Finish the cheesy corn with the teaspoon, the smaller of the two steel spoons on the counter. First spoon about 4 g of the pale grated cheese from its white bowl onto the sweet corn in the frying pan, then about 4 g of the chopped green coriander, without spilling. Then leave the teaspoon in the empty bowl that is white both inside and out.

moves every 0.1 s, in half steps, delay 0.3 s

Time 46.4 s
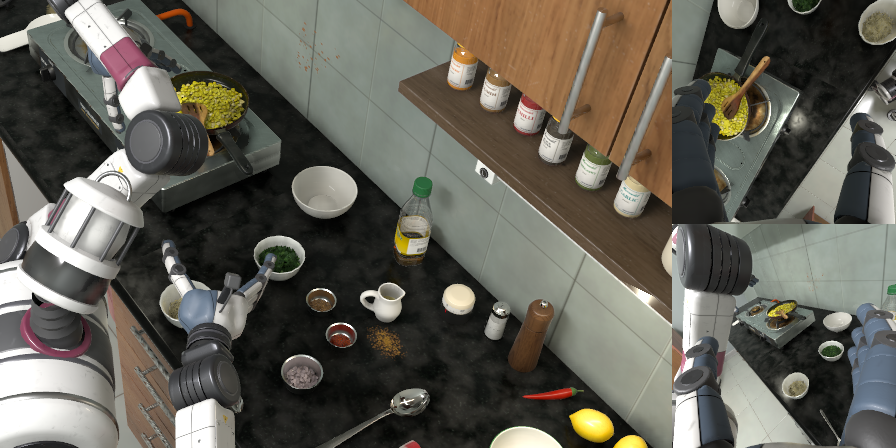C546 R481771487498507600597525500126t500425645i523574647m500574647r477574647e486778350 L438782595543590509453531417126t500576645i523426647m500426647r477426647e458751527

hold
Ri500503499r500503499
Ri500511495r500511495
Ri500517491r500517491
Ri500521487r500521487
Ri500517489r500517489
Ri500511492r500511492
Ri500507494r500507494
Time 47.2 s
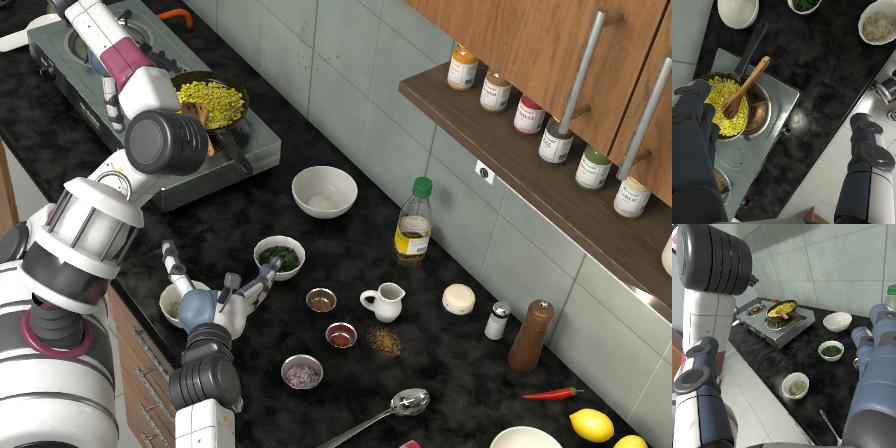C546 R481771487498507600597525500126t500425645i523586641m500574647r477586641e486778350 L438782595543590509453531417126t500576645i523426647m500426647r477426647e458751527

hold
Rt500501500m500499500 Lt500499500i500501500m500501500r500501500
R501504502497500495500t500509500m500491500 L501510497499500498500t500491500i500509500m500509500r500509500
R505512504493498488500t500512500m500488500e522520511 L502524495496502493500t500488500i500512500m500512500r500512500
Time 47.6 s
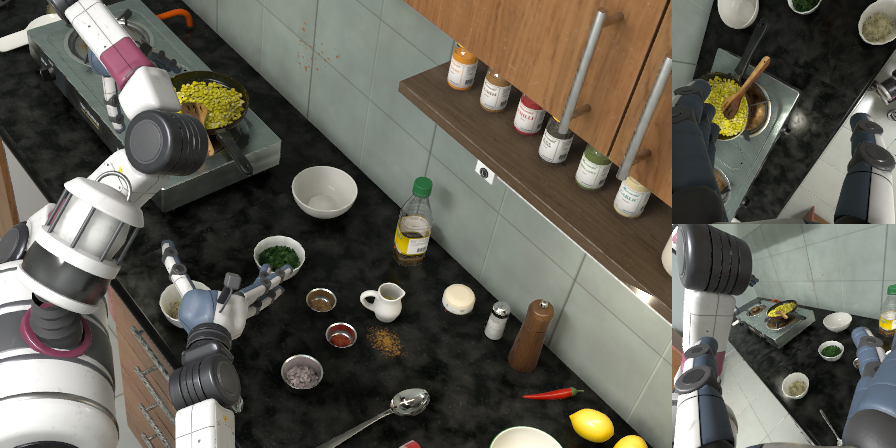C546 R481771487498507600597525500126t500424645i523600631m500574647r477600631e486778350 L438782595543590509453531417126t500576645i523426647m500426647r477426647e458751527

R510526510486496474500t500511500m500489500e535528518 L504546486492506486500t500489500i500511500m500511500r500511500
R518540517479496457500t500509499m500490499 L507572480488508482500t500491500i500511500m500511500r500511500
R521550523471494443500t500507499m500489499 L509590475482508475500t500493500i500511500m500511500r500511500
R522558524467490434500t500506500m500489500 L510598472480508472500t500494500i500511500m500511500r500511500
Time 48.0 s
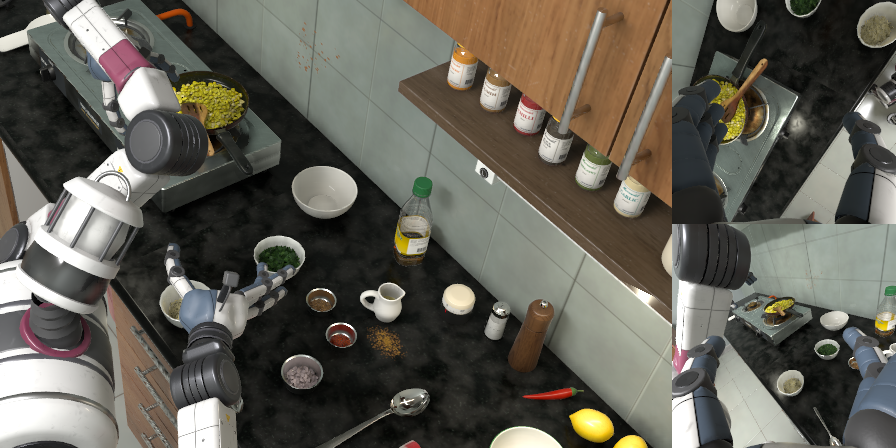C546 R483774488498512599599516500110t500435645i523602629m500562647r477602629e489781352 L439787593548588506453531417110t500565645i523438647m500438647r477438647e458751528

R520564525464486433500t500507500m500488500 L512600468477510469500t500494500i500511500m500511500r500511500
R522566524464482433500t500507500m500487495 L516600466474510469500t500493499i500511500m500511500r500511500
R519566522462474434500t500508500m500488491e526492552 L521596468473510467500t500492499i500511500m500511500r500511500
R515566519461468437500t500509500m500487485e526494556 L527592465474510464500t500491500i500511500m500511500r500511500
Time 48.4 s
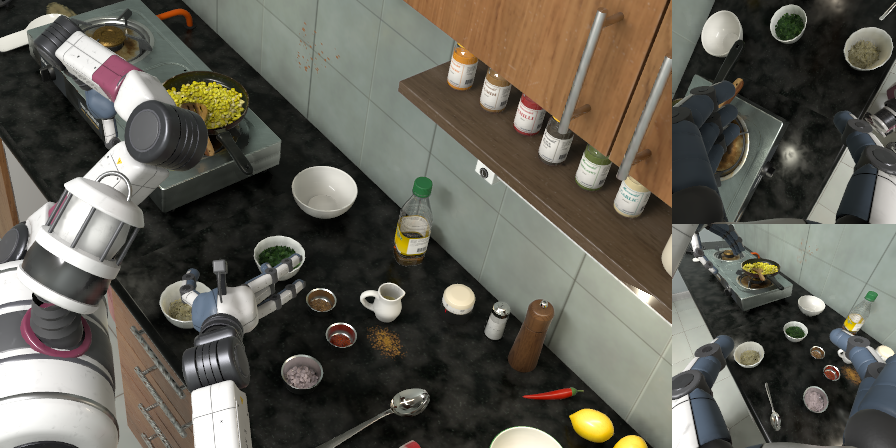C546 R487785492501532595597477507092t500441645i523602629m500551647r477602629e493780358 L441804588562578493454529416092t500559646i523449647m500449647r477449647e458751532

R514566517461462439500t500509498m500489488e525494559 L535586463476510460500t500491500i500512500m500512500r500512500
R511564517460460442500t500509495m500490493e522490561 L540578465477512458500t500490500i500512500m500512500r500512500
R508564514461454444500t500510492m500490498 L548566467481512456500t500490500i500512500m500512500r500512500
R507564512462450450500t500510489m500489500 L560554468484510454500t500490500i500513500m500513500r500513500
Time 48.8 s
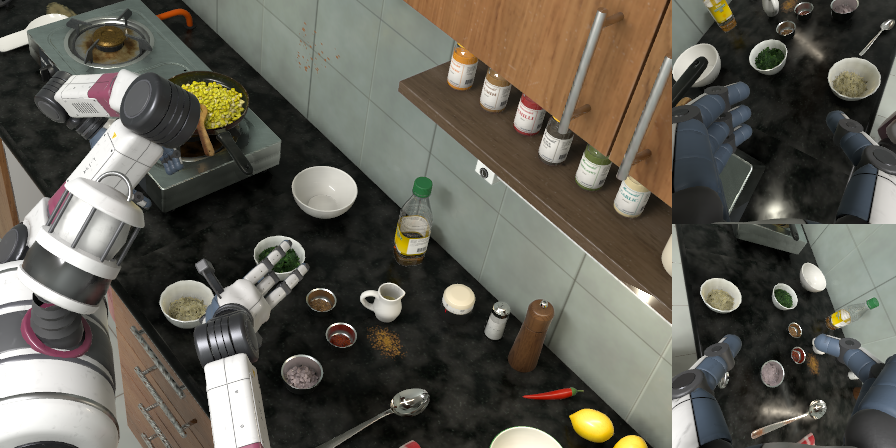C546 R491800497504556583573442536066t500450645i523602629m500533635r477602629e499778369 L447824580578556474454524414071t500550645i523462647m500462647r477462647e453751547

R506562511462444455500t500512488m500495500 L569536467488504452500t500489500i500511500m500511500r500511500
R501560511461440457500t500510491m500495500e517502570 L575520466490500451500t500488500i500506500m500506500r500506500
R500560509461436462500t500508495e513500570 L585506468491496455500t500488500i500504500m500504500r500504500
R499560507463434465500t500506498 L591494467493490458500t500487500
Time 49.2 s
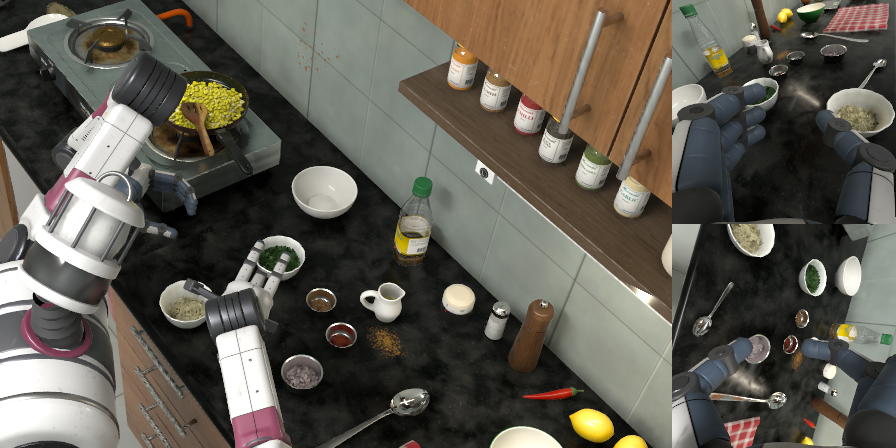C546 R492814499503576565529437572041t500463636i523602629m500521631r477602629e503776381 L458837572590523462456527414046t500540645i523476647m500476647r477476647e446757568

R497556504466430471500t500506500 L593484470498486462500t500496499
R494556506464426476500t500507501 L593478475502484470500t500490497i500506498m500506498r500506498
R494554506464424481500e510520574 L596474480504484478500t500495500i500501500m500501500r500501500
R491552505466422484500t500505500e508524573 L597470486504486482500t500491498i500504499m500504499r500504499
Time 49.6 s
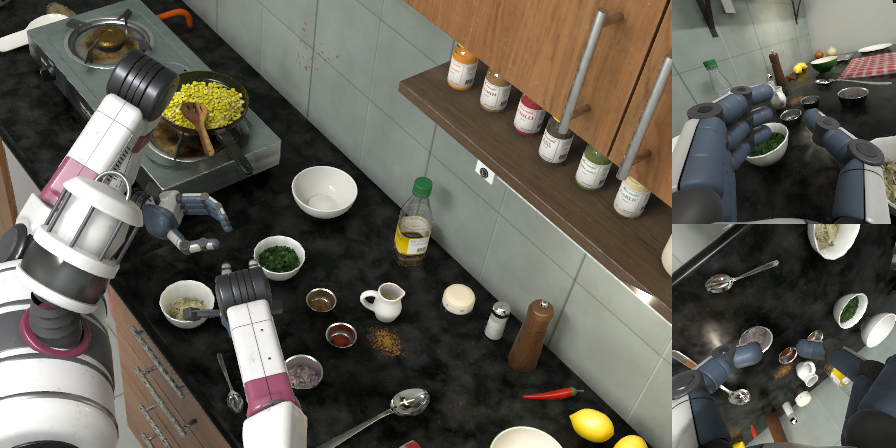C546 R492827500500591542474459588028t500473628i523602629m500518631r477602629e506777396 L477836565593489466471534411027t500526645i523481647m500481647r477481647e441765579

R490550503467420489500t500501499i500500501m500497498r500500501e505528572 L598468492502488487500t500483494i500508497m500508497r500508497
R490548503468418492500t500504497i500498502m500491495r500498502e500528572 L596468496498490492500t500498500i500500499m500500499r500500499
R488546502470418500500t500501499i500500501m500497499r500500501e499532569 L595472499492490498500t500503502i500496501m500496501r500496501
R488544502470416507500t500501501m500503502e495534571 L599476499486492503500
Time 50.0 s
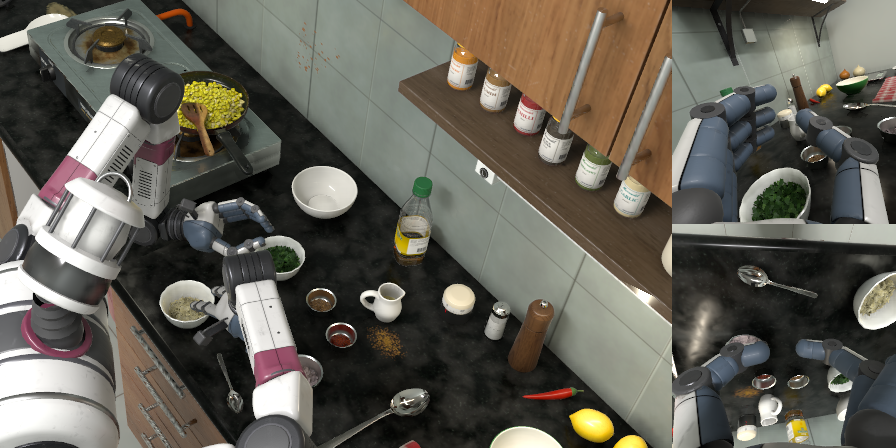C546 R491839501496599516425486565022t500479629i523602629m500518631r477602629e509781411 L497830561593474475487539409017t500519644i523485646m500485646r477485646e443766579

R487540500471418509500t500500501i500501499r500501499e491532571 L598478497474494507500
R487540500472422511500e488534566 L598482492460494510500
R489540501478434510500e489532556 L595488487447494515500
R491540500483450507500e491528541 L588492482434496520500
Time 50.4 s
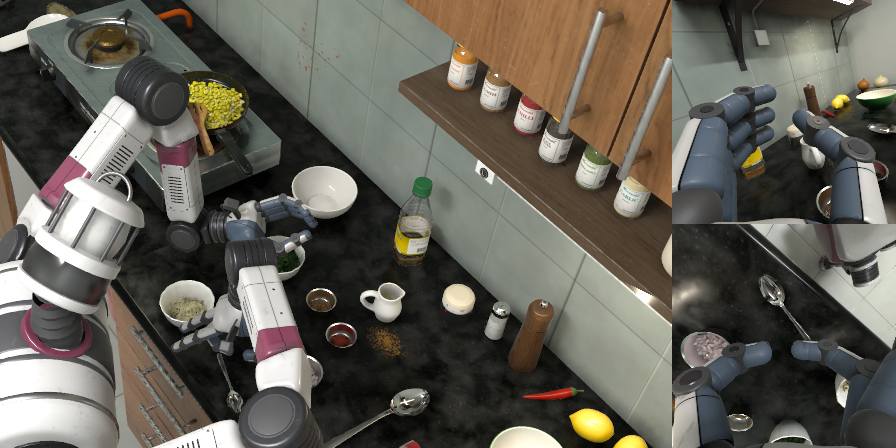C546 R488848500492599490401493512018t500480629i523602630m500515630r477602630e508787426 L517824560594471483493532405017t500518644i523483646m500483646r477483646e446764575

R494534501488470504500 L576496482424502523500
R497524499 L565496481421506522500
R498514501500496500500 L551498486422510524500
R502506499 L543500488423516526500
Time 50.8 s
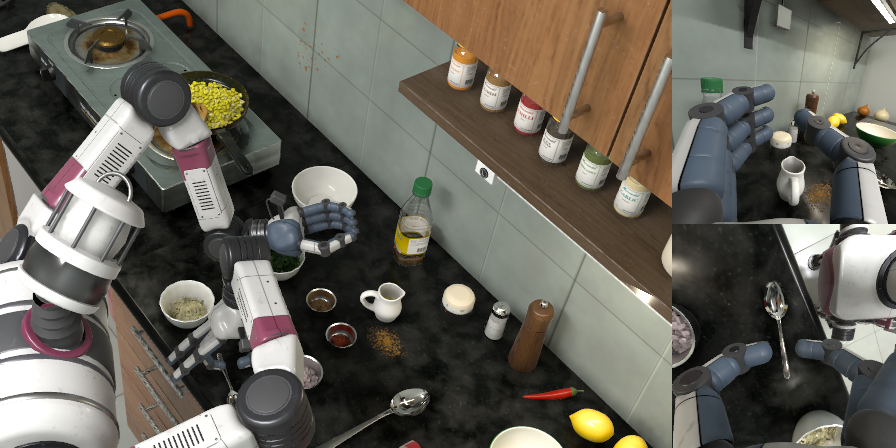C546 R486857500494595471406485469020t500480629i523602629m500518631r477602629e506795440 L539822556598480498494482402019t500519645i523483646m500483646r477483646e447764574

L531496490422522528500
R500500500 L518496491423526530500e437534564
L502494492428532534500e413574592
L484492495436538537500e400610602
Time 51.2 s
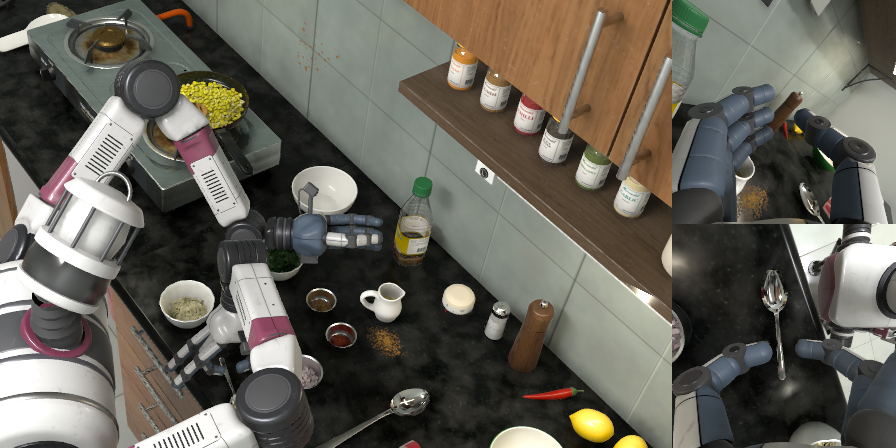C546 R486859500494595471407484467020t500480629i523602629m500518631r477602629e506796440 L548821553600496494493431428019t500519645i523483646m500483646r477483646e440767582

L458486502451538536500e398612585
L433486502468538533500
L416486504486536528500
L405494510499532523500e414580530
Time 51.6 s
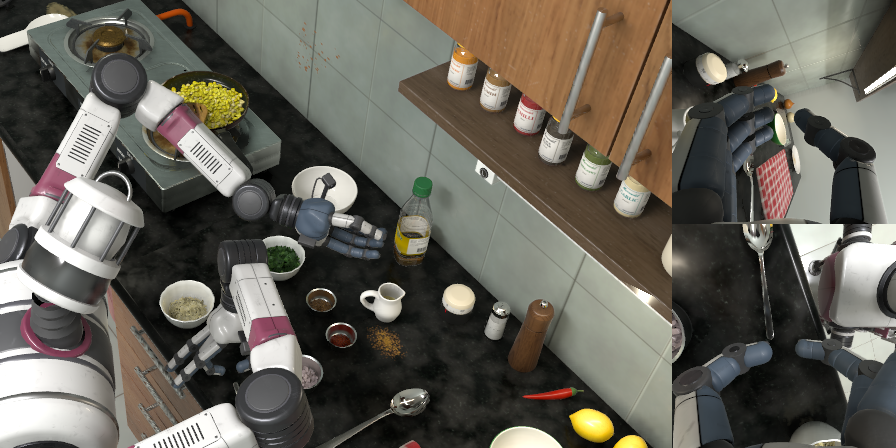C546 R486859500494595471407485467020t500480629i523602629m500518631r477602629e506796440 L546820550595511471500407463019t500519645i523483646m500483646r477483646e427780596

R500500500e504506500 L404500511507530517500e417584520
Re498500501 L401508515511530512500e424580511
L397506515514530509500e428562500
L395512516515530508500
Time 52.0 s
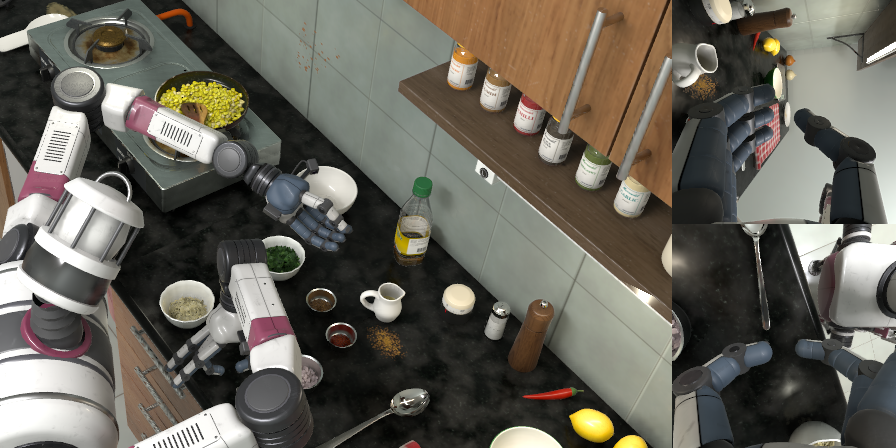C546 R486859500494595471407484467020t500480629i523602629m500518631r477602629e506796440 L528817551582524449509405470019t500519645i523483646m500483646r477483646e407798606

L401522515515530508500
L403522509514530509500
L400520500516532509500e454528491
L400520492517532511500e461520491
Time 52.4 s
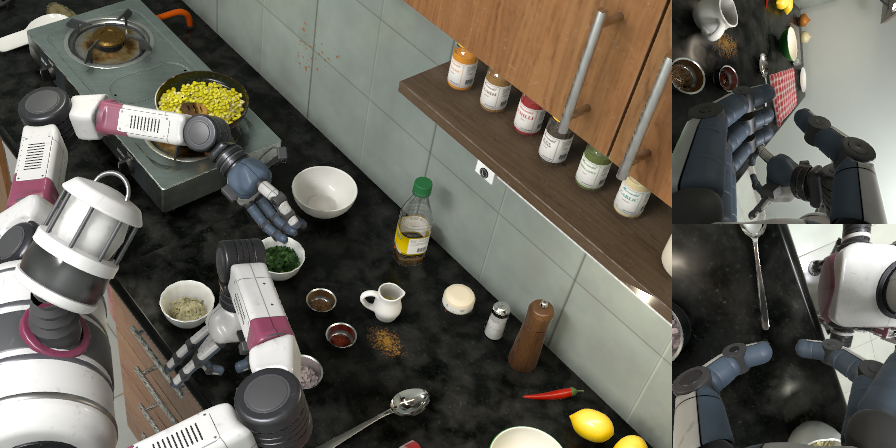C546 R486859500494595471407484467020t500480629i523602629m500518631r477602629e506796440 L506818554569534436506409459019t500519645i523483646m500483646r477483646e391812607

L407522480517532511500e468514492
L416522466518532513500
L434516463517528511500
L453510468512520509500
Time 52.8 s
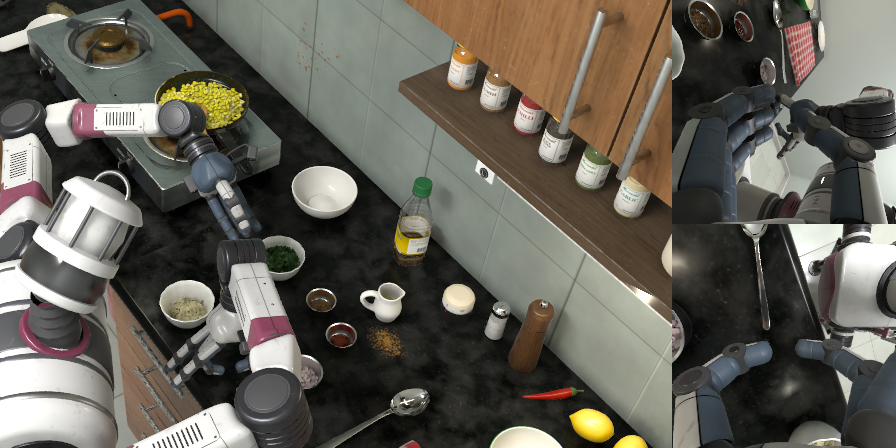C546 R486859500494595471407485467020t500480629i523602629m500518631r477602629e506796440 L485822554552545428500415447019t500519645i523483646m500483646r477483646e380819605

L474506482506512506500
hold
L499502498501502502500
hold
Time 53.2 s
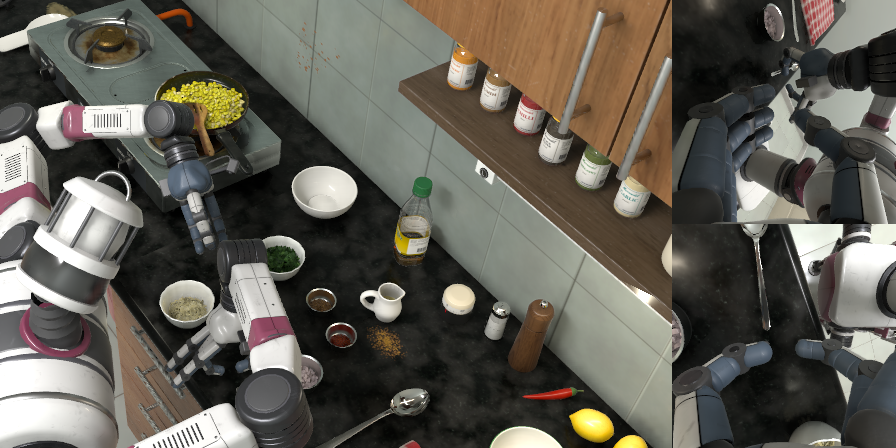C546 R486859500494595471407485467020t500480629i523602629m500518631r477602629e506796440 L472825547537555425495421439019t500519645i523483646m500483646r477483646e377821604

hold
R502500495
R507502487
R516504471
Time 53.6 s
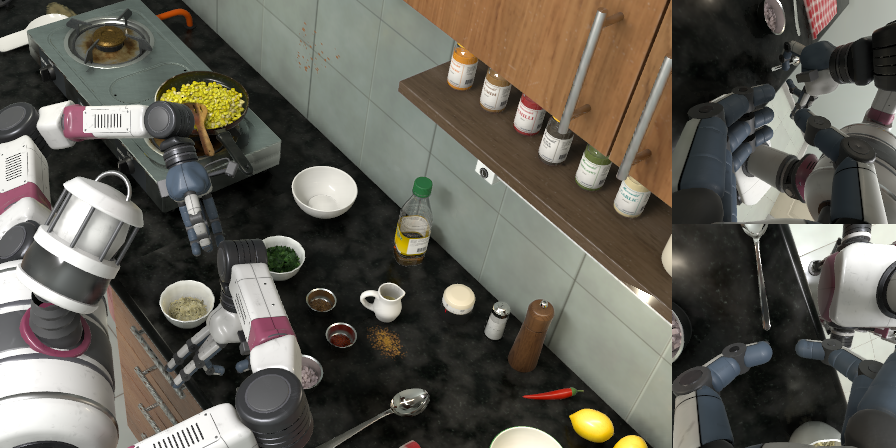C546 R486859500494595471407485467020t500480629i523602629m500518631r477602629e506796440 L471825547536556425495421439019t500519645i523483646m500483646r477483646e377820604

R523506454
R529506444
R531506440e522506440
R527514445
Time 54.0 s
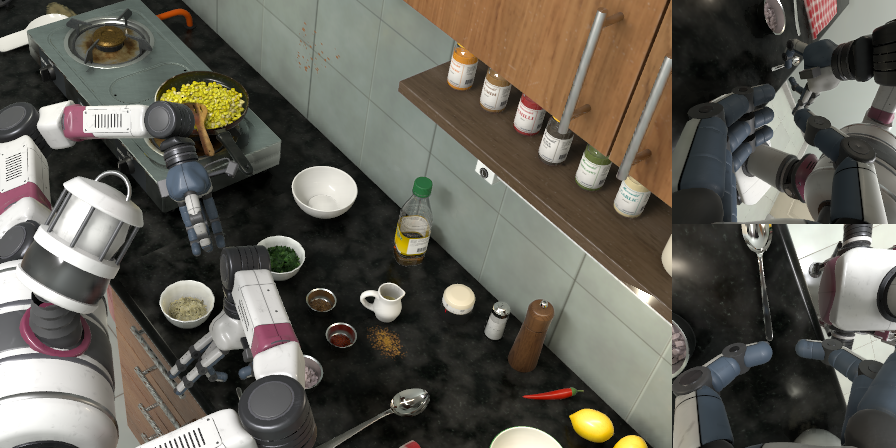C546 R488860496495596471407485467020t500480629i523602629m500518631r477602629e507796437 L471825547536556425495421439019t500519645i523483646m500483646r477483646e377820604

R521524455498498501500
R514530472
R507536487
R503534496
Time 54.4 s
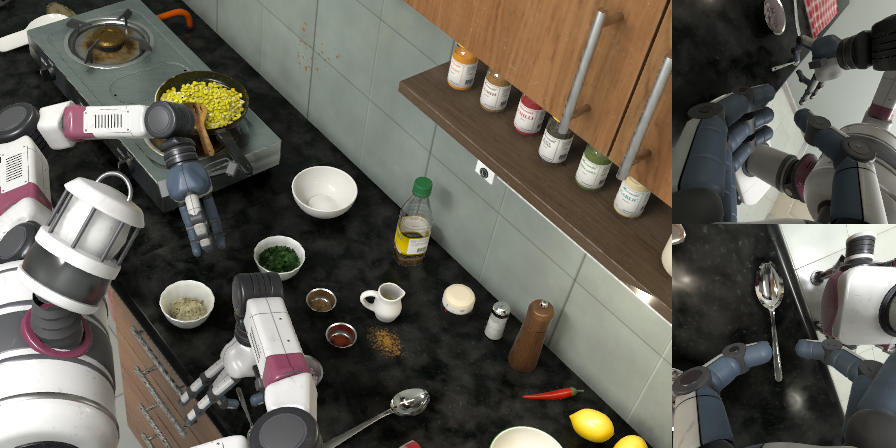C546 R494863483494596471407484467020t500480629i523602629m500518631r477602629e512797422 L471825547536556425495421439019t500519645i523483646m500483646r477483646e377821604

R502526499
R500518500
R500512500e502512499
hold
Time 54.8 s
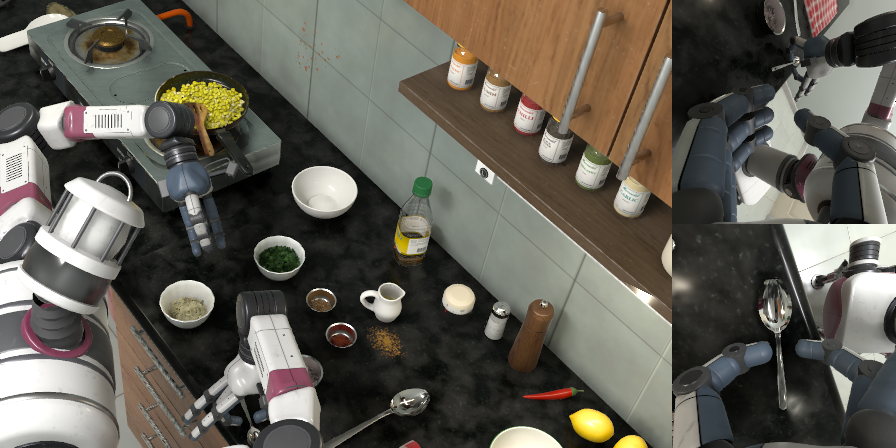C546 R495869481494595470407484467020t500480629i523602629m500518631r477602629e513800421 L471825547536556425495421439019t500519645i523483646m500483646r477483646e377821604

R498506501t500501502m500499500
R498506501500500500500t500505502m500495500
Rt500504502
Rm500495500
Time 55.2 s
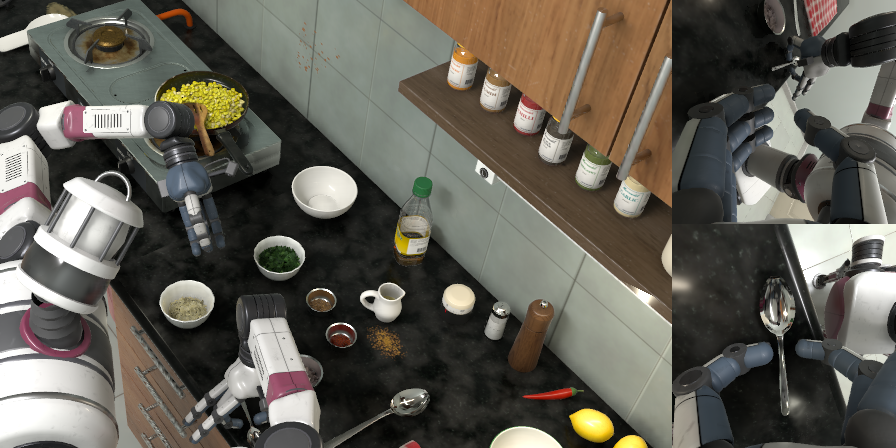C546 R495871481495595471407485467019t500481627i523602629m500518631r477602629e513801421 L471825547536556425495421439019t500519645i523483646m500483646r477483646e377820604

Rt500502502m500495500
Rm500495500
Rt500497502m500495500
Rm500494499
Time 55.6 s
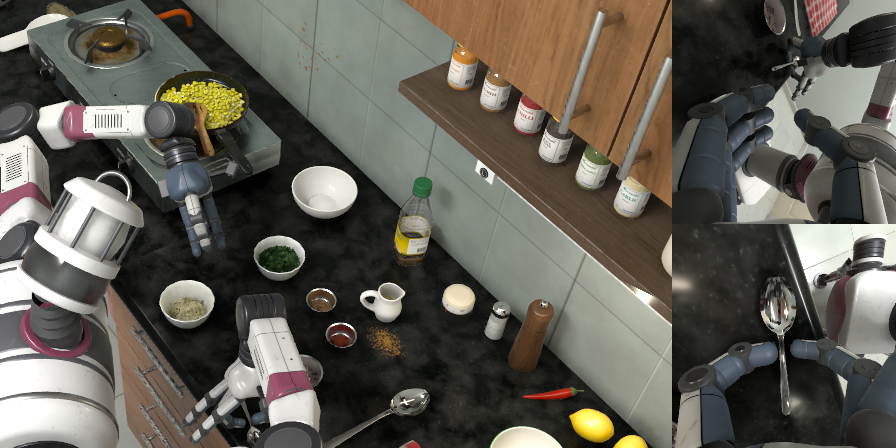C546 R495871481495596471407485467009t500486627i523602629m500512631r477602629e513801421 L471825547536556425495421439019t500519645i523483646m500483646r477483646e377820604

Rt500499501m500499499
Rt500502501i500497503m500497498r500497503
Ri500494505m500497498r500494505
Ri500494505r500494505
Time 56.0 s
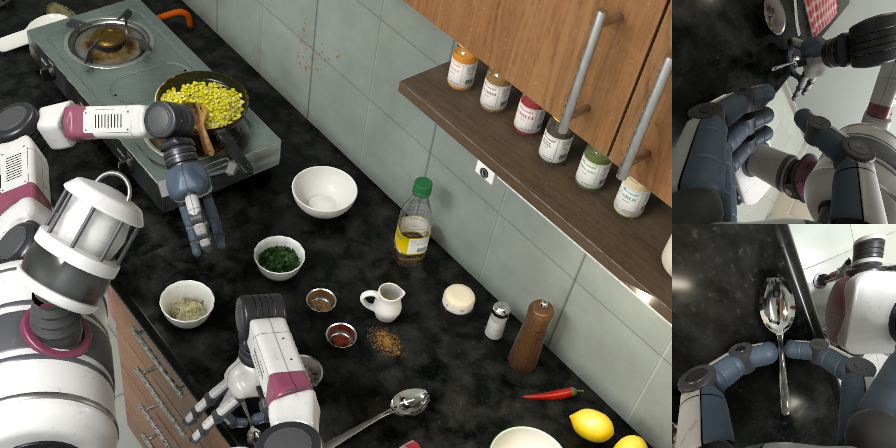C546 R495871481495596471407485467004t500485627i523602629m500507631r477602629e513801421 L471825547536556425495421439019t500519645i523483646m500483646r477483646e377820604

Ri500494505r500494505
Rt500502500i500494505r500494505
Ri500493505r500493505
Ri500497502r500497502
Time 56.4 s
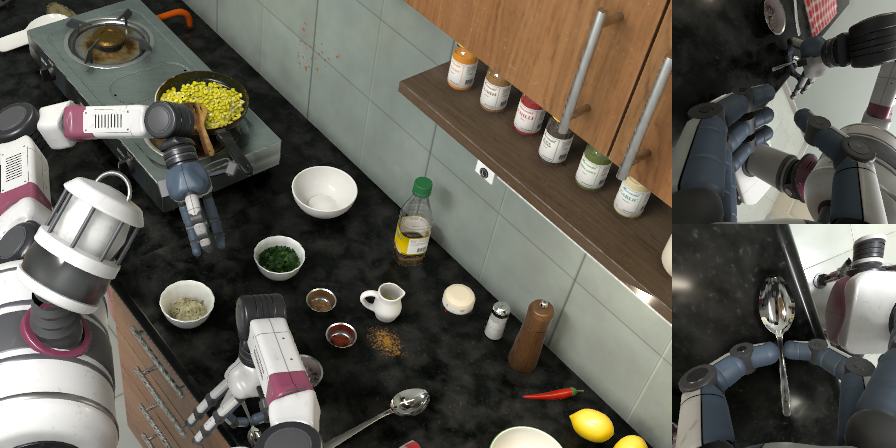C546 R495871481495596471407485467002t500487627i523597634m500506630r477597634e513801421 L471825547536556425495421439019t500519645i523483646m500483646r477483646e377820604

R497502499m500497499
R497500499t500501501i500499501r500499501
R499494498
R499490498
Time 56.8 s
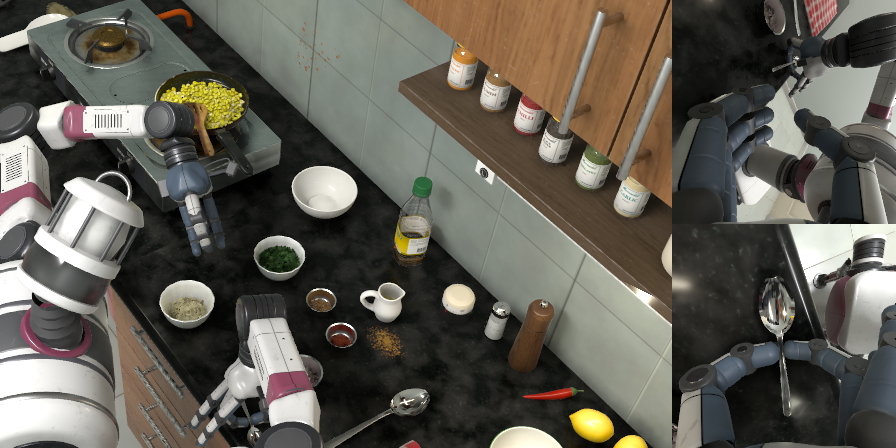C546 R495871481495596471407485467002t500487627i523591638m500507630r477591638e513801421 L471825547536556425495421439019t500519645i523483646m500483646r477483646e377820604

R500482500t500502500i500502498r500502498
R500474500i500504497r500504497
R500468500
R500464500i500505496r500505496
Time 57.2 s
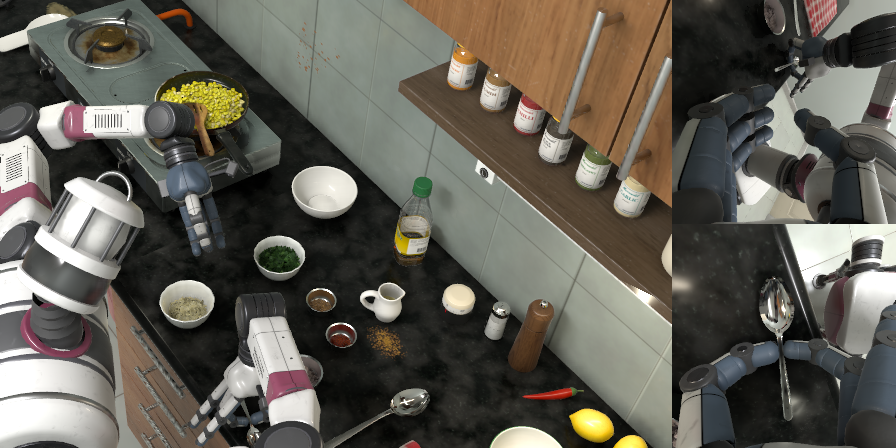C546 R495869481495595471407485466002t500487628i523591639m500507631r477591639e513800421 L471825547536556425495421439019t500519645i523483646m500483646r477483646e377821604

R500468500e498488496
R500476500
R500488500
hold
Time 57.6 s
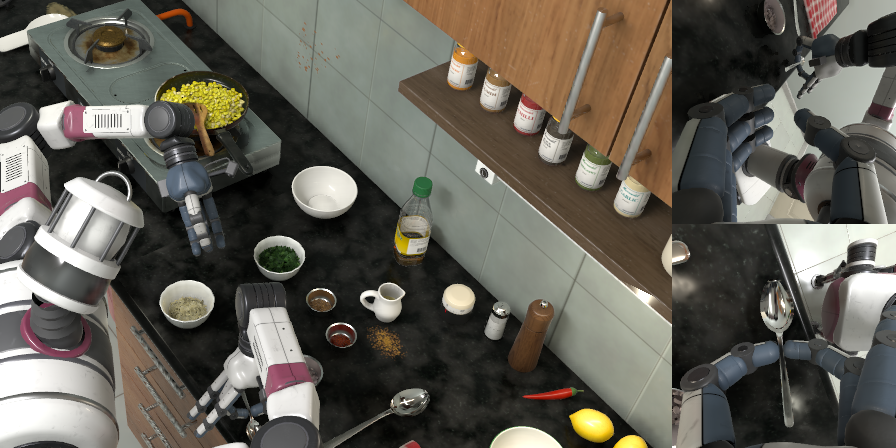C546 R495862481495595471407485467002t500487628i523592638m500507631r477592638e512796420 L471825547536556425495421439019t500519645i523483646m500483646r477483646e377820604

hold
R501500502
R501496506502500499500 L502500499
R499488512503498496500 L504500495499500503500
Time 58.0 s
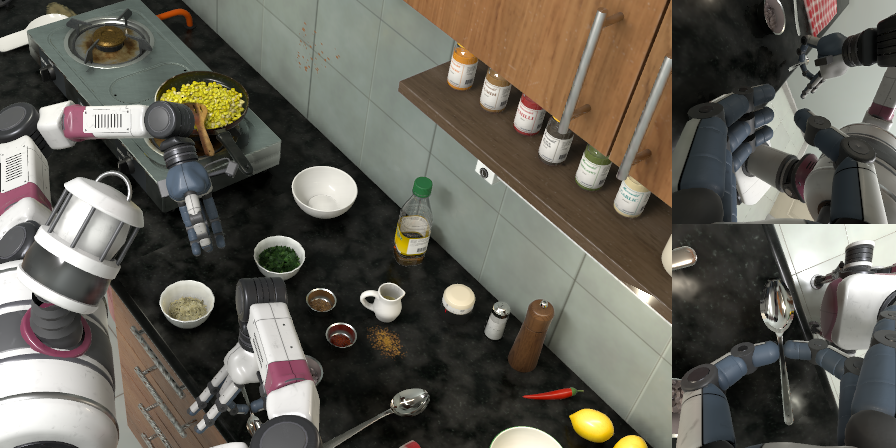C546 R495860481495595471407485467002t500487628i523591638m500507631r477591638e512795420 L471825547536556425495421439019t500519645i523483647m500483646r477483646e377821604

R496480522507496492500 L506500490498500505500
R496472534509494488500 L509502486497500506500
R498462547513492482500 L510504485496498509500
R498454556515490478500e482468530 L514504483495498512500
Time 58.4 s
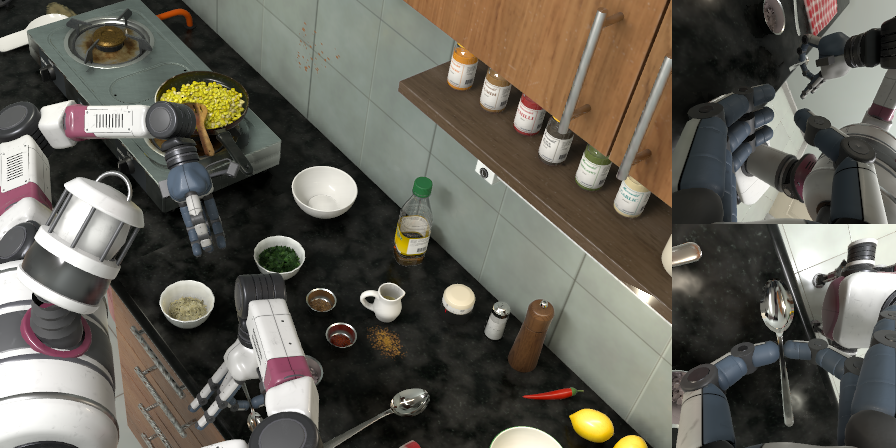C546 R495858483498596473407488465002t500487628i523591638m500507631r477591638e511793422 L472825545535556425496421439019t500519645i523483646m500483646r477483646e378819605

R497448563517488477500e479466532 L513502482495500512500
R497446565519488476500e475464534 L514502479496500509500
R496444564519488476500e473462530 L512502480496498509500
R496448559517490477500e475468529 L512504480494498510500
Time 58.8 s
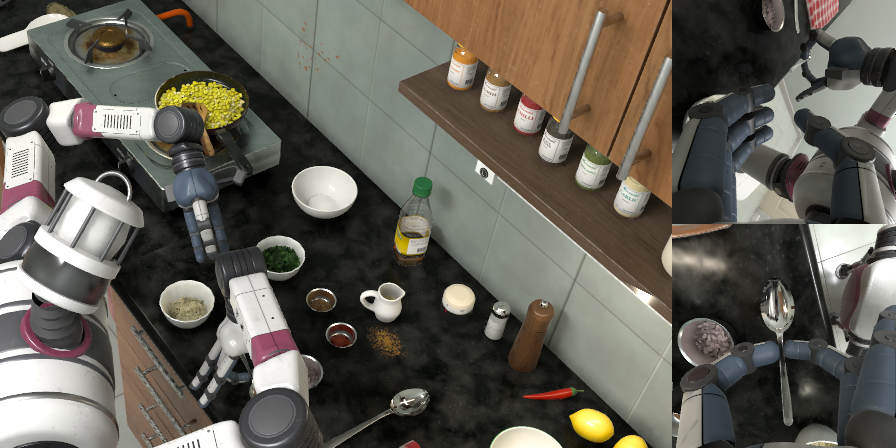C546 R495848495514598483409506458002t500487628i523591638m500507631r477591638e508786428 L474826542531556423503419442019t500519645i523483646m500483646r477483646e383816606

R498458551516490483500e478472523 L514504483496500509500
R499468541513492486500e483480516 L511502487498500508500
R500476525509496488500 L506500490498500505500
R497486515505498493500 L503500494497500504500
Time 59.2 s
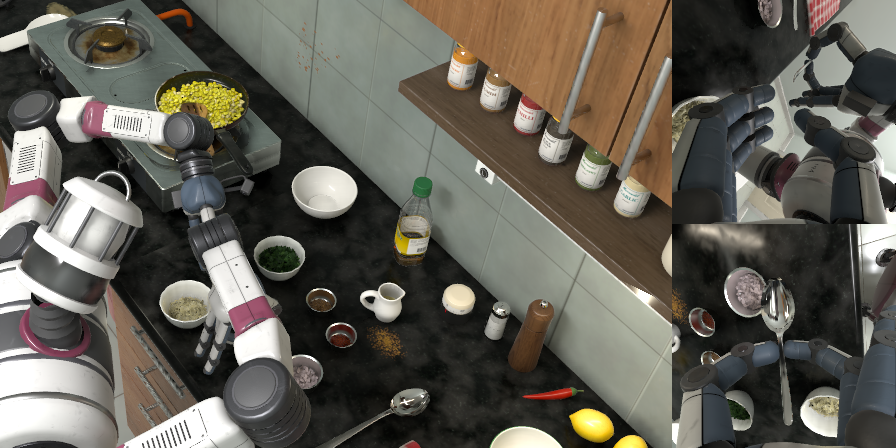C546 R495838507529596495415524454002t500487628i523591638m500507631r477591638e503781433 L476826538528556422508417444019t500519645i523483647m500483646r477483646e386814607

R498496508
R502500504502498499500
hold
hold
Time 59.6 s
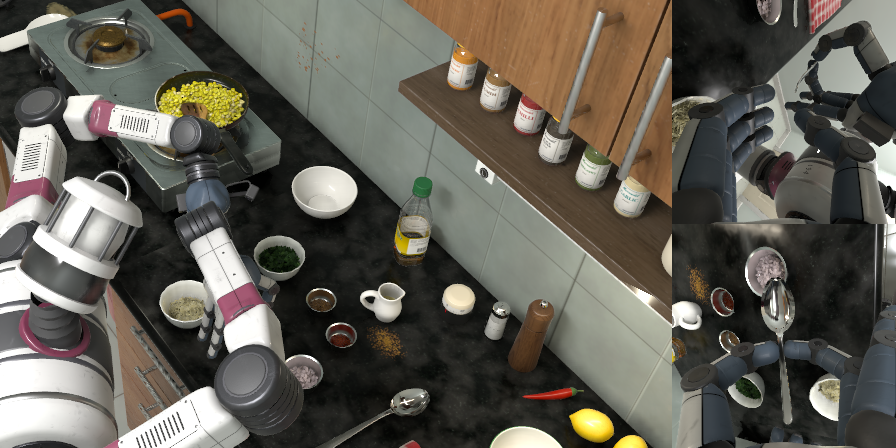C546 R495834512535594501418532452002t500487628i523591638m500507631r477591638e500777436 L478827536525556421512417445019t500519645i523483646m500483646r477483646e390812607

L504502495
L510504490498500501500
L517506482496502502500
L521508475495502503500
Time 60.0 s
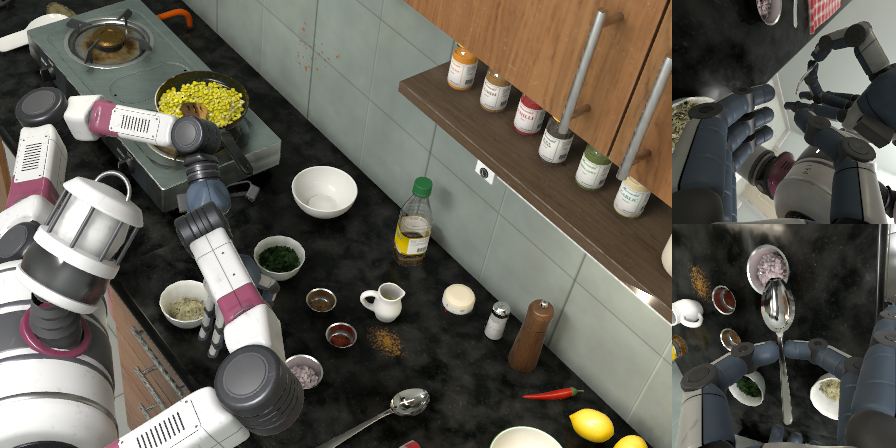C546 R495834512536593503418533452002t500487628i523591638m500507631r477591638e500777436 L478827536525556421512417445019t500519645i523483646m500483646r477483646e390812607

L522510474
L520510473498500501500
L518508474
L515506478
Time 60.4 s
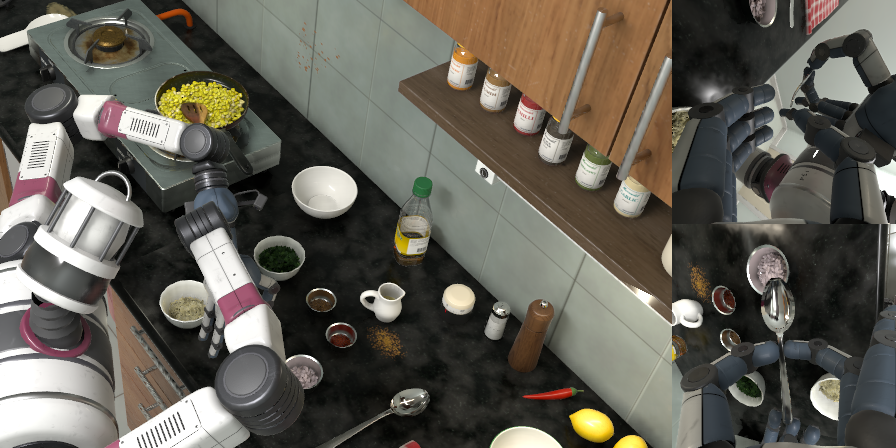C546 R495834512536593502418532452002t500487628i523591638m500507631r477591638e500777436 L482828531524554419513416448019t500519645i523483646m500483646r477483646e395809607

L512504484
L508504489
hold
hold
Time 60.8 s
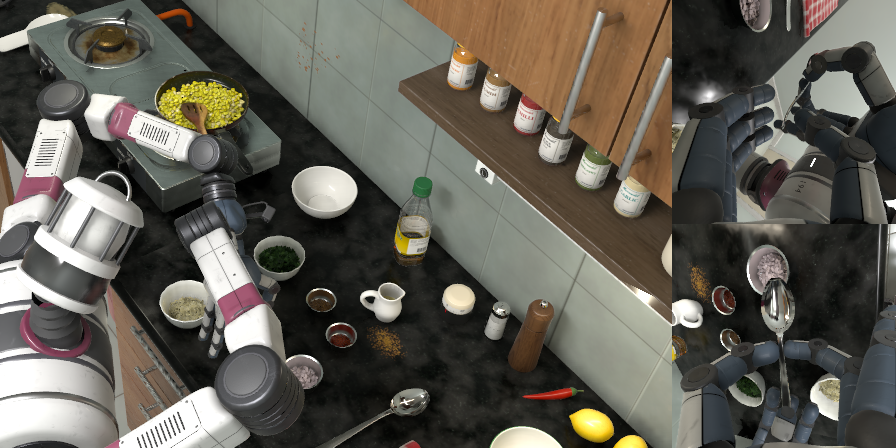C546 R495834512536593502418532452002t500487628i523591638m500507631r477591638e500777436 L485830527523554419513416448019t500519645i523483646m500483646r477483646e400807607

L500500500
Lt500495500i500505500m500505500r500505500
hold
Lt500495500i500505500m500505500r500505500
Lt500495500i500505500m500505500r500505500
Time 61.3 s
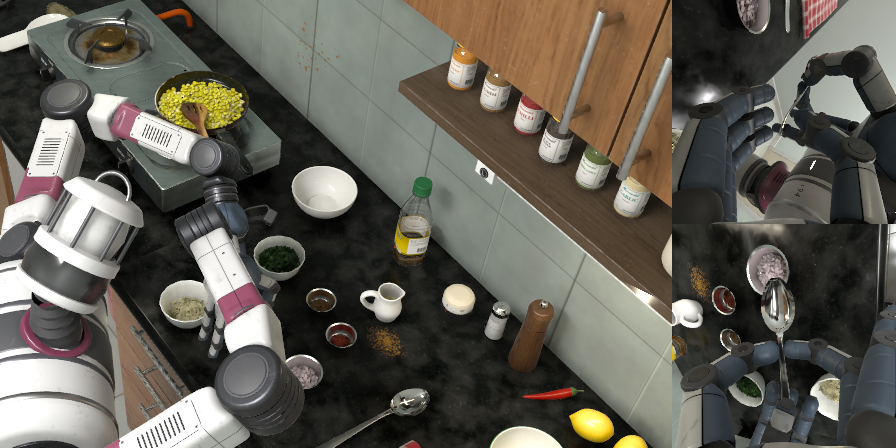C546 R495834512536593502418532452002t500487628i523591638m500507631r477591638e500777436 L486830526524554419513416448019t500519645i523483647m500483647r477483647e401807607

Lt500495500i500505500m500505500r500505500
Lt500495500i500505500m500505500r500505500
Lt500495500i500505500m500505500r500505500
Lt500495500i500505500m500505500r500505500
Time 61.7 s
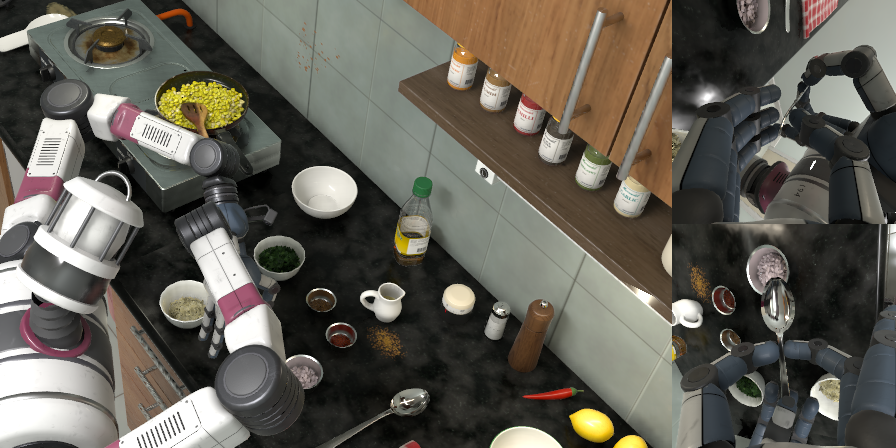C546 R495834512536593502418532452002t500487628i523591638m500507631r477591638e500777436 L486830526524554419513416448005t500513645i523490647m500490647r477490647e401807607

Lt500489495i500505498m500506497r500505498
Lt500479487i500510494m500513493r500510494
Lt500471480i500514492m500518490r500514492
Lt500474483i500511494m500519490r500511494
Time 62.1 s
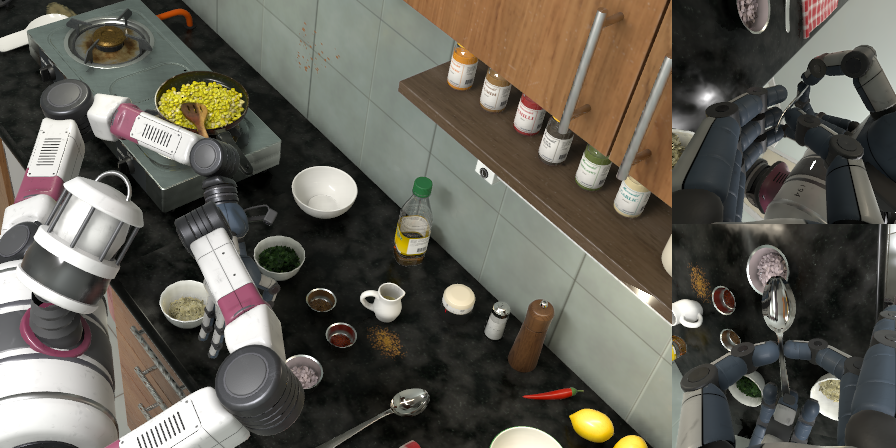C546 R495834512536593502418532452002t500487628i523591638m500507631r477591638e500777436 L486830526524554419513416448000t500510646i523494647m500492648r477494647e401807607

Li500507497m500523489r500507497
Lt500481487m500526487
Lt500481488m500527487
Rt500502498m500497499
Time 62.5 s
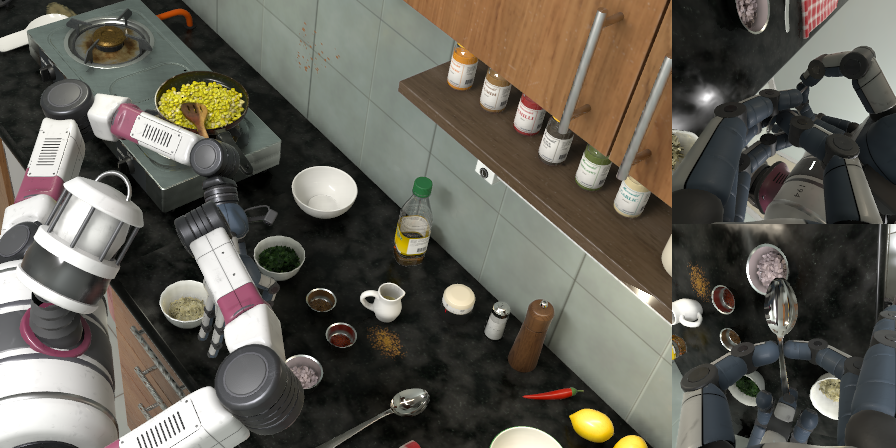C546 R495834512536593502419532452002t500487629i523591638m500507631r477591638e500777436 L486830525524553419513416448000t500501641i523508639m500488648r477508639e401806607

Rt500503498i500504497r500504497
Rt500501499i500502499m500498499r500502499 Lm500528486
Rt500500501i500501500m500500499r500501500 Li500501500r500501500
Rt500498501m500501500
Rt500497500i500499501m500503500r500499501
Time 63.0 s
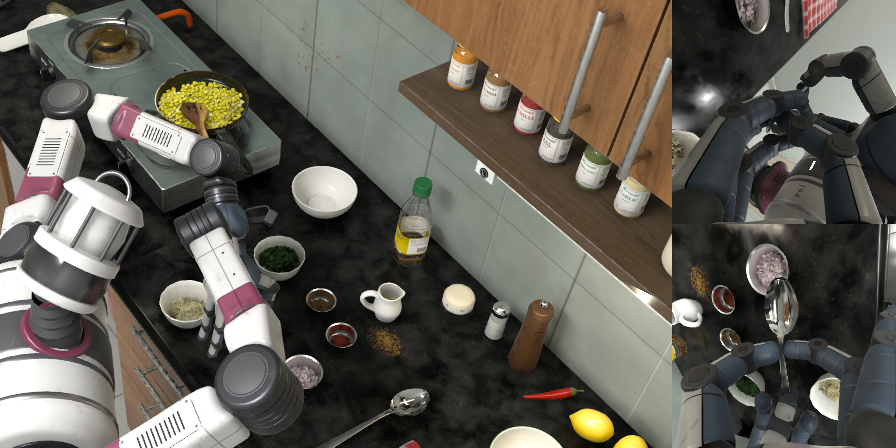C546 R495834512536593502419532452002t500487628i523592638m500507631r477592638e500777436 L486830525524553419513416448000t500501642i523509639m500489648r477509639e401806607

Rt500495500m500504500 Lm500529485
Rt500492500i500503498m500510500r500503498 Lt500481488
Rt500486500i500507494m500516500r500507494
Rt500490500
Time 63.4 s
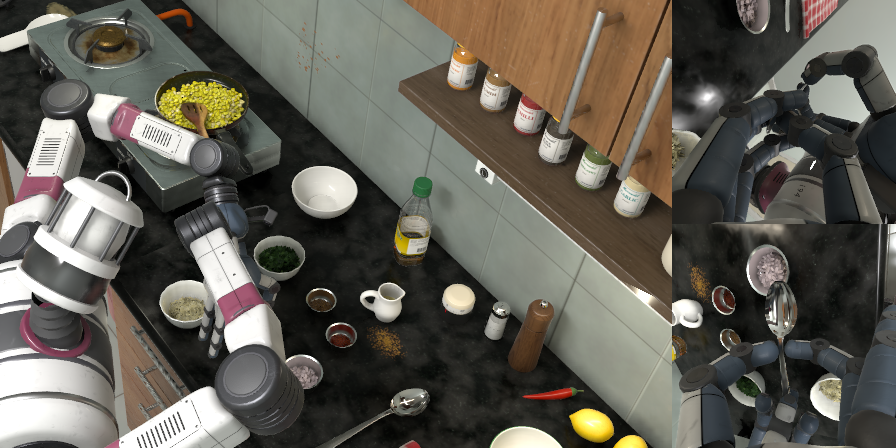C546 R495834512536593502418532452006t500485629i523591639m500509631r477591639e500777436 L486830526523554419513416448000t500501642i523510639m500489648r477510639e401807607

Ri500508493 Lm500530485
Ri500508493r500505496
Ri500507494
Ri500506495
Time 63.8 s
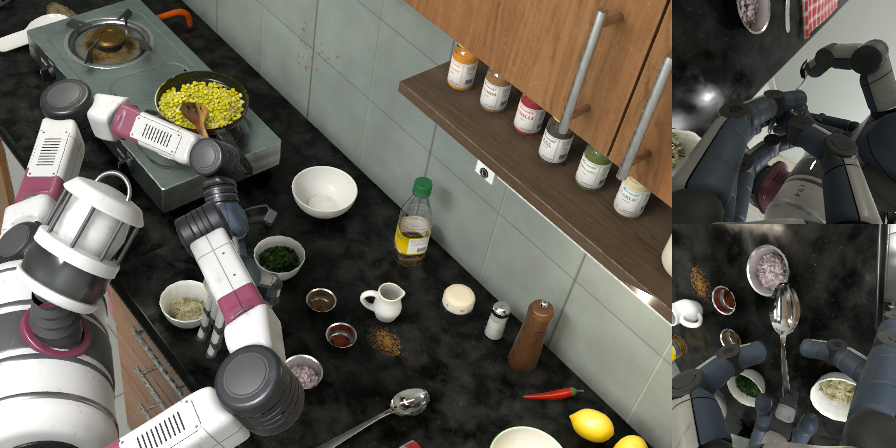C546 R495834512536593502418532452033t500474629i523594636m500524631r477594637e500777436 L486830526524554419513416448000t500501642i523510639m500489648r477510639e401807607

Rr500504497
Rr500504497 Lt500482489m500531484
R496490500r500504497
R490472499i500501499r500504496
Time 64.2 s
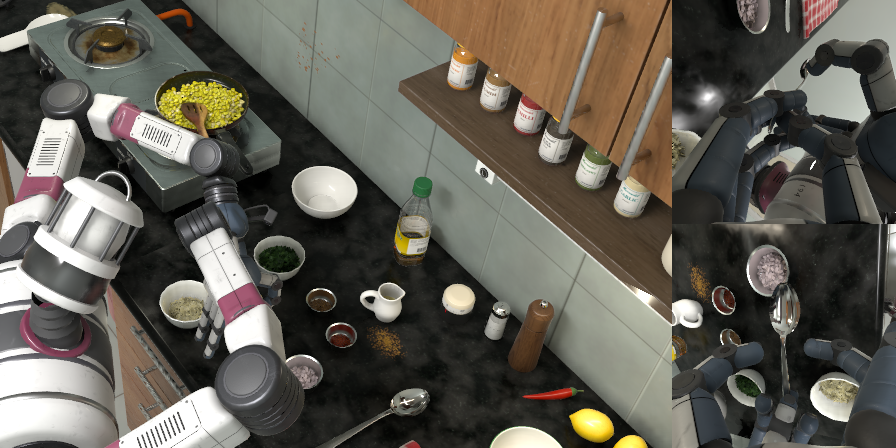C546 R495834512536593502418532452035t500473628i523599632m500525631r477597634e500777436 L486830526524554419513416448000t500501642i523510639m500489648r477510639e401807607

R484460500r500503497
R484456500
R487468500501504502500t500493501i500502498m500508502e492488502 L496498505498498501500
R491488500506512503500t500490507i500502498m500517513e502502499 L487496514496494502500
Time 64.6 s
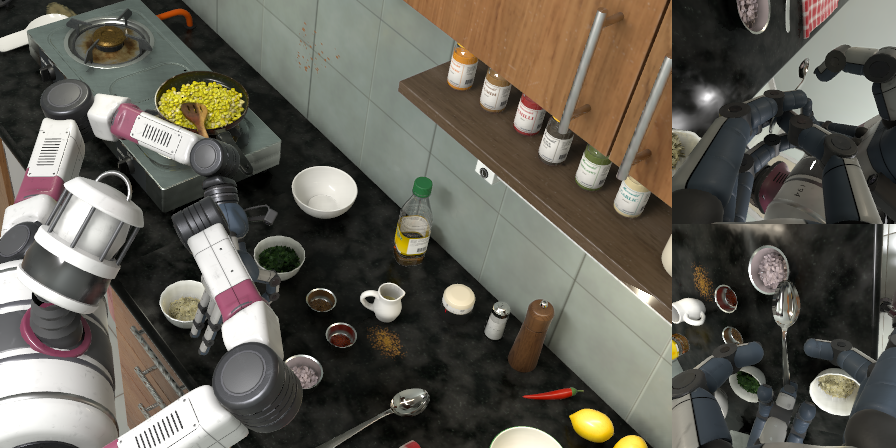C546 R493829512536593502418533452035t500472629i523601630m500525631r477601630e499774436 L486830526524554419513416448000t500502642i523510639m500489648r477510639e401807607

R492502502515524508500t500478516m500519514 L472490529496488505500i500501500m500531483r500501500
R490506503524538510500t500472514m500526511 L454482545492480507500
R487512505533552514500t500472509m500524505 L439478560489472508500
R483518507539562518500t500477503m500522502e518512474 L431474574487468509500
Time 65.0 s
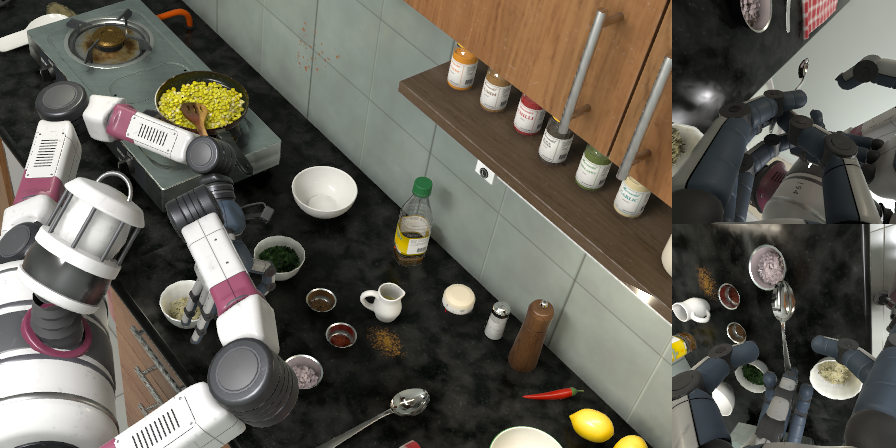C546 R491825512534594504415533458053t500466633i523601631m500537639r477602629e498773436 L484829528525553419515415450000t500502642i523510639m500489648r477510639e399808608

R482518505543568520500t500485500e518514474 L426472578487466509500
R480516506543568520500e515510474 L424472578487466509500t500482489m500532482e392560451
R479514507541568521500e512506475 L423470576485466510500e400542445
R479518507540568524500e512510480 L424472578485466510500
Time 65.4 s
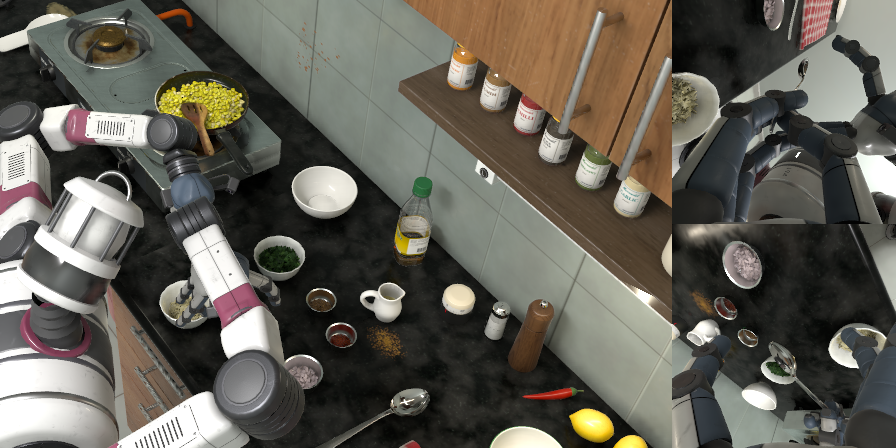C546 R488828514528595515404528503114t500435646i523601631m500566647r477602629e500774432 L472824542539548422530413461000t500502642i523511639m500489648r477511639e378820605

R482518509538568529500e512514484 L429474575487468509500
R480518513534566534500t500499500e513516486 L434474567489470508500
R481518515531566540500e515524490 L447480554490476507500
R480518518531564545500e517528489 L465486537492484507500
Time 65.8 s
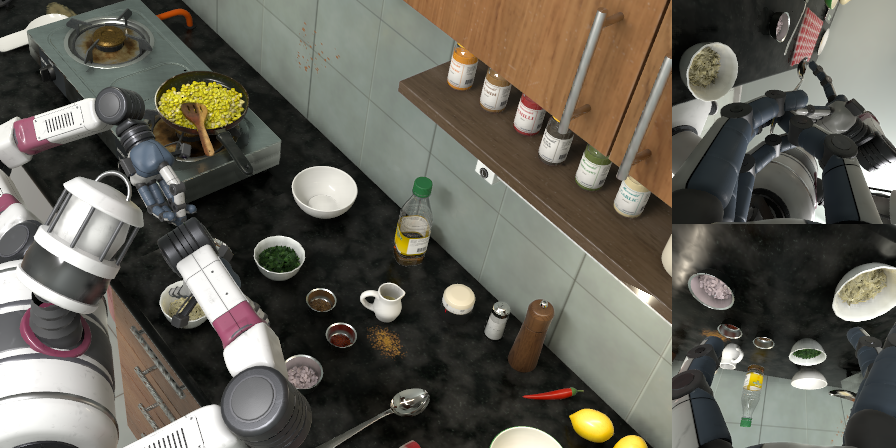C546 R483832515524592530417504555121t500430645i523601631m500569647r477602629e503776427 L456818558556543429543412480000t500502642i523511639m500489648r477511639e357831593

R480518518532562546500e518534488 L481492519496492505500e482492487
R480518518530562547500e518536488 L493496508t500482490m500533481e490488494
R478516519528562548500e518538491
R476518520527562549500e516540496 L500500500
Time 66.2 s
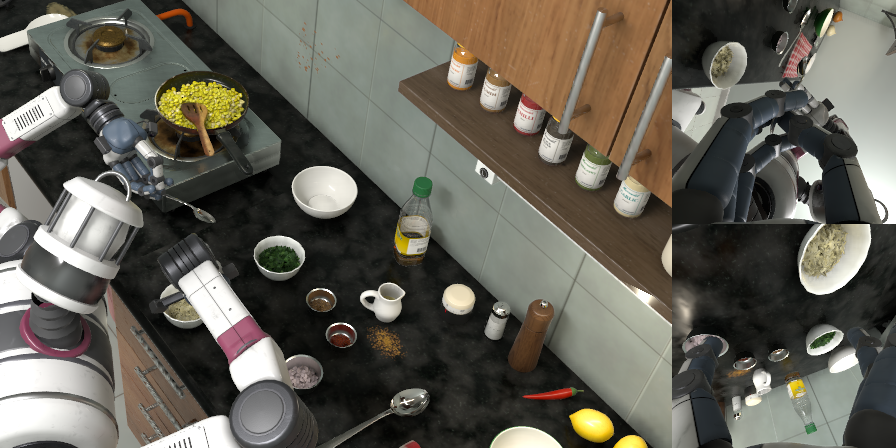C546 R479835519515589542455468584122t500429645i523601631m500569647r477602629e506780424 L446815569565542436550414493000t500502642i523511639m500489648r477511639e348836586

R476518522522558554500e514544501
R477518524516556559500e514550504
R478518528511554562500e513556507
R478518530508552566500e511562508
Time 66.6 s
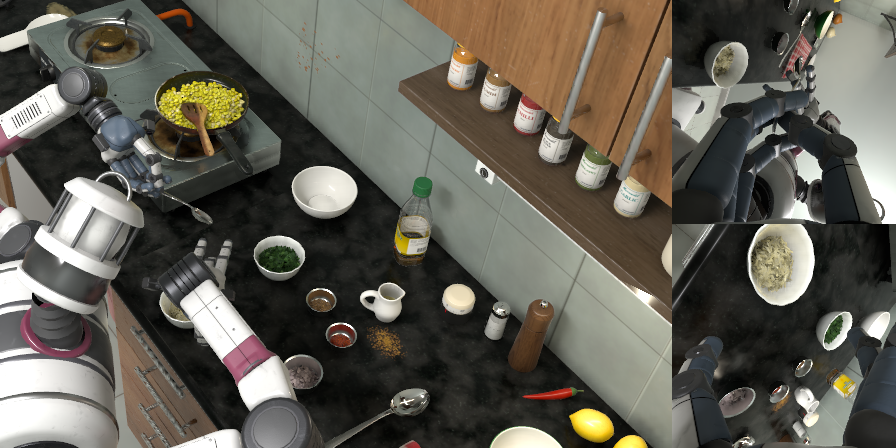C546 R474839524506583555511444582122t500429645i523601631m500569647r477602629e510788423 L446814569564542436550414493000t500502643i523511639m500489648r477511639e346834585

R476520531509550568500e510568506
R477520528509548568500e509572504
R476518527507546564500e506572503 Li500501500m500534480r500501500
R479516525506542558500e502568504
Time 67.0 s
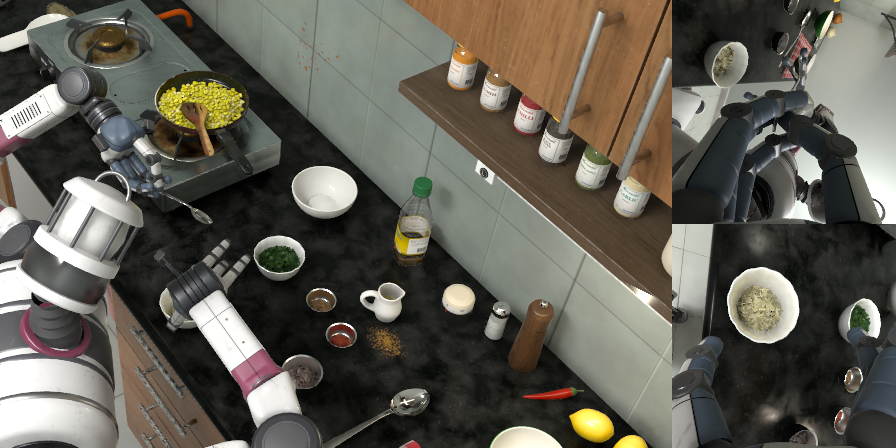C546 R468843531490577564570460559122t500429645i523601631m500569647r477602629e513803425 L446814569564542436550414493000t500502643i523511639m500489648r477511639e346834585

R484512520506532545500e499556503
R489508513504522529500
R495506507502514517500
hold
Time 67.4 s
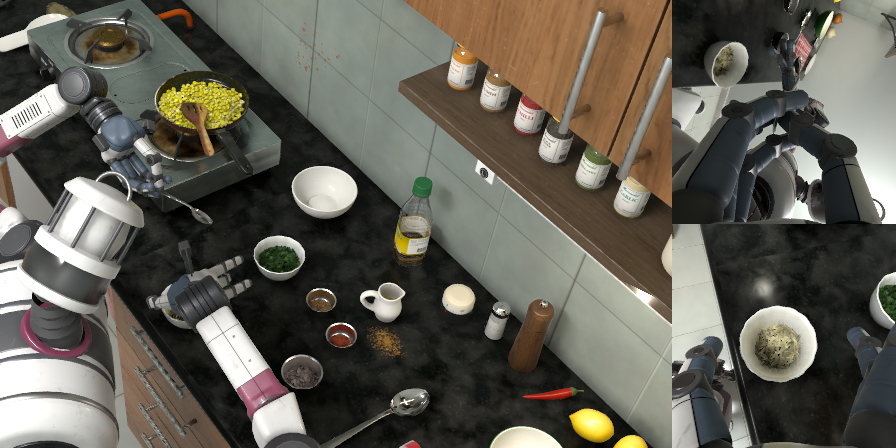C546 R464846536481568571593490535122t500429645i523601631m500569647r477602629e513814425 L446814569564542436550414493000t500502643i523512639m500490648r477512639e346834585

hold
hold
hold
Rt500499500i500499501m500501500r500496503
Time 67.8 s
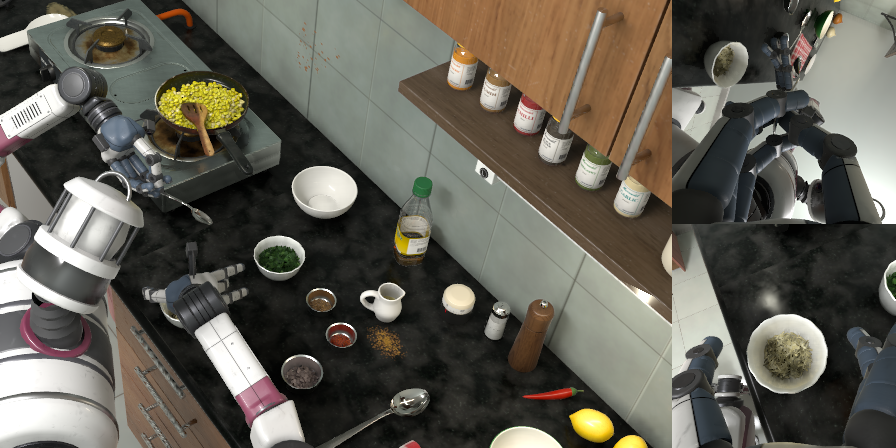C546 R463847537480564574596500527122t500429645i523601631m500569647r477602629e513820426 L446814569564542436550414493000t500502643i523512639m500490648r477512639e346834585

Rt500498501i500491507m500502500r500487510
Rt500496501i500480513m500504500r500478515 Lt500482490m500535479
Rt500496500i500481512r500476514
Ri500482509m500502500
Rm500501500
Lm500534479
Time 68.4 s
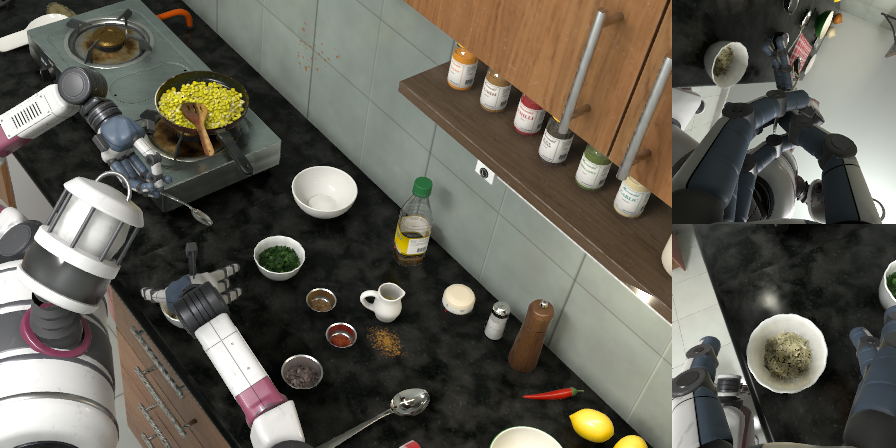C546 R463847537480564574596500527126t500425645i523585642m500573647r477583643e513820426 L446814569564542436550414493000t500503644i523512639m500490647r477512639e346834585

Lt500482489m500533479
R500502500t500504500i500495500m500496500r500495500 Lt500481489m500534479
R500512500t500503502i500498501m500498501r500498501
R501524497t500507502i500497501m500497501r500497501
R502534499t500501500i500499500m500501500r500499500
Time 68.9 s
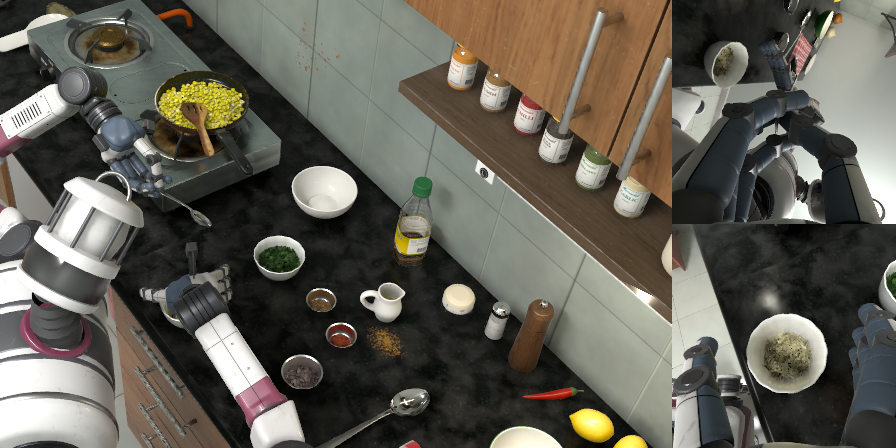C546 R463847537480564574596500527126t500424645i523575646m500574647r477575646e513820426 L446814569564542436550414493000t500503644i523512639m500490647r477512639e346834585

R502542499t500503500i500497500m500498500r500497500
R502546499t500505502i500496501m500496501r500496501
R500544500t500500499i500499500m500498500r500499500
R500534500t500500499m500501500 Lt500481490m500535478
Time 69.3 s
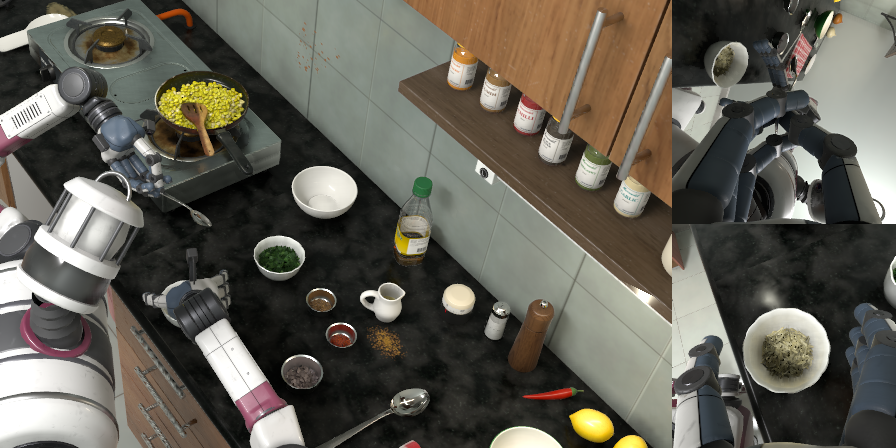C546 R463851537480564574596500527125t500429646i523571647m500571647r477571647e513822425 L446814569564542436550414493000t500503644i523512639m500490647r477512639e346834585

R500524500t500502500i500499500m500500501r500499500
Rt500498499i500501499m500501499r500501499e499516498
R500504500t500502501i500499500m500498500r500499500
Rt500499499i500501499m500503499r500502499
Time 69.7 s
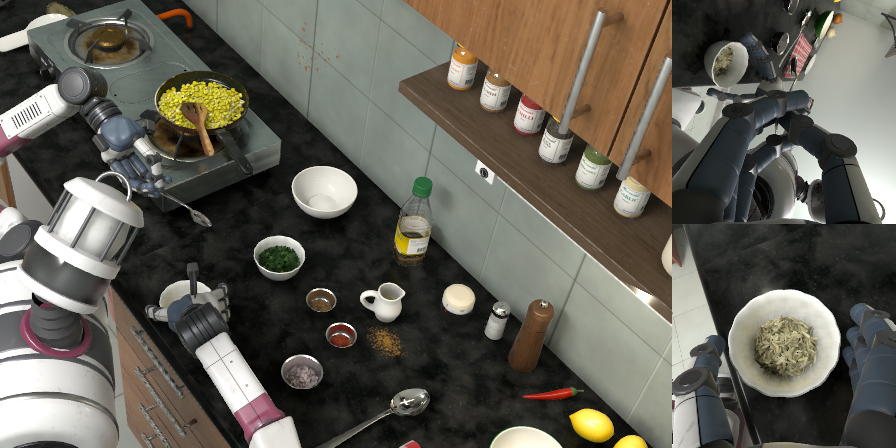C546 R463861537480564574596500527122t500431646i523569647m500570648r477568647e513828424 L446814569564542436550414493000t500503644i523512639m500490647r477512639e346834585

Rt500503500i500499500m500501500r500499500
Rt500501499i500498500m500498499r500498500
Rt500503499i500495500r500496500
Rm500497499r500496500
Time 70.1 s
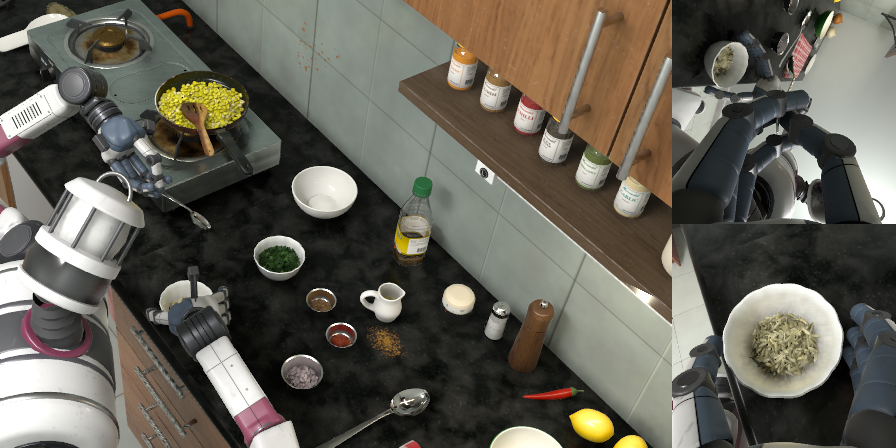C546 R463862537480564574596500527122t500431646i523568647m500571647r477569647e513830424 L446814569564542436550414493000t500503644i523512639m500490647r477512639e346834585

Rt500502500i500496500m500496500r500496500
Rt500502500i500496500m500495500r500496500
Rt500502500i500496500m500495500r500496500
Rt500498500i500496500m500496500r500496500
Ri500496500m500496500r500496500
Ri500496500m500496500r500496500
Ri500496500m500495500r500496500
Ri500496500m500495500r500496500
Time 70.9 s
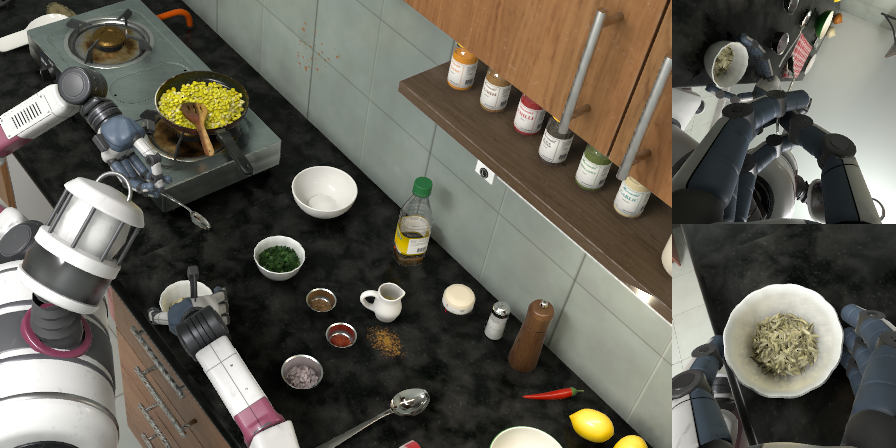C546 R463862537480564574596500527109t500434645i523559647m500561647r477559647e513830424 L446814569564542436550414493000t500503644i523512639m500490647r477512639e346834585

Ri500496500m500495500r500496500
Ri500496500m500495500r500496500
Ri500495500m500495500r500496500
Ri500495500m500495500r500496500
Ri500495500m500495500r500496500
Ri500495500m500495500r500496500
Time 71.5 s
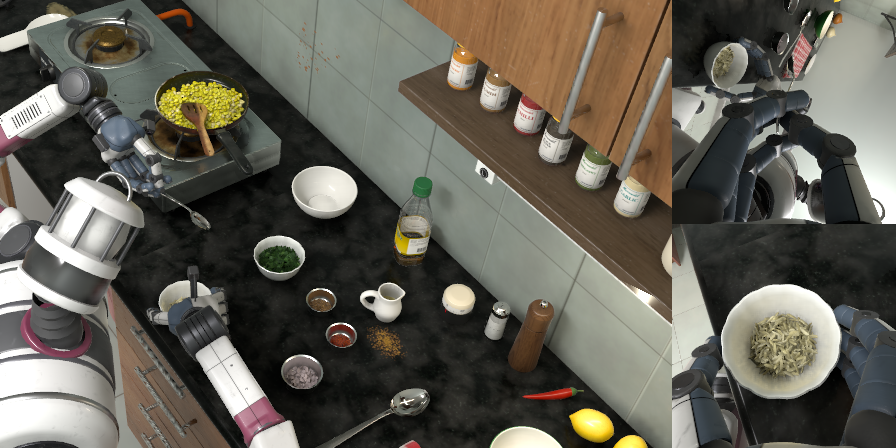C546 R463862537480564574596500527102t500433645i523553647m500553647r477553647e513830424 L446814569564542436550414493000t500503644i523512639m500490647r477512639e346834585

Ri500495500m500495500r500496500
Ri500500499m500495500r500496500
Ri500501500m500495500r500496500
Rm500499500r500496500
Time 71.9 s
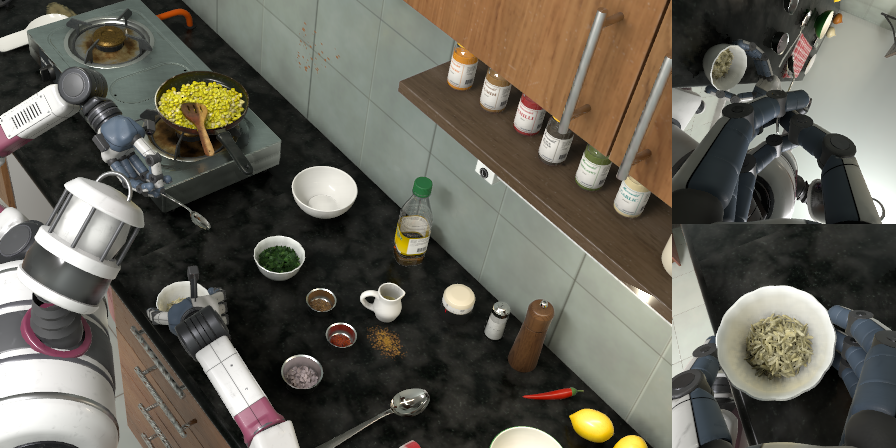C546 R463862537480564574596500527096t500432645i523547647m500546647r477546647e513830424 L446814569564542436550414493000t500503644i523512639m500490647r477512639e346834585

Rm500501500r500495500
Rr500495500
Rr500495500
Rr500495500
Rr500495500
Rr500495500
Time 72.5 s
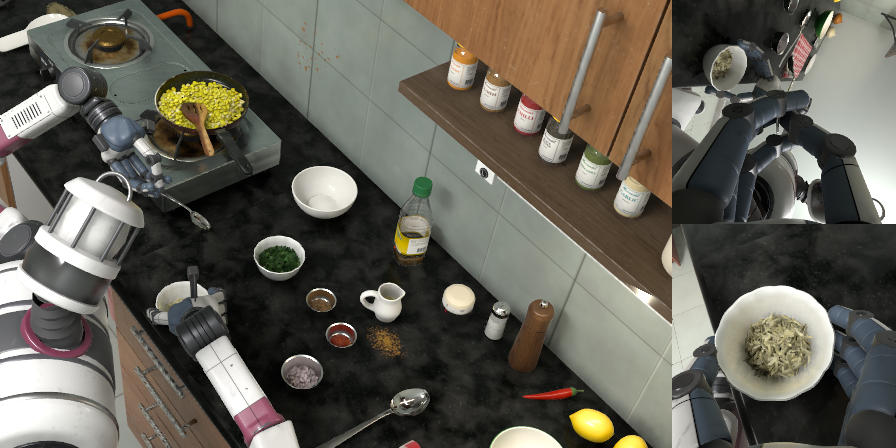C546 R463862537480564574596500527096t500432645i523548647m500546647r477541647e513830424 L446814569564542436550414493000t500503644i523512639m500490647r477512639e346834585

Rr500495500
Rr500495500
Rt500512500i500499500m500499500r500499499
Rt500516501i500497500m500497500r500498499
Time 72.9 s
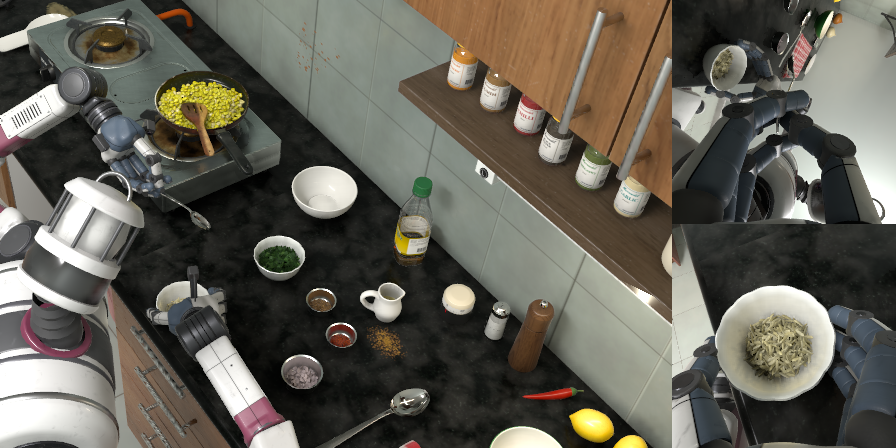C546 R463862537480564574596500527097t500432645i523548647m500546647r477535647e513830424 L446814569564542436550414493000t500503644i523512639m500490647r477512639e346834585

Rt500518501i500495500m500495500r500496499
Rt500512501i500494500m500493500r500492499
hold
hold
R500496500t500510501
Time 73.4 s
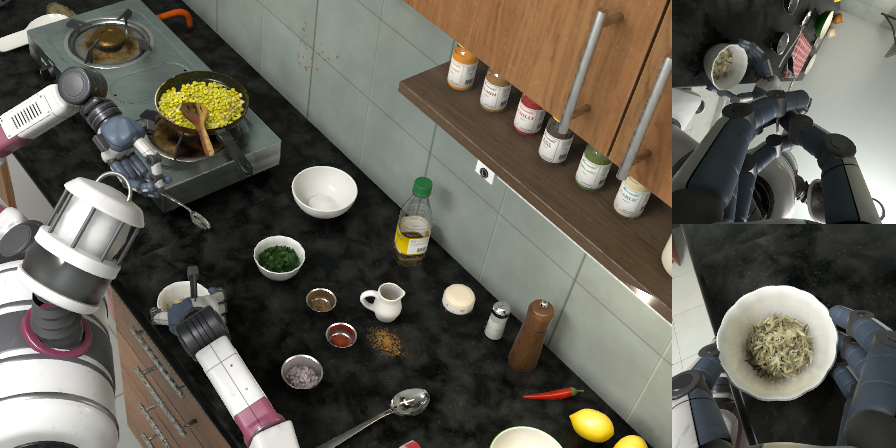C546 R463862537480564574596500527089t500441645i523549647m500547647r477537647e513830424 L446814569564542436550414493000t500503644i523512639m500490647r477512639e346834585

R500490500 L500500500501500497500
R500478500 L503500494501502493500
R500468500 L507498487503506489500
R504452500499498498500 L508498482505508484500
R513440502494498494500 L510498481505510479500
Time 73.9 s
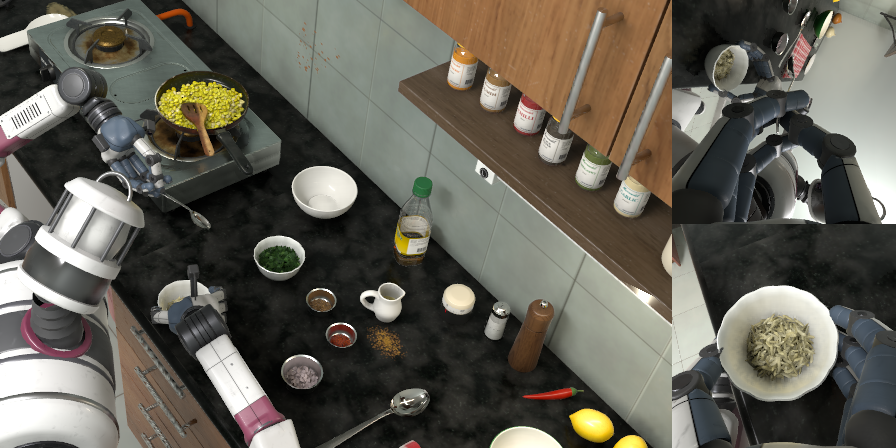C546 R463860537480564574596500527089t500441645i523549647m500547647r477536647e513828424 L446814569565541436548413493000t500503644i523512639m500490647r477512639e346835585

R527434504490496485500 L510498481506508481500
R541434505486492478500e495420516 L509498484505506484500e499502498
R553432506480490472500e490418519 L509498488e495490498
R560432506477490467500e483414527 L510500493501502497500e496484502
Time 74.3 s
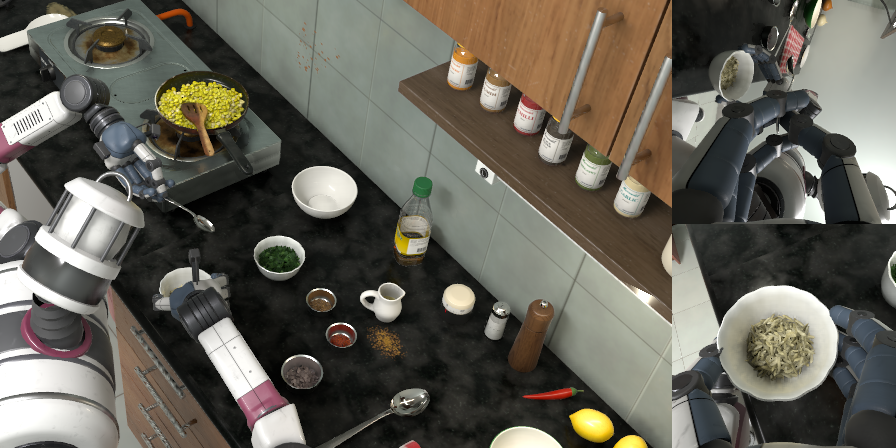C546 R465850537481567572596497528089t500440645i523549647m500547647r477536647e513821425 L448814565566536434537408488000t500503644i523512639m500490647r477512639e347837584

R563432507476488463500e478414530 L518500491
R563436507476488463500e473422530 L526500486
R557440505477490467500e470434530 L530500484
R548450506482492471500 L528500485
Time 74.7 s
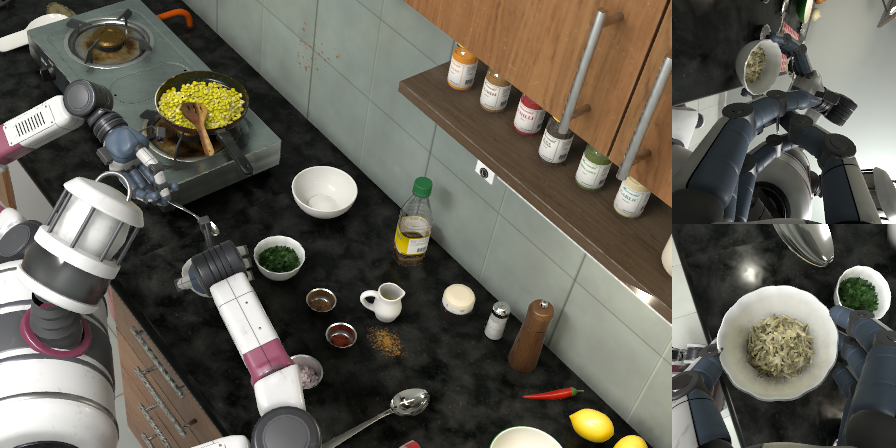C546 R477836538492580560591481537089t500440645i523549647m500547647r477536647e511803430 L450814563566533433532406485000t500503644i523512639m500490647r477512639e346836584

R534466504487494480500 L521500489
R522480502492498489500 L514500492
R510490501496500493500 L507500496
hold
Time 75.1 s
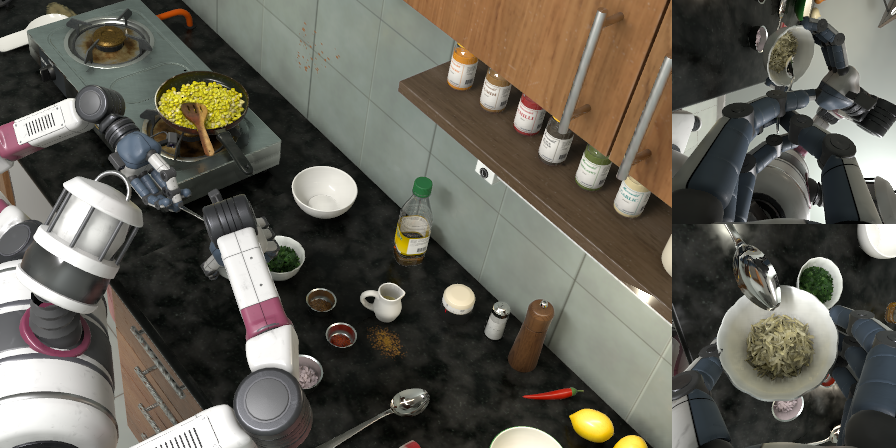C546 R489825539507588547582468547089t500440645i523549647m500547647r477536647e506789436 L456814559566533432532406485000t500503644i523512639m500490647r477512639e349833588

hold
hold
hold
R500498500
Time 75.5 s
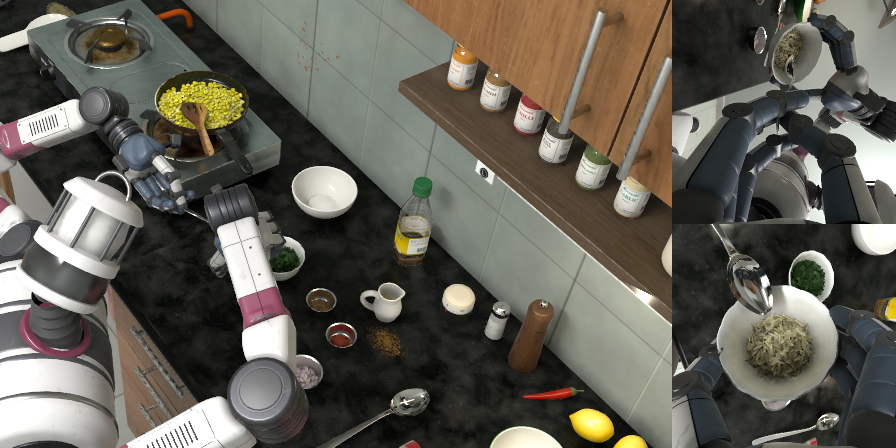C546 R491823539510589544581466549089t500440645i523549647m500547647r477536647e504786438 L458814559566533433532406485000t500503644i523512639m500490647r477512639e350833589

hold
L504506498501500497500
L512516496503500496500
L518526495504502495500
L521532493507502492500
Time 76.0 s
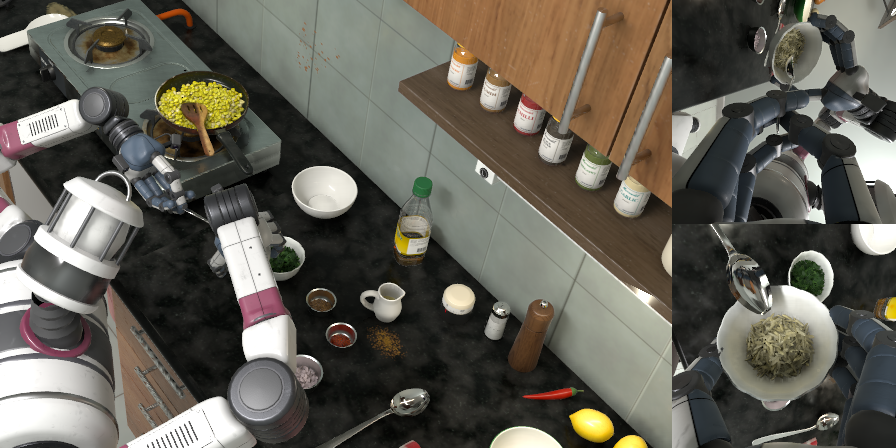C546 R491823539510589544581466549089t500440645i523549647m500547647r477536647e504786438 L457814559566533433532406485000t500503644i523512639m500490647r477512639e350833589

L522530490
L519522490504500498500
L516514491503500501500
L514510492501500502500
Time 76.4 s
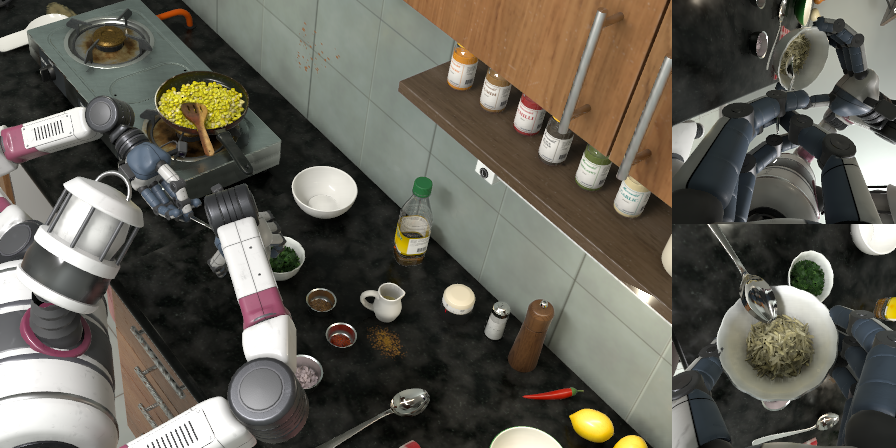C546 R491823539510589544581466549089t500440645i523549647m500547647r477536647e504786438 L461819557567533433528406482000t500503644i523512639m500490647r477512639e350833589

L514508492501500502500
L514506492
L512506493499500498500
L509508495496500493500
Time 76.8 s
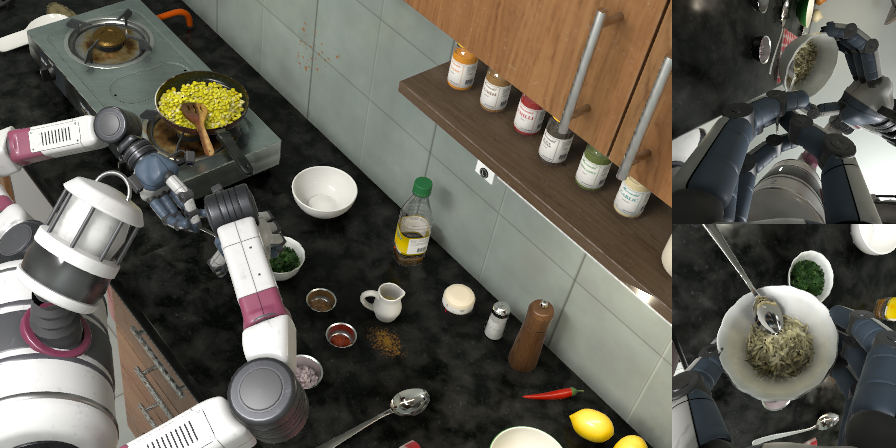C546 R491823539510589544581466549089t500440645i523549647m500547647r477536647e504786438 L465822555566533433528406480000t500503644i523512639m500490647r477512639e352832590

L509510495493498488500
L509510495491498484500
L511508494491500484500
L511508494492500486500
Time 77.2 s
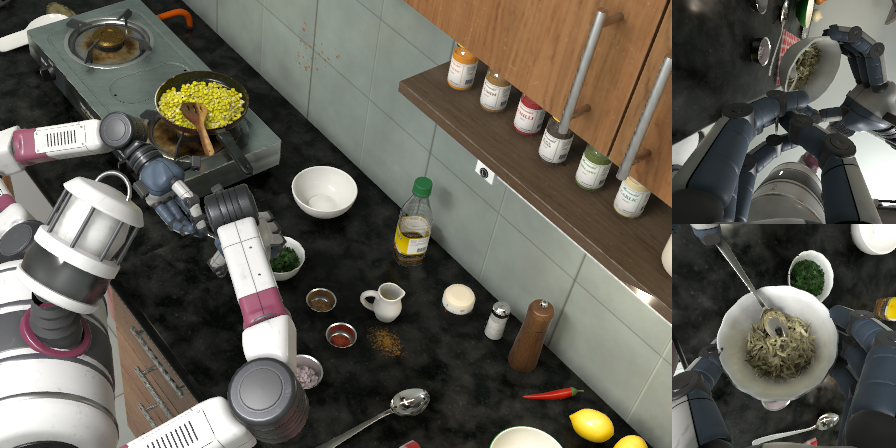C546 R491823539510589544581466549089t500440645i523549647m500547647r477536647e504786438 L467824554567531433526405481000t500503644i523512639m500490647r477512639e353831591

L511508494491500484500
L510508493490500481500
L507508496489500479500
L502506499489500479500
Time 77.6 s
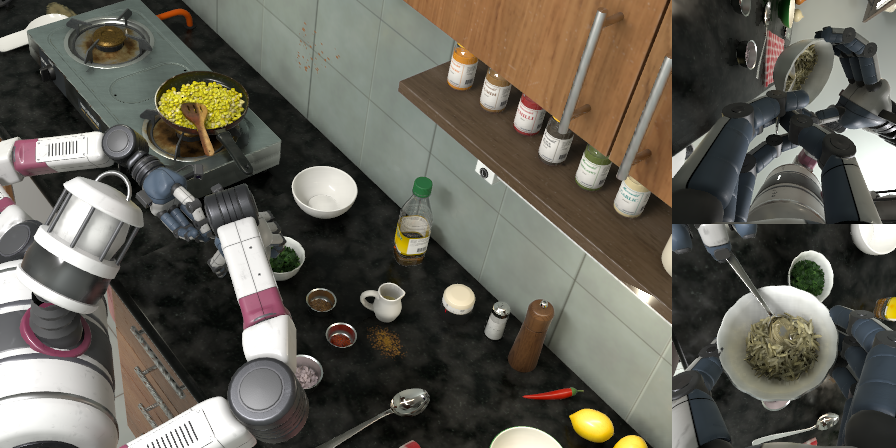C546 R491823539510589544581466549089t500440645i523549647m500547647r477536647e504786438 L469825553570520432515402487000t500503644i523512639m500490647r477512639e352835589

L495498503491500484500
L489490506495500491500e490506490
L483484507e485490492
L476480506501500502500e484488491
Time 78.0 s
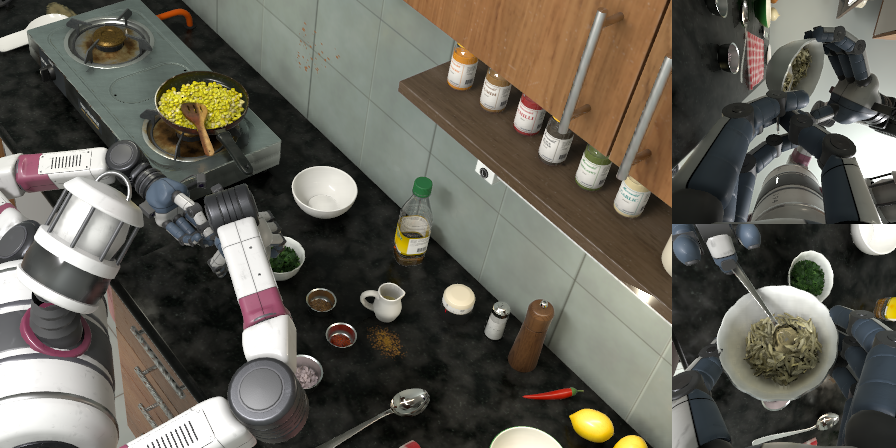C546 R491823539510589544581466549089t500440645i523549647m500547647r477536647e504786438 L471827552572503430500400496000t500503644i523512639m500490647r477512639e352843587

L472476506502500504500e482494487
L468474508503500505500e481498485
L470476507503500505500
L475480504
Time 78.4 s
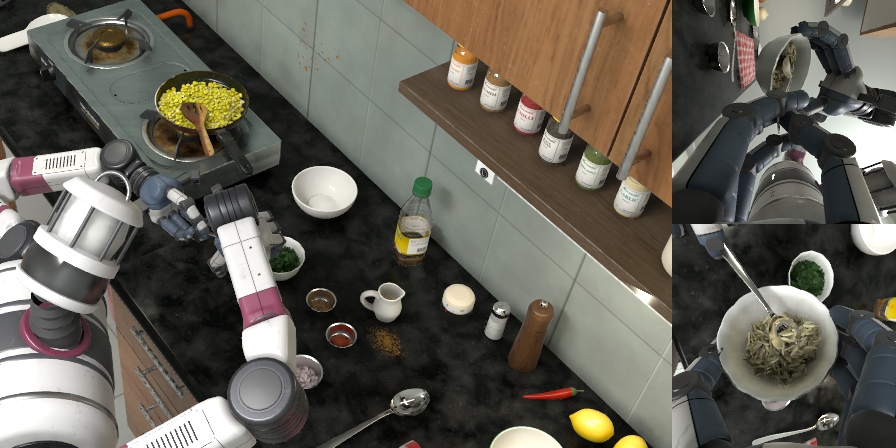C546 R491823539510589544581466549089t500440645i523549647m500547647r477536647e504786438 L467823553572500431497400497000t500503644i523512639m500490647r477512639e349843584

L486488503
hold
hold
hold
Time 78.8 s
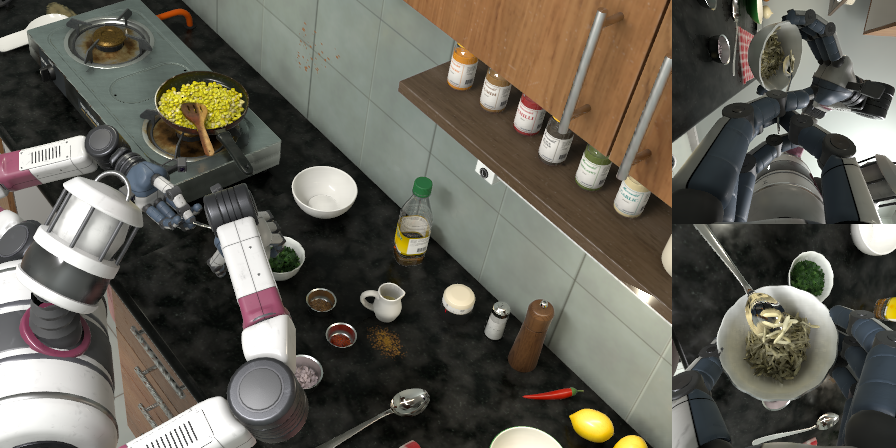C546 R491823539510589544581466549089t500440645i523549647m500547647r477536647e504786438 L461818555572504431501400495000t500503644i523512639m500490647r477512639e345842581

hold
L500500500501500502500
hold
hold
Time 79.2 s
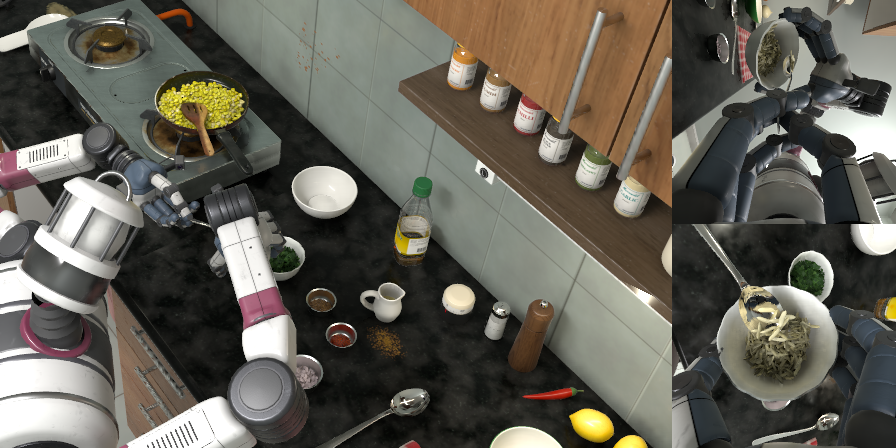C546 R491823539510589544581466549089t500440645i523549647m500547647r477536647e504786438 L461818555572503431500400495000t500503644i523512639m500490647r477512639e345842581

hold
hold
hold
hold
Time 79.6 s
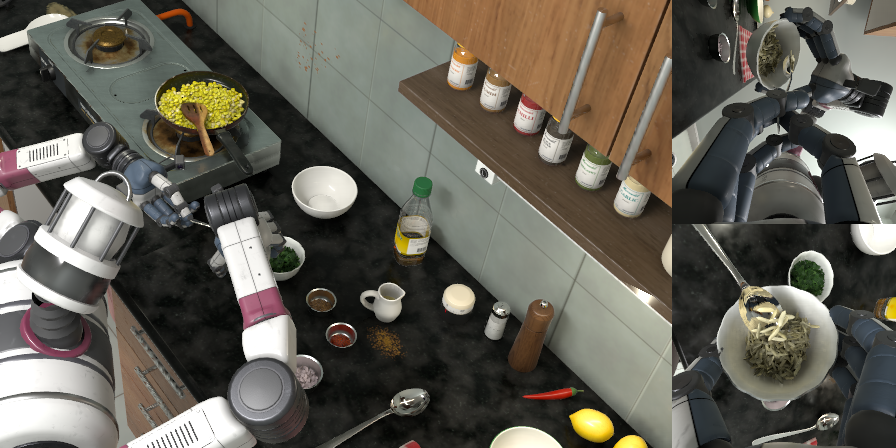C546 R491823539510589544581466549089t500440645i523549647m500547647r477536647e504786438 L461818555572504431501400495000t500503644i523512639m500490647r477512639e345841581

L493498504499500498500
L484498509500500496500
L471496518500498491500
L465494528500494491500
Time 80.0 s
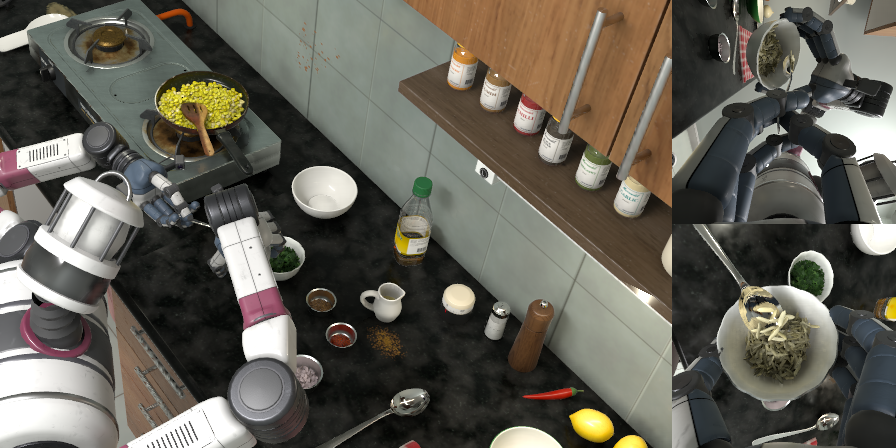C546 R491823539510589544581466549089t500440645i523549647m500547647r477536647e504786438 L460818555572504431501400495000t500503644i523512639m500490647r477512639e345842581

L467492548499488494500
L473490564501480497500e482512471
L480488581501472502500e483504477
L486486592500468504500
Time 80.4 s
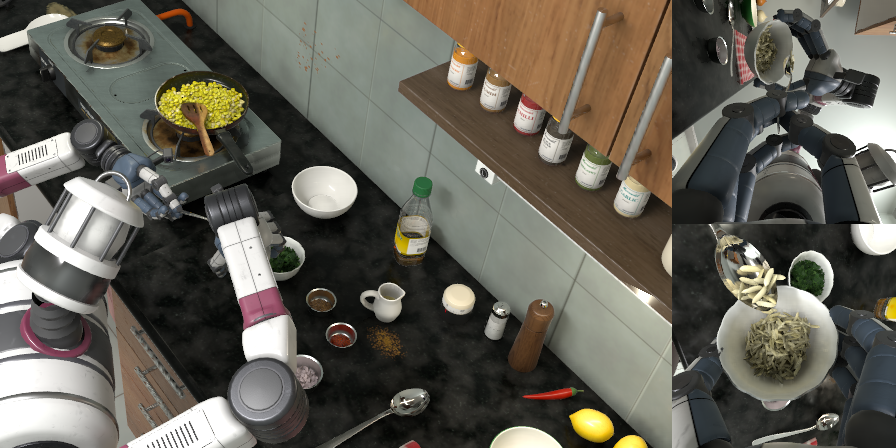C546 R491823539510589544581466549089t500440645i523549647m500547647r477536647e504786438 L454817562575500434496400495000t500503644i523512639m500490647r477512639e340845574

L485486594498466505500
L488488595498464505500
L490488596500464504500e487480493
L488486595500464504500e492480498
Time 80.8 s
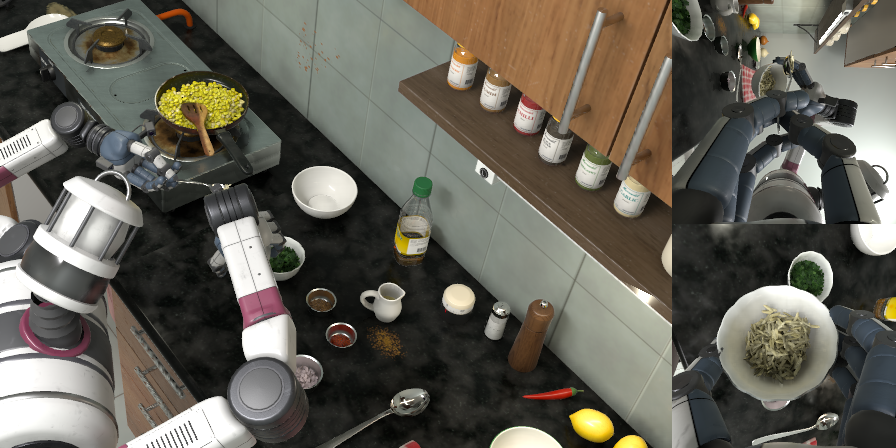C546 R490823539511589544581466549089t500440645i523549647m500547647r477536647e503785438 L451814578586502450499400494000t500503644i523512639m500490647r477512639e338845571

L485486594498464505500e489476497
L487492593499464507500e491472500
L487500593501466506500
L484508593501466506500
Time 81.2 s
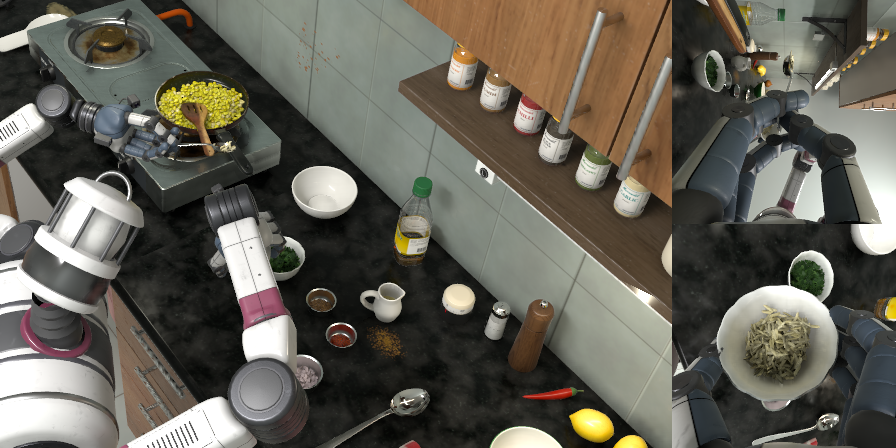C546 R491823539510589544581466549089t500440645i523549647m500547647r477536647e504786438 L448811602597506476505400496000t500503644i523512639m500490647r477512639e334839570

L482514594499464507500
L481516592498464505500e494474501
L481518592501466506500e497476504
L483520591502466508500e499468507
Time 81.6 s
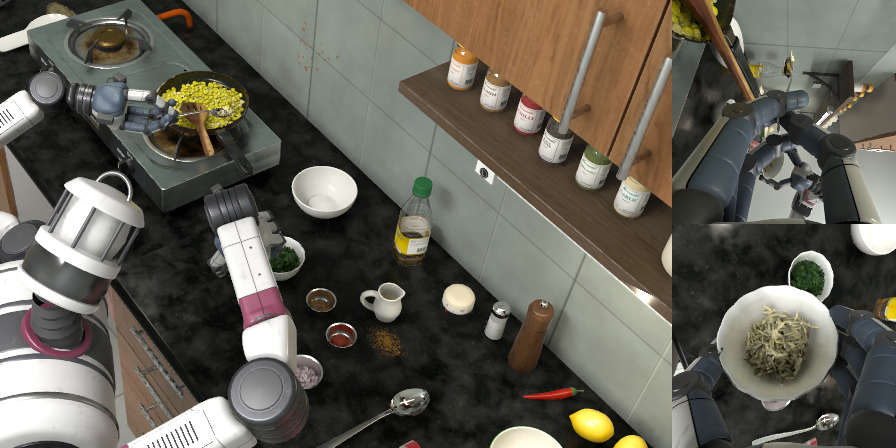C546 R491823539510589544581466549089t500440645i523549647m500547647r477536647e504786438 L445812620599510498510401497000t500503644i523512639m500490647r477512639e333834570

L485520585506470511500e502464512
L485516574515478515500e507468517
L487516552532492526500
L495516532548506538500
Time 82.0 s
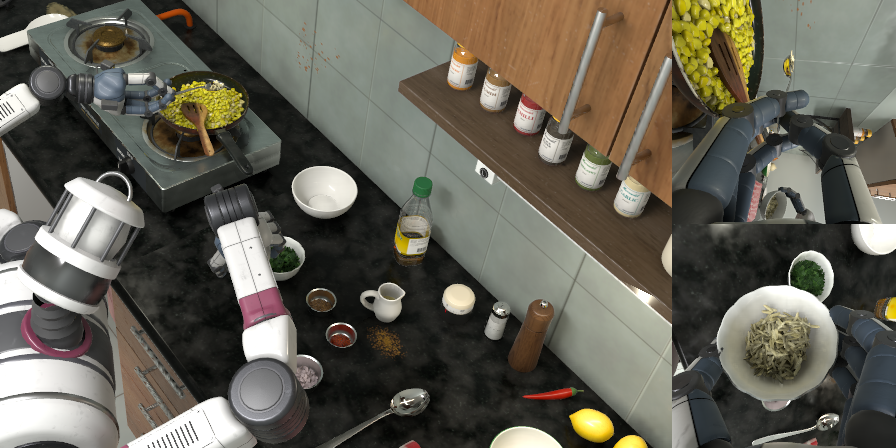C546 R491823539510589544581466549089t500440645i523549647m500547647r477536647e504786438 L442816640596515522516401499000t500503644i523512639m500490647r477512639e332828572

R502500499 L496512518558516544500
L493510513563522545500
L491508514564528543500e515500519
L495506516563530541500e519504522
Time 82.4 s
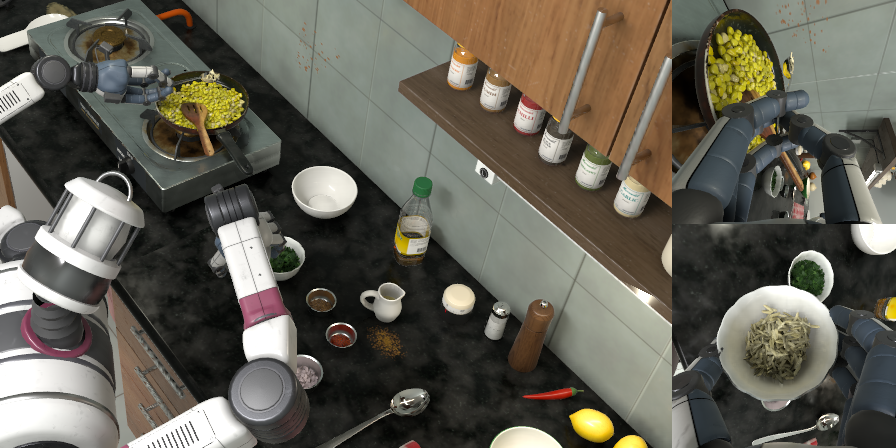C546 R491823539510589544581466549089t500440645i523549647m500547647r477536647e504786438 L440820651591528530536410474000t500503644i523512639m500490647r477512639e334822575

L494506519564532538500e520508521
L495504516566534535500
L493502517568536529500
L494500519569536527500
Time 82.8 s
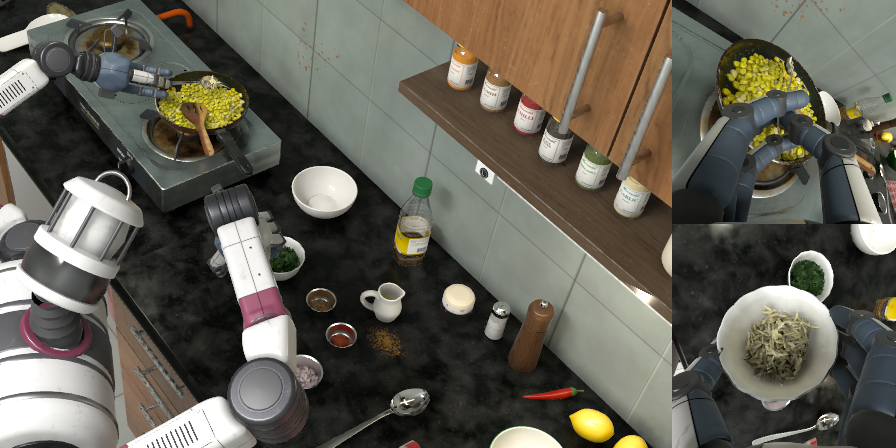C546 R491823539510589544581466549089t500440645i523549647m500547647r477536647e504786438 L438822654587541528548447430000t500503644i523512639m500490647r477512639e338821579

L494500519568536525500
L496498518569536522500
L496494518568534520500e515522510
L497494515564532518500e515522510
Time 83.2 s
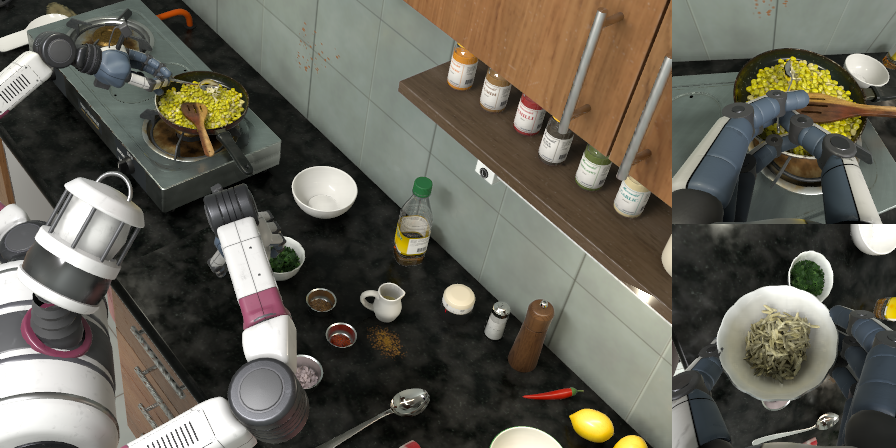C546 R491823539511589544581466549089t500440645i523549647m500547647r477536647e504786438 L437822658585545528532499405000t500503644i523512639m500490647r477512639e341823583

L499494512549524515500e511514508
L499498507533516510500
L499498503516508505500
L499498498503502501500
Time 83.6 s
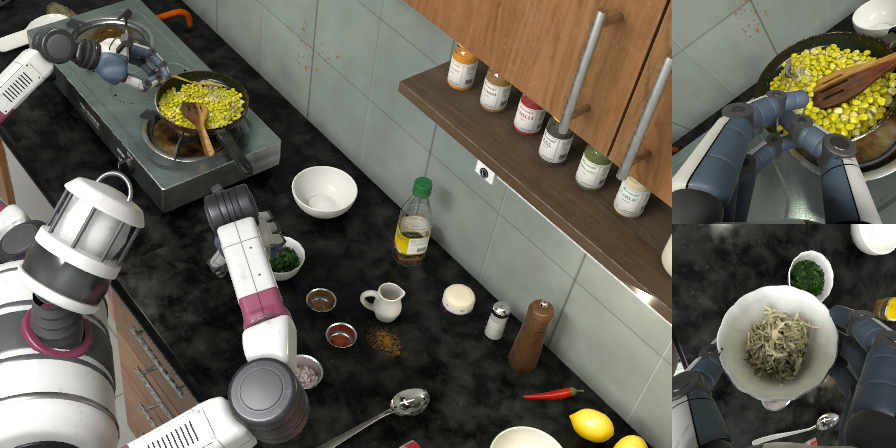C546 R491823539510589544581466549089t500440645i523549647m500547647r477536647e504786438 L436821661586543528506546411000t500503644i523512639m500490647r477512639e344828585

L503496485490500499500
L507492467479502495500
L512482439462504493500
L518476415447506490500
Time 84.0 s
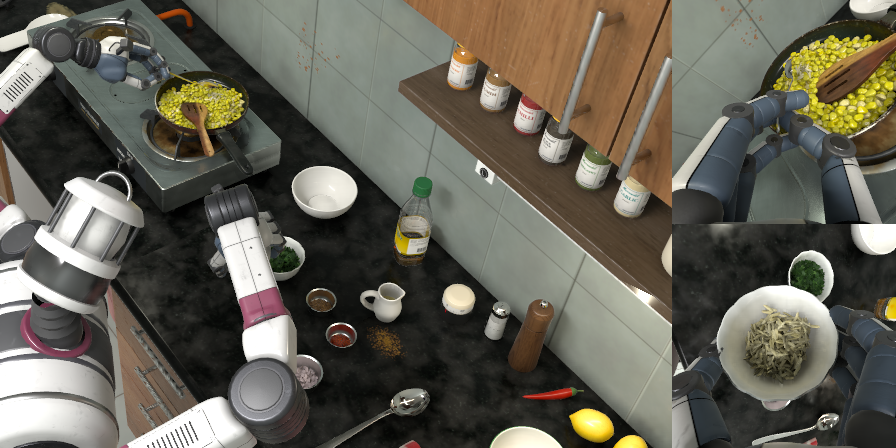C546 R491823539510589544581466549089t500440645i523549647m500547647r477536647e504786438 L436820661586543528500554416000t500503644i523512639m500490647r477512639e345828586

L522474402438508490500
L523474399435508489500e495498496
L522474397433508490500e494504494
L522474397433508489500
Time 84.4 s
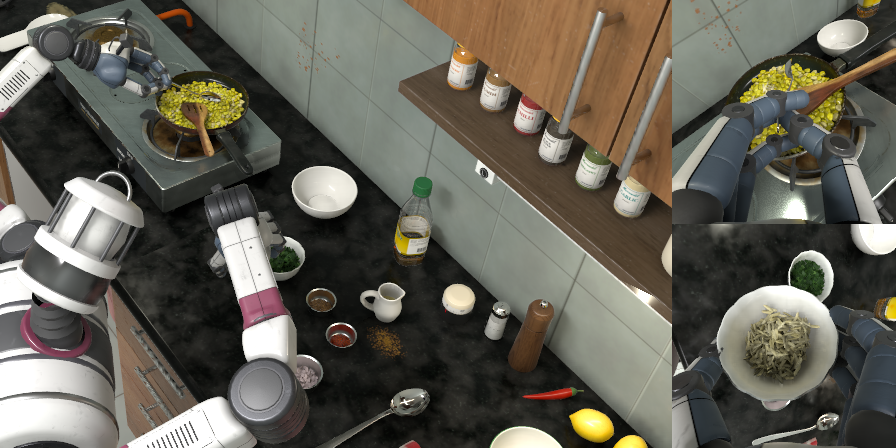C546 R491823539510589544581466549089t500440645i523549647m500547647r477536647e504786438 L439817647589545512499527404000t500503644i523512639m500490647r477512639e344827585

L522474397433508489500
L521478396434508492500
L520486394436508500500
L517494393438510511500e486494487
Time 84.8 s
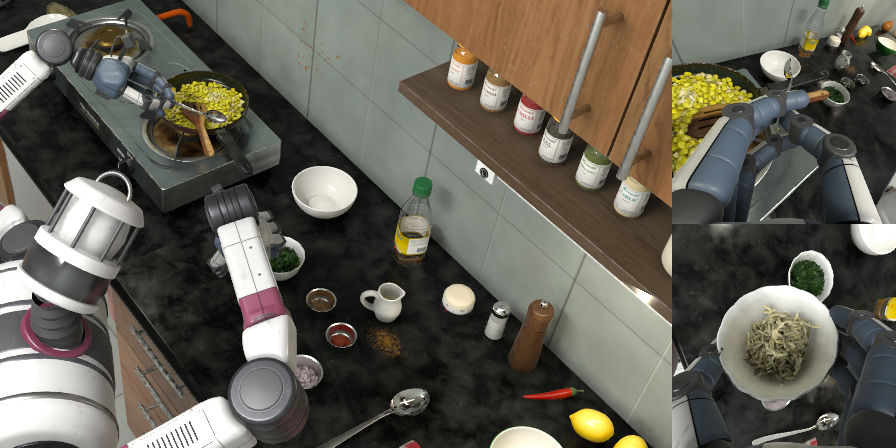C546 R491823539510589544581466549089t500440645i523549647m500547647r477536647e504786438 L444811625591538487495479402000t500503644i523512639m500490647r477512639e342826583

L513502393440510519500e491486491
L512508391441512525500
L511510390443512529500
L511512390443512529500
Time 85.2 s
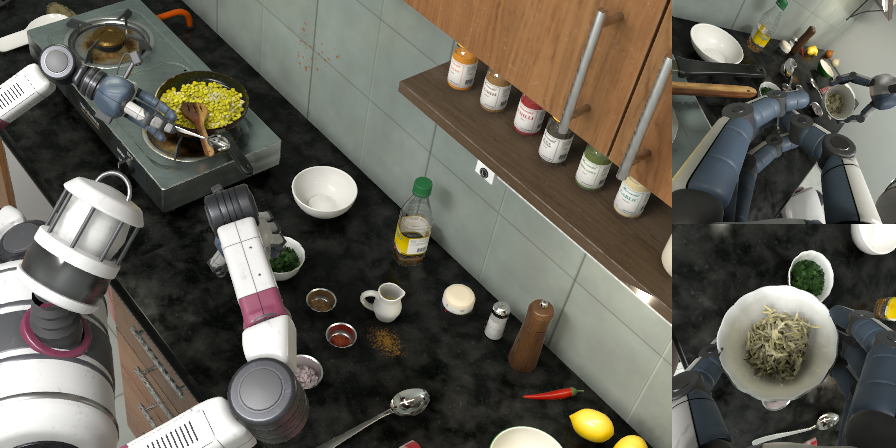C546 R491823539510589544581466549089t500440645i523549647m500547647r477536647e504786438 L447809602589531466492438422000t500503644i523512639m500490647r477512639e338826579

L510514392443512529500
L514514395444512528500e501486502
L520514407453510523500
L528512426466508516500
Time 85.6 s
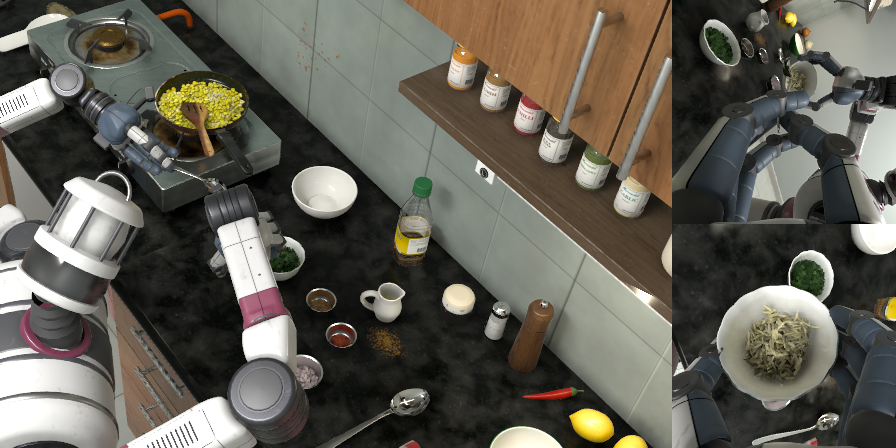C546 R491823539510589544581466549089t500440645i523549647m500547647r477536647e504786438 L449811575577530444505409458000t500503644i523512639m500490647r477512639e335819577

L528508451481504510500
L522504474493502504500
L513502491
hold
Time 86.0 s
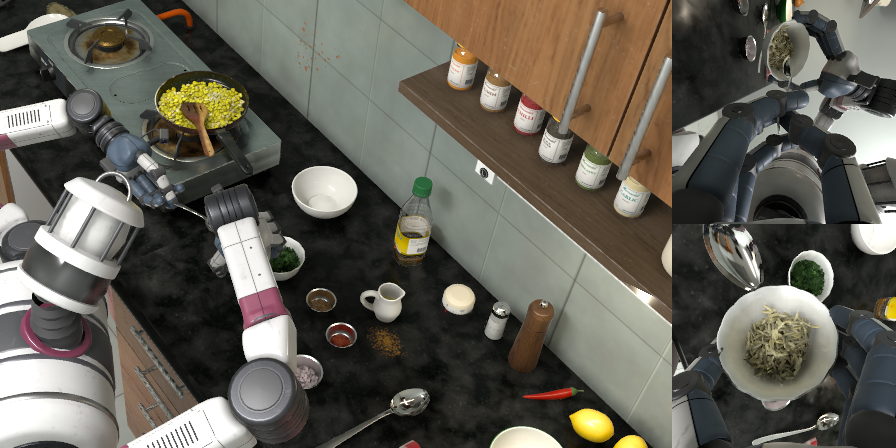C546 R491823539510589544581466549089t500440645i523549647m500547647r477536647e504786438 L454814559570524433516403482000t500503644i523512639m500490647r477512639e338817580

hold
hold
L505510497501500502500
L511520492500500504500
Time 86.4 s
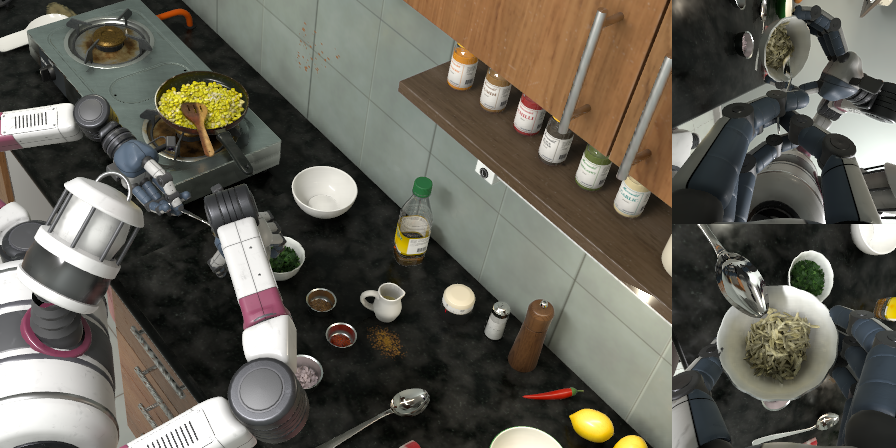C546 R491823539510589544581466549089t500440645i523549647m500547647r477536647e504786438 L456814558570524433516403482000t500503644i523512639m500490647r477512639e339816581

L517528486500500504500
L521530484501500506500
L520526487
L519518490502500504500
L516514491502498504500
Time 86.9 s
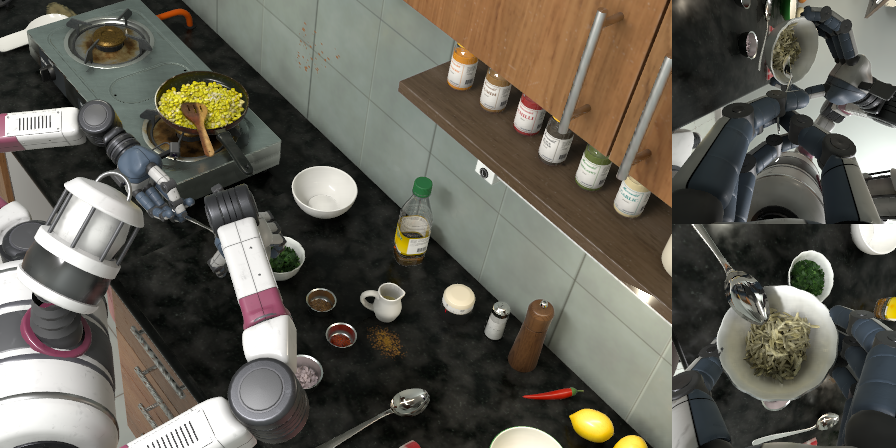C546 R491823539510589544581466549089t500440645i523549647m500547647r477536647e504786438 L458818556570526433518403482000t500503644i523512639m500490647r477512639e340815582

L513510491
L514506492501500502500
L512506493
L511508494499500498500
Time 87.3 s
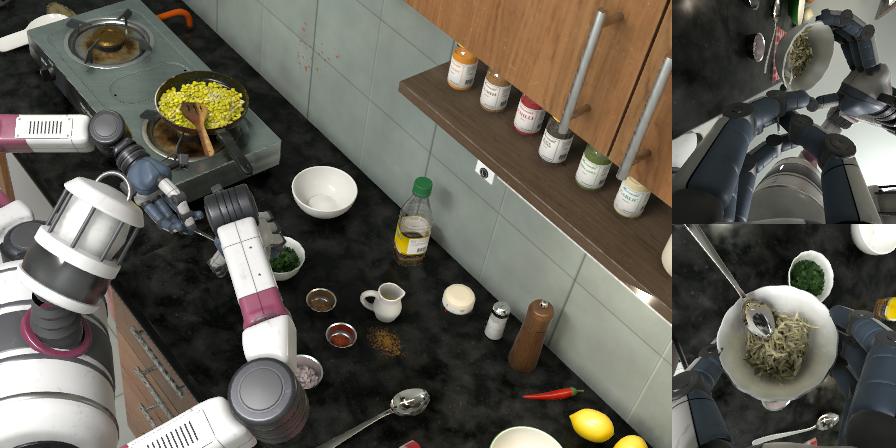C546 R491823539510589544581466549089t500440645i523549647m500547647r477536647e504786438 L462822554569529433522404481000t500503644i523512639m500490647r477512639e343814585

L509508495496500493500
L509508495493500488500
L509510495492498486500
L511510494492498486500
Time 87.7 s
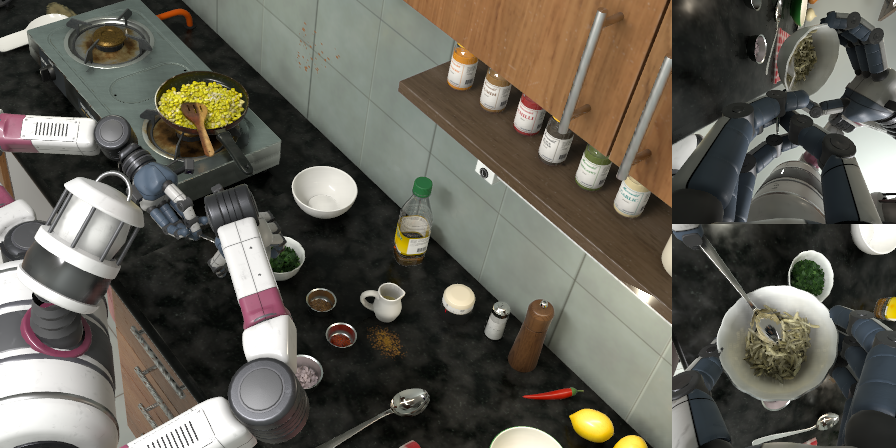C546 R491823539510589544581466549089t500440645i523549647m500547647r477536647e504786438 L465824552569529433522404481000t500503644i523512639m500490647r477512639e346813587

L511508494492500486500
L511506494492500486500
L511506494492500486500
L510506493491500482500
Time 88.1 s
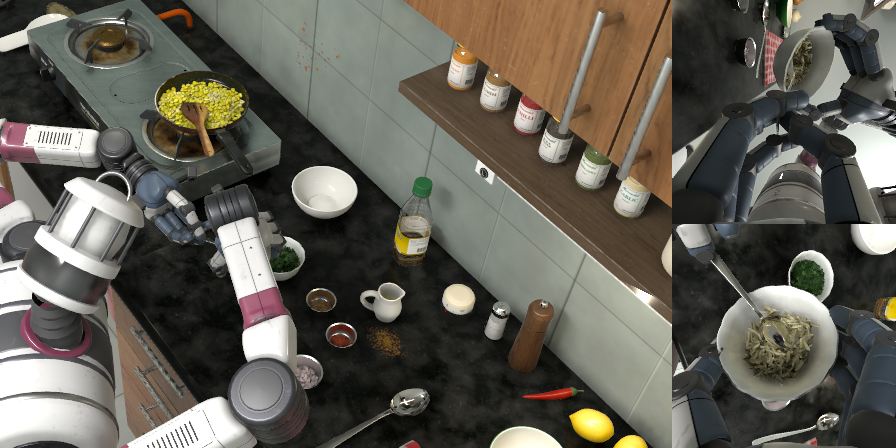C546 R491823539510589544581466549089t500440645i523549647m500547647r477536647e504786438 L467826551572517432511401487000t500503644i523512639m500490647r477512639e346819588

L510506493489500479500
L507508496487500475500
Rt500511501r500492499 L504508498486500474500
L498506501488500477500
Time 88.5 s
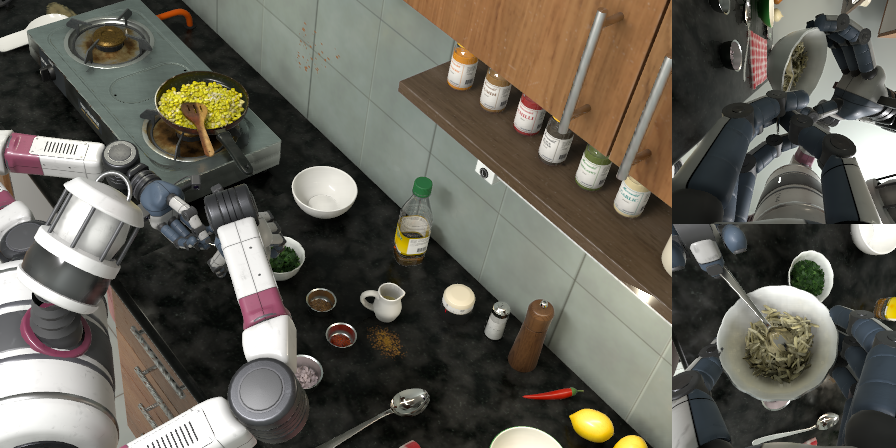C546 R491823539510589544581466549089t500440645i523549647m500547647r477536647e504786438 L469827550573506431501400493000t500503644i523512639m500490647r477512639e347823588

L496502502491500482500
L491494505494500489500
L488486507499500498500
L481478510504500507500
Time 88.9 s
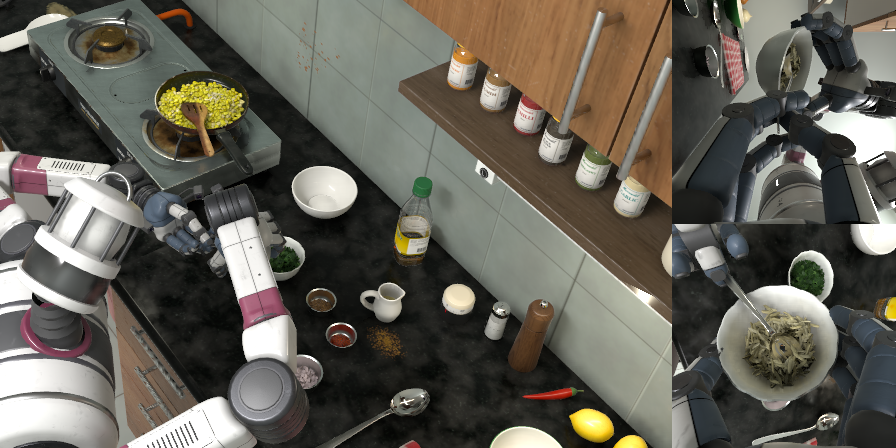C546 R491823539510589544581466549089t500441645i523549647m500547647r477536647e504786438 L470828549572486432483401503000t500503644i523512639m500490647r477512639e349834587

L475474513507500512500
L471472518509500516500e475468484
L471470518509500518500
L476474515509502516500
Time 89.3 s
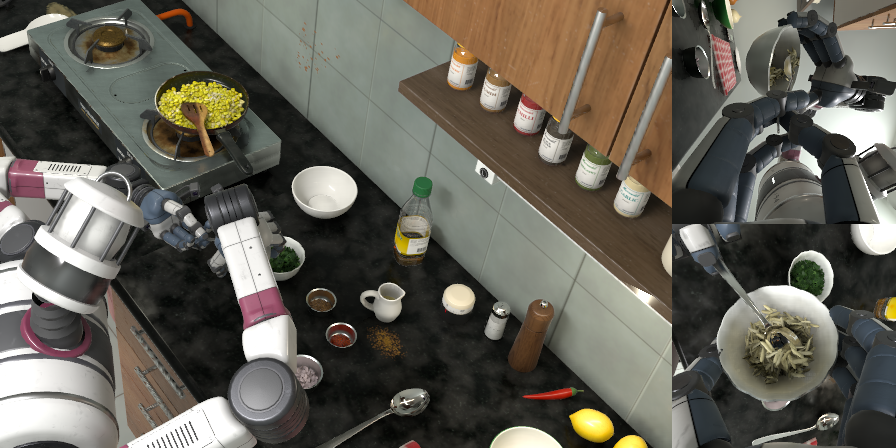C546 R491823539510589544581466549089t500441645i523549647m500547647r477536647e504786438 L467825551572483432481402504000t500503644i523512639m500490647r477512639e346835585

L482482509506502511500
L490490507503500505500
hold
hold
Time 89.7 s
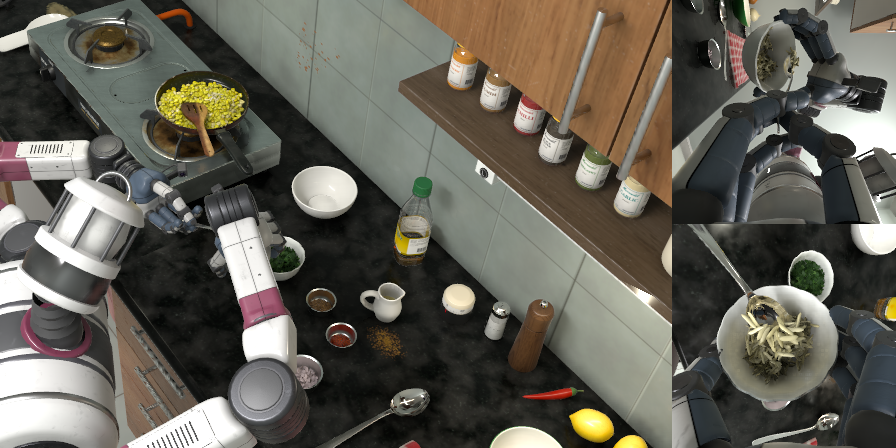C546 R491823539510589544581466549089t500441645i523549647m500547647r477536647e504786438 L462819554573497431493400497000t500503644i523512639m500490647r477512639e341827582

L502500499499500498500
hold
hold
hold
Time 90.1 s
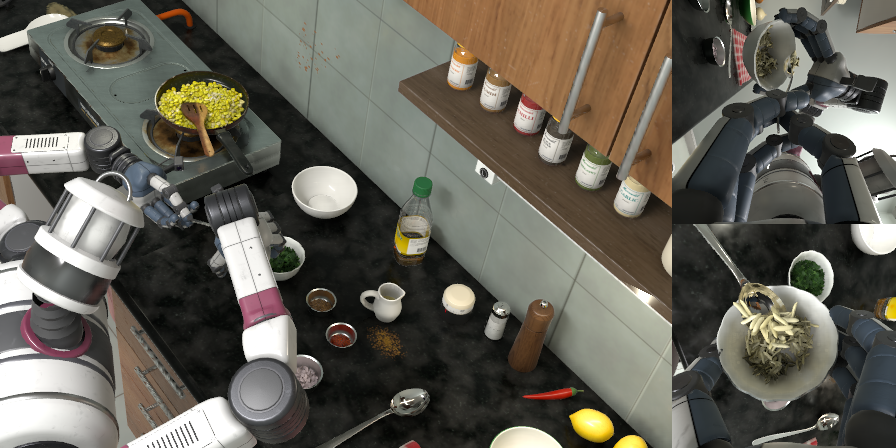C546 R491823539510589544581466549089t500441645i523549647m500547647r477536647e504786438 L461818555573500431496400496000t500503644i523512639m500490647r477512639e340826581

hold
L493498504
L482498509498502501500
L471496518
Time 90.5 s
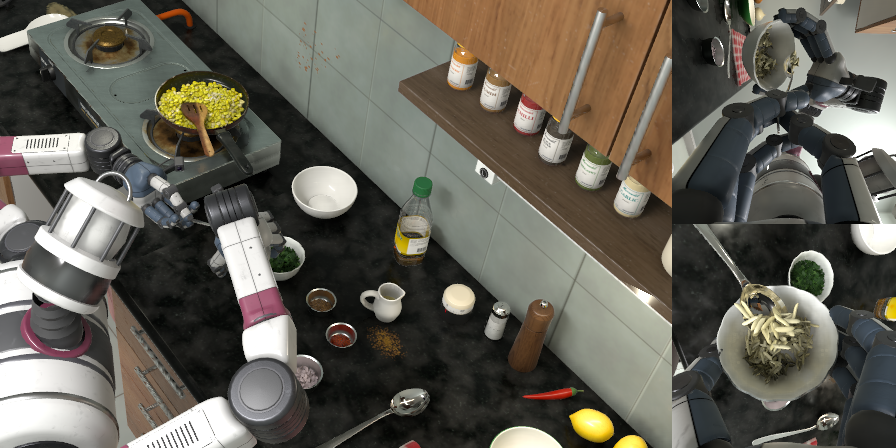C546 R491823539510589544581466549089t500441645i523549647m500547647r477536647e504786438 L461818555573499431495400496000t500503644i523512639m500490647r477512639e340826581

L465494528497498504500
L467490545497490504500
L473488564498482505500
L479488579499476507500
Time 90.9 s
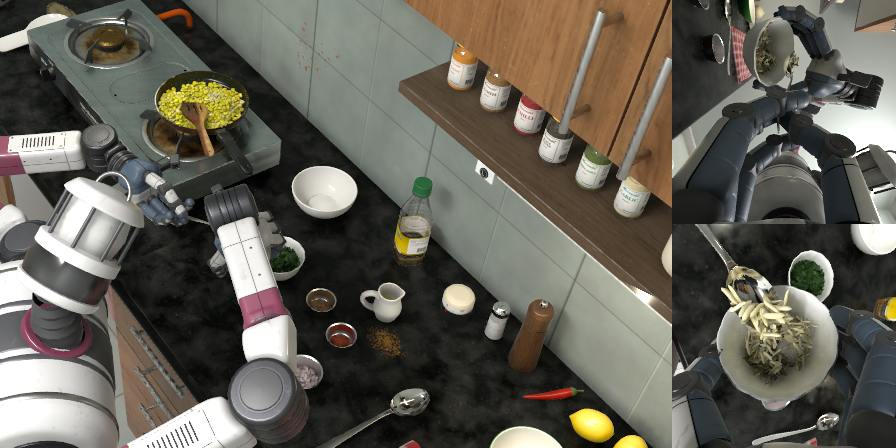C546 R491823539510589544581466549089t500441645i523549647m500547647r477536647e504786438 L457818557572499431496400497000t500503644i523512639m500490647r477512639e338826579

L483486591499470507500e480490476
L486486596499466507500e484488479
L488486595499464507500e486482483
L488486595499464507500
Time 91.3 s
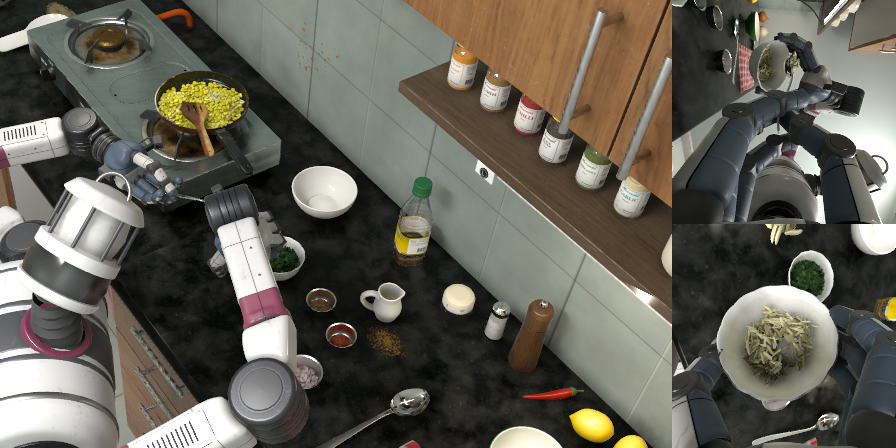C546 R491823539510589544581466549089t500441645i523549647m500547647r477536647e504786438 L451815573581502442501400498000t500503644i523512639m500490647r477512639e332823572

L488484595499464507500
L486488596499464507500
L486490596499466507500
L483496595499466507500
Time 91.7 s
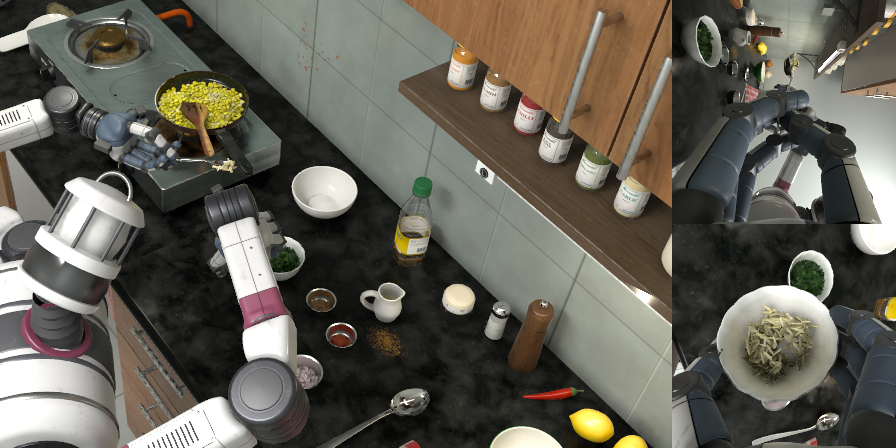C546 R491823539510589544581466549089t500441645i523549647m500547647r477536647e504786438 L449812594593507465507400499000t500503644i523512639m500490647r477512639e330818569

L482502594500466509500e500476500
L481506595500466509500
L479508596499466507500
L479510596498466508500
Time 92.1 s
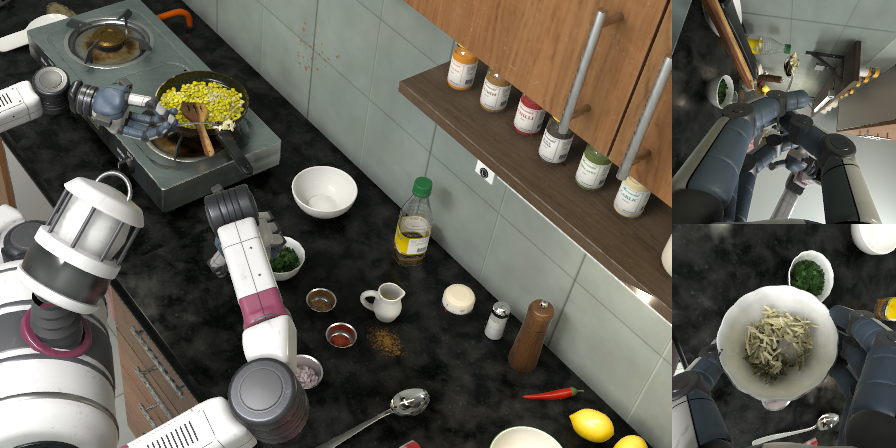C546 R491823539510589544581466549089t500441645i523549647m500547647r477536647e504786438 L447811612598512485512401502000t500503644i523512639m500490647r477512639e330813569

L481510595500466509500
L481510592504470512500
L483510582510476515500
L486512562527490524500
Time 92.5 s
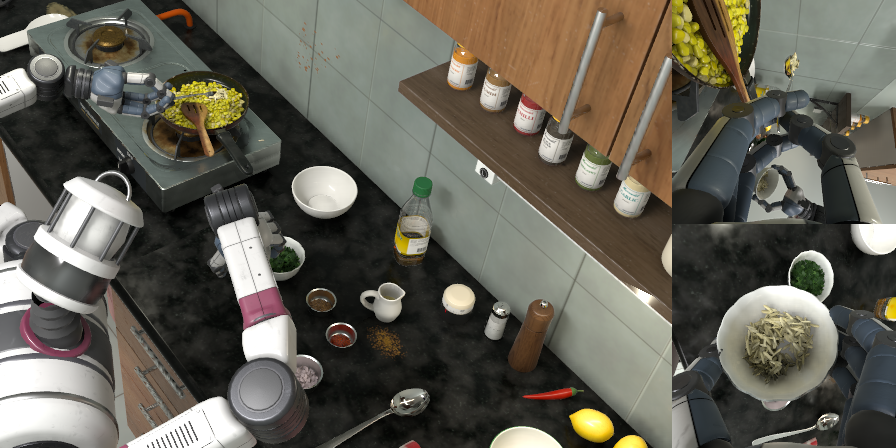C546 R491823539510589544581466549089t500441645i523549647m500547647r477536647e504786438 L442812633598518509517402506000t500503644i523512639m500490647r477512639e331807570

L491514541543506534500e518482517
L493512524556518540500e516490517
L495512516562526544500
L494510514564534543500
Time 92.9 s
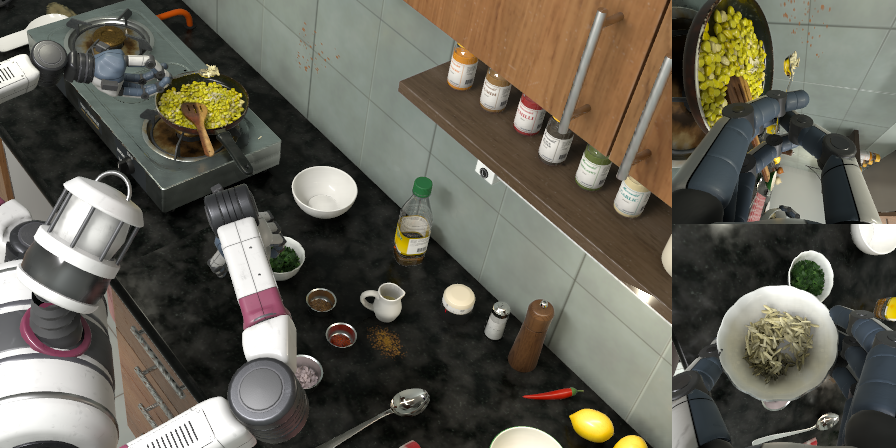C546 R491823539510589544581466549089t500441645i523549647m500547647r477536647e504786438 L438815652592529527531405495000t500503644i523512639m500490647r477512639e336799575

L493508517565536540500
L494506519565538536500
L494504519564538531500
L494502519565540528500
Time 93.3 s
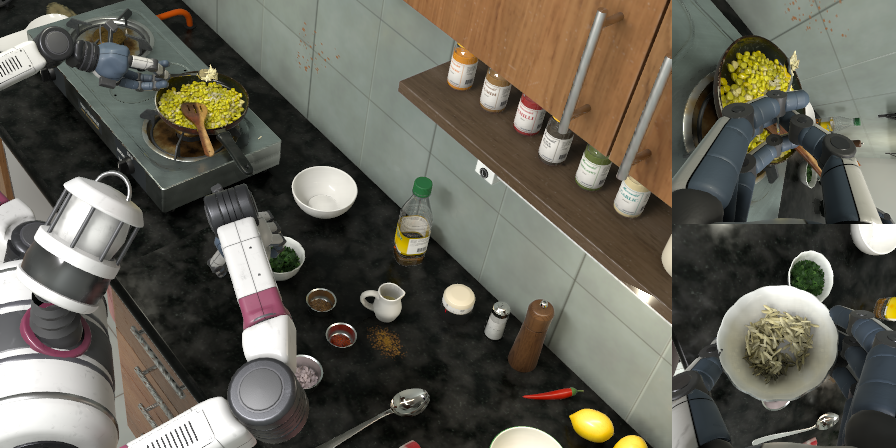C546 R491823539510589544581466549089t500441645i523549647m500547647r477536647e504785438 L437818655587543526550427454000t500503644i523512639m500490647r477512639e338798578

L494500519568542525500
L495498521569542522500
L495498521568542520500
L496496518567540519500e514536517
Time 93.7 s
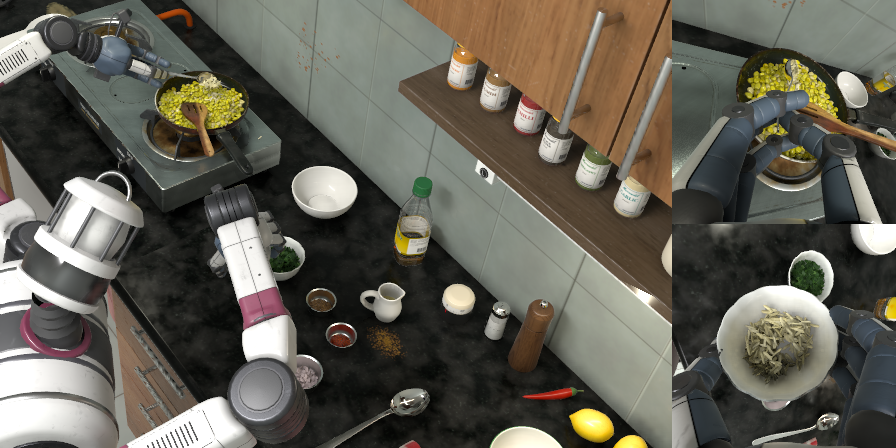C546 R491823539510589544581466549089t500441645i523549647m500547647r477536647e504786438 L436819659583551524543471415000t500503644i523512639m500490647r477512639e341801582

L498494517563536516500
L499494512550528512500
L499496507534520509500
L499498503516510505500
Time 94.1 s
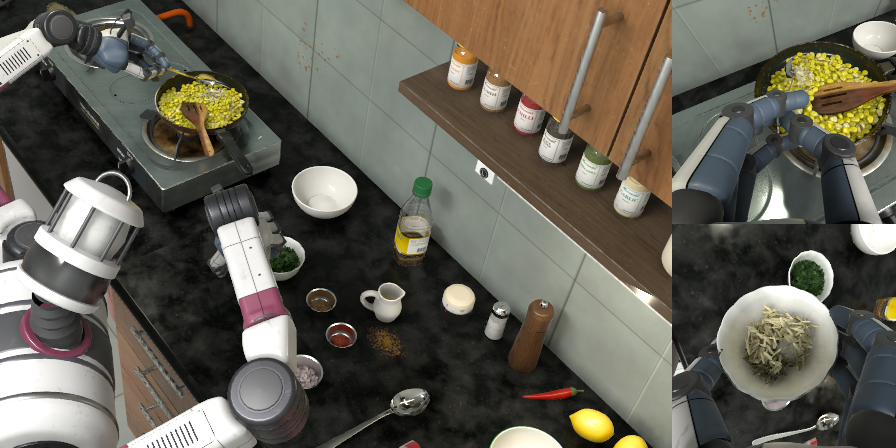C546 R491823539510589544581466549089t500441645i523549647m500547647r477536647e504786438 L435818664583550525511528405000t500503644i523512639m500490647r477512639e345810586

L500500500
L502496487492500498500
L504492469482500496500
L508486443469500494500
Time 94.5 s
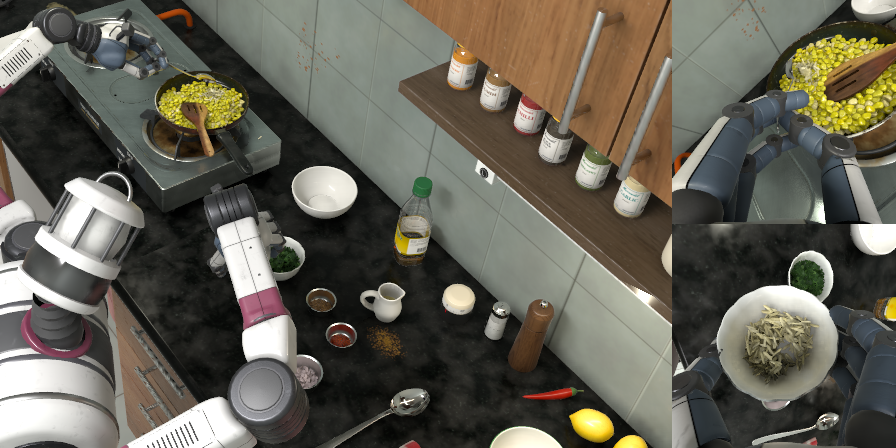C546 R491823539510589544581466549089t500441645i523549647m500547647r477536647e504786438 L435817666583549525498548412000t500503644i523512639m500490647r477512639e345812587

L512482421457500491500
L513478407450500491500
L515478401445500491500
L514478399445502491500
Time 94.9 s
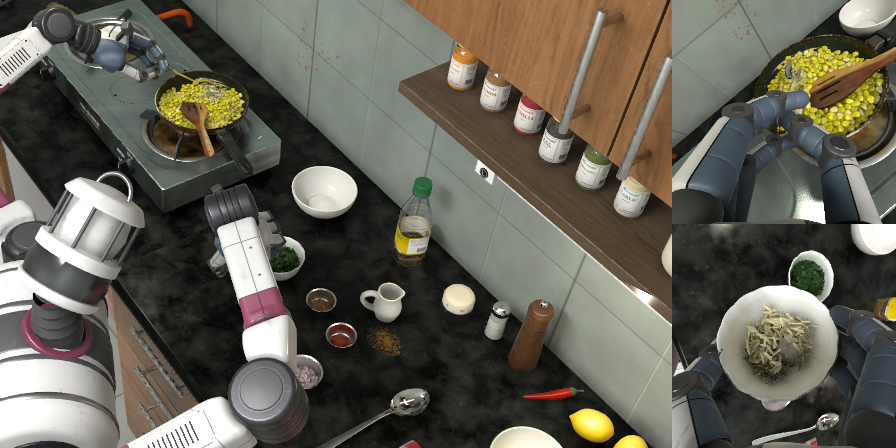C546 R491823539510589544581466549089t500441645i523549647m500547647r477536647e504786438 L436816659585550519499537407000t500503644i523512639m500490647r477512639e344810585

L514478399444502489500e480502479
L514478399444502489500e480504479
L514480399443502492500e480500476
L517488400443502499500e484492479
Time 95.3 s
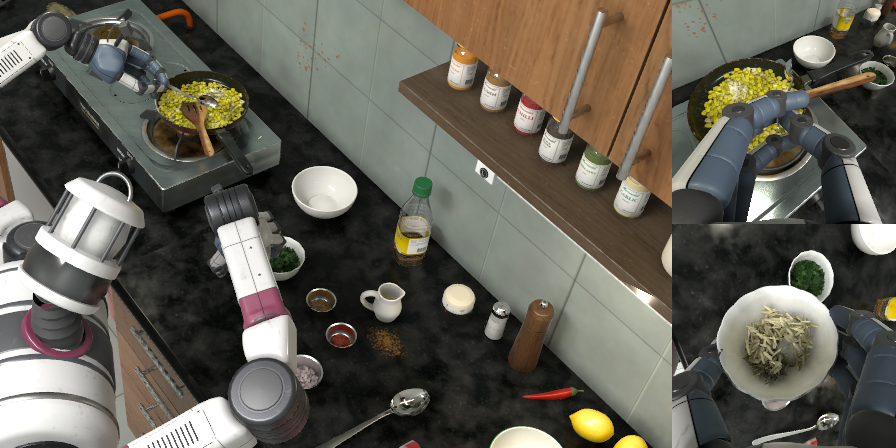C546 R491823539510589544581466549089t500441645i523549647m500547647r477536647e504786438 L439812638587549500501500400000t500503644i523512639m500490647r477512639e339807580

L519496401445504507500
L517502400445508512500
L517508400443510517500
L519512401442510520500
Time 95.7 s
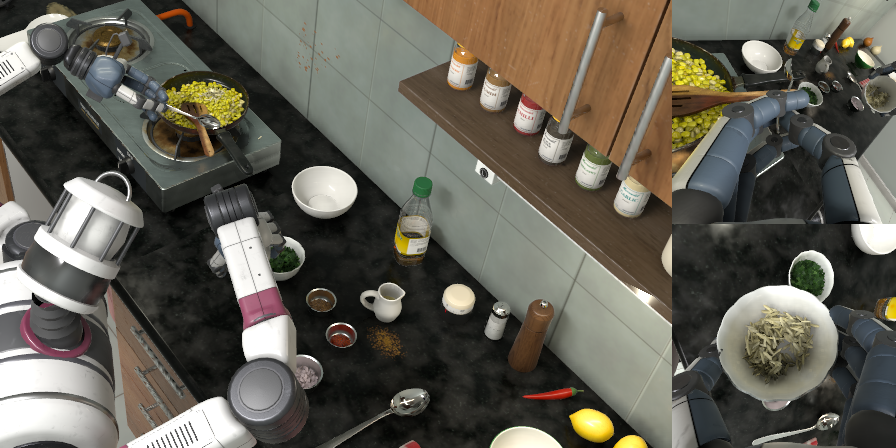C546 R491823539510589544581466549089t500441645i523549647m500547647r477536647e504786438 L442808616589541482500460408000t500503644i523512639m500490647r477512639e334807575

L519514401445508520500
L517512400445508520500
L517512400445510520500
L520514403445510520500
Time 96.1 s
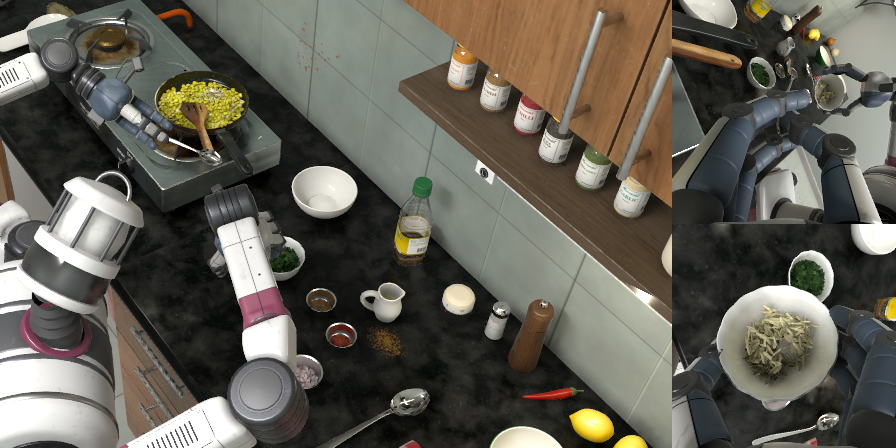C546 R491823539510589544581466549089t500441645i523549647m500547647r477536647e504786438 L445809595583540460502427431000t500503644i523512639m500490647r477512639e333802573

L522514406449510519500
L526512418457508514500e515504519
L531512436471504509500e520506524
L530508459485502506500e517504523
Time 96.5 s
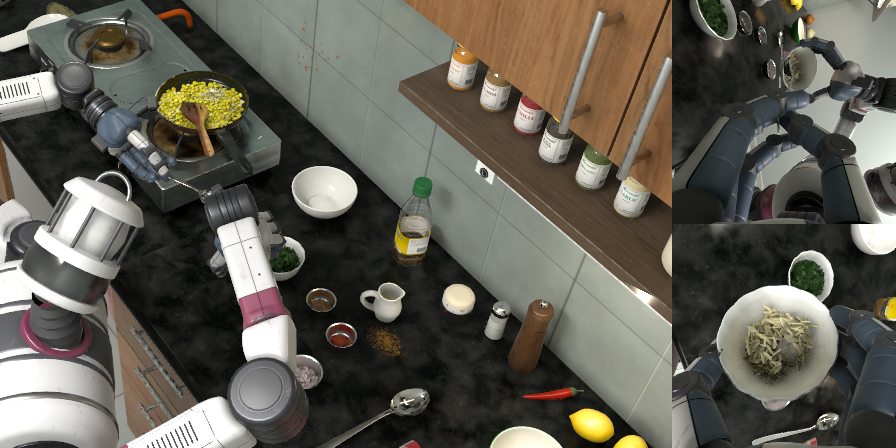C546 R491823539510589544581466549089t500441645i523549647m500547647r477536647e504786438 L449812573574533441513407464000t500503644i523512639m500490647r477512639e334798573

L523504479e514500517
L512502493
hold
L500500500
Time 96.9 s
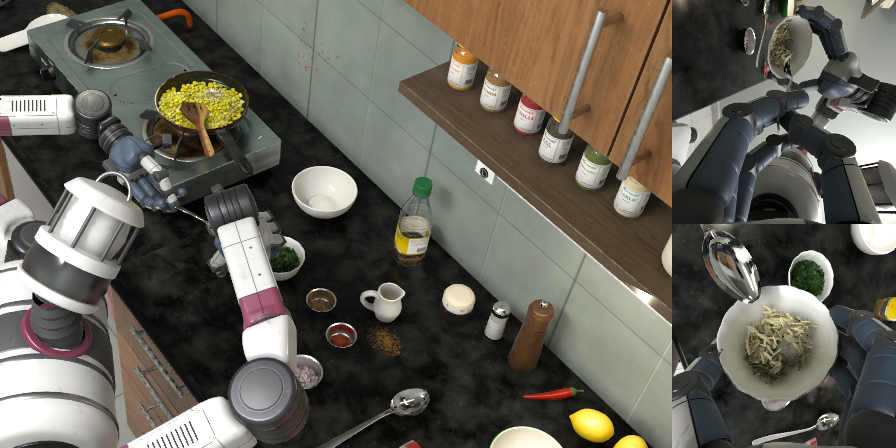C546 R491823539510589544581466549089t500441645i523549647m500547647r477536647e504785438 L455814558569524432520403486000t500503644i523512639m500490647r477512639e338798578

hold
hold
R499498494496496505500 L503498496500504500500
R499494485490490507500 L505496493500510500500
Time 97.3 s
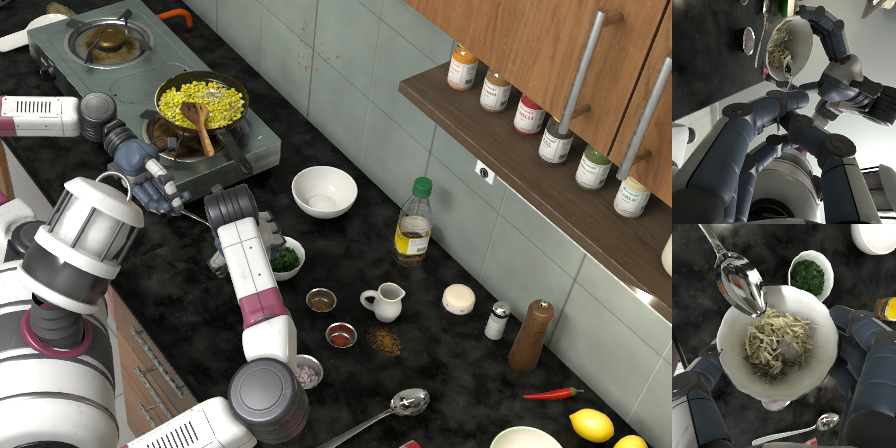C546 R491823539510589544581466549089t500441645i523549647m500547647r477536647e504786438 L456814558569524432520403485000t500503644i523512639m500490647r477512639e339798578

R498490476484484513500 L509492486500516500500
R495486469478480519500 L511490483500520500500
R493484465475478520500 L511490483501522502500
R493484463473478521500e494508522 L511490483501522502500
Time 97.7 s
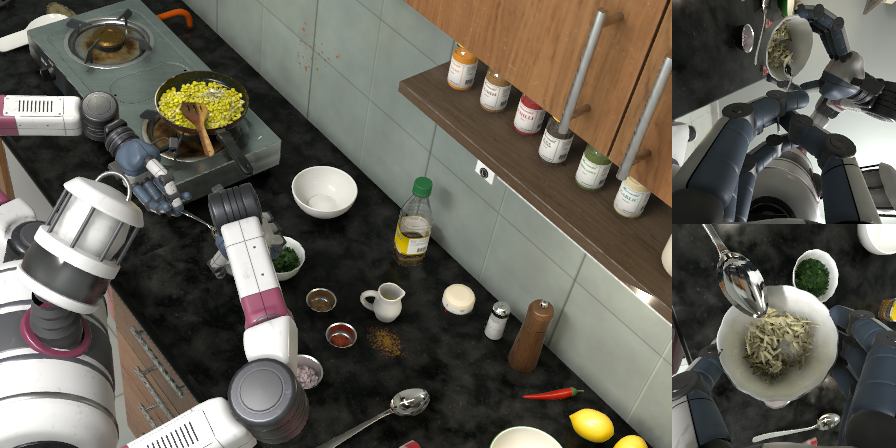C546 R490822538507591542580470552089t500441645i523549647m500547647r477536647e504786437 L456814557567524429519403485000t500503644i523512639m500490647r477512639e340798580

R493484463473476521500 L510490481500522500500
R493488465474478519500e486494521 L512490480500522500500
R493490474481482515500e485484515 L515496481501518502500
R495492482487488509500e490486510 L514506479501514502500
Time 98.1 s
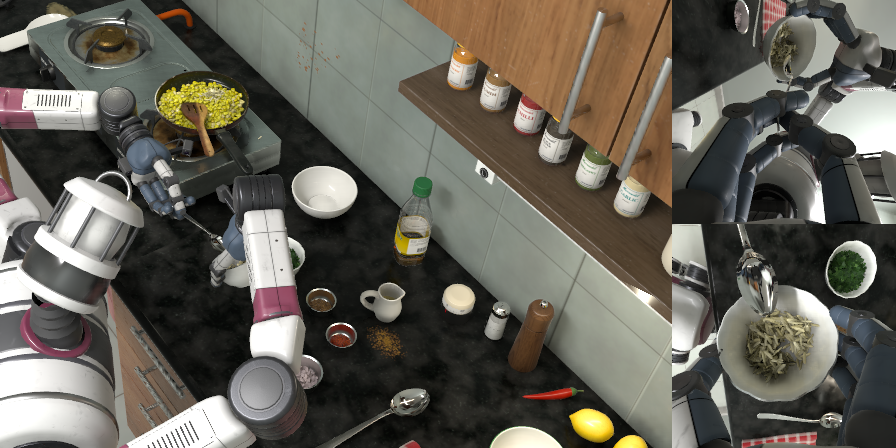C546 R489819530488596525573491568089t500441644i523549647m500547647r477536647e503787440 L458812553555525420518403481000t500503644i523512639m500490647r477512639e348799587

R499496489491494505500e493492504 L515518478501508502500
L517526482
R500498500 L515522485
L510516485
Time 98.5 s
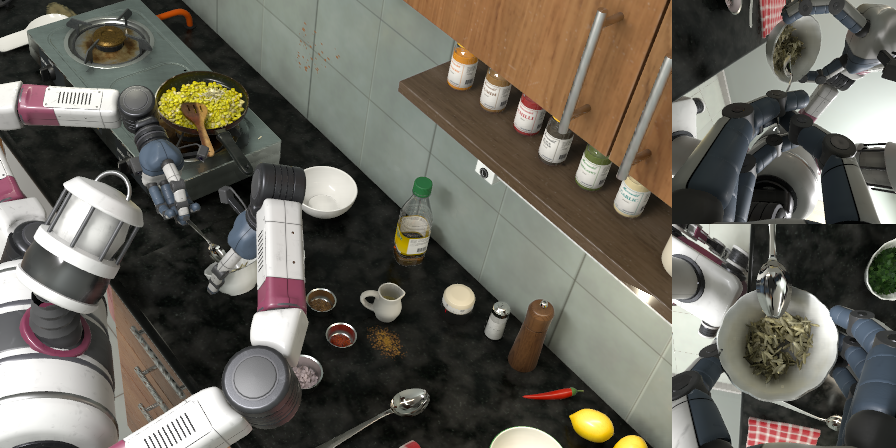C546 R487817524474596509563510577089t500441644i523549647m500547647r477536647e501785443 L461811549543526414516404478000t500503644i523512639m500490647r477512639e356801594

L511512487501500502500
L509510488
L510506490504500503500
L509504491
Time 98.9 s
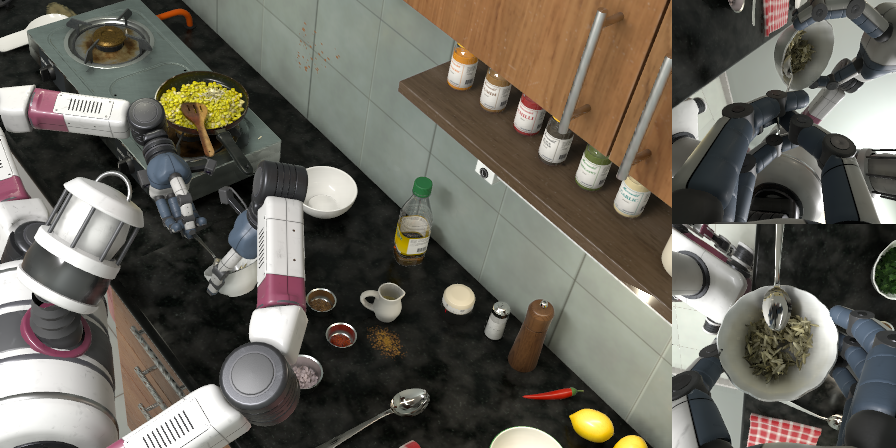C546 R487817523474596507563511577089t500441644i523549647m500547647r477536647e500785443 L464816545542527413516404478000t500503644i523512639m500490647r477512639e361802597

L509504491499498498500
L509508491494498494500
L506508490491500491500
L507508492487500489500
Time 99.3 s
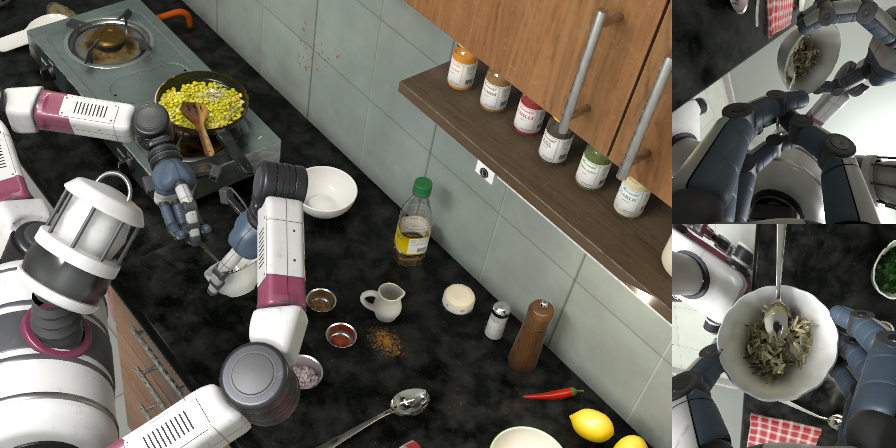C546 R487817523474596507563511577089t500441644i523549647m500547647r477536647e500784443 L466817543541529414518404476000t500503644i523512639m500490647r477512639e363803598

L509508491487500489500
L509508491490500490500
L509508491490500490500
L507506492487500489500
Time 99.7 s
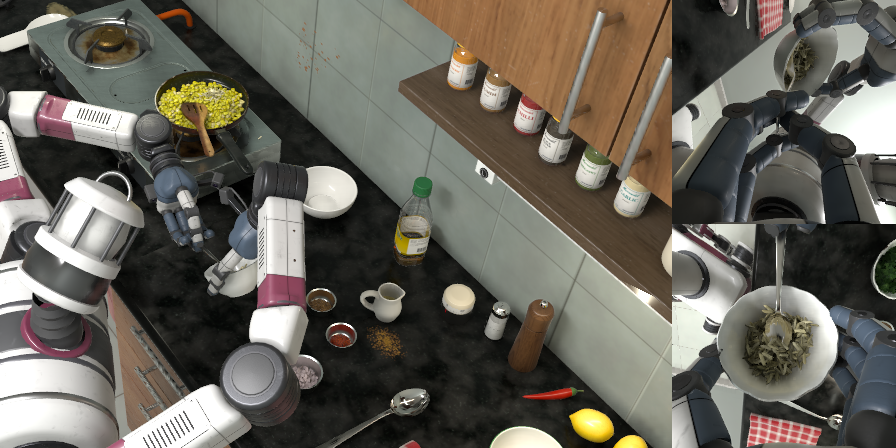C546 R487817523474596507563511577089t500441644i523549647m500547647r477536647e500785443 L468819541543519412511402484000t500503644i523512639m500490647r477512639e364805598

L505506493483500486500
L505508493482500483500
L504510495479500482500
L501510497478500480500
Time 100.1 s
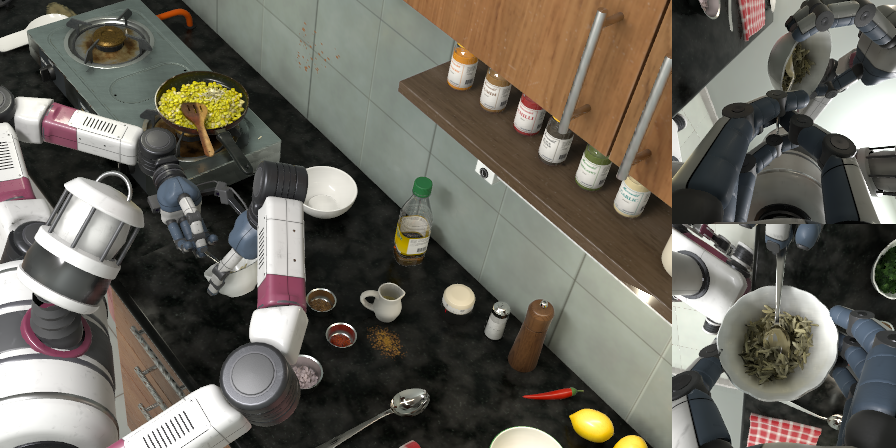C546 R487817523474596507563511577089t500441644i523549647m500547647r477536647e500784443 L469820539544510411504400491000t500503644i523512639m500490647r477512639e365807599

L498506501481500481500
L497500504485500485500
L495492507
L491486512500500500500
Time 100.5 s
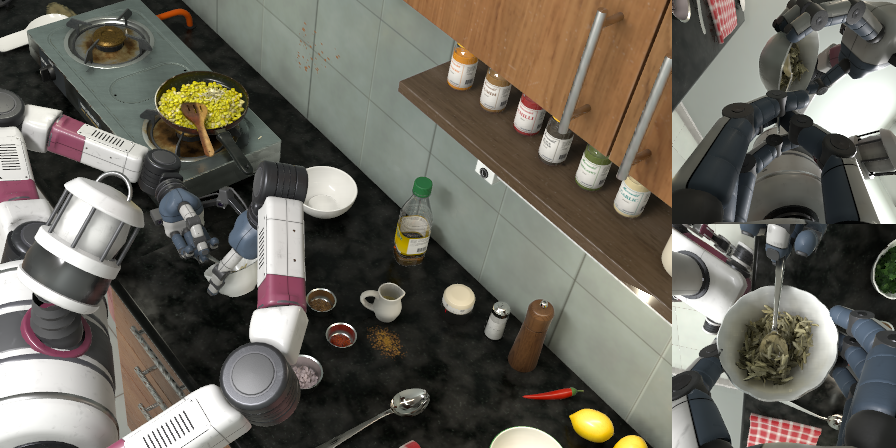C546 R487817523474596507563511577089t500441644i523549647m500547647r477536647e500785443 L470821538544490411491401507000t500503644i523512639m500490647r477512639e368810601

L484478517506500506500
L483474523510500510500
L483472527514500513500
L484472529514500513500
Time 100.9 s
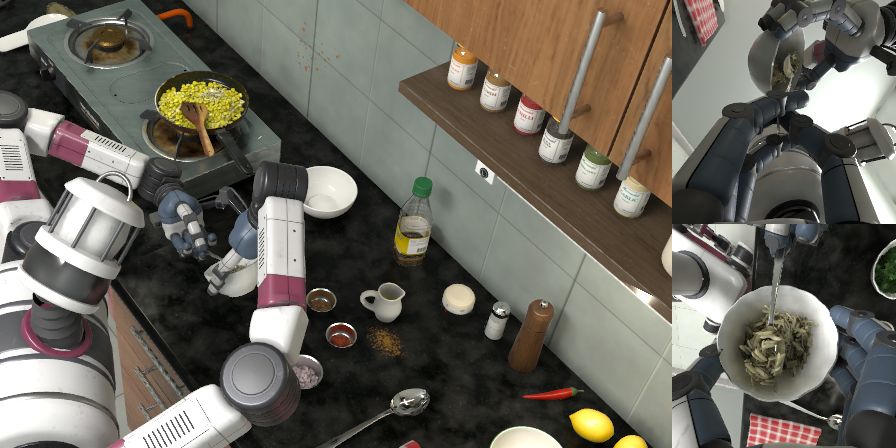C546 R487817523474596507563511577089t500441644i523549647m500547647r477536647e500785443 L469820539543482412485402513000t500503644i523512639m500490647r477512639e367811601

L486476524513500511500
L489482517509500509500
L494490510
hold
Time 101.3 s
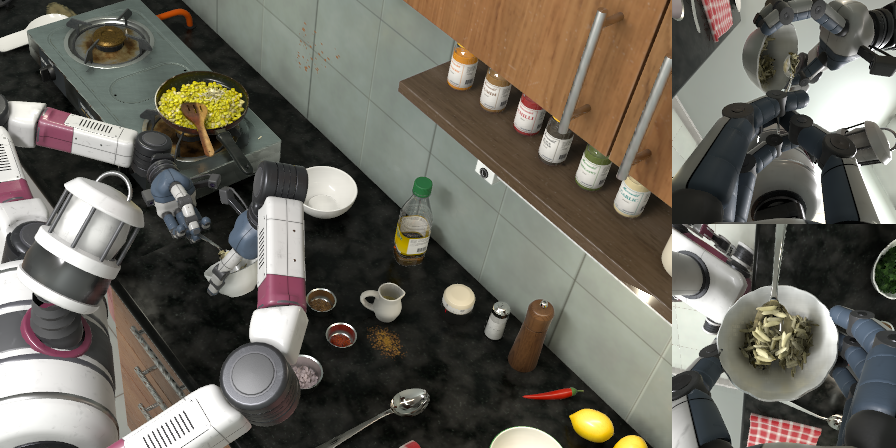C546 R487817523474596507563511577089t500441644i523549647m500547647r477536647e500785443 L465814545545494411493400504000t500503644i523512639m500490647r477512639e361808597

hold
hold
hold
hold
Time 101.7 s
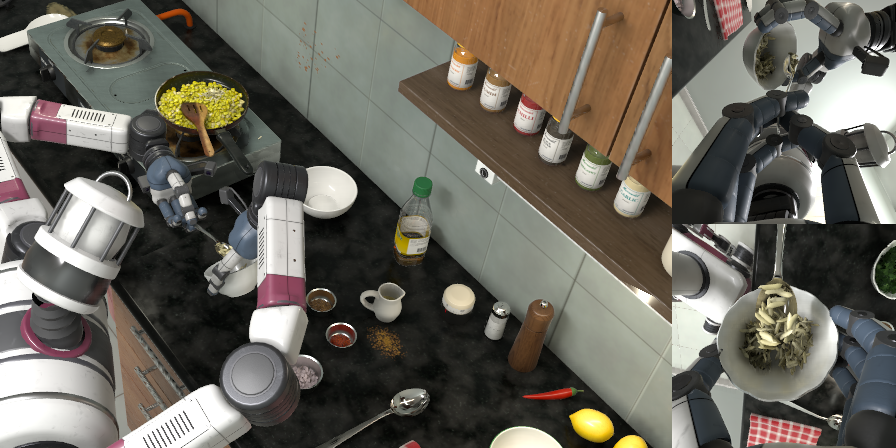C546 R487817523474596507563511577089t500441644i523549647m500547647r477536647e500785443 L464812547545499411497400499000t500503644i523512639m500490647r477512639e359806596

hold
hold
hold
hold
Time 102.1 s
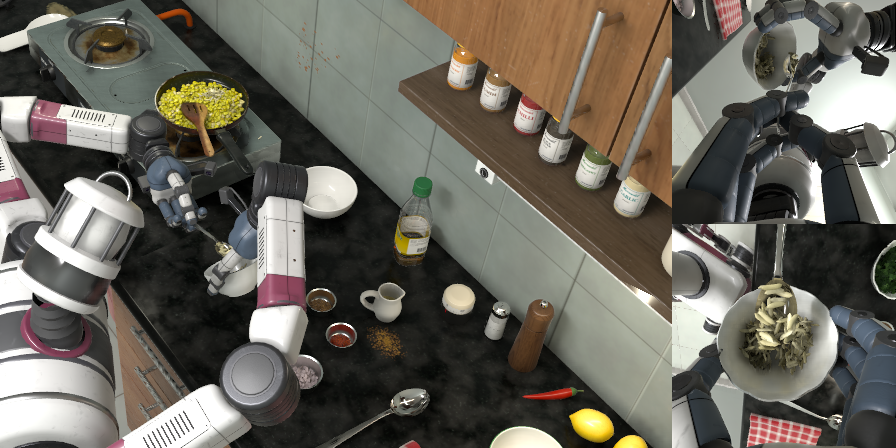C546 R487817523474596507563511577089t500441644i523549647m500547647r477536647e500785443 L464812547545499411497400500000t500503644i523512639m500490647r477512639e359806596

hold
L498498501
L494498506
L487498514
L479494525501498497500
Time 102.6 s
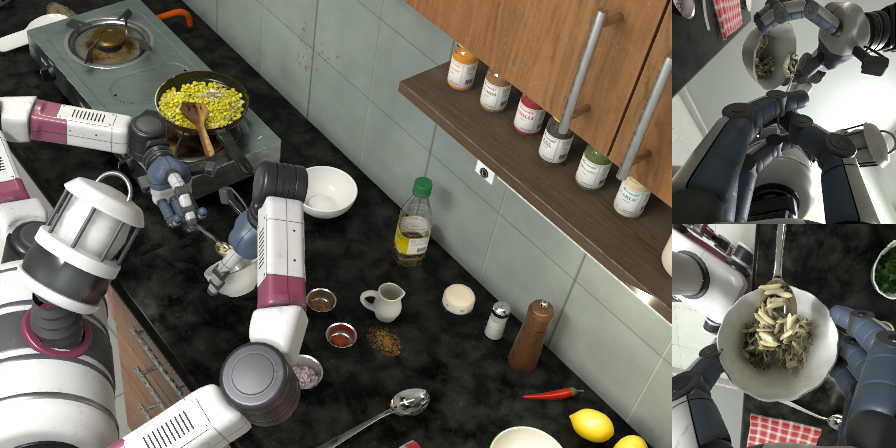C546 R487817523474596507563511577089t500441644i523549647m500547647r477536647e500785443 L464812547545499411497400500000t500503644i523512639m500490647r477512639e359806596

L474490537502496499500e472488481
L478482553502488504500e469480476
L486472567504480507500
L493464576505474509500
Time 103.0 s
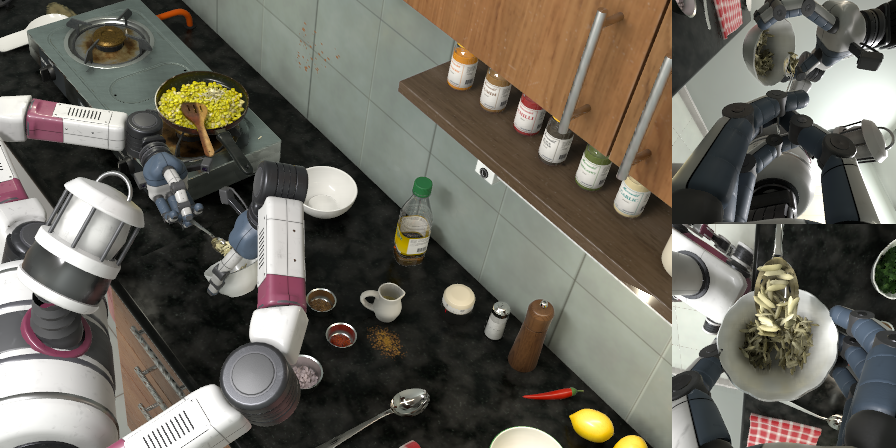C546 R487817523474596507563511577089t500441644i523549647m500547647r477536647e500784443 L461811551546499411496400499000t500503644i523512639m500490647r477512639e355805593

L499460582504470512500
L497466588505466513500
L493478588504466512500
R495506503505504502500 L485494590502466508500
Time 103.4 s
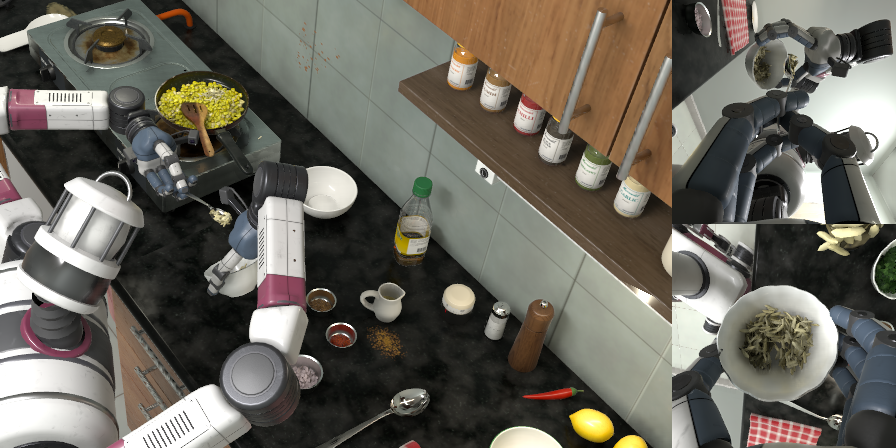C546 R487817523474596507563511577089t500441644i523549647m500547647r477536647e500784443 L458806564556504418501400496000t500503644i523512639m500490647r477512639e349802589

R488516507509510504500 L479508591501464506500
R479530511515518508500 L474514591503462505500
R472542515521524509500 L472518592503462505500
R467550518526528511500e535546456 L472518592503464505500
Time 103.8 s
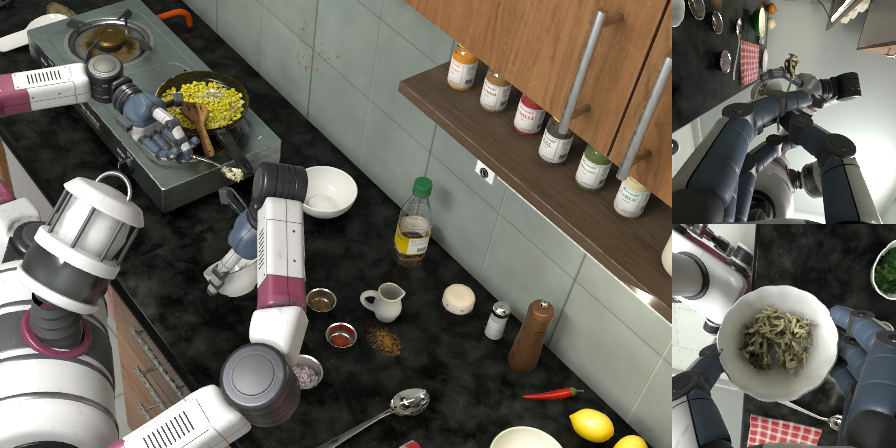C546 R487818524473596509564511577089t500441644i523549647m500547647r477536647e501785443 L457802583574511434511401495000t500503644i523512639m500490647r477512639e344797584

R464552522529530512500e534552457 L474520591503464505500
R463552520530530513500 L474518591502462504500
R461552521528530514500 L474518591502462504500
R461554521527530513500 L474518591503462505500
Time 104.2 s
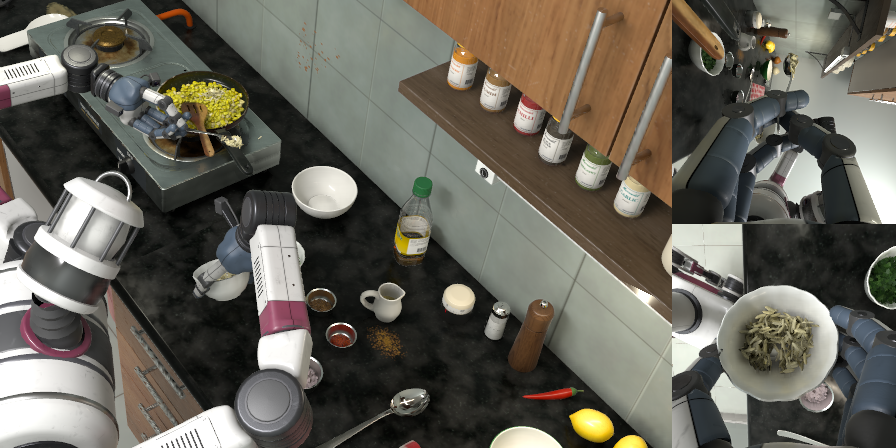C546 R480828528471591530576503564089t500441644i523549647m500547647r477536647e509794433 L452806606590516459516401497000t500503644i523512639m500490647r477512639e339795577

R461554521529528512500e514542472 L474520591503464505500
R463554520529528512500e511542478 L474518591501464506500
R463556520527528513500e508540489 L475518588503464505500
R469558514522522511500e507542496 L478518585508468507500
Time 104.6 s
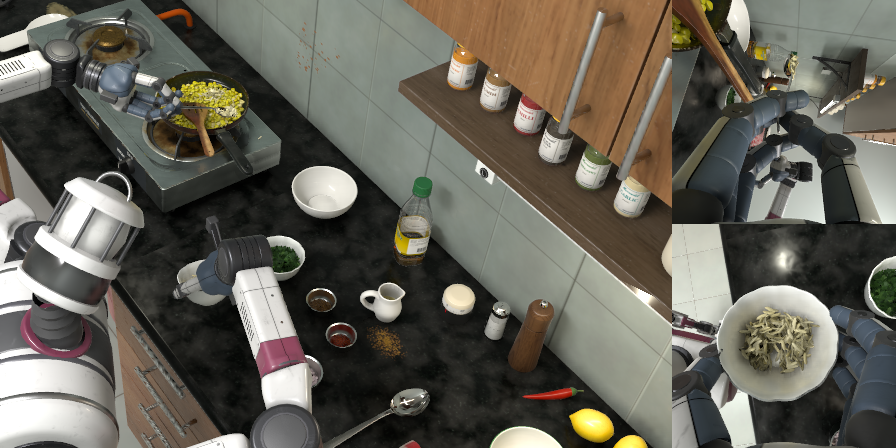C546 R473837533472581551587500549089t500441644i523549647m500547647r477536647e512800427 L447809624597519482519402500000t500503644i523512639m500490647r477512639e338794575

R476558511515516508500e504552500 L482518576517474511500
R488556507509508504500e501550502 L488516554536490519500
R494552501e500540500 L491514534551508527500
R500540500e500528500 L495512521561522533500
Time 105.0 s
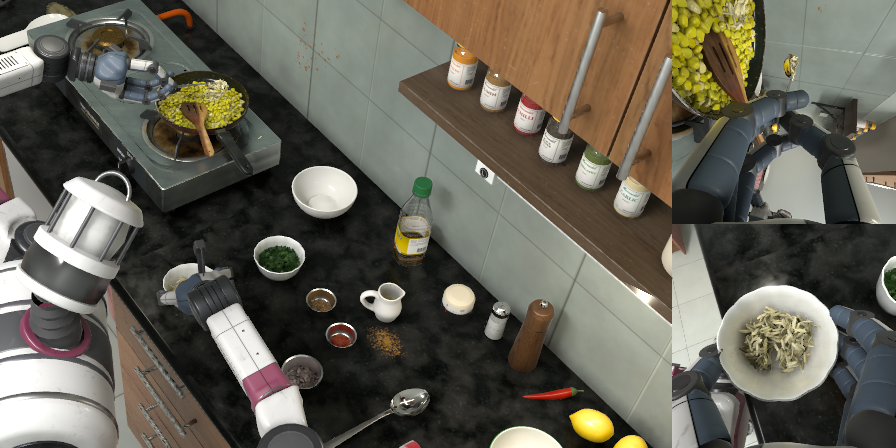C546 R466849537478568570595499531089t500441644i523549647m500547647r477536647e513809425 L442813644597523507523403502000t500503644i523512639m500490647r477512639e338792576

R503528501500502500500e500518500 L497512515566528535500
R500514500 L497508515569532531500
R499508498t500508502i500496500m500495500r500494500 L495506516568536529500
R500504500t500503501i500499500m500498500r500498500 L496504518566538526500
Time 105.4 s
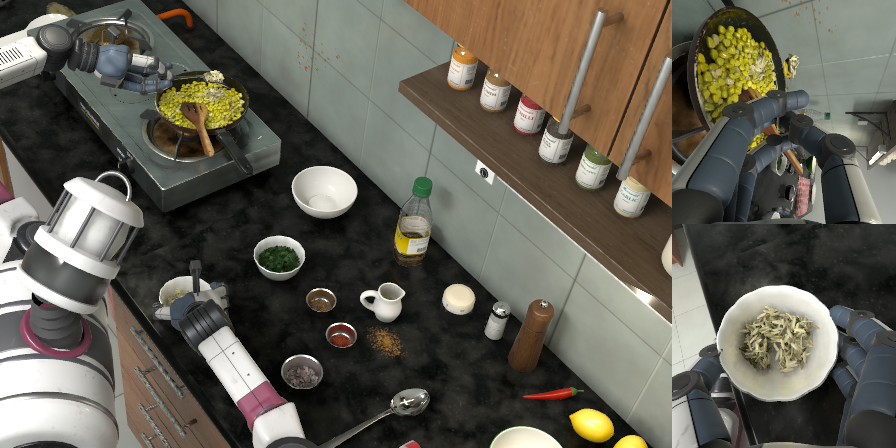C546 R464860538479564573596500528089t500441644i523549647m500547647r477536647e514818425 L440817653592536514539413469000t500503644i523512639m500490647r477512639e342790578

Rt500499500i500501500m500501500r500501500 L497504520567538523500
Rt500498500i500502500m500502500r500502500 L497502520569540518500
Rt500497500i500503500m500503500r500503500 L498500522569540515500
Rt500496500i500504500m500504500r500504500 L500498521570540512500
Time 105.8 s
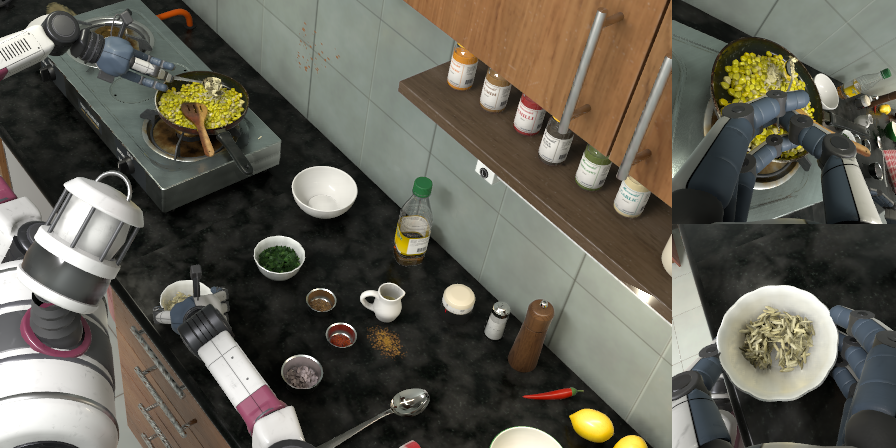C546 R464862538479564574596500527090t500440645i523549647m500547647r477537647e513819425 L439818656587548513539450423000t500503644i523512639m500490647r477512639e345791582

Rt500491499i500511500m500511500r500520499 L499498519569540510500
Rt500487500i500518500m500518500r500528500 L500496516568540509500
Rt500490500i500513500r500522500 L500494516563536507500
Rt500496500r500514499 L500494513548528506500
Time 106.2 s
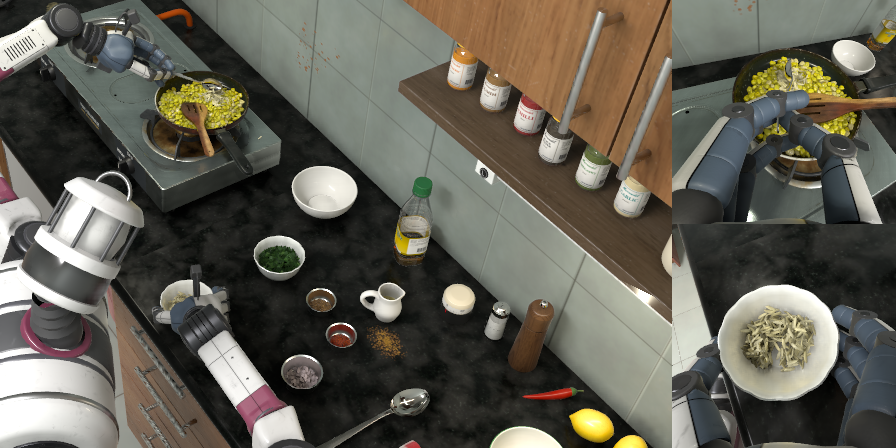C546 R464862538480564574596500527098t500436644i523553647m500551647r477541647e513819425 L438818661585551513512506401000t500503644i523512639m500490647r477512639e347799587

Rt500502501i500502500 L502496508531518504500
Rt500503501i500501500 L502498504517510502500
R500498500t500502500m500501500 L502498499504502500500
R500490500 L507494487488498499500
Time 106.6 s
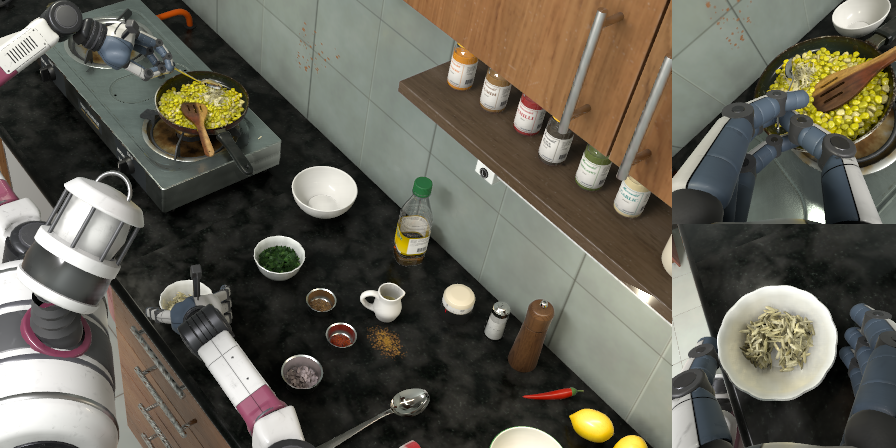C546 R464862538480564574596500527124t500426645i523568647m500568647r477567647e513819425 L438818664586549513488545412000t500503644i523512639m500490647r477512639e349804589

R500476500 L515486474475494500500
R500458500 L530474454454490500500
R500442500 L543466436438488499500
R506438503 L548464424430486501500
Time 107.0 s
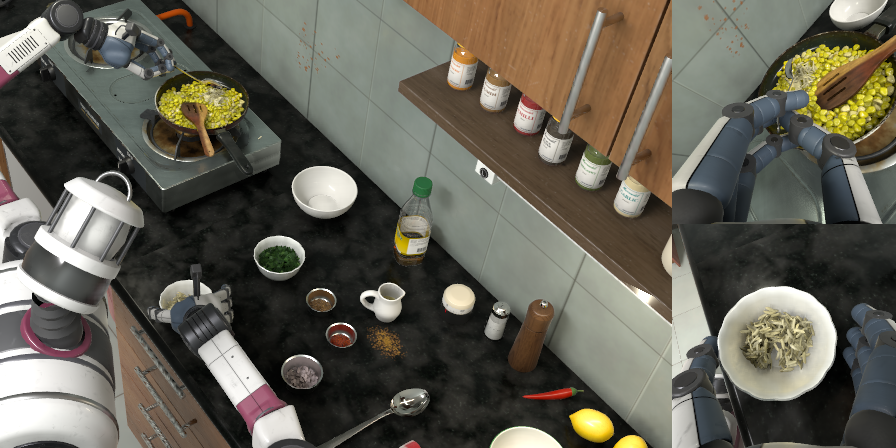C546 R464861538480564574596500527122t500429645i523569647m500569647r477569647e513818425 L439817663586549512486546412000t500503644i523512639m500490647r477512639e349804589

R515444510503502501500 L545466419429486504500
R532460526504506500500 L534474411435488506500
R550480541505508502500e498502513 L523484404441492509500
R560492552507510501500e496516518 L512492400447494511500
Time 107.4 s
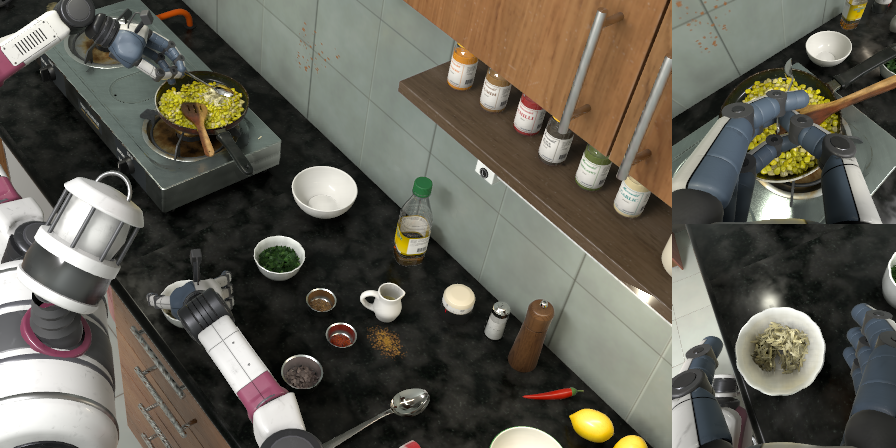C546 R465850538480565574596500527122t500429645i523569647m500569647r477569647e513810425 L447811651585552499494508400000t500503644i523512639m500490647r477512639e351797589

R568500554507512501500e495518521 L506498397452496512500
R569502556507514501500e493516524 L501498397455496513500
R570502558507514501500e492516527 L500500395453498514500
R570502558507514501500e491516530 L503500396453498514500
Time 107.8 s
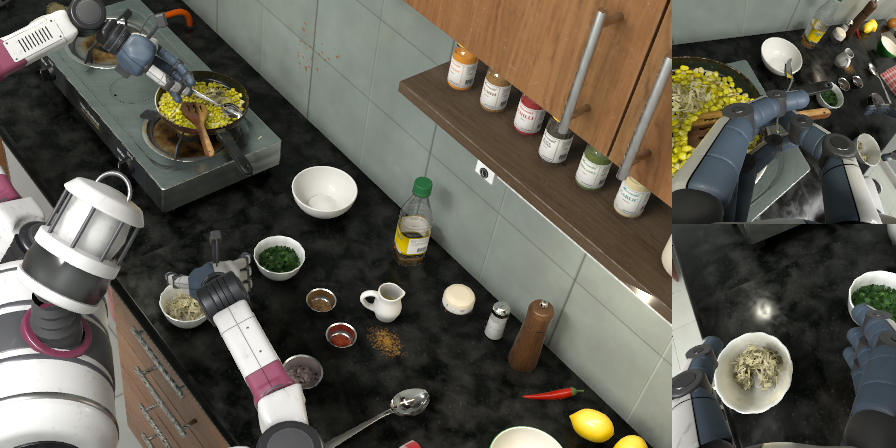C546 R474845546483562577598500522122t500429645i523569647m500569647r477569647e513809427 L452807630582554482503464407000t500503644i523512639m500490647r477512639e349789585

R570504558507514501500 L503500396453498514500
R569502556509512500500 L502500394455498513500
R564502552509512500500 L500502395455496513500
R549502540506510499500 L500502395453496514500
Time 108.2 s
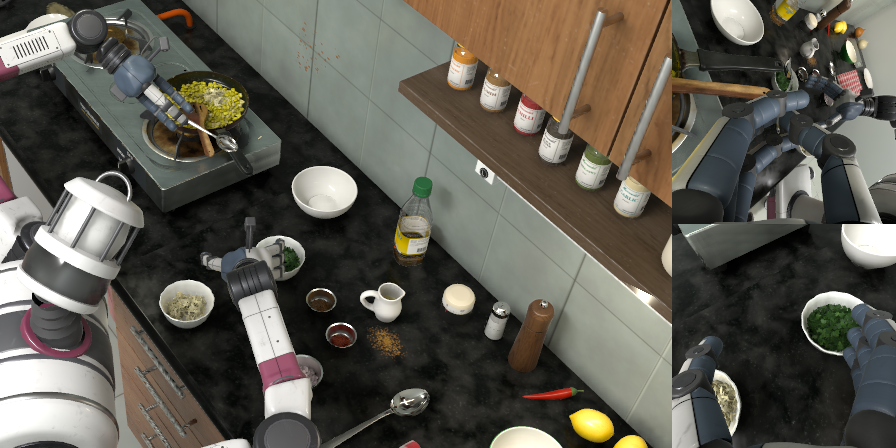C546 R491845560491557581599500511122t500429645i523569647m500569647r477569647e511813435 L453807605576554464512433426000t500503644i523512639m500490647r477512639e345783578

R532502526504508500500 L503502396453498514500
R516502512 L502500399455498513500e483512489
L502500406458498511500e479528495
L501500427468498508500e485520497
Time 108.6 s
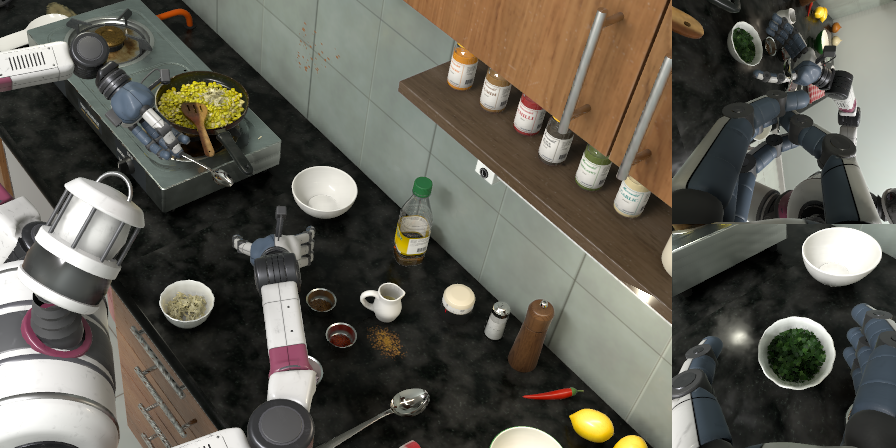C546 R503845569497553584600500504122t500429645i523569647m500569647r477569647e508815441 L453807582572547449522415453000t500503644i523512639m500490647r477512639e342779572

Re498506501 L501502452478498505500
L499500478
L499500494
hold
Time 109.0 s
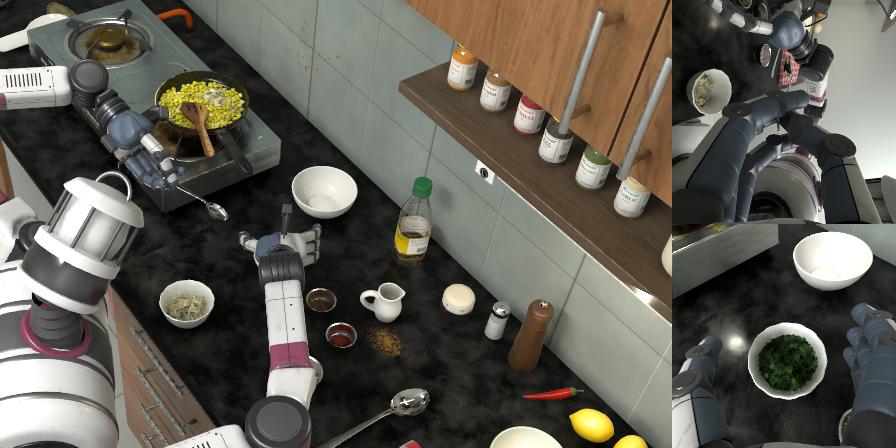C546 R504845570498553585600500503122t500429645i523569647m500569647r477569647e508816441 L453807564569538439531408477000t500503644i523512639m500490647r477512639e338783571

L501500502500502500500
hold
hold
R500508500
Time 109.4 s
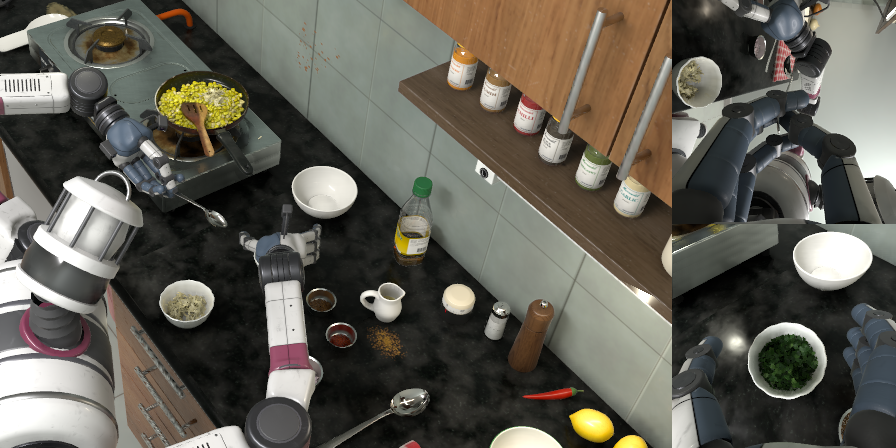C546 R504845570498553585600500503122t500429645i523569647m500569647r477569647e508816441 L453807562569537438531407480000t500503644i523512639m500490647r477512639e338783571

R500520500
R501534502
R499540503
R498542501
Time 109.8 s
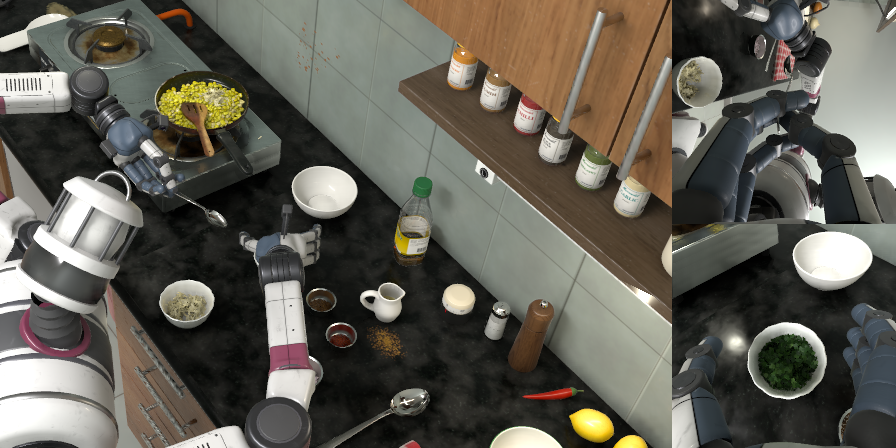C546 R504846570498553585600500503122t500429645i523569647m500569647r477569647e508816441 L453807562569537437531407479000t500503644i523512639m500490647r477512639e338783571

R499540498e500526500
R500538500e498528501
R500536500
R500528500
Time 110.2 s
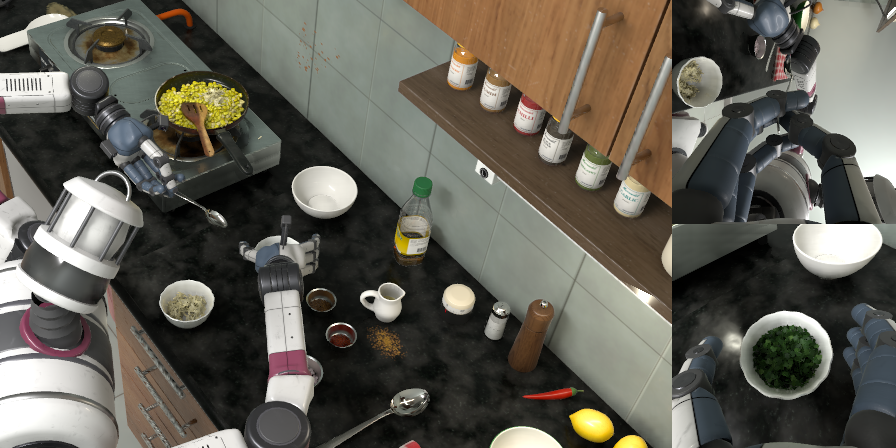C546 R504854570498553585600500503122t500429645i523569647m500569647r477569647e507820441 L453807562569537437531407479000t500503644i523512639m500490647r477512639e338783571

R500518500
R500508500
hold
hold
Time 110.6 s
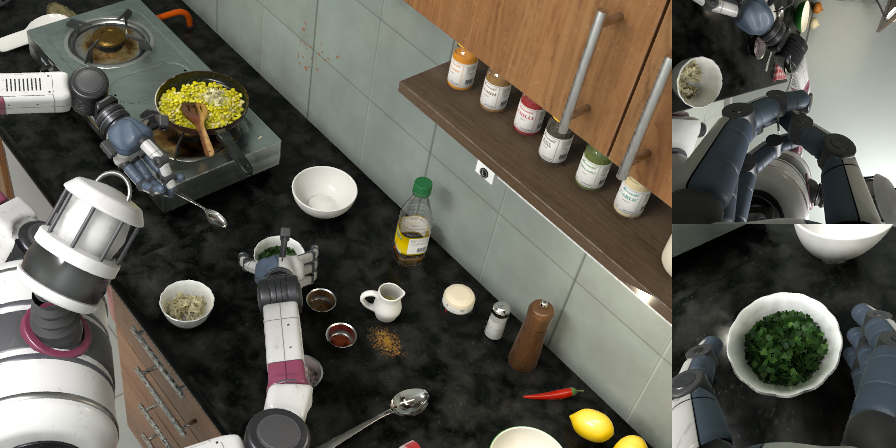C546 R504862570498553585600500503122t500429645i523569647m500569647r477569647e507825442 L453807562569537437531407479000t500503644i523512639m500490647r477512639e338783571

R500500500t500505500i500496500m500496500r500496500
Ri500495500m500495500r500495500
Rt500505500r500495500
Rt500503500i500496500m500496500r500495500
Rt500502500i500496500m500496500r500495500
Rt500502500i500496500m500496500r500495500
Rt500503500i500496500m500496500r500495500
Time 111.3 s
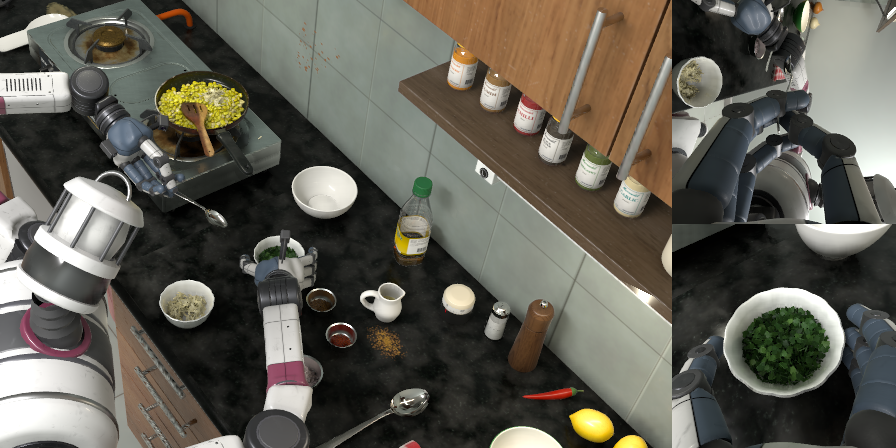C546 R504862570498553585600500503110t500435645i523562647m500562647r477561647e507825442 L453807562569537437531407479000t500503644i523512639m500490647r477512639e338783571

Rt500503500i500496500m500496500r500495500
Rt500504500i500495500m500496500r500495500
Rt500504500i500495500m500496500r500495500
Rt500504500i500495500m500496500r500495500
Rt500504500i500495500m500495500r500495500
Rt500504500i500495500m500495500r500495500
Rt500504500i500495500m500495500r500495500
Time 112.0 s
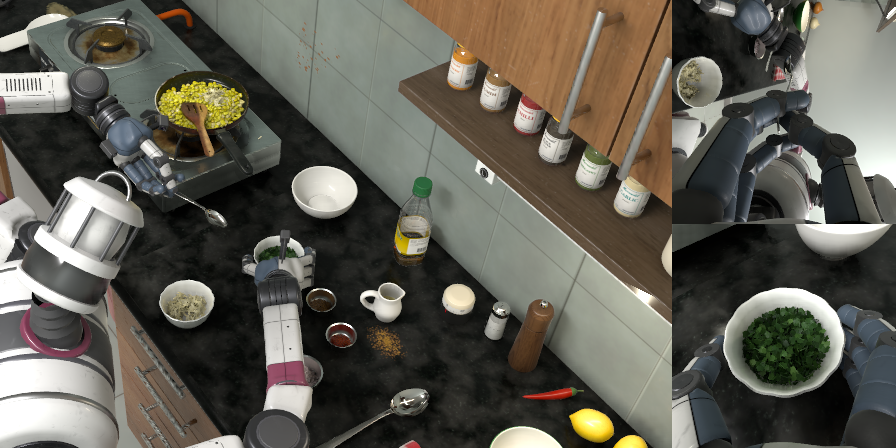C546 R504862570498553585600500503098t500440645i523556647m500556647r477553647e507825442 L453807562569537437531407479000t500503644i523512639m500490647r477512639e338783571

Rt500499500i500500501m500495500r500495500
Ri500501500m500495500r500495500
Rm500499500r500495500
Rr500495500
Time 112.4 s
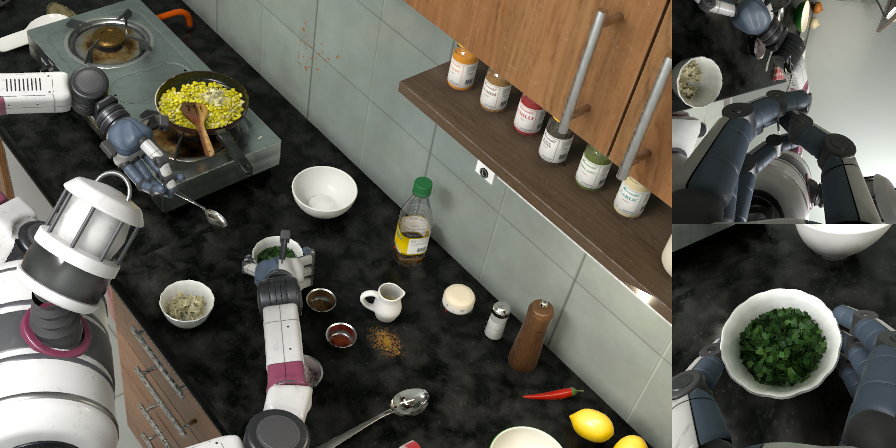C546 R504862570498553585600500503090t500442645i523553647m500549647r477545647e507825442 L453807562569537437531407479000t500503644i523512639m500490647r477512639e338783571

Rm500501500r500495500
Rr500495500
Rr500495500
Rt500506500r500499500
Rt500510500i500498500m500498500r500499500
Rt500512500i500496500m500496500r500497499
Rt500512500i500494500m500494500r500494499
Rr500493499
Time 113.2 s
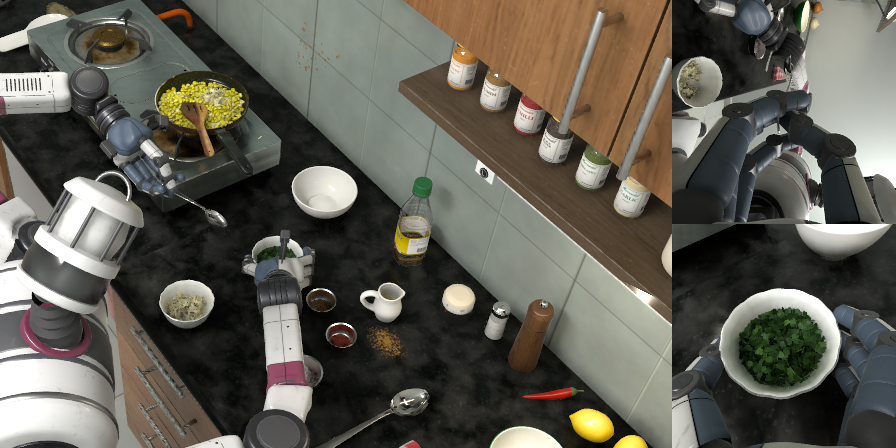C546 R504862570498553585600500503091t500441645i523553647m500550647r477539647e507825442 L453807562569537437531407479000t500503644i523512639m500490647r477512639e338783571

Rt500509501
Rm500493500
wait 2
R500496500
R500492500
R500480500 L500500500502500499500
R499466498 L500502500504500500500e497512504
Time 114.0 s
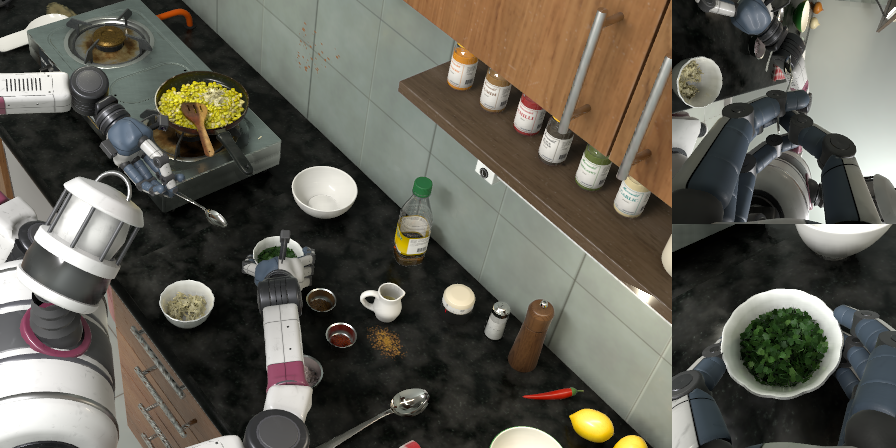C546 R504862570498553585600500503087t500445645i523553646m500550646r477540646e507825442 L453807562569537437531407479000t500503644i523512639m500490647r477512639e338783571

R498450492498498496500 L499502498506500499500e497518506
R494442485494496494500 L502502499506502499500e498516508
R491434471492494489500 L502502499506502499500e500508504
R488432457489492483500 L502502499506502499500e501502502
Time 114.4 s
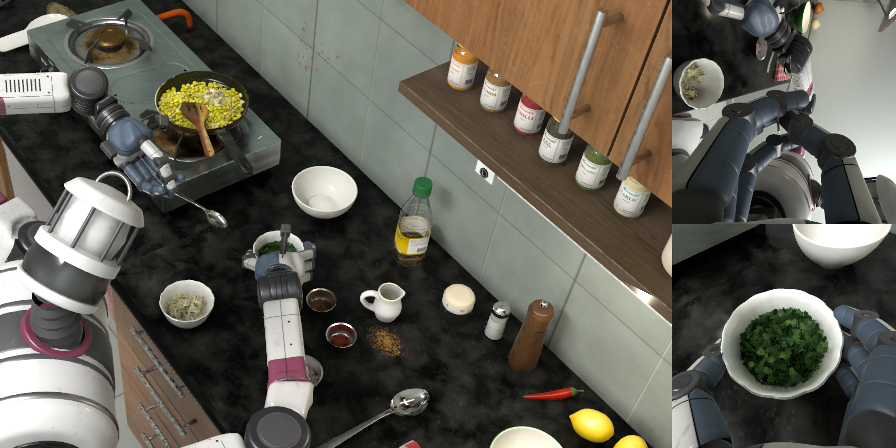C546 R504857570498553585600500503087t500445645i523553646m500550646r477540646e507823441 L453807562569538438531408478000t500503644i523512639m500490647r477512639e338784571

R482430441486488478500 L504500498504500500500e501500502
R477430433483486473500 L509500495e506498506
R477434428482486471500 L519502490
R480436429482486471500e501428459 L527500488
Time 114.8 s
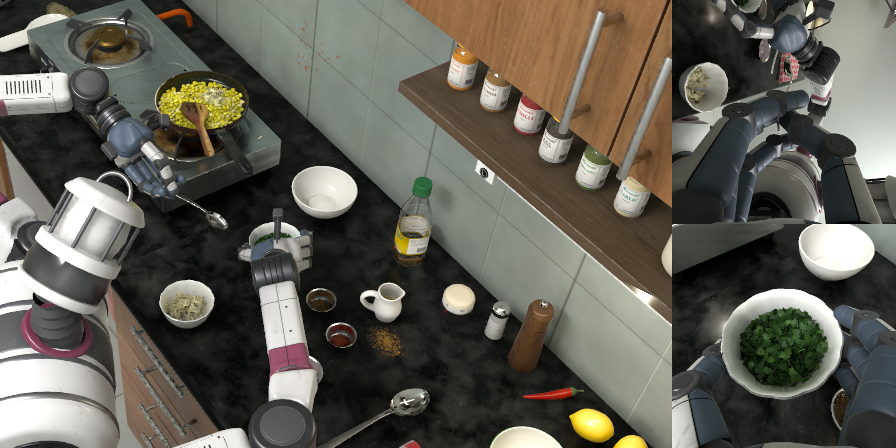C546 R501841561500560580599488509087t500445645i523553646m500550646r477540646e510808435 L454808562568540439529408473000t500503644i523512639m500490647r477512639e338786572

R481442435484486475500e496438463 L531500486
R482450446484488479500e494448472 L528500485
R486462462487492484500 L521500489
R491478475493494490500 L515500494
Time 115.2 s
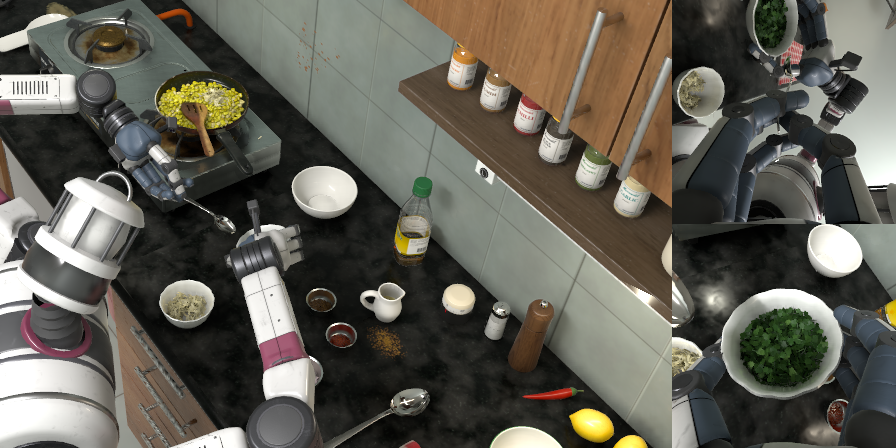C546 R497830548505568573594472520087t500445645i523553646m500550646r477540646e510796428 L458808560568540439530409473000t500503644i523512639m500490647r477512639e340785575

R498490488
R500496496
L500498500
hold
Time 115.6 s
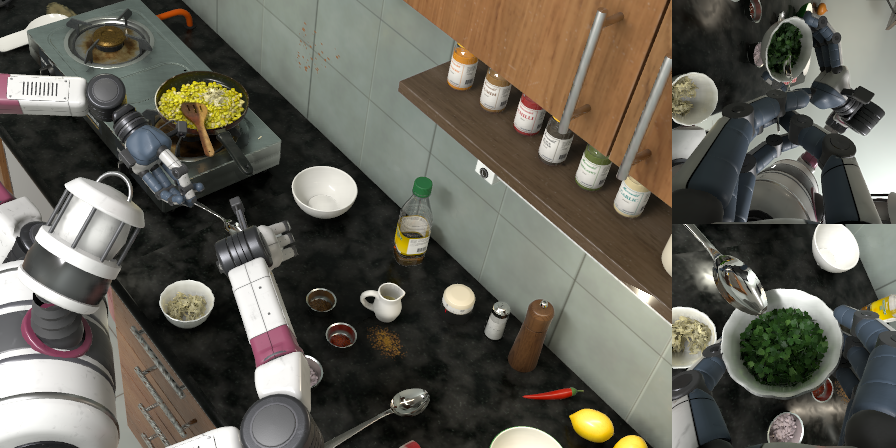C546 R495823540508572569589464527087t500445645i523553646m500550646r477540646e509787424 L462808558568540439530409473000t500503644i523512639m500490647r477512639e344784578

hold
hold
L503512496
L505524493
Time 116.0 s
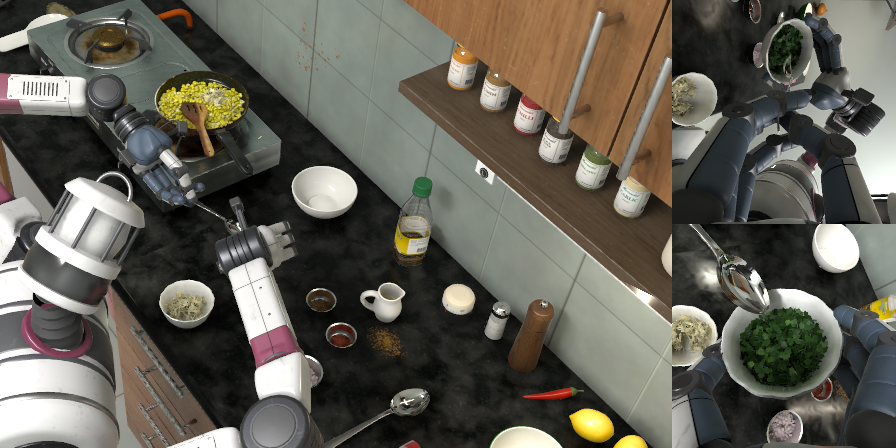C546 R495823540508572569589464527087t500445645i523553646m500550646r477540646e509787423 L462808558568540439530409473000t500503644i523512639m500490647r477512639e344784578

L509532491
L511534492501500502500
L511528492
L514520492
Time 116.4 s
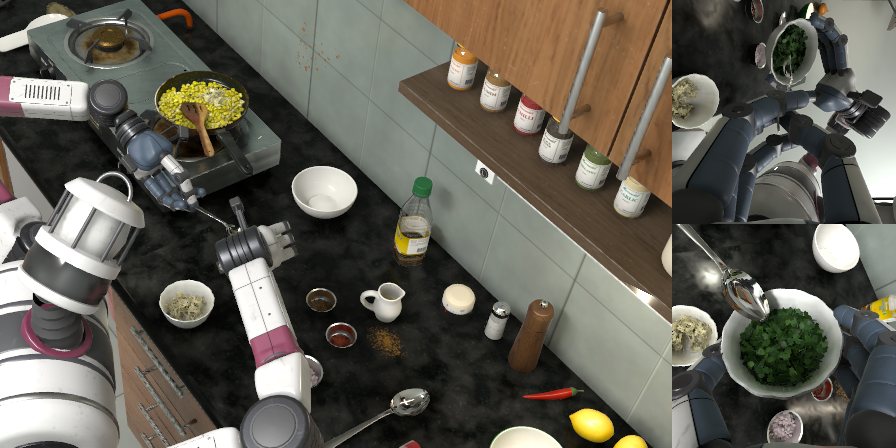C546 R495823540508572569589464527087t500445645i523553646m500550646r477540646e509787423 L463811557568540439530408473000t500503644i523512639m500490647r477512639e345785579

L514516492
L512514493
L511510494
L511508494
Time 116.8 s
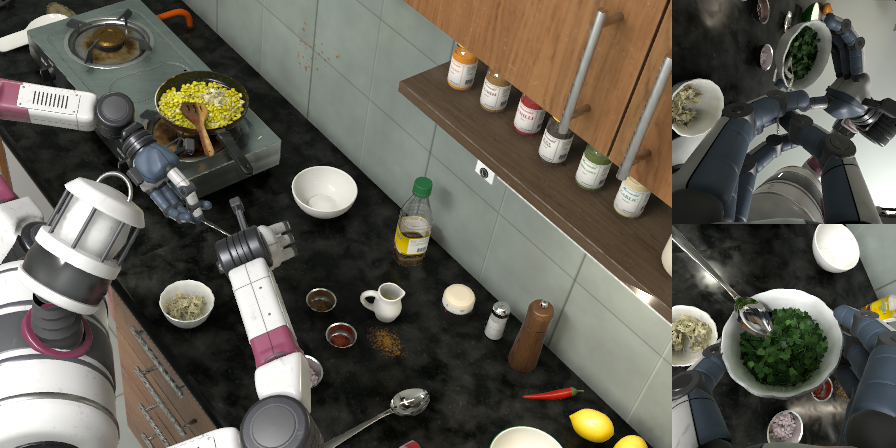C546 R495823540508572569589464527087t500445645i523553646m500550646r477540646e509787423 L466817555568541439530409473000t500503644i523512639m500490647r477512639e347785581

L511508494498498496500
L511508494496498493500
L509508495495500491500
L509510495495500487500
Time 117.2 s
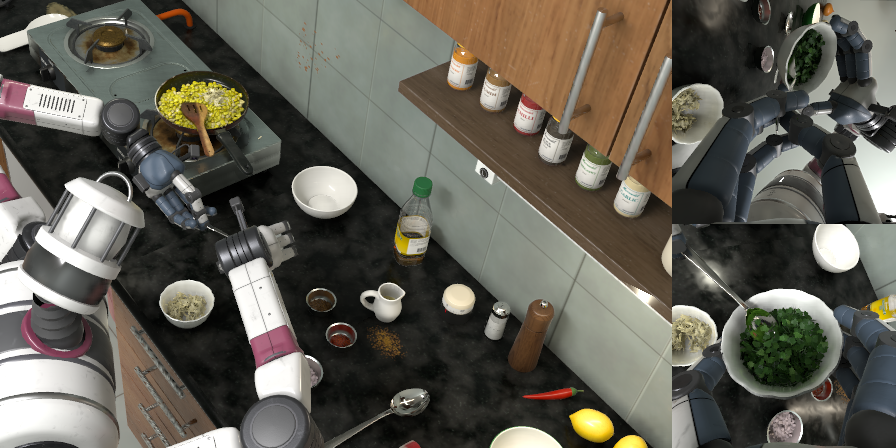C546 R495823540508572569589464527087t500445645i523553646m500550646r477540646e509787423 L468819554568541439530409473000t500503644i523512639m500490647r477512639e349786583

L509510495494500485500
L512510496492500486500
L512510496493500488500
L511508494492500486500
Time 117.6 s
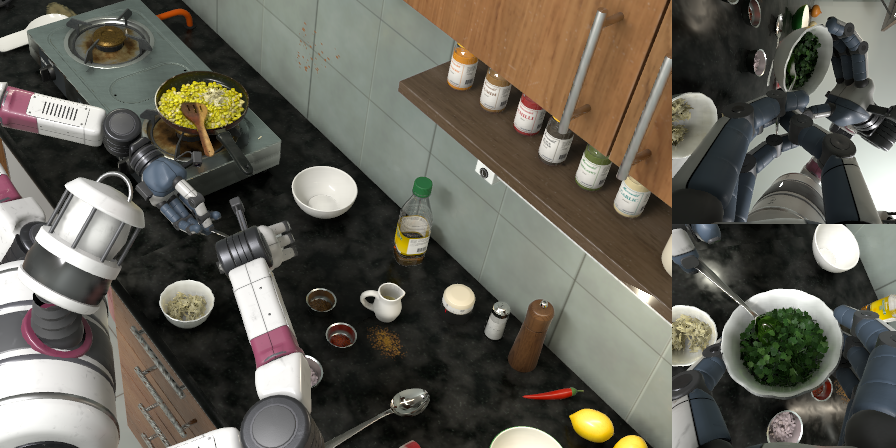C546 R495823540508572569589464527087t500445645i523553646m500550646r477540646e509787423 L470821553572533438523405476000t500503644i523512639m500490647r477512639e350790586

L510508493493500483500
L511510494491500480500
L509510495489500476500
L505510497488500474500
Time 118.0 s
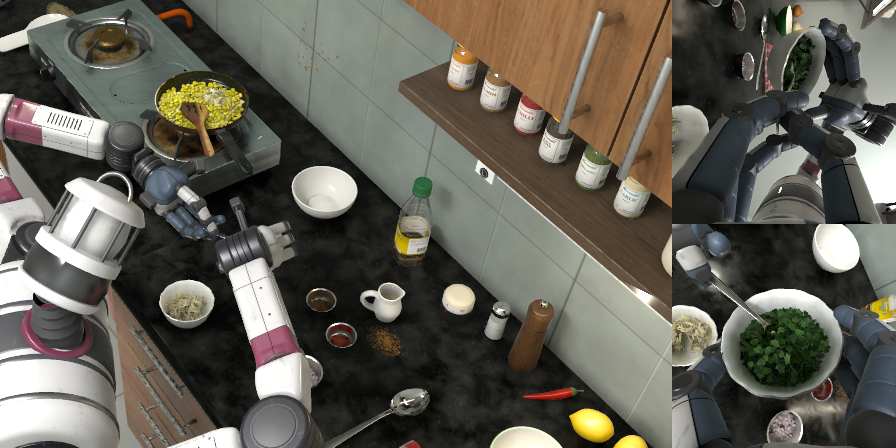C546 R495823540508572569589464527087t500445645i523553646m500550646r477540646e509787423 L473822551574521437512402482000t500503644i523512639m500490647r477512639e350798589

L500504500489500479500
L495494503492500486500
L487486505
L480482509
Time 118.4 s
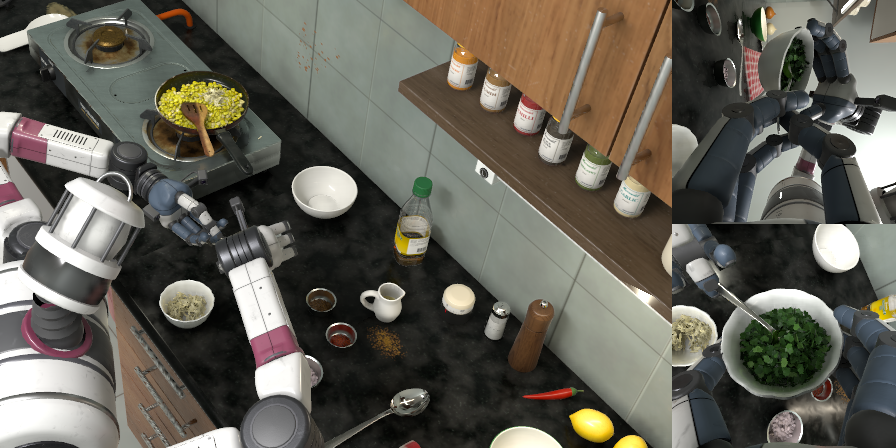C546 R495823540508572569589464528087t500445645i523553646m500550646r477540646e509787423 L474824551577503436495401490000t500503644i523512639m500490647r477512639e351809591

L474480512502500504500
L469478514504500507500
L473480512504500507500
L481484510503500505500
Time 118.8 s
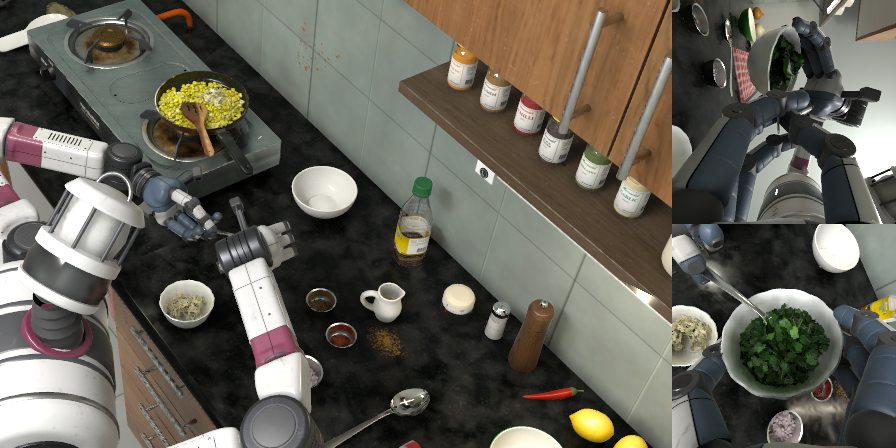C546 R495823540508572569589464528087t500445645i523553646m500550646r477540646e509787423 L471821552577499436491401492000t500503644i523512639m500490647r477512639e348812589

L489492506
hold
hold
R500498500499500498500
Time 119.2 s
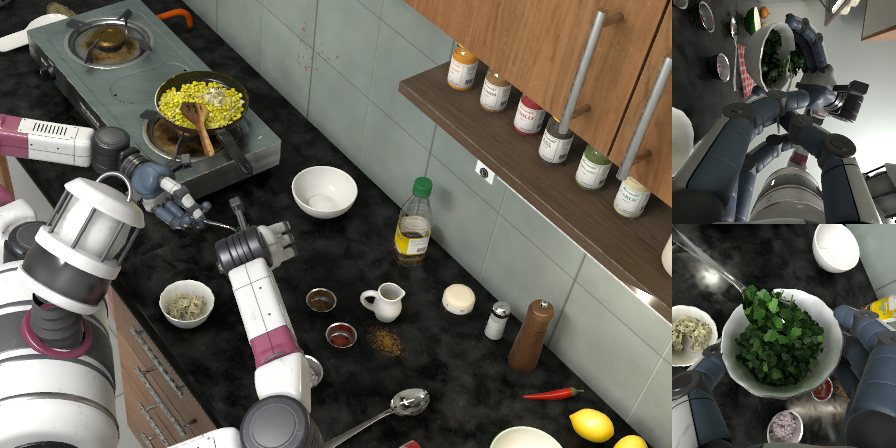C546 R495823540508572569589464528087t500445645i523553646m500550646r477540646e509787423 L466817555577504436496401489000t500503644i523512639m500490647r477512639e343807584

hold
hold
L493498504
L484496509501500497500
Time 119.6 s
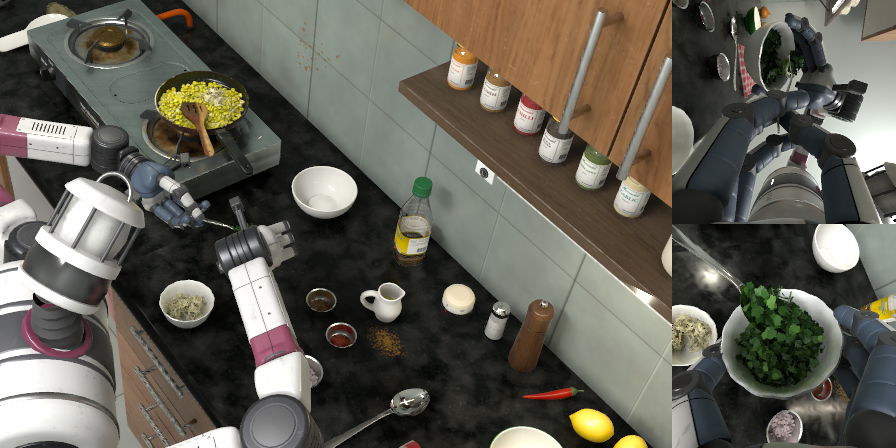C546 R495823540508572568589464528087t500445645i523553646m500550646r477540646e509787423 L466817555577504436496401489000t500503644i523512639m500490647r477512639e342807584

L473494517503500496500
L466494525504500495500
L466492543504496498500
L471490561503490501500
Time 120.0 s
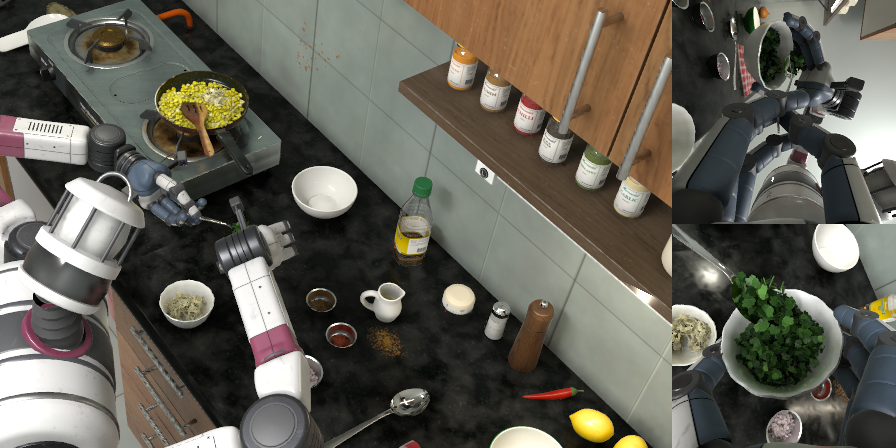C546 R495823540508572568589464528087t500445645i523553646m500550646r477540646e509787423 L464817556577503436495401489000t500503644i523512639m500490647r477512639e341807582

L478488578502484504500
L481486587501480506500
L484486593501480506500
L485488594499480507500
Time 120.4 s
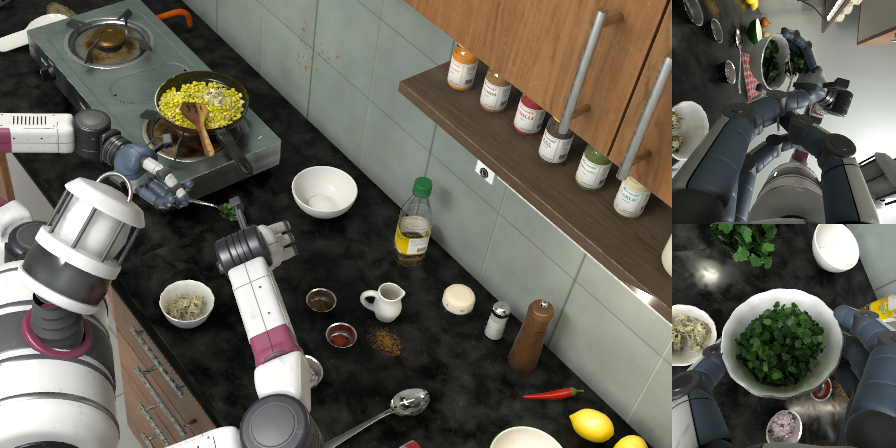C546 R495823540508572568589464528087t500445645i523553646m500550646r477540646e509787423 L457815567580504440495401486000t500503644i523512639m500490647r477512639e336806577

R499500498498498501500 L487488593499478507500
R498498496496496502500 L486488592499478507500
R498498496495492503500 L484488593501478506500
R499498494493488504500 L484490593501478506500
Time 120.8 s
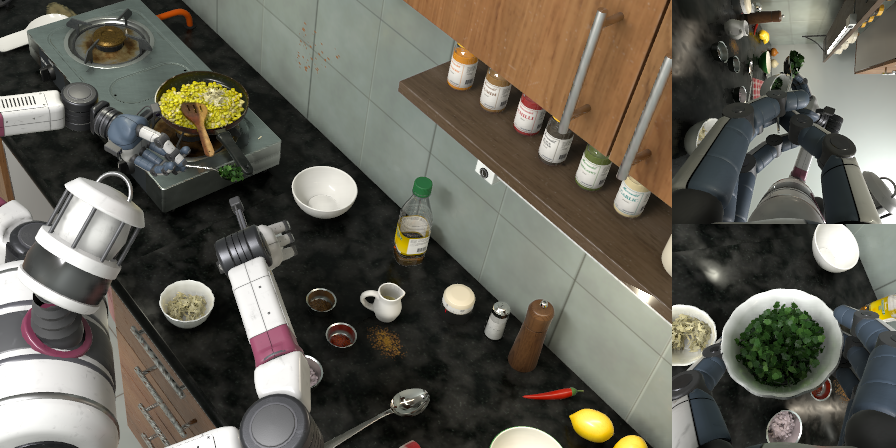C546 R495823540508573568589464528087t500445645i523553646m500550646r477540646e509787423 L454812587588509452503401486000t500503644i523512639m500490647r477512639e335802574

R498496492492484507500 L482494594501474506500
R497494490490482507500 L479498591500472509500
R497496490488482507500 L476504590500470509500
R497496490488482507500 L475508588499468507500
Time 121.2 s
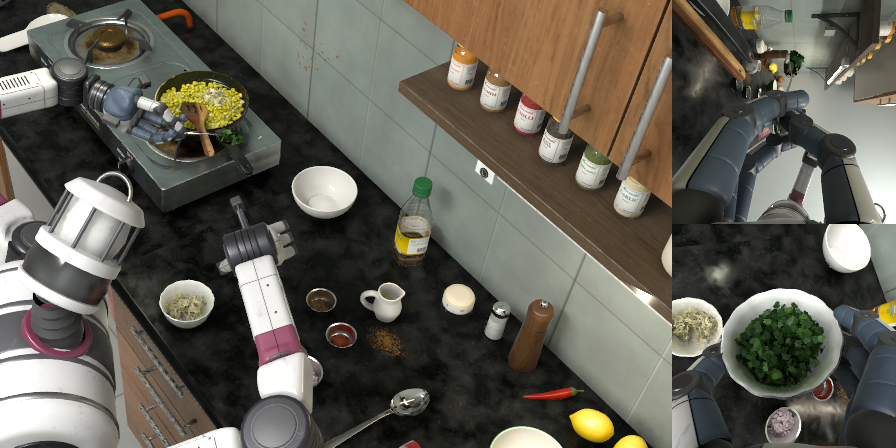C546 R494823539501576565588468536087t500445645i523553646m500550646r477540646e509787423 L451810607593514467510401486000t500503644i523512639m500490647r477512639e336798575

R495494491488482507500 L475510588499468507500
R497496490488482507500 L473510589502468508500
R497496490488482507500 L474510591502468508500
R495496491490482507500 L475510588503468510500
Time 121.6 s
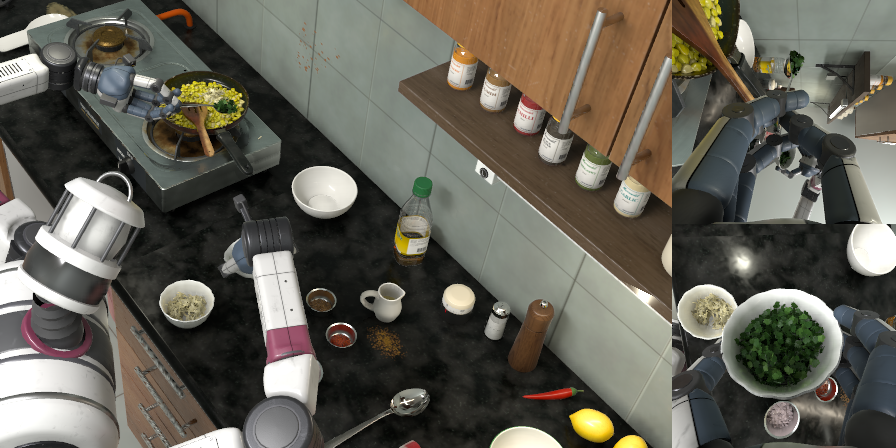C546 R493822537489580558583476549087t500445645i523553646m500550646r477540646e510790425 L446811627597520488518402490000t500503644i523512639m500490647r477512639e337794575

R495496491490482507500e497514520 L478510578511476512500
R497496490488482507500 L482510564523488517500
R496496493489484506500 L490512544540504524500
R499498494491486505500 L494512526553518531500
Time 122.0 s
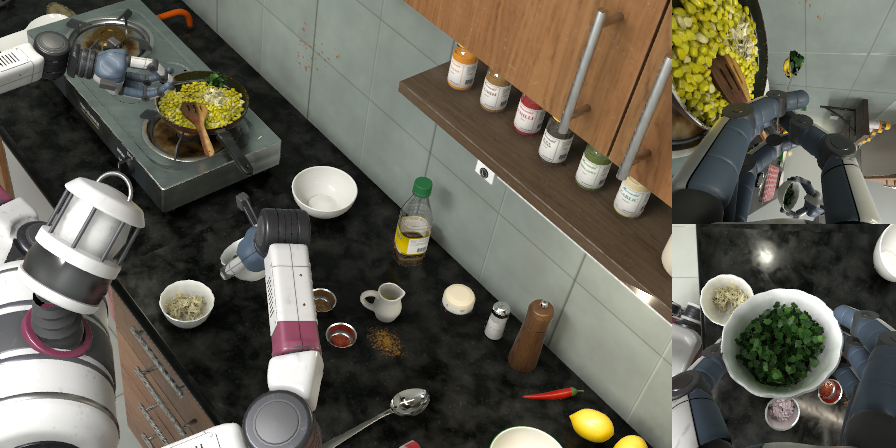C546 R492821535477584550577484562087t500445645i523553646m500550646r477540646e509791428 L441813647596526510527404492000t500503644i523512639m500490647r477512639e339791576

R500498496493490504500 L498508517562526535500
R498498496496494502500 L497508515565532533500
L496506518564536531500
L496504518563538528500
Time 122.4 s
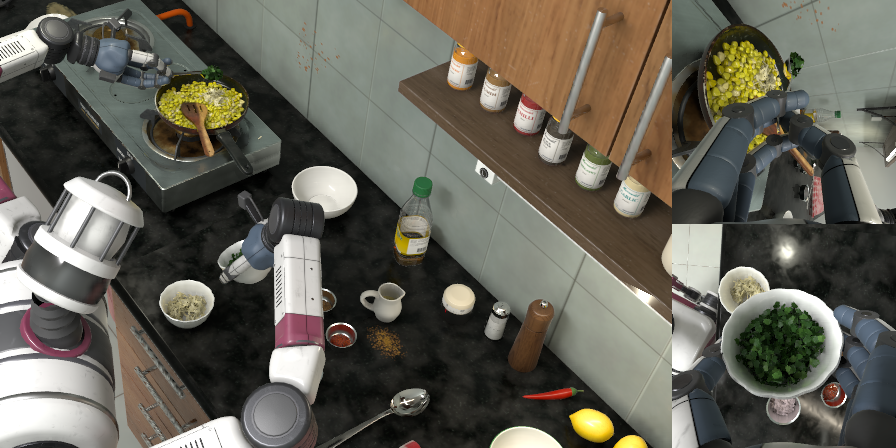C546 R492820533468586540570492571087t500445645i523553646m500550646r477540646e508793433 L439816655591539515542418461000t500503644i523512639m500490647r477512639e343788579

L499502519563540525500e513522520
L499502519563540520500
L497500520566542517500
L497498520567544514500
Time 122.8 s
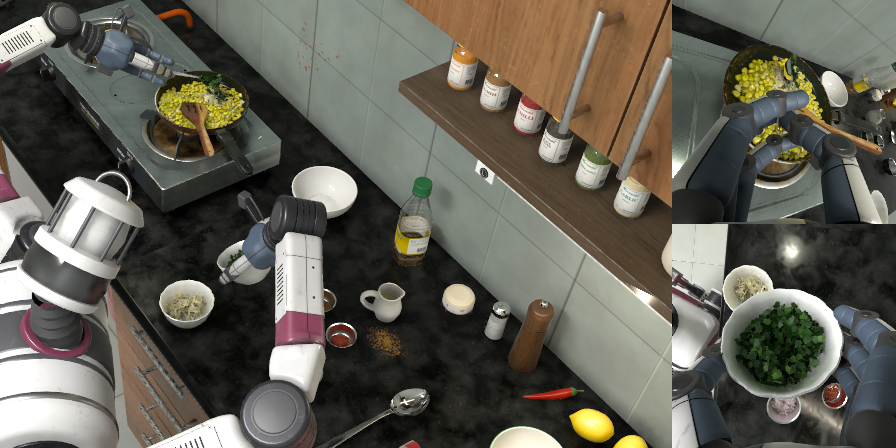C546 R491820533467586539569493573087t500445645i523553646m500550646r477540646e508793434 L438818659585551513539457419000t500503644i523512639m500490647r477512639e347788583

L501496518566542512500
L501494518565542511500
L501494515564540509500
L501494515560536506500
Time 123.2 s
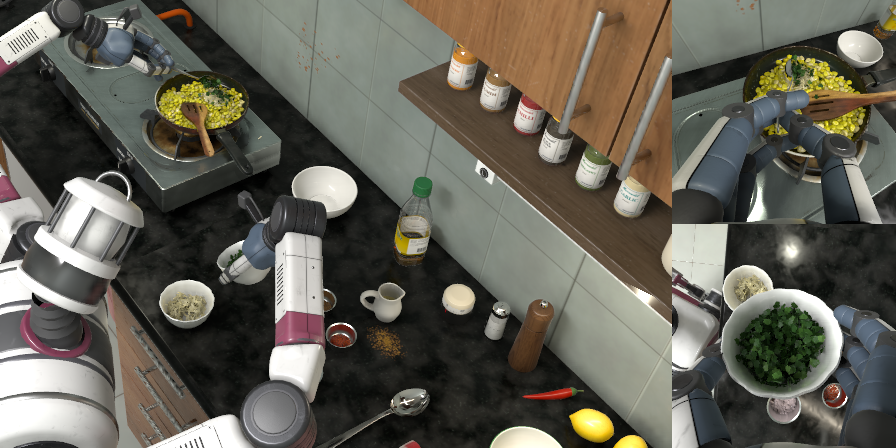C546 R491820533467586539569493572087t500445645i523553646m500550646r477540646e508793434 L437817664583555513509511401000t500503644i523512639m500490647r477512639e350796588

L501496511546528505500
L501496506529520503500
L501498502514510501500
L502498499503502501500
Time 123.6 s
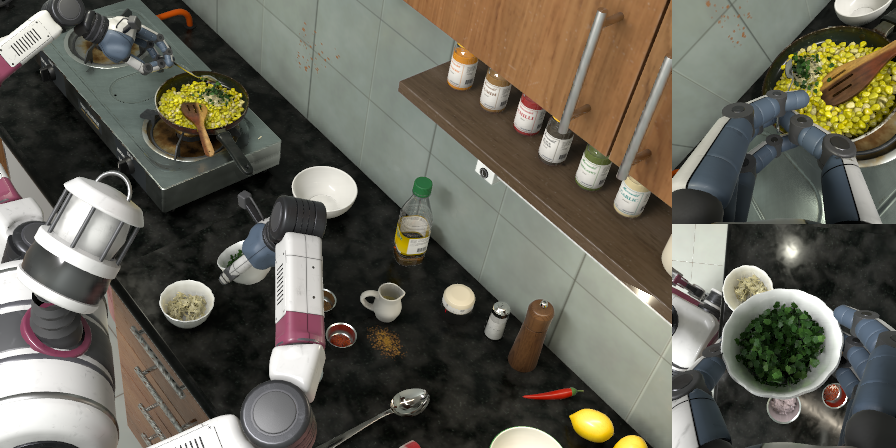C546 R491820533467586539569493572087t500445645i523553646m500550646r477540646e508793434 L438816667584553514485548414000t500503644i523512639m500490647r477512639e351800590

L507492487488498502500
L516484471474496503500
L530472450453492505500
L540462431433490507500
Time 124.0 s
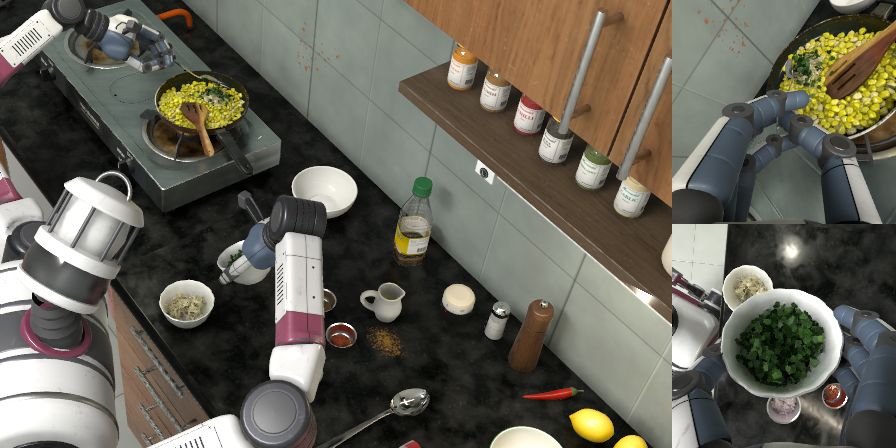C546 R491820533467586539569493572087t500445645i523553646m500550646r477540646e508793434 L438816667584553513479554419000t500503644i523512639m500490647r477512639e352802591

L548458420425488509500
L547460415423488510500
L537468409431490510500
L527478403439492510500
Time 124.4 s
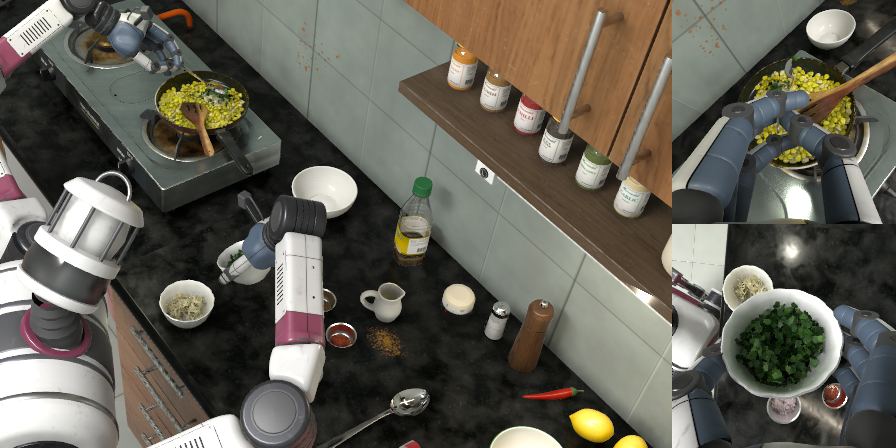C546 R491820533467586539569493572087t500445645i523553646m500550646r477540646e508792434 L445809655581559497483519403000t500503644i523512639m500490647r477512639e355796592

L517488397450494513500
L511496394457496517500
L507500391461498516500
L507502391460500515500
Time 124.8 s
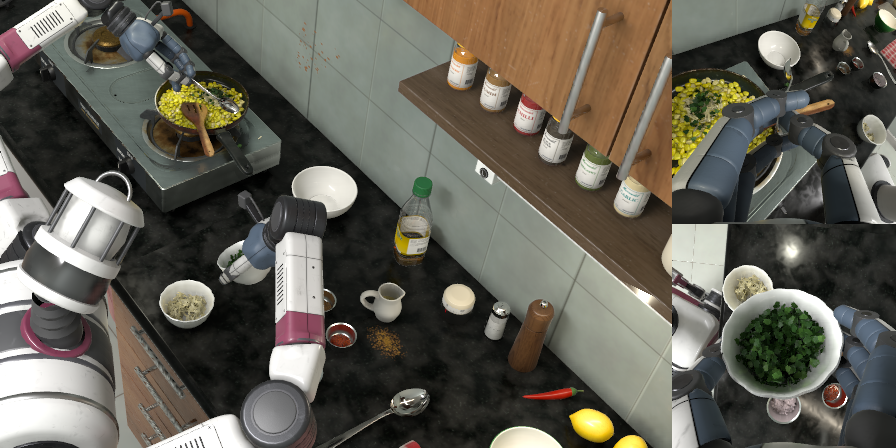C546 R491820533467586539569493572087t500445645i523553646m500550646r477540646e508793434 L452803634577559474490471405000t500503644i523512639m500490647r477512639e358790592

L507502391460500515500
L507502391461498516500
L505502391463498515500
L505504391463500515500
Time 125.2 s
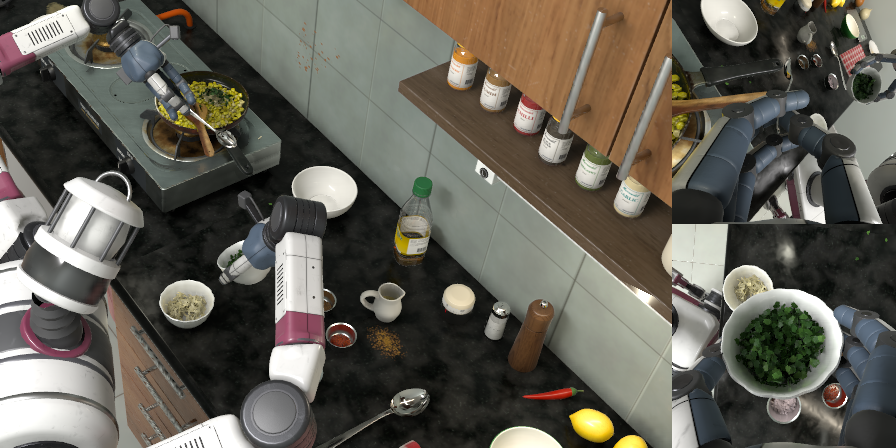C546 R491820533467586539569493572087t500445645i523553646m500550646r477540646e508793434 L454803611569559458498444417000t500503644i523512639m500490647r477512639e353785586

L507504391460500515500
L507504391460498515500
L507502391463498515500
L509502395465498515500
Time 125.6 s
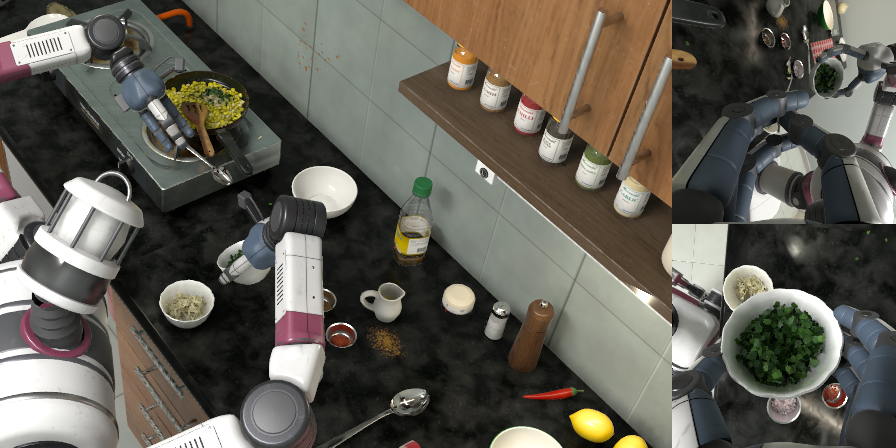C546 R491820533467586539569493572087t500445645i523553646m500550646r477540646e508793434 L455804587563554444507424435000t500503644i523512639m500490647r477512639e349781581

L518504406470498512500
L524506423477498508500
L525506450487500505500
L520504473
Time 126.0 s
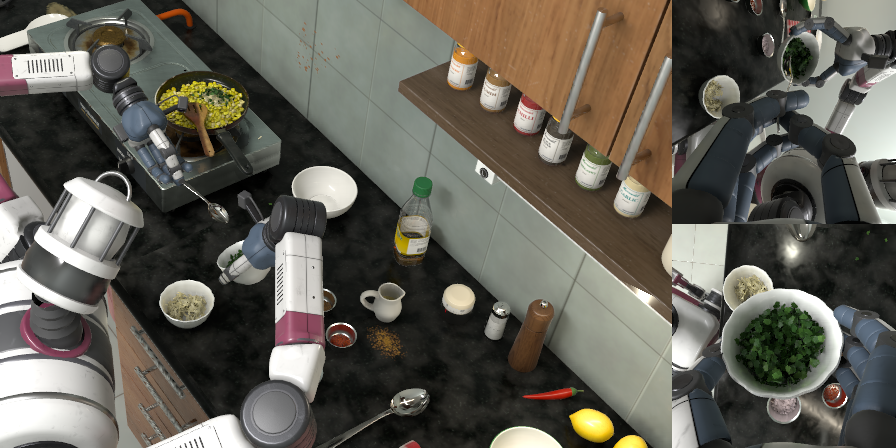C546 R491820533467586539569493572087t500445645i523553646m500550646r477540646e508792434 L456804564558544432518411458000t500503644i523512639m500490647r477512639e347779578

L513502491
hold
L500500500499500498500
hold
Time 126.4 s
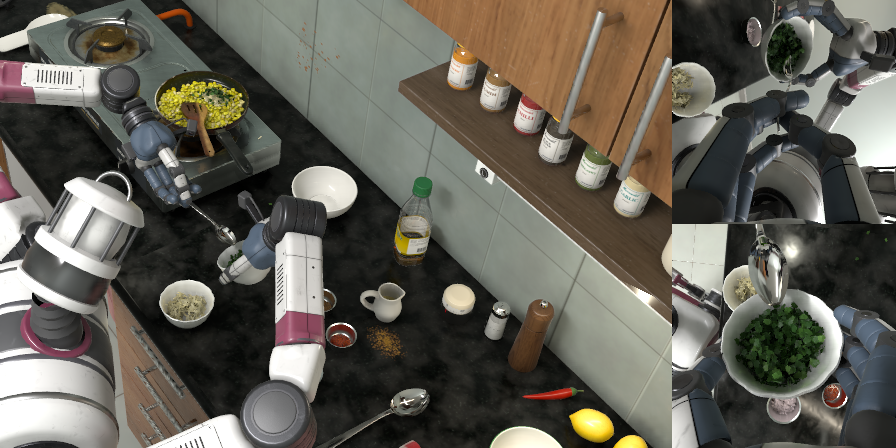C546 R491820533467586539569493572087t500445645i523553646m500550646r477540646e508793434 L461805554556541428521409465000t500503644i523512639m500490647r477512639e350778580

hold
L503512496502500499500
L505524493503500501500
L506530490503500501500
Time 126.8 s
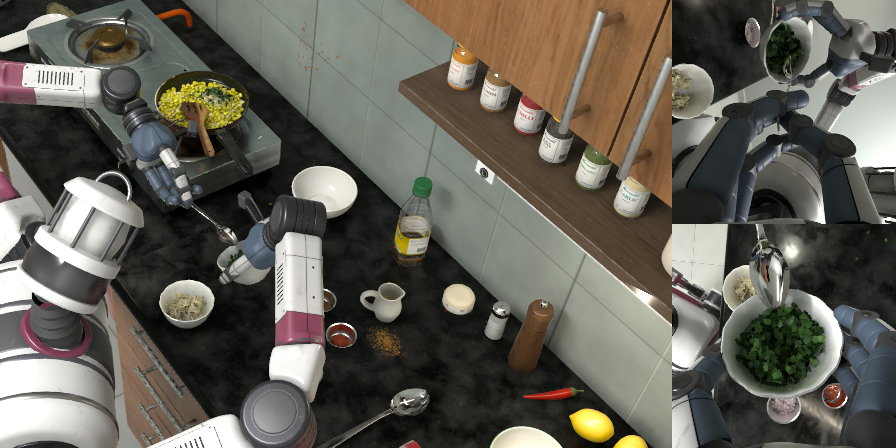C546 R491820533467586539569493572087t500445645i523553646m500550646r477540646e508792434 L461805554557540428521409465000t500503644i523512639m500490647r477512639e350778580

L509532488503500501500
L509528488503500501500
L510520490
L511514492
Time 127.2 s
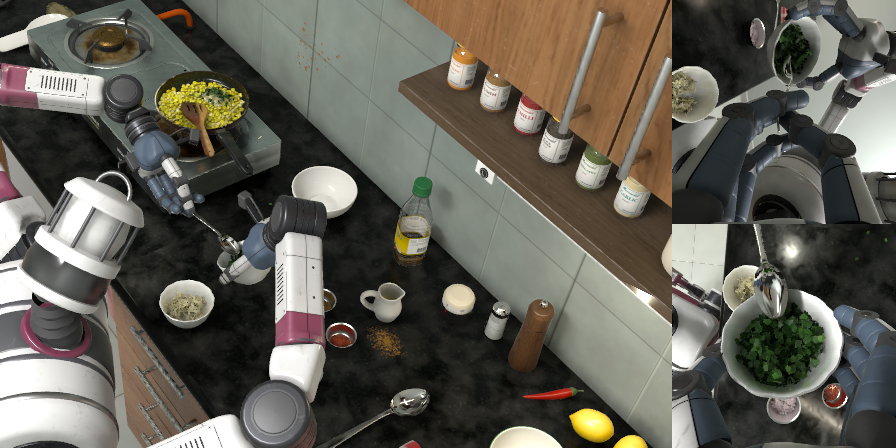C546 R491820533467586539569493572087t500445645i523553646m500550646r477540646e508793434 L462810553556541429521409464000t500503644i523512639m500490647r477512639e351779581

L511512492
L512510493
L510508493
L510508493498500496500
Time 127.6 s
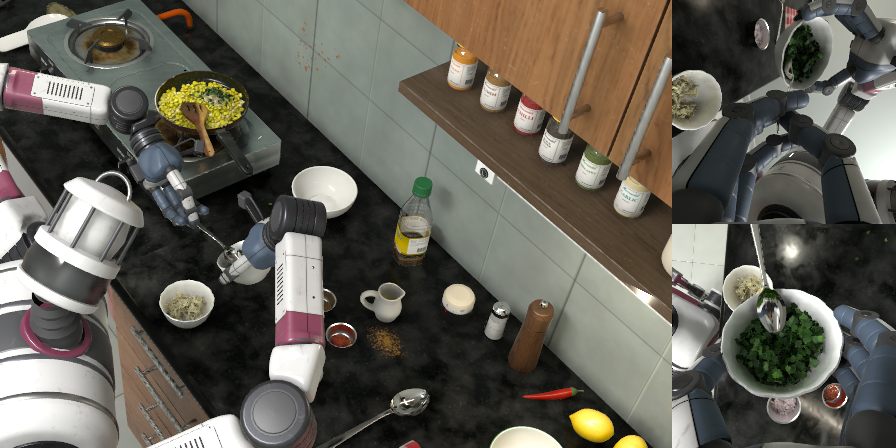C546 R491820533467586539569493572087t500445645i523553646m500550646r477540646e508792434 L465815550556542429521409463000t500503644i523512639m500490647r477512639e353779583

L510510493496500493500
L508510493493500492500
L508510493492500489500
L508510493491500487500
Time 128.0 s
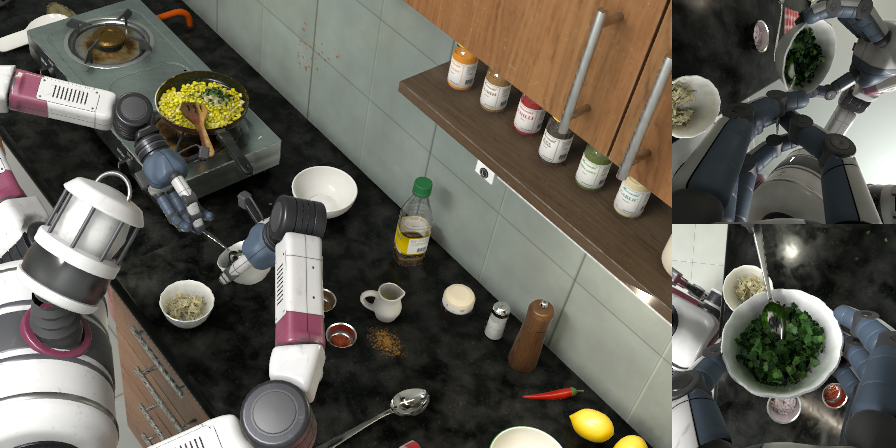C546 R491820533467586539569493572087t500445645i523553646m500550646r477540646e508792434 L467817549557541428520409464000t500503644i523512639m500490647r477512639e355780586

L511510494491500487500
L510510493491500487500
L510508493491500487500
L508508493490500485500
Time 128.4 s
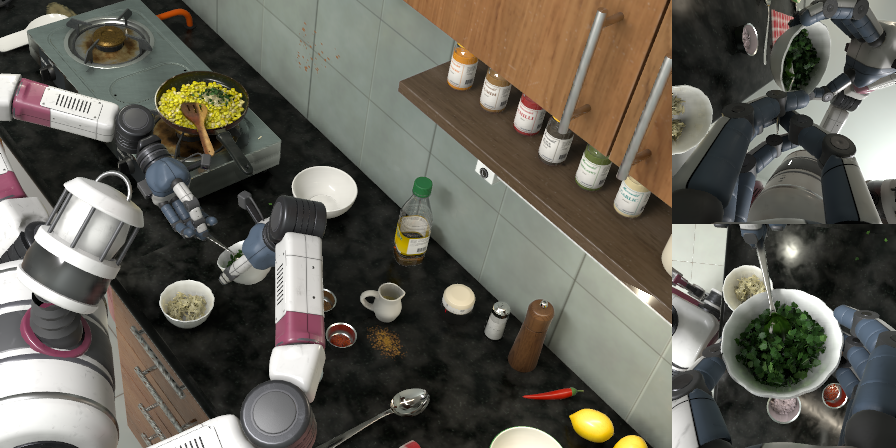C546 R491820533467586539569493572087t500445645i523553646m500550646r477540646e508792434 L469819547560531426512405470000t500503644i523512639m500490647r477512639e355786589

L506508494488500482500
L504502498489500483500
L499494503491500487500
L494484506
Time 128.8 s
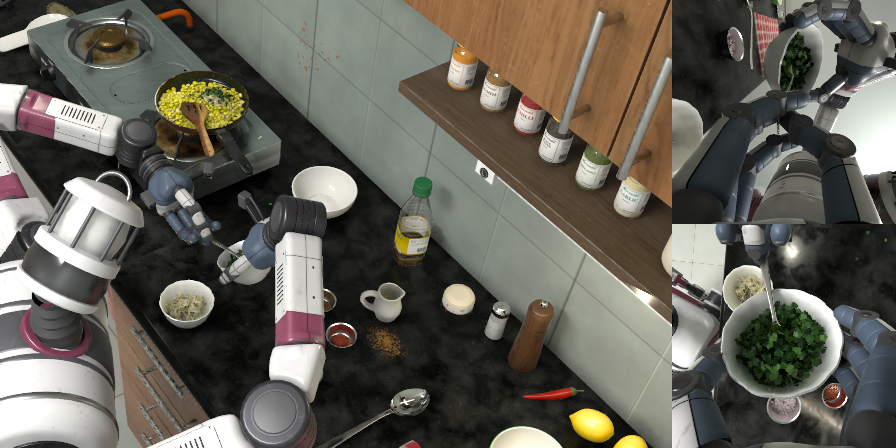C546 R491820533467586539569493572087t500445645i523553646m500550646r477540646e508792434 L471820546563519424502403477000t500503644i523512639m500490647r477512639e356793592

L490476507501500502500
L489466508508500511500
L487460509512500518500
L488456511513500520500
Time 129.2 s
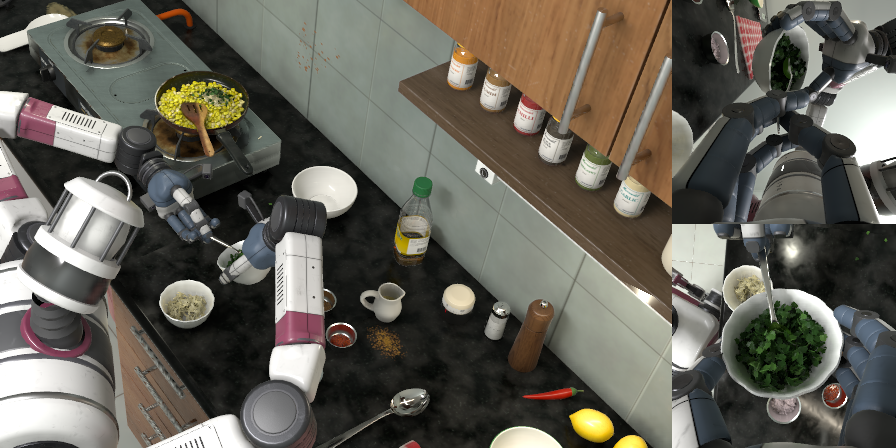C546 R491820533467586539569493572087t500445645i523553646m500550646r477540646e508792434 L470818547564510423494402483000t500503644i523512639m500490647r477512639e355798592

L490458510514500517500
L493464508510500515500
L495474507508500511500
L496486505
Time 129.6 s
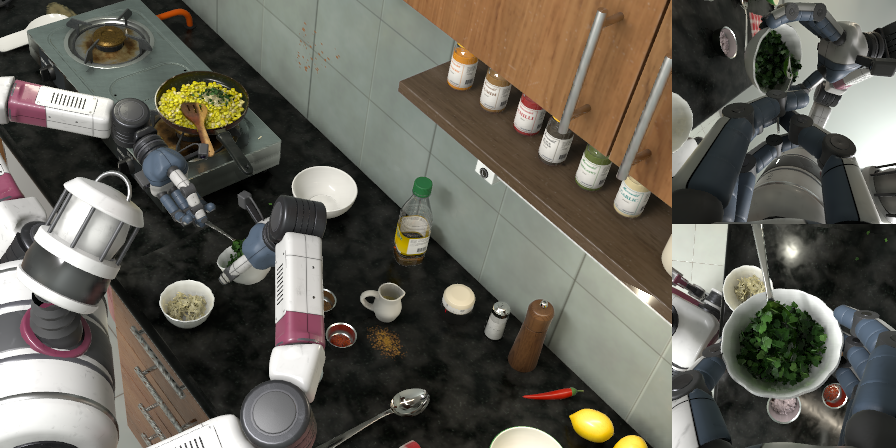C546 R491820533467586539569493572087t500445645i523553646m500550646r477540646e508792434 L468810549561525425507404474000t500503644i523512639m500490647r477512639e353790588

L498494501501500502500
hold
hold
hold
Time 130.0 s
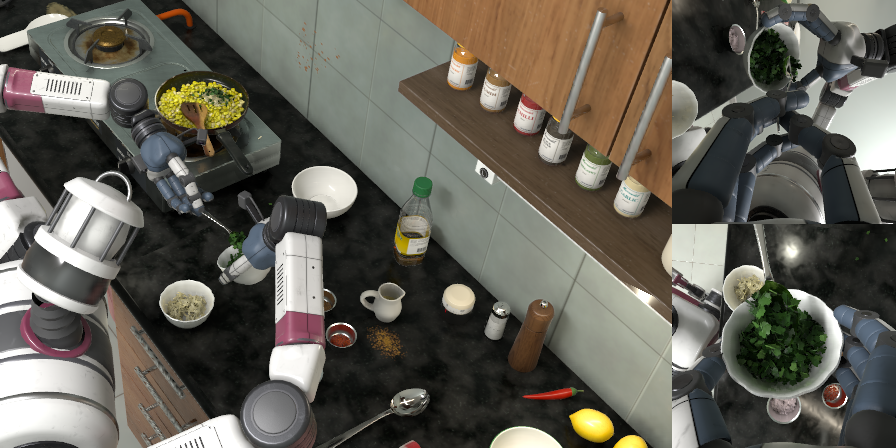C546 R491820533467586539569493572087t500445645i523553646m500550646r477540646e508793434 L466805550559533427513406468000t500503644i523512639m500490647r477512639e353784585

hold
L498502501497500499500
L495504503496500497500
L490506507494500497500
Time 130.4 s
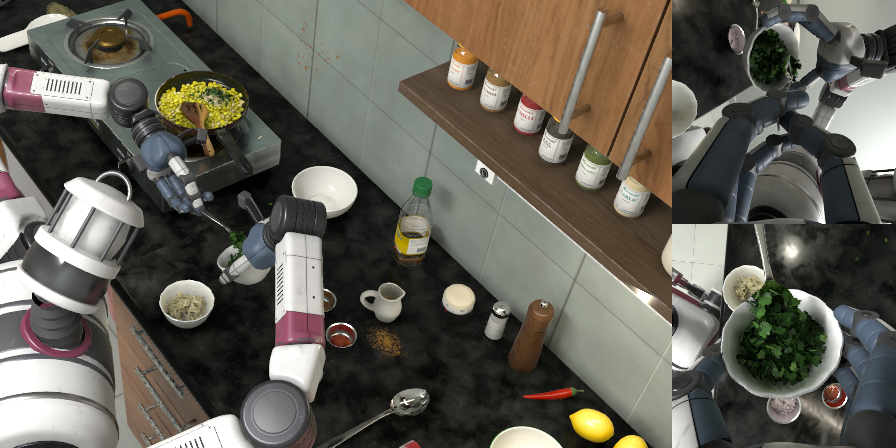C546 R491820533467586539569493572087t500445645i523553646m500550646r477540646e508792434 L467805550560533427513406469000t500503644i523512639m500490647r477512639e353784585

L485506510491498496500
L478510514486498494500
L474512519485498492500
L476512527486494494500
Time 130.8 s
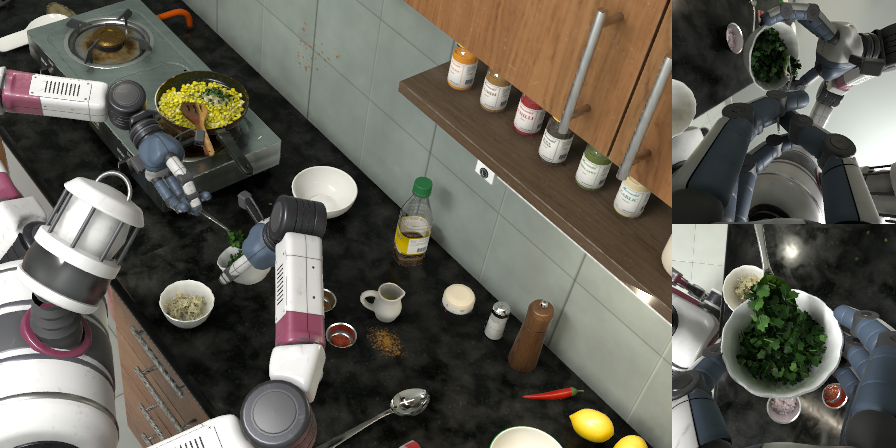C546 R491820533467586539569493572087t500445645i523553646m500550646r477540646e508792434 L465806551560529426512405472000t500503644i523512639m500490647r477512639e352785585

L476512536486490496500
L476508547489488497500
L477506558495484498500
L479504566498480501500
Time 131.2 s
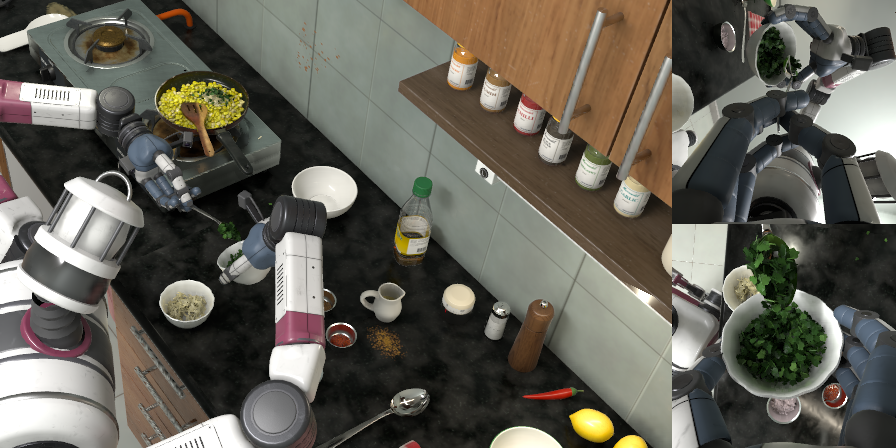C546 R491820533467586539569493572087t500445645i523553646m500550646r477540646e508793434 L460808556564518425508402483000t500503644i523512639m500490647r477512639e346789583

L481502574499476503500
L479502579499474503500
L480502581501474502500
L481500578501474502500
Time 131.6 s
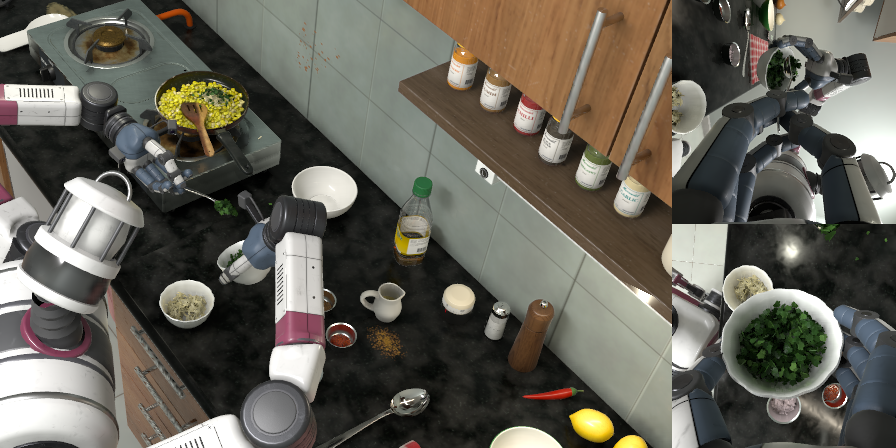C546 R491820533467586539569493572087t500445645i523553646m500550646r477540646e508793434 L456809569574515434509401489000t500503644i523512639m500490647r477512639e341790578

L481502578501474502500
L480502581501474502500
L480502581499474503500
L482502580499474503500
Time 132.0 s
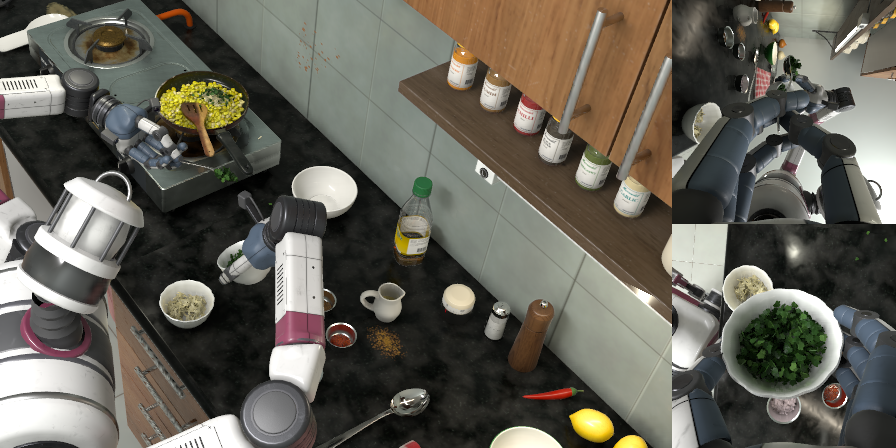C546 R491820533467586539569493572087t500445645i523553646m500550646r477540646e508793434 L452810587585516449513401491000t500503644i523512639m500490647r477512639e337789573

L481502578501472502500
L481502578501472502500
L481504578501474502500
L484506579499474503500
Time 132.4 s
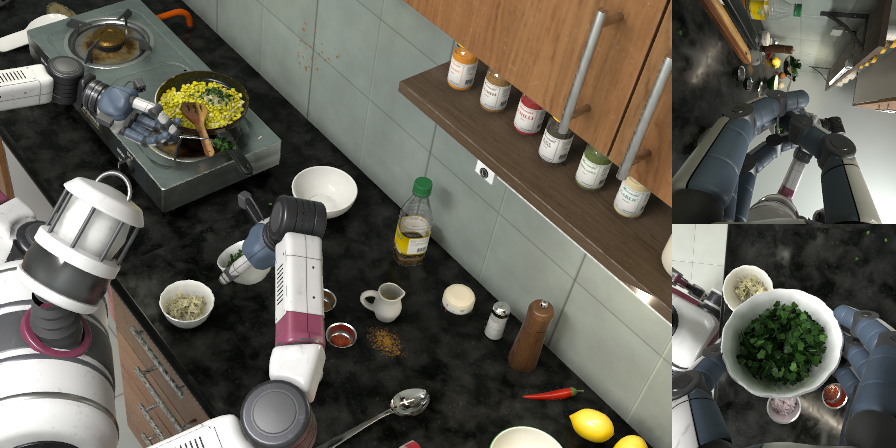C546 R491820533467586539569493572087t500445645i523553646m500550646r477540646e508793434 L448810607593517468516402494000t500503644i523512639m500490647r477512639e336788571

L484506579499474503500
L481508578501474502500
L481510578501472502500
L482510580501472502500
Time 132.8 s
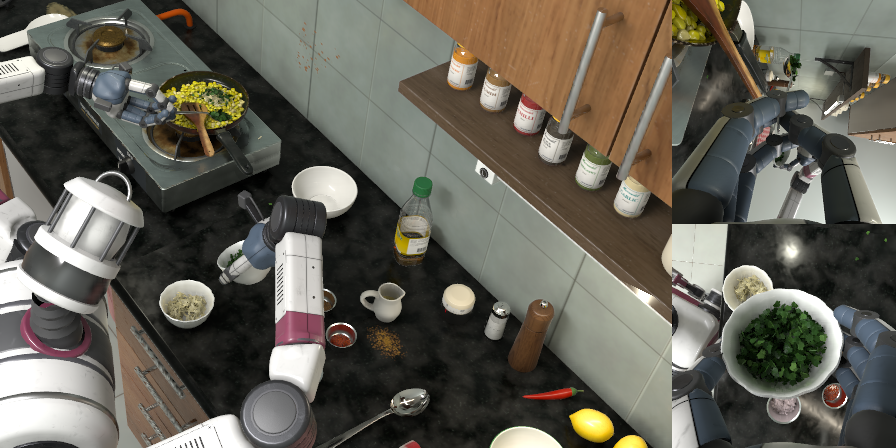C546 R491820533467586539569493572087t500445645i523553646m500550646r477540646e508792434 L445811622597519484518402497000t500503644i523512639m500490647r477512639e337788572

L483510577502474504500
L484510572506478506500
L486510567514482509500
L486510555525492514500
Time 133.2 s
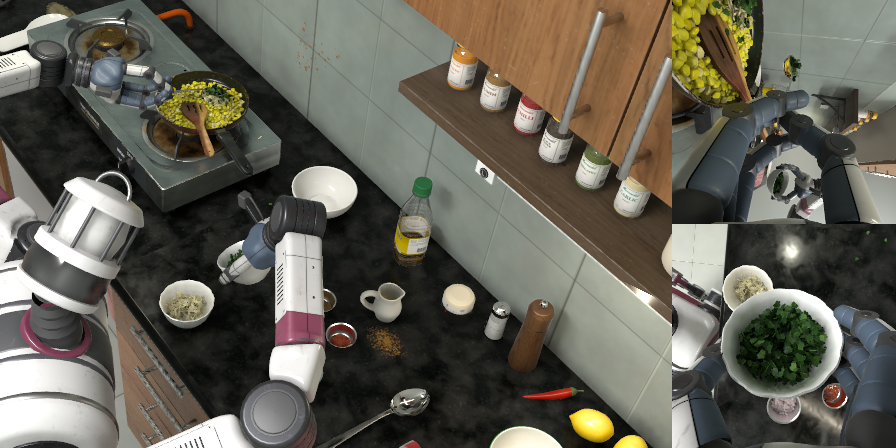C546 R491820533467586539569493572087t500445645i523553646m500550646r477540646e508792434 L441813639598520503520402500000t500503644i523512639m500490647r477512639e338788574

L489508542536500519500
L494508531550510525500
L496508522560520531500
L496508518565528533500
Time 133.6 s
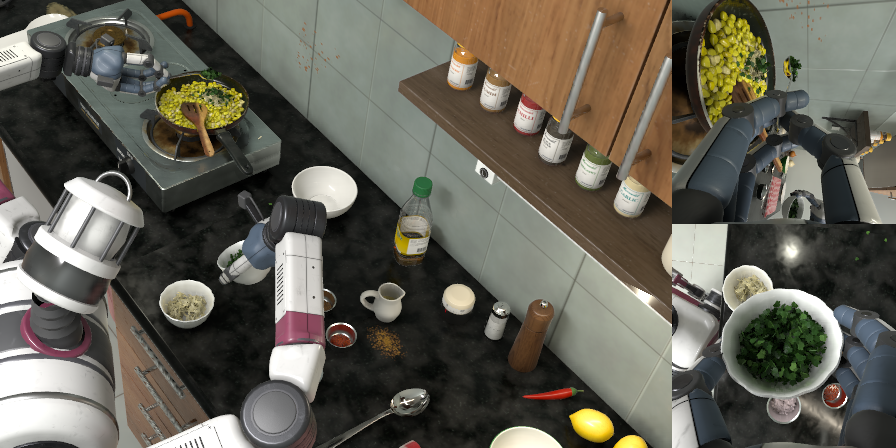C546 R491820533467586539569493572087t500445645i523553646m500550646r477540646e508792434 L438816653595527515528405489000t500503644i523512639m500490647r477512639e341788577

L497506515565530533500
L497504515566532530500
L497502515568534525500
L496502518569538522500
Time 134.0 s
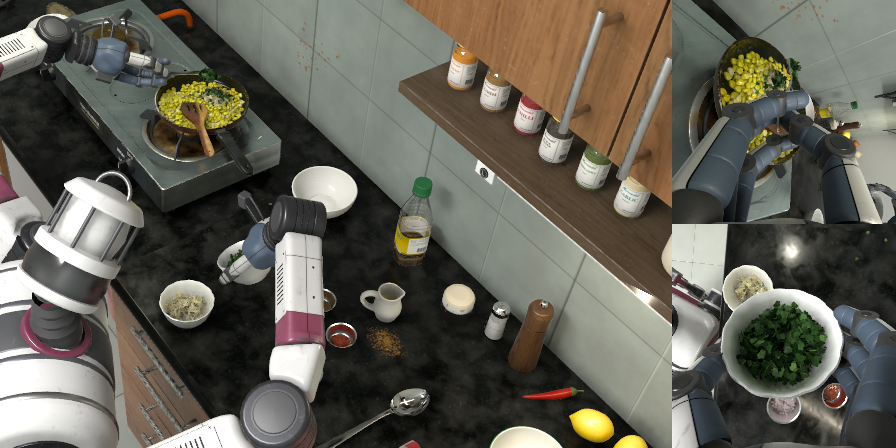C546 R491820533467586539569493572087t500445645i523553646m500550646r477540646e508792434 L437818658590540515541427445000t500503644i523512639m500490647r477512639e345787580

L497502520568538520500
L499500519568538516500
L498498517568538513500
L498496517567538511500
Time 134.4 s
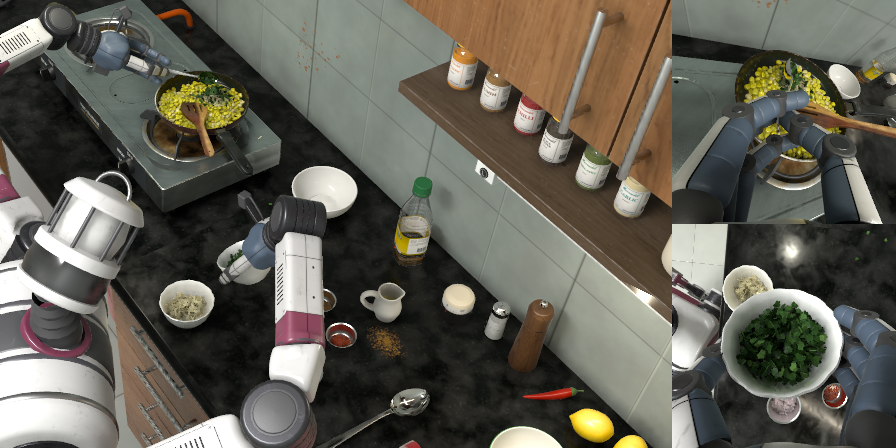C546 R491820533467586539569493572087t500445645i523553646m500550646r477540646e508792434 L436818661586548515531472409000t500503644i523512639m500490647r477512639e347789583

L500496516565536511500
L500496513555530509500
L501496511544524506500
L499496507531518504500
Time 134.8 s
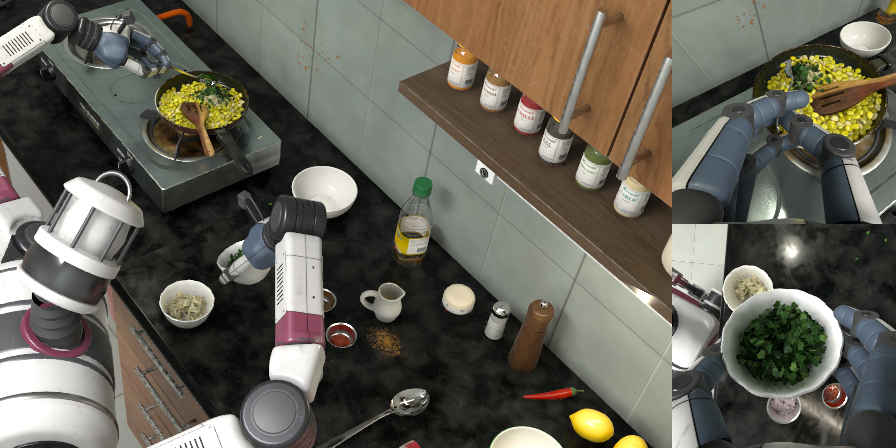C546 R491820533467586539569493572087t500445645i523553646m500550646r477540646e508792434 L436818666586549515501528404000t500503644i523512639m500490647r477512639e348797587

L500498504519510501500
L501498502509504500500
L502498499500502500500
L510496490488498502500
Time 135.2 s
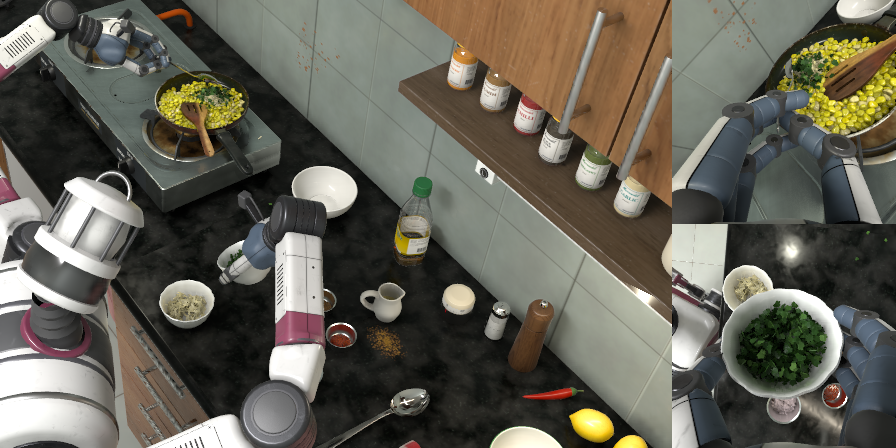C546 R491820533467586539569493572087t500445645i523553646m500550646r477540646e508792434 L436817667587547515487551415000t500503644i523512639m500490647r477512639e349801589

L524488480472496504500
L542478464450494504500
L557470454430492506500
L568468445420490507500
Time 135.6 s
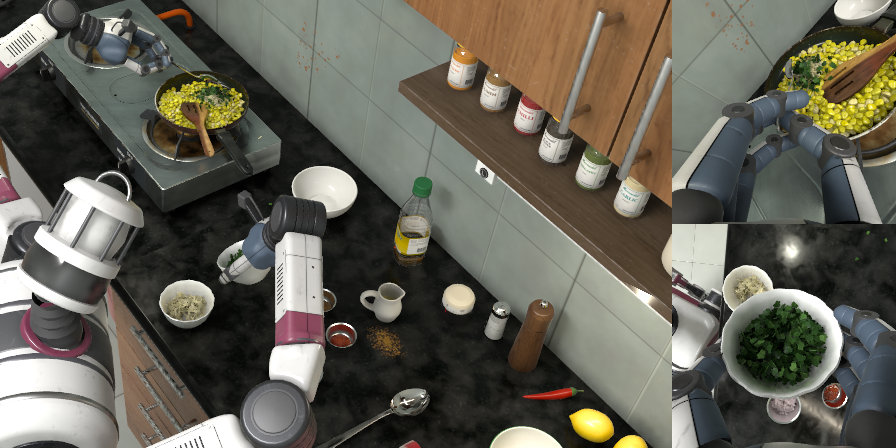C546 R491820533467586539569493572087t500445645i523553646m500550646r477540646e508792434 L438816665586550512487543411000t500503644i523512639m500490647r477512639e351799589

L570468440415488507500
L562470435420490507500
L551474430428492509500
L532482417442494511500
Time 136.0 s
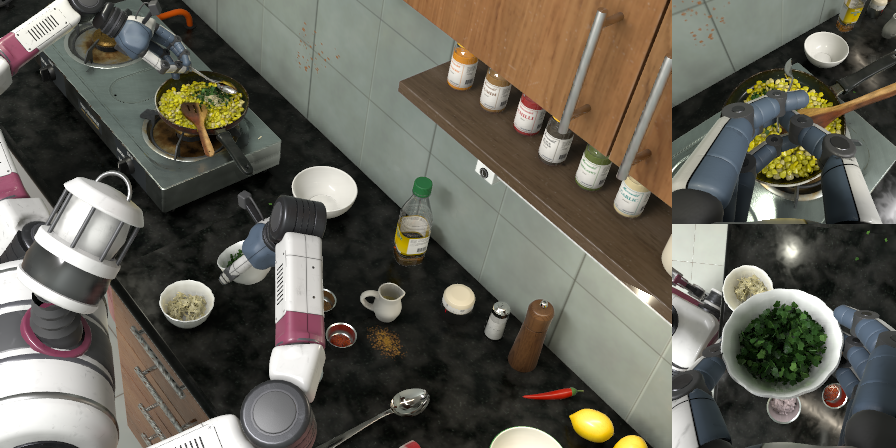C546 R491820533467586539569493572087t500445645i523553646m500550646r477540646e508792434 L450811655583555491492497400000t500503644i523512639m500490647r477512639e358793593

L516490403457498512500
L503492396464500513500
L498496394466502514500
L495498394469502514500
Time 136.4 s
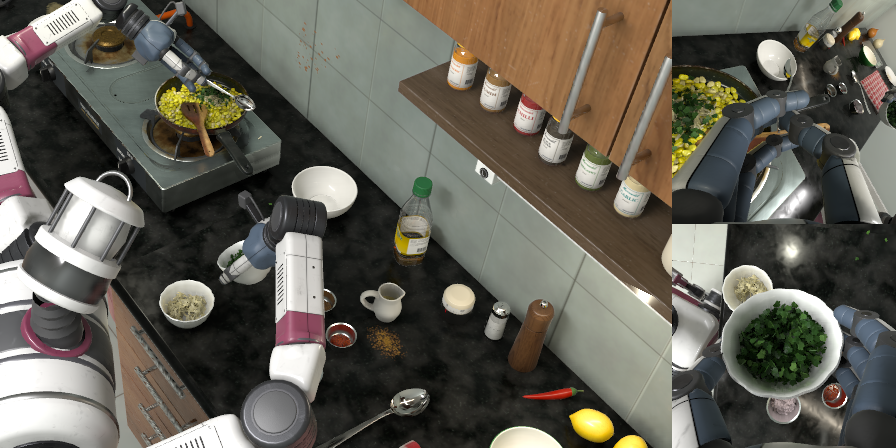C546 R491820533467586539569493572087t500445645i523553646m500550646r477540646e508792434 L459806638580553470500450413000t500503644i523512639m500490647r477512639e364789595

L494500392469504514500
L496498391469504514500
L497500393469504514500
L497500393471502513500
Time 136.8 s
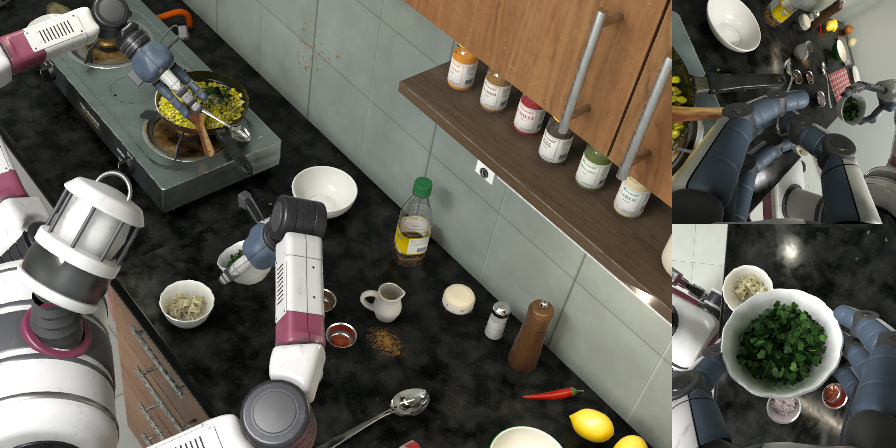C546 R491820533467586539569493572087t500445645i523553646m500550646r477540646e508792434 L458805612573552455507430429000t500503644i523512639m500490647r477512639e356782587

L497498393471502513500
L497498393469504514500
L497500393469504514500
L497500393469502514500e487482475
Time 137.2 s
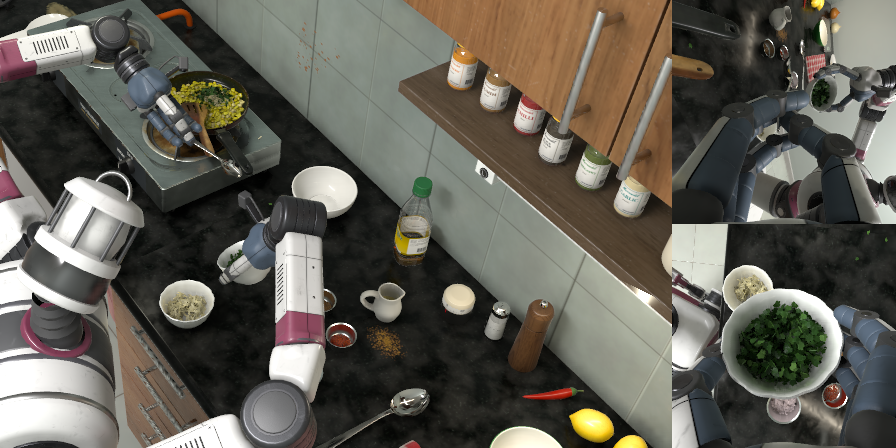C546 R491820533467586539569493572087t500445645i523553646m500550646r477540646e508793434 L457805592567549445513418444000t500503644i523512639m500490647r477512639e352779582

L499500396471502513500e490484478
L510502408476502511500
L519504426483502507500
L521504450490502503500
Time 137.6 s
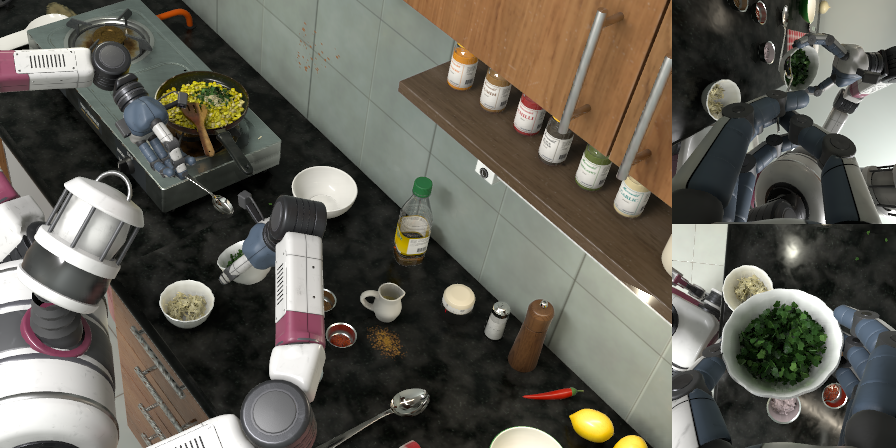C546 R491820533467586539569493572087t500445645i523553646m500550646r477540646e508792434 L457805566560542432524409465000t500503644i523512639m500490647r477512639e348774576

R500498500 L517504473496500500500
L510502490
hold
hold
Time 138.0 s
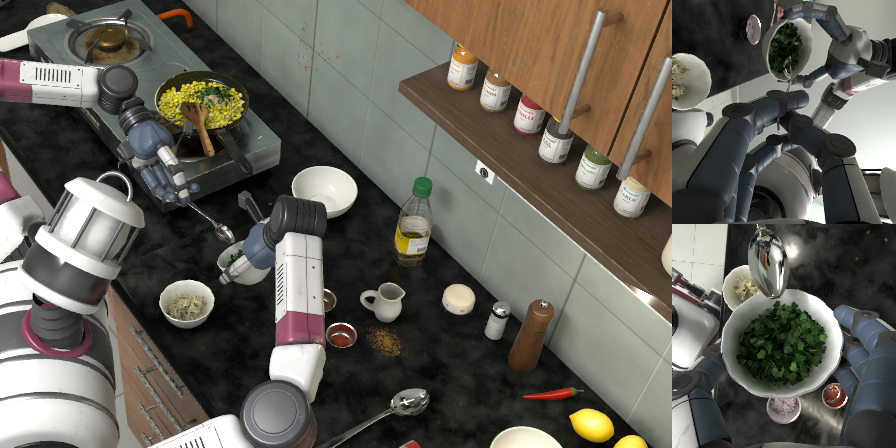C546 R491820533467586539569493572087t500445645i523553646m500550646r477540646e508793434 L460805555558538428527408472000t500503644i523512639m500490647r477512639e350773576

L500500500
L500502500
L504510500
L511520499501500502500
L515528499
L517532498502500504500
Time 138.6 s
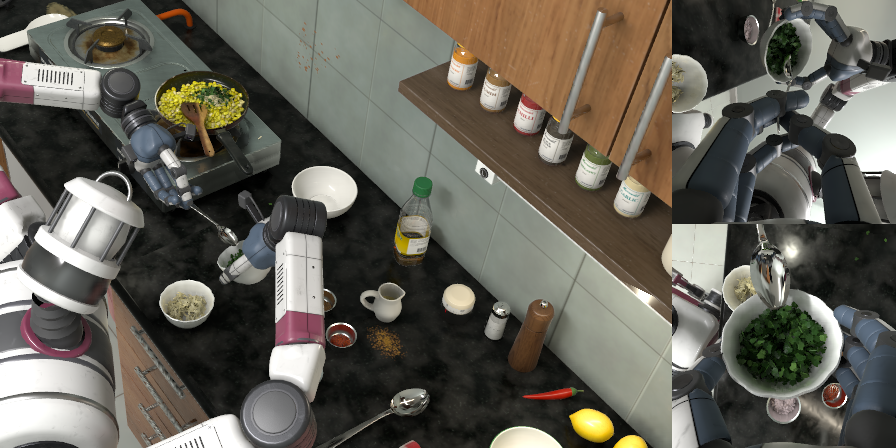C546 R491820533467586539569493572087t500445645i523553646m500550646r477540646e508792434 L461806554558538428527408473000t500503644i523512639m500490647r477512639e351774577

L516528496
L514520492
L513516491
L511514492
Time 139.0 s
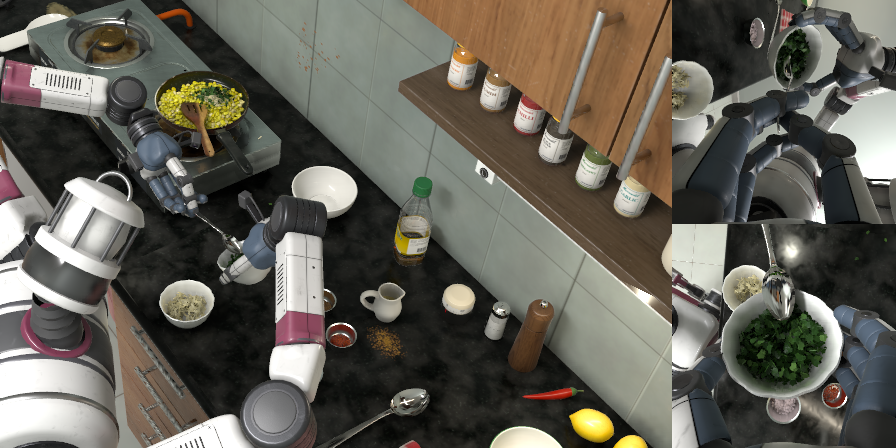C546 R491820533467586539569493572087t500445645i523553646m500550646r477540646e508792434 L464811554557539428528408472000t500503644i523512639m500490647r477512639e354774581

L510510493
L510508493
L510508493499498498500
L511508494497498495500
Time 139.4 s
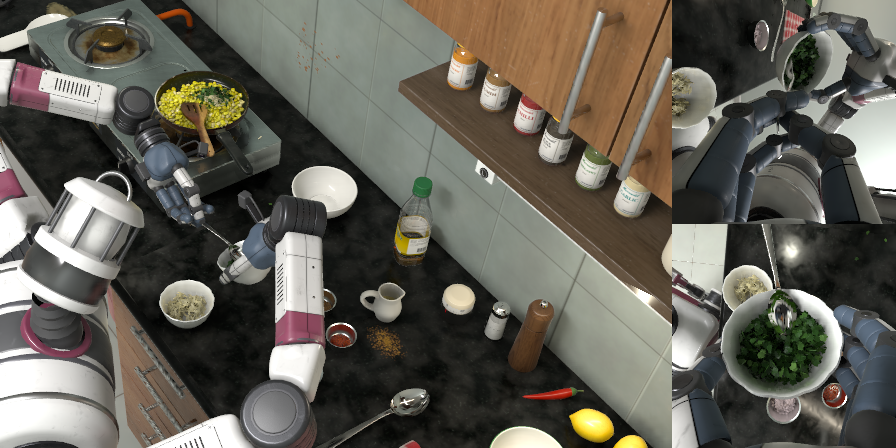C546 R491820533467586539569493572087t500445645i523553646m500550646r477540646e508792434 L467815552557540428529408472000t500503644i523512639m500490647r477512639e357775584

L508510493494500489500
L508510493492500489500
L508510493491500487500
L509510495491500487500
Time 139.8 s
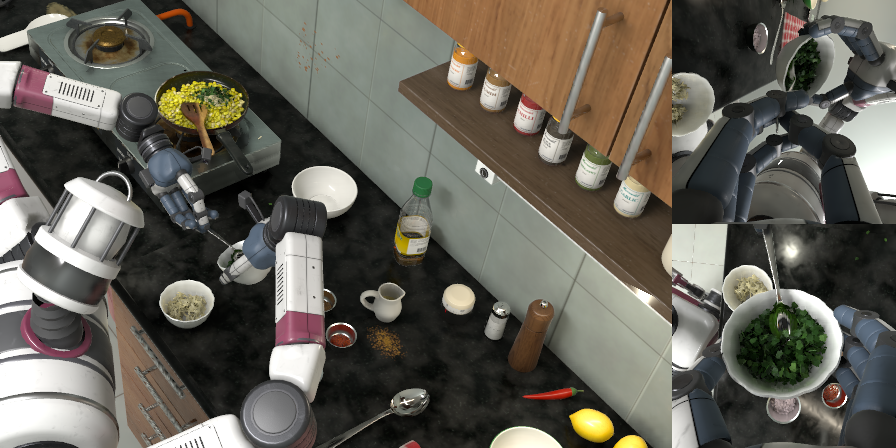C546 R491820533467586539569493572087t500445645i523553646m500550646r477540646e508792434 L469817550558538428527408473000t500503644i523512639m500490647r477512639e358777585

L508510493491500487500
Rt500511501m500495500r500494500 L510510493490500485500
L510508493489500483500
L508506493488500482500
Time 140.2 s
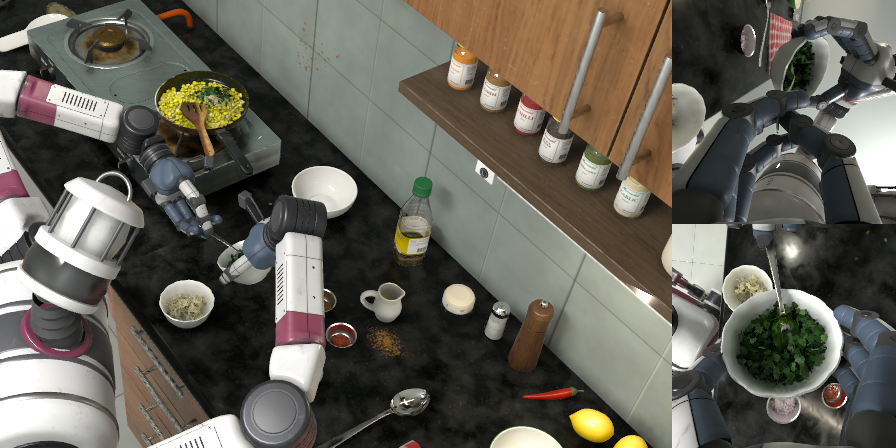C546 R491820533467586539569493572087t500445645i523553646m500550646r477540646e508792434 L471819549561528426518404479000t500503644i523512639m500490647r477512639e358784589

L504502498489500483500
L496494502491500487500
L491484505495500496500
L488476507502500504500
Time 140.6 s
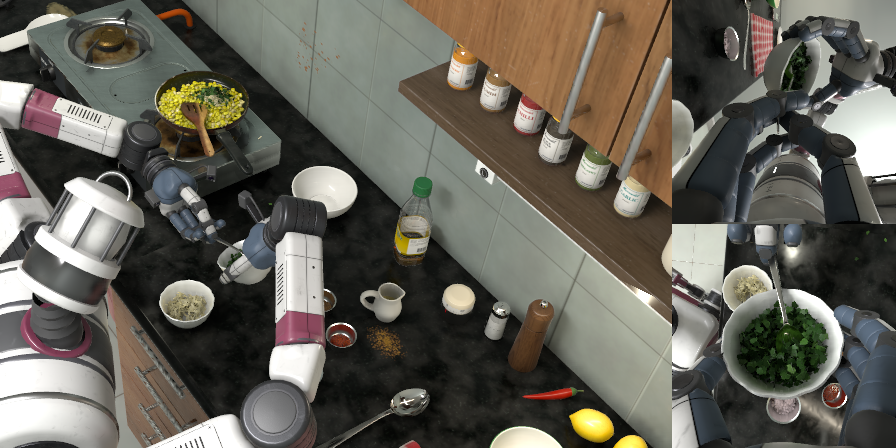C546 R491820533467586539569493572087t500446645i523553646m500550646r477540647e508792434 L473820547564512424505401489000t500503644i523512639m500490647r477512639e359794593

L487468505508500511500
L487460505511500517500
L484456504514500517500
L484458504514500517500e491442466
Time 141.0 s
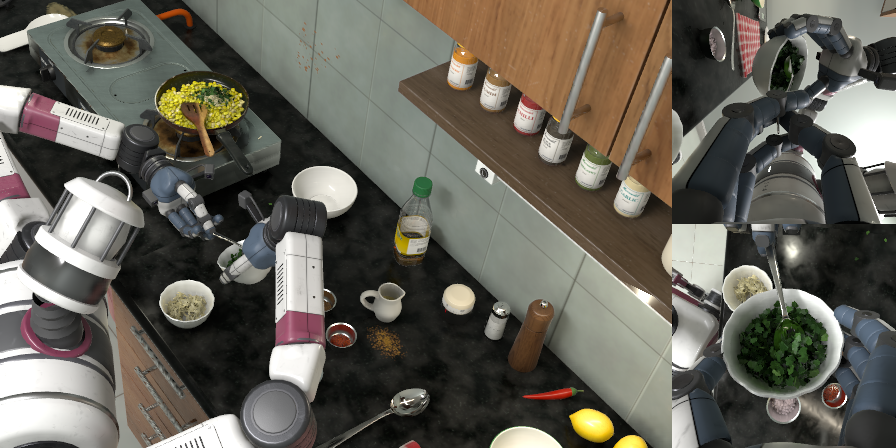C546 R491820533467586539569493572087t500446645i523553646m500550646r477540647e508792434 L471816549564510424503401490000t500503644i523512639m500490647r477512639e356791591

L488464502511500517500
L492474502507500512500
L496486502504500507500
hold
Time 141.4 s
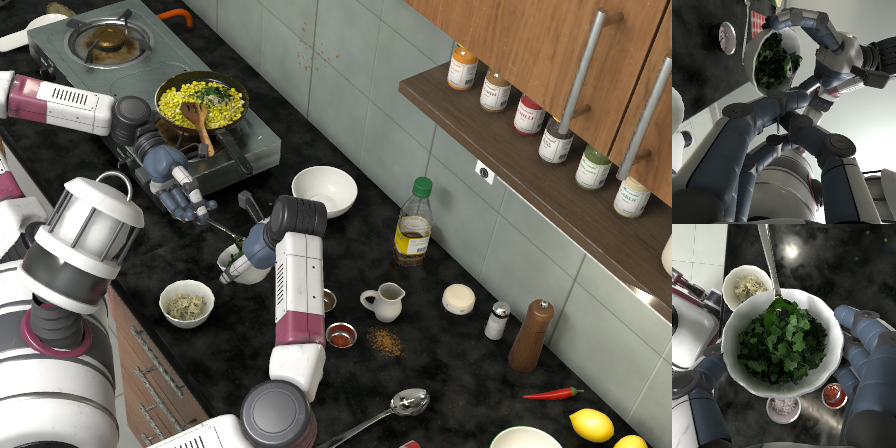C546 R491820533467586539569493572087t500446645i523553646m500550646r477540647e508792434 L468809549562524425515403481000t500503644i523512639m500490647r477512639e353783585

hold
hold
hold
hold
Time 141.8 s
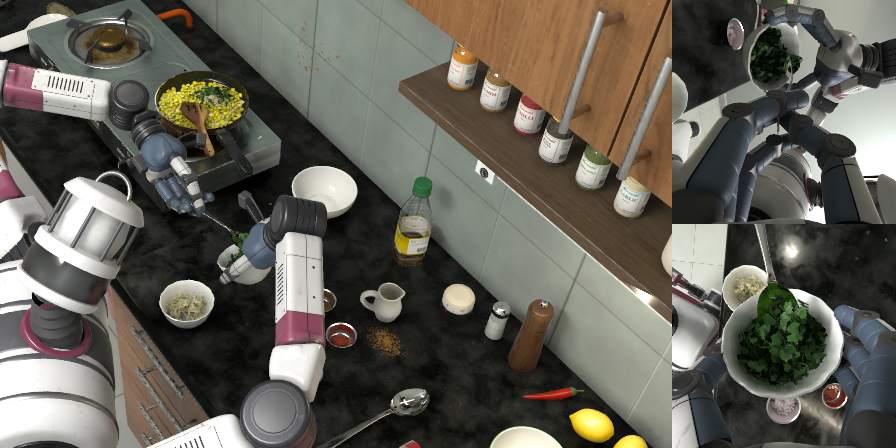C546 R491820533467586539569493572087t500446645i523553646m500550646r477540647e508792434 L467805550560531427521405477000t500503644i523512639m500490647r477512639e353777583

hold
hold
L496502502499500498500
L493502504498500496500
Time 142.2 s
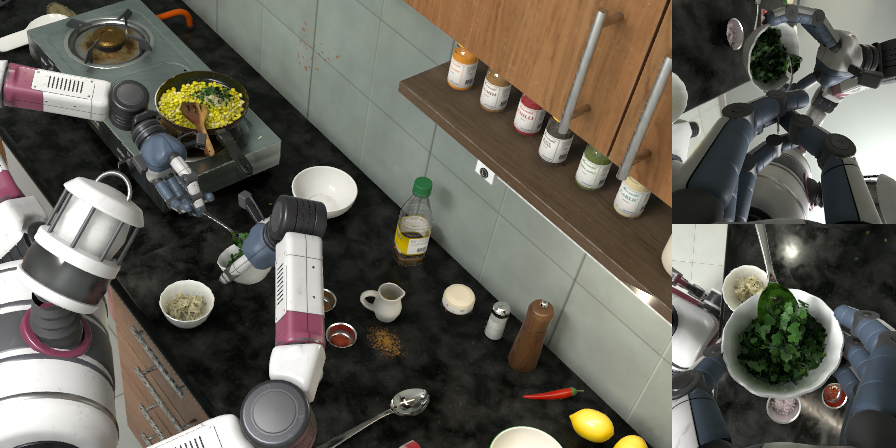C546 R491820533467586539569493572087t500446645i523553646m500550646r477540647e508792434 L467805550560531427521405477000t500503644i523512639m500490647r477512639e353777583

L489504506497500495500
L485508510496500493500
L479512516493500490500
L475512520492500489500
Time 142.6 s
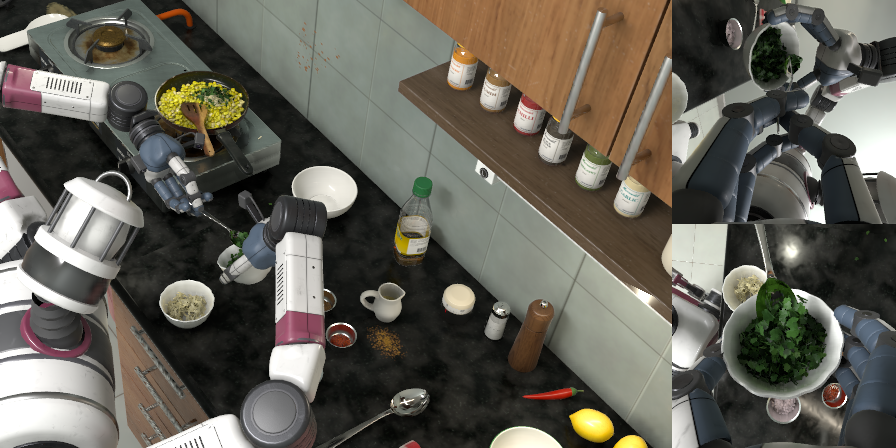C546 R491820533467586539569493572087t500446645i523553646m500550646r477540647e508792434 L466806550561529426519404478000t500503644i523512639m500490647r477512639e353778582

L474510528493498490500
L476508536493494492500
L477506546495488496500
L477502558498484496500
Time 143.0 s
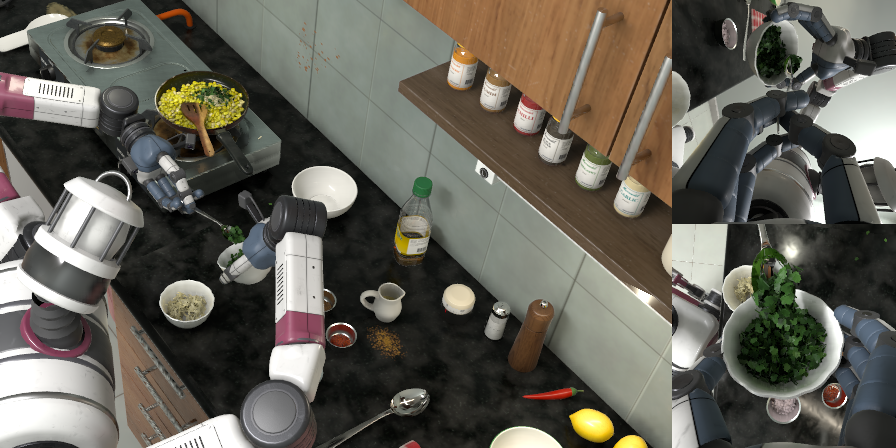C546 R491820533467586539569493572087t500446645i523553646m500550646r477540647e508792434 L461808554563521425512402483000t500503644i523512639m500490647r477512639e349783582

L478498569499478498500
L480494577500474500500
L482494580499474503500
R501500502 L483494582500472504500
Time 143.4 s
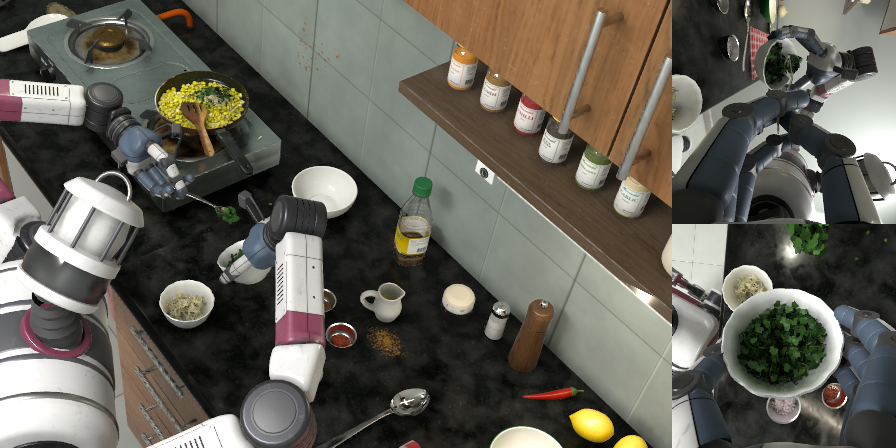C546 R491820533467586539569493572087t500446645i523553646m500550646r477540647e508792434 L457809565571516431510401487000t500503644i523512639m500490647r477512639e343785578

R503508510501506502500 L483496582500472504500
R507518521507514505500 L480498581501472502500
R516534542514524509500 L482502580501472502500
R521548557520534512500e512546498 L482504580501472502500
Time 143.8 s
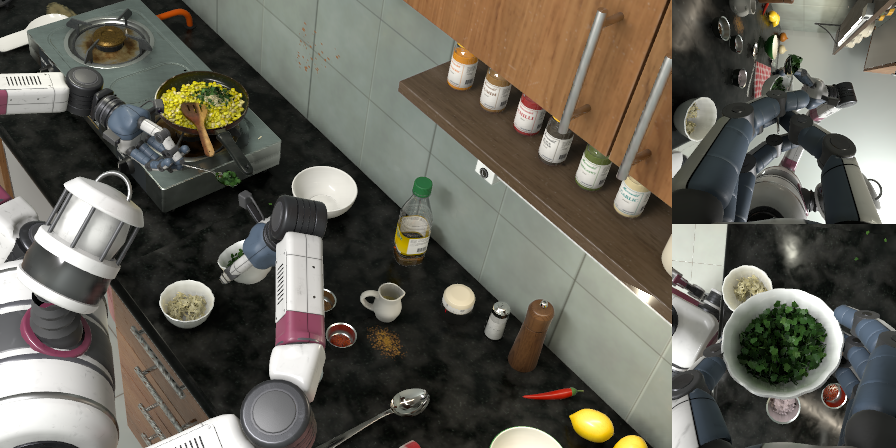C546 R492820533467586539569493572087t500446645i523553646m500550646r477540647e508792434 L453807583583517447514402490000t500503644i523512639m500490647r477512639e339784573

R523554567524540514500e512554501 L483508582501472502500
R525556571524542514500e508552502 L483510582499470503500
R523558572524542514500 L482510580499470503500
R521560573525542514500 L482512580501472502500
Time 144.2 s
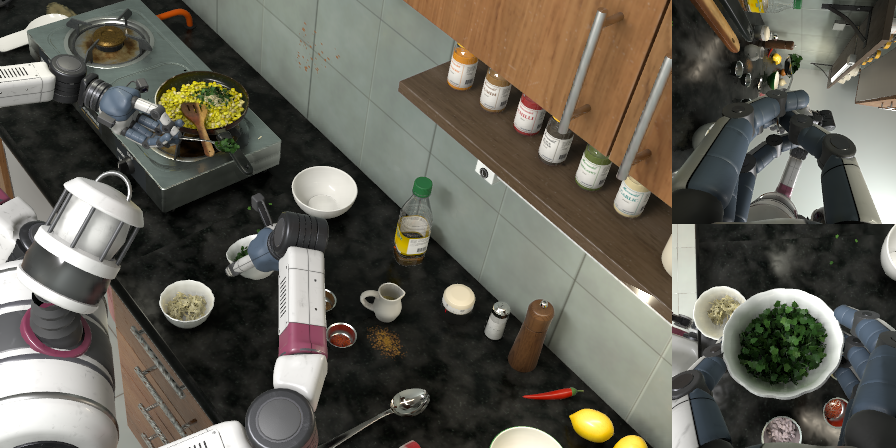C546 R495828543471579554582492556087t500446645i523553646m500550646r477540647e509798434 L450808601592519464517402493000t500503644i523512639m500490647r477512639e338783570

R523558572525544514500 L484512579501472502500
R522558570524542514500e491536525 L484512579499472503500
R518560559520534512500e489538526 L484514579500472504500
R515562544516526509500e490534524 L485514581502472504500
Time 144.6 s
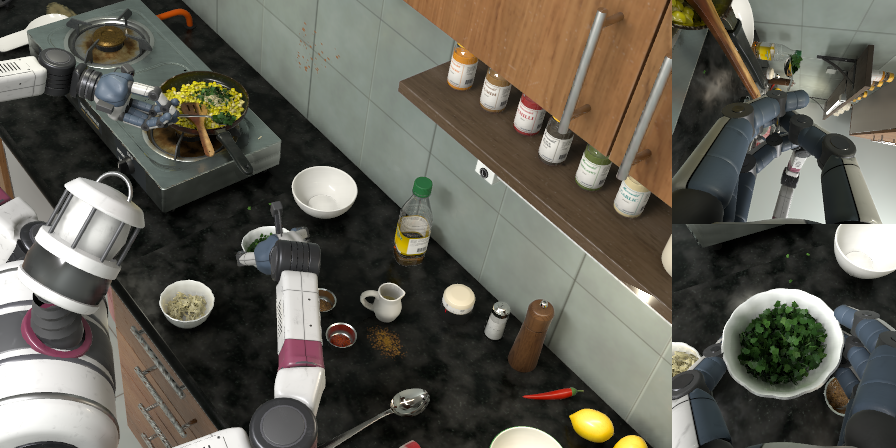C546 R501842561485563576597495523087t500446645i523553646m500550646r477540647e510809437 L446811621597520487520402497000t500503644i523512639m500490647r477512639e338783570

R509560525512516505500e492530515 L483512577505474504500
R503554510e495530507 L484510572510476506500
R498542501 L487512559522486511500
R500532500 L490512549532496517500
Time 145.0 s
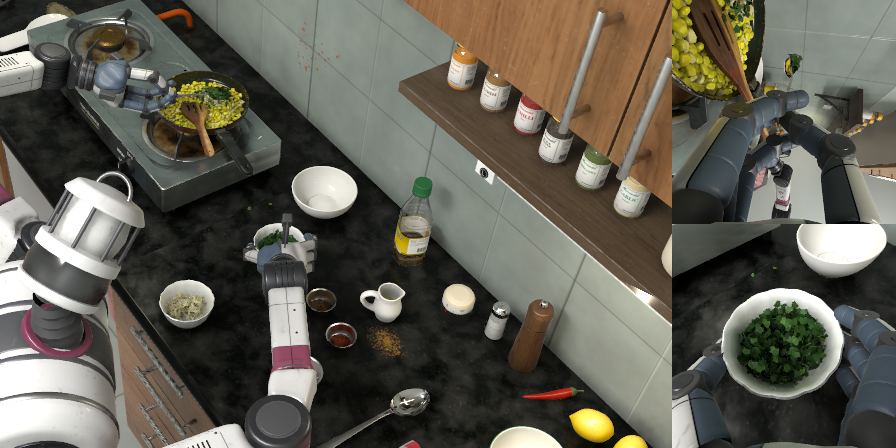C546 R505855571497553584600500504087t500446645i523553646m500550646r477540647e507817442 L443814638597523506523403500000t500503644i523512639m500490647r477512639e340783572

R500518500 L491510539547508524500
R500508500t500507501i500495501m500495500r500495500 L494508526557518530500
Rt500502500i500498500m500498500r500498500 L496508518564526534500
Rt500499500i500501500m500501500r500501500 L496506518567532532500
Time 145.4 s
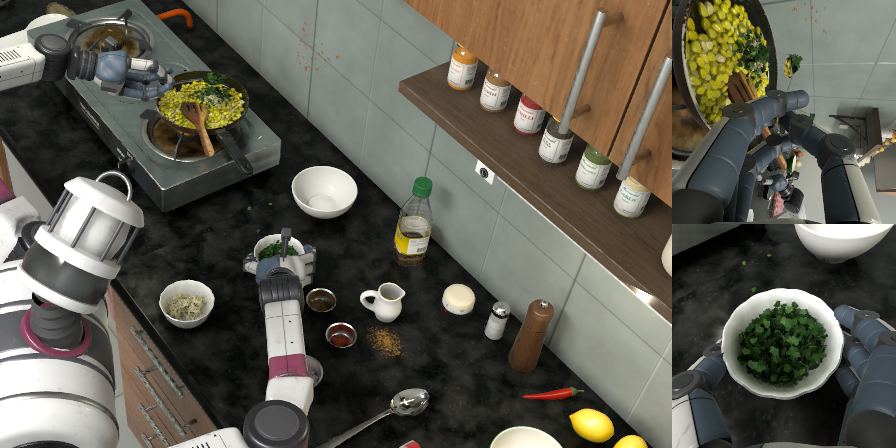C546 R505862571497553585600500503087t500446645i523553646m500550646r477540647e507820442 L440816649594530515532407485000t500503644i523512639m500490647r477512639e342783575

Rt500498500i500502500m500502500r500502500 L496504518568536529500
Rt500497500i500504500m500504500r500504500 L496504518569536527500
Rt500496500i500504500m500505500r500505500 L497502520569538522500
Rt500489500i500511500m500511500r500520500 L497500520568540520500
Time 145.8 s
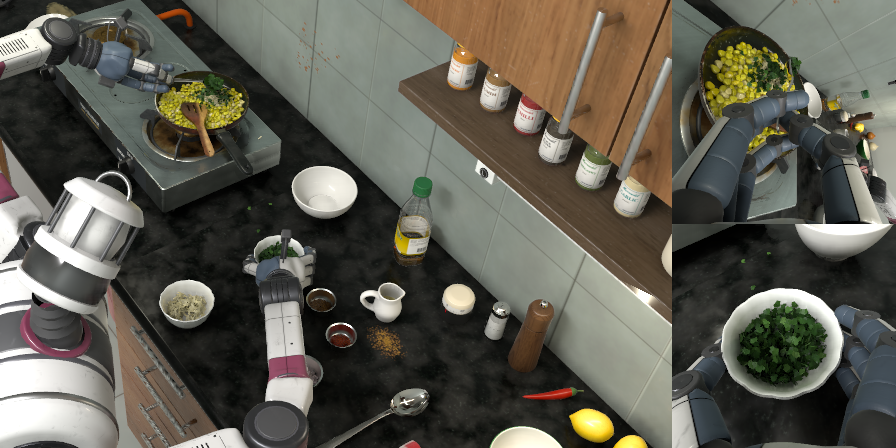C546 R505862571497553585600500503089t500444645i523554646m500551646r477541647e507821442 L439818653589544514542435437000t500503644i523512639m500490647r477512639e345781578

Rt500485500i500515500m500513500r500521500 L498500522569540518500
Rt500492501i500510500m500512500r500517500 L499498519569540515500
Rt500495500i500503500r500511499 L499496519569540510500
Ri500499500 L501494518567538510500
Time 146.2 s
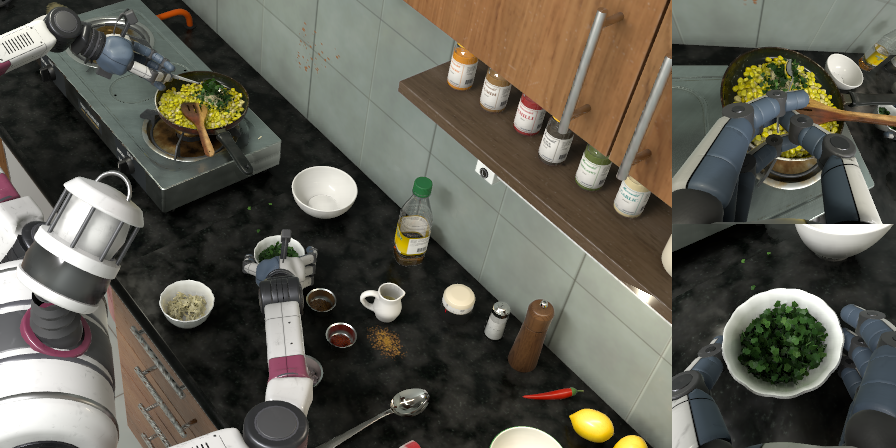C546 R505862571497553585600500503105t500437645i523563647m500559647r477553647e507821442 L439818657585551514526482405000t500503644i523512639m500490647r477512639e347785581

L500494513557532508500
L501494511546526505500
R500490500 L501496506531518504500
R500478500 L500498504520512503500
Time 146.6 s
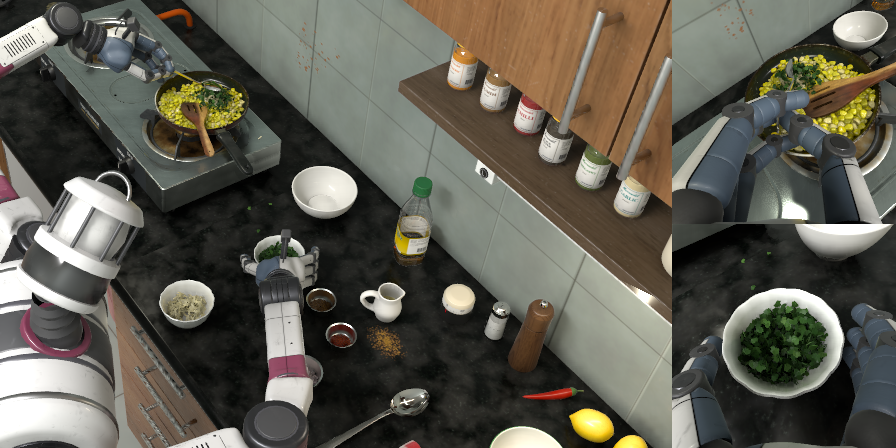C546 R505862571497553585600500503121t500431645i523569647m500569647r477568647e507821442 L439818661585550515498532405000t500503644i523512639m500490647r477512639e347793585

R500458500 L499498503
R499442498 L501498502502500499500
R501436493498502501500e504466491 L505498497495498496500
R499440482498504501500e507464483 L514496492488494491500
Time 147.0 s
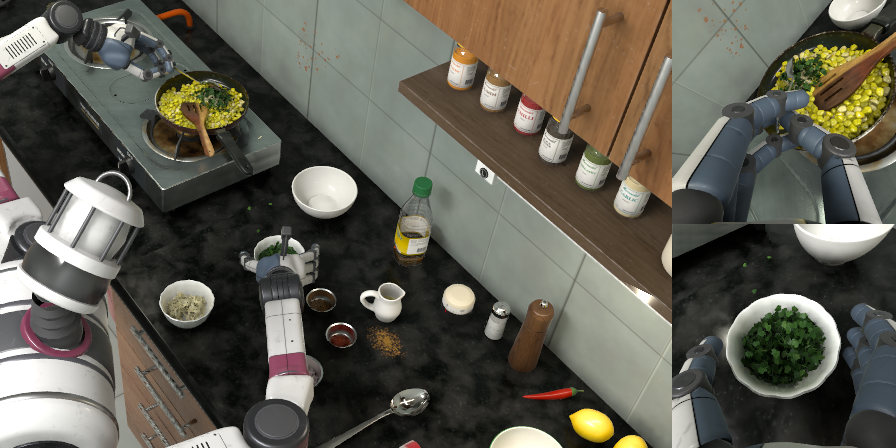C546 R505859571497553585600500503122t500429645i523569647m500569647r477568647e507820442 L439817663586549515486550415000t500503644i523512639m500490647r477512639e348797586

R501450459496508500500e514456463 L525494487474490482500
R501460434494512501500e522452443 L535492481463486474500
R501470413492514502500e523454429 L549490473452480467500
R501476402490516503500e521458421 L560486468441476459500
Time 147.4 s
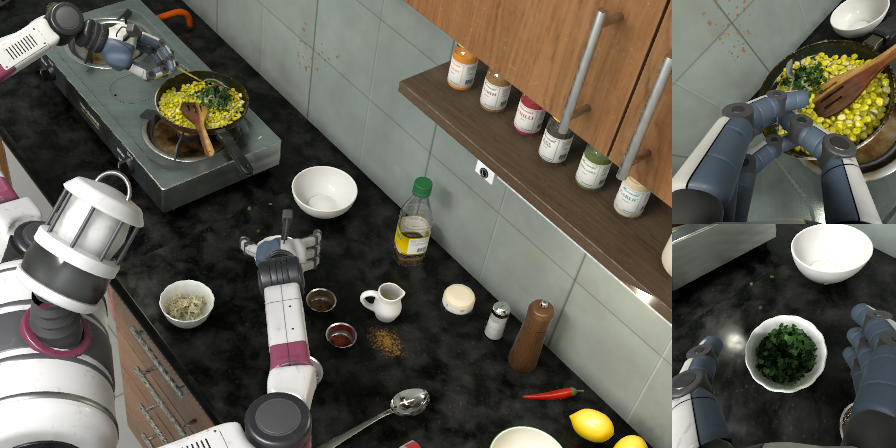C546 R505846568499554584600500501122t500429645i523569647m500569647r477568647e508812440 L441816662588546514491546412000t500503644i523512639m500490647r477512639e348797587

R499476396488518502500e515460419 L565484465436474453500
R499478396488518502500 L567484464433472452500
R500478398488518504500 L569484463431472453500
R500478398488518504500 L570484462433472452500
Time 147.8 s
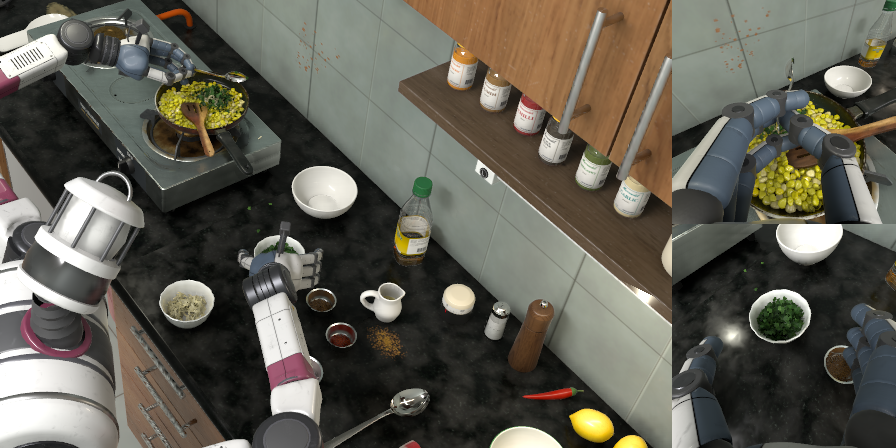C546 R505840549508559581599501490122t500429645i523569647m500569647r477568647e512802426 L452813656595527514512509401000t500503644i523512639m500490647r477512639e346800586

R500478398488518502500 L570484462433472452500
R500478398488518502500e492470422 L570484462433472452500
R500478398488518502500 L570482462434472454500
R500480400488518502500 L572484461432472455500
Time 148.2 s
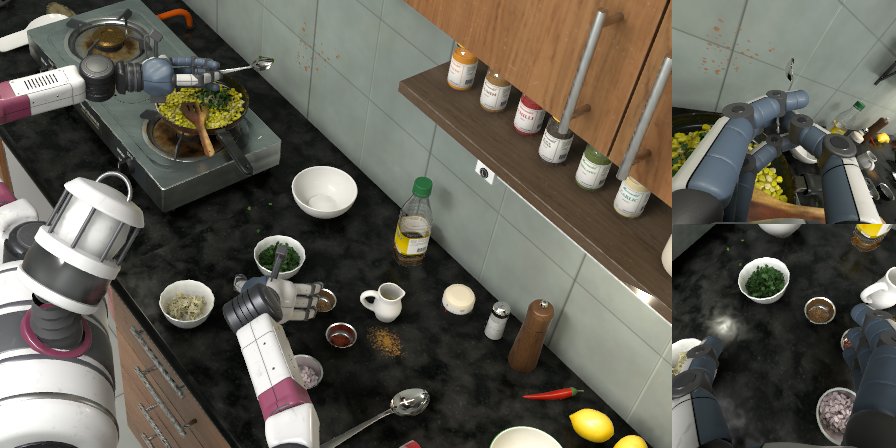C546 R505835524518566573597502474122t500429645i523569647m500569647r477568647e513792405 L469809647596501529525447419000t500503644i523512639m500490647r477512639e346809587

R501480402488516504500 L571484464432472455500
R501480409488516504500 L570480462434472454500
R500486429492512502500e482488446 L569482459440472460500
R499492455494508501500 L563492457443474467500
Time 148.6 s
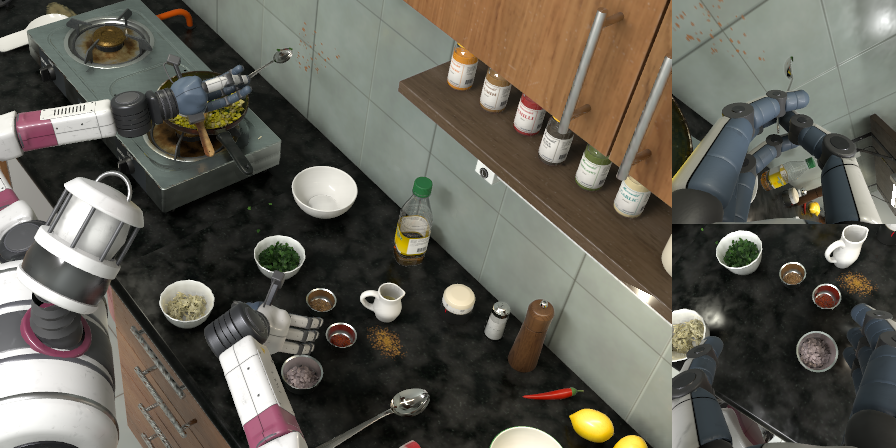C546 R504831506526571566593501463122t500429645i523569647m500569647r477568647e511788392 L482806640588491547515412455000t500503644i523512639m500490647r477512639e353823592

R502498478 L558508455450476479500
R501498493 L551522452455480492500
L545534448462484505500
L541544446469486514500
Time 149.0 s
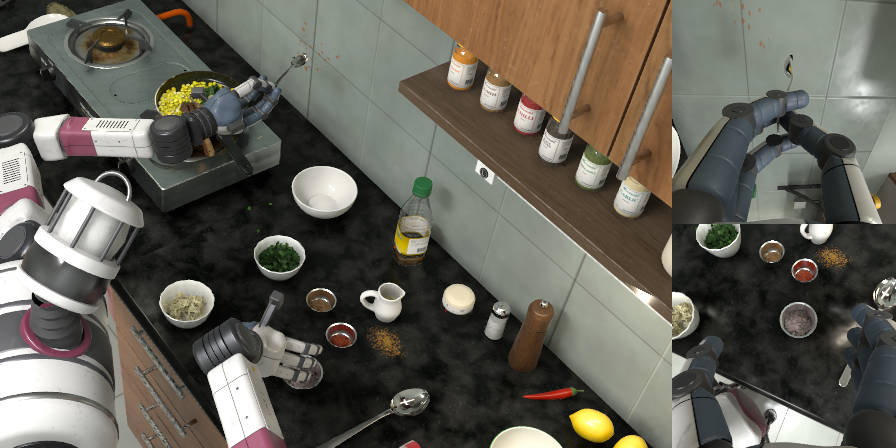C546 R504828492530574560590500456122t500429645i523569647m500569647r477568647e507784380 L496804631574494567494400498000t500503644i523512639m500490647r477512639e373825602

L540550444472488520500
L539550442472490520500
L539550442472490520500
L540550444472490520500
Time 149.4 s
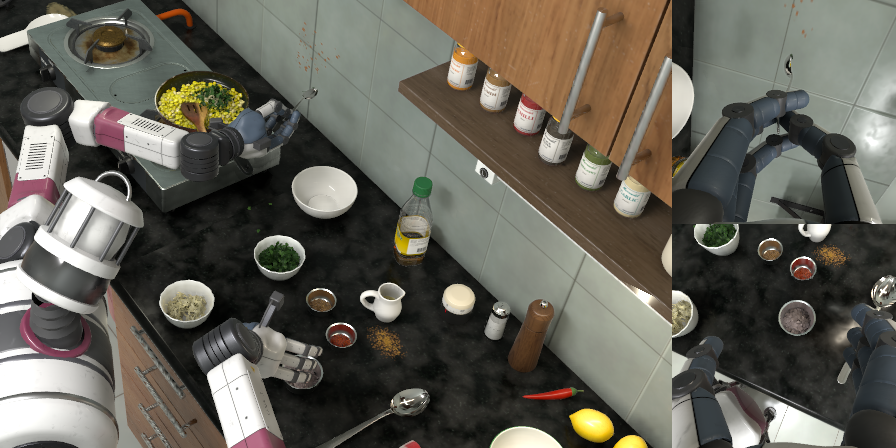C546 R504828492530574560590500456122t500429645i523569647m500569647r477568647e506784380 L506814618565519574500403526000t500503644i523512639m500490647r477512639e396809607

L540550444472492520500
L538546448474492519500e577472483
L531538456479492516500
L526532463482494512500
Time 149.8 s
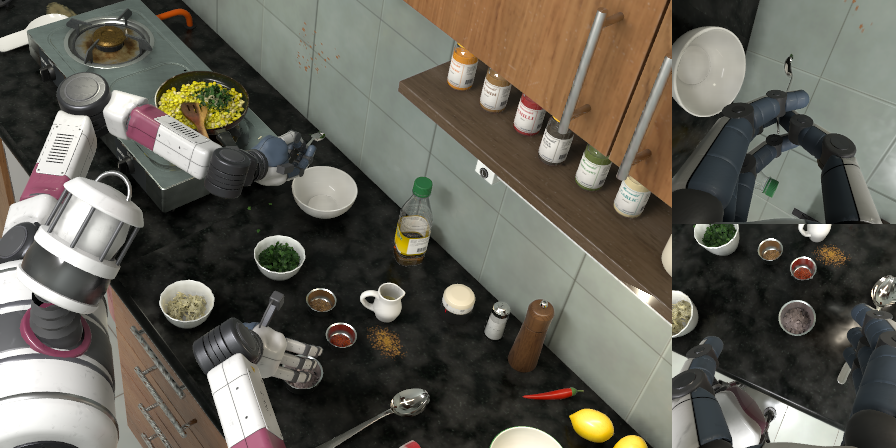C546 R504828492530574560590500456122t500429645i523569647m500569647r477568647e506784380 L514825606555543572510411545000t500503644i523512639m500490647r477512639e414799605

L518524474487498509500
L512514484492498507500
hold
hold
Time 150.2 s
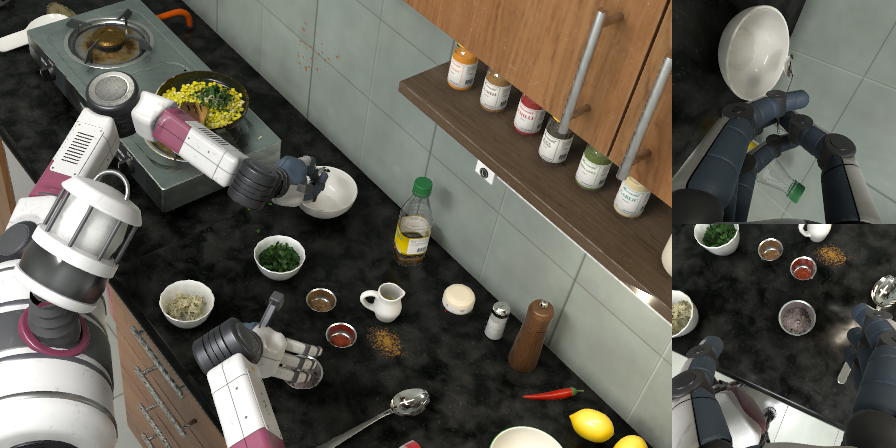C546 R504828492530574560590500456122t500429645i523569647m500569647r477568647e506784380 L519832599547556568516419556000t500503644i523512639m500490647r477512639e424796603

L500500500
hold
hold
hold
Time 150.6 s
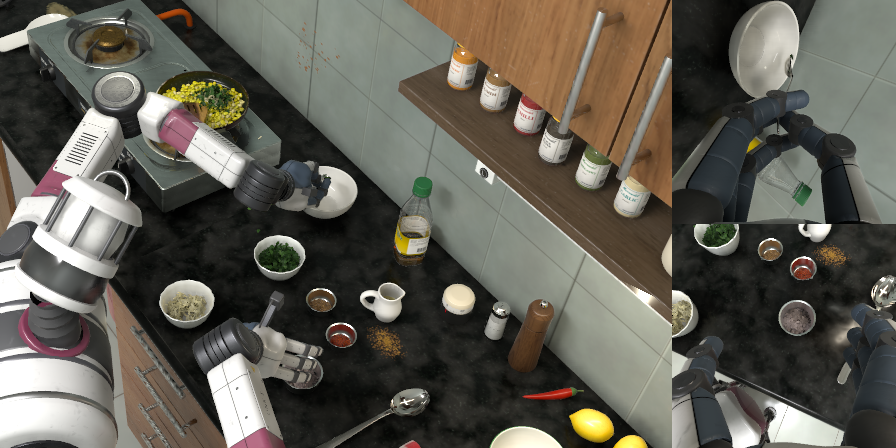C546 R504828492530574560590500456122t500429645i523569647m500569647r477568647e506784380 L520833597546558567517420558000t500503644i523512639m500490647r477512639e427795602

hold
hold
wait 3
L501512502501502502500
L501526502502504504500
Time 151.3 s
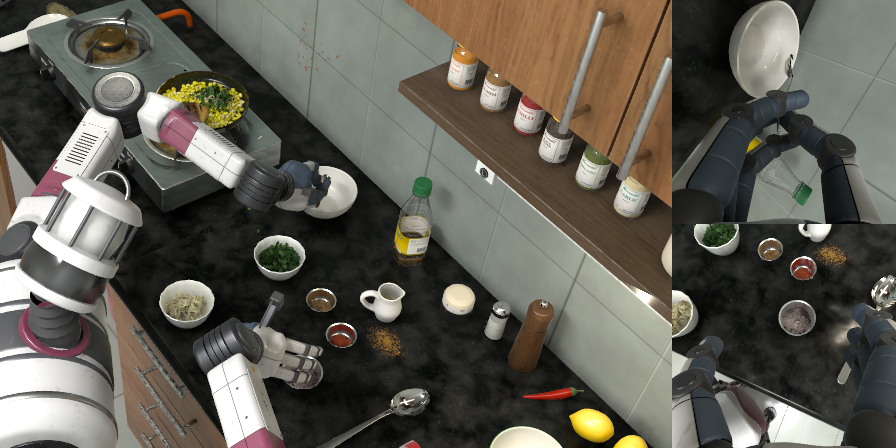C546 R504828492530574560590500456122t500429645i523569647m500569647r477568647e506784380 L520833597546558567517420558000t500503644i523512639m500490647r477512639e427795602

L499544503505504504500
L499556503505506504500
L501558502505506504500
L501552502
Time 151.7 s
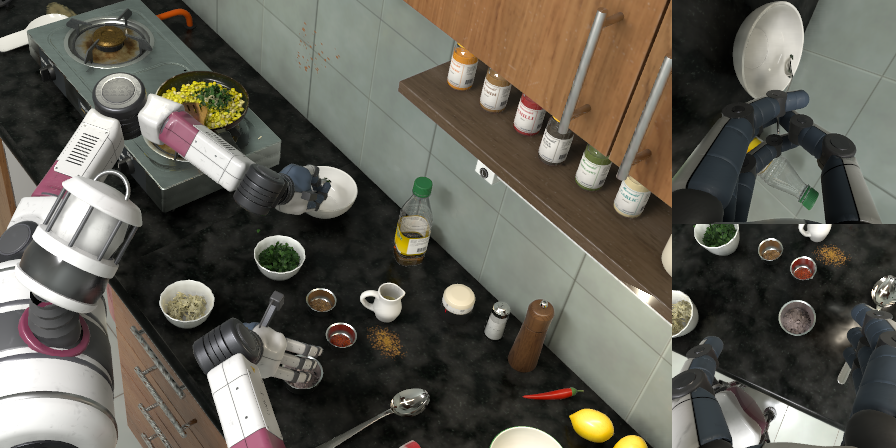C546 R504828492530574560590500456122t500429645i523569647m500569647r477568647e506784380 L520838598546558567520420556000t500503644i523512639m500490647r477512639e427797602

L500538500
L500526500
L500516500
L500508500
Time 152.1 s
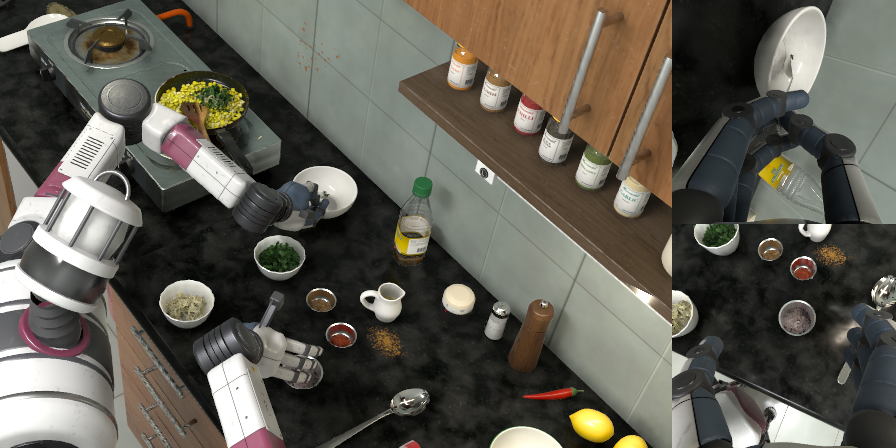C546 R504828492530574560590500456122t500429645i523569647m500569647r477568647e506784380 L520848598547558567523419554000t500503644i523512639m500490647r477512639e428800602

L500504500
hold
hold
hold
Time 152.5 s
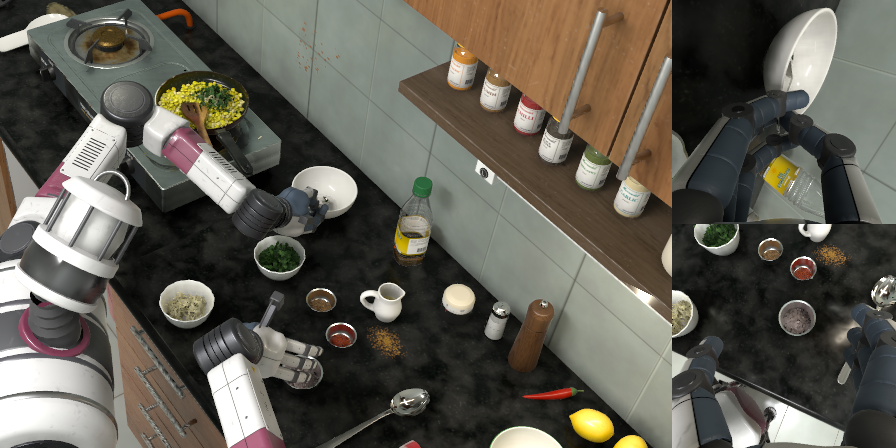C546 R504828492530574560590500456122t500429645i523569647m500569647r477568647e506784380 L520851598547558567523419554000t500503644i523512639m500490647r477512639e428801602

hold
Li500501500m500532481r500501500
Lt500491496m500518492
Lt500501500i500499500m500501500r500499500
Lt500502500i500498500m500499500r500498500
Lt500503499i500496500m500498499r500496500
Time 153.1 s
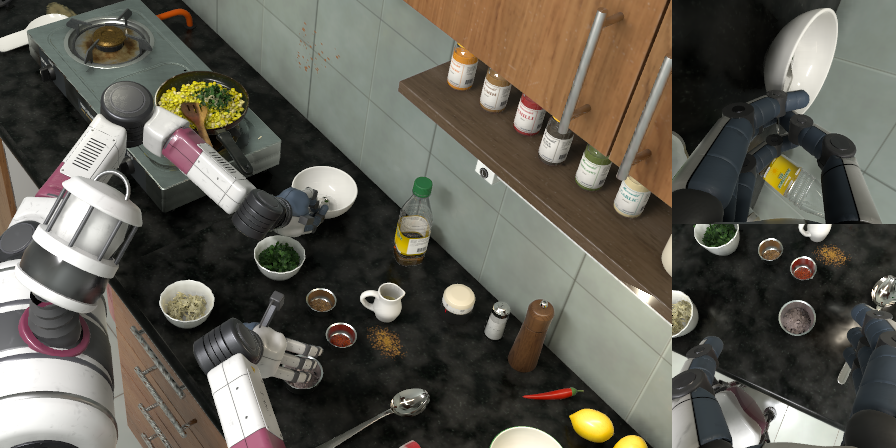C546 R504828492530574560590500456122t500429645i523569647m500569647r477568647e506784380 L520852598547558567523419554000t500503644i523512639m500490647r477512639e428801602

Lt500503499i500495500m500497499r500495500
Lt500509500i500486504m500492499r500486504
Lt500513500i500480506m500490499r500480506
Lt500511500i500480506m500495499r500480506
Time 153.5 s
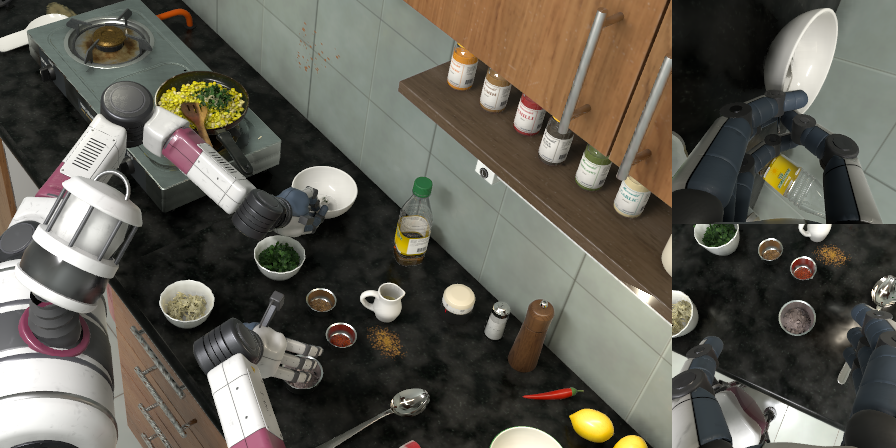C546 R504828492530574560590500456122t500429645i523569647m500569647r477568647e506784380 L520852598547558567523419554001t500506645i523510639m500487648r477510639e428801602

Lt500507500i500485504m500501500r500485504
hold
L498498496i500495501r500495501
L497494490i500497501r500497501
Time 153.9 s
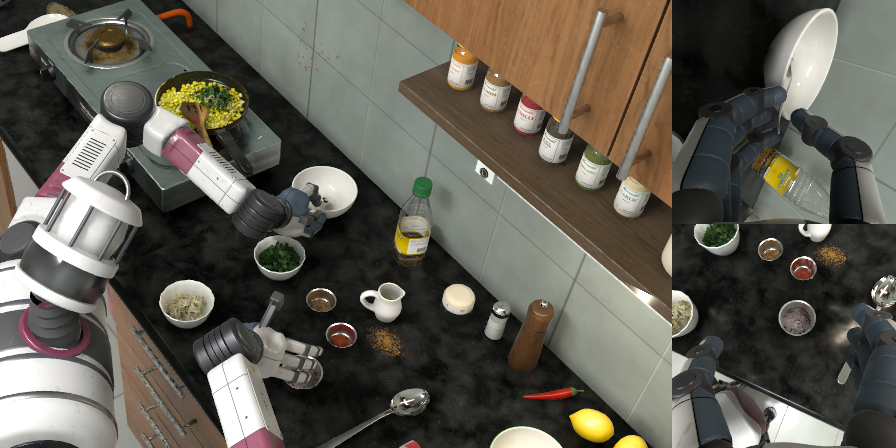C546 R504828492530574560590500456122t500429645i523569647m500569647r477568647e506784380 L520852598547558567523419554020t500518644i523489645m500480646r477489645e428801602

L495486482
L492480473
L491470466
L491460466
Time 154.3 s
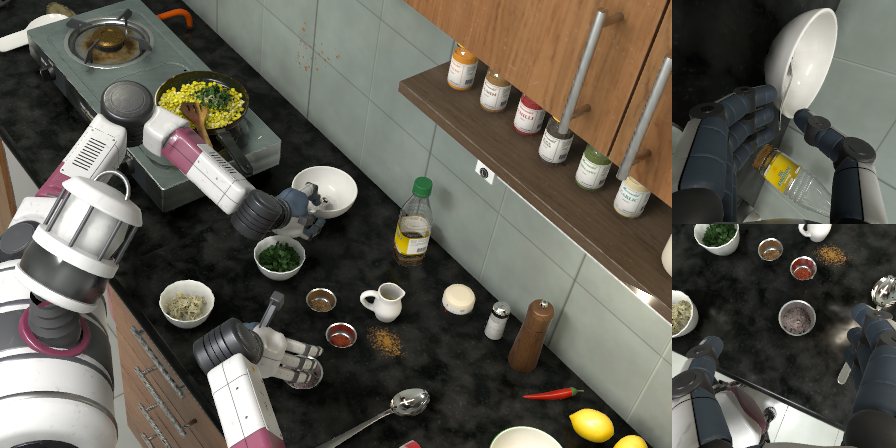C546 R504828492530574560590500456122t500429645i523569647m500569647r477568647e506784380 L519850596547558567523419554018t500519645i523484646m500483647r477484646e429800602

L491446471
L493430474
L494434480
L497452486
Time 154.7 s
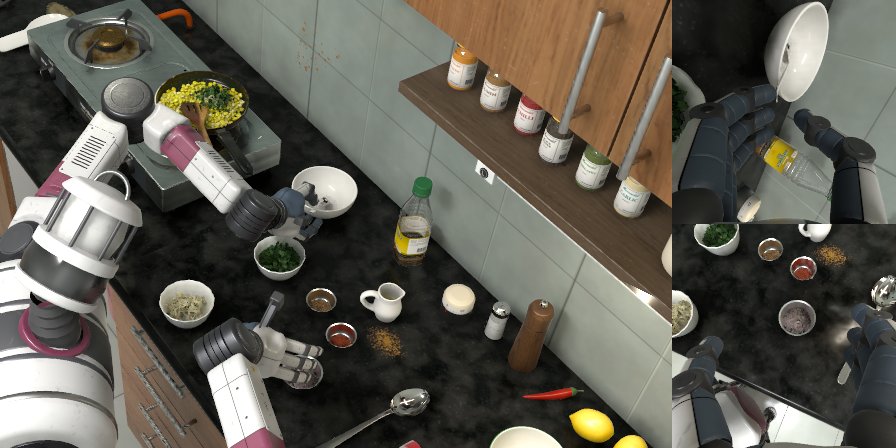C546 R504828492530574560590500456122t500429645i523569647m500569647r477568647e506784380 L518843590547558567523419554018t500519645i523484646m500483647r477484646e430798601

L499474494
hold
R500500500 L500498500
hold
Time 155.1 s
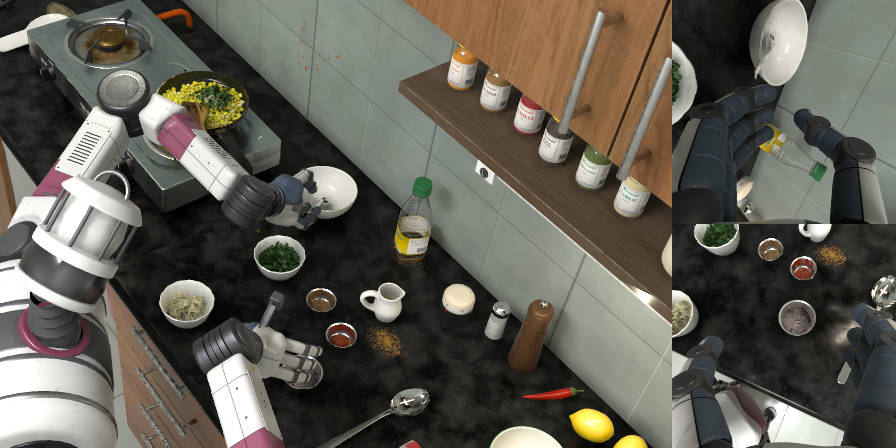C546 R504828492530574560590500456122t500429645i523569647m500569647r477568647e506784380 L516831586547558567523419554018t500519645i523484646m500483647r477484646e430792600

hold
hold
hold
hold
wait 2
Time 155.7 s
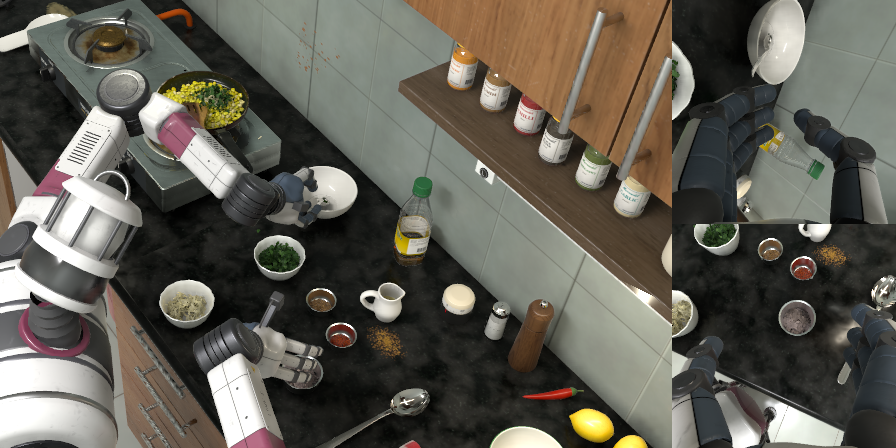C546 R504828492530574560590500456122t500429645i523569647m500569647r477568647e506784380 L516831586547558567523419554018t500519645i523484646m500483647r477484646e430792600

hold
hold
hold
hold
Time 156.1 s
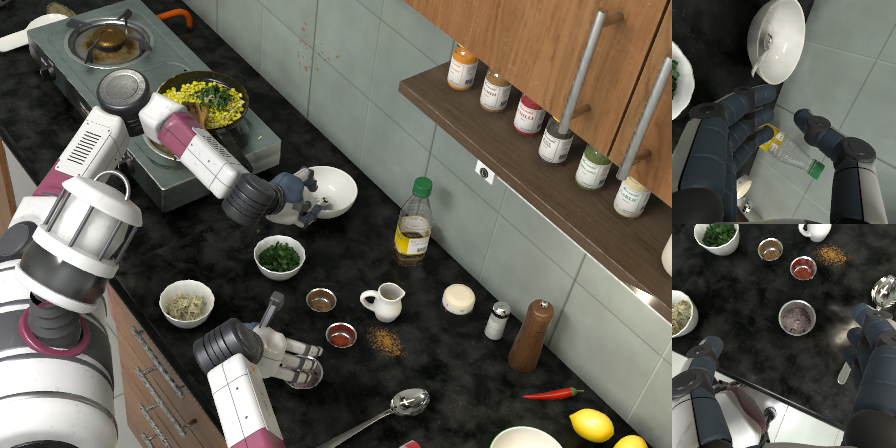C546 R504828492530574560590500456122t500429645i523569647m500569647r477568647e506784380 L516831586547558567523419554018t500519645i523484646m500483647r477484646e430792600

hold
hold
hold
hold
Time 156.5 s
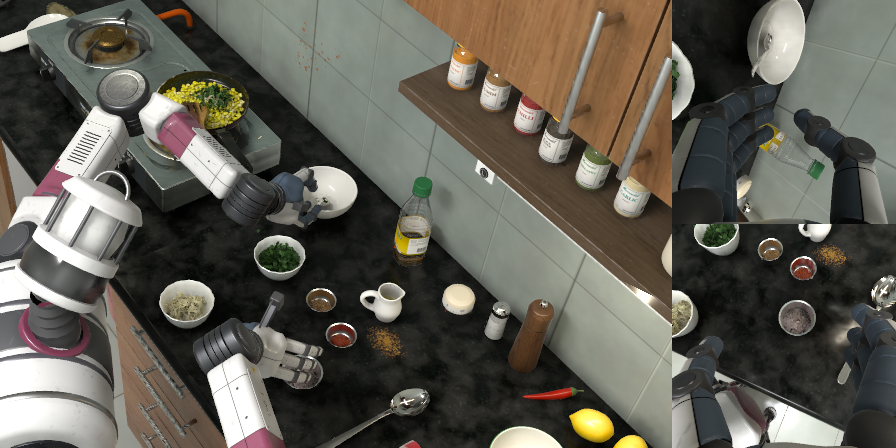C546 R504828492530574560590500456122t500429645i523569647m500569647r477568647e506784380 L516831586547558567523419554018t500519645i523484646m500483647r477484646e430792600

done
